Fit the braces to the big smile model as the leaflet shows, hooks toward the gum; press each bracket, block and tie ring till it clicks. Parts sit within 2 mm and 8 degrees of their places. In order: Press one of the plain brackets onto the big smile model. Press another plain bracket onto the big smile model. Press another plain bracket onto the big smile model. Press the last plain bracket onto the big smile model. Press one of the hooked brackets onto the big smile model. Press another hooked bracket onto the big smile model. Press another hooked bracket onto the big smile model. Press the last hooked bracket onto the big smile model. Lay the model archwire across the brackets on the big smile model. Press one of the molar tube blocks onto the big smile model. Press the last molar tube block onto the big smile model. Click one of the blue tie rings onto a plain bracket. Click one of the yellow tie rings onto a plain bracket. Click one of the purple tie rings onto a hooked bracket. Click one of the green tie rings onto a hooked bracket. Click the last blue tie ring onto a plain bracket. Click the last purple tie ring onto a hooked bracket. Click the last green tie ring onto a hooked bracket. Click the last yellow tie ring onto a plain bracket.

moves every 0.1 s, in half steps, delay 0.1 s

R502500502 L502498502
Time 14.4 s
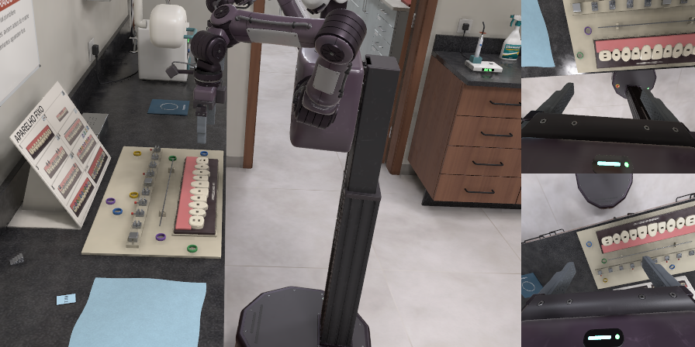C528 R477632651500600500490500400110e518565715 L477642566500600500510500599110e549569541

R502494502 L502494502
R503484504e500486498 L502484502e496484501
R505470503e498470500 L503470504e496468499
R505458503e498460498 L505456503e496458501
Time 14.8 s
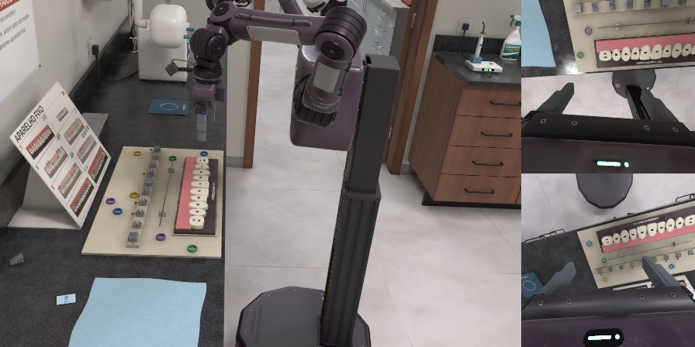C528 R477628651500600500490500400110e518562715 L477639566500600500510500599110e549565541

R503448504e501456494 L505448503e497454505
R502448502e503456493 L502448502e497454505
R502456502e499458496 L502456502e496456503
R502458502e498460498 L502458502e496458503
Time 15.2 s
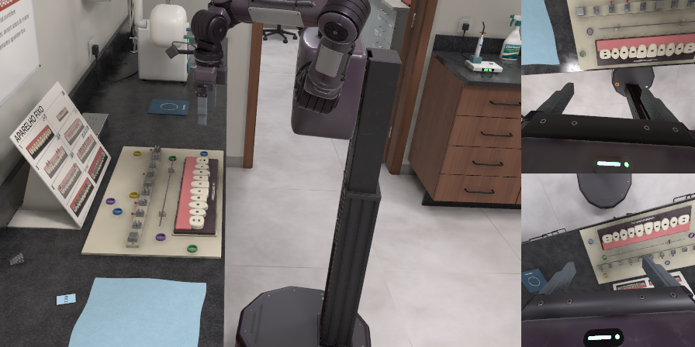C528 R477618651500600500490500400110e519552714 L477628566500600500510500599110e550556542

R502460502e498460498 L502458502e496458501
R502458502e498460498 L502456502e496458501
R503458504e498460498 L503458504e496458501
R505460503e498460498 L503458504e496458501
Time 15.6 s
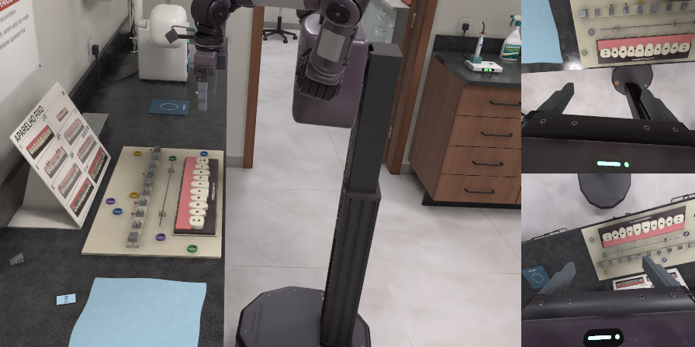C528 R477609651500600500490500400110e519543714 L477619566500600500510500599110e550546542

R505460503e498460498 L504458501e496458499
R502464502e494462501 L504464501e493462497
R502478502e492472501 L502478502e493470493
hold
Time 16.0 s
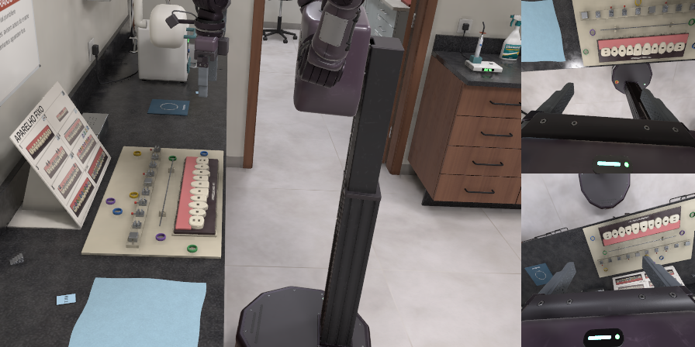C528 R477602651500600500490500400110e518535715 L477612566500600500510500599110e549539541

hold
hold
hold
L505496503
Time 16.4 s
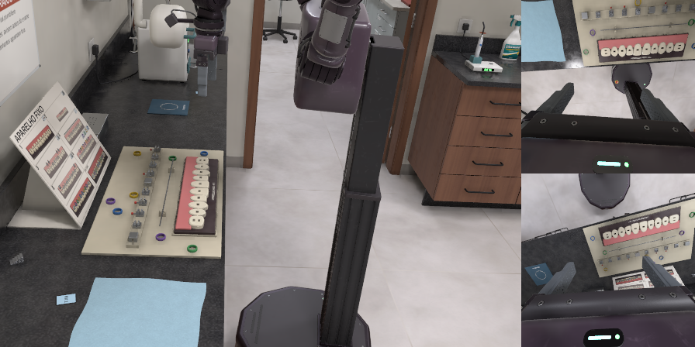C528 R477602651500600500490500400110e518535715 L477612566501600500510500599110e549538541

B500501501
B501503507
R502498502 B501507516
B502512527
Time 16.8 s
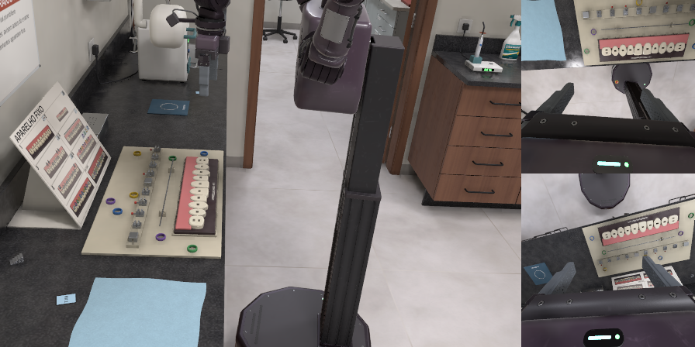C528 R476601649500600500492500400110e516535712 L478611564501600500508500600110e551538539

B503517536
B503520545
B503524554
B504528561
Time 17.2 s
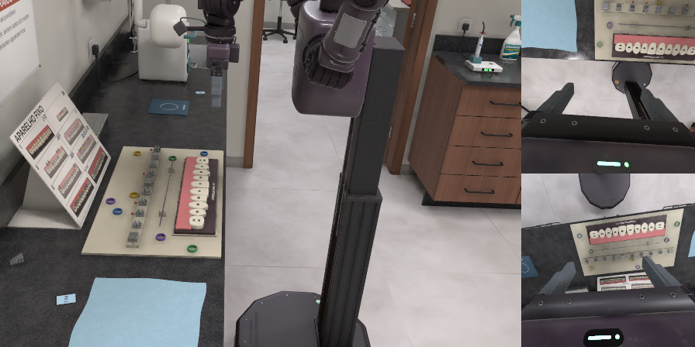C528 R474602627500600500506500400110e505535696 L487612543501600500494500600110e563538529

B504531567
B504532572
B504534575
B504535577
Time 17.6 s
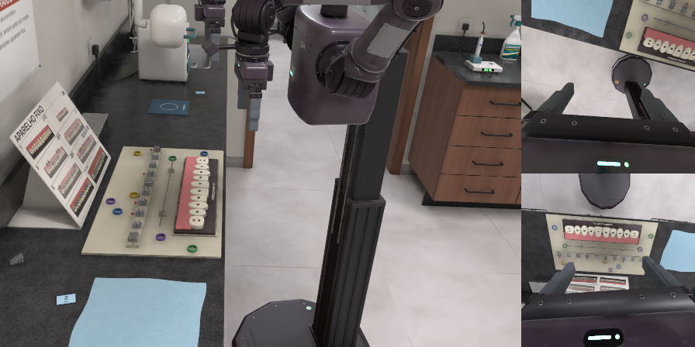C528 R477602592500600500527500404110e493535666 L508612513501600500473500596110e586538516

B504536579
B504535579
B504535577
B504534574
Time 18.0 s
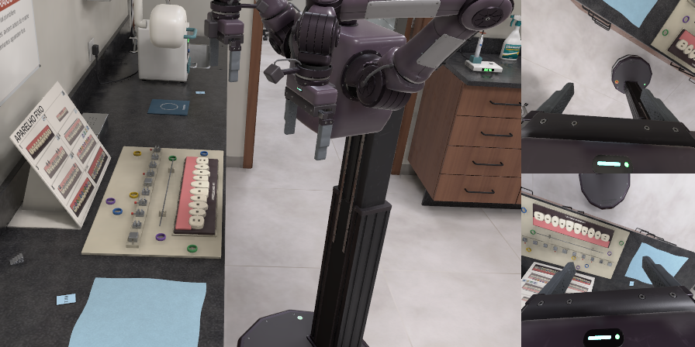C528 R490602556500600501550501413110e487535632 L539612486500600500451500587110e613538508

B504532570
B504528565
B503525558
B503522549
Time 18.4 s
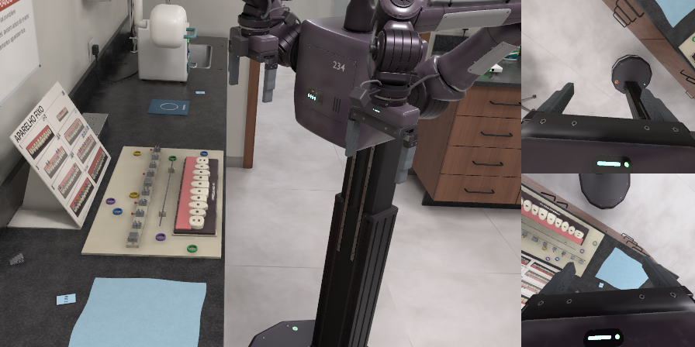C528 R506601528500600501566501425110e488535603 L568612470500600501434500575110e636538506

B503519541
B503515533
B502510523
B501505512
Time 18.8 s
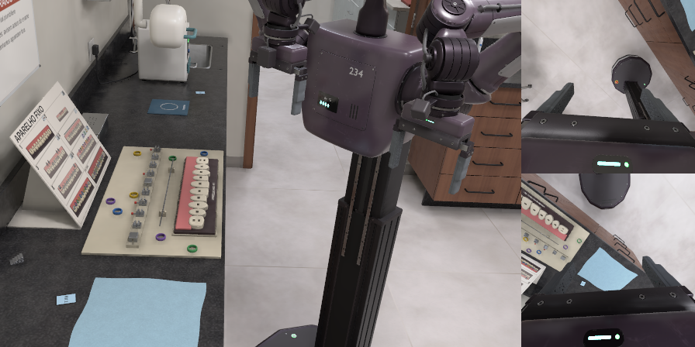C528 R517601516500600500573501432110e491535588 L585612464500600501427500568110e648538507

hold
hold
hold
hold
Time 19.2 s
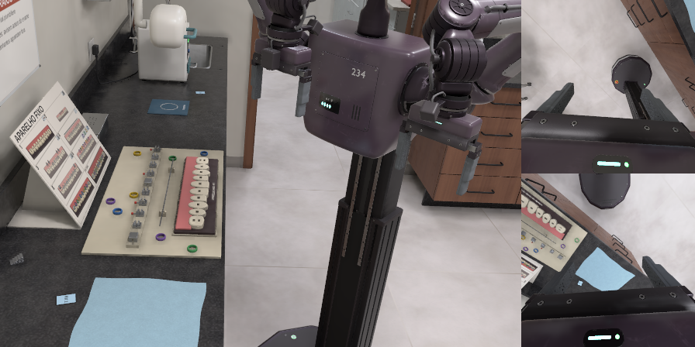C528 R516601516500600500574500432110e491535587 L585611465500600500426500568110e649538507

hold
hold
R498500502
R493500505500496498500
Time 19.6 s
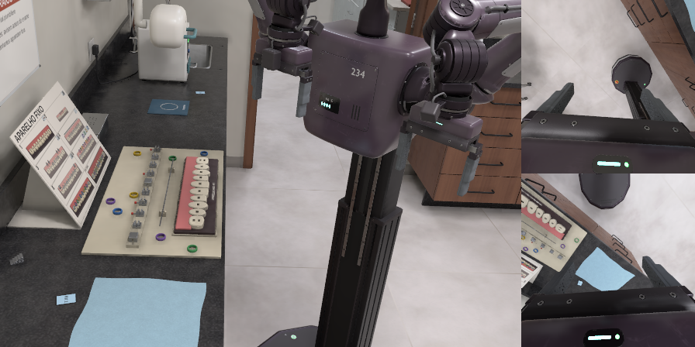C528 R517602515500600500574501433110e491535586 L586612464500600501426500568110e649538507

R489502506497490496500
R487504504497486496500e480512500
R482508501497482494500e475516498
R477512498495478493500e470520501
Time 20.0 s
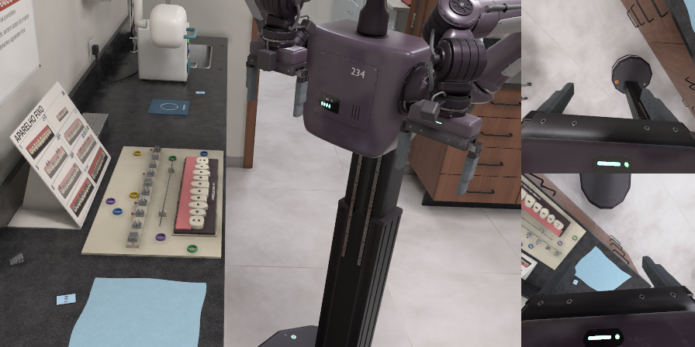C528 R514603515503600499580497440110e487537587 L585611465500600500426500568110e649538507

R473514499493472493500e464524504
R469516499493468493500e459530507
R464520502490466492500e455534510
R458524503490464492500e451540513
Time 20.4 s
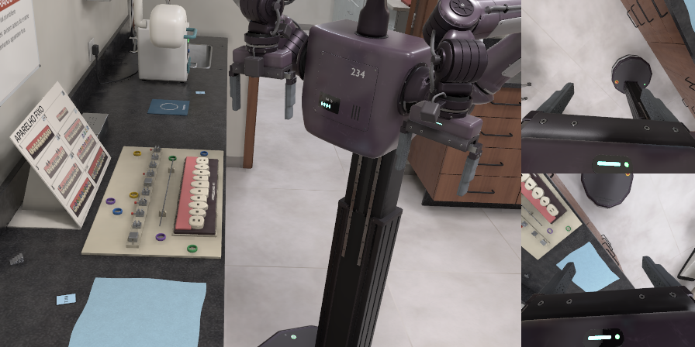C528 R507607514509599495592489461110e478543590 L585612464500600501426500568110e649538507

R454530504488460492500e450544515
R450536505485458495500e449550521
R446540508483458495500e450554525
R445544512483456497500e452558529
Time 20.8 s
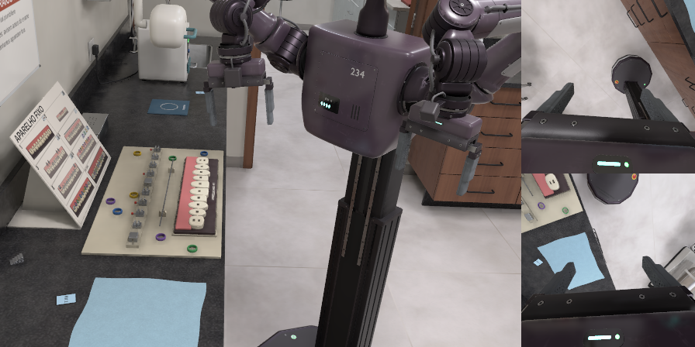C528 R496615515517598488598482493110e467554596 L585612465500600500426500568110e649538507

R442550516482456499500e455562532
R439558521482456499500e458566538
R436562526482456501500e463568543
R437566532481456505500e468568548
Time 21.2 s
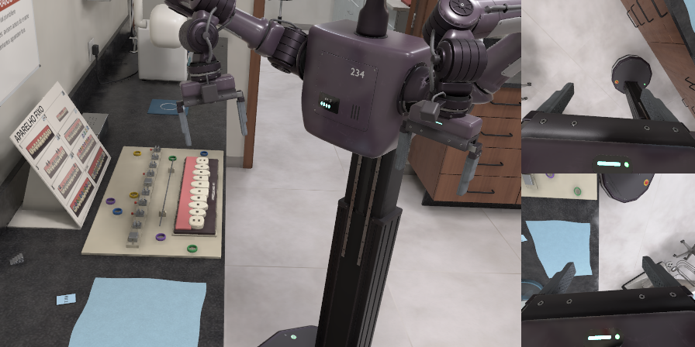C528 R483627519523596482594483529110e457569605 L585612465500600500426500568110e649539507

R438570540481456507500e475566553
R437574548483458509500e482564558
R439576556484458513500e489562563
R442576561486460515500e495558564
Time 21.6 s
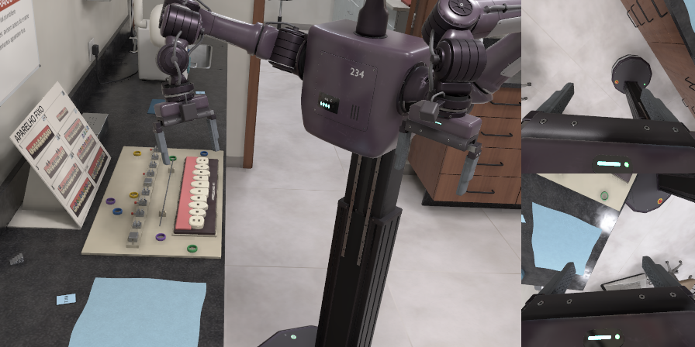C528 R469644529523595477580495559110e454583619 L585611465500600500426500568110e649538507

R447576568489460516500e503550562
R451576576493460518500e507544564
R454574581495462519500e513538563
R458568585497464519500e517530564
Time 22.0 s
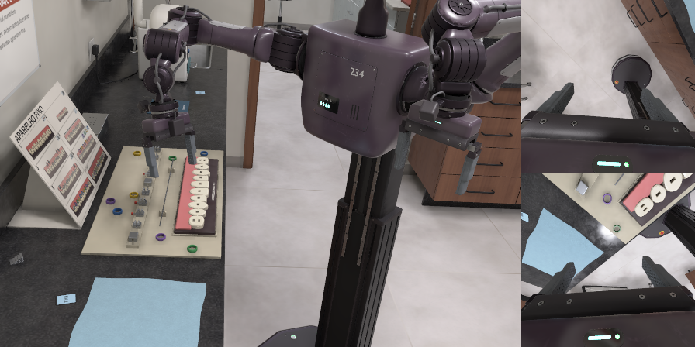C528 R458661546518596477559508580110e456593634 L585611465500600500426500568110e649538507

R463562588499464518500e521524561
R467558591503464518500e524518555
R472552592505466515500e525514550
R478546591507468515500
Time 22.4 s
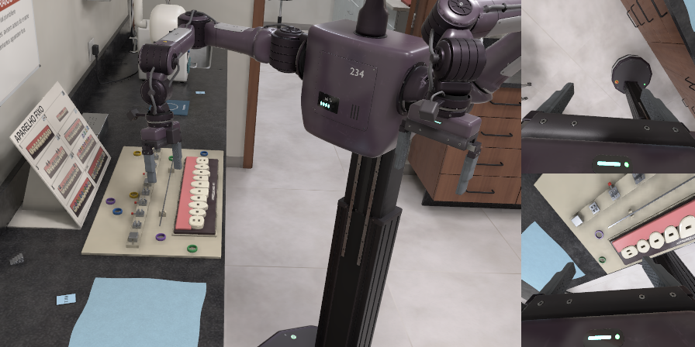C528 R451674565511598483534513593110e462597648 L585611465500600500426500568110e649538507

R481540587509470515500
R486532582510472512500
R489526577510474510500
R492522570510476508500
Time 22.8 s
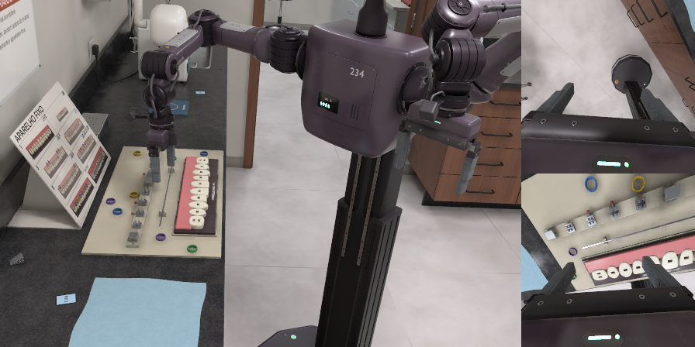C528 R447682584505600492511508599110e468598657 L585611465500600500426500568110e649538507

R492518560510480508500
R495512552509482506500
R497508541507486505500
R499504531505490503500
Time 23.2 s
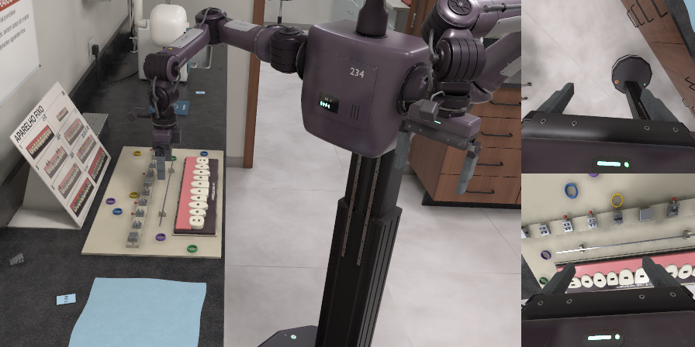C528 R446685595501600498497502600110e472597662 L585611465500600500426500568110e649538507

R502502520504494501500
R502500510
hold
hold
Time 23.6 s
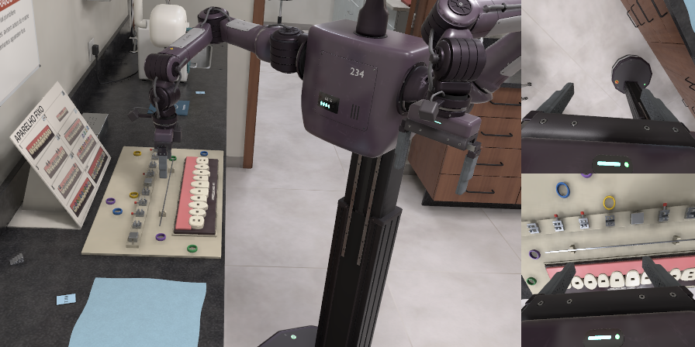C528 R446686598500600500495500600110e473597663 L585611465500600500426500568110e649538507

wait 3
R504498501
hold
R504498501
hold
R502498502
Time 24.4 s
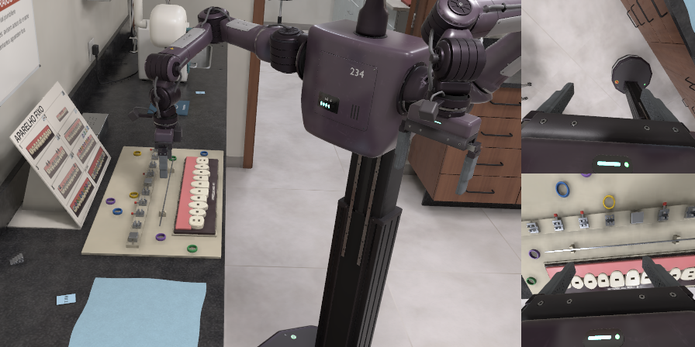C528 R446685598500600500495500600110e473597663 L585611465500600500426500568110e649538507

R500498502500500500460
R490506502500500500460
R476516502500500500460
R458528503
R444540504498500502460
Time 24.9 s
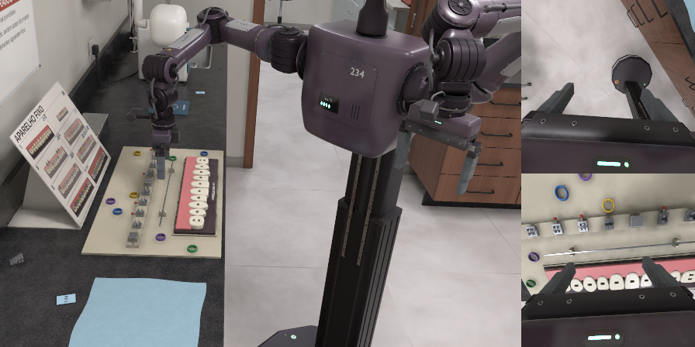C528 R442688598501600500495500600099e471597660 L585611465500600500426500568110e649538507

R446552506500500502460
R456554506500500502460
R478546502500500500460
R496534501498500500460
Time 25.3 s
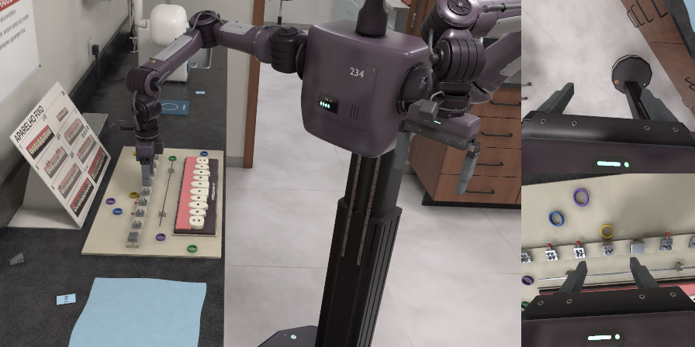C528 R431699600500600500495500600066e467599655 L585611465500600500426500568110e649538507

R504516499498500502469
R504502501
hold
hold
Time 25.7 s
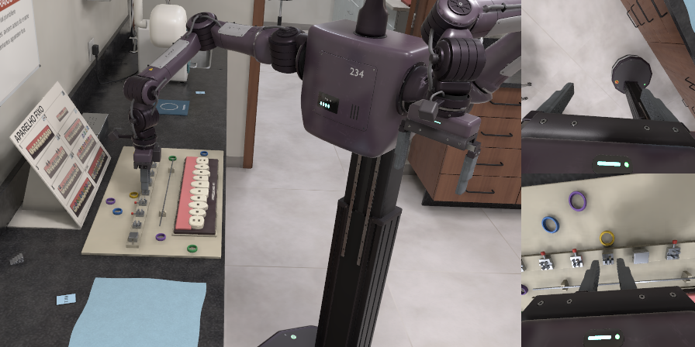C528 R431703600500600500495500600028e467600655 L585611465500600500426500568110e649538507

hold
hold
hold
hold
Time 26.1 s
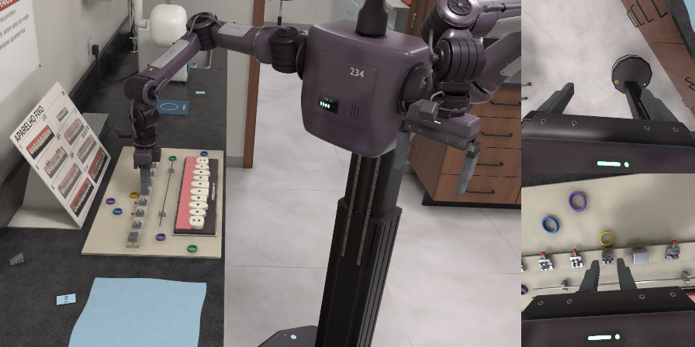C528 R431703600500600500495500600028e467600655 L585611465500600500426500568110e649538507

R502514502
R502530500500498500500
R502528500
R502518500
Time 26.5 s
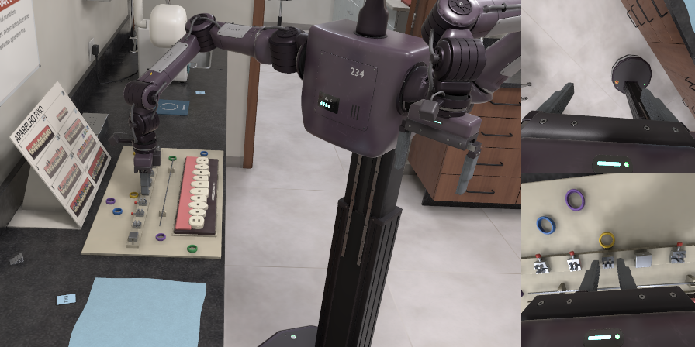C528 R431708600500600500494500600028e466601653 L585611465500600500426500568110e649538507

R502508500
hold
hold
R502498502500500500472
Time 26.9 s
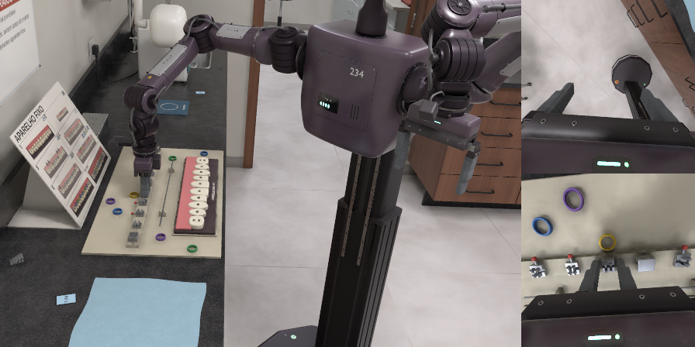C528 R431709599500600500494500600028e465601653 L585611465500600500426500568110e649538507

R502498502
hold
hold
hold
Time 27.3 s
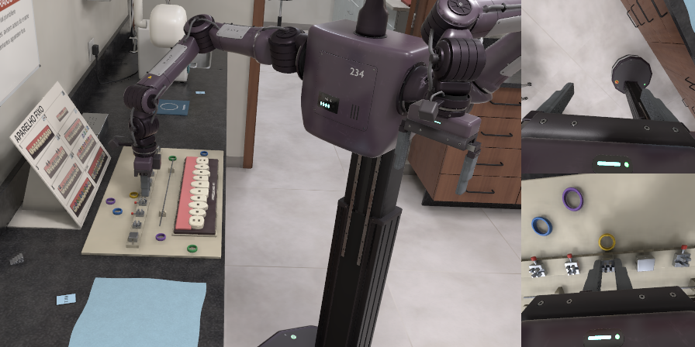C528 R431709600500600500494500600019e465601653 L585611465500600500426500568110e649538507

hold
R502496500
R502482500
R506466501
R524448498
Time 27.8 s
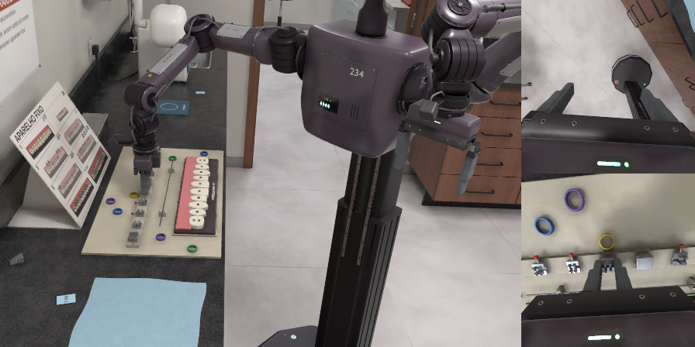C528 R431706600500600500494500600019e466600654 L585611465500600500426500568110e649538507

R546438494
R576456493
R600482490
R610496489
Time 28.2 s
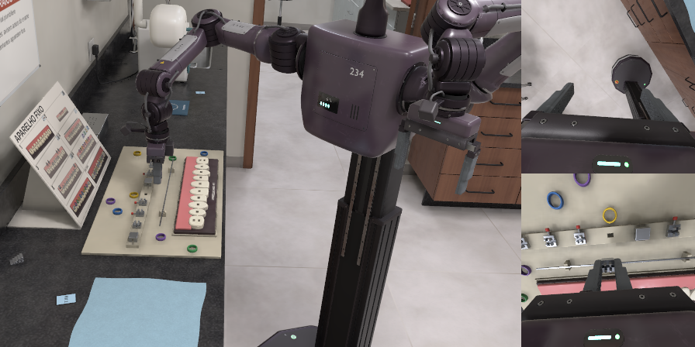C528 R446697597500600500494500600019e471598660 L585611465500600500426500568110e649538507

R609500487
R601504488
R588510490
R558520494
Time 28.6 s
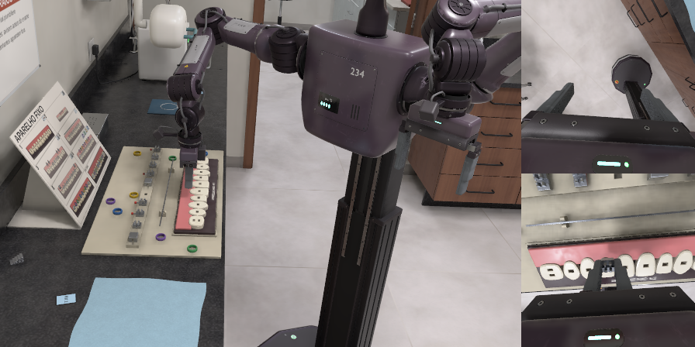C528 R468698594500600500494500600019e472597661 L585611465500600500426500568110e649538507

R526526497
R508518501
hold
hold
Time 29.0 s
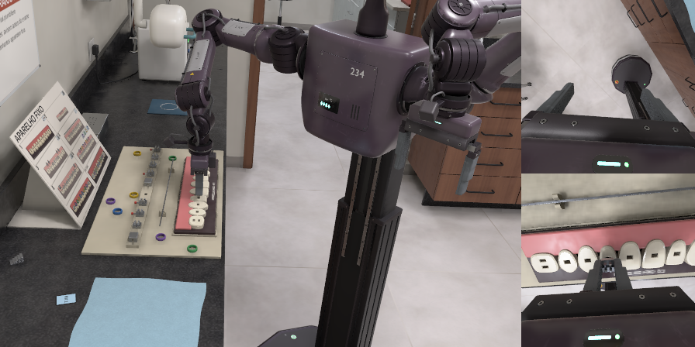C528 R471702594500600500494500600019e470598660 L585611465500600500426500568110e649538507

hold
R502504500
R502512500
R500514500
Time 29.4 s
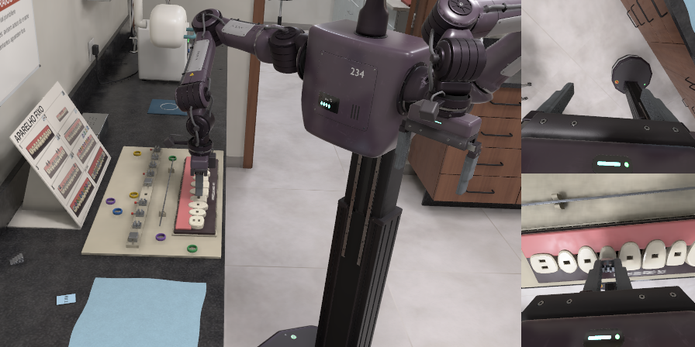C528 R471703594500600500494500600019e470599659 L585611465500600500426500568110e649538507

R500514502
R500514502
R502514502
R502514502
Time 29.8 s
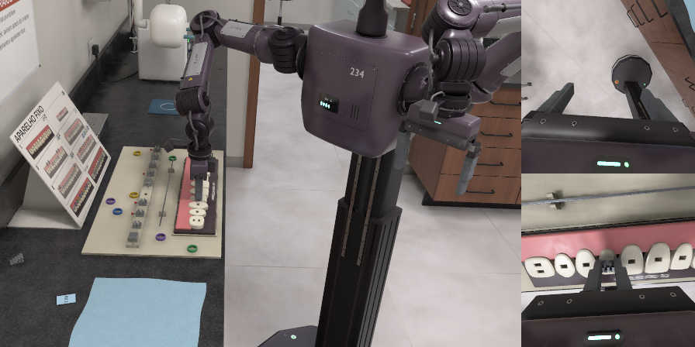C528 R471705594500600500494500600019e469599658 L585611465500600500426500568110e649538507

R502516502
hold
hold
hold
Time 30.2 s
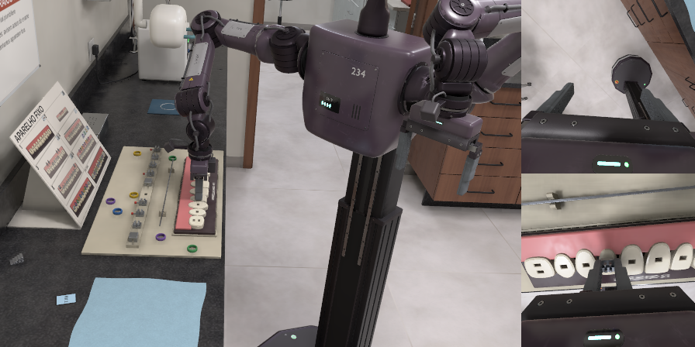C528 R471705594500600500494500600019e469599658 L585612465500600500426500568110e649538507

L498498502
hold
R502508502
R502502502500500500510
R502500502500500500509
hold
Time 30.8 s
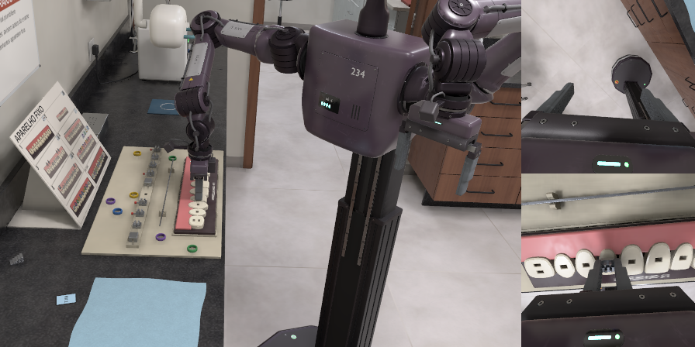C528 R471705594500600500494500600019e469599658 L585612465500600500426500568110e649538507

hold
hold
hold
R502496502
R502484502
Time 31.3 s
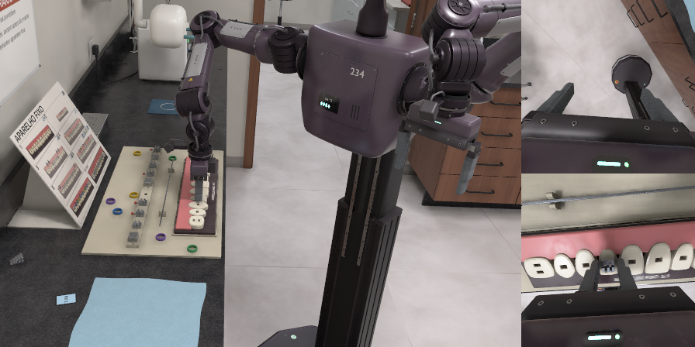C528 R471706594500600500494500600028e469599658 L585611465500600500426500568110e649538507

R497472496
R480466477
R460468456
R444482437
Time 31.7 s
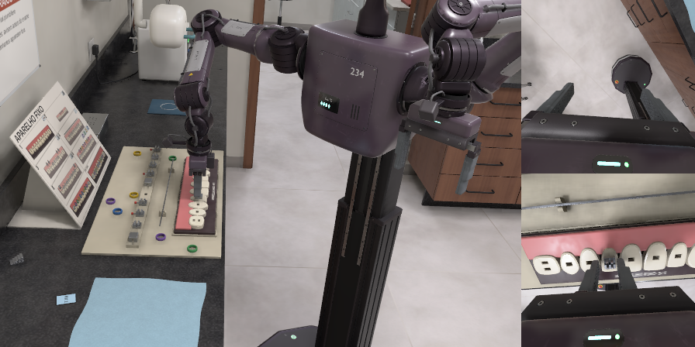C528 R467700590500600500494500600028e468600656 L585611465500600500426500568110e649538507

R434494426
R429498423
R430498425
R432498427
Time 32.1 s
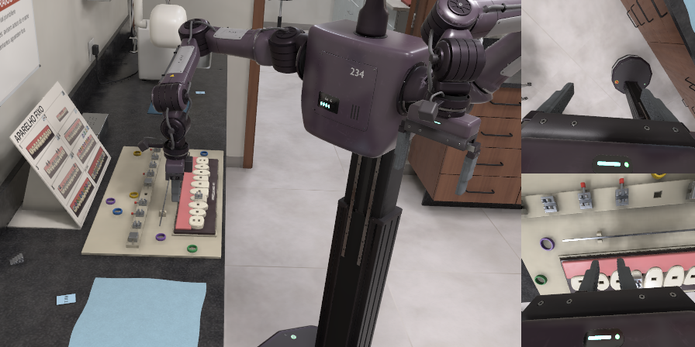C528 R452698575500600500494500600028e459605641 L584611465500600500426500568110e649538507

R434500428e473512419
R439502432
R447506440
R467518465
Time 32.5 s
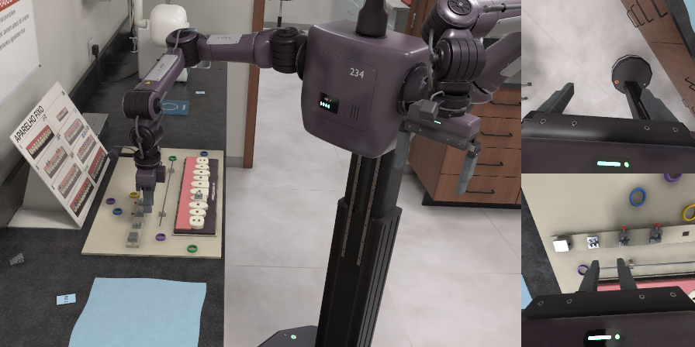C528 R437699559500600500494500600028e454607625 L585611465500600500426500568110e649539507

R485524486
R498516498
hold
hold
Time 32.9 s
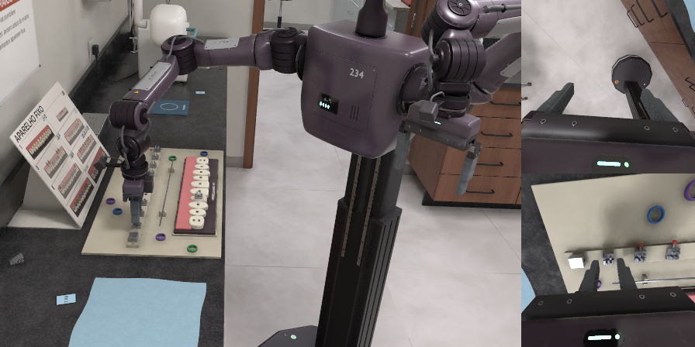C528 R433703556500600500494500600028e454609622 L585611465500600500426500568110e649539507

R502498502500502500500
hold
hold
R502516502
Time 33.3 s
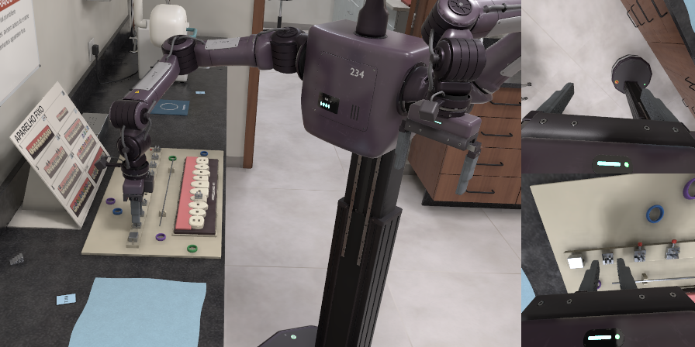C528 R434703556500600500494500600028e454609622 L585611465500600500426500568110e649539507

R500530502
R500528502
R502518502
R502508502
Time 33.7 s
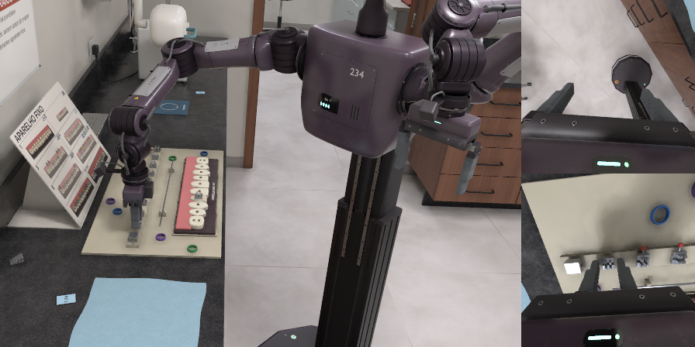C528 R433708556500600500494500600028e454611621 L585611465500600500426500568110e649539507

hold
hold
R502498502500498500472
hold
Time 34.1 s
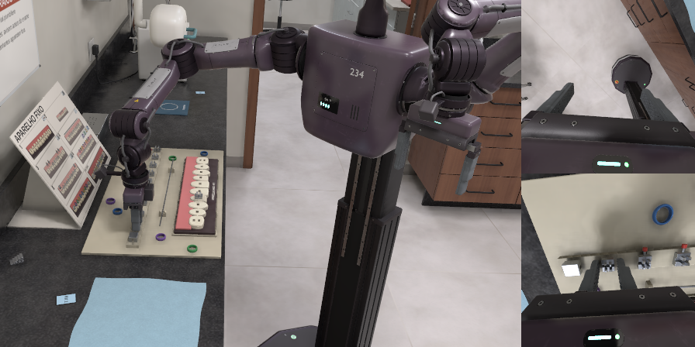C528 R434709556500600500494500600028e454611621 L585611465500600500426500568110e649539507

hold
hold
hold
hold
R500490502
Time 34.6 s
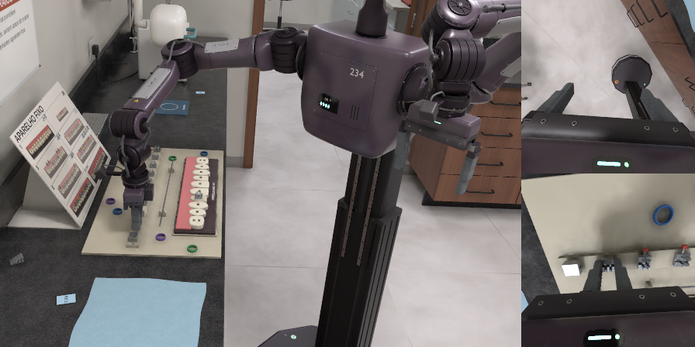C528 R434709556500600500494500600019e454611621 L585611465500600500426500568110e649539507

R500476502
R508460509
R518442521
R534446543
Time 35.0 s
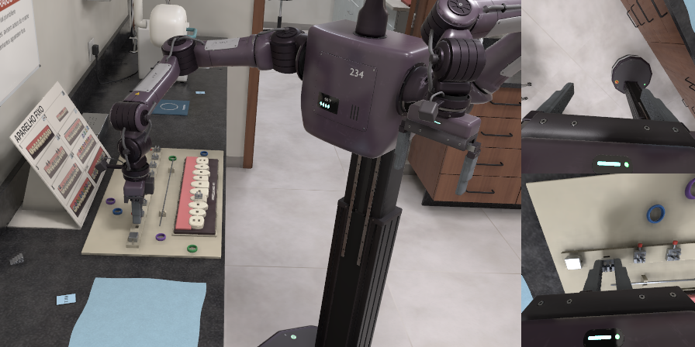C528 R435701558500600500494500600019e454608625 L585612465500600500426500568110e649539507

R550468566
R559488581
R562496586
R564500586
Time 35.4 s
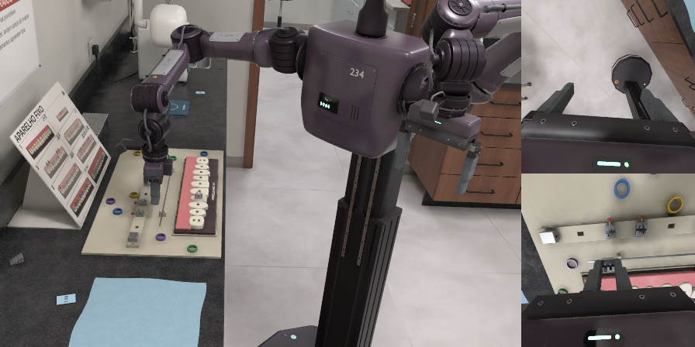C528 R447696574500600500494500600019e460604642 L585611465500600500426500568110e649539507

R564500584
R564500584
R564500584
R559502579
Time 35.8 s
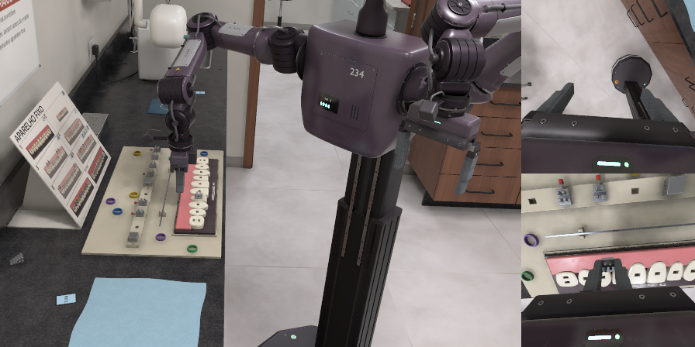C528 R461697592500600500494500600019e470598659 L585611465500600500426500568110e649538507

R553506572
R540516554
R521524529
R508522509
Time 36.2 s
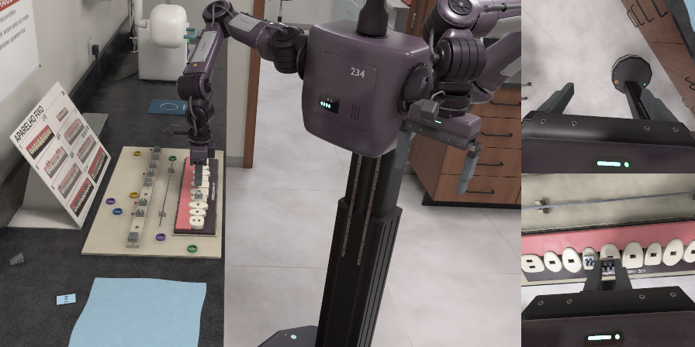C528 R470700604500600500494500600019e477593666 L585611465500600500426500568110e649538507

R502512502
hold
hold
hold
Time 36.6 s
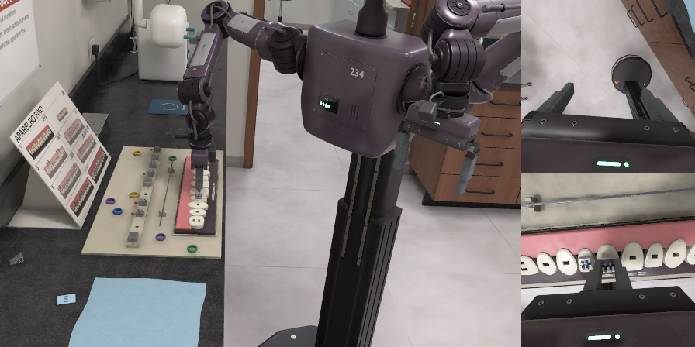C528 R470702604500600500494500600019e477593666 L585611465500600500426500568110e649538507

R502502502
R502510500
R502514498
R502514500
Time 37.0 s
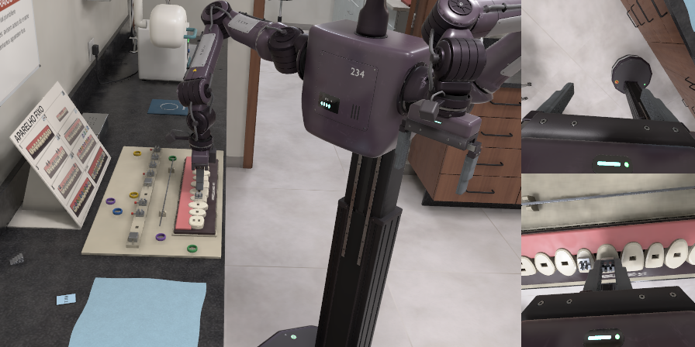C528 R470704603500600500494500600019e476594665 L585611465500600500426500568110e649538507

R502514502
R502514502
R502512502
R502514502
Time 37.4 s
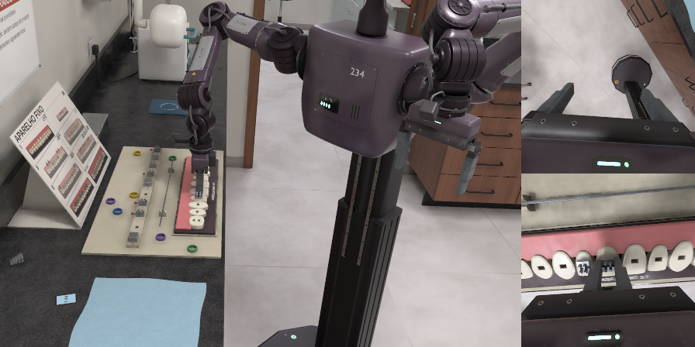C528 R470705603500600500494500600019e475594665 L585611465500600500426500568110e649538507

R502516502500502500500
hold
hold
hold
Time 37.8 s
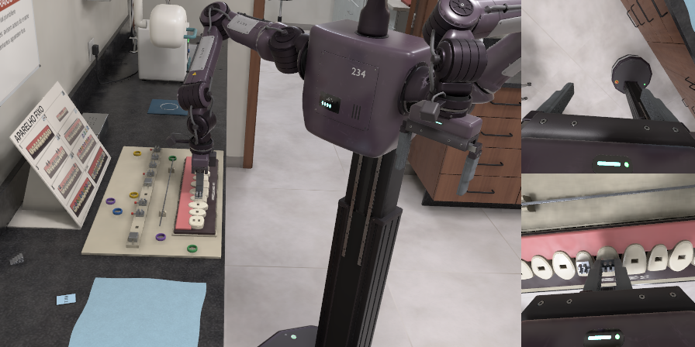C528 R470705603499600500494500600019e475594664 L585612465500600500426500568110e649538507

R502508502
R502502502500500500510
R502500502500500500509
hold
hold
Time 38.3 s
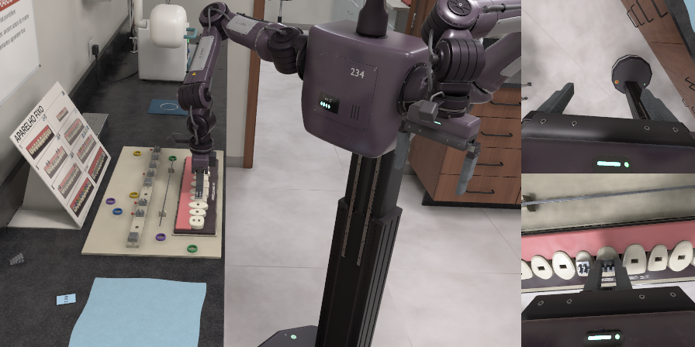C528 R470705603500600500494500600023e475594665 L585611465500600500426500568110e649538507

R502496502
R502486502e508500509
R499474504
R484466515
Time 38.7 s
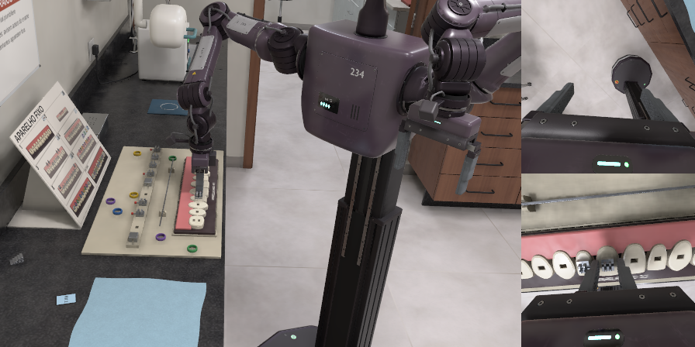C528 R470704604500600500494500600028e477594666 L585611465500600500426500568110e649538507

R466468535
R446480550
R434492561
R430498565e523492516
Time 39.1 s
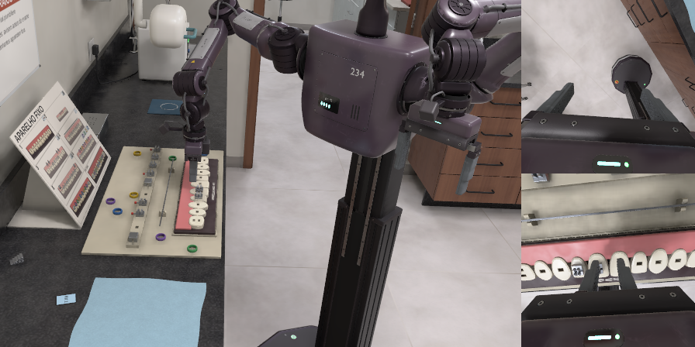C528 R461698612500600500494500600028e484589671 L585611465500600500426500568110e649538507

R430498565e519496513
R430498565e512496508
R430498565e505498503
R430498565
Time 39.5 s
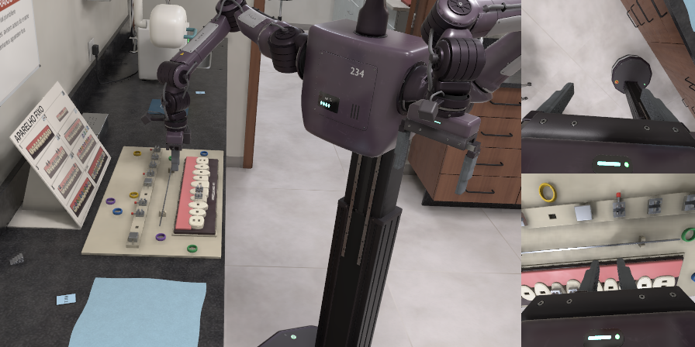C528 R446698627500600500494500600028e487589673 L585611465500600500426500568110e649538507

R432500565
R439504558
R450510548
R470518528
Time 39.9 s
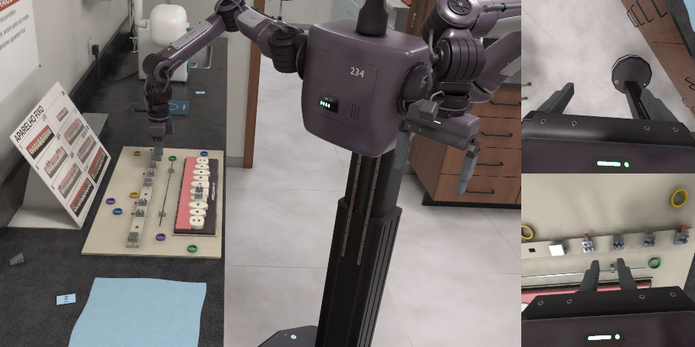C528 R431699641500600500494500600028e484589671 L585611465500600500426500568110e649538507

R490522512
R501512504
R504502499
R504498499
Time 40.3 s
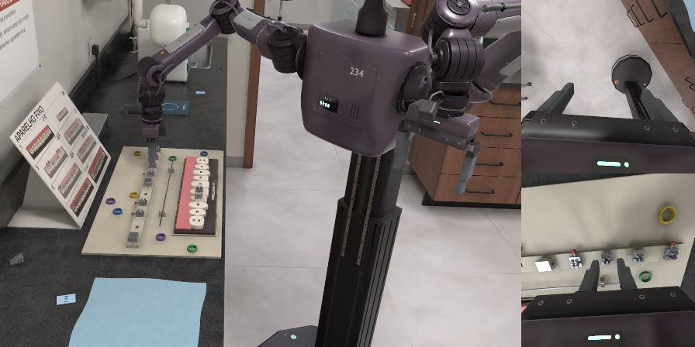C528 R428703643500600500494500600028e483590670 L585611465500600500426500568110e649538507

hold
R502502500
R502514500
R504526499
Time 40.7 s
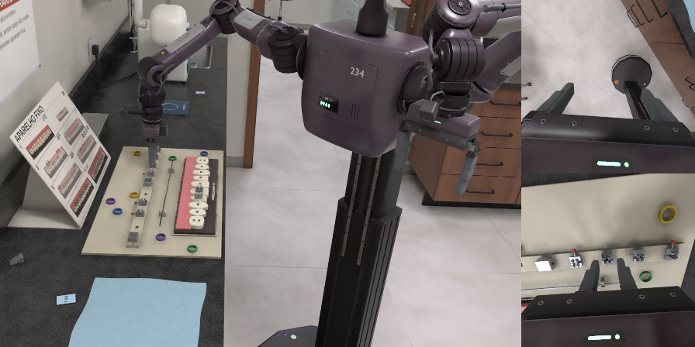C528 R428704643500600500494500600028e482590670 L585611465500600500426500568110e649538507

R504526499
R502518500
hold
hold
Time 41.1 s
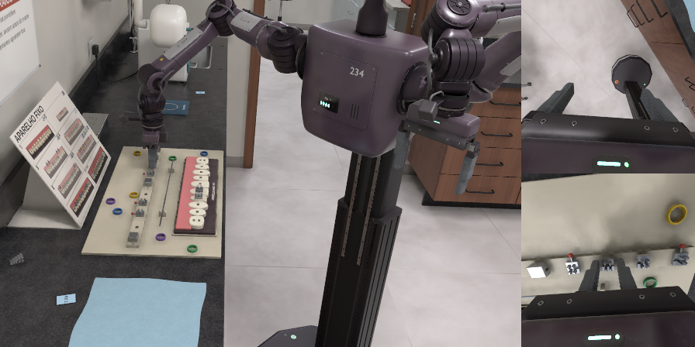C528 R429709643500600500494500600028e480591668 L585611465500600500426500568110e649538507

hold
R502498500498500500472
R502500500
R502500502500500500500
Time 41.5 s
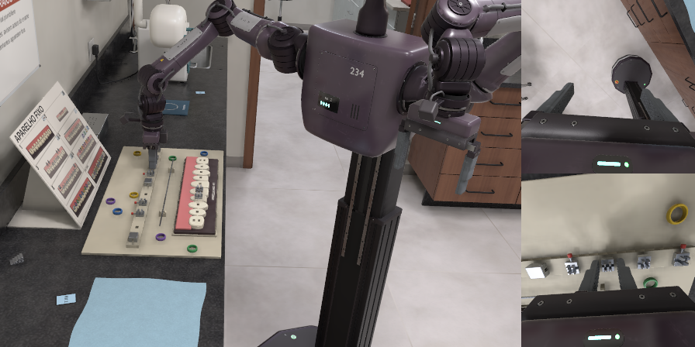C528 R428709643500600500494500600028e480591668 L585611465500600500426500568110e649538507

hold
hold
hold
R504490499
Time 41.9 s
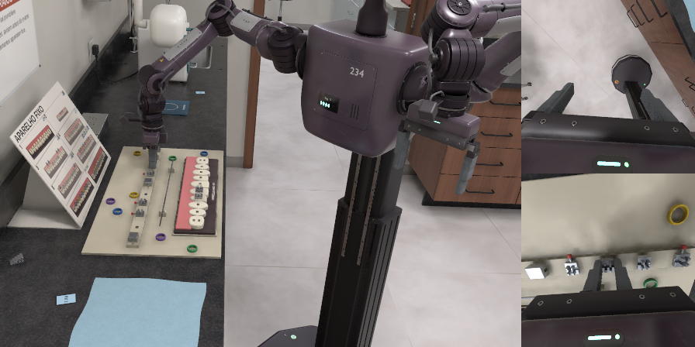C528 R428709643500600500494500600019e480591668 L585611465500600500426500568110e649538507

R504478499
R509460496
R521444492e531492523
R542446484e539488528
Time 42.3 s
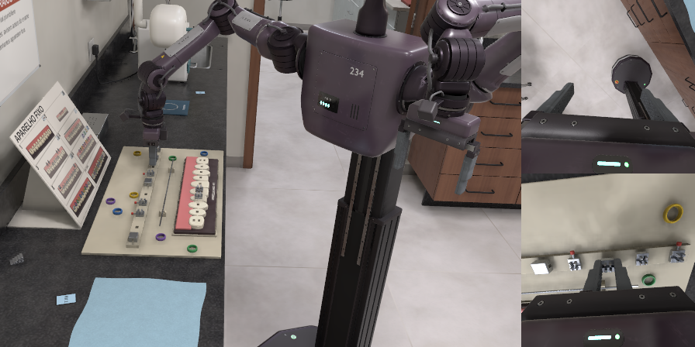C528 R430703642500600500494500600019e485589672 L585611465501600500426500568110e649538507

R570466471
R589484464
R590494460
R593500461
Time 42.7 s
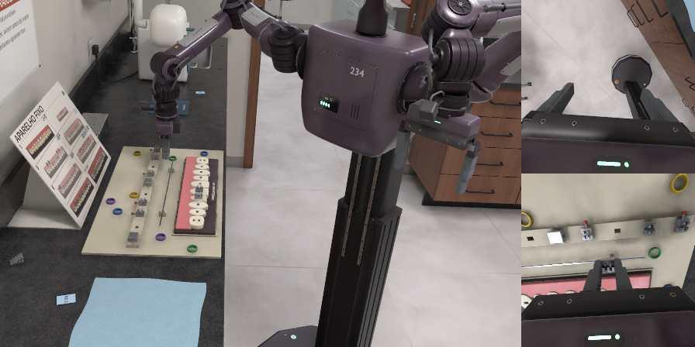C528 R445696635499600500494500600019e493585676 L585611465500600500426500568110e649538507

R593500461e522494510
R587502464e518498509
R578508468e507500503
R557518478
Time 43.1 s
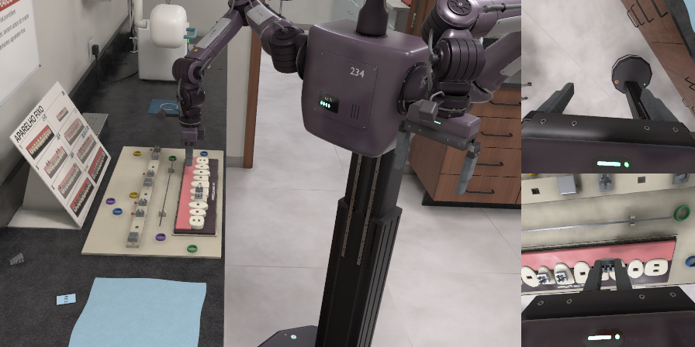C528 R463697627500600500494500600019e496584677 L585611465500600500426500568110e649538507

R528524489
R508520499
R502510502
hold
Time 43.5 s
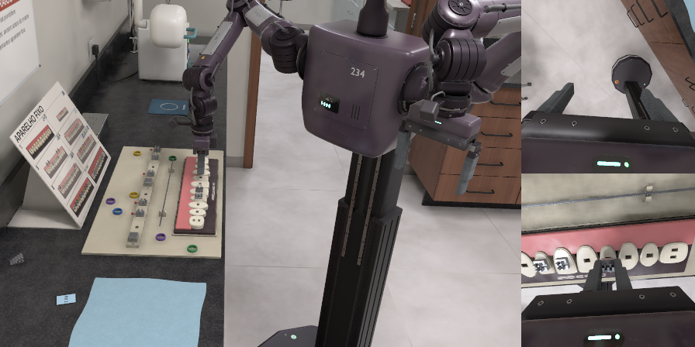C528 R469702624500600500494500600019e494585676 L585611465500600500426500568110e649538507

hold
hold
R502504500
R502510500
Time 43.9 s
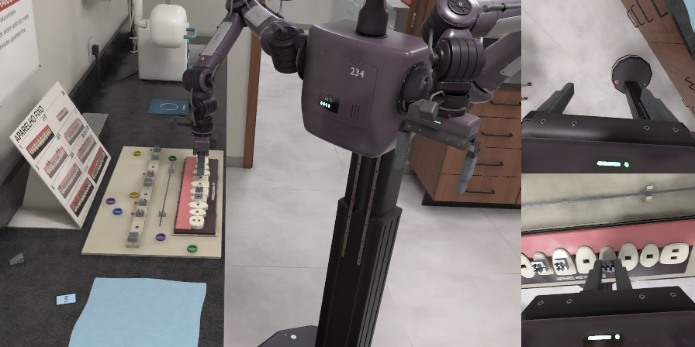C528 R469702624500600500494500600019e494585676 L585611465500600500426500568110e649538507

R502514500
R500514502
R500514502
R502514502
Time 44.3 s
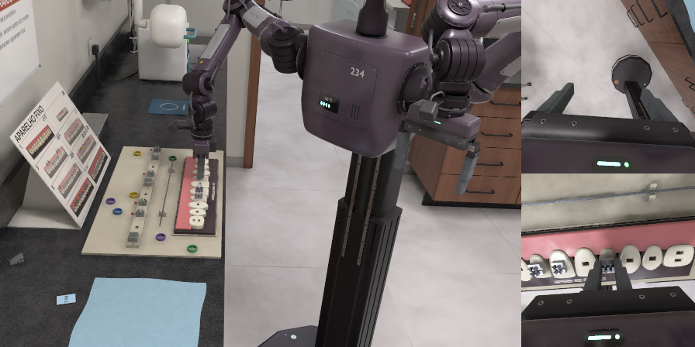C528 R469705624500600500494500600019e492586675 L585611465500600500426500568110e649538507

R502512502
R502514502
hold
hold
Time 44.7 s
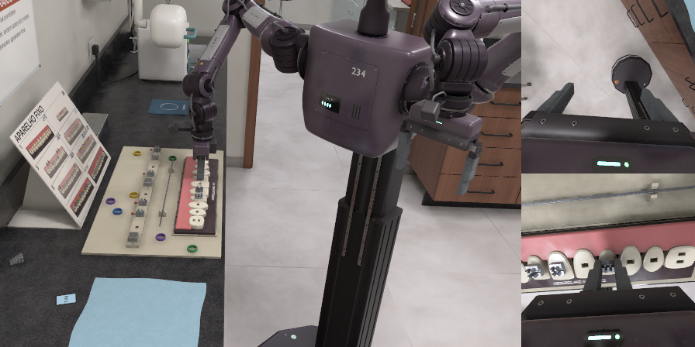C528 R469705624499600500494500600019e491586675 L585612465500600500426500568110e649538507

hold
hold
R502508502
R502502502500500500510
R502500502500500500509
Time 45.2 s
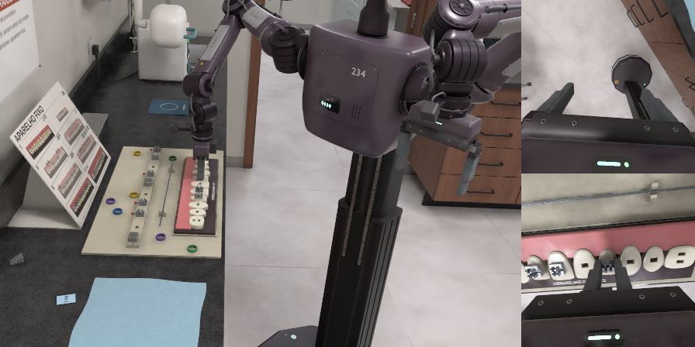C528 R469705624499600500494500600019e491586675 L585612465500600500426500568110e649538507

hold
hold
hold
hold
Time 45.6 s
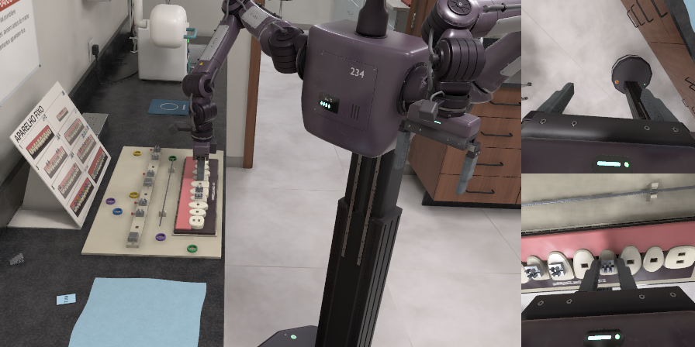C528 R469706624500600500494500600028e491586675 L585611465500600500426500568110e649538507

R502496500
R502484500
R499470504
R477466520e527494514
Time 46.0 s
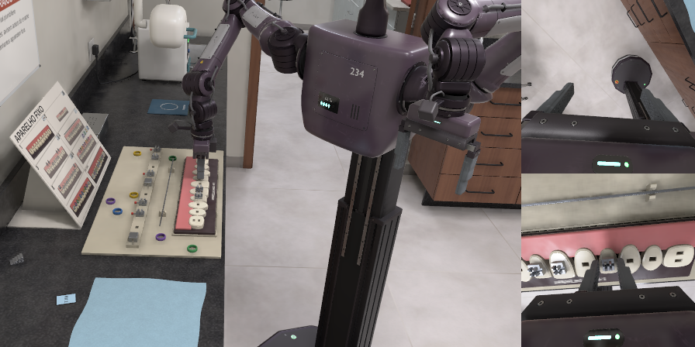C528 R469702624499600500494500600028e493585676 L585611465500600500426500568110e649538507

R454470539
R434482552
R421494561
R418498563e491506497
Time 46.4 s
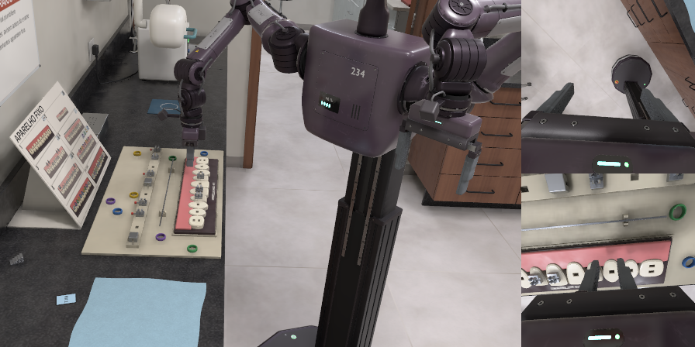C528 R455698635500600500494500600028e496583677 L585611465500600500426500568110e649538507

R418498563e485512495
R420498563e478510490
R422500563e471510485
R427502560e466510482
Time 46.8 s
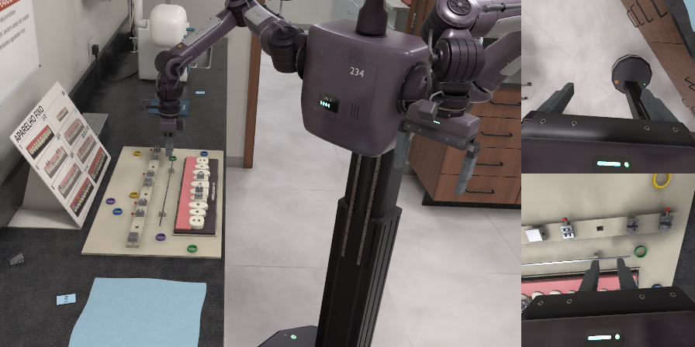C528 R437699650500600500494500600028e492586675 L585611465500600500426500568110e649538507

R436506550e466514482
R461516531e473514485
R486524513e482510489
R499516504e491508495
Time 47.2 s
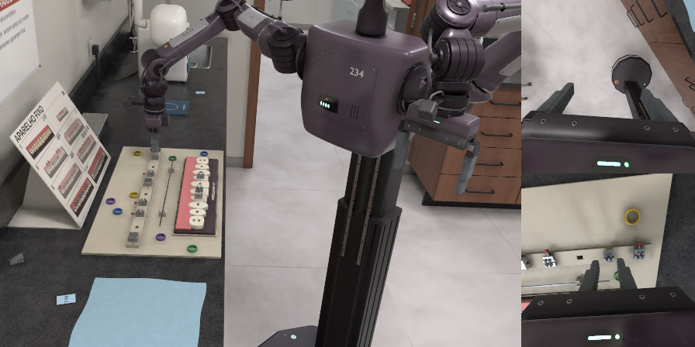C528 R427702657500600500494500600028e486588672 L584611465500600500426500568110e649539507

hold
hold
hold
R504514499
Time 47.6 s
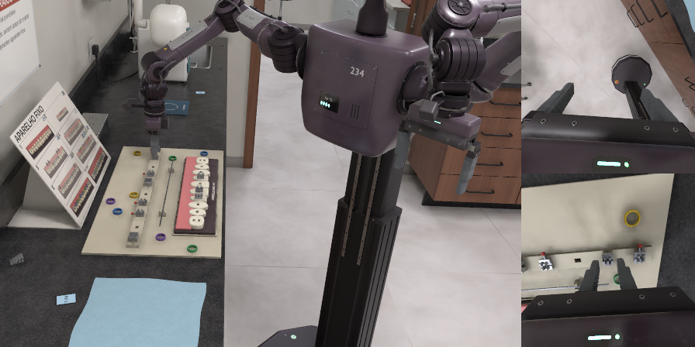C528 R428703657500600500494500600028e486589672 L585611465500600500426500568110e649538507

R504528499
R504528499
R504518501
R502506500
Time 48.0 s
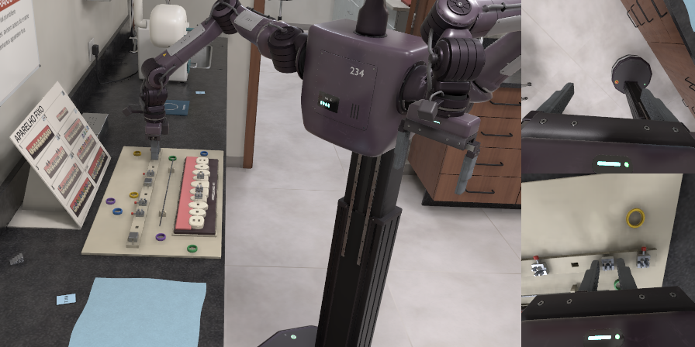C528 R428709657500600500494500600028e483590671 L584611465501600500426500568110e649538507

R504500499
hold
R502498502500500500472
hold
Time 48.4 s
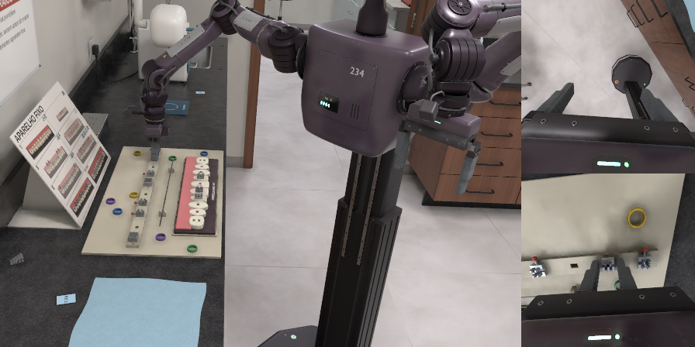C528 R428709657500600500494500600028e483590671 L585611465500600500426500568110e649538507

hold
hold
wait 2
R504496499
R504484499
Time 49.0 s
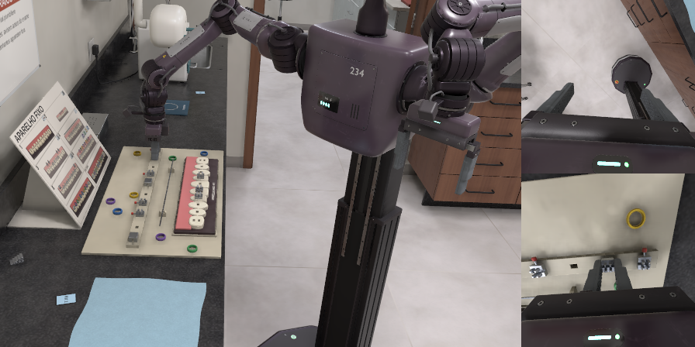C528 R428709657500600500494500600019e483590671 L585611465500600500426500568110e649538507

R504468499
R514450489
R530440474
R551456454
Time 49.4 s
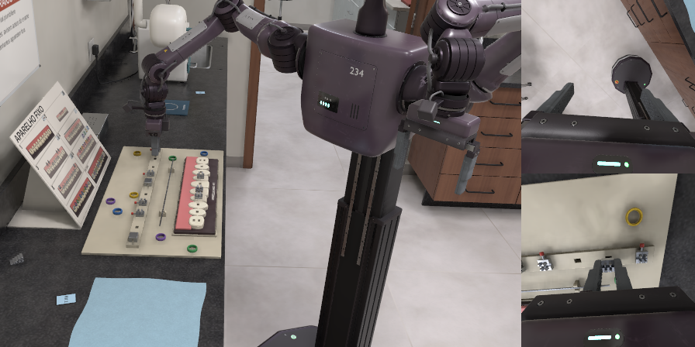C528 R429701655500600500494500600019e489586674 L584611465501600500426500568110e649538507

R568478437e527492514
R576492427e520500511
R576498425e514502508
R576500427e504500501
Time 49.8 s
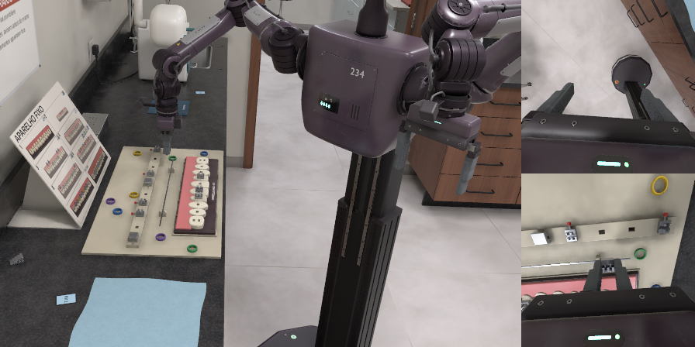C528 R443696641499600500494500600019e494585676 L585611465500600500426500568110e649538507

R579500429e500502500
R579498429e493506497
R575500430e485510495
R570506435
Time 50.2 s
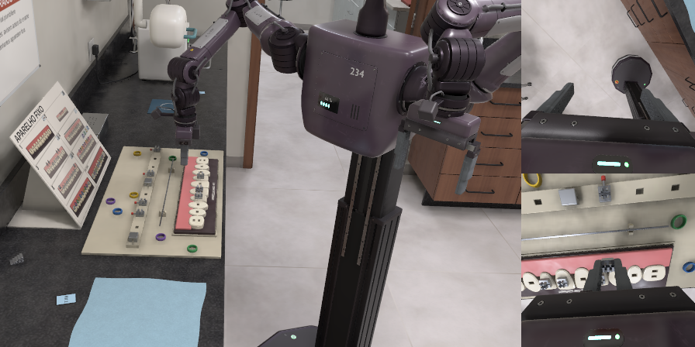C528 R460697625499600500494500600019e493586676 L585611465500600500426500568110e649538507

R559512443
R537520467
R516524487
R506518499
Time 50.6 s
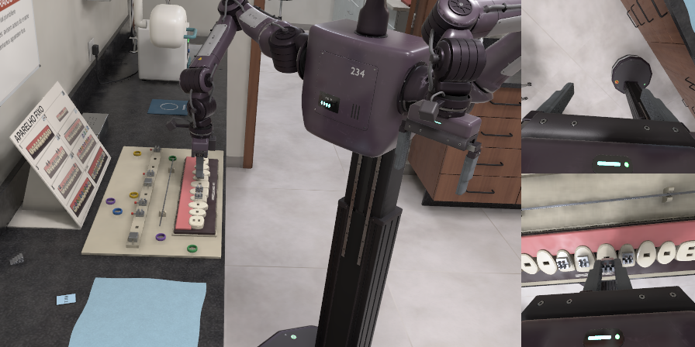C528 R469700614500600500494500600019e487589673 L585612465500600500426500568110e649538507

hold
hold
hold
hold
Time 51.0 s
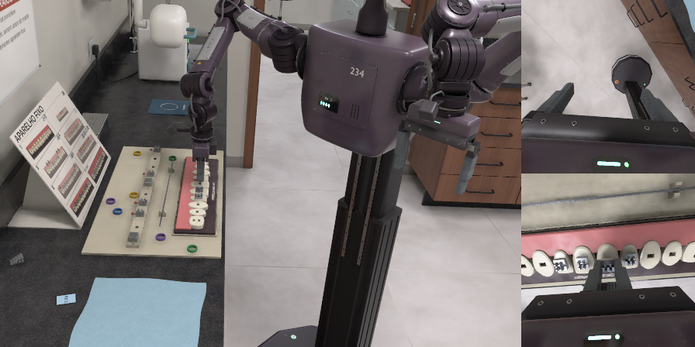C528 R470702615500600500494500600019e486589673 L585611465500600500426500568110e649538507

hold
R500498498
hold
R500500500
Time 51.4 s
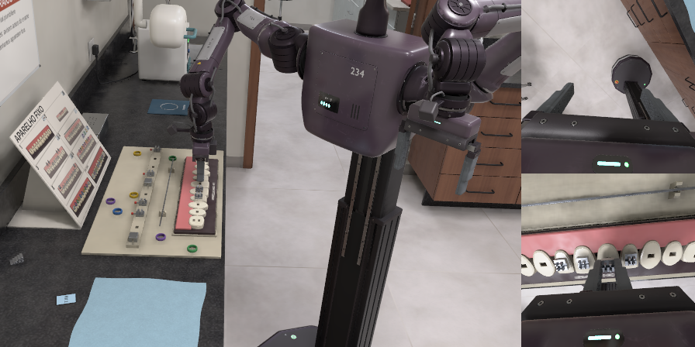C528 R469702614500600500494500600019e486589672 L585611465500600500426500568110e649538507

hold
hold
R502498502
R502500502
R502506502
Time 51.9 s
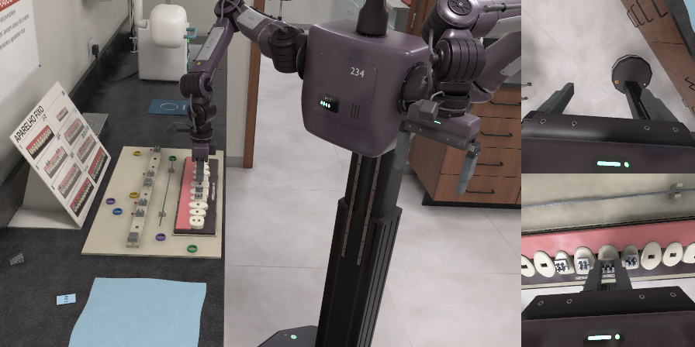C528 R469702614500600500494500600019e486589672 L585611465500600500426500568110e649538507

R502512502
R502514502
R502514502
R502516500
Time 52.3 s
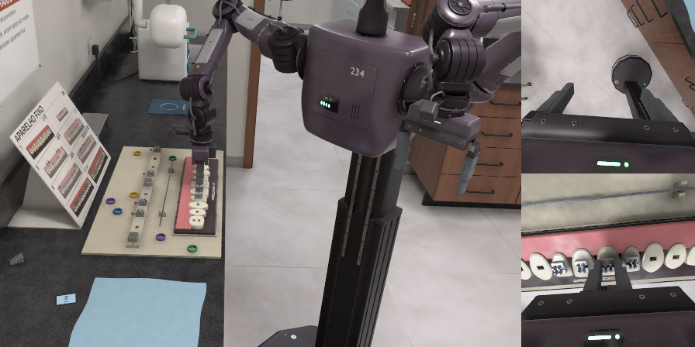C528 R469705614500600500494500600019e484590671 L585611465500600500426500568110e649538507

R502514500
R502514500
R500516500
hold
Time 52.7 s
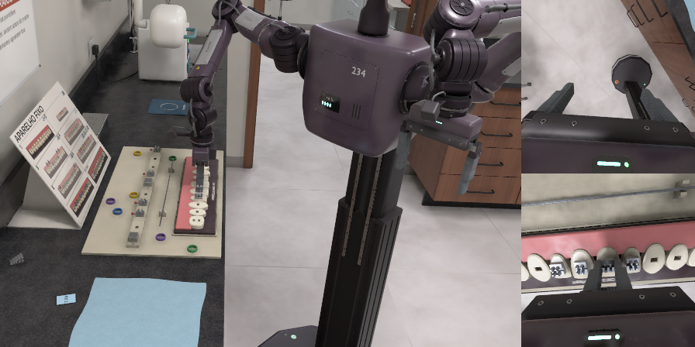C528 R469705614499600500494500600019e484590671 L585612465500600500426500568110e649538507

hold
hold
R502508500
R502502500500500498510
R502500500500500498509
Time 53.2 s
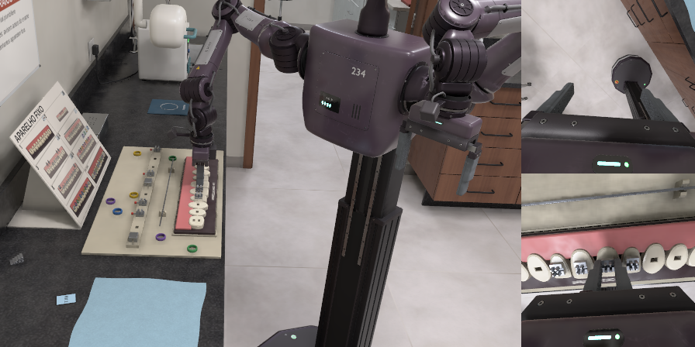C528 R469705614500600500494500600019e484590671 L585612465500600500426500568110e649538507

hold
hold
hold
hold
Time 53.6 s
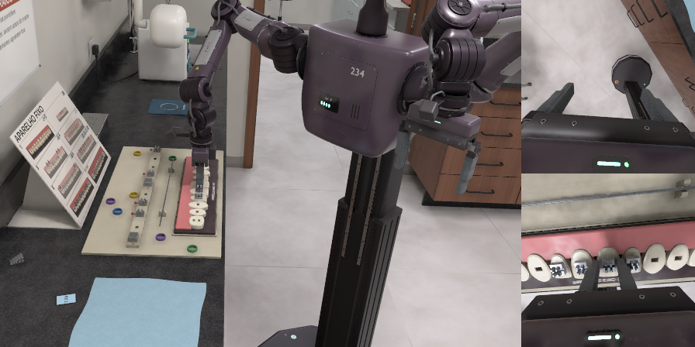C528 R469705614500600500494500600028e484590671 L585611465500600500426500568110e649538507

R500496502
R500484502
R496470503
R472466511
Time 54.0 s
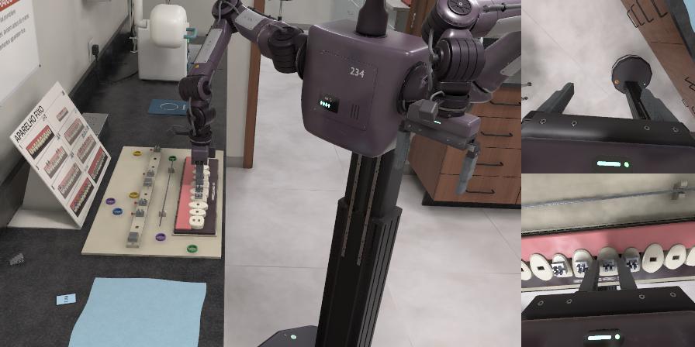C528 R469702614500600500494500600028e485589672 L585611465500600500426500568110e649538507

R443472520e512502508
R417484527e503508504
R406494531
R400498534
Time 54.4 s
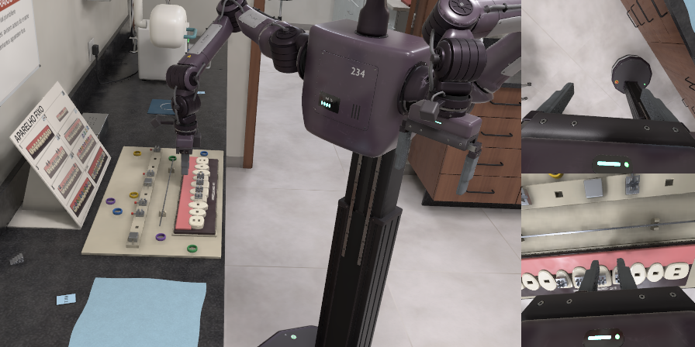C528 R452698620500600500494500600028e486589673 L585611465500600500426500568110e649538507

R402500534
R410504530
R423506526
R452516517
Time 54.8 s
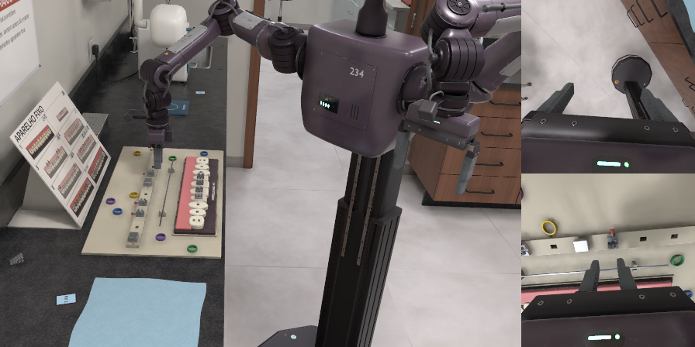C528 R432699627501600500494500600028e480592668 L585611465500600500426500568110e649538507

R481522507
R498516502
hold
hold
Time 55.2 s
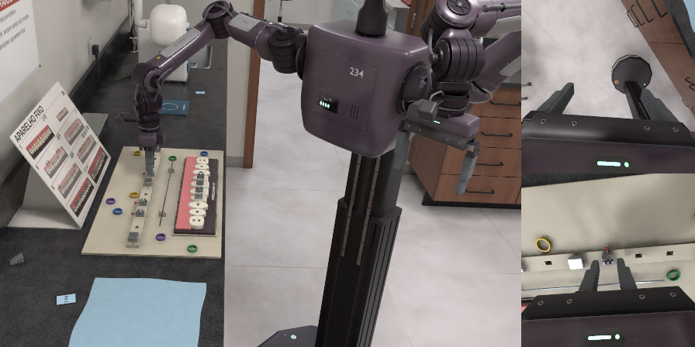C528 R429703628501600500494500600028e478593667 L585611465500600500426500568110e649538507

hold
hold
hold
R502514500
R502528500
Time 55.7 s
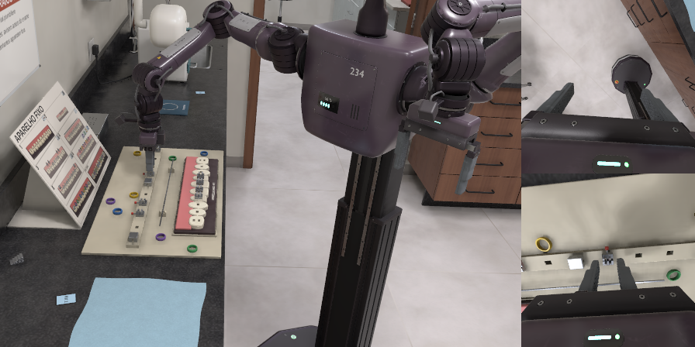C528 R429703628500600500494500600028e477593666 L585611465500600500426500568110e649538507

R502528500
R502518502
R504508501
hold
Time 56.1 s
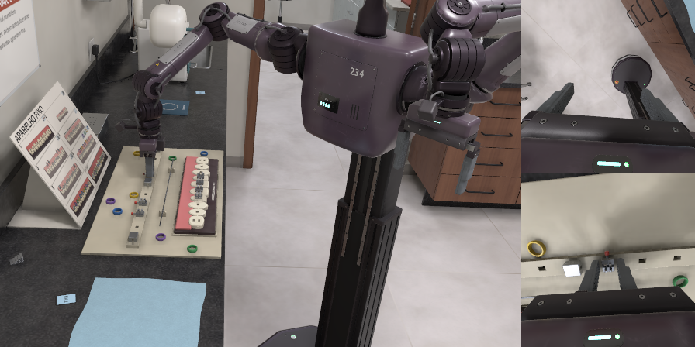C528 R429709628500600500494500600028e476594665 L585611465500600500426500568110e649538507

hold
R502496500500500502472
hold
R502498500
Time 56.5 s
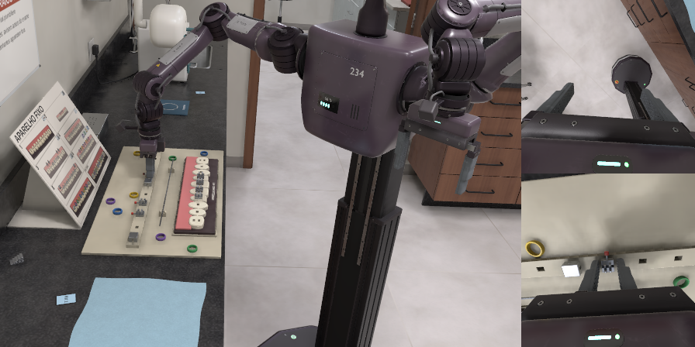C528 R429709628500600500494500600028e476594665 L585611465500600500426500568110e649538507

hold
hold
hold
R504496501
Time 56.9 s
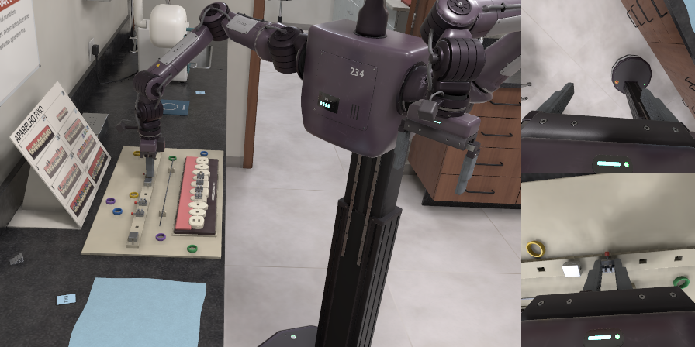C528 R429709628500600500494500600019e476594665 L585611465500600500426500568110e649538507

R504486499
R504472499
R511454504
R524444512e534486529
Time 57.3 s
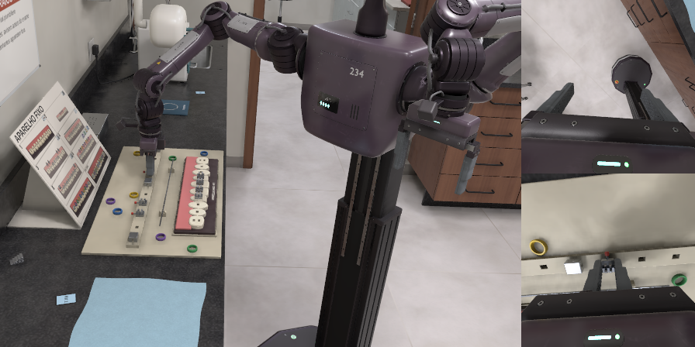C528 R429705628499600500494500600019e479592667 L585611465501600500426500568110e649538507

R553454521e547482536
R577472531500500498500e558476540
R588488535
R590496535
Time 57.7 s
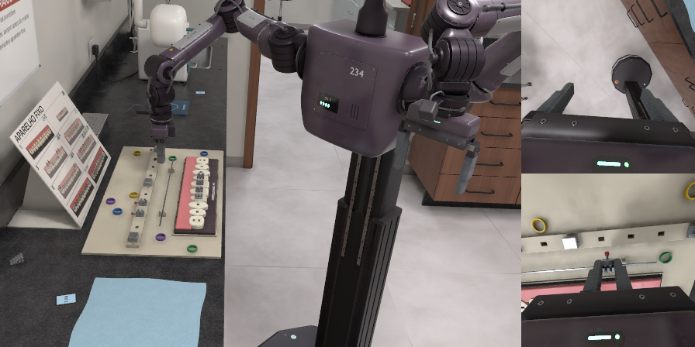C528 R442697633500600500494500600019e491587675 L585611465500600500426500568110e649538507

R590500535
R586500536
R577506531e558478518
R563514525
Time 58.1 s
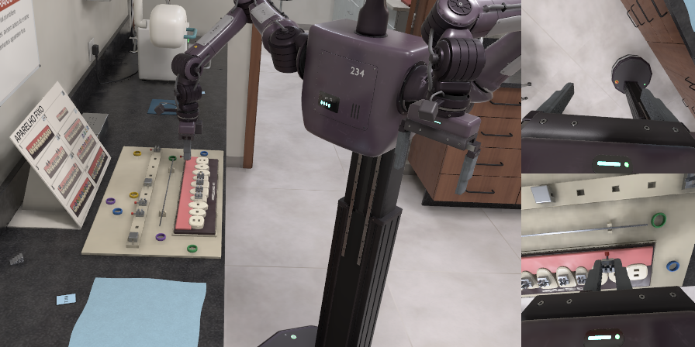C528 R461697641500600500494500600019e505580680 L585611465500600500426500568110e649538507

R539520515
R516522507
R503516504
hold
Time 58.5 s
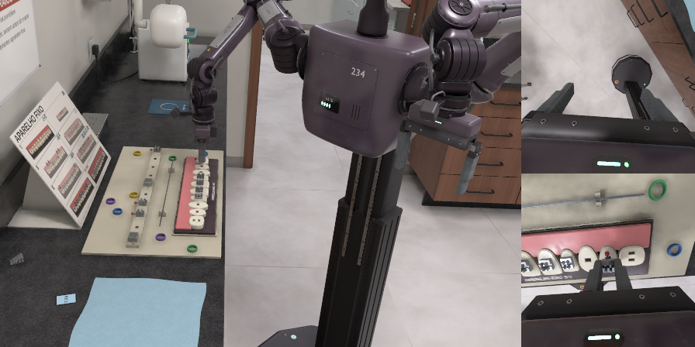C528 R468701643500600500494500600019e506580680 L585611465500600500426500568110e649538507

hold
hold
hold
R504498499
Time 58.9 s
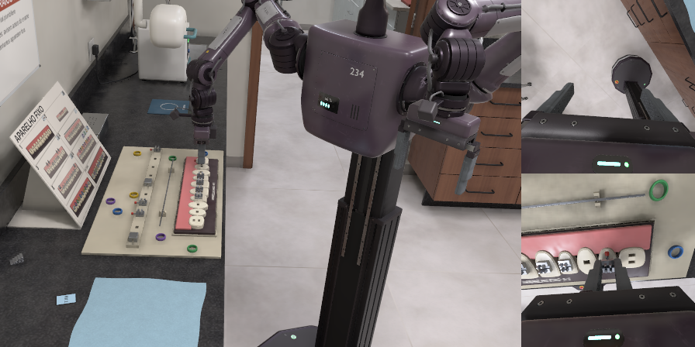C528 R468702643500600500494500600019e506580680 L585611465500600500426500568110e649538507

R502502500
R500508498
R500512500
R502514500
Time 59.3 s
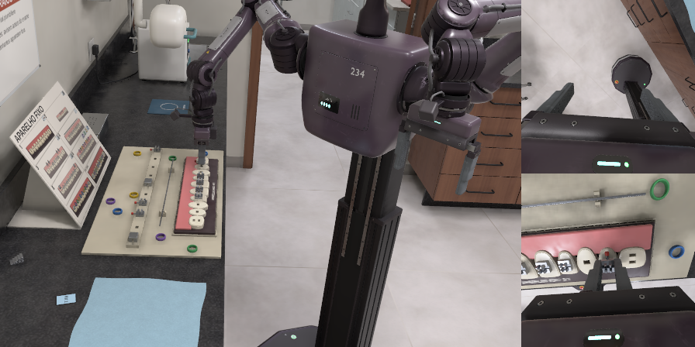C528 R467703643500600500494500600019e505581680 L585611465500600500426500568110e649538507

R502514502
R502514500
R502512500
R502516500
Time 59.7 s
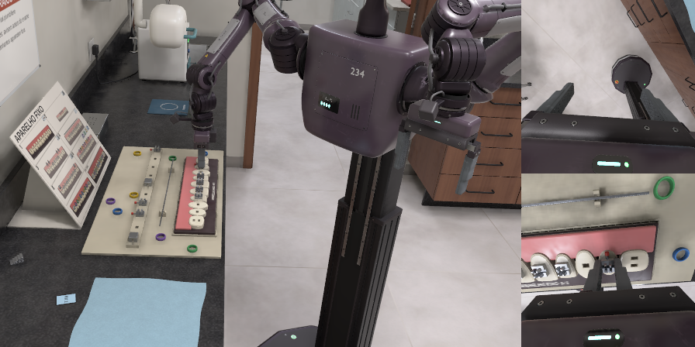C528 R467705643500600500494500600019e503582680 L585611465500600500426500568110e649538507

R502516500
hold
hold
R502508500
R502502500498500500510e507504503
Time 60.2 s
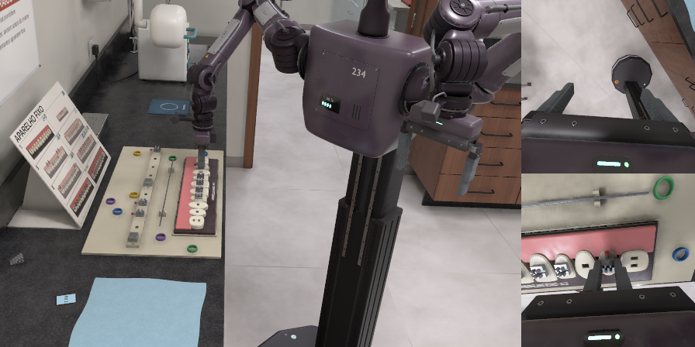C528 R467705643500600501494499600019e503582679 L585612465500600500426500568110e649538507

R502500500498500500509
hold
hold
hold
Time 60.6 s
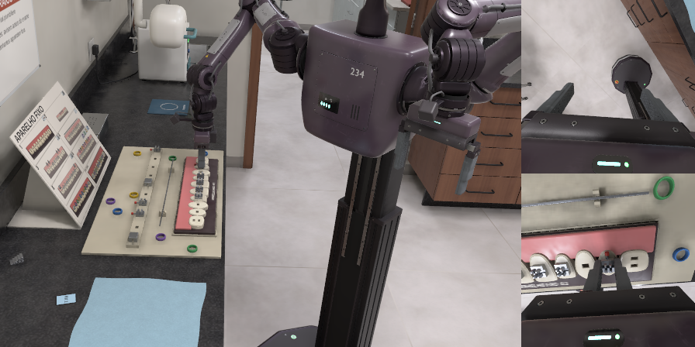C528 R467705643500600500494500600024e504582680 L585611465500600500426500568110e649538507

hold
R502496502
R502484502
R499472504
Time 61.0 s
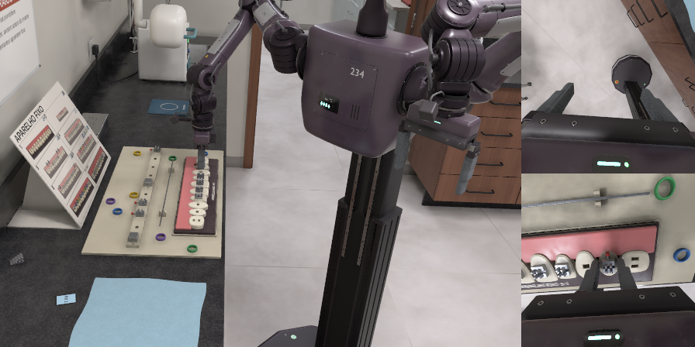C528 R467705643500600500494500600028e505581680 L585611465500600500426500568110e649538507

R478468516
R457470530
R437480546e494506499
R422494554e477514496
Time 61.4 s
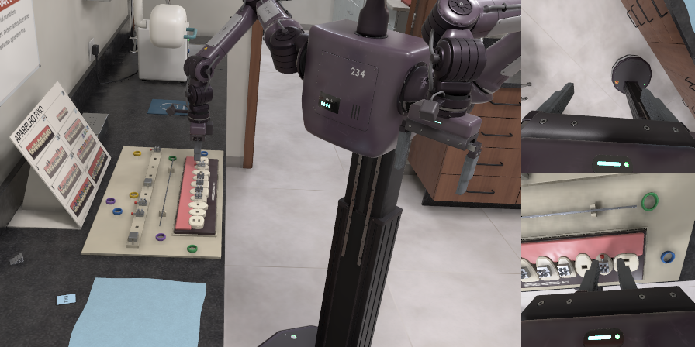C528 R461699648500600500494500600028e506580680 L585611465500600500426500568110e649538507

R417500558e464514490
R419500557e459516487
R418498555
R420498555
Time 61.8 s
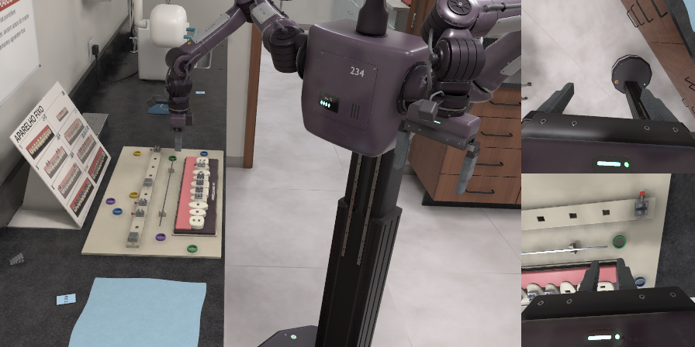C528 R442699661500600499494501600028e497583678 L584611465500600500426500568110e649538507

R430502551
R440508541
R464516527
R486522511
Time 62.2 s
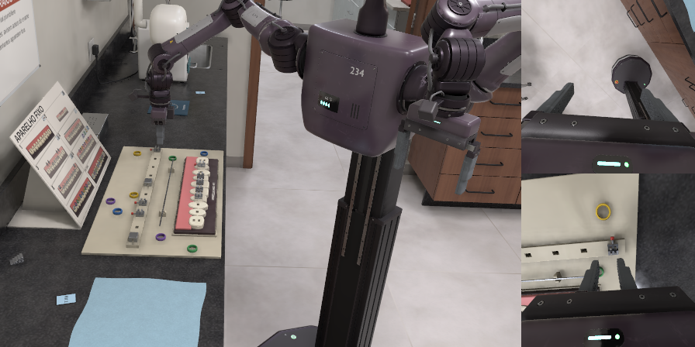C528 R428700671500600499494501600028e488587673 L585611465500600500426500568110e649538507

R498514502
R504502501
hold
hold
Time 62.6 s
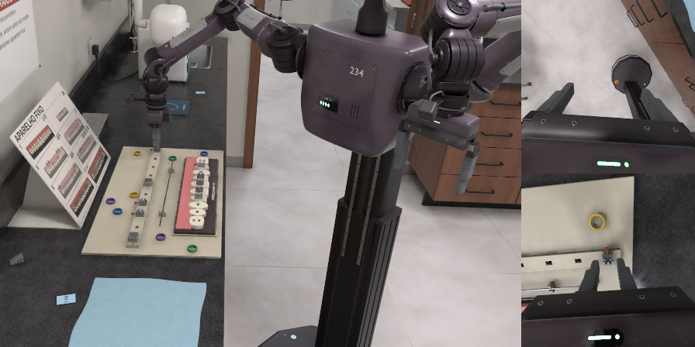C528 R427703672500600500494500600028e487587673 L585611465500600500426500568110e649538507

R502514500
R502530500
R504528499
R504518499
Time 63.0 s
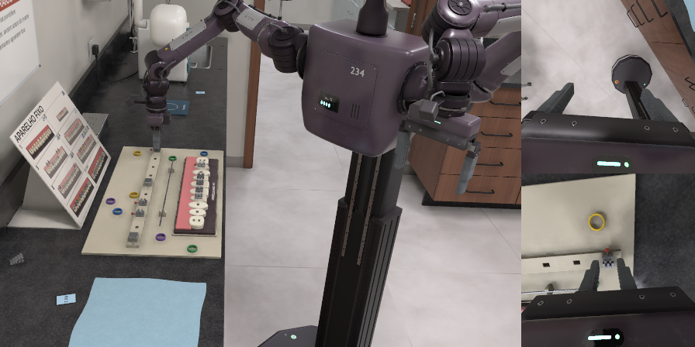C528 R427707672500600500494500600028e484589671 L585611465500600500426500568110e649538507

hold
R504500501
R502498502500500500472
R502498502
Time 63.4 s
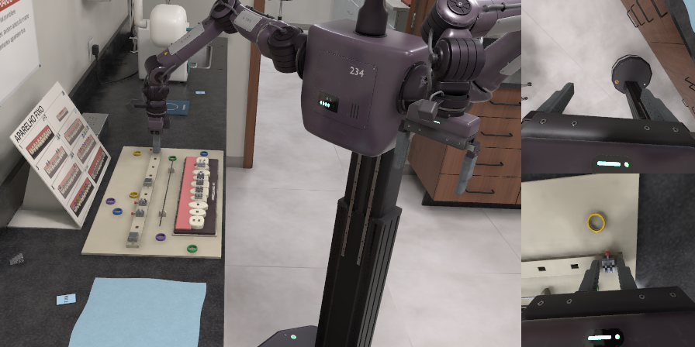C528 R427709672500600500494500600028e484589671 L585611465500600500426500568110e649538507

hold
hold
hold
hold
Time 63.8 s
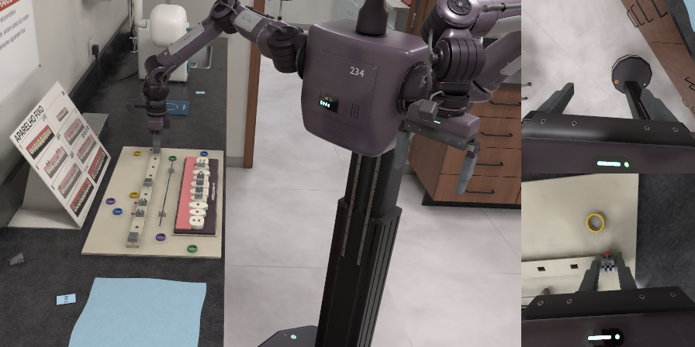C528 R427709672500600500494500600020e484590671 L585611465500600500426500568110e649538507

hold
hold
R502496500
R502484500e509500506
R506470499e516498511
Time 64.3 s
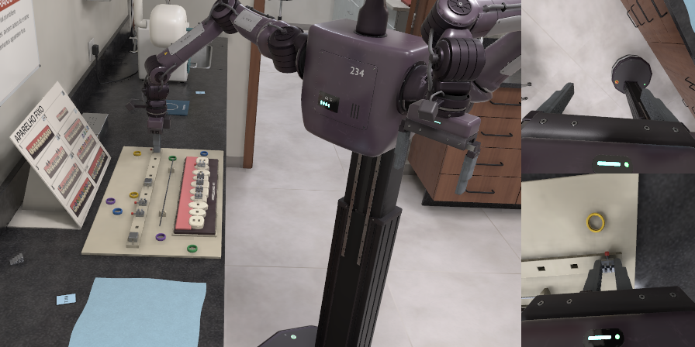C528 R427708672500600500494500600019e485589672 L585611465500600500426500568110e649538507

R514452489
R527442479
R548454461
R567476443
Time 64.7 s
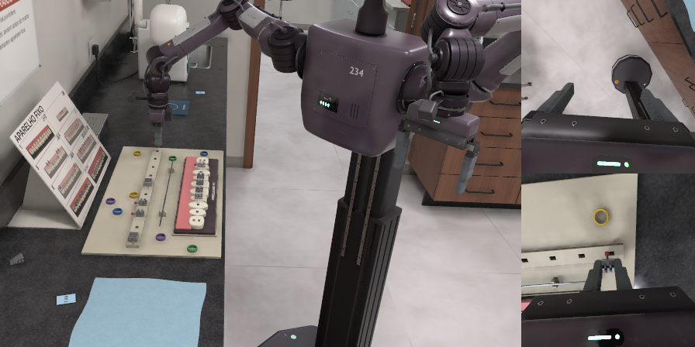C528 R430698668500600500494500600019e493585676 L585611465500600500426500568110e649538507

R576492434
R577496433e535492514
R577498433e533494512
R578500435e524496508
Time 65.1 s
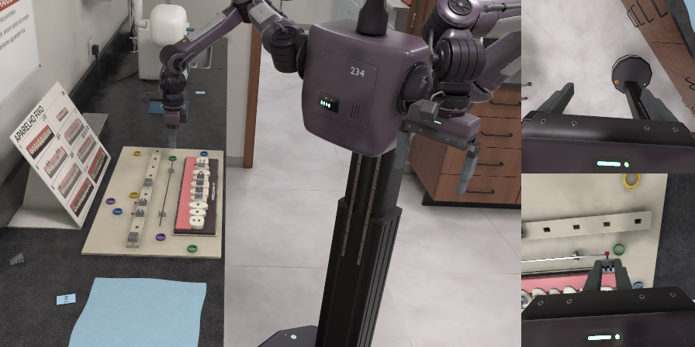C528 R446697654499600500494500600019e501582679 L585611465500600500426500568110e649538507

R578500435e518496507
R576500436e511500504
R571506441e500502498
R558512451e491506495
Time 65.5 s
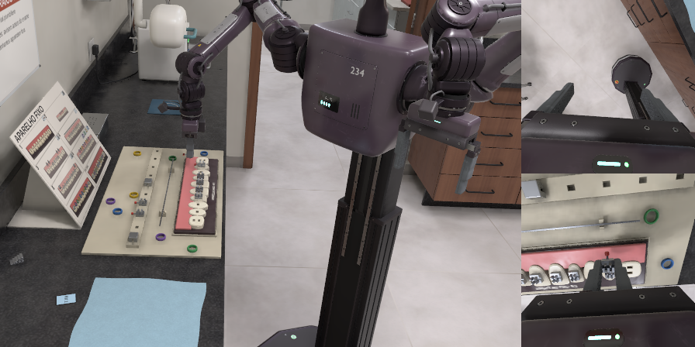C528 R462697639500600500494500600019e504581680 L585611465500600500426500568110e649538507

R536520471e487510498
R514524489
R504516499500500500500
hold
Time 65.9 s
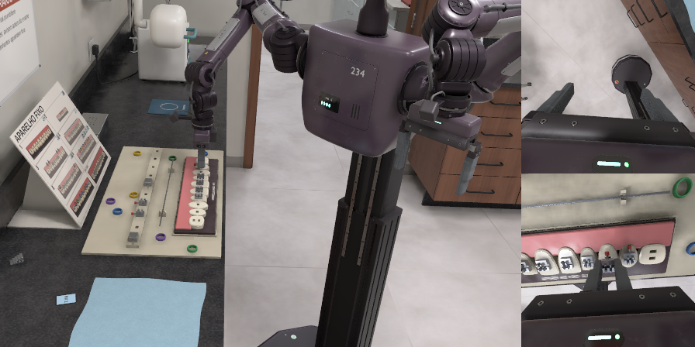C528 R468701633500600500494500600019e501583679 L585611465500600500426500568110e649538507

hold
hold
hold
hold
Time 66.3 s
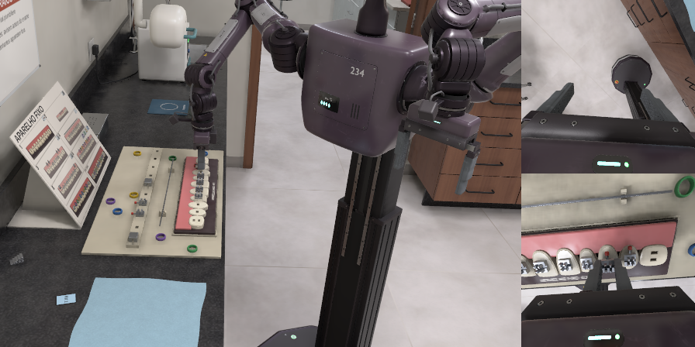C528 R468702633500600500494500600019e501583679 L585611465500600500426500568110e649538507

R500506500
R500512500
R500514502
R502514502
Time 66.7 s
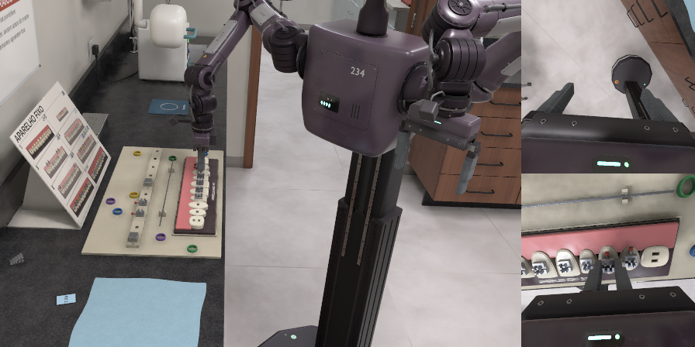C528 R468703633500600500494500600019e499584679 L585611465500600500426500568110e649538507

R502514500
R502514500
R502514500
R502516500
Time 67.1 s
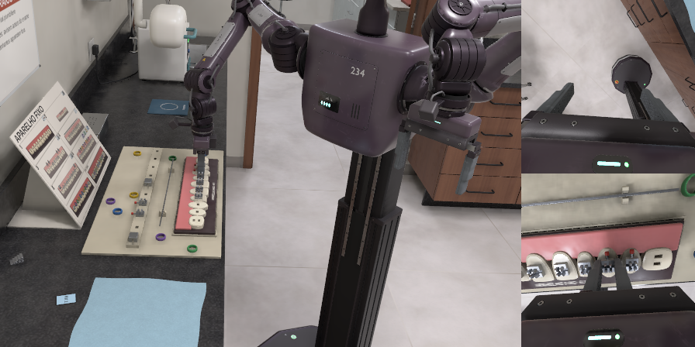C528 R468705633500600500494500600019e498584678 L585611465500600500426500568110e649538507

hold
hold
hold
R502508500
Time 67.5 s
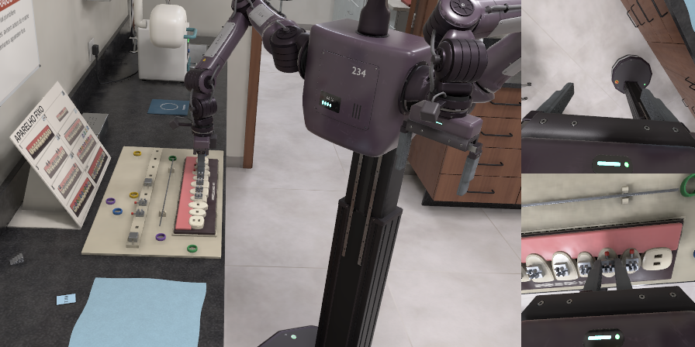C528 R468705633499600501494499600019e498584678 L585612465500600500426500568110e649538507

R502502500500500498510
R502500500500500498509
hold
hold
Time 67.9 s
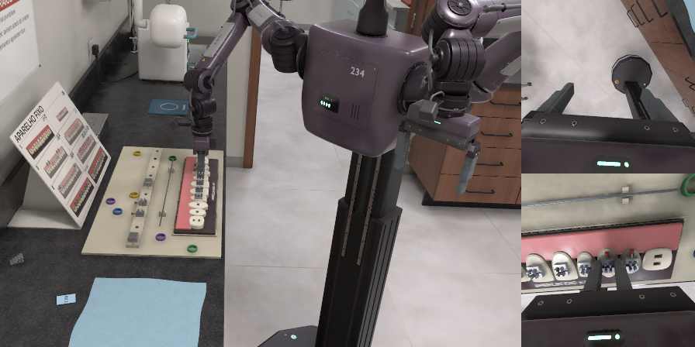C528 R468705633500600501494499600019e498584678 L585611465500600500426500568110e649538507

hold
hold
R502496502
R502486502
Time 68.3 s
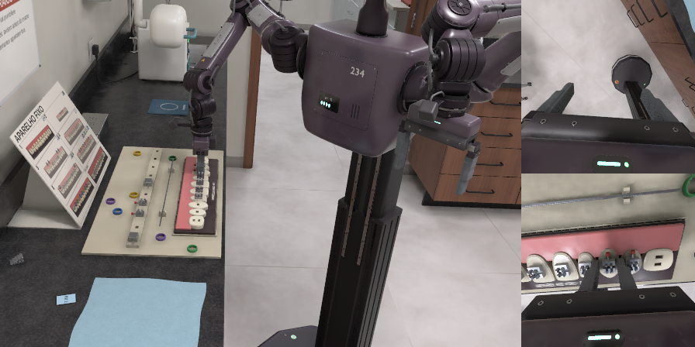C528 R468705633500600500494500600028e498584678 L585611465500600500426500568110e649538507

R500474498
R486466478
R472468456e476518492
R458480434e450534481
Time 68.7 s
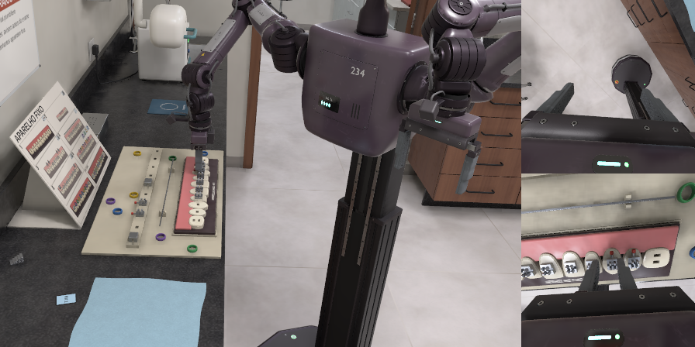C528 R465699629500600500494500600028e497585678 L585611465500600500426500568110e649538507

R446494422
R443500419
R443500419
R445498420
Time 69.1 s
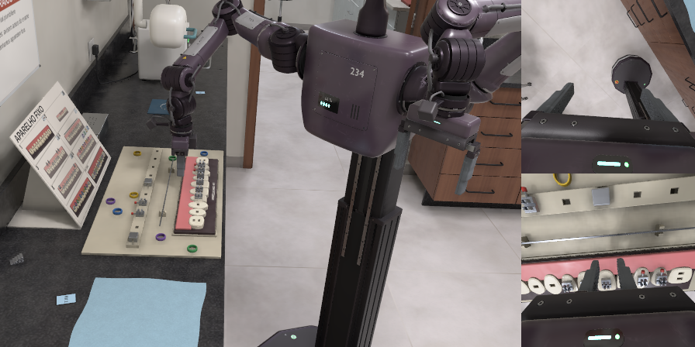C528 R451699611501600500494500600028e480593669 L584611465501600500426500568110e649538507

R447496420
R447498418
R445500418
R451502428
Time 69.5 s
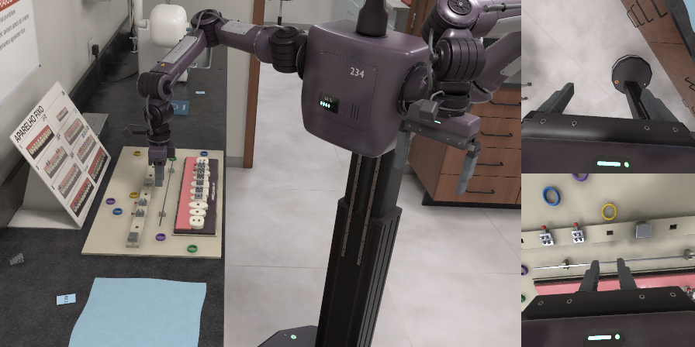C528 R438699594501600500494500600028e466600654 L585611465500600500426500568110e649538507

R459508440
R475518464
R492522487
R502514500
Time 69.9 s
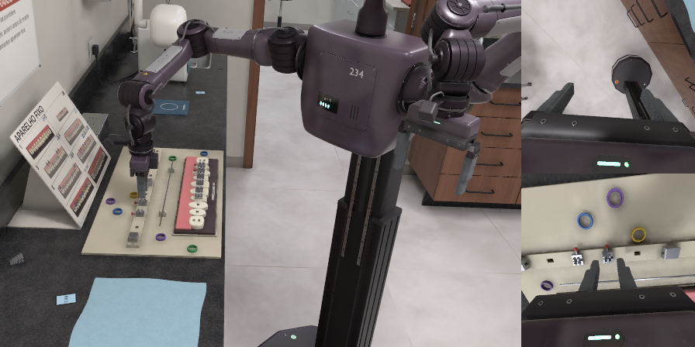C528 R432702585501600501494499600028e461604645 L585611465500600500426500568110e649538507

hold
hold
hold
R500516500
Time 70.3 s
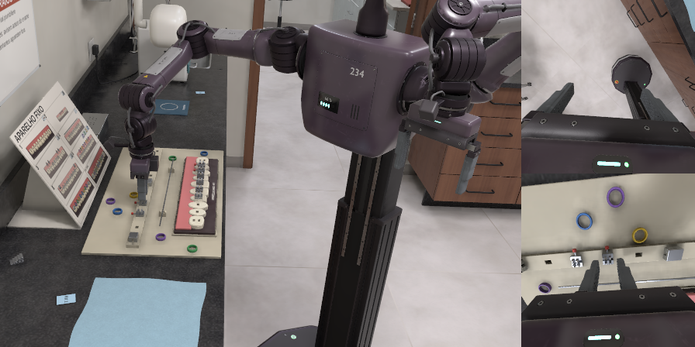C528 R432703585500600500494500600028e461604645 L585611465500600500426500568110e649538507

R500530500
R502528502e497502492
R502516502e497496494
R502506502
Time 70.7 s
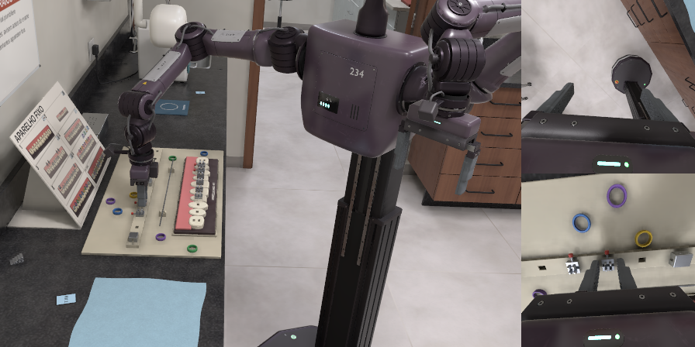C528 R431709585500600500494500600028e460604644 L585611465500600500426500568110e649538507

hold
hold
R502498500498500500472
hold
hold
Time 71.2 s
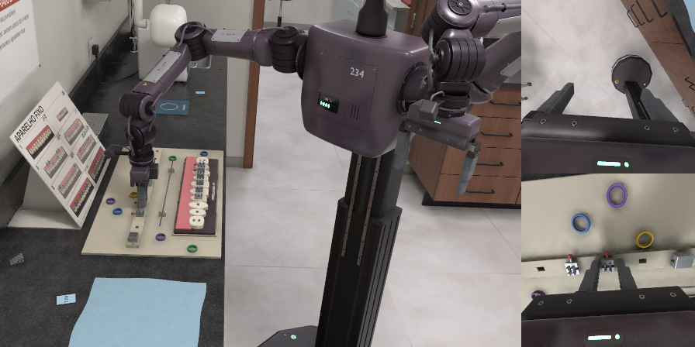C528 R432709585500600500494500600028e460604644 L585611465500600500426500568110e649538507

hold
hold
hold
R502496500
R502484500
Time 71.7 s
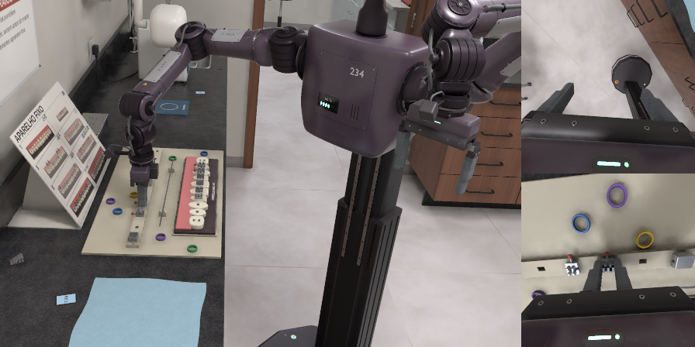C528 R432709585500600500494500600019e460604644 L585611465500600500426500568110e649538507

R506468501
R523448502
R545440502
R575456501
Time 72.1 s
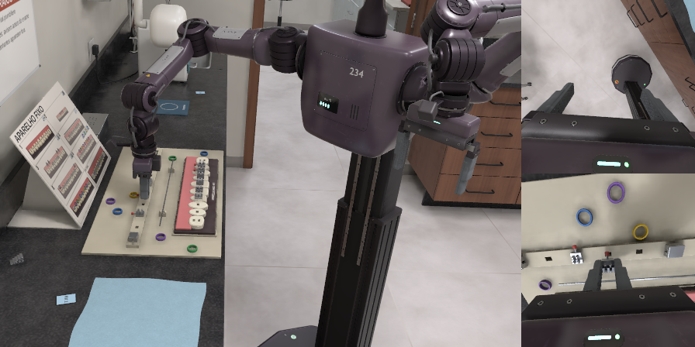C528 R436699585500600499494501600019e463602648 L585611465500600500426500568110e649538507

R600480501
R610494501
R608500499
R600506501
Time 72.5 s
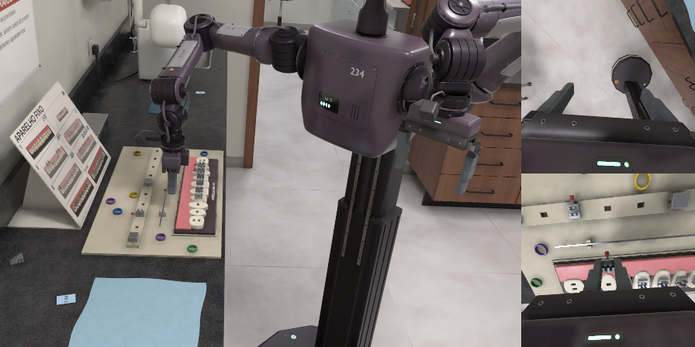C528 R459697584500600500494500600019e465600653 L585611465500600500426500568110e649538507

R586512501
R555520502
R525526502
R508518501
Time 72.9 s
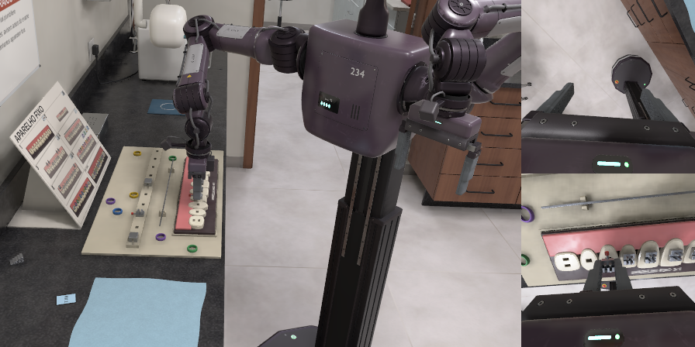C528 R471701584500600500494500600019e465602651 L585611465500600500426500568110e649538507

R502506502500500500500
hold
R502498502
hold
R500504500
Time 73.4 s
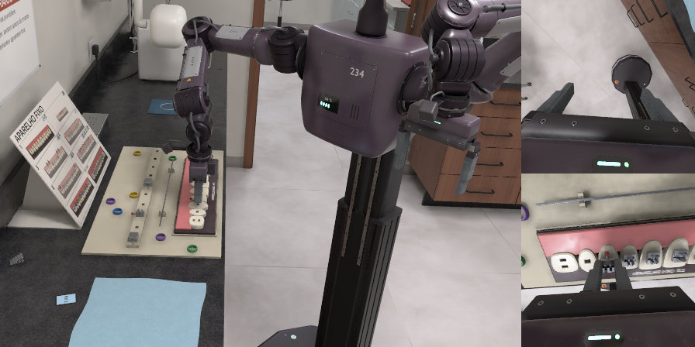C528 R471702584500600500494500600019e464602651 L585611465500600500426500568110e649538507

R498510502
R498514502
R500514502
R502514502
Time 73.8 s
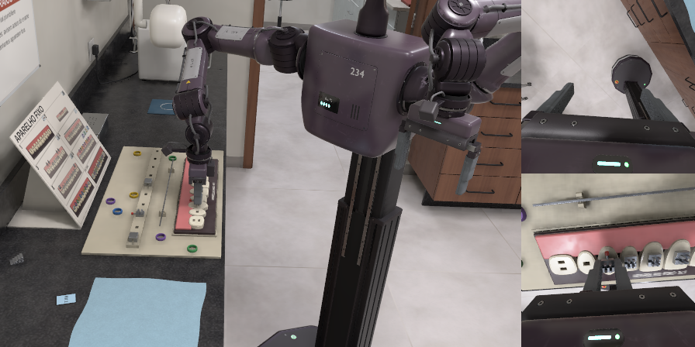C528 R471704584500600500494500600019e464603651 L585611465500600500426500568110e649538507

R502514502
R502514502
R502518502
hold
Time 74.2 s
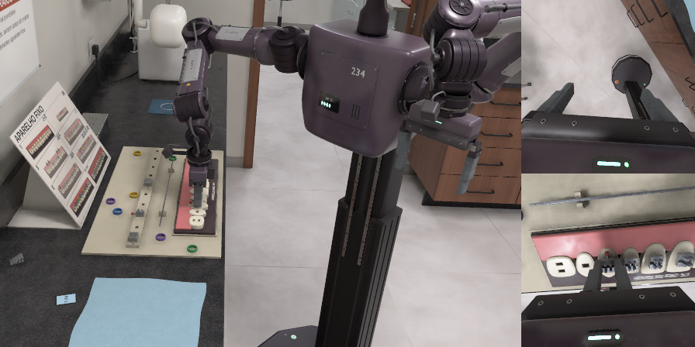C528 R471705584500600500494500600019e464603650 L585611465500600500426500568110e649538507

hold
R500508500
R500502502500500500510
R500500502500500500509
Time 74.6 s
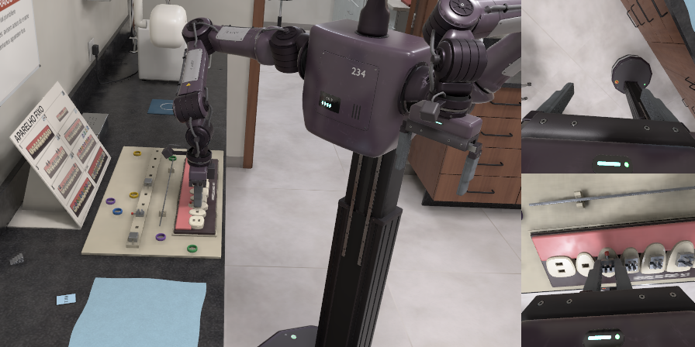C528 R471705584500600500494500600019e464603650 L585612465500600500426500568110e649538507

hold
hold
R504498501
R504484501
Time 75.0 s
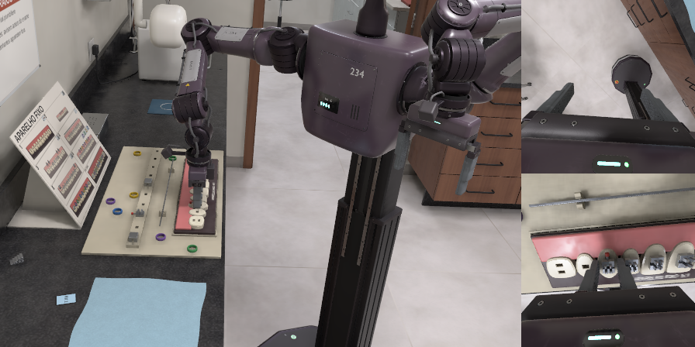C528 R471706584500600500494500600028e464603650 L585611465500600500426500568110e649538507

R498470498
R474466488
R446470479
R422482471
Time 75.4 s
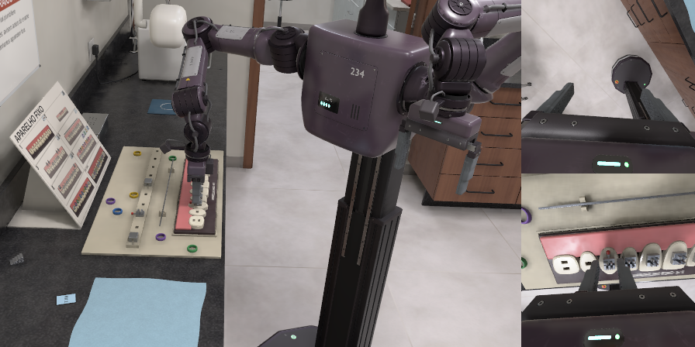C528 R467700583500600500494500600028e464602650 L585611465500600500426500568110e649538507

R410494465
R406498462e475502454
R406500464e477502449
R413500467
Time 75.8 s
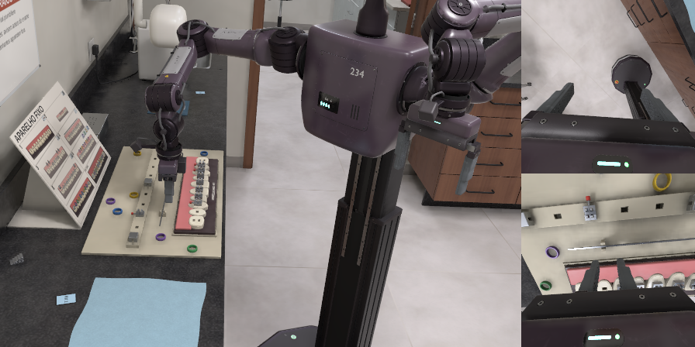C528 R446699575500600500494500600028e459603641 L585612465500600500426500568110e649538507

R430508474
R456518483
R482524493
R498516500
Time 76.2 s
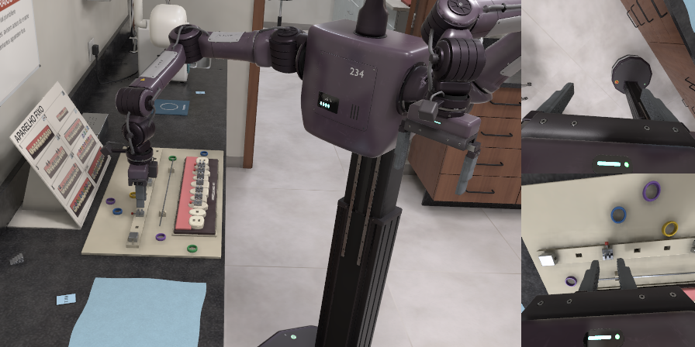C528 R433702571500600500494500600028e456605634 L585611465500600500426500568110e649538507

hold
hold
hold
hold
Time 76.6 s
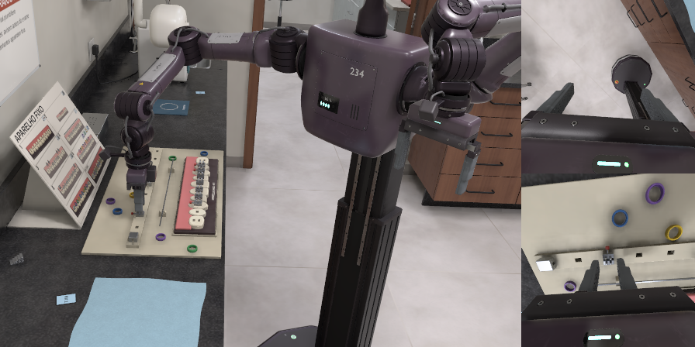C528 R433703570500600500494500600028e456606634 L585611465500600500426500568110e649538507

hold
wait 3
R503514504
R501530504
R500528502
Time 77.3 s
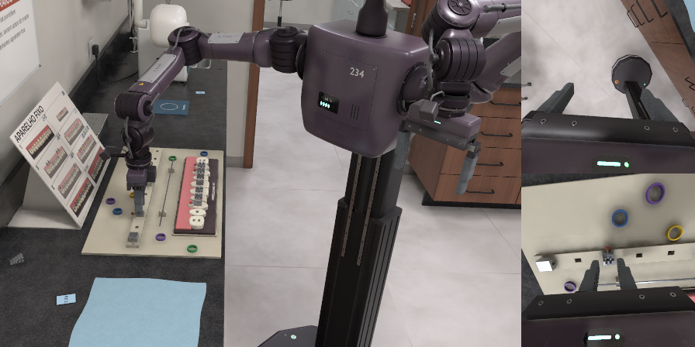C528 R433705571500600500494500600028e456607634 L585611465500600500426500568110e649538507

R502518500
hold
hold
R502498502500500500472
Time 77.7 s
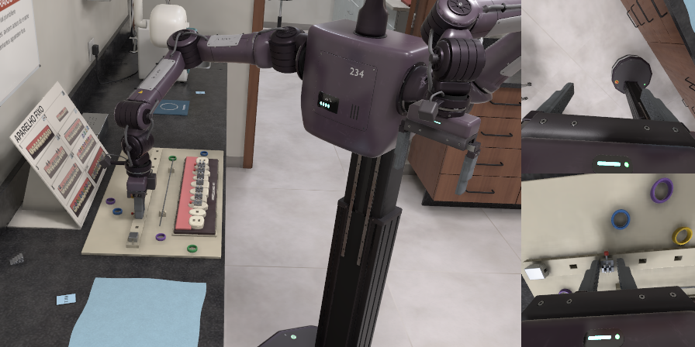C528 R432709571500600500494500600028e456608633 L585611465500600500426500568110e649538507

hold
hold
R502498500
hold
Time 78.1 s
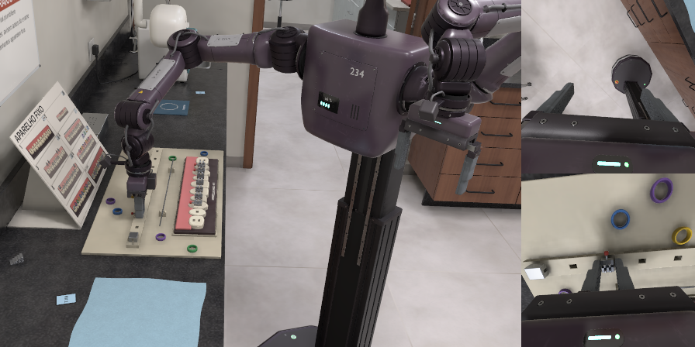C528 R432709571500600500494500600020e456608633 L585611465500600500426500568110e649538507

hold
R502496502
R502482502
R506466501
R523450502
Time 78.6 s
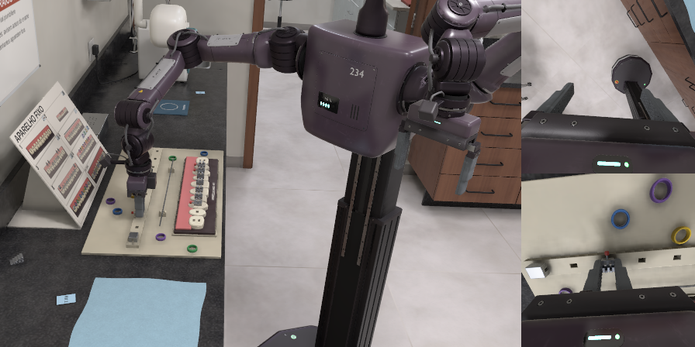C528 R433706571500600500494500600019e456606634 L585611465500600500426500568110e649538507

R544442508
R573456511
R598480515
R608496515
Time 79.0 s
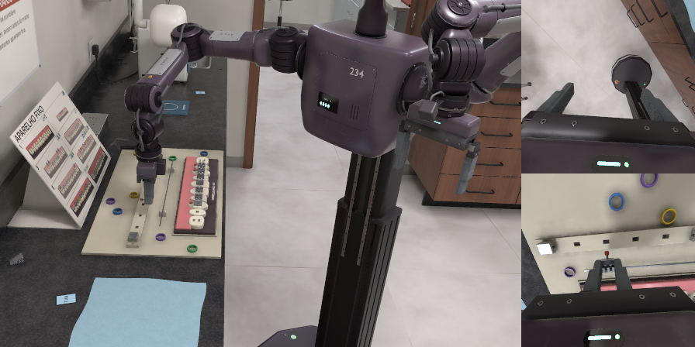C528 R445697572499600500494500600019e459604641 L585611465500600500426500568110e649538507

R606500514
R598504513
R586512513
R554522509
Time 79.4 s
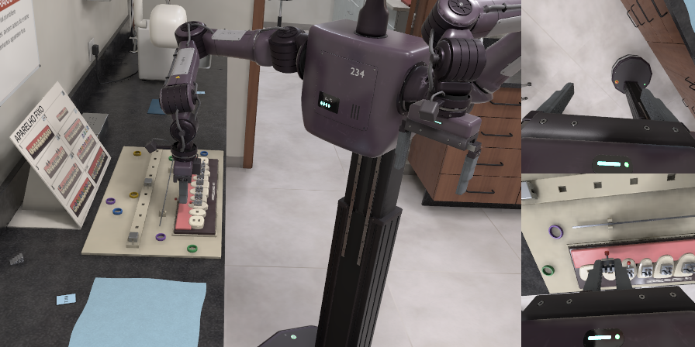C528 R467697574500600500494500600019e460605643 L585611465500600500426500568110e649538507

R525526504
R507518503
hold
hold
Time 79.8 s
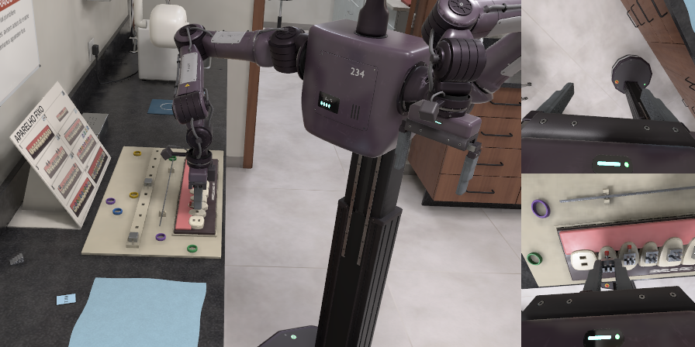C528 R472702575500600500494500600019e460606642 L585611465500600500426500568110e649538507

hold
R502504500
R502510500
R502514500
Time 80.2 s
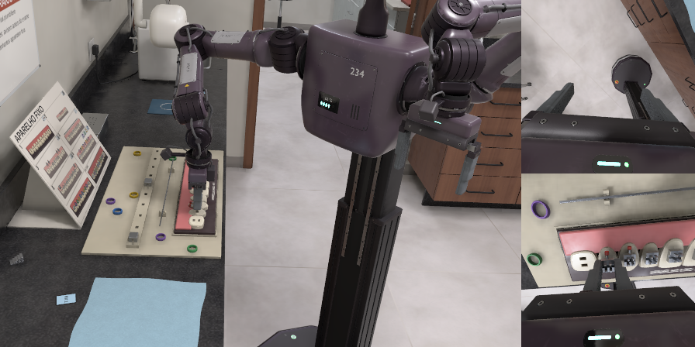C528 R472703575500600500494500600019e460606642 L585611465500600500426500568110e649538507

R500514502
R500514502
R500514502
R502514502
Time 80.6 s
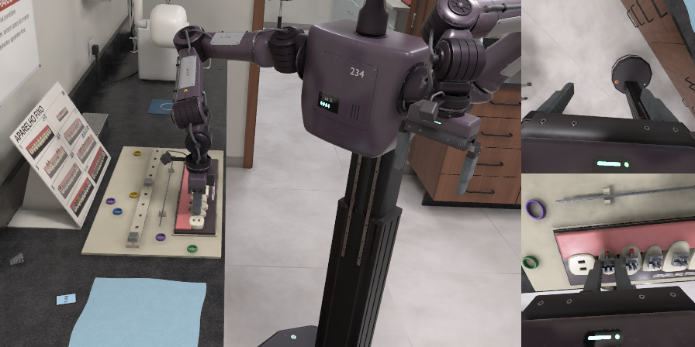C528 R471705575500600500494500600019e459607641 L585611465500600500426500568110e649538507

R502516502
hold
hold
R502508502
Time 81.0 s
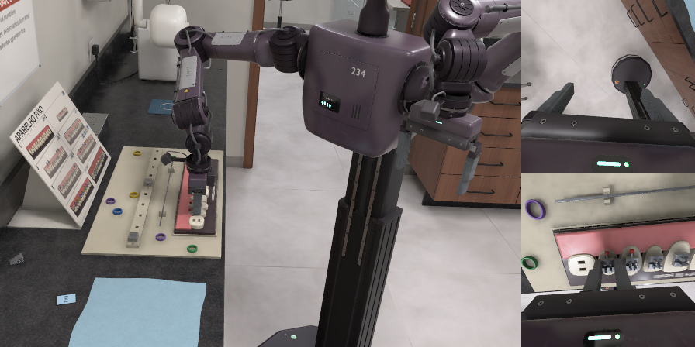C528 R472706575500600500494500600019e459607641 L585612465500600500426500568110e649538507

R502502502500500500510
R502500502500500500509
Re497494496
hold
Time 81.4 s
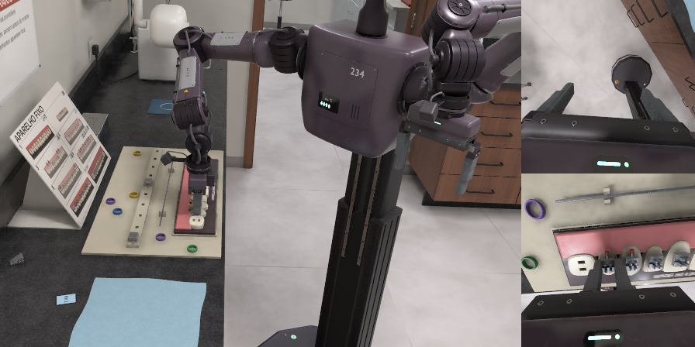C528 R472706575500600500494500600019e459607641 L585612465500600500426500568110e649538507

hold
hold
hold
R500494502
R500490502498502500500
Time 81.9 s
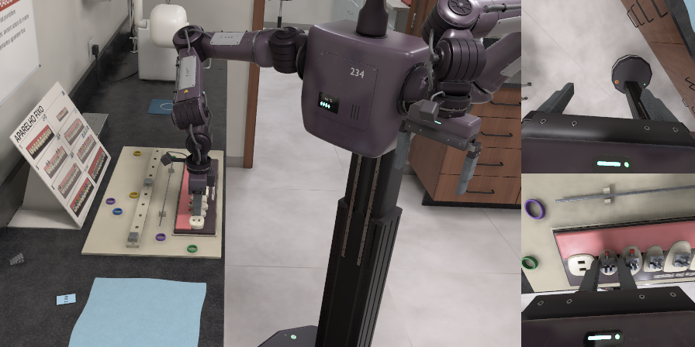C528 R472706575500600500494500600028e459607641 L585611465500600500426500568110e649538507

R502484502498516500500
R502480502500530500491
R495476507500536500500
R490476514500538500500
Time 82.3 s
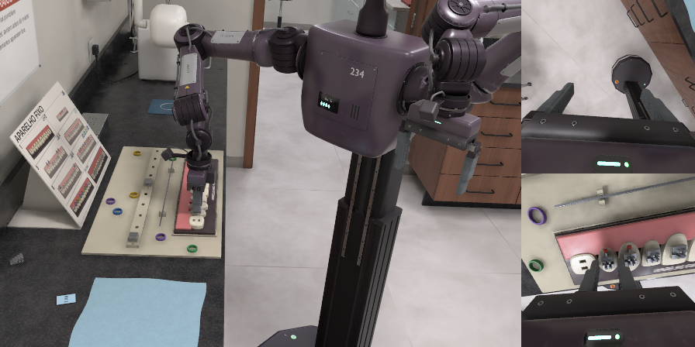C528 R471702575500600500509500600028e460605643 L585611465500600500426500568110e649538507

R484482523500538500500
R477488531500536500500
R472494537500536500500
R471496540500538500500
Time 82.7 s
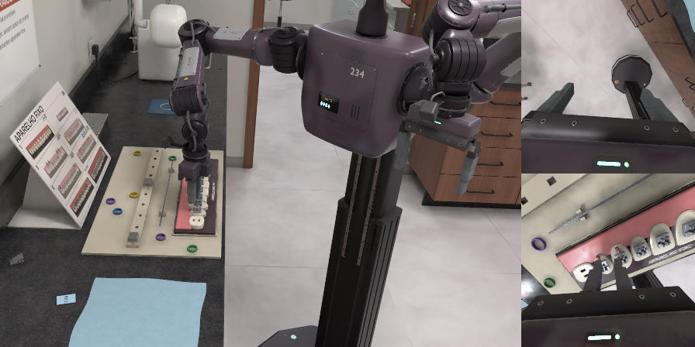C528 R467699580500600500537500593019e464602650 L585611465500600500426500568110e649538507

R471498540500538500500
R470500538500536500500
R470500538500536500500
R470498538500536500500
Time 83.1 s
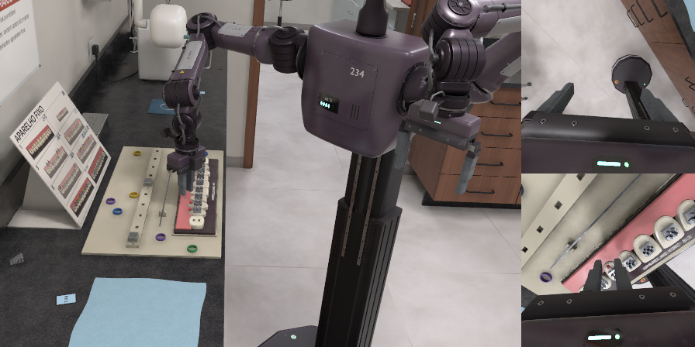C528 R460699589500600500562500578019e468599657 L585611465500600500426500568110e649538507

R471498540500538500500
R471498540500538500500
R471500540500536500500
R470500538500536500500
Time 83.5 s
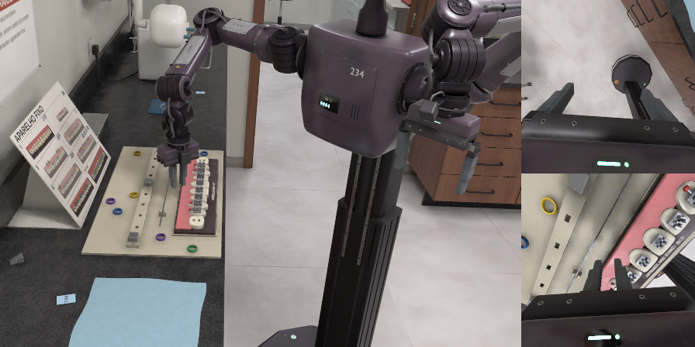C528 R454698598500600500582500558019e473596662 L585611465500600500426500568110e649538507

R472500536500538500500
R475502533500536500500
R479508528500536500500
R484514523500538502500
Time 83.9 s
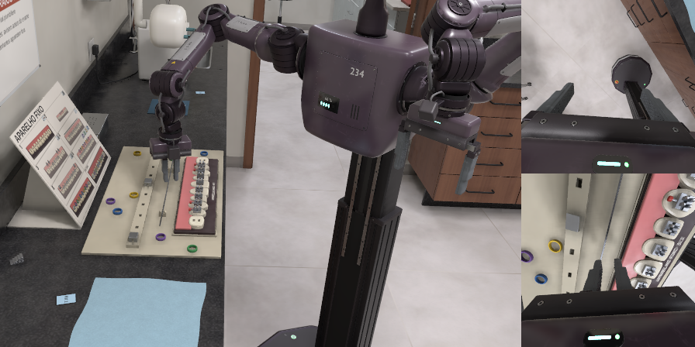C528 R447699605500600500595500533019e475595664 L585611465500600500426500568110e649538507

R492518514500536502500
R499518506500534500500
R502514502500522500500
R502510500
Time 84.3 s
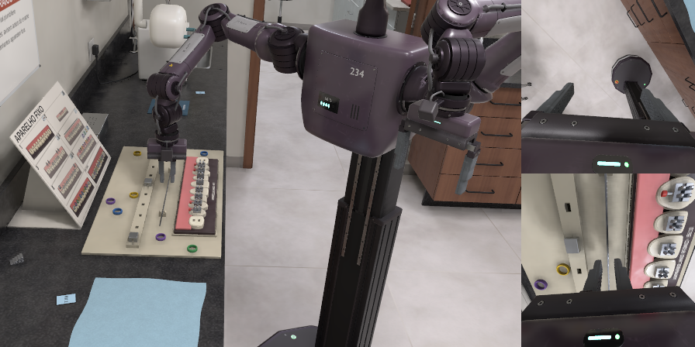C528 R446703608500600500600500507019e475595664 L585611465500600500426500568110e649538507

hold
hold
hold
R502512500
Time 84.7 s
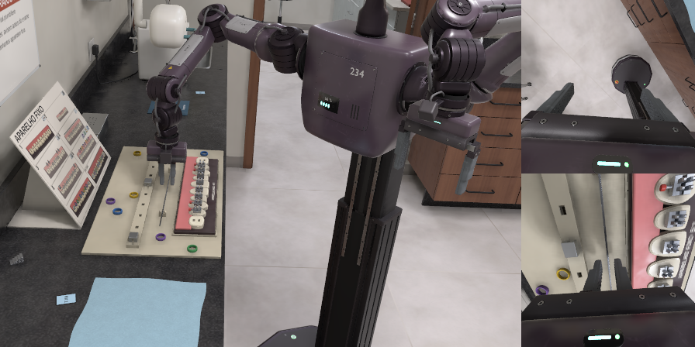C528 R446704608500600500600500505019e474595664 L585611465500600500426500568110e649538507

R502524500
R502524500
R500516500
R502508500
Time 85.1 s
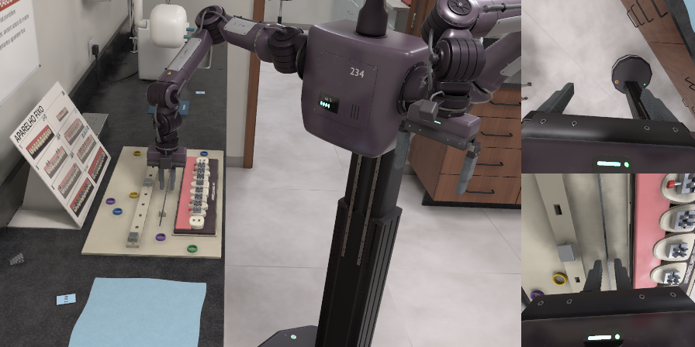C528 R445709608500600500600500506019e473597662 L585611465500600500426500568110e649538507

hold
hold
R504498501500500500481
R502498502
hold
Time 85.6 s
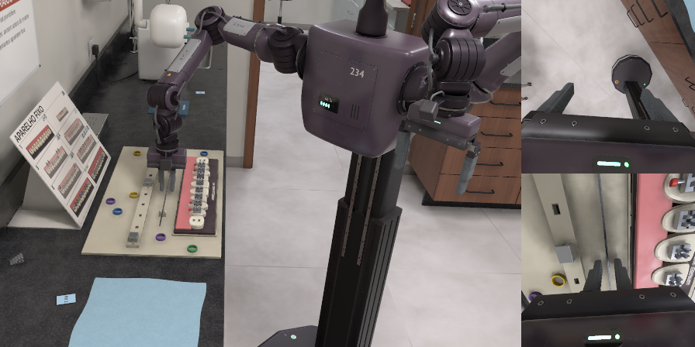C528 R446710608500600500600500506019e472597662 L585611465500600500426500568110e649538507

hold
hold
hold
hold
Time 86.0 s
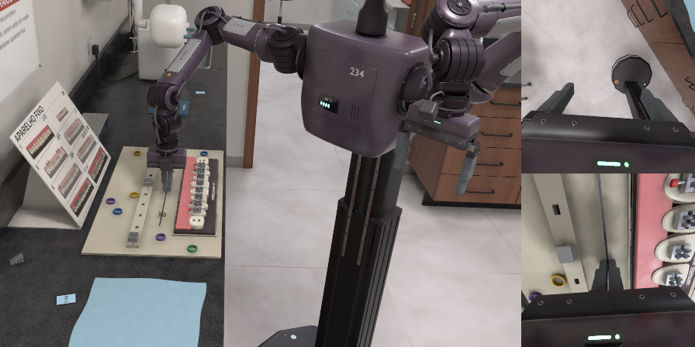C528 R445710608500600500600500506002e472597662 L585611465500600500426500568110e649538507

hold
R502486500
R504470501
R516454501
R533444502e525490528
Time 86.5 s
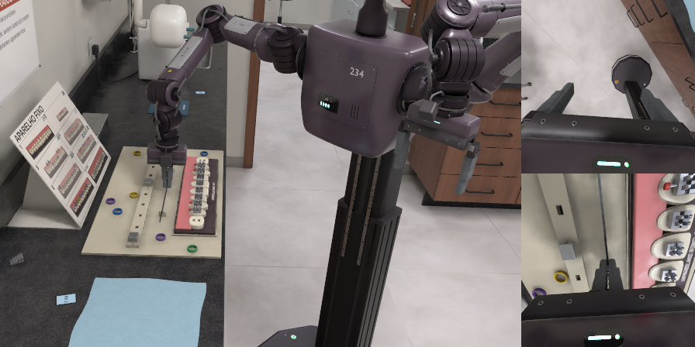C528 R447704608500600500600500506002e475595664 L585611465500600500426500568110e649538507

R562458505
R585478507
R587492509
R574500507
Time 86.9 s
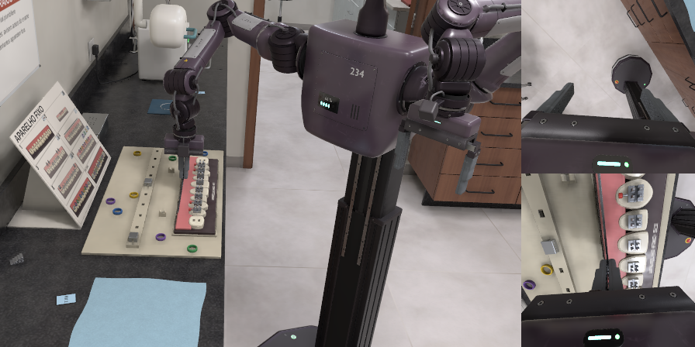C528 R462698609499600500600501506002e482592670 L585611465500600500426500568110e649538507

R552508505
R531514503
R513514502
R504510501
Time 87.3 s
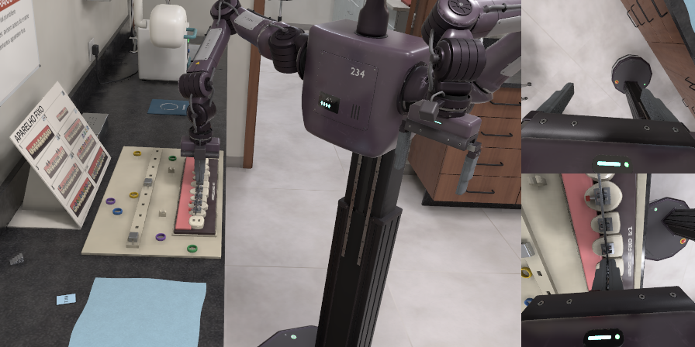C528 R470701609500600500600500506002e483591670 L585611465500600500426500568110e649538507

R502506502
hold
hold
hold
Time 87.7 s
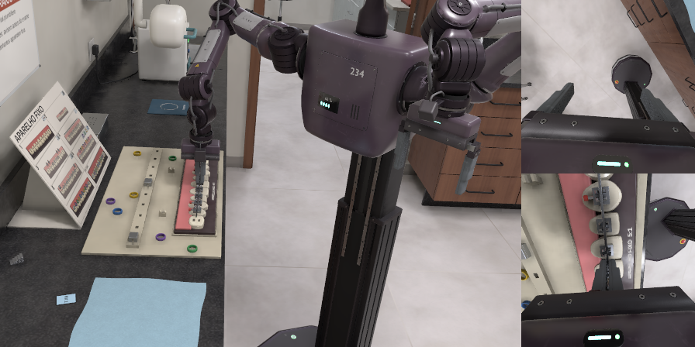C528 R470701609500600500600500506002e482591670 L585611465500600500426500568110e649538507

hold
R500504500
R500510498
R500512500
R500510500
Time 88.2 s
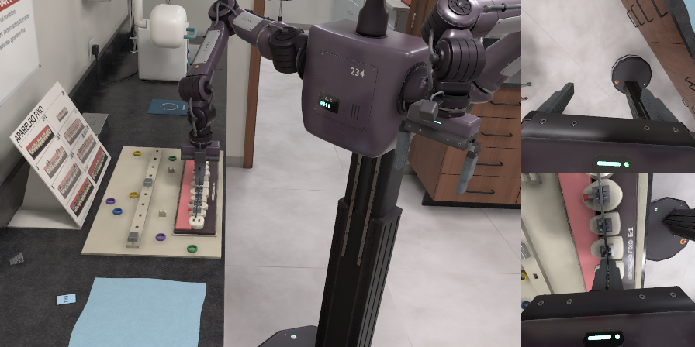C528 R469703609500600500600500506002e481592669 L585611465500600500426500568110e649538507

R500506500
hold
R500502502
hold
R502502502
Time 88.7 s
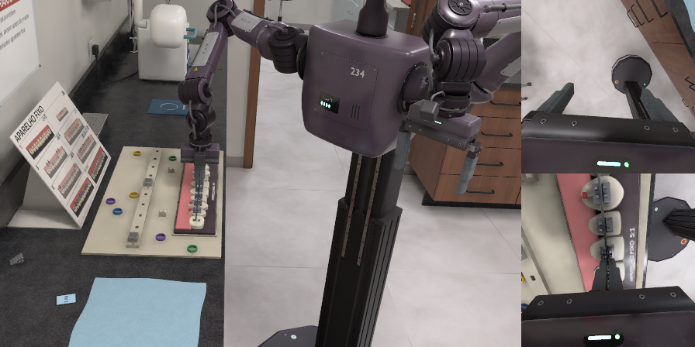C528 R469704609500600500600500506002e480592669 L585611465500600500426500568110e649538507

R504502501
R507502503
hold
hold
R507504503
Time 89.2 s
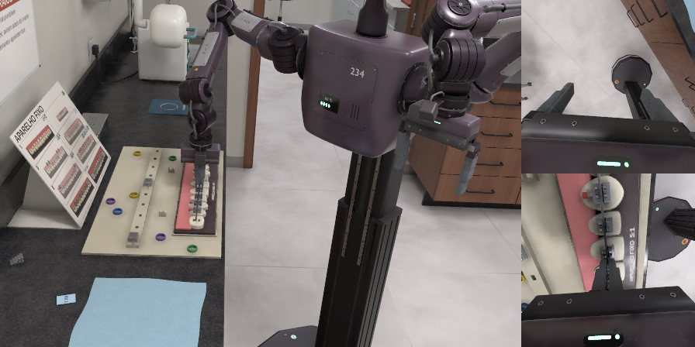C528 R469704609499600500600501506002e481592669 L585611465500600500426500568110e649538507

R504504501
R502506502
R502508502
hold
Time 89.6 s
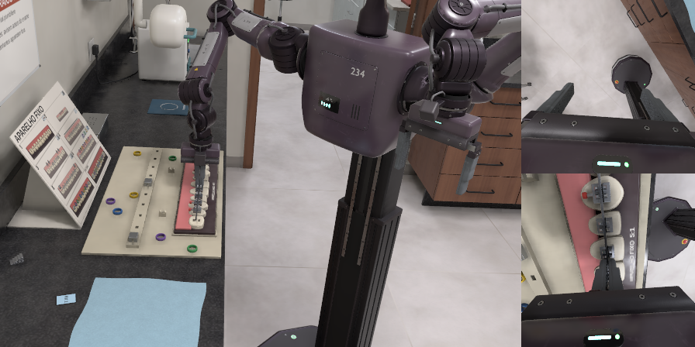C528 R469704609499600500600501506002e480592669 L585611465500600500426500568110e649538507

hold
R502504502
R502500502
R500500502
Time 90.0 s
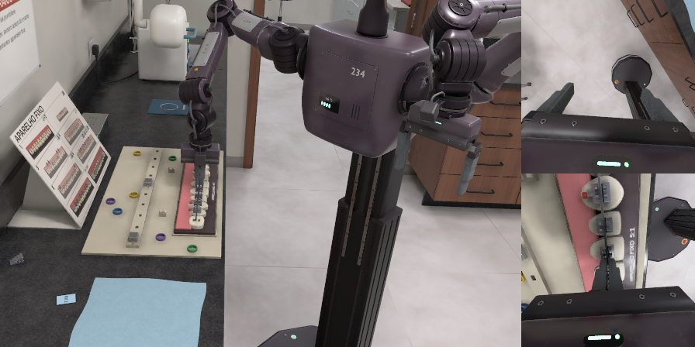C528 R469704609500600500600500506002e481592669 L585612465500600500426500568110e649538507

R498500502
hold
hold
R500500502
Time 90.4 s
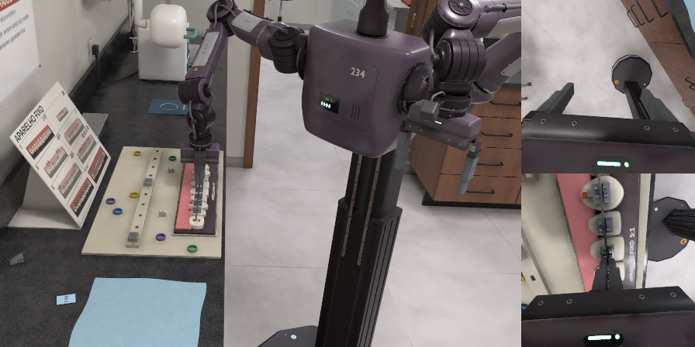C528 R469704609500600500600500506002e480592669 L585611465500600500426500568110e649538507

R502500502
R506500501
R509500503
hold
R504502501
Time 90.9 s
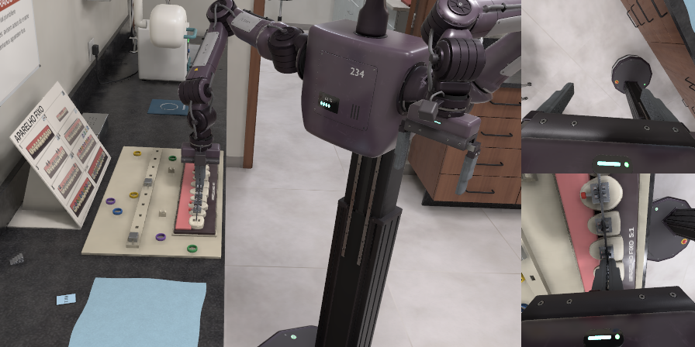C528 R470704609499600500600501506002e481592669 L585611465500600500426500568110e649538507

R502504502
R500504502
R500502500
R500502500
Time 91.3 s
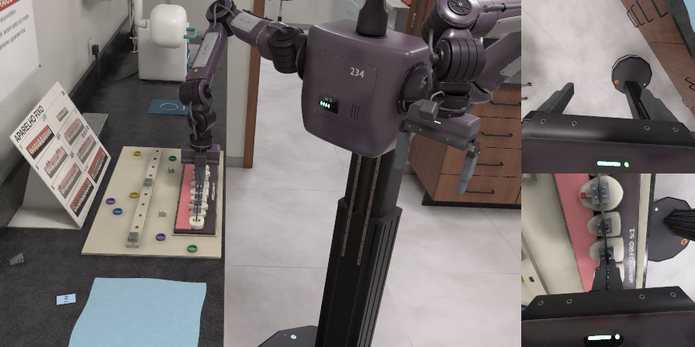C528 R470705609500600500600500506002e480592669 L585611465500600500426500568110e649538507

hold
hold
hold
R500500500500500500514
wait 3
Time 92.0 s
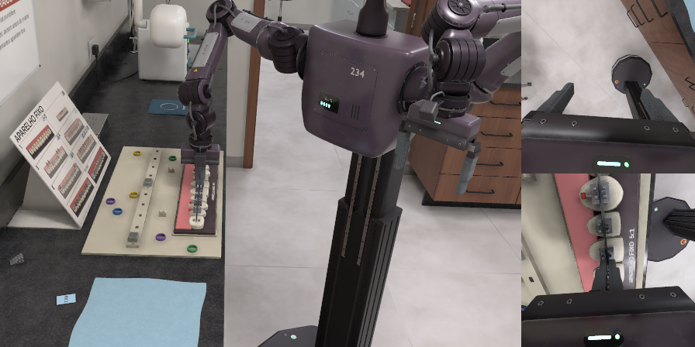C528 R470705609500600500600500506007e480592668 L585611465500600500426500568110e649538507

hold
hold
R502496502
R502484502
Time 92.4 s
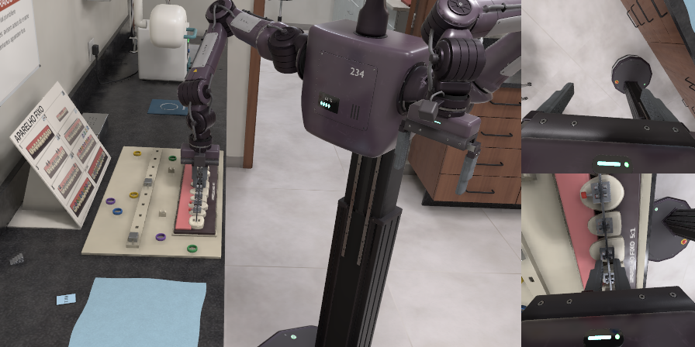C528 R470705609500600500600500506016e480592668 L585611465500600500426500568110e649538507

R499472496
R489468472
R476472443500500500515
R464484421
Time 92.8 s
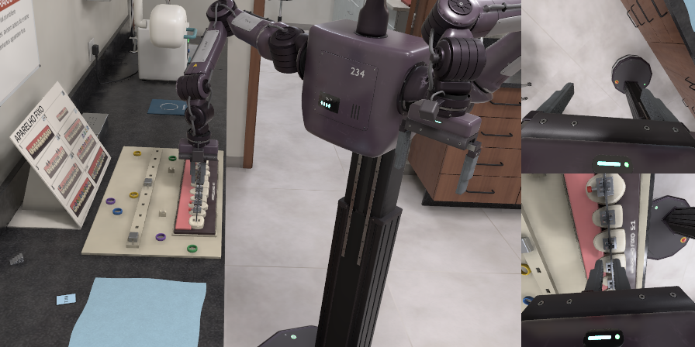C528 R467699603500600500600500506016e478593666 L585611465500600500426500568110e649538507

R458494410
R455498405
R457498406
R459498408e450524413
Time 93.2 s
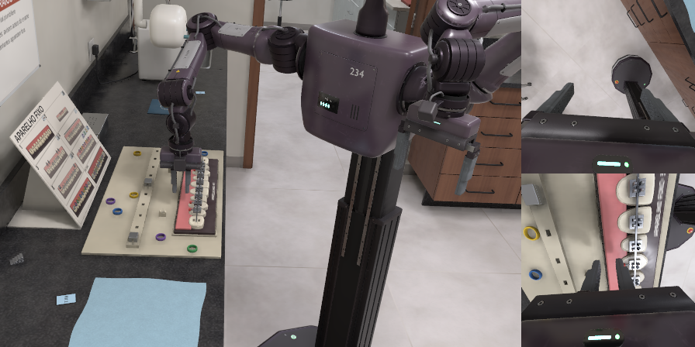C528 R456699583500600500600500506031e464602651 L584611465501600500426500568110e649538507

R458498410
R455496408
R457498408
R457498406
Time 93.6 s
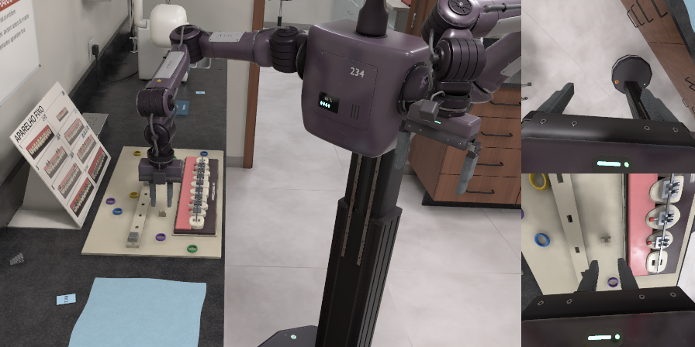C528 R445698563500600500600500506031e455606631 L585611465500600500426500568110e649538507

R457500408
R461502416e489504406
R467506429
R478516457
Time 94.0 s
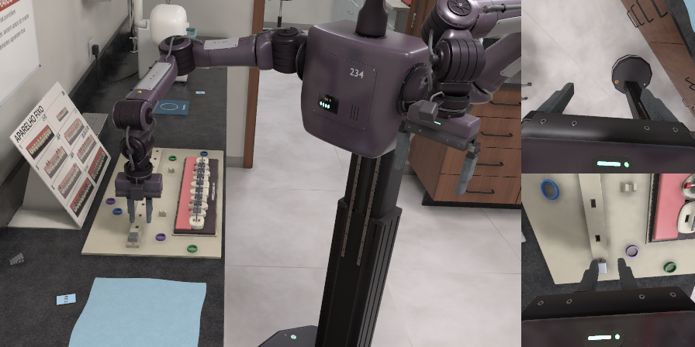C528 R436699544500600500600500506031e453608612 L585612465500600500426500568110e649539508

R493524483
R500516498
hold
hold
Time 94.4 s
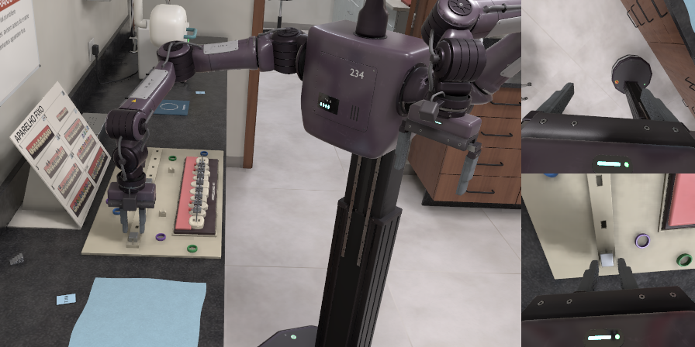C528 R435703541500600500600500506031e453609608 L585611465500600500426500568110e649539508

hold
R500514502
R498528502500498500500
R500528502
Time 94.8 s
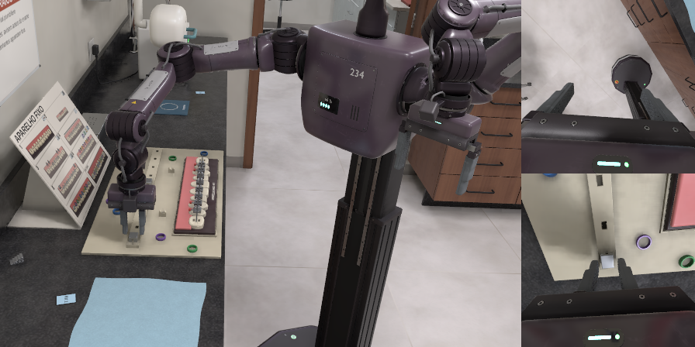C528 R434706541500600500600500506031e453611608 L585611465500600500426500568110e649539508

R500518502
R502508502
hold
R502498502
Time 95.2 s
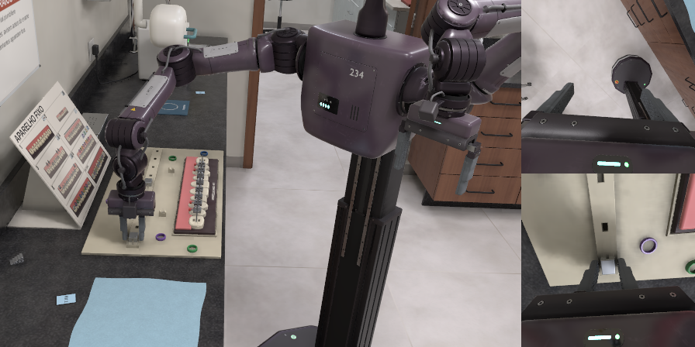C528 R434709542500600500600500507031e453612607 L585611465500600500426500568110e649539508

R500498502500500500469
hold
hold
hold
hold
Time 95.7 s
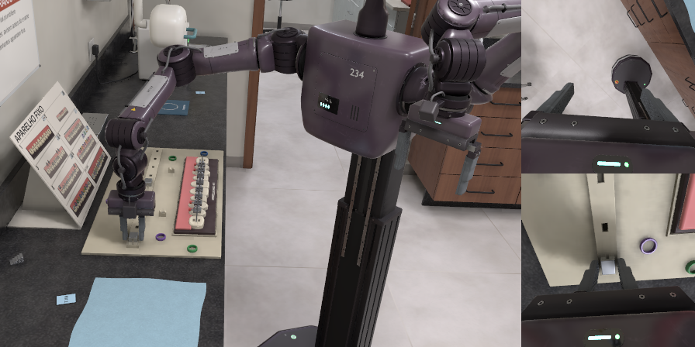C528 R434709542500600500600500507021e453612607 L585611465500600500426500568110e649539508

hold
R502496502
R502486502
R502470502
R511452506
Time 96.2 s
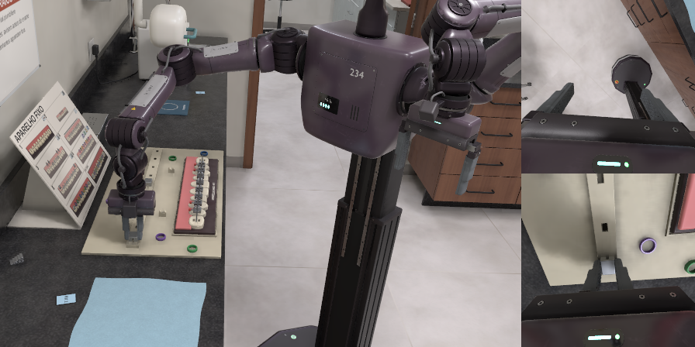C528 R434707542500600500600500507021e453611608 L585611465500600500426500568110e649539508

R525444516
R550456532e496472535
R571474546e498474547
R582490552e503490548
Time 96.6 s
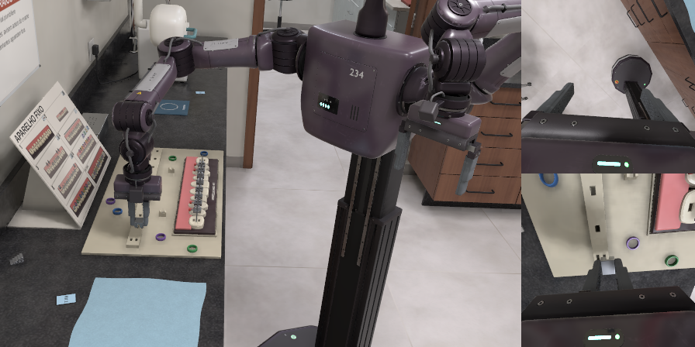C528 R442697546500600500600500507021e453605617 L585611465500600500426500568110e649538507

R584498552e504498548
R584500552
R582500550
R573502546
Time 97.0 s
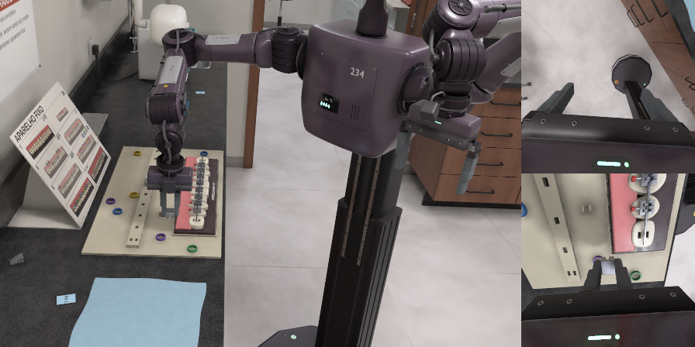C528 R461696557500600500600500507021e454605627 L585611465500600500426500568110e649538507

R564508539500502500500
R543516527
R521520513
R507518505
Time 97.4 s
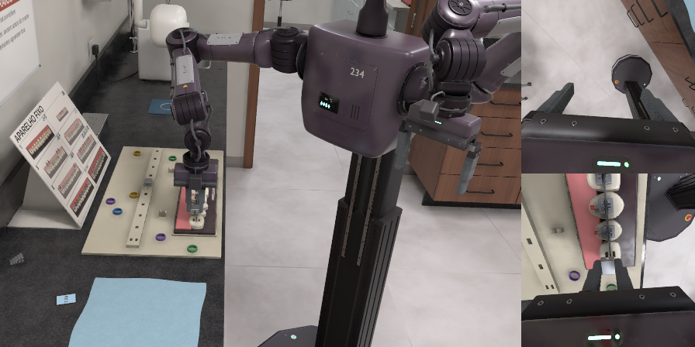C528 R472699564500600500600500506021e455607631 L585611465500600500426500568110e649538507

R502514502
R500508502
R500504502
R502502502
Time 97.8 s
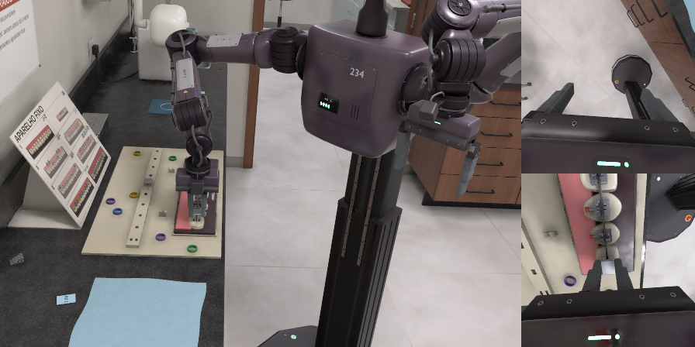C528 R472702564500600500600500506021e455607631 L585611465500600500426500568110e649538507

R502502502
hold
hold
hold
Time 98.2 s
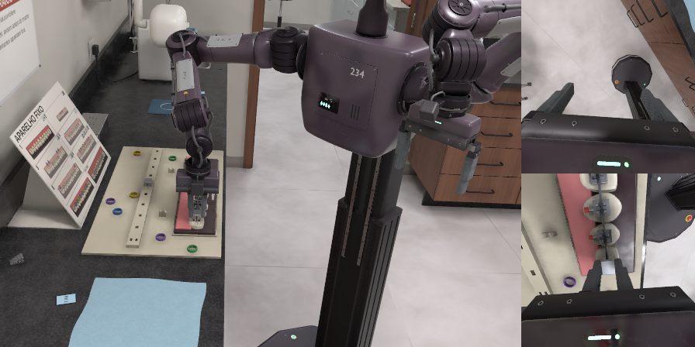C528 R472702564500600500600500506021e455608630 L585611465500600500426500568110e649538507

hold
R500500502
hold
R500502502
hold
R502502502
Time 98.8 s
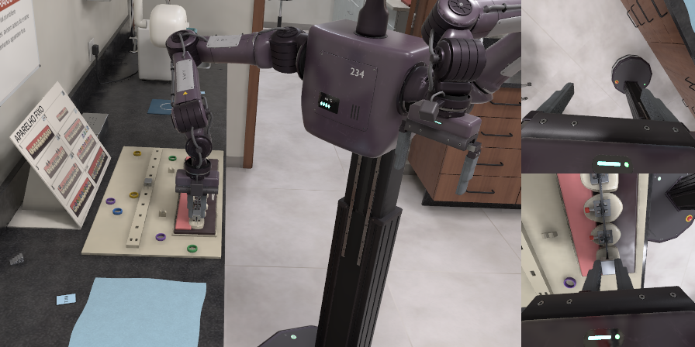C528 R472703564500600500600500506021e455608630 L585611465500600500426500568110e649538507

hold
hold
R500500502
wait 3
R502504502
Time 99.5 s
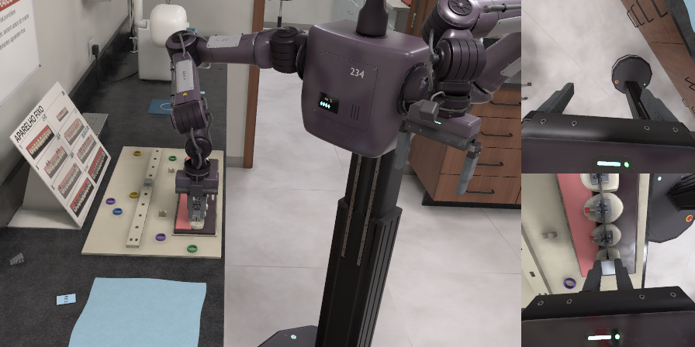C528 R472703564500600500600500506021e456608630 L585611465500600500426500568110e649538507

R502508502
R500512502
R500512502
R500512502
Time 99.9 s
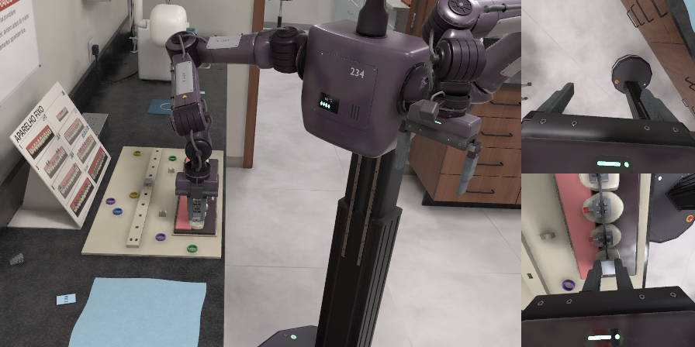C528 R472705564500600500600500506021e456609630 L585611465500600500426500568110e649538507

R500516502
hold
hold
R500508502
R500502502500500500510
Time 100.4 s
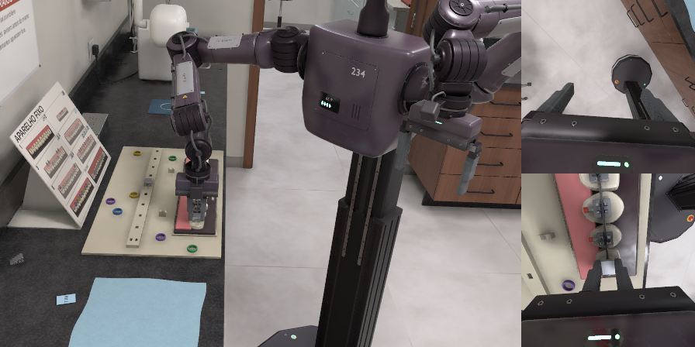C528 R472705564500600500600500506021e456609630 L585612465500600500426500568110e649538507

R500500502
hold
hold
R502496502
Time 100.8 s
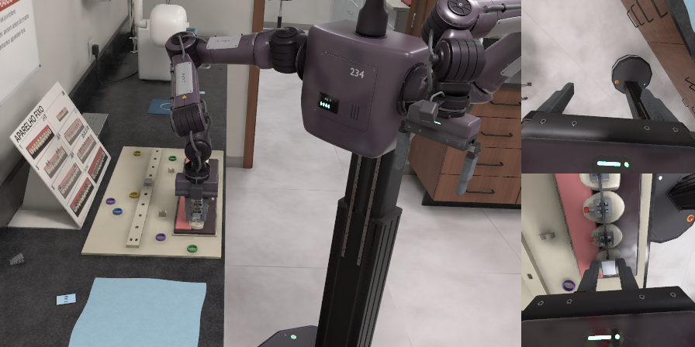C528 R472706564500600500600500506031e456609630 L585611465500600500426500568110e649538507

R502484502
R499470506
R480466526
R460472548
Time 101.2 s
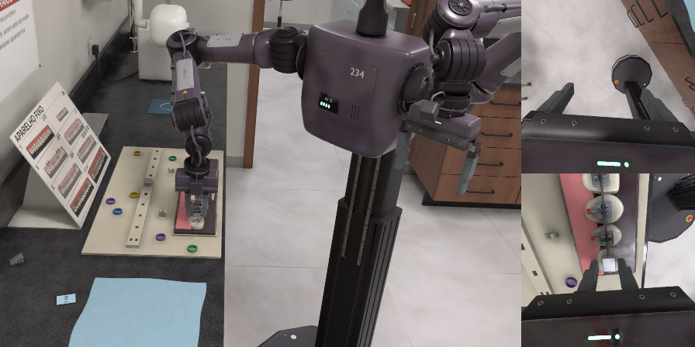C528 R470700566499600500600501506031e456606634 L585612465500600500426500568110e649538507

R443484567
R435494579
R431498581
R429498580
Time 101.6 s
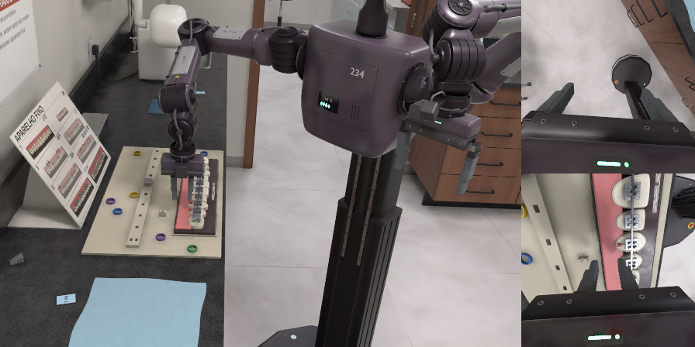C528 R457698582500600500600500506031e464601650 L585611465500600500426500568110e649538507

R431500579
R433500579
R433498579
R433498579
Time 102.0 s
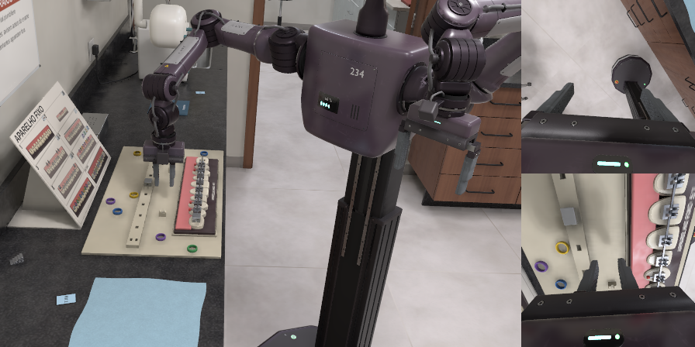C528 R442698600500600500600500506031e471597660 L585611465500600500426500568110e649538507

R438502574
R448508562
R468518538
R487524517
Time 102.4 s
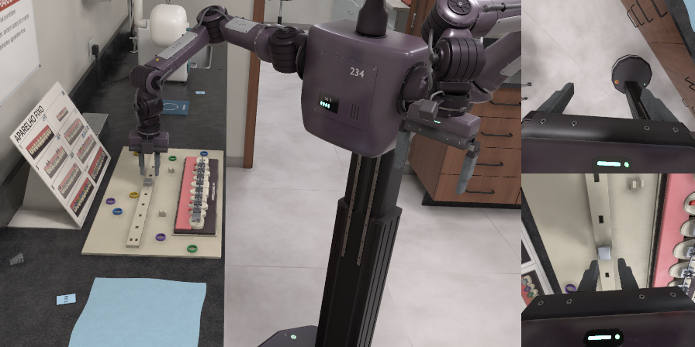C528 R430701614500600500600500506031e473596663 L585611465500600500426500568110e649538507

R499514504
hold
R504498499
hold
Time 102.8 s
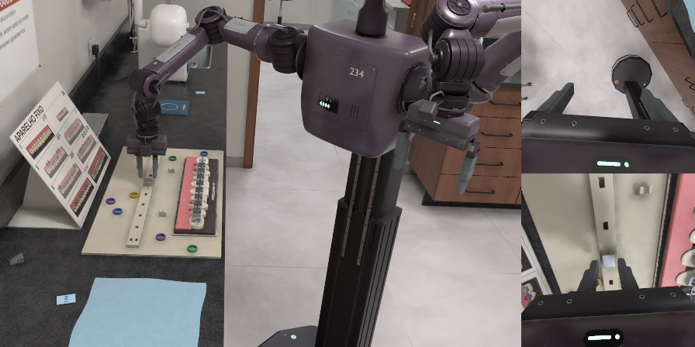C528 R430703614500600500600500506031e473596662 L585611465500600500426500568110e649538507

R502502500
R502514500
R502526500
R502524500
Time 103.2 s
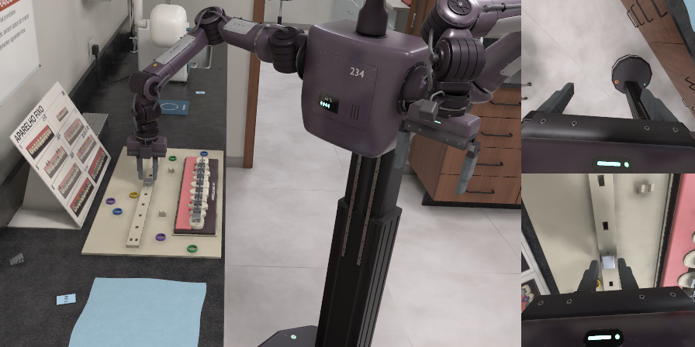C528 R430706614500600500600500506031e472597661 L585611465500600500426500568110e649538507

R502516500
R504508501500498500500
hold
hold
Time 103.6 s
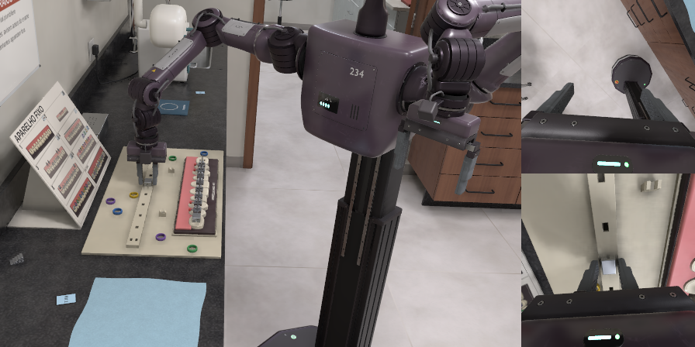C528 R430709614500600500600500507031e471598660 L585611465500600500426500568110e649538507

R502498500500500500469
R502498500
hold
hold
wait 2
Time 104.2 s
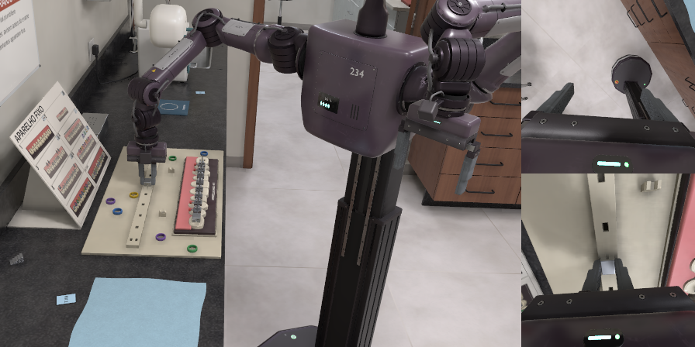C528 R430709614500600500600500507021e471598660 L585611465500600500426500568110e649538507

R502496500
R502486500
R504472501
R510452508
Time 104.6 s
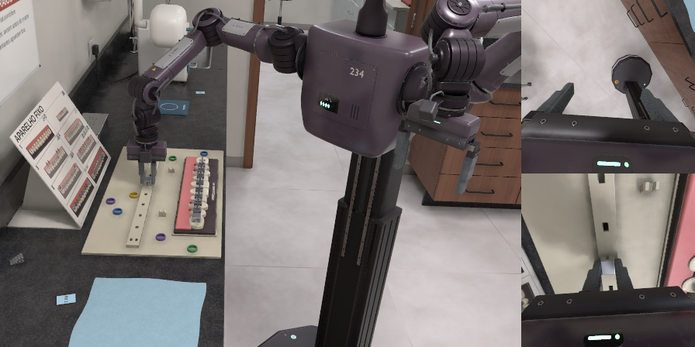C528 R430706614500600500600500507021e472597661 L585611465500600500426500568110e649538507

R520442521
R540454544
R558474561
R564488572e566470549
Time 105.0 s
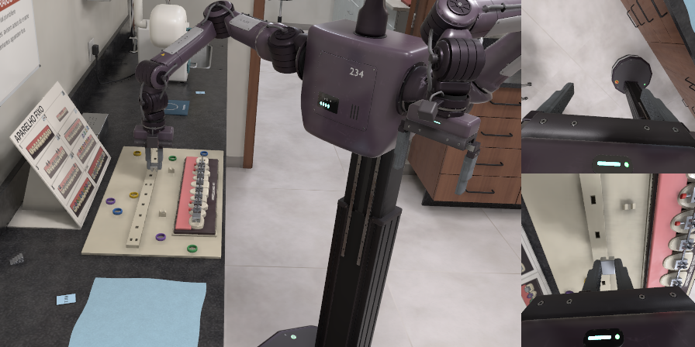C528 R438697622500600500600500507021e482591670 L585611465500600500426500568110e649538507

R564496574
R566500572
R566500572
R564498572e572468528
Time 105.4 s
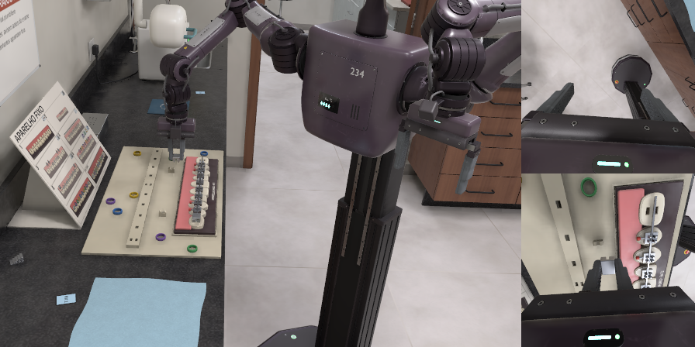C528 R452697638500600500600500507021e497583678 L585611465500600500426500568110e649538507

R564498572e573472523
R558502565
R551508556
R531514535
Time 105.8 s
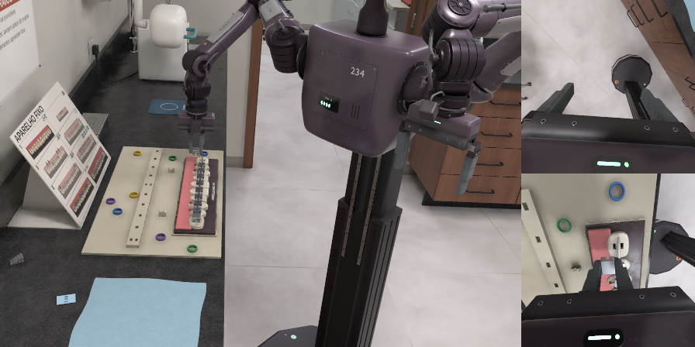C528 R465697652500600500600500507021e511577681 L585611465500600500426500568110e649538507

R515518518
R505518507
R502514502
R502508500
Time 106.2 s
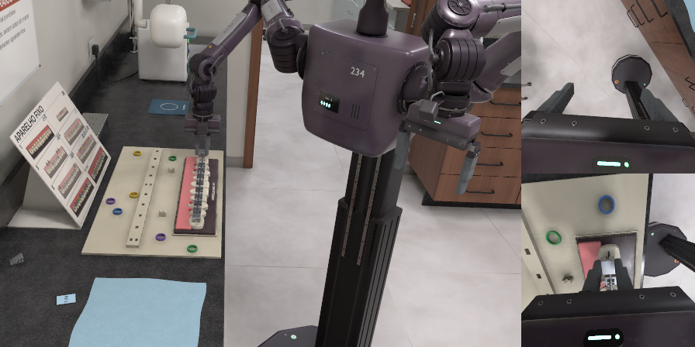C528 R466701654500600500600500507021e511578681 L585611465500600500426500568110e649538507

R502504502
R502502502
hold
R502500500
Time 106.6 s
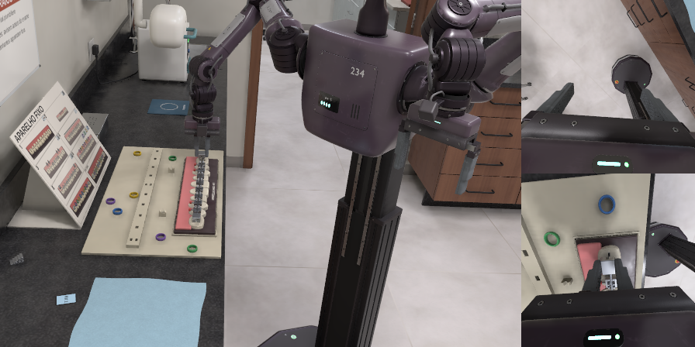C528 R467702654500600500600500507021e510578681 L585611465500600500426500568110e649538507

hold
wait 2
R504498499
R506498499
R506498501
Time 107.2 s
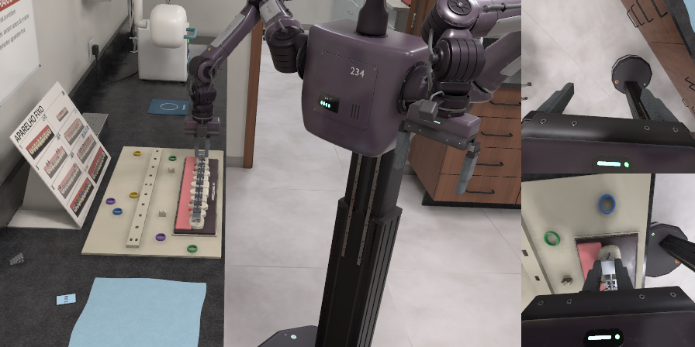C528 R467702654500600500600500507021e510578681 L585611465500600500426500568110e649538507

R506498501500502502500
R504500501
R502500502500500500500
R502502502
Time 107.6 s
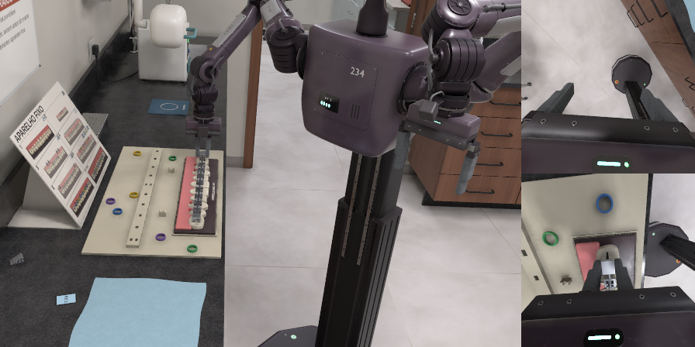C528 R467703654500600500600500506021e510578681 L585611465500600500426500568110e649538507

hold
R502502500
hold
hold
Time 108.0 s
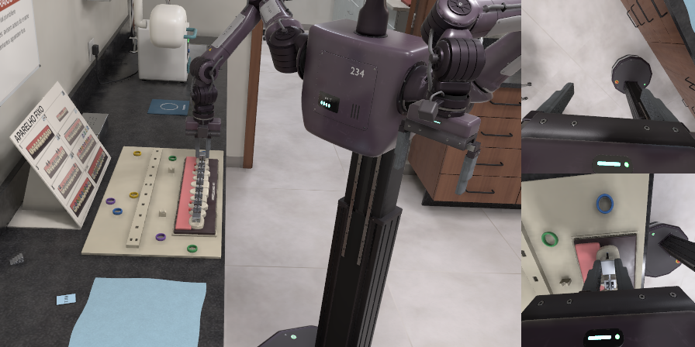C528 R467703654500600500600500506021e510578681 L585611465500600500426500568110e649538507

R502500502
hold
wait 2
R502504500
R502508500
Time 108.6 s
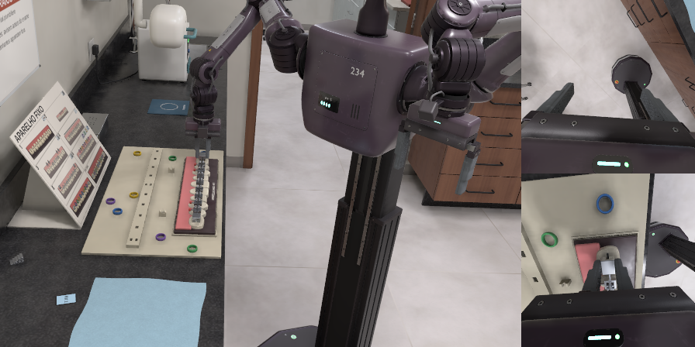C528 R467704654500600500600500506021e509579681 L585611465500600500426500568110e649538507

R502512500
R502512502
R502512502
R502514502e498512502
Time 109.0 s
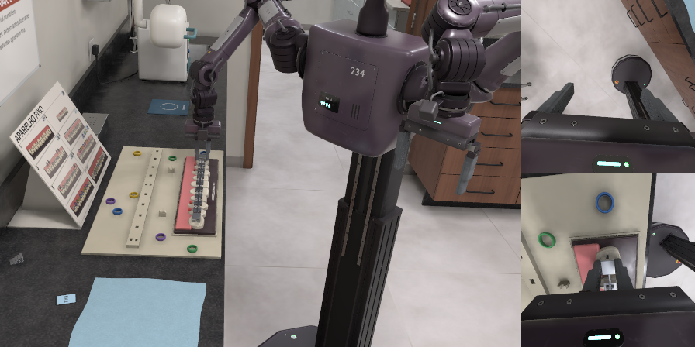C528 R467705654500600500600500506021e508579681 L585611465500600500426500568110e649538507

Re496512501
hold
hold
hold
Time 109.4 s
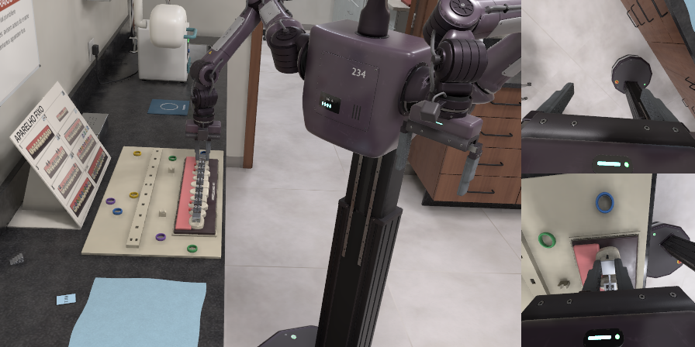C528 R467705654499600500600501506021e509580681 L585612465500600500426500568110e649538507

R502508502
R502502502500500500510
R502500502
hold
hold
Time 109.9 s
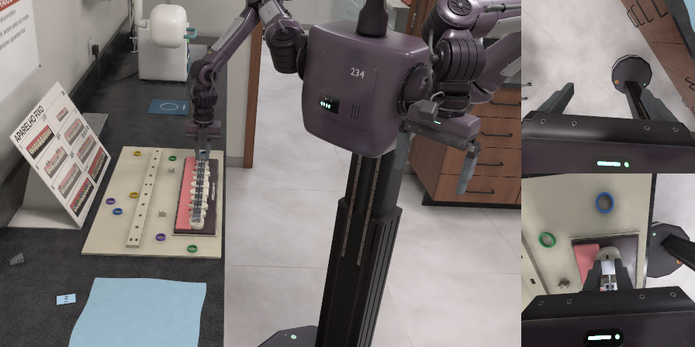C528 R467705654500600500600500506021e509580681 L585611465500600500426500568110e649538507

hold
hold
hold
R502486500
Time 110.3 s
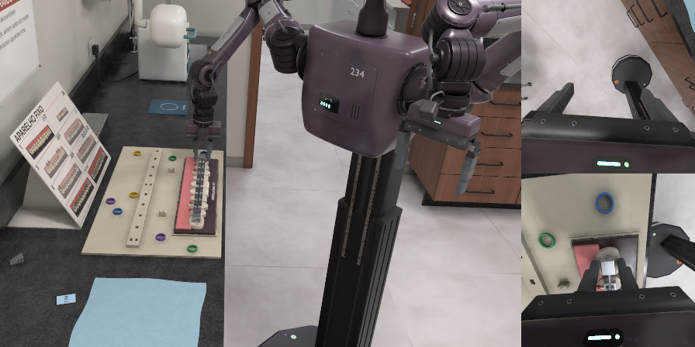C528 R467706654500600500600500506031e509580681 L585611465500600500426500568110e649538507

R503474504
R502468524
R501468549500500500506
R499478571
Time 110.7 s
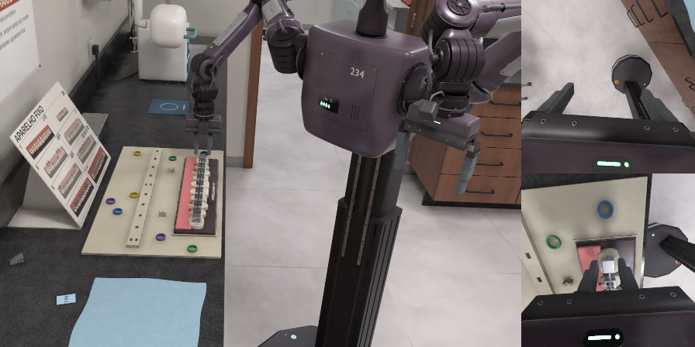C528 R467699659500600500600500506031e514576681 L585611465500600500426500568110e649538507

R499494584e523492502
R498514578
R499528561
R500532533
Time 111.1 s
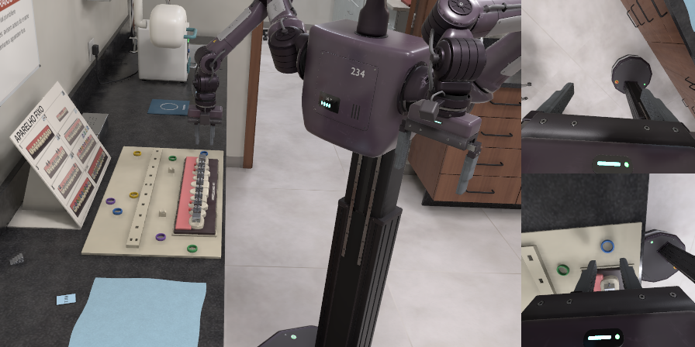C528 R467702675500600500600500506037e516576681 L585611465500600500426500568110e649538507

R500526510
R502514500
hold
hold
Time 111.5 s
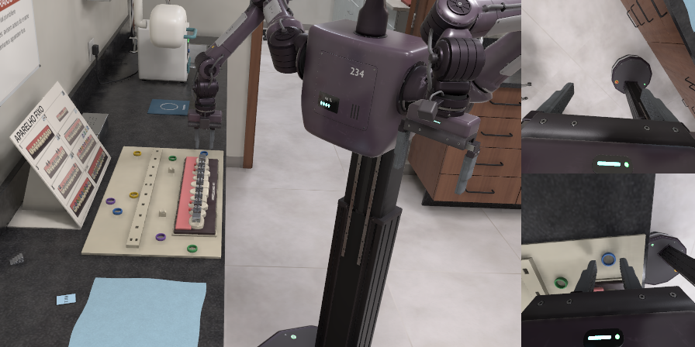C528 R466706676500600500600500506037e514578681 L585611465500600500426500568110e649538507

R502498502
R502502502
R502514500
R502528498
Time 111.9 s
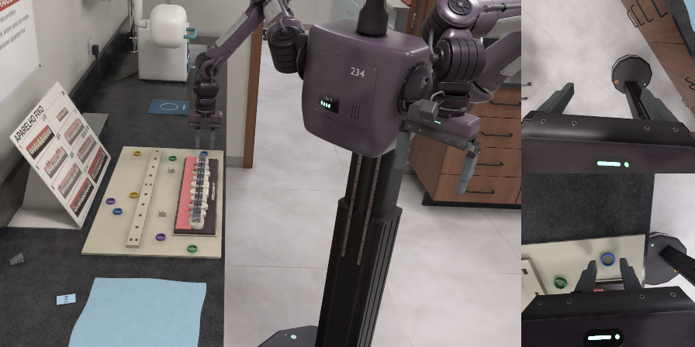C528 R467707676500600500600500506037e513578681 L585611465500600500426500568110e649538507

R502528498
R500518500
R502508502
hold
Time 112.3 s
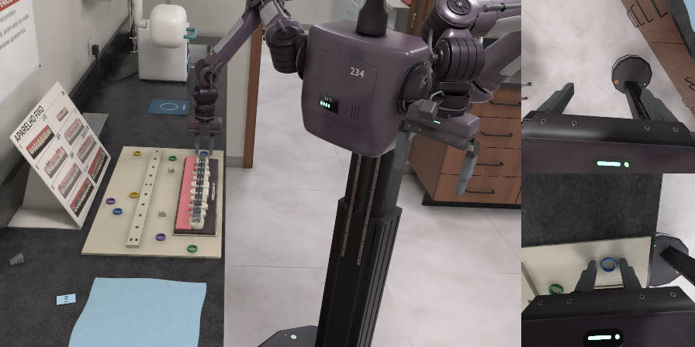C528 R466712676500600500600500506037e510581682 L585611465500600500426500568110e649538507

R504498499
R504498499500500500463
hold
R502498500
hold
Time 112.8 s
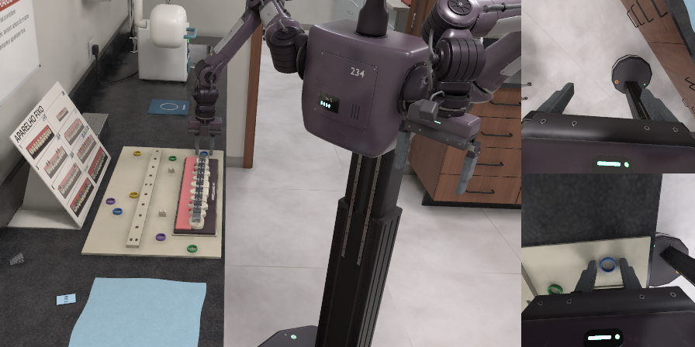C528 R467712676500600500600500506037e510581682 L585611465500600500426500568110e649538507

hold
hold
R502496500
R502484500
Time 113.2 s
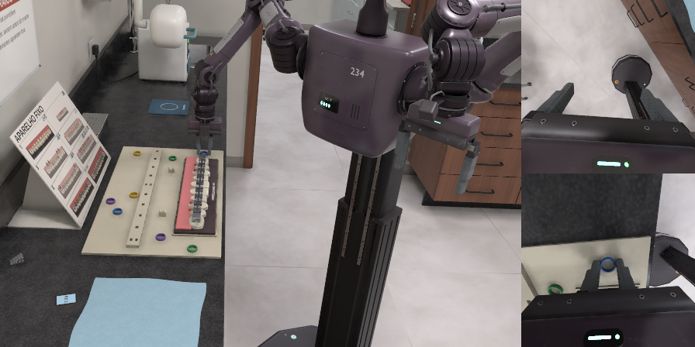C528 R466711676500600500600500506026e510581681 L585611465500600500426500568110e649538507

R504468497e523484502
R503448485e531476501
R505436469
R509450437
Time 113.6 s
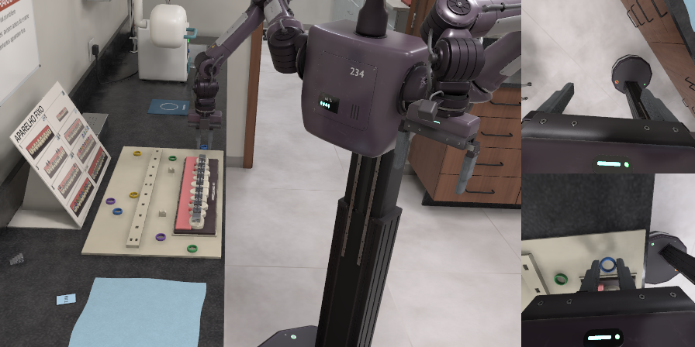C528 R466701673500600500600500506027e516576681 L585611465500600500426500568110e649538507

R510474409
R510492395
R507498393e467522500
R508500395e461528499
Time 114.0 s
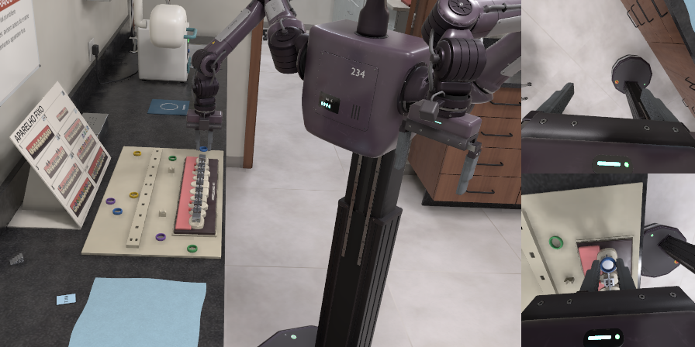C528 R468698651500600500600500506026e512577681 L585611465500600500426500568110e649538507

R510500395e448530493
R512500394e439532489
R510498397
R509498405
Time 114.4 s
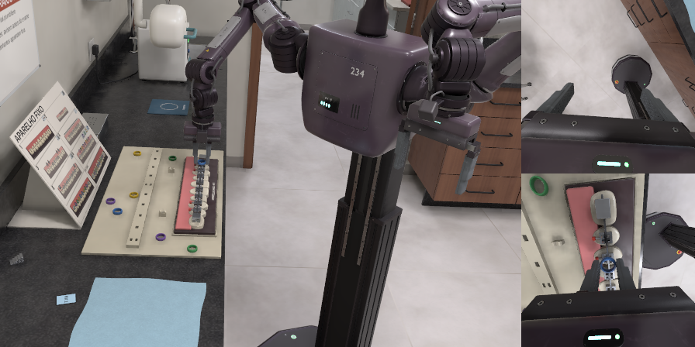C528 R469698628500600500600500506026e499584679 L585611465500600500426500568110e649538507

R507500415
R508508444
R505512471
R505508491
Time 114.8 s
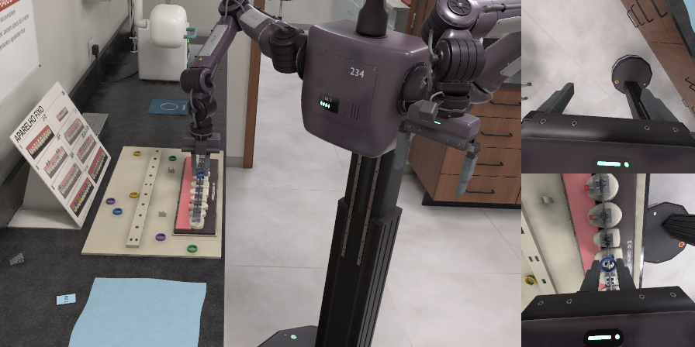C528 R469700614500600500600500506026e488589674 L585611465500600500426500568110e649538507

hold
hold
hold
R500504502
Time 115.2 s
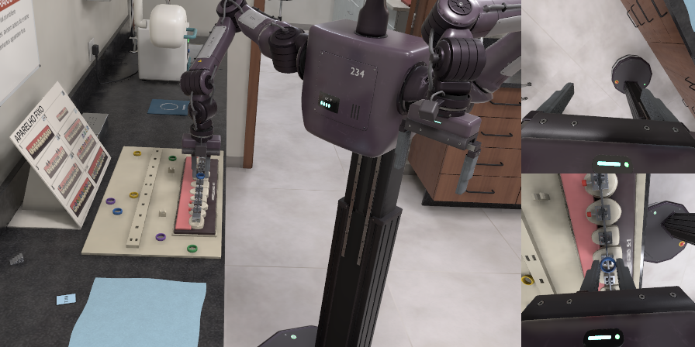C528 R470700614500600500600500506026e487589673 L585611465500600500426500568110e649538507

R500508502
R500512502
R502514502
R502514502
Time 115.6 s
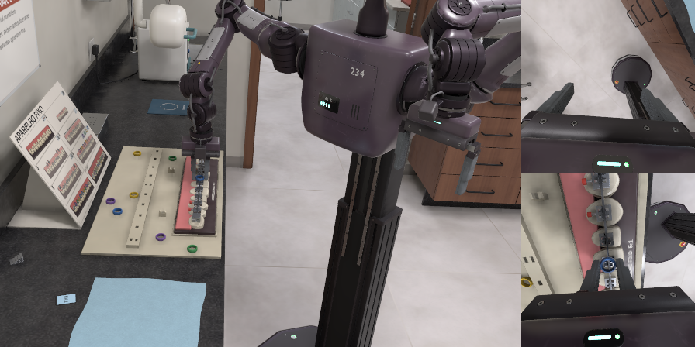C528 R469703614500600500600500506026e486590672 L585611465500600500426500568110e649538507

R502514502
R502514502
R500516502
hold
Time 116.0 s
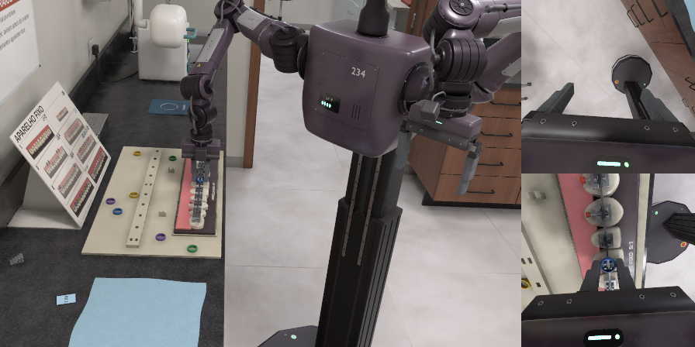C528 R469703614499600500600501506026e485590672 L585612465500600500426500568110e649538507

hold
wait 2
R502508502
R502502502500500498511
R502500502
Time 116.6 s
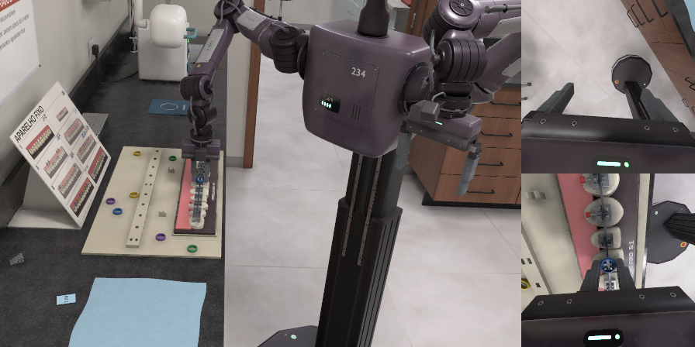C528 R469704614500600500600500506026e485590672 L585612465500600500426500568110e649538507

hold
hold
hold
hold
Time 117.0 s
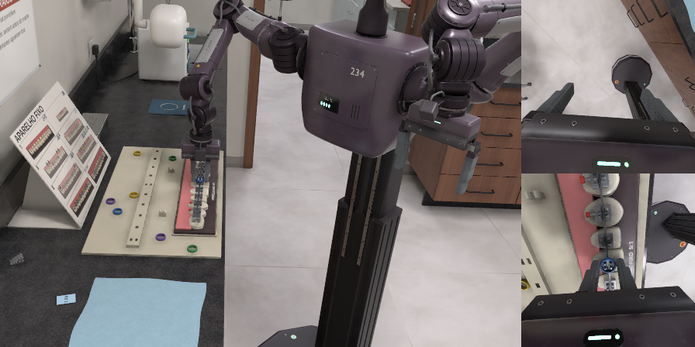C528 R469704614500600500600500506037e485590672 L585611465500600500426500568110e649538507

hold
R502494502
R500486500500498500500
R498480498500486502500
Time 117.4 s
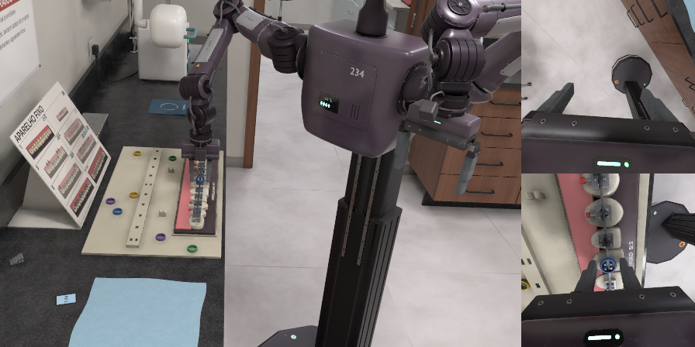C528 R469702614500600500600500507037e486589672 L585611465500600500426500568110e649538507

R493478497500472502500
R481480493500464500500
R465488488500462500500e486512492
R454494484500464500500e479518487
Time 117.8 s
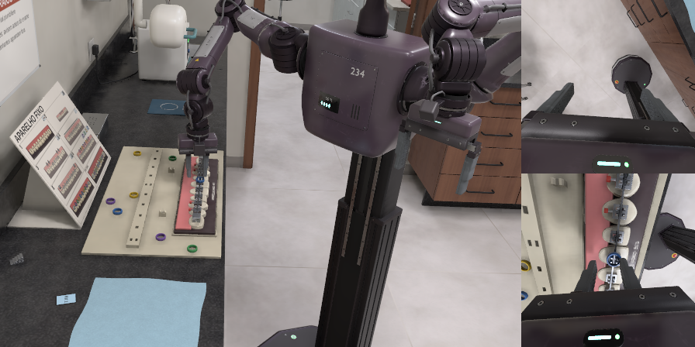C528 R465699613500600500595500531037e485590672 L585611465500600500426500568110e649538507

R448498483500464500500
R446498481500464500500
R446498481500464500500
R448498481500464500500
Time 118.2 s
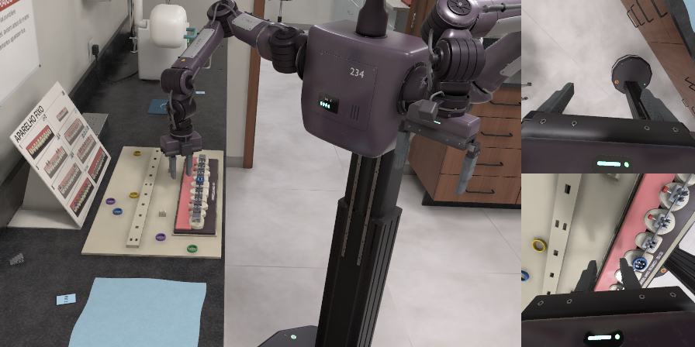C528 R452698609500600500583500556037e479593668 L585611465500600500426500568110e649538507

R448498483500464500500
R446498481498464502500
R446498481500464502500
R446498481500464502500
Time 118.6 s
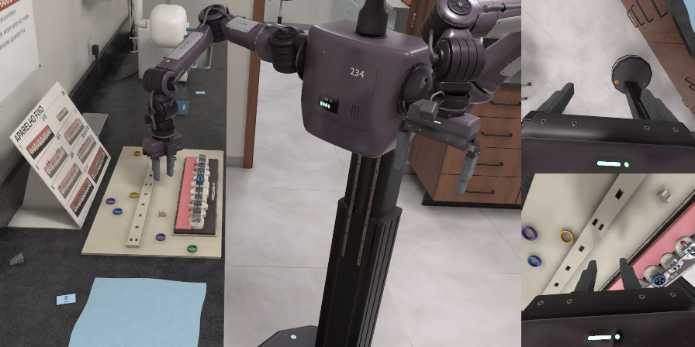C528 R440698605500600500564500577037e473596662 L585611465500600500426500568110e649538507

R448498481500464500500
R448500481500464500500
R448502481500464502500
R457508485500464502500
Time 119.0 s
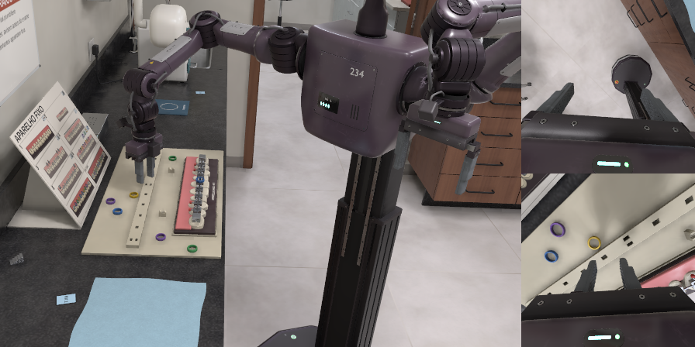C528 R427699601500600500540500592037e467600655 L585611465500600500426500568110e649538507

R466516490500464500500
R479522494500464500500
R491524497500468502500
R500518498498480502500
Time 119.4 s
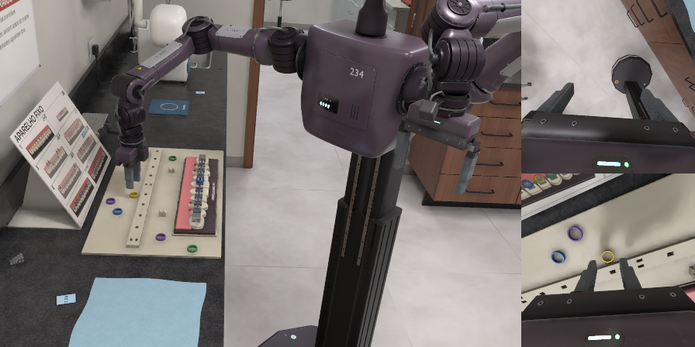C528 R422704599500600500515500599037e464602651 L585611465500600500426500568110e649538507

R502512500
R502506502
hold
hold
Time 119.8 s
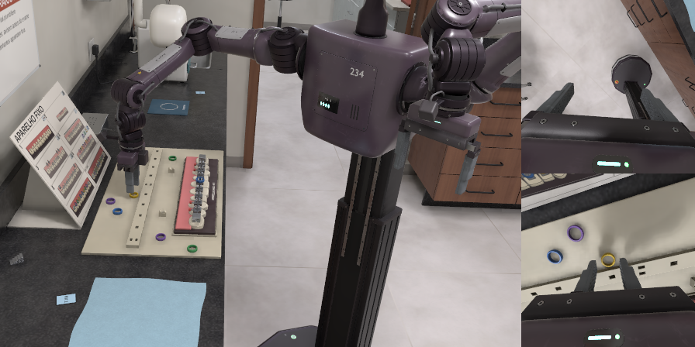C528 R422706599500600500512500599037e464603650 L585611465500600500426500568110e649538507

R504514499
R506528499
R506526501
R502518502
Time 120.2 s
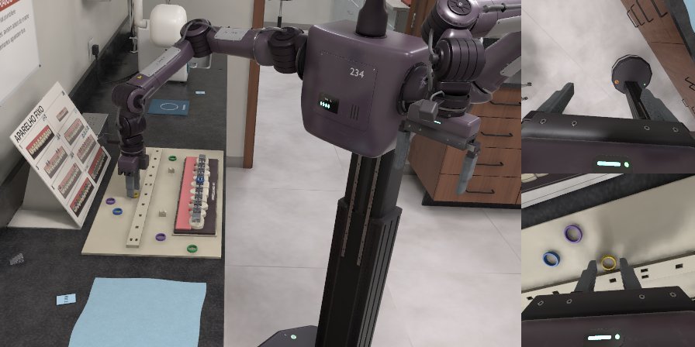C528 R422710599500600500512500599037e463604649 L585611465500600500426500568110e649538507

hold
hold
R504498501500500500463
hold
hold
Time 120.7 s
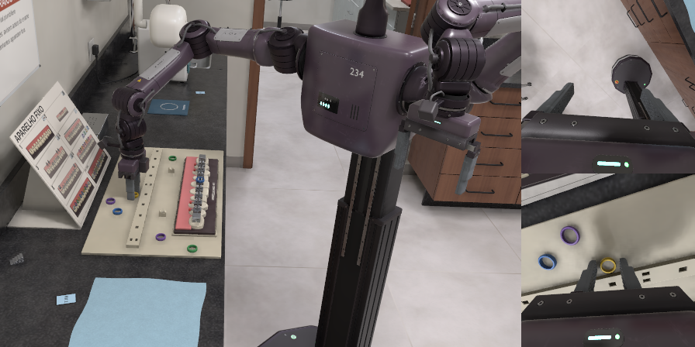C528 R422712599500600500512500599037e463604649 L585611465500600500426500568110e649538507

R502498500
hold
hold
hold
R504492499
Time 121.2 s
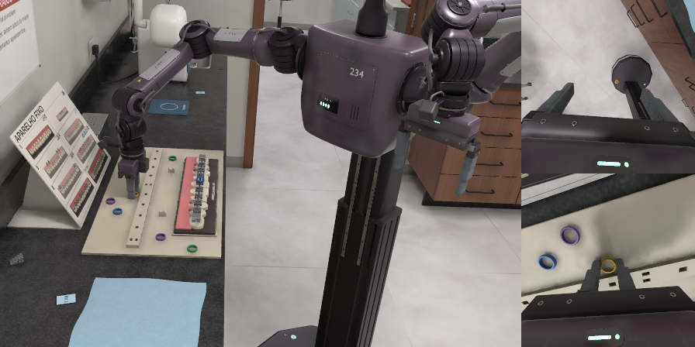C528 R422712599500600500512500599025e463604649 L585611465500600500426500568110e649538507

R504484499500502500500
R502476502500516500500
R502470502500530500500
R508462501500536500500
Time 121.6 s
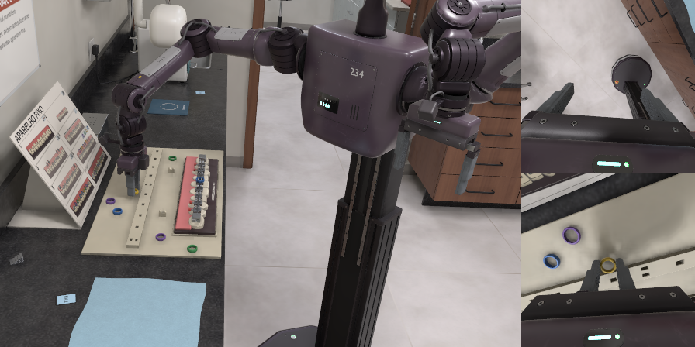C528 R422707599500600500523500597025e464603650 L585611465500600500426500568110e649538507

R516456497500536500500
R532460498502536500500
R546466496502536500500
R556478496500536500500
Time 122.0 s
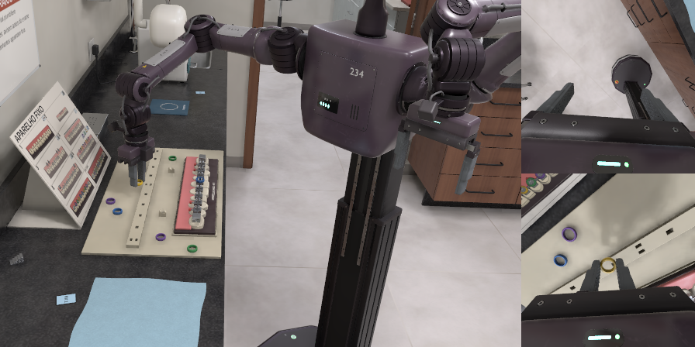C528 R428699599500600500549500587025e466600654 L585611465500600500426500568110e649538507

R560490495500536500500
R562498495500536500500
R564500495500536500500
R564500495500536498500
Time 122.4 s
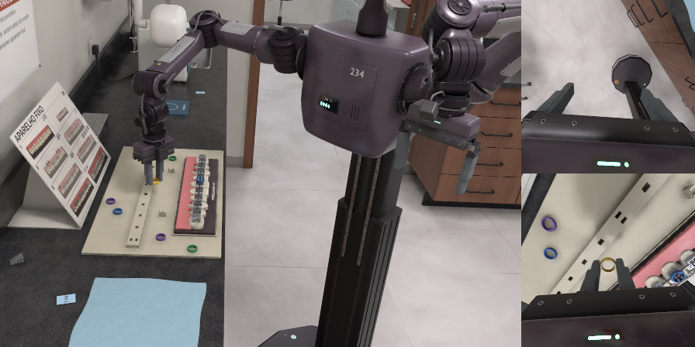C528 R441698597499600500571500570025e469598658 L585611465500600500426500568110e649538507

R562498495500536498500
R562498495500536500500
R562500495500536500500
R562500495500536500500
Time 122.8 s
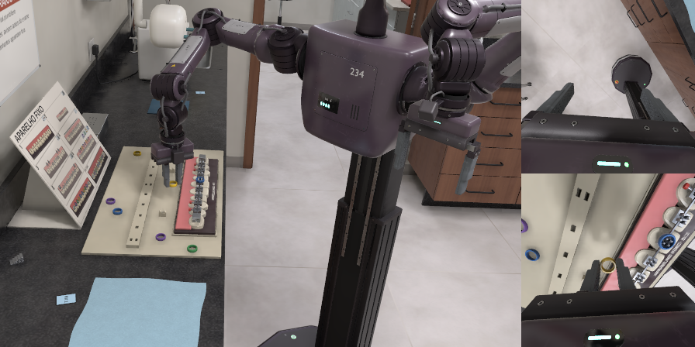C528 R455698595500600500588500548025e471597660 L585611465500600500426500568110e649538507

R562498495500536500500
R556498496500536500500
R550500497500536498500
R542502497500536498500
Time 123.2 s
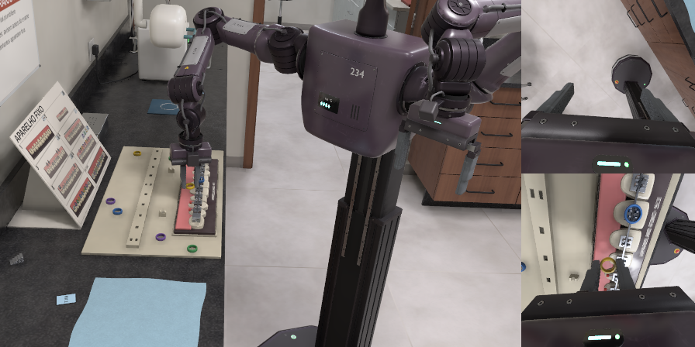C528 R467698594500600500598500522025e471597660 L585611465500600500426500568110e649538507

R532504498500534500500
R518508499500520500500
R506510501
R500506502500502500500
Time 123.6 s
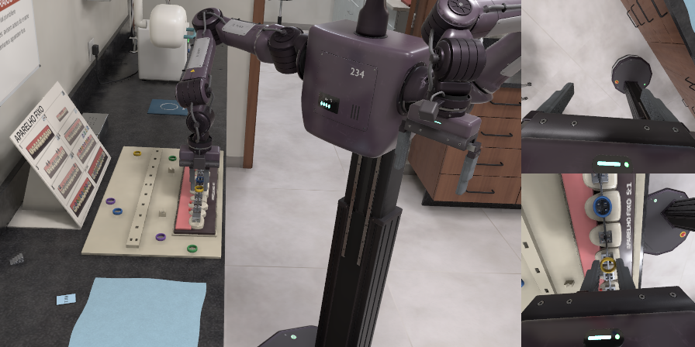C528 R471700593500600500600500506025e470598659 L585611465500600500426500568110e649538507

hold
hold
R502502502
R500508502
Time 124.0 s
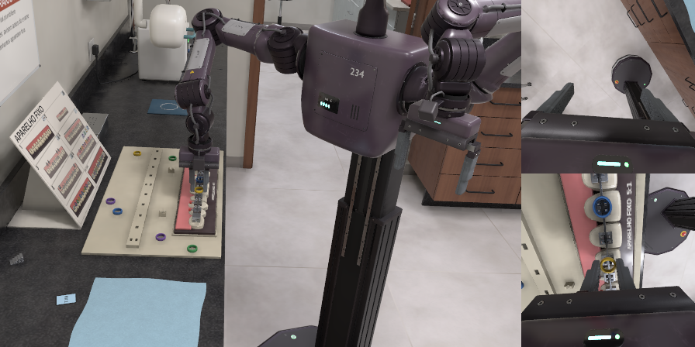C528 R471700593500600500600500506025e470598659 L585611465500600500426500568110e649538507

R500512502
R502514502
R502516502
R502514502
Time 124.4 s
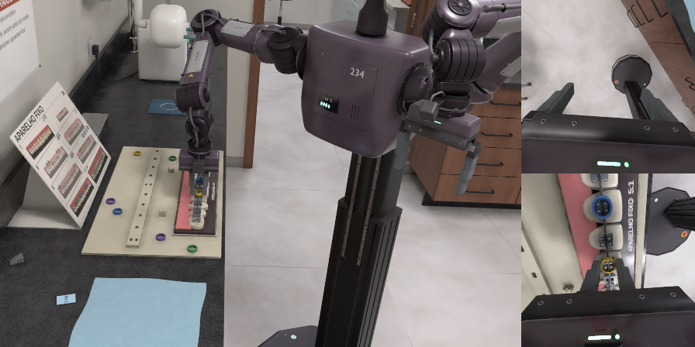C528 R470703594500600500600500506025e470599659 L585611465500600500426500568110e649538507

R502512502498500502500
R502514500
R502516500
hold
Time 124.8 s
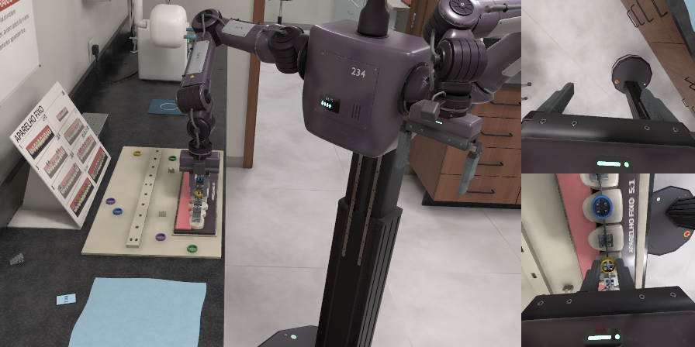C528 R470704594499600500600501505025e470599658 L585612465500600500426500568110e649538507

hold
hold
R502506502
R502502502500500498512
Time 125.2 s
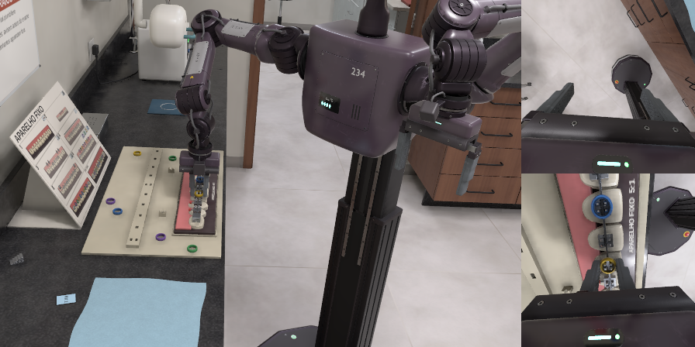C528 R470704594499600500600501506025e470599659 L585612465500600500426500568110e649538507

R502500502
hold
hold
R502496502
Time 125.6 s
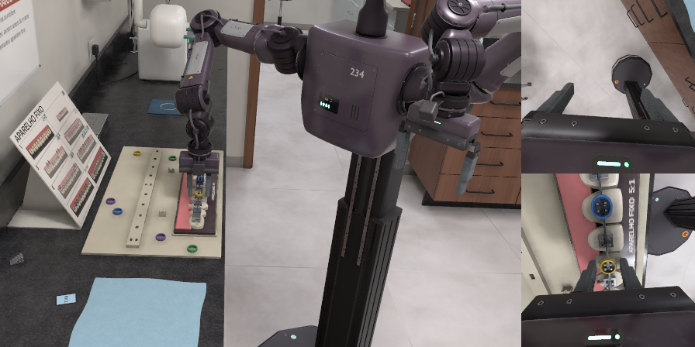C528 R471704594500600500600500506037e470599659 L585611465500600500426500568110e649538507

R502484500
R499472494
R489474472
R480480443
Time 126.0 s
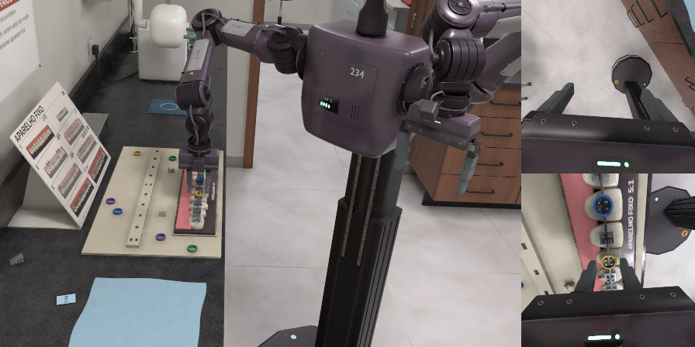C528 R469700591500600500600500506037e469599658 L585611465500600500426500568110e649538507

R469488420
R463496409
R463500407
R465498409
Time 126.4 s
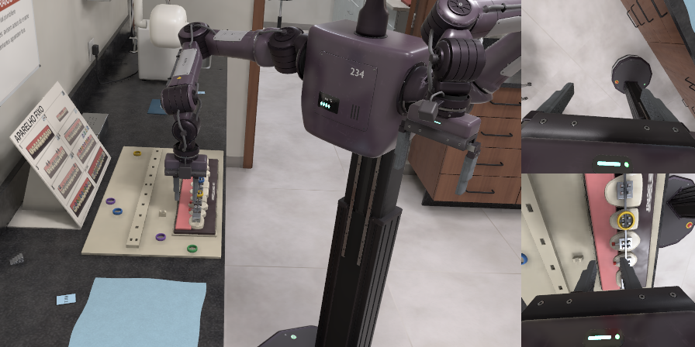C528 R461699572500600500600500506037e460608642 L585611465500600500426500568110e649538507

R467498408e470514410
R468500410e473496405
R468510420e481494414
R475524437
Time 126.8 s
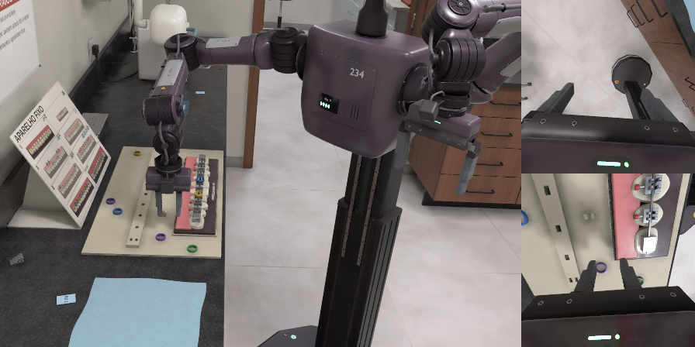C528 R453700553500600500600500506037e454609623 L585611465500600500426500568110e649539507

R486530466
R496530491
R501518504
R503504504
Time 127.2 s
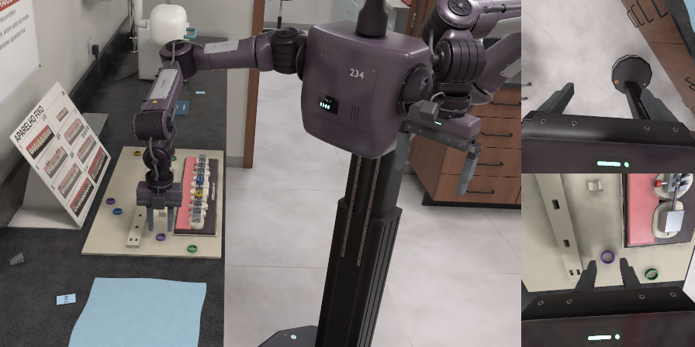C528 R451705548500600500600500506037e454611617 L585611465500600500426500568110e649539508

hold
hold
R500516500
R500530500
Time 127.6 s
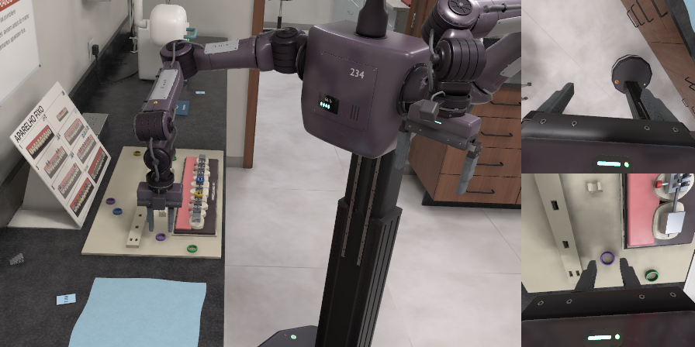C528 R451707548500600500600500506037e454612617 L585611465500600500426500568110e649539507

R500528502
R500516502
R501508504
R502502502
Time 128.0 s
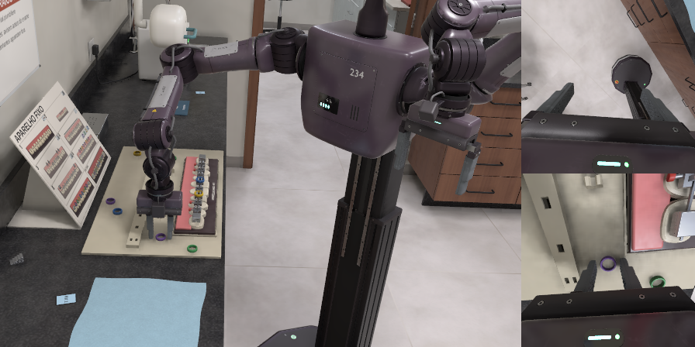C528 R450711548500600500600500506037e454614616 L585611465500600500426500568110e649539508

hold
R502498500500500500463
hold
R500498502
hold
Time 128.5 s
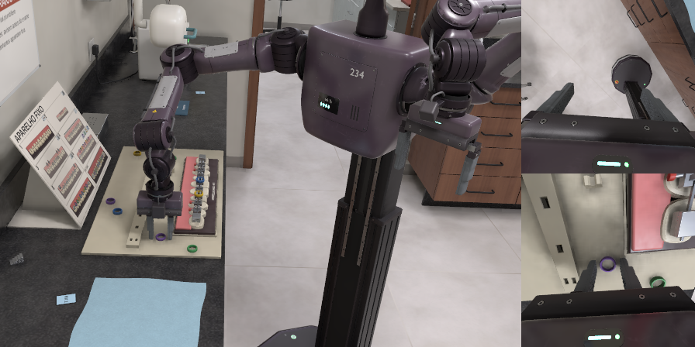C528 R450712548500600500600500506029e454614616 L585611465500600500426500568110e649539507

hold
hold
R502496502
R502486502
R502472502
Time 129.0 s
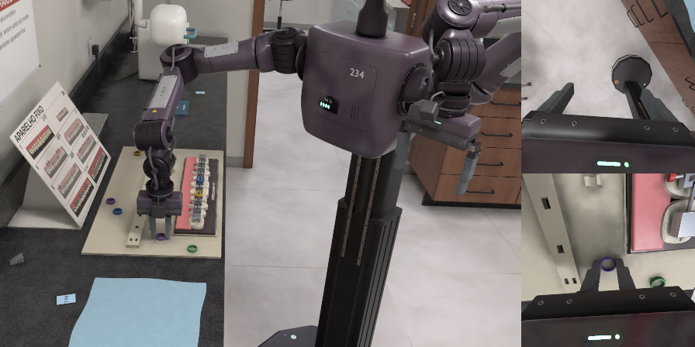C528 R451711548500600500600500506025e454613616 L585611465500600500426500568110e649539507

R506452509
R516438522
R534450545
R550470566
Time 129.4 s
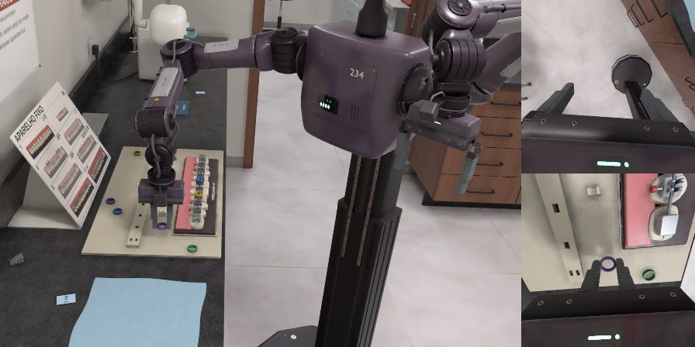C528 R453700551500600500600500506025e454609623 L585612465500600500426500568110e649539508

R559486579
R561496579e516486564
R555500571e516484556
R547502561
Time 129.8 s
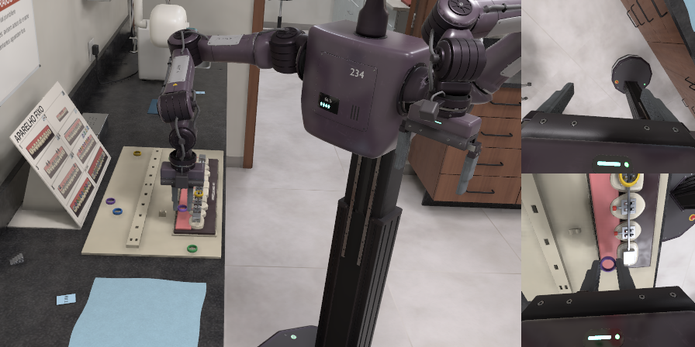C528 R466698567500600500600500506025e458606638 L585611465500600500426500568110e649538507

R531508539
R516512522
R506508509
hold
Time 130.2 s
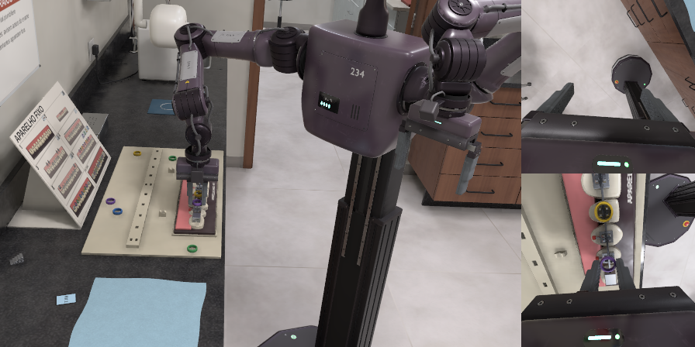C528 R472700575500600500600500506025e460605642 L585611465500600500426500568110e649538507

hold
hold
R502504500
R502508500
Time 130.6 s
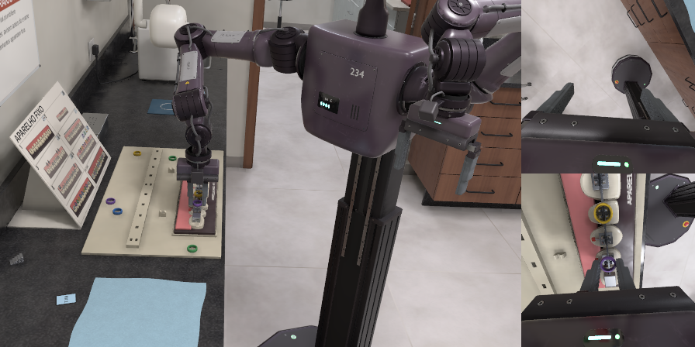C528 R472700575500600500600500506025e460606642 L585611465500600500426500568110e649538507

R502512500
R502514500
R502514500
R500514502
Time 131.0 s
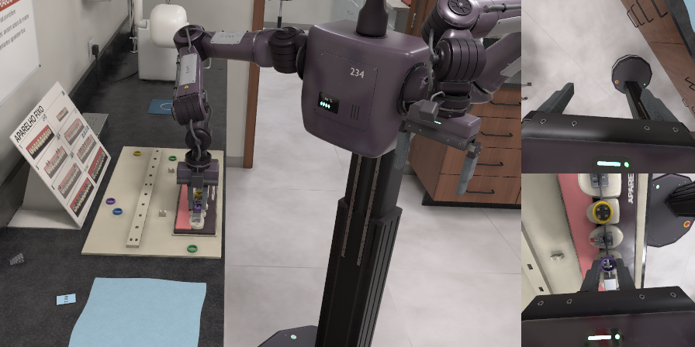C528 R472703574500600500600500506025e459607641 L585611465500600500426500568110e649538507

R500514502
R500516502
hold
hold
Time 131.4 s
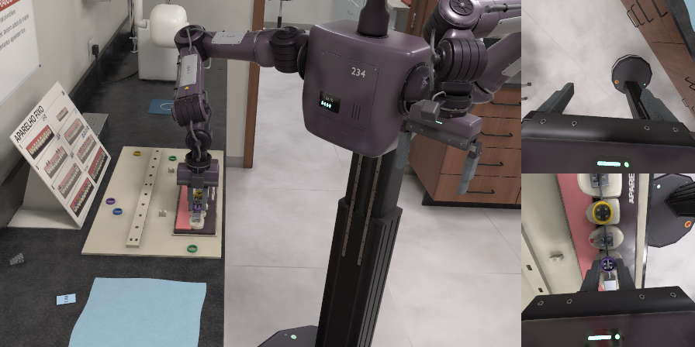C528 R472703574500600500600500506025e459607641 L585612465500600500426500568110e649538507

R502508502
R502502502500500500512
R502500502
hold
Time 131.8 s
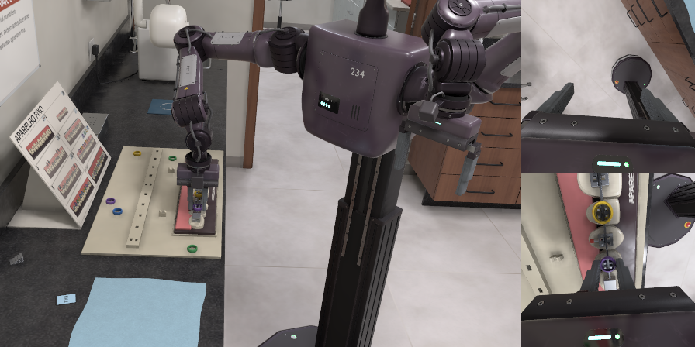C528 R472703574500600500600500506029e459607641 L585612465500600500426500568110e649538507

hold
R502496502
R502484502
R501474496
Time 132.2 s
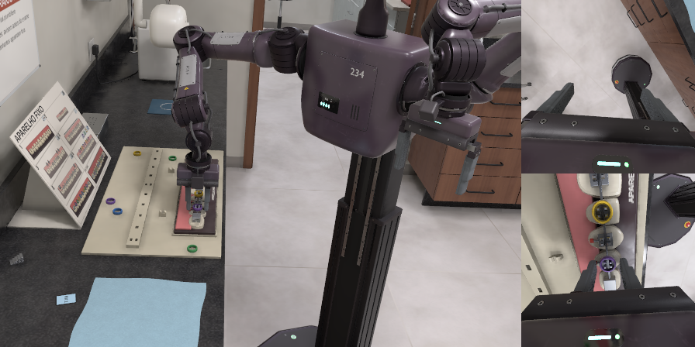C528 R472702574500600500600500506037e459607641 L585611465500600500426500568110e649538507

R503476471
R506482440
R506490418e474512413
R507496405e475500395
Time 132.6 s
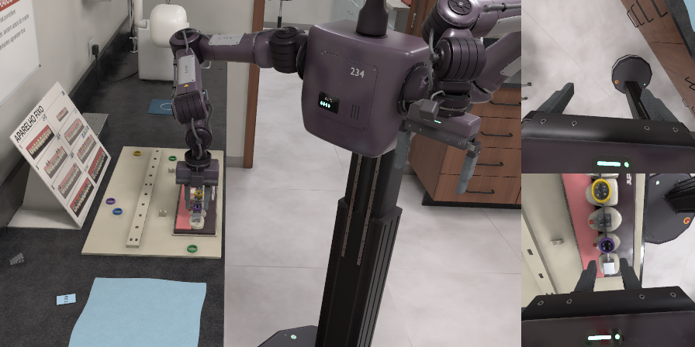C528 R472699563500600500600500506037e456608630 L585611465500600500426500568110e649538507

R509498403e480486388
R508500407e489480392
R506512422e498490409
R505524438e504506430
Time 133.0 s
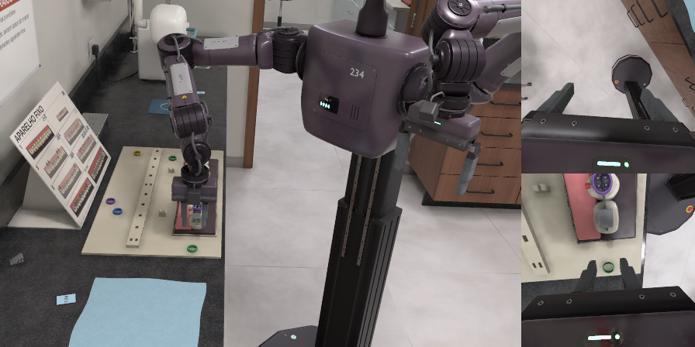C528 R473700542500600501600500506037e452605608 L585612464500600500426500568110e649538507

R504530467e505514459
R503528491
R500518502
hold
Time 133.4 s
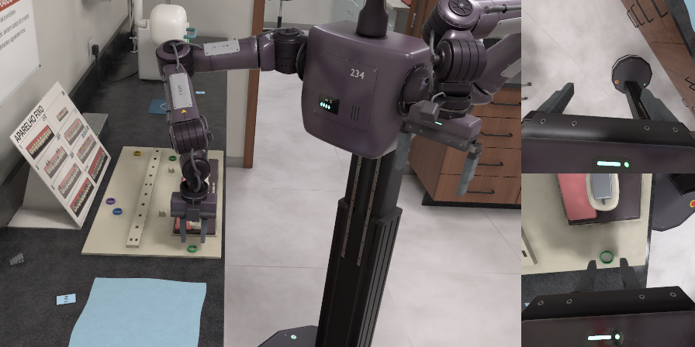C528 R473706538500600501600500506037e453608602 L585611465500600500426500568110e649539508

hold
hold
R500514500
R498528500
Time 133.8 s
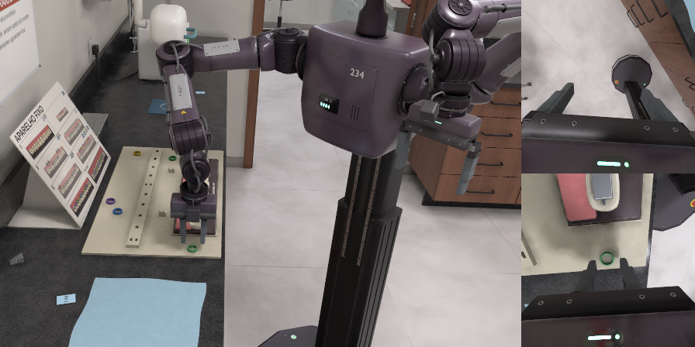C528 R473707538500600500600500506037e453608602 L585611465500600500426500568110e649539507

R498528502
R498520502
hold
hold
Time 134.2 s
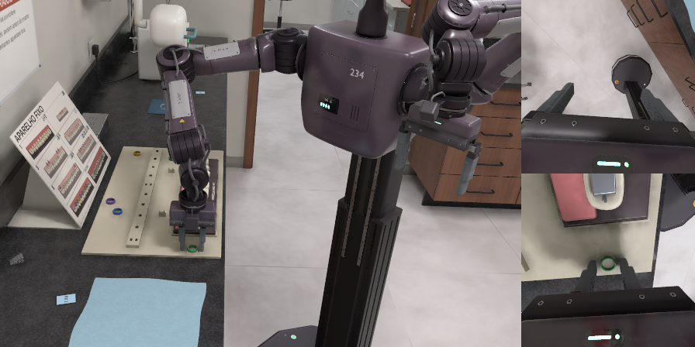C528 R472712538500600500600500506037e454611601 L585611465500600500426500568110e649539507

R503498504498500500463
hold
R500500502500500500500
hold
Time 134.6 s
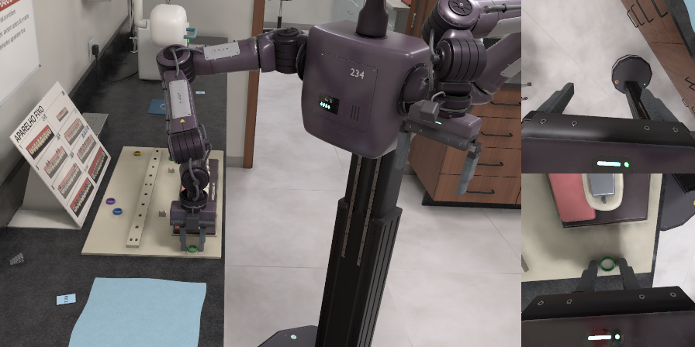C528 R473711538500600500600500506026e454611602 L585611465500600500426500568110e649539507

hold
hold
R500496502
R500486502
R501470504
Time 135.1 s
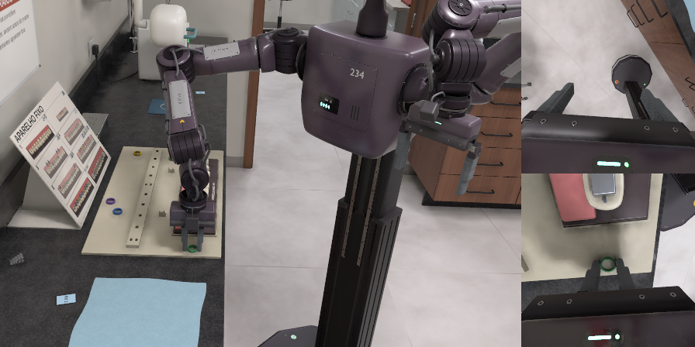C528 R472711538500600500600500506025e453610602 L585612465500600500426500568110e649539507

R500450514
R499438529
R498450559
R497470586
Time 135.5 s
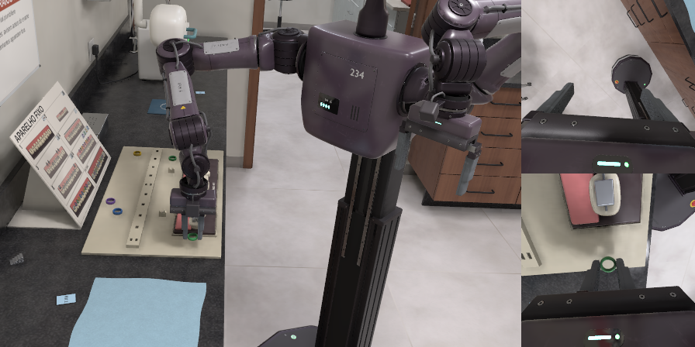C528 R472700542500600499600500506026e452605611 L585612465500600500426500568110e649539507

R496488600e504482593
R494496603
R494500603
R496502600
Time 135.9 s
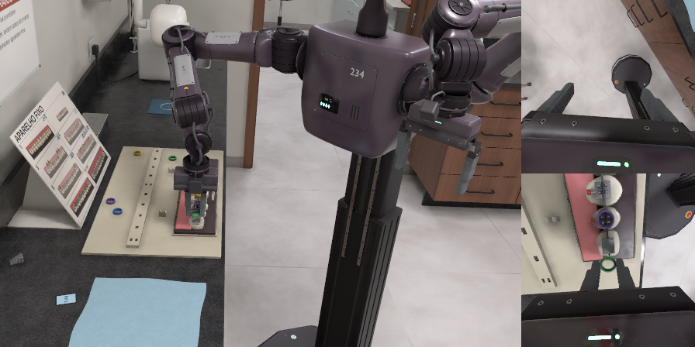C528 R472698563500600499600500506025e456602633 L585611465500600500426500568110e649539507

R496500592
R498500580
R499508553
R501512526
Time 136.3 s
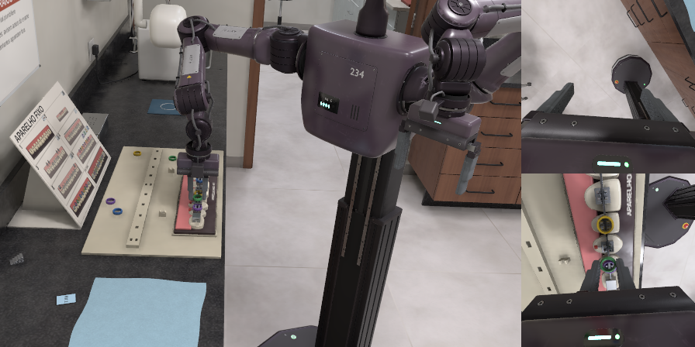C528 R471698582500600500600500506025e464601650 L585611465500600500426500568110e649538507

R500508510
hold
hold
hold
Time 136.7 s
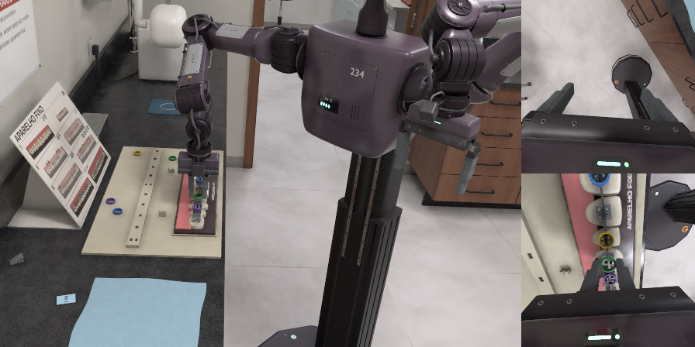C528 R471700584500600500600500506025e464601651 L585612465500600500426500568110e649538507

R502504502
R502508502
R502512500
R500514500
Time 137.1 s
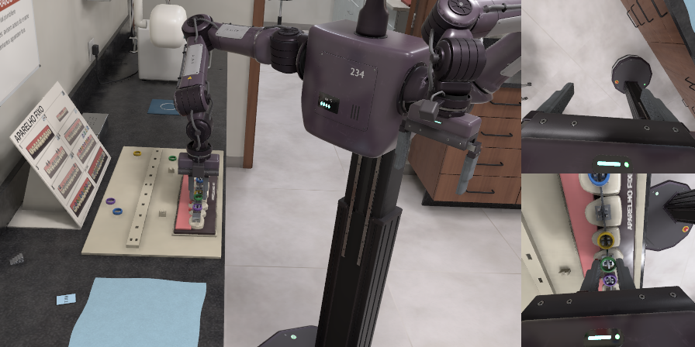C528 R471701584500600500600500506025e464601650 L585611465500600500426500568110e649538507

R500514500
R502514500
R502514502
R502516502
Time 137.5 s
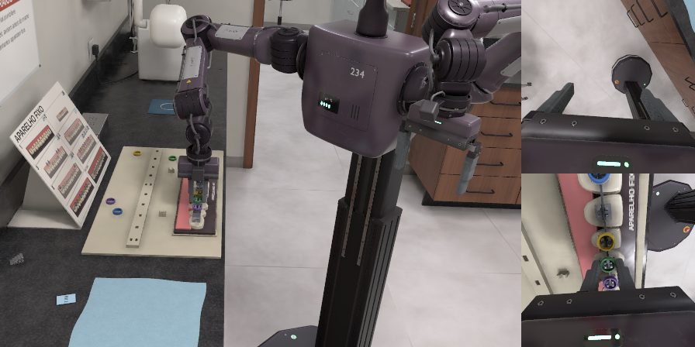C528 R471703584500600500600500506025e463601650 L585611465500600500426500568110e649538507

hold
hold
hold
hold
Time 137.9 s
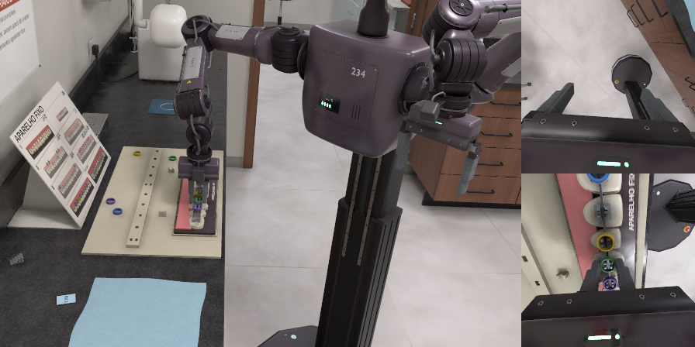C528 R471704584500600500600500505025e463601650 L585612465500600500426500568110e649538507

R500506502
R500502502500500500512
R500500502
hold
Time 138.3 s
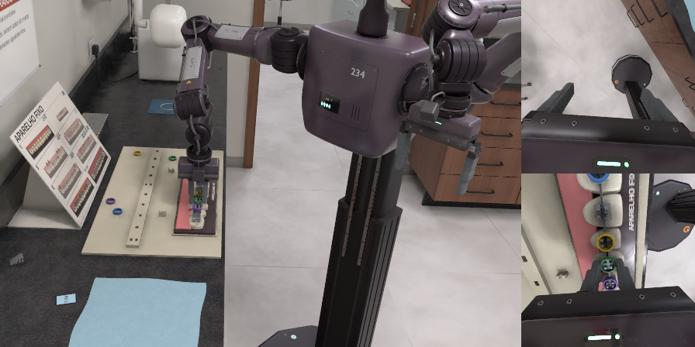C528 R471704584500600500600500506025e463602650 L585612465500600500426500568110e649538507

hold
hold
hold
R502496500
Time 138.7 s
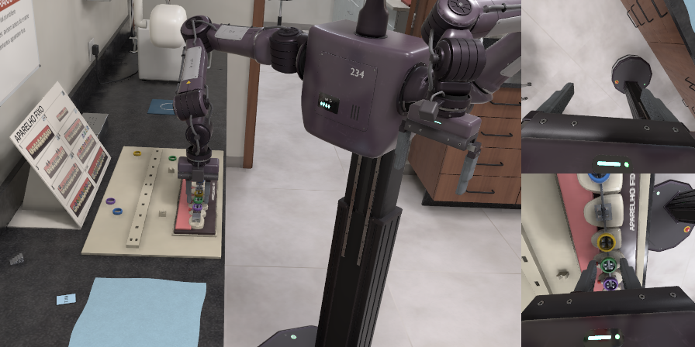C528 R471704584500600500600500506037e463602650 L585611465500600500426500568110e649538507

R502482500
R494470499
R462474495
R429484488
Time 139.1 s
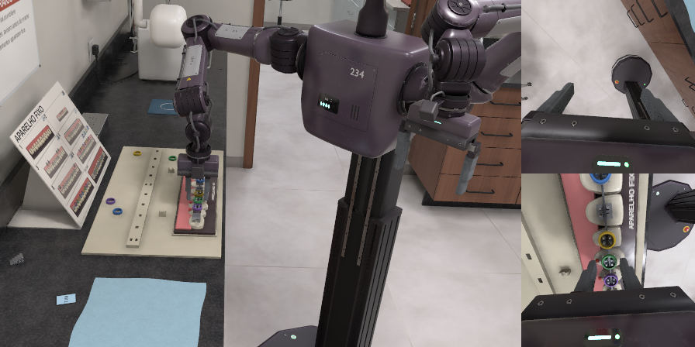C528 R469700584500600500600500506037e464601651 L585611465500600500426500568110e649538507

R406492484
R395498482
R393498481
R393498481e478496459
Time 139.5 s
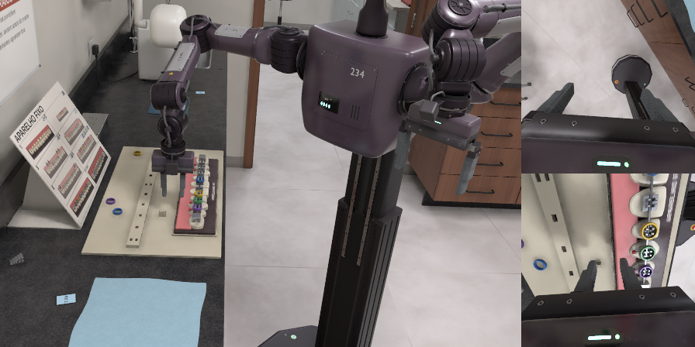C528 R448699581500600500600500506037e461601646 L585611465500600500426500568110e649538507

R395498482
R397498482
R408510484
R423522487
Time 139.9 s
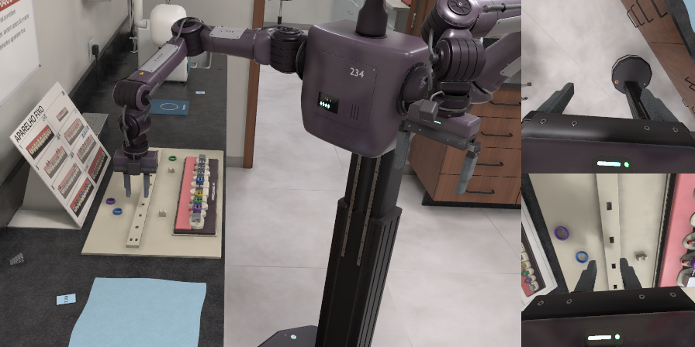C528 R424699577500600500600500506037e456601635 L585611465500600500426500568110e649538507

R454530494
R484530499
R500518502
R504504501
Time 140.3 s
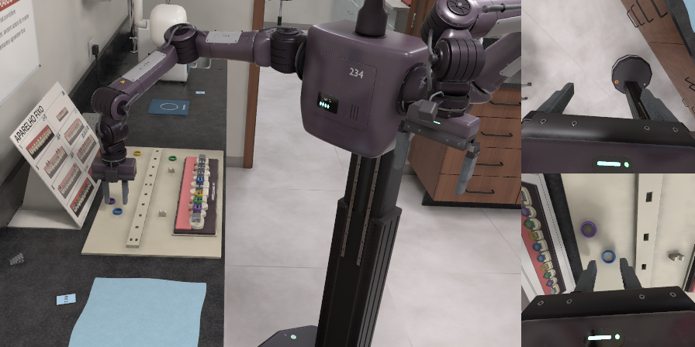C528 R415705575500600500600500506037e455603629 L584611465500600500426500568110e649539507

hold
hold
R502516502
R504530501
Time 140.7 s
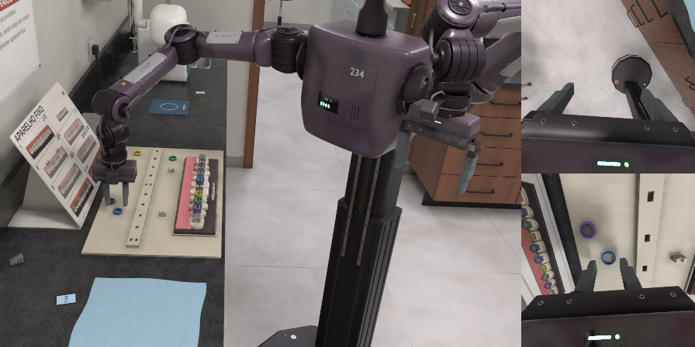C528 R415706576500600500600500506037e455604629 L585611465500600500426500568110e649538507

R504528501
R504516499
R502506502
R502500502
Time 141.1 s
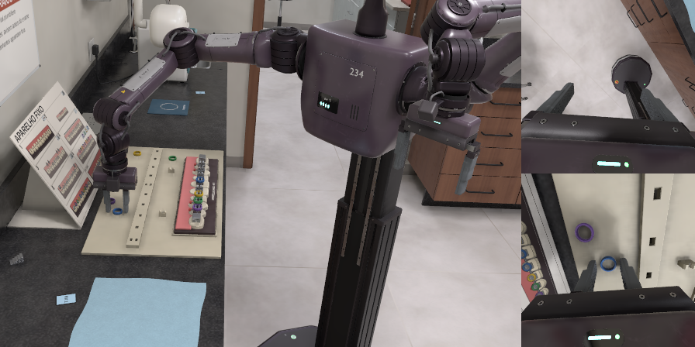C528 R416711575500600500600500506037e454606628 L585611465500600500426500568110e649538507

hold
R502498502500500500463
hold
hold
hold
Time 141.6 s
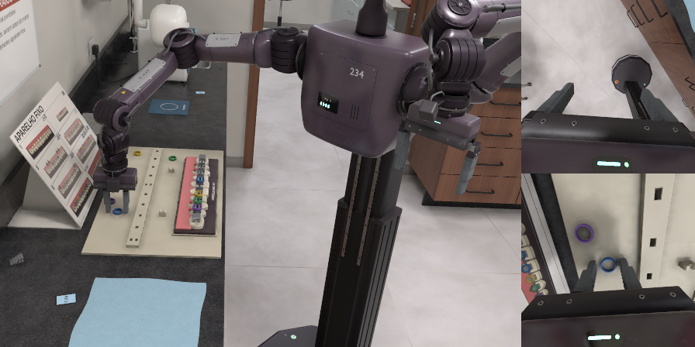C528 R416712576500600500600500506032e454606628 L585611465500600500426500568110e649538507

hold
hold
R502496500
R502484500
R504468501
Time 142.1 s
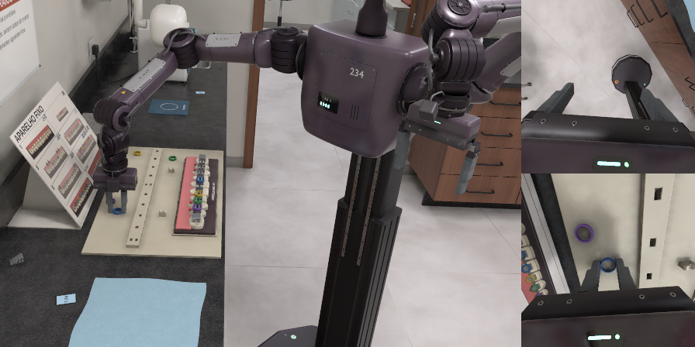C528 R416711576500600500600500506026e455605628 L585611465500600500426500568110e649539507

R516446507
R531434517e509472541
R556450531e516476556
R581474544e524488567
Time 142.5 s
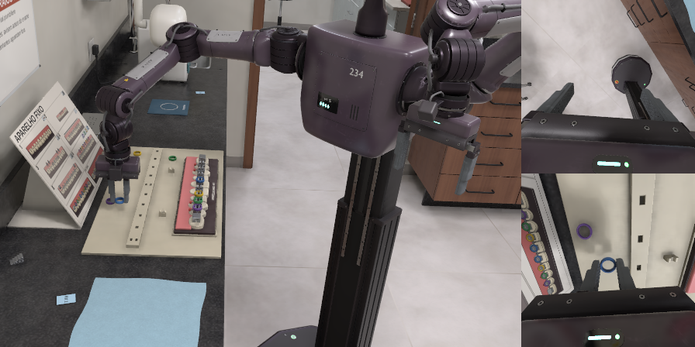C528 R420700578499600500600501506026e457600638 L585611465500600500426500568110e649539507

R592490551e531494570
R594496548
R594500550
R594500550
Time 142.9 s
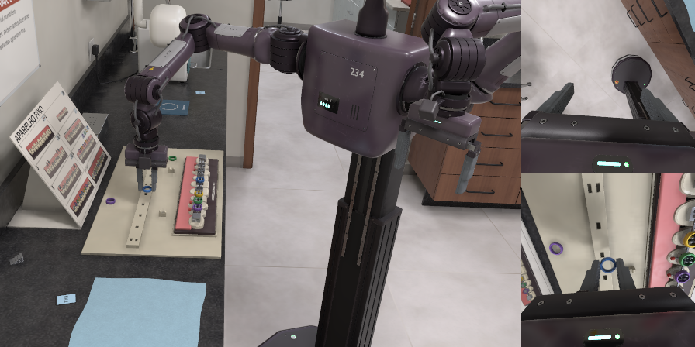C528 R440698588499600500600501506026e466599653 L585611465500600500426500568110e649538507

R594500550
R592500551
R585500546
R576500539
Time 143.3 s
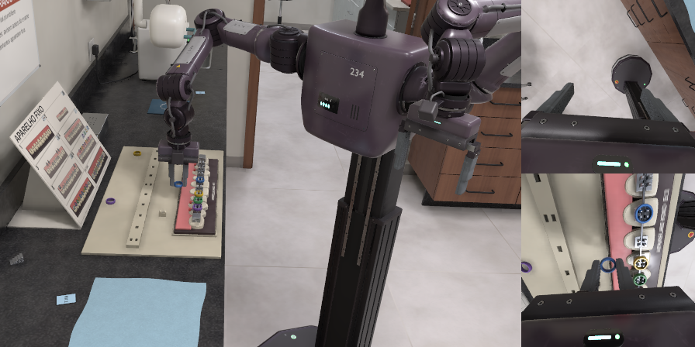C528 R460698599500600500600500506025e476597665 L585611465500600500426500568110e649538507

R552506527
R527512515e513502514
R511510506
hold
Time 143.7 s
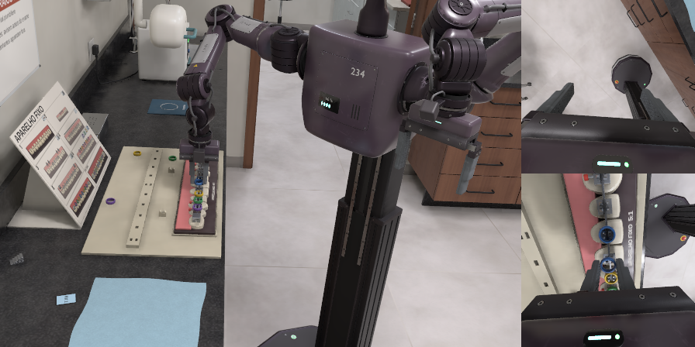C528 R470700603500600500600500506025e480597668 L585611465500600500426500568110e649538507

hold
hold
R503502504
R503508504
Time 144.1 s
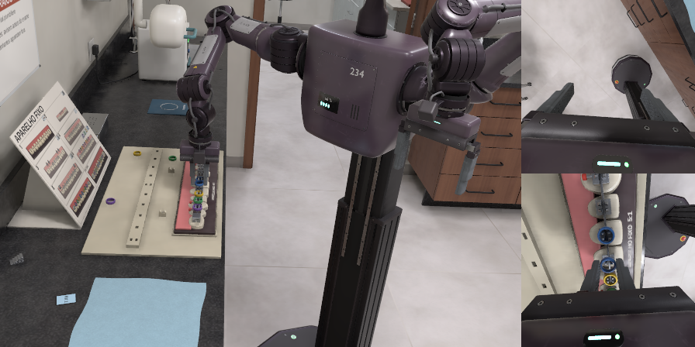C528 R470700603500600500600500506025e480597668 L585611465500600500426500568110e649538507

R502512502
R502514500
R500516500
R500514502
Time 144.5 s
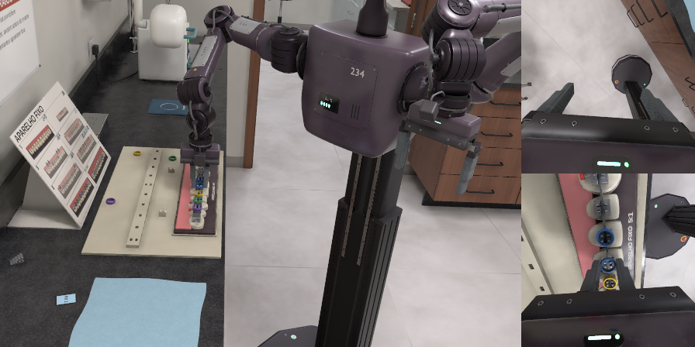C528 R470703603500600500600500506025e478597667 L585611465500600500426500568110e649538507

R502512502
R502514502
R502516502
hold
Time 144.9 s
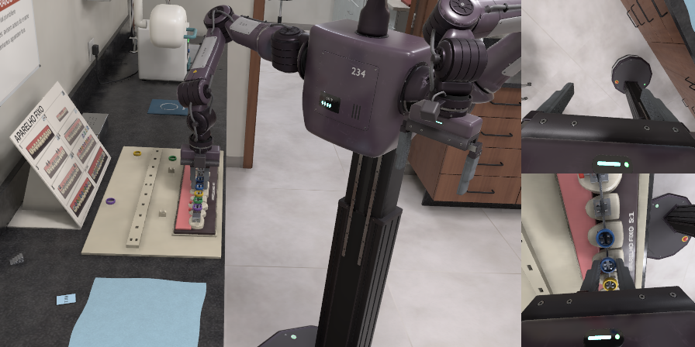C528 R470703603499600500600501506025e478597667 L585612465500600500426500568110e649538507

hold
hold
R500506502
R500502502498500500512
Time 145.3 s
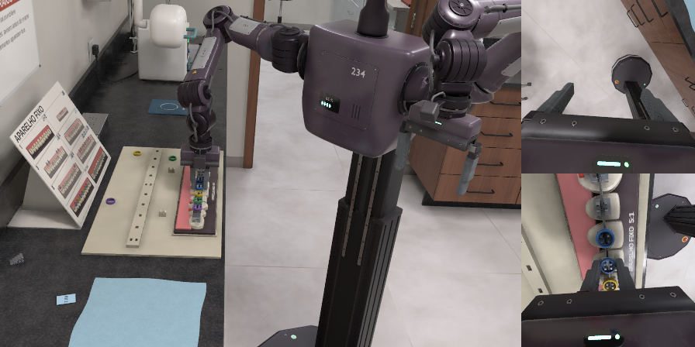C528 R470704603500600500600500506025e478597667 L585612465500600500426500568110e649538507

R502500502
R502500502500500500500
hold
R500496500
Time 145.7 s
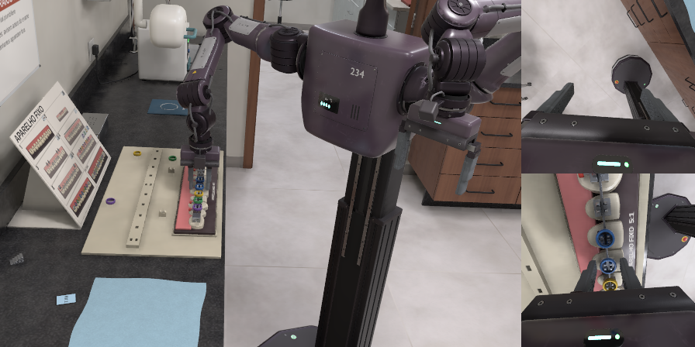C528 R470704603500600500600500506037e478597667 L585611465500600500426500568110e649538507

R500484500
R496472499
R468472491
R436480483
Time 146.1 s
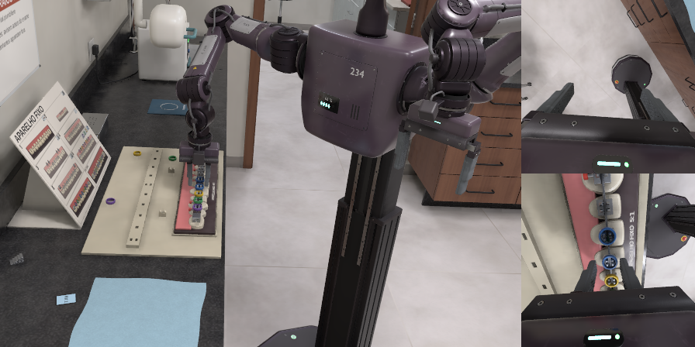C528 R467699603500600500600500506037e479597668 L585611465500600500426500568110e649538507

R413492477
R402498475
R400498473
R402498473
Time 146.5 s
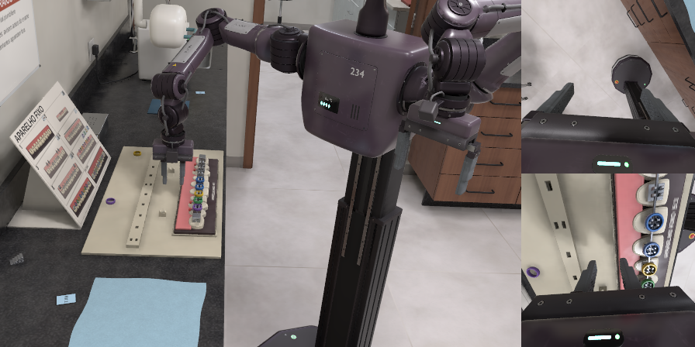C528 R445698598500600500600500506037e471598660 L584611465500600500426500568110e649538507

R402498475
R402498475
R402498475
R404500474e461506430
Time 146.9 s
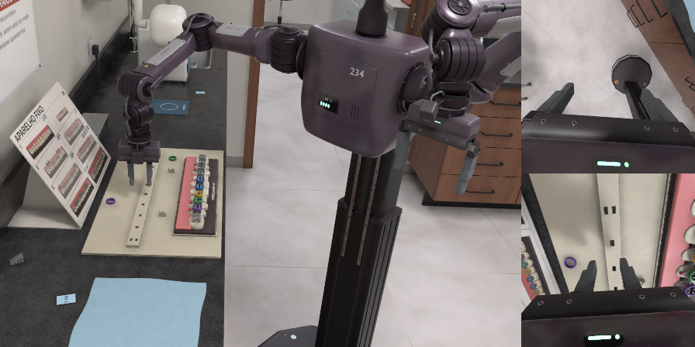C528 R423698592500600500600500506037e462600648 L585611465500600500426500568110e649538507

R415510477e465504427
R427520480
R460528491
R487530498
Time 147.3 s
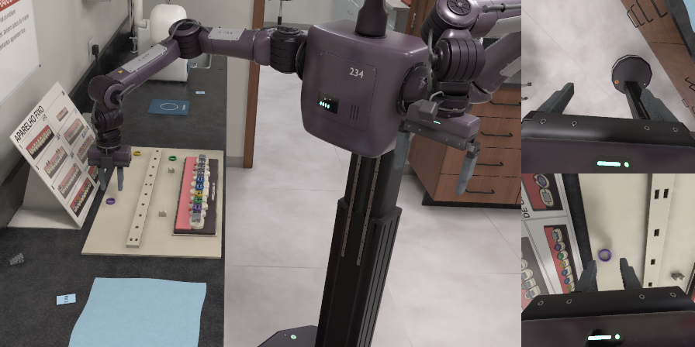C528 R407703588500600500600500506037e456602635 L584611465500600500426500568110e649538507

R502518502
hold
hold
R502498502
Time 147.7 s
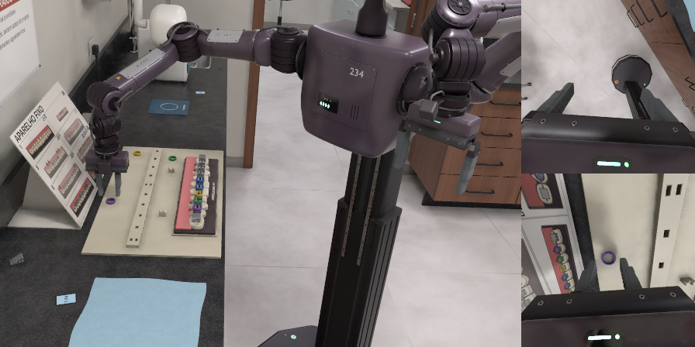C528 R407705589500600500600500506037e456603634 L585611465500600500426500568110e649539507

R502502502
R504514501
R504526501
R504526501
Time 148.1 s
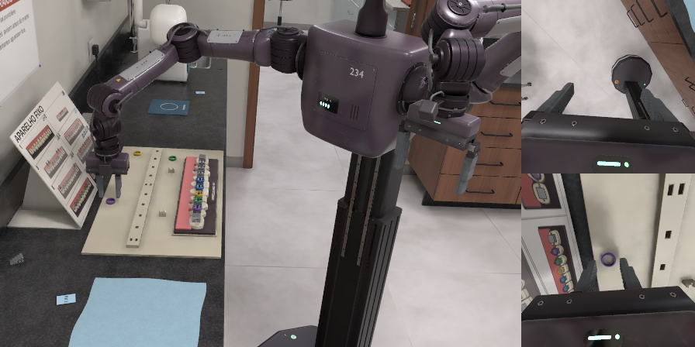C528 R407709589500600500600500506037e456604633 L585611465500600500426500568110e649538507

R504518499
R502508500
hold
hold
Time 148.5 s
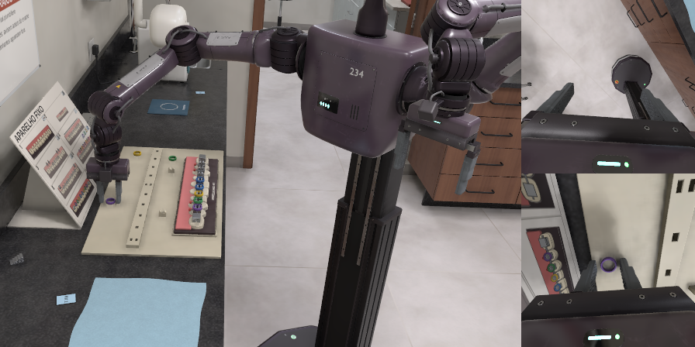C528 R408712589500600500600500506037e456605632 L585611465500600500426500568110e649538507

R504498501500500500463
hold
hold
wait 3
R502494500
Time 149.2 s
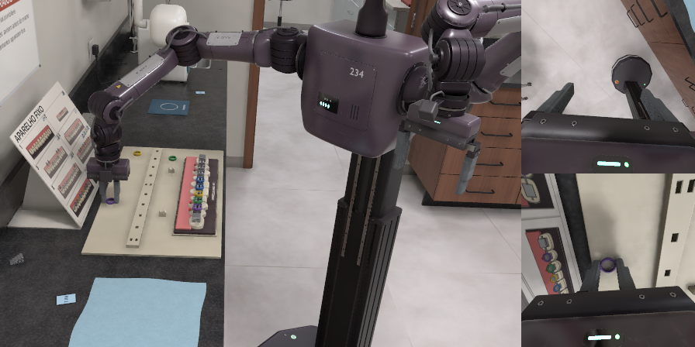C528 R408712589500600500600500506025e456605632 L585611465500600500426500568110e649538507

R502484500
R504468501
R512448508
R524436520
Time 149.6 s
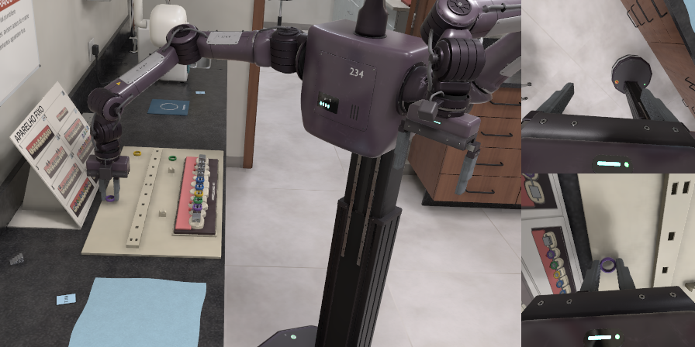C528 R408707589500600500600500506025e457603636 L585611465500600500426500568110e649538507

R544450541
R564472562
R573488570
R578496571
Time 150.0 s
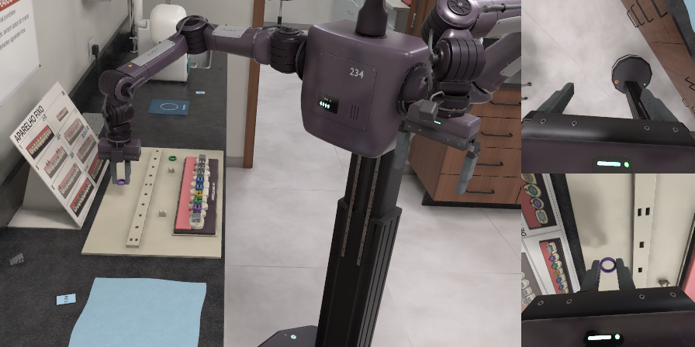C528 R418698599499600500600501506025e465599652 L585611465500600500426500568110e649538507

R577500569
R575498570
R575498570e567494565 Le497500496
R575498570e572496562
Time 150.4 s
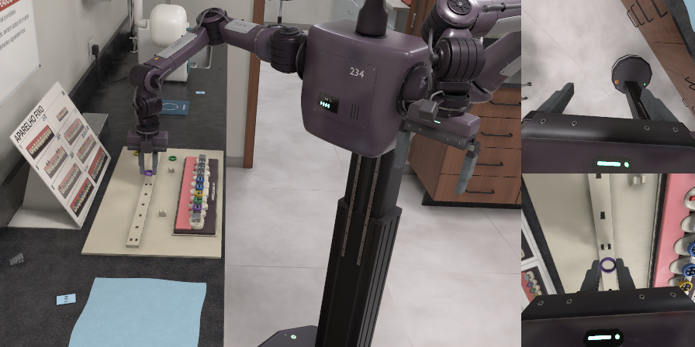C528 R435698614500600500600500506025e479597668 L585611465500600500426500568110e649538507

R577500569e577492557
R576500572
R575500570
R575498570
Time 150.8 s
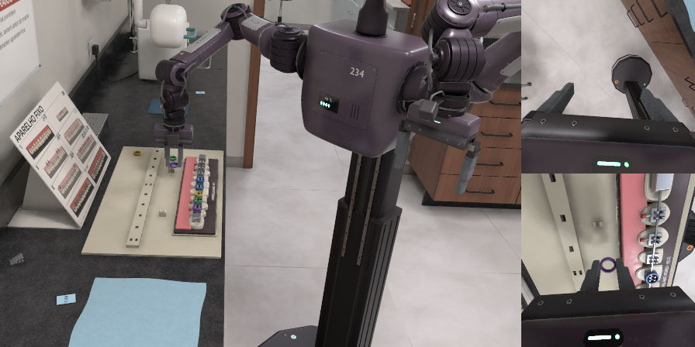C528 R452698629500600500600500506025e498594679 L585611465500600500426500568110e649538507

R568498565e585480530
R558500555e575482521
R541508537e549490512
R522512520
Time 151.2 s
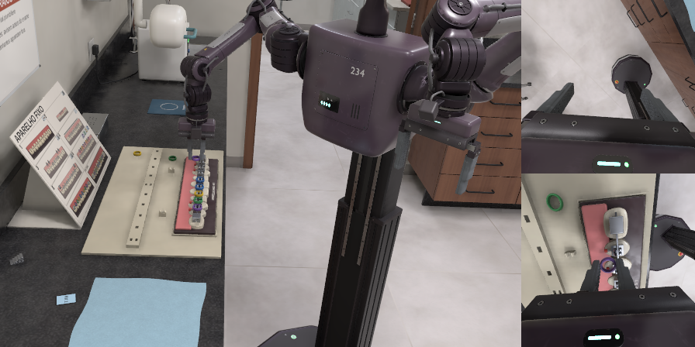C528 R466698642500600500600500506025e514590684 L585611465500600500426500568110e649538507

R507508507
hold
hold
hold
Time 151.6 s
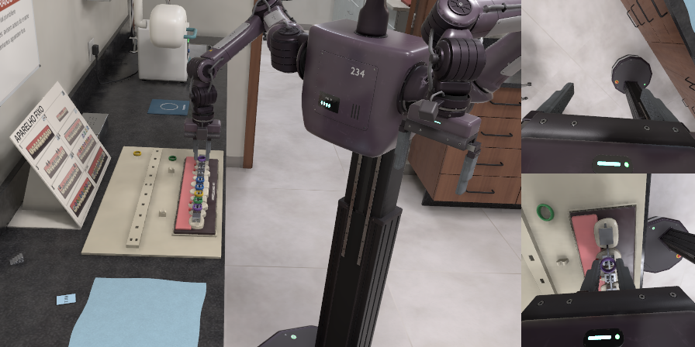C528 R467700643500600500600500506025e514590684 L585611465501600500426500568110e649538507

R504504501
R504508501
R502512502
R502514500
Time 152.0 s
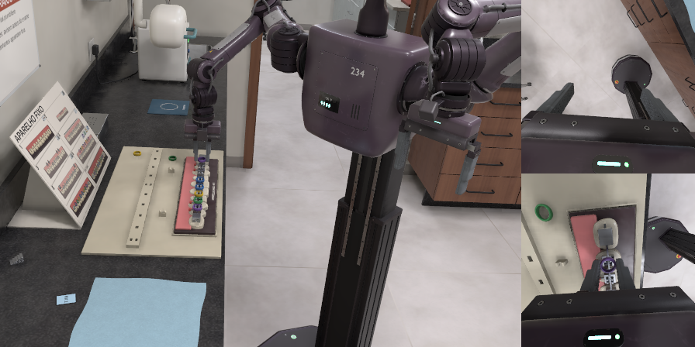C528 R468701643500600500600500506025e513590684 L585611465500600500426500568110e649538507

R500514500
R502514502
R502514502
R502514502
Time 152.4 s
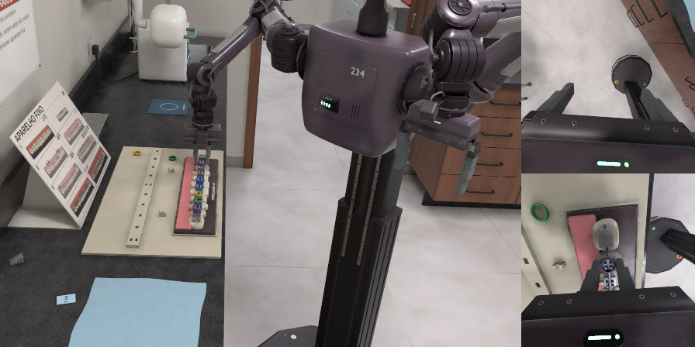C528 R468703643500600500600500506025e512590683 L585611465500600500426500568110e649538507

R502516502
hold
hold
hold
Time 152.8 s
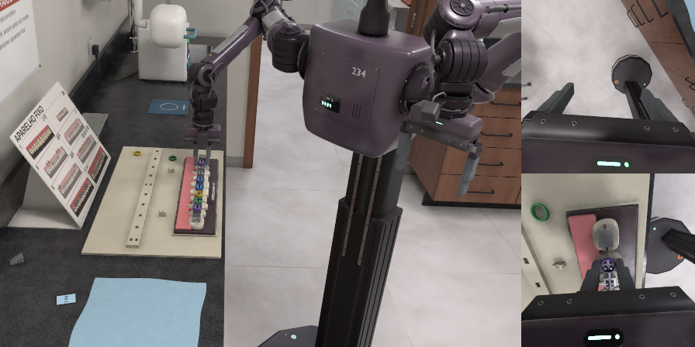C528 R468704643499600500600501506025e512590683 L585612465500600500426500568110e649538507

R502508502
R502502502500500498512
R502500502
hold
hold
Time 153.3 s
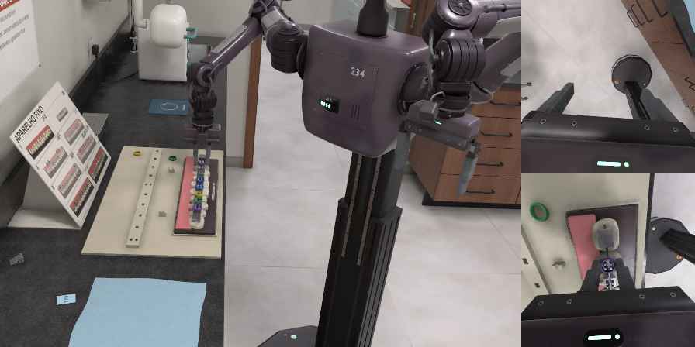C528 R468704643500600500600500506026e512590683 L585611465500600500426500568110e649538507

hold
hold
R502496500
R502486500
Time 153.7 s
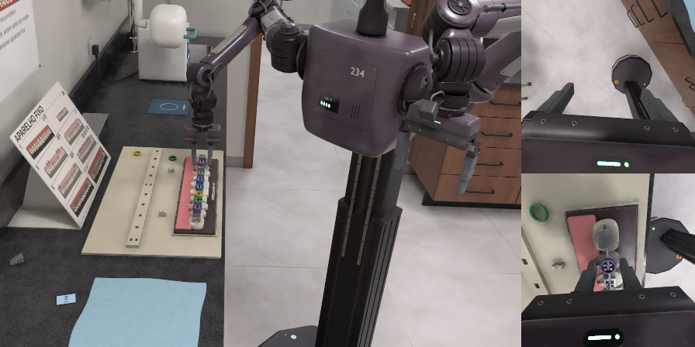C528 R468704643500600500600500506037e512590683 L585611465500600500426500568110e649538507

R499478504
R483476517e511502502
R461478531
R443486545
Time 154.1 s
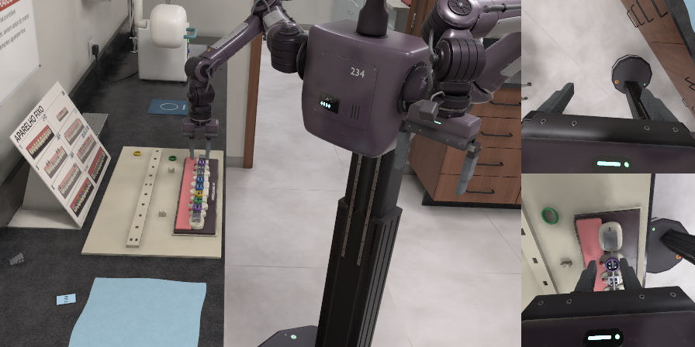C528 R463699646500600500600500506037e513590683 L585611465500600500426500568110e649539507

R430496553
R424500554e468506493
R428502553500500502500e468510491
R441514545
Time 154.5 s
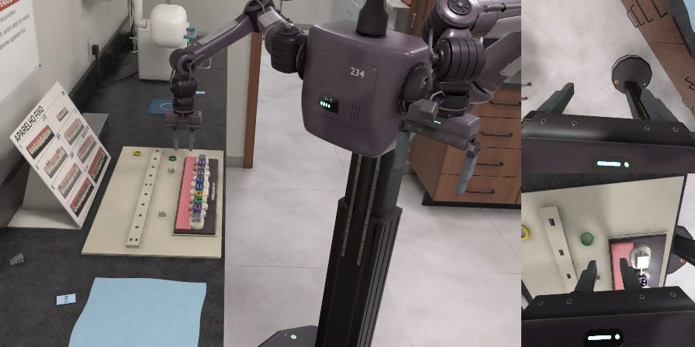C528 R447699659500600500600500506037e506591682 L584611465500600500426500568110e649539507

R457526534
R479528518
R495524507
R502514502
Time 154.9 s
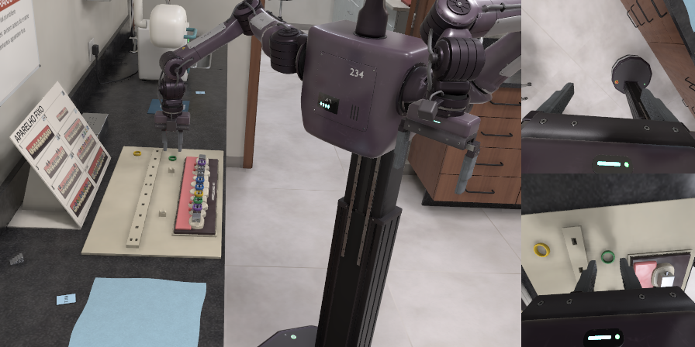C528 R441705663500600500600500506037e500592680 L585611465500600500426500568110e649539507

hold
hold
hold
R502514500
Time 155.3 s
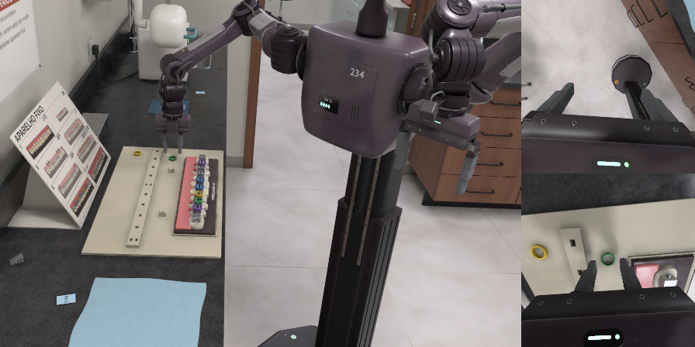C528 R441706663500600500600500506037e499593680 L585611465500600500426500568110e649539507

R502530498
R502528498
R502518500
hold
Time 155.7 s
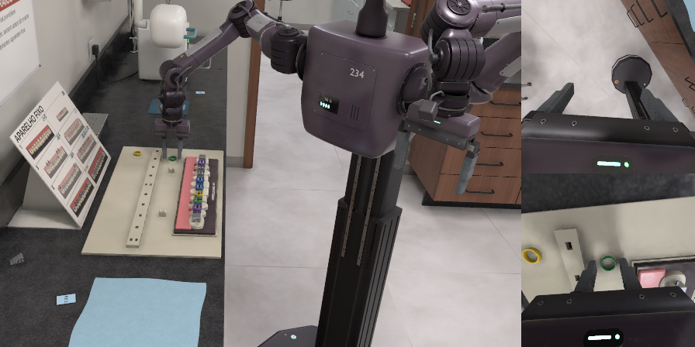C528 R441711663500600500600500506037e496594678 L584611465500600500426500568110e649539507

hold
hold
R502498500500500500463
hold
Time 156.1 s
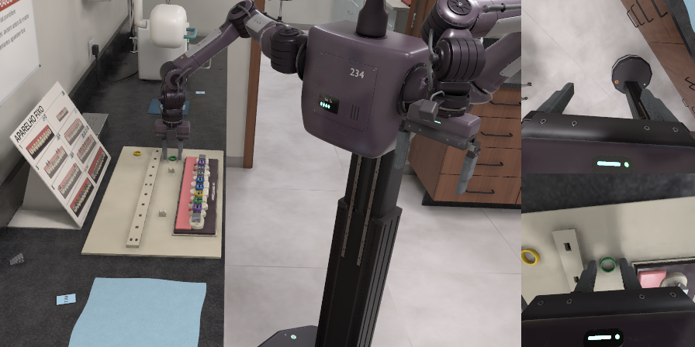C528 R441712663500600500600500506037e496594678 L585611465500600500426500568110e649539507

hold
hold
hold
hold
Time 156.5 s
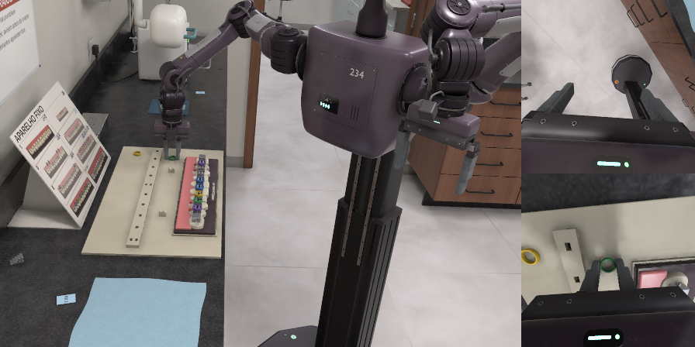C528 R441712663500600500600500506026e496594678 L585611465500600500426500568110e649539507

R504496501
R504484499
R504466497e518494509
R514446487e531492513
R528434475e544486517
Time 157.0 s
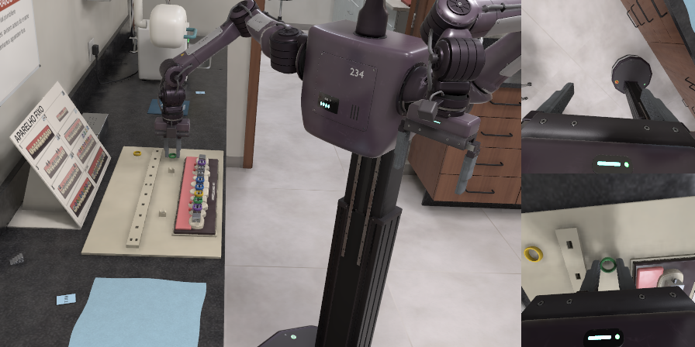C528 R441706662500600500600500506026e500592680 L584611465501600500426500568110e649538507

R552450452e539488513
R569474433e532490510
R575492422e521498506
R578500423e517502505
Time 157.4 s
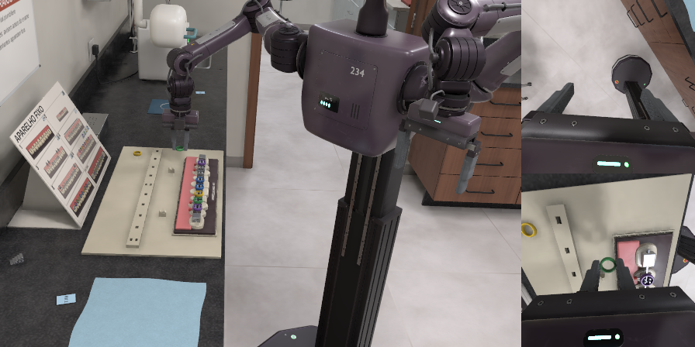C528 R453698651499600500600501506026e508591682 L585611465500600500426500568110e649538507

R573500428e509502503
R564500438e500502500
R543506458e494504499
R525512479
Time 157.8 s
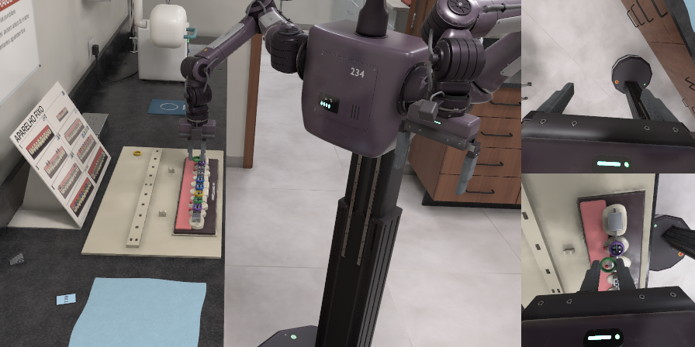C528 R467698635500600500600500506026e509591683 L585611465500600500426500568110e649538507

R511510492
hold
hold
hold
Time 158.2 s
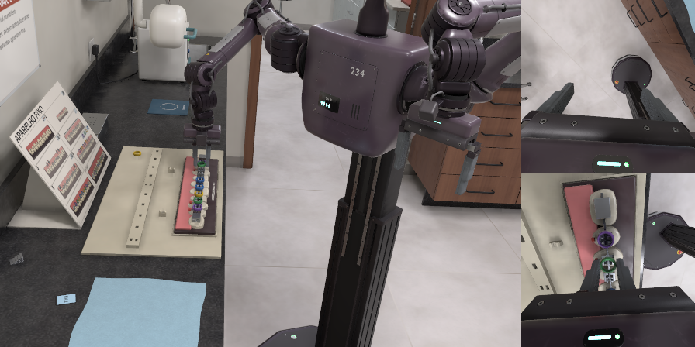C528 R468700633500600500600500506026e508592682 L585611465500600500426500568110e649538507

R502502502
R502508502
R502512502
R502514500
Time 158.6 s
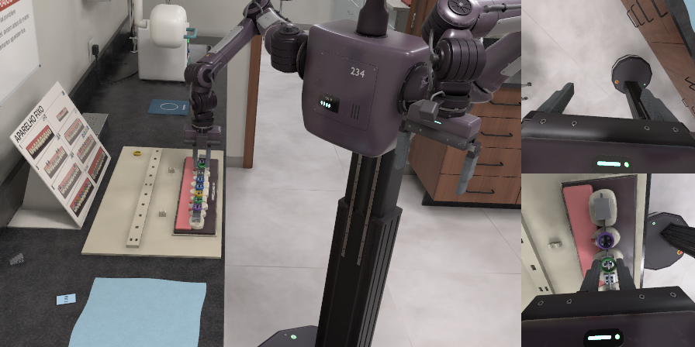C528 R468702633500600500600500506026e507592682 L585611465500600500426500568110e649538507

R502514500
R502514502
R502512502
R502516502
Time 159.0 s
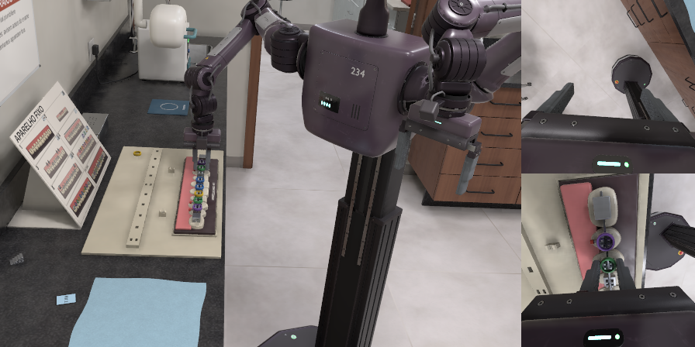C528 R468704633499600500600501506026e506592682 L585611465500600500426500568110e649538507

R502514502
hold
hold
R502506502
R502502502500500498511
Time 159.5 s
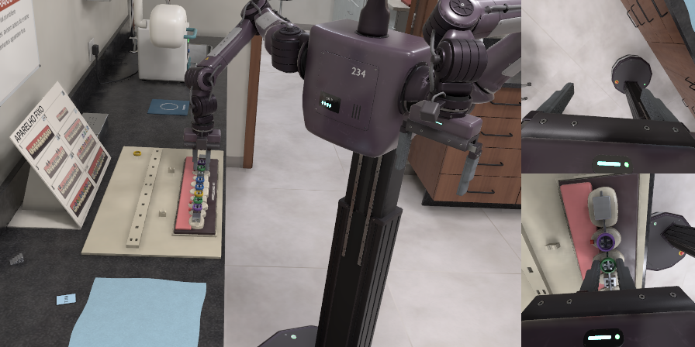C528 R468704633499600500600501506026e505592682 L585612465500600500426500568110e649538507

R502500502
hold
hold
hold
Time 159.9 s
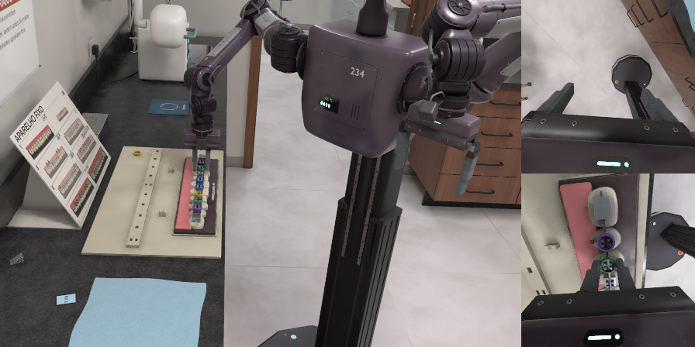C528 R468704633500600500600500506031e505592682 L585611465500600500426500568110e649538507

hold
R502496500
R500484500
R495472505
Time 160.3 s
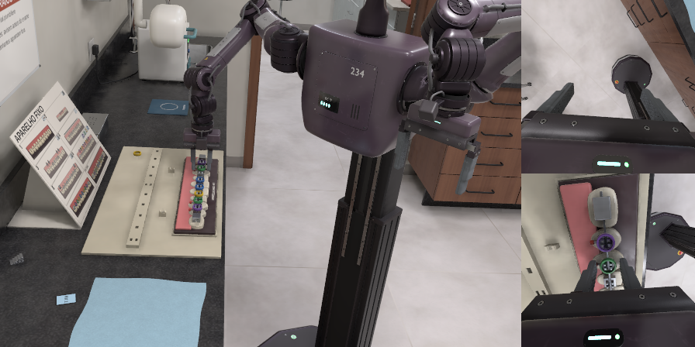C528 R468703633500600500600500506037e506592682 L585611465500600500426500568110e649538507

R469472522e511498504
R440482537e498506500
R417492547e481506495
R408498551e470506491
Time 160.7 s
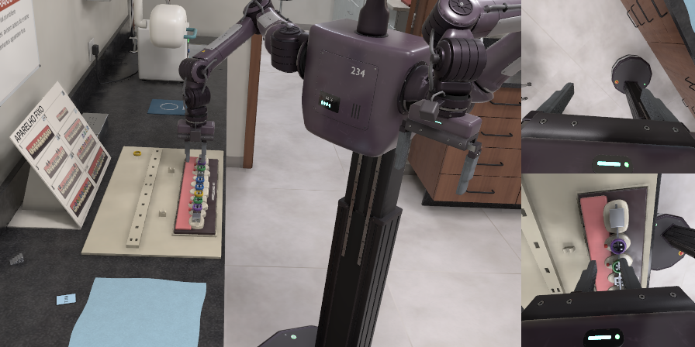C528 R459699639500600500600500506037e505592682 L585612465500600500426500568110e649539507

R406498553
R408498555
R408498555500500502500
R408498553
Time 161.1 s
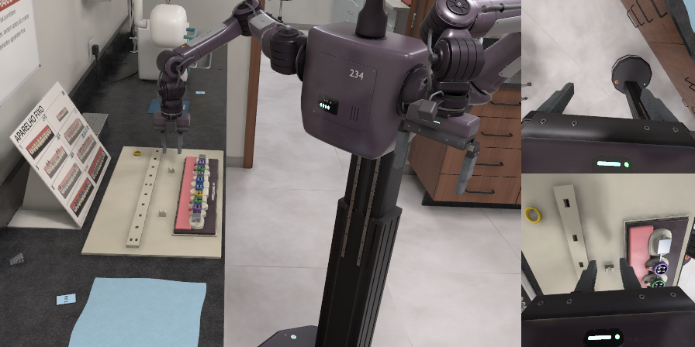C528 R438699652501600500600499506037e495593678 L584611465500600500426500568110e648539507

R410498553
R410500553
R417510547
R432520539
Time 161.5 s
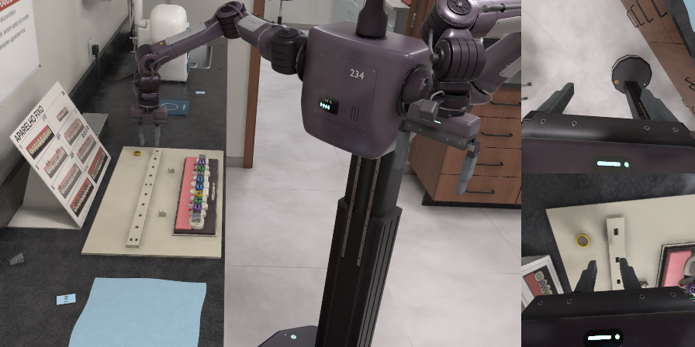C528 R418699664500600499600500506037e481595669 L585611465500600500426500568110e649539507

R461528523
R488530512
R501516504
R504502501
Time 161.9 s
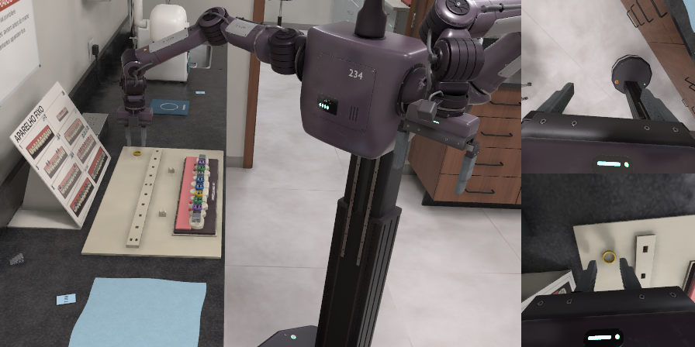C528 R410705668501600500600499506037e475598664 L584611465500600500426500568110e649539507

hold
hold
R504516499
R504530497
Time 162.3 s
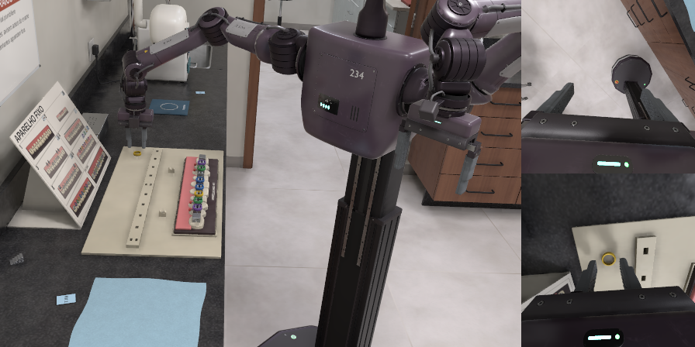C528 R410706668500600500600500506037e475598664 L585611465500600500426500568110e649539507

R504526499
R504516501
R504508501
hold
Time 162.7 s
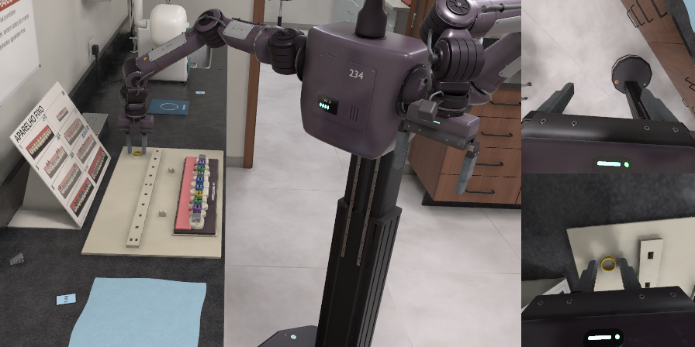C528 R410712668500600500600500506037e473599662 L585611465500600500426500568110e649539507

hold
R502496500500500500463
hold
hold
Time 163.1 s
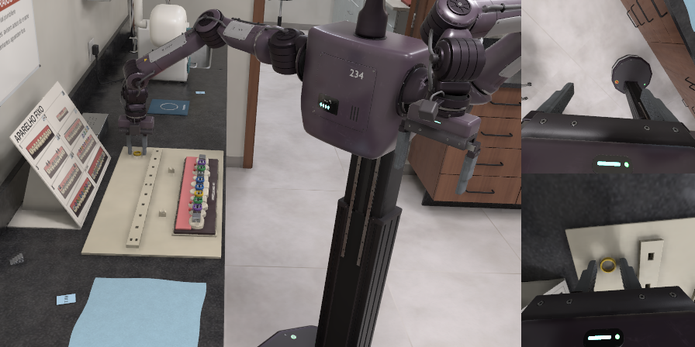C528 R411712668500600500600500506037e473599662 L585611465500600500426500568110e649539507

hold
hold
hold
R504496499
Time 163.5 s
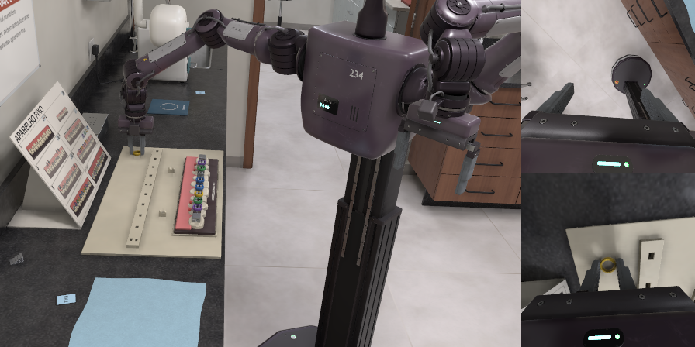C528 R410712668500600500600500506026e473599662 L585611465500600500426500568110e649539507

R504484499
R506468499
R515448491
R529436483
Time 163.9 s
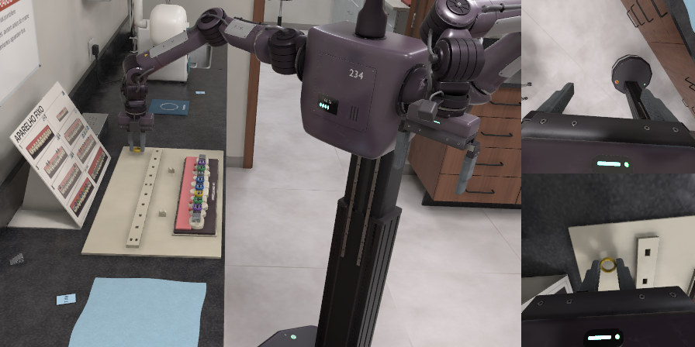C528 R411705667500600500600500506026e476597666 L584611465501600500426500568110e649539507

R555448466e553490545 Le498498498
R576472448e557498545
R586490438
R589498439
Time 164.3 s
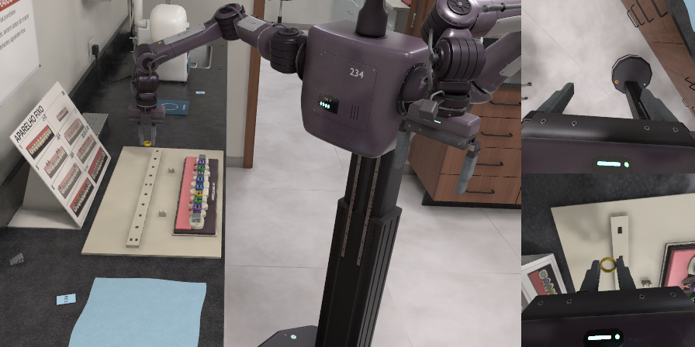C528 R426698656499600500600501506026e489595675 L585611465500600500426500568110e649538507

R589500439
R589500439
R589500439e533500516
R589498439e529500513
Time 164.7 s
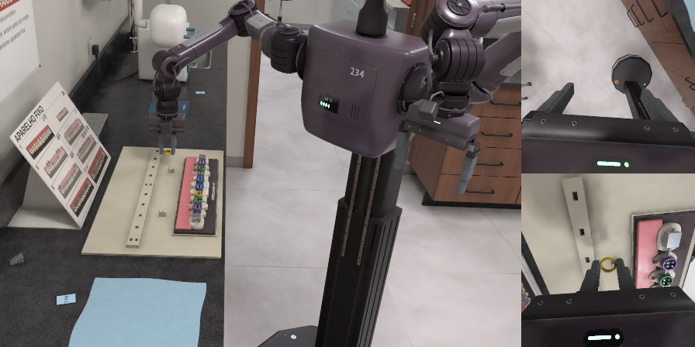C528 R444698642500600500600500506026e498594679 L585611465501600500426500568110e649538507

R587498440e520500509
R587500442e513500506
R581500443e504500501
R570500451
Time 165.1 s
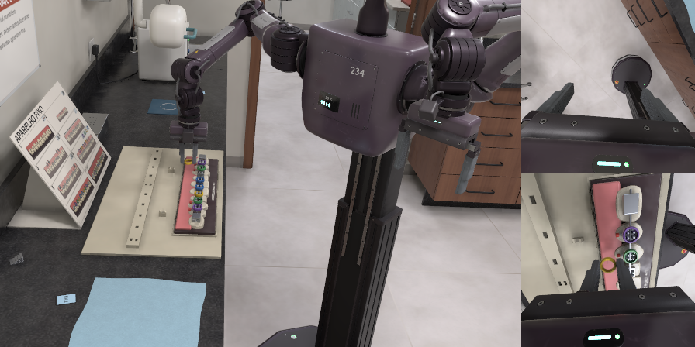C528 R462698629500600500600500506026e501593680 L585611465500600500426500568110e649538507

R547506469
R526512485
R511508494
R504502499
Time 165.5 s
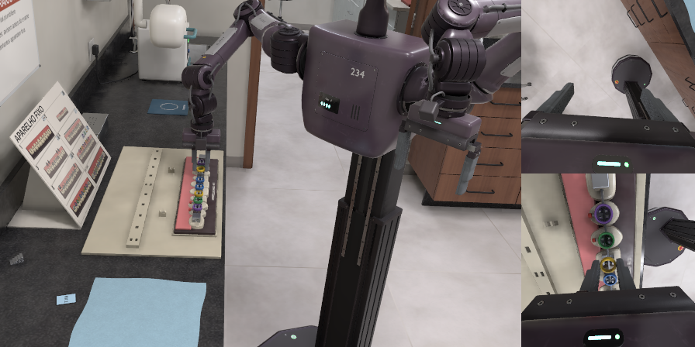C528 R469700624500600500600500506026e500593680 L585611465500600500426500568110e649538507

hold
hold
R500504502
R500508502
R502512502
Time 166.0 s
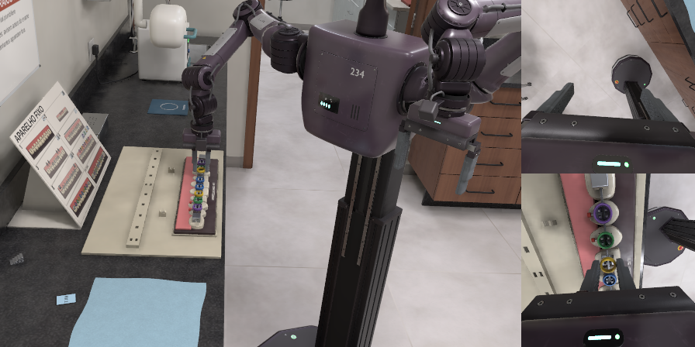C528 R469701624500600500600500506026e499593680 L585611465500600500426500568110e649538507

R502514502
R502514502
R502514500e496510499
R502514502e496510499
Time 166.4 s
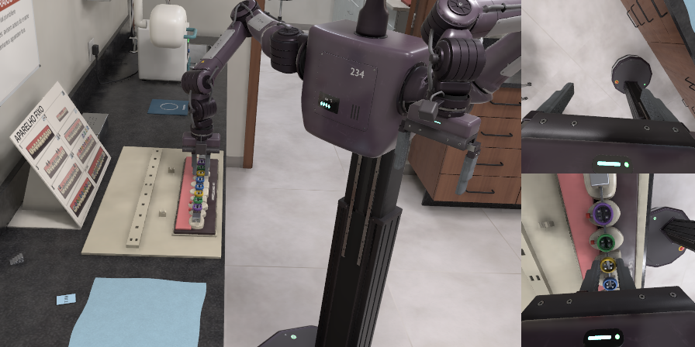C528 R469703624500600500600500506026e498594679 L585611465500600500426500568110e649538507

R502516502
hold
hold
R502508502
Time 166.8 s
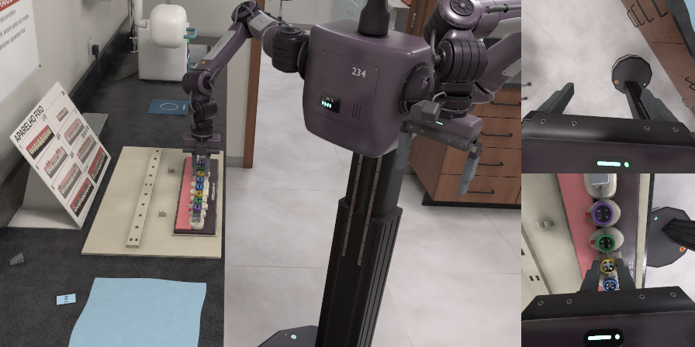C528 R469704624499600500600501506026e498594679 L585612465500600500426500568110e649538507

R502502502500500500511
R502500502
hold
hold
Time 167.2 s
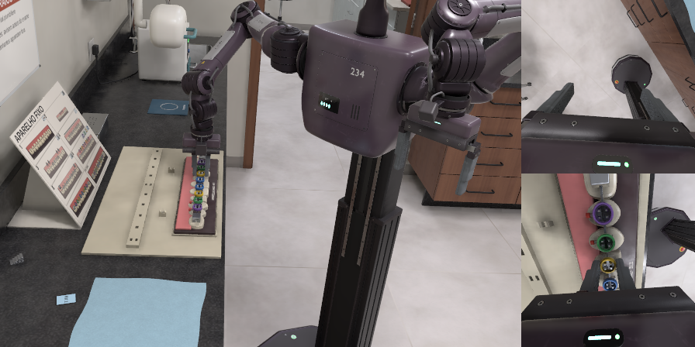C528 R469704624500600500600500506028e498594679 L585612465500600500426500568110e649538507

hold
hold
R502496502
R502484502
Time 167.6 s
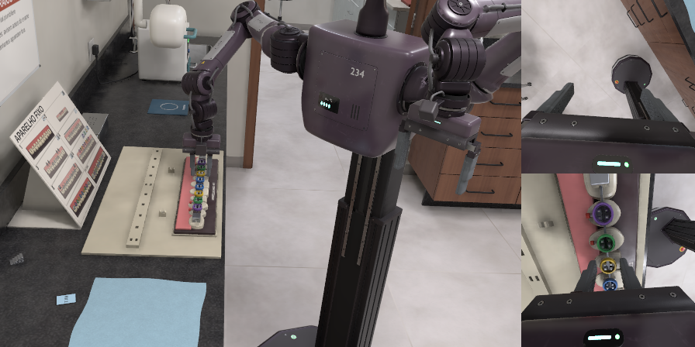C528 R469704624500600500600500506037e498594679 L585611465500600500426500568110e649538507

R502468500
R496448499
R484430501500500498540
R462426505500500498540
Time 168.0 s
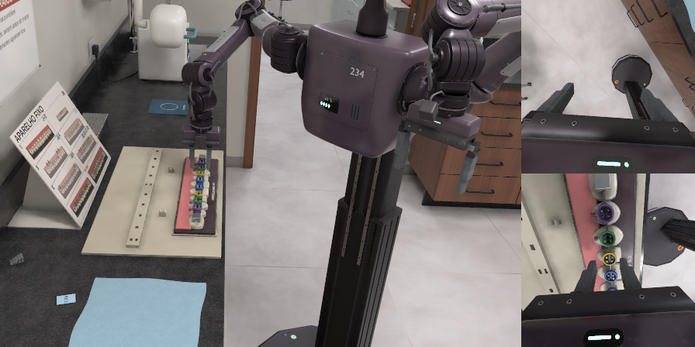C528 R467693624500600500600500506037e502593681 L585611465500600500426500568110e649538507

R438430505500500500540e482474491
R418446505500500500540e460462481
R409462504500500500540e448466471
R411472504500500500540e450474470
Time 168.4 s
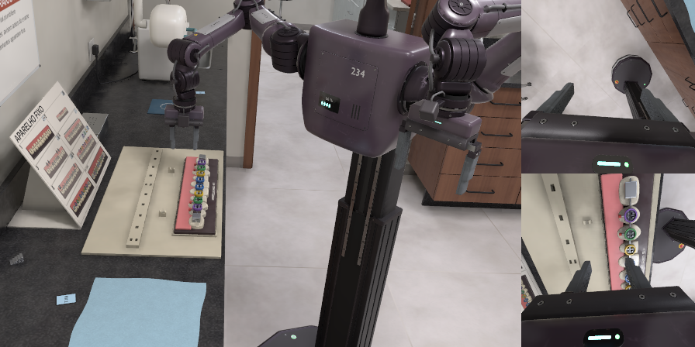C528 R450681626500600500600500506069e496586677 L585611465500600500426500568110e649538507

R423476504500500500540e457482473
R446482504e470488481
R466488502e479488485
R486492500e488492490
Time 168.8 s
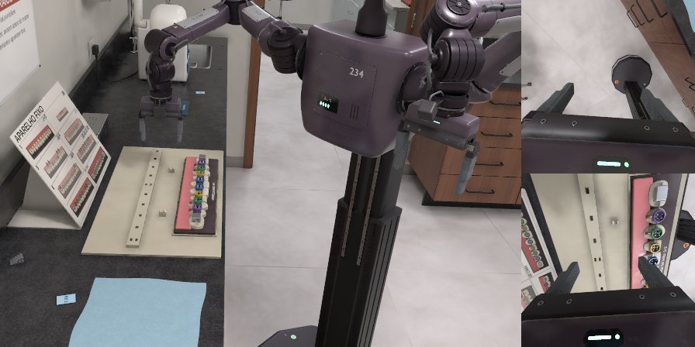C528 R437677627501600500600499506110e488583673 L585611465500600500426500568110e649538507

R498496500
hold
hold
hold
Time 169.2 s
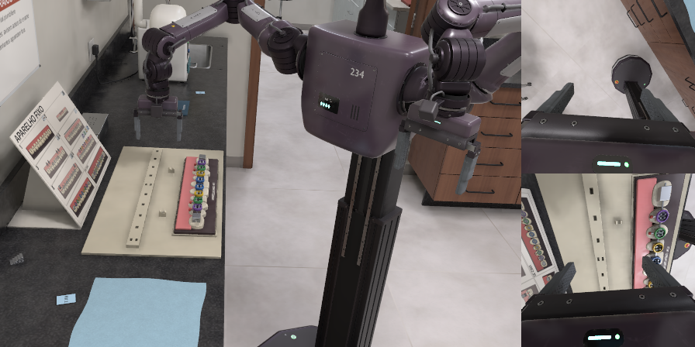C528 R436677627500600500600500506109e488583672 L585611465500600500426500568110e649539507

hold
hold
hold
hold
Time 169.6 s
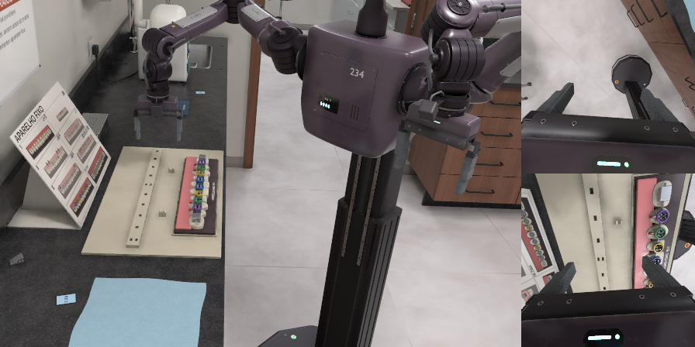C528 R436677627500600500600500506109e488583672 L585611465500600500426500568110e649539507

hold
hold
hold
hold
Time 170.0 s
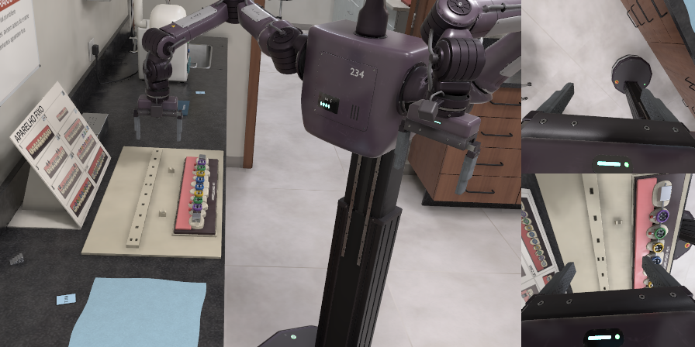C528 R436677627500600500600500506109e488583672 L585611465500600500426500568110e649539507

done
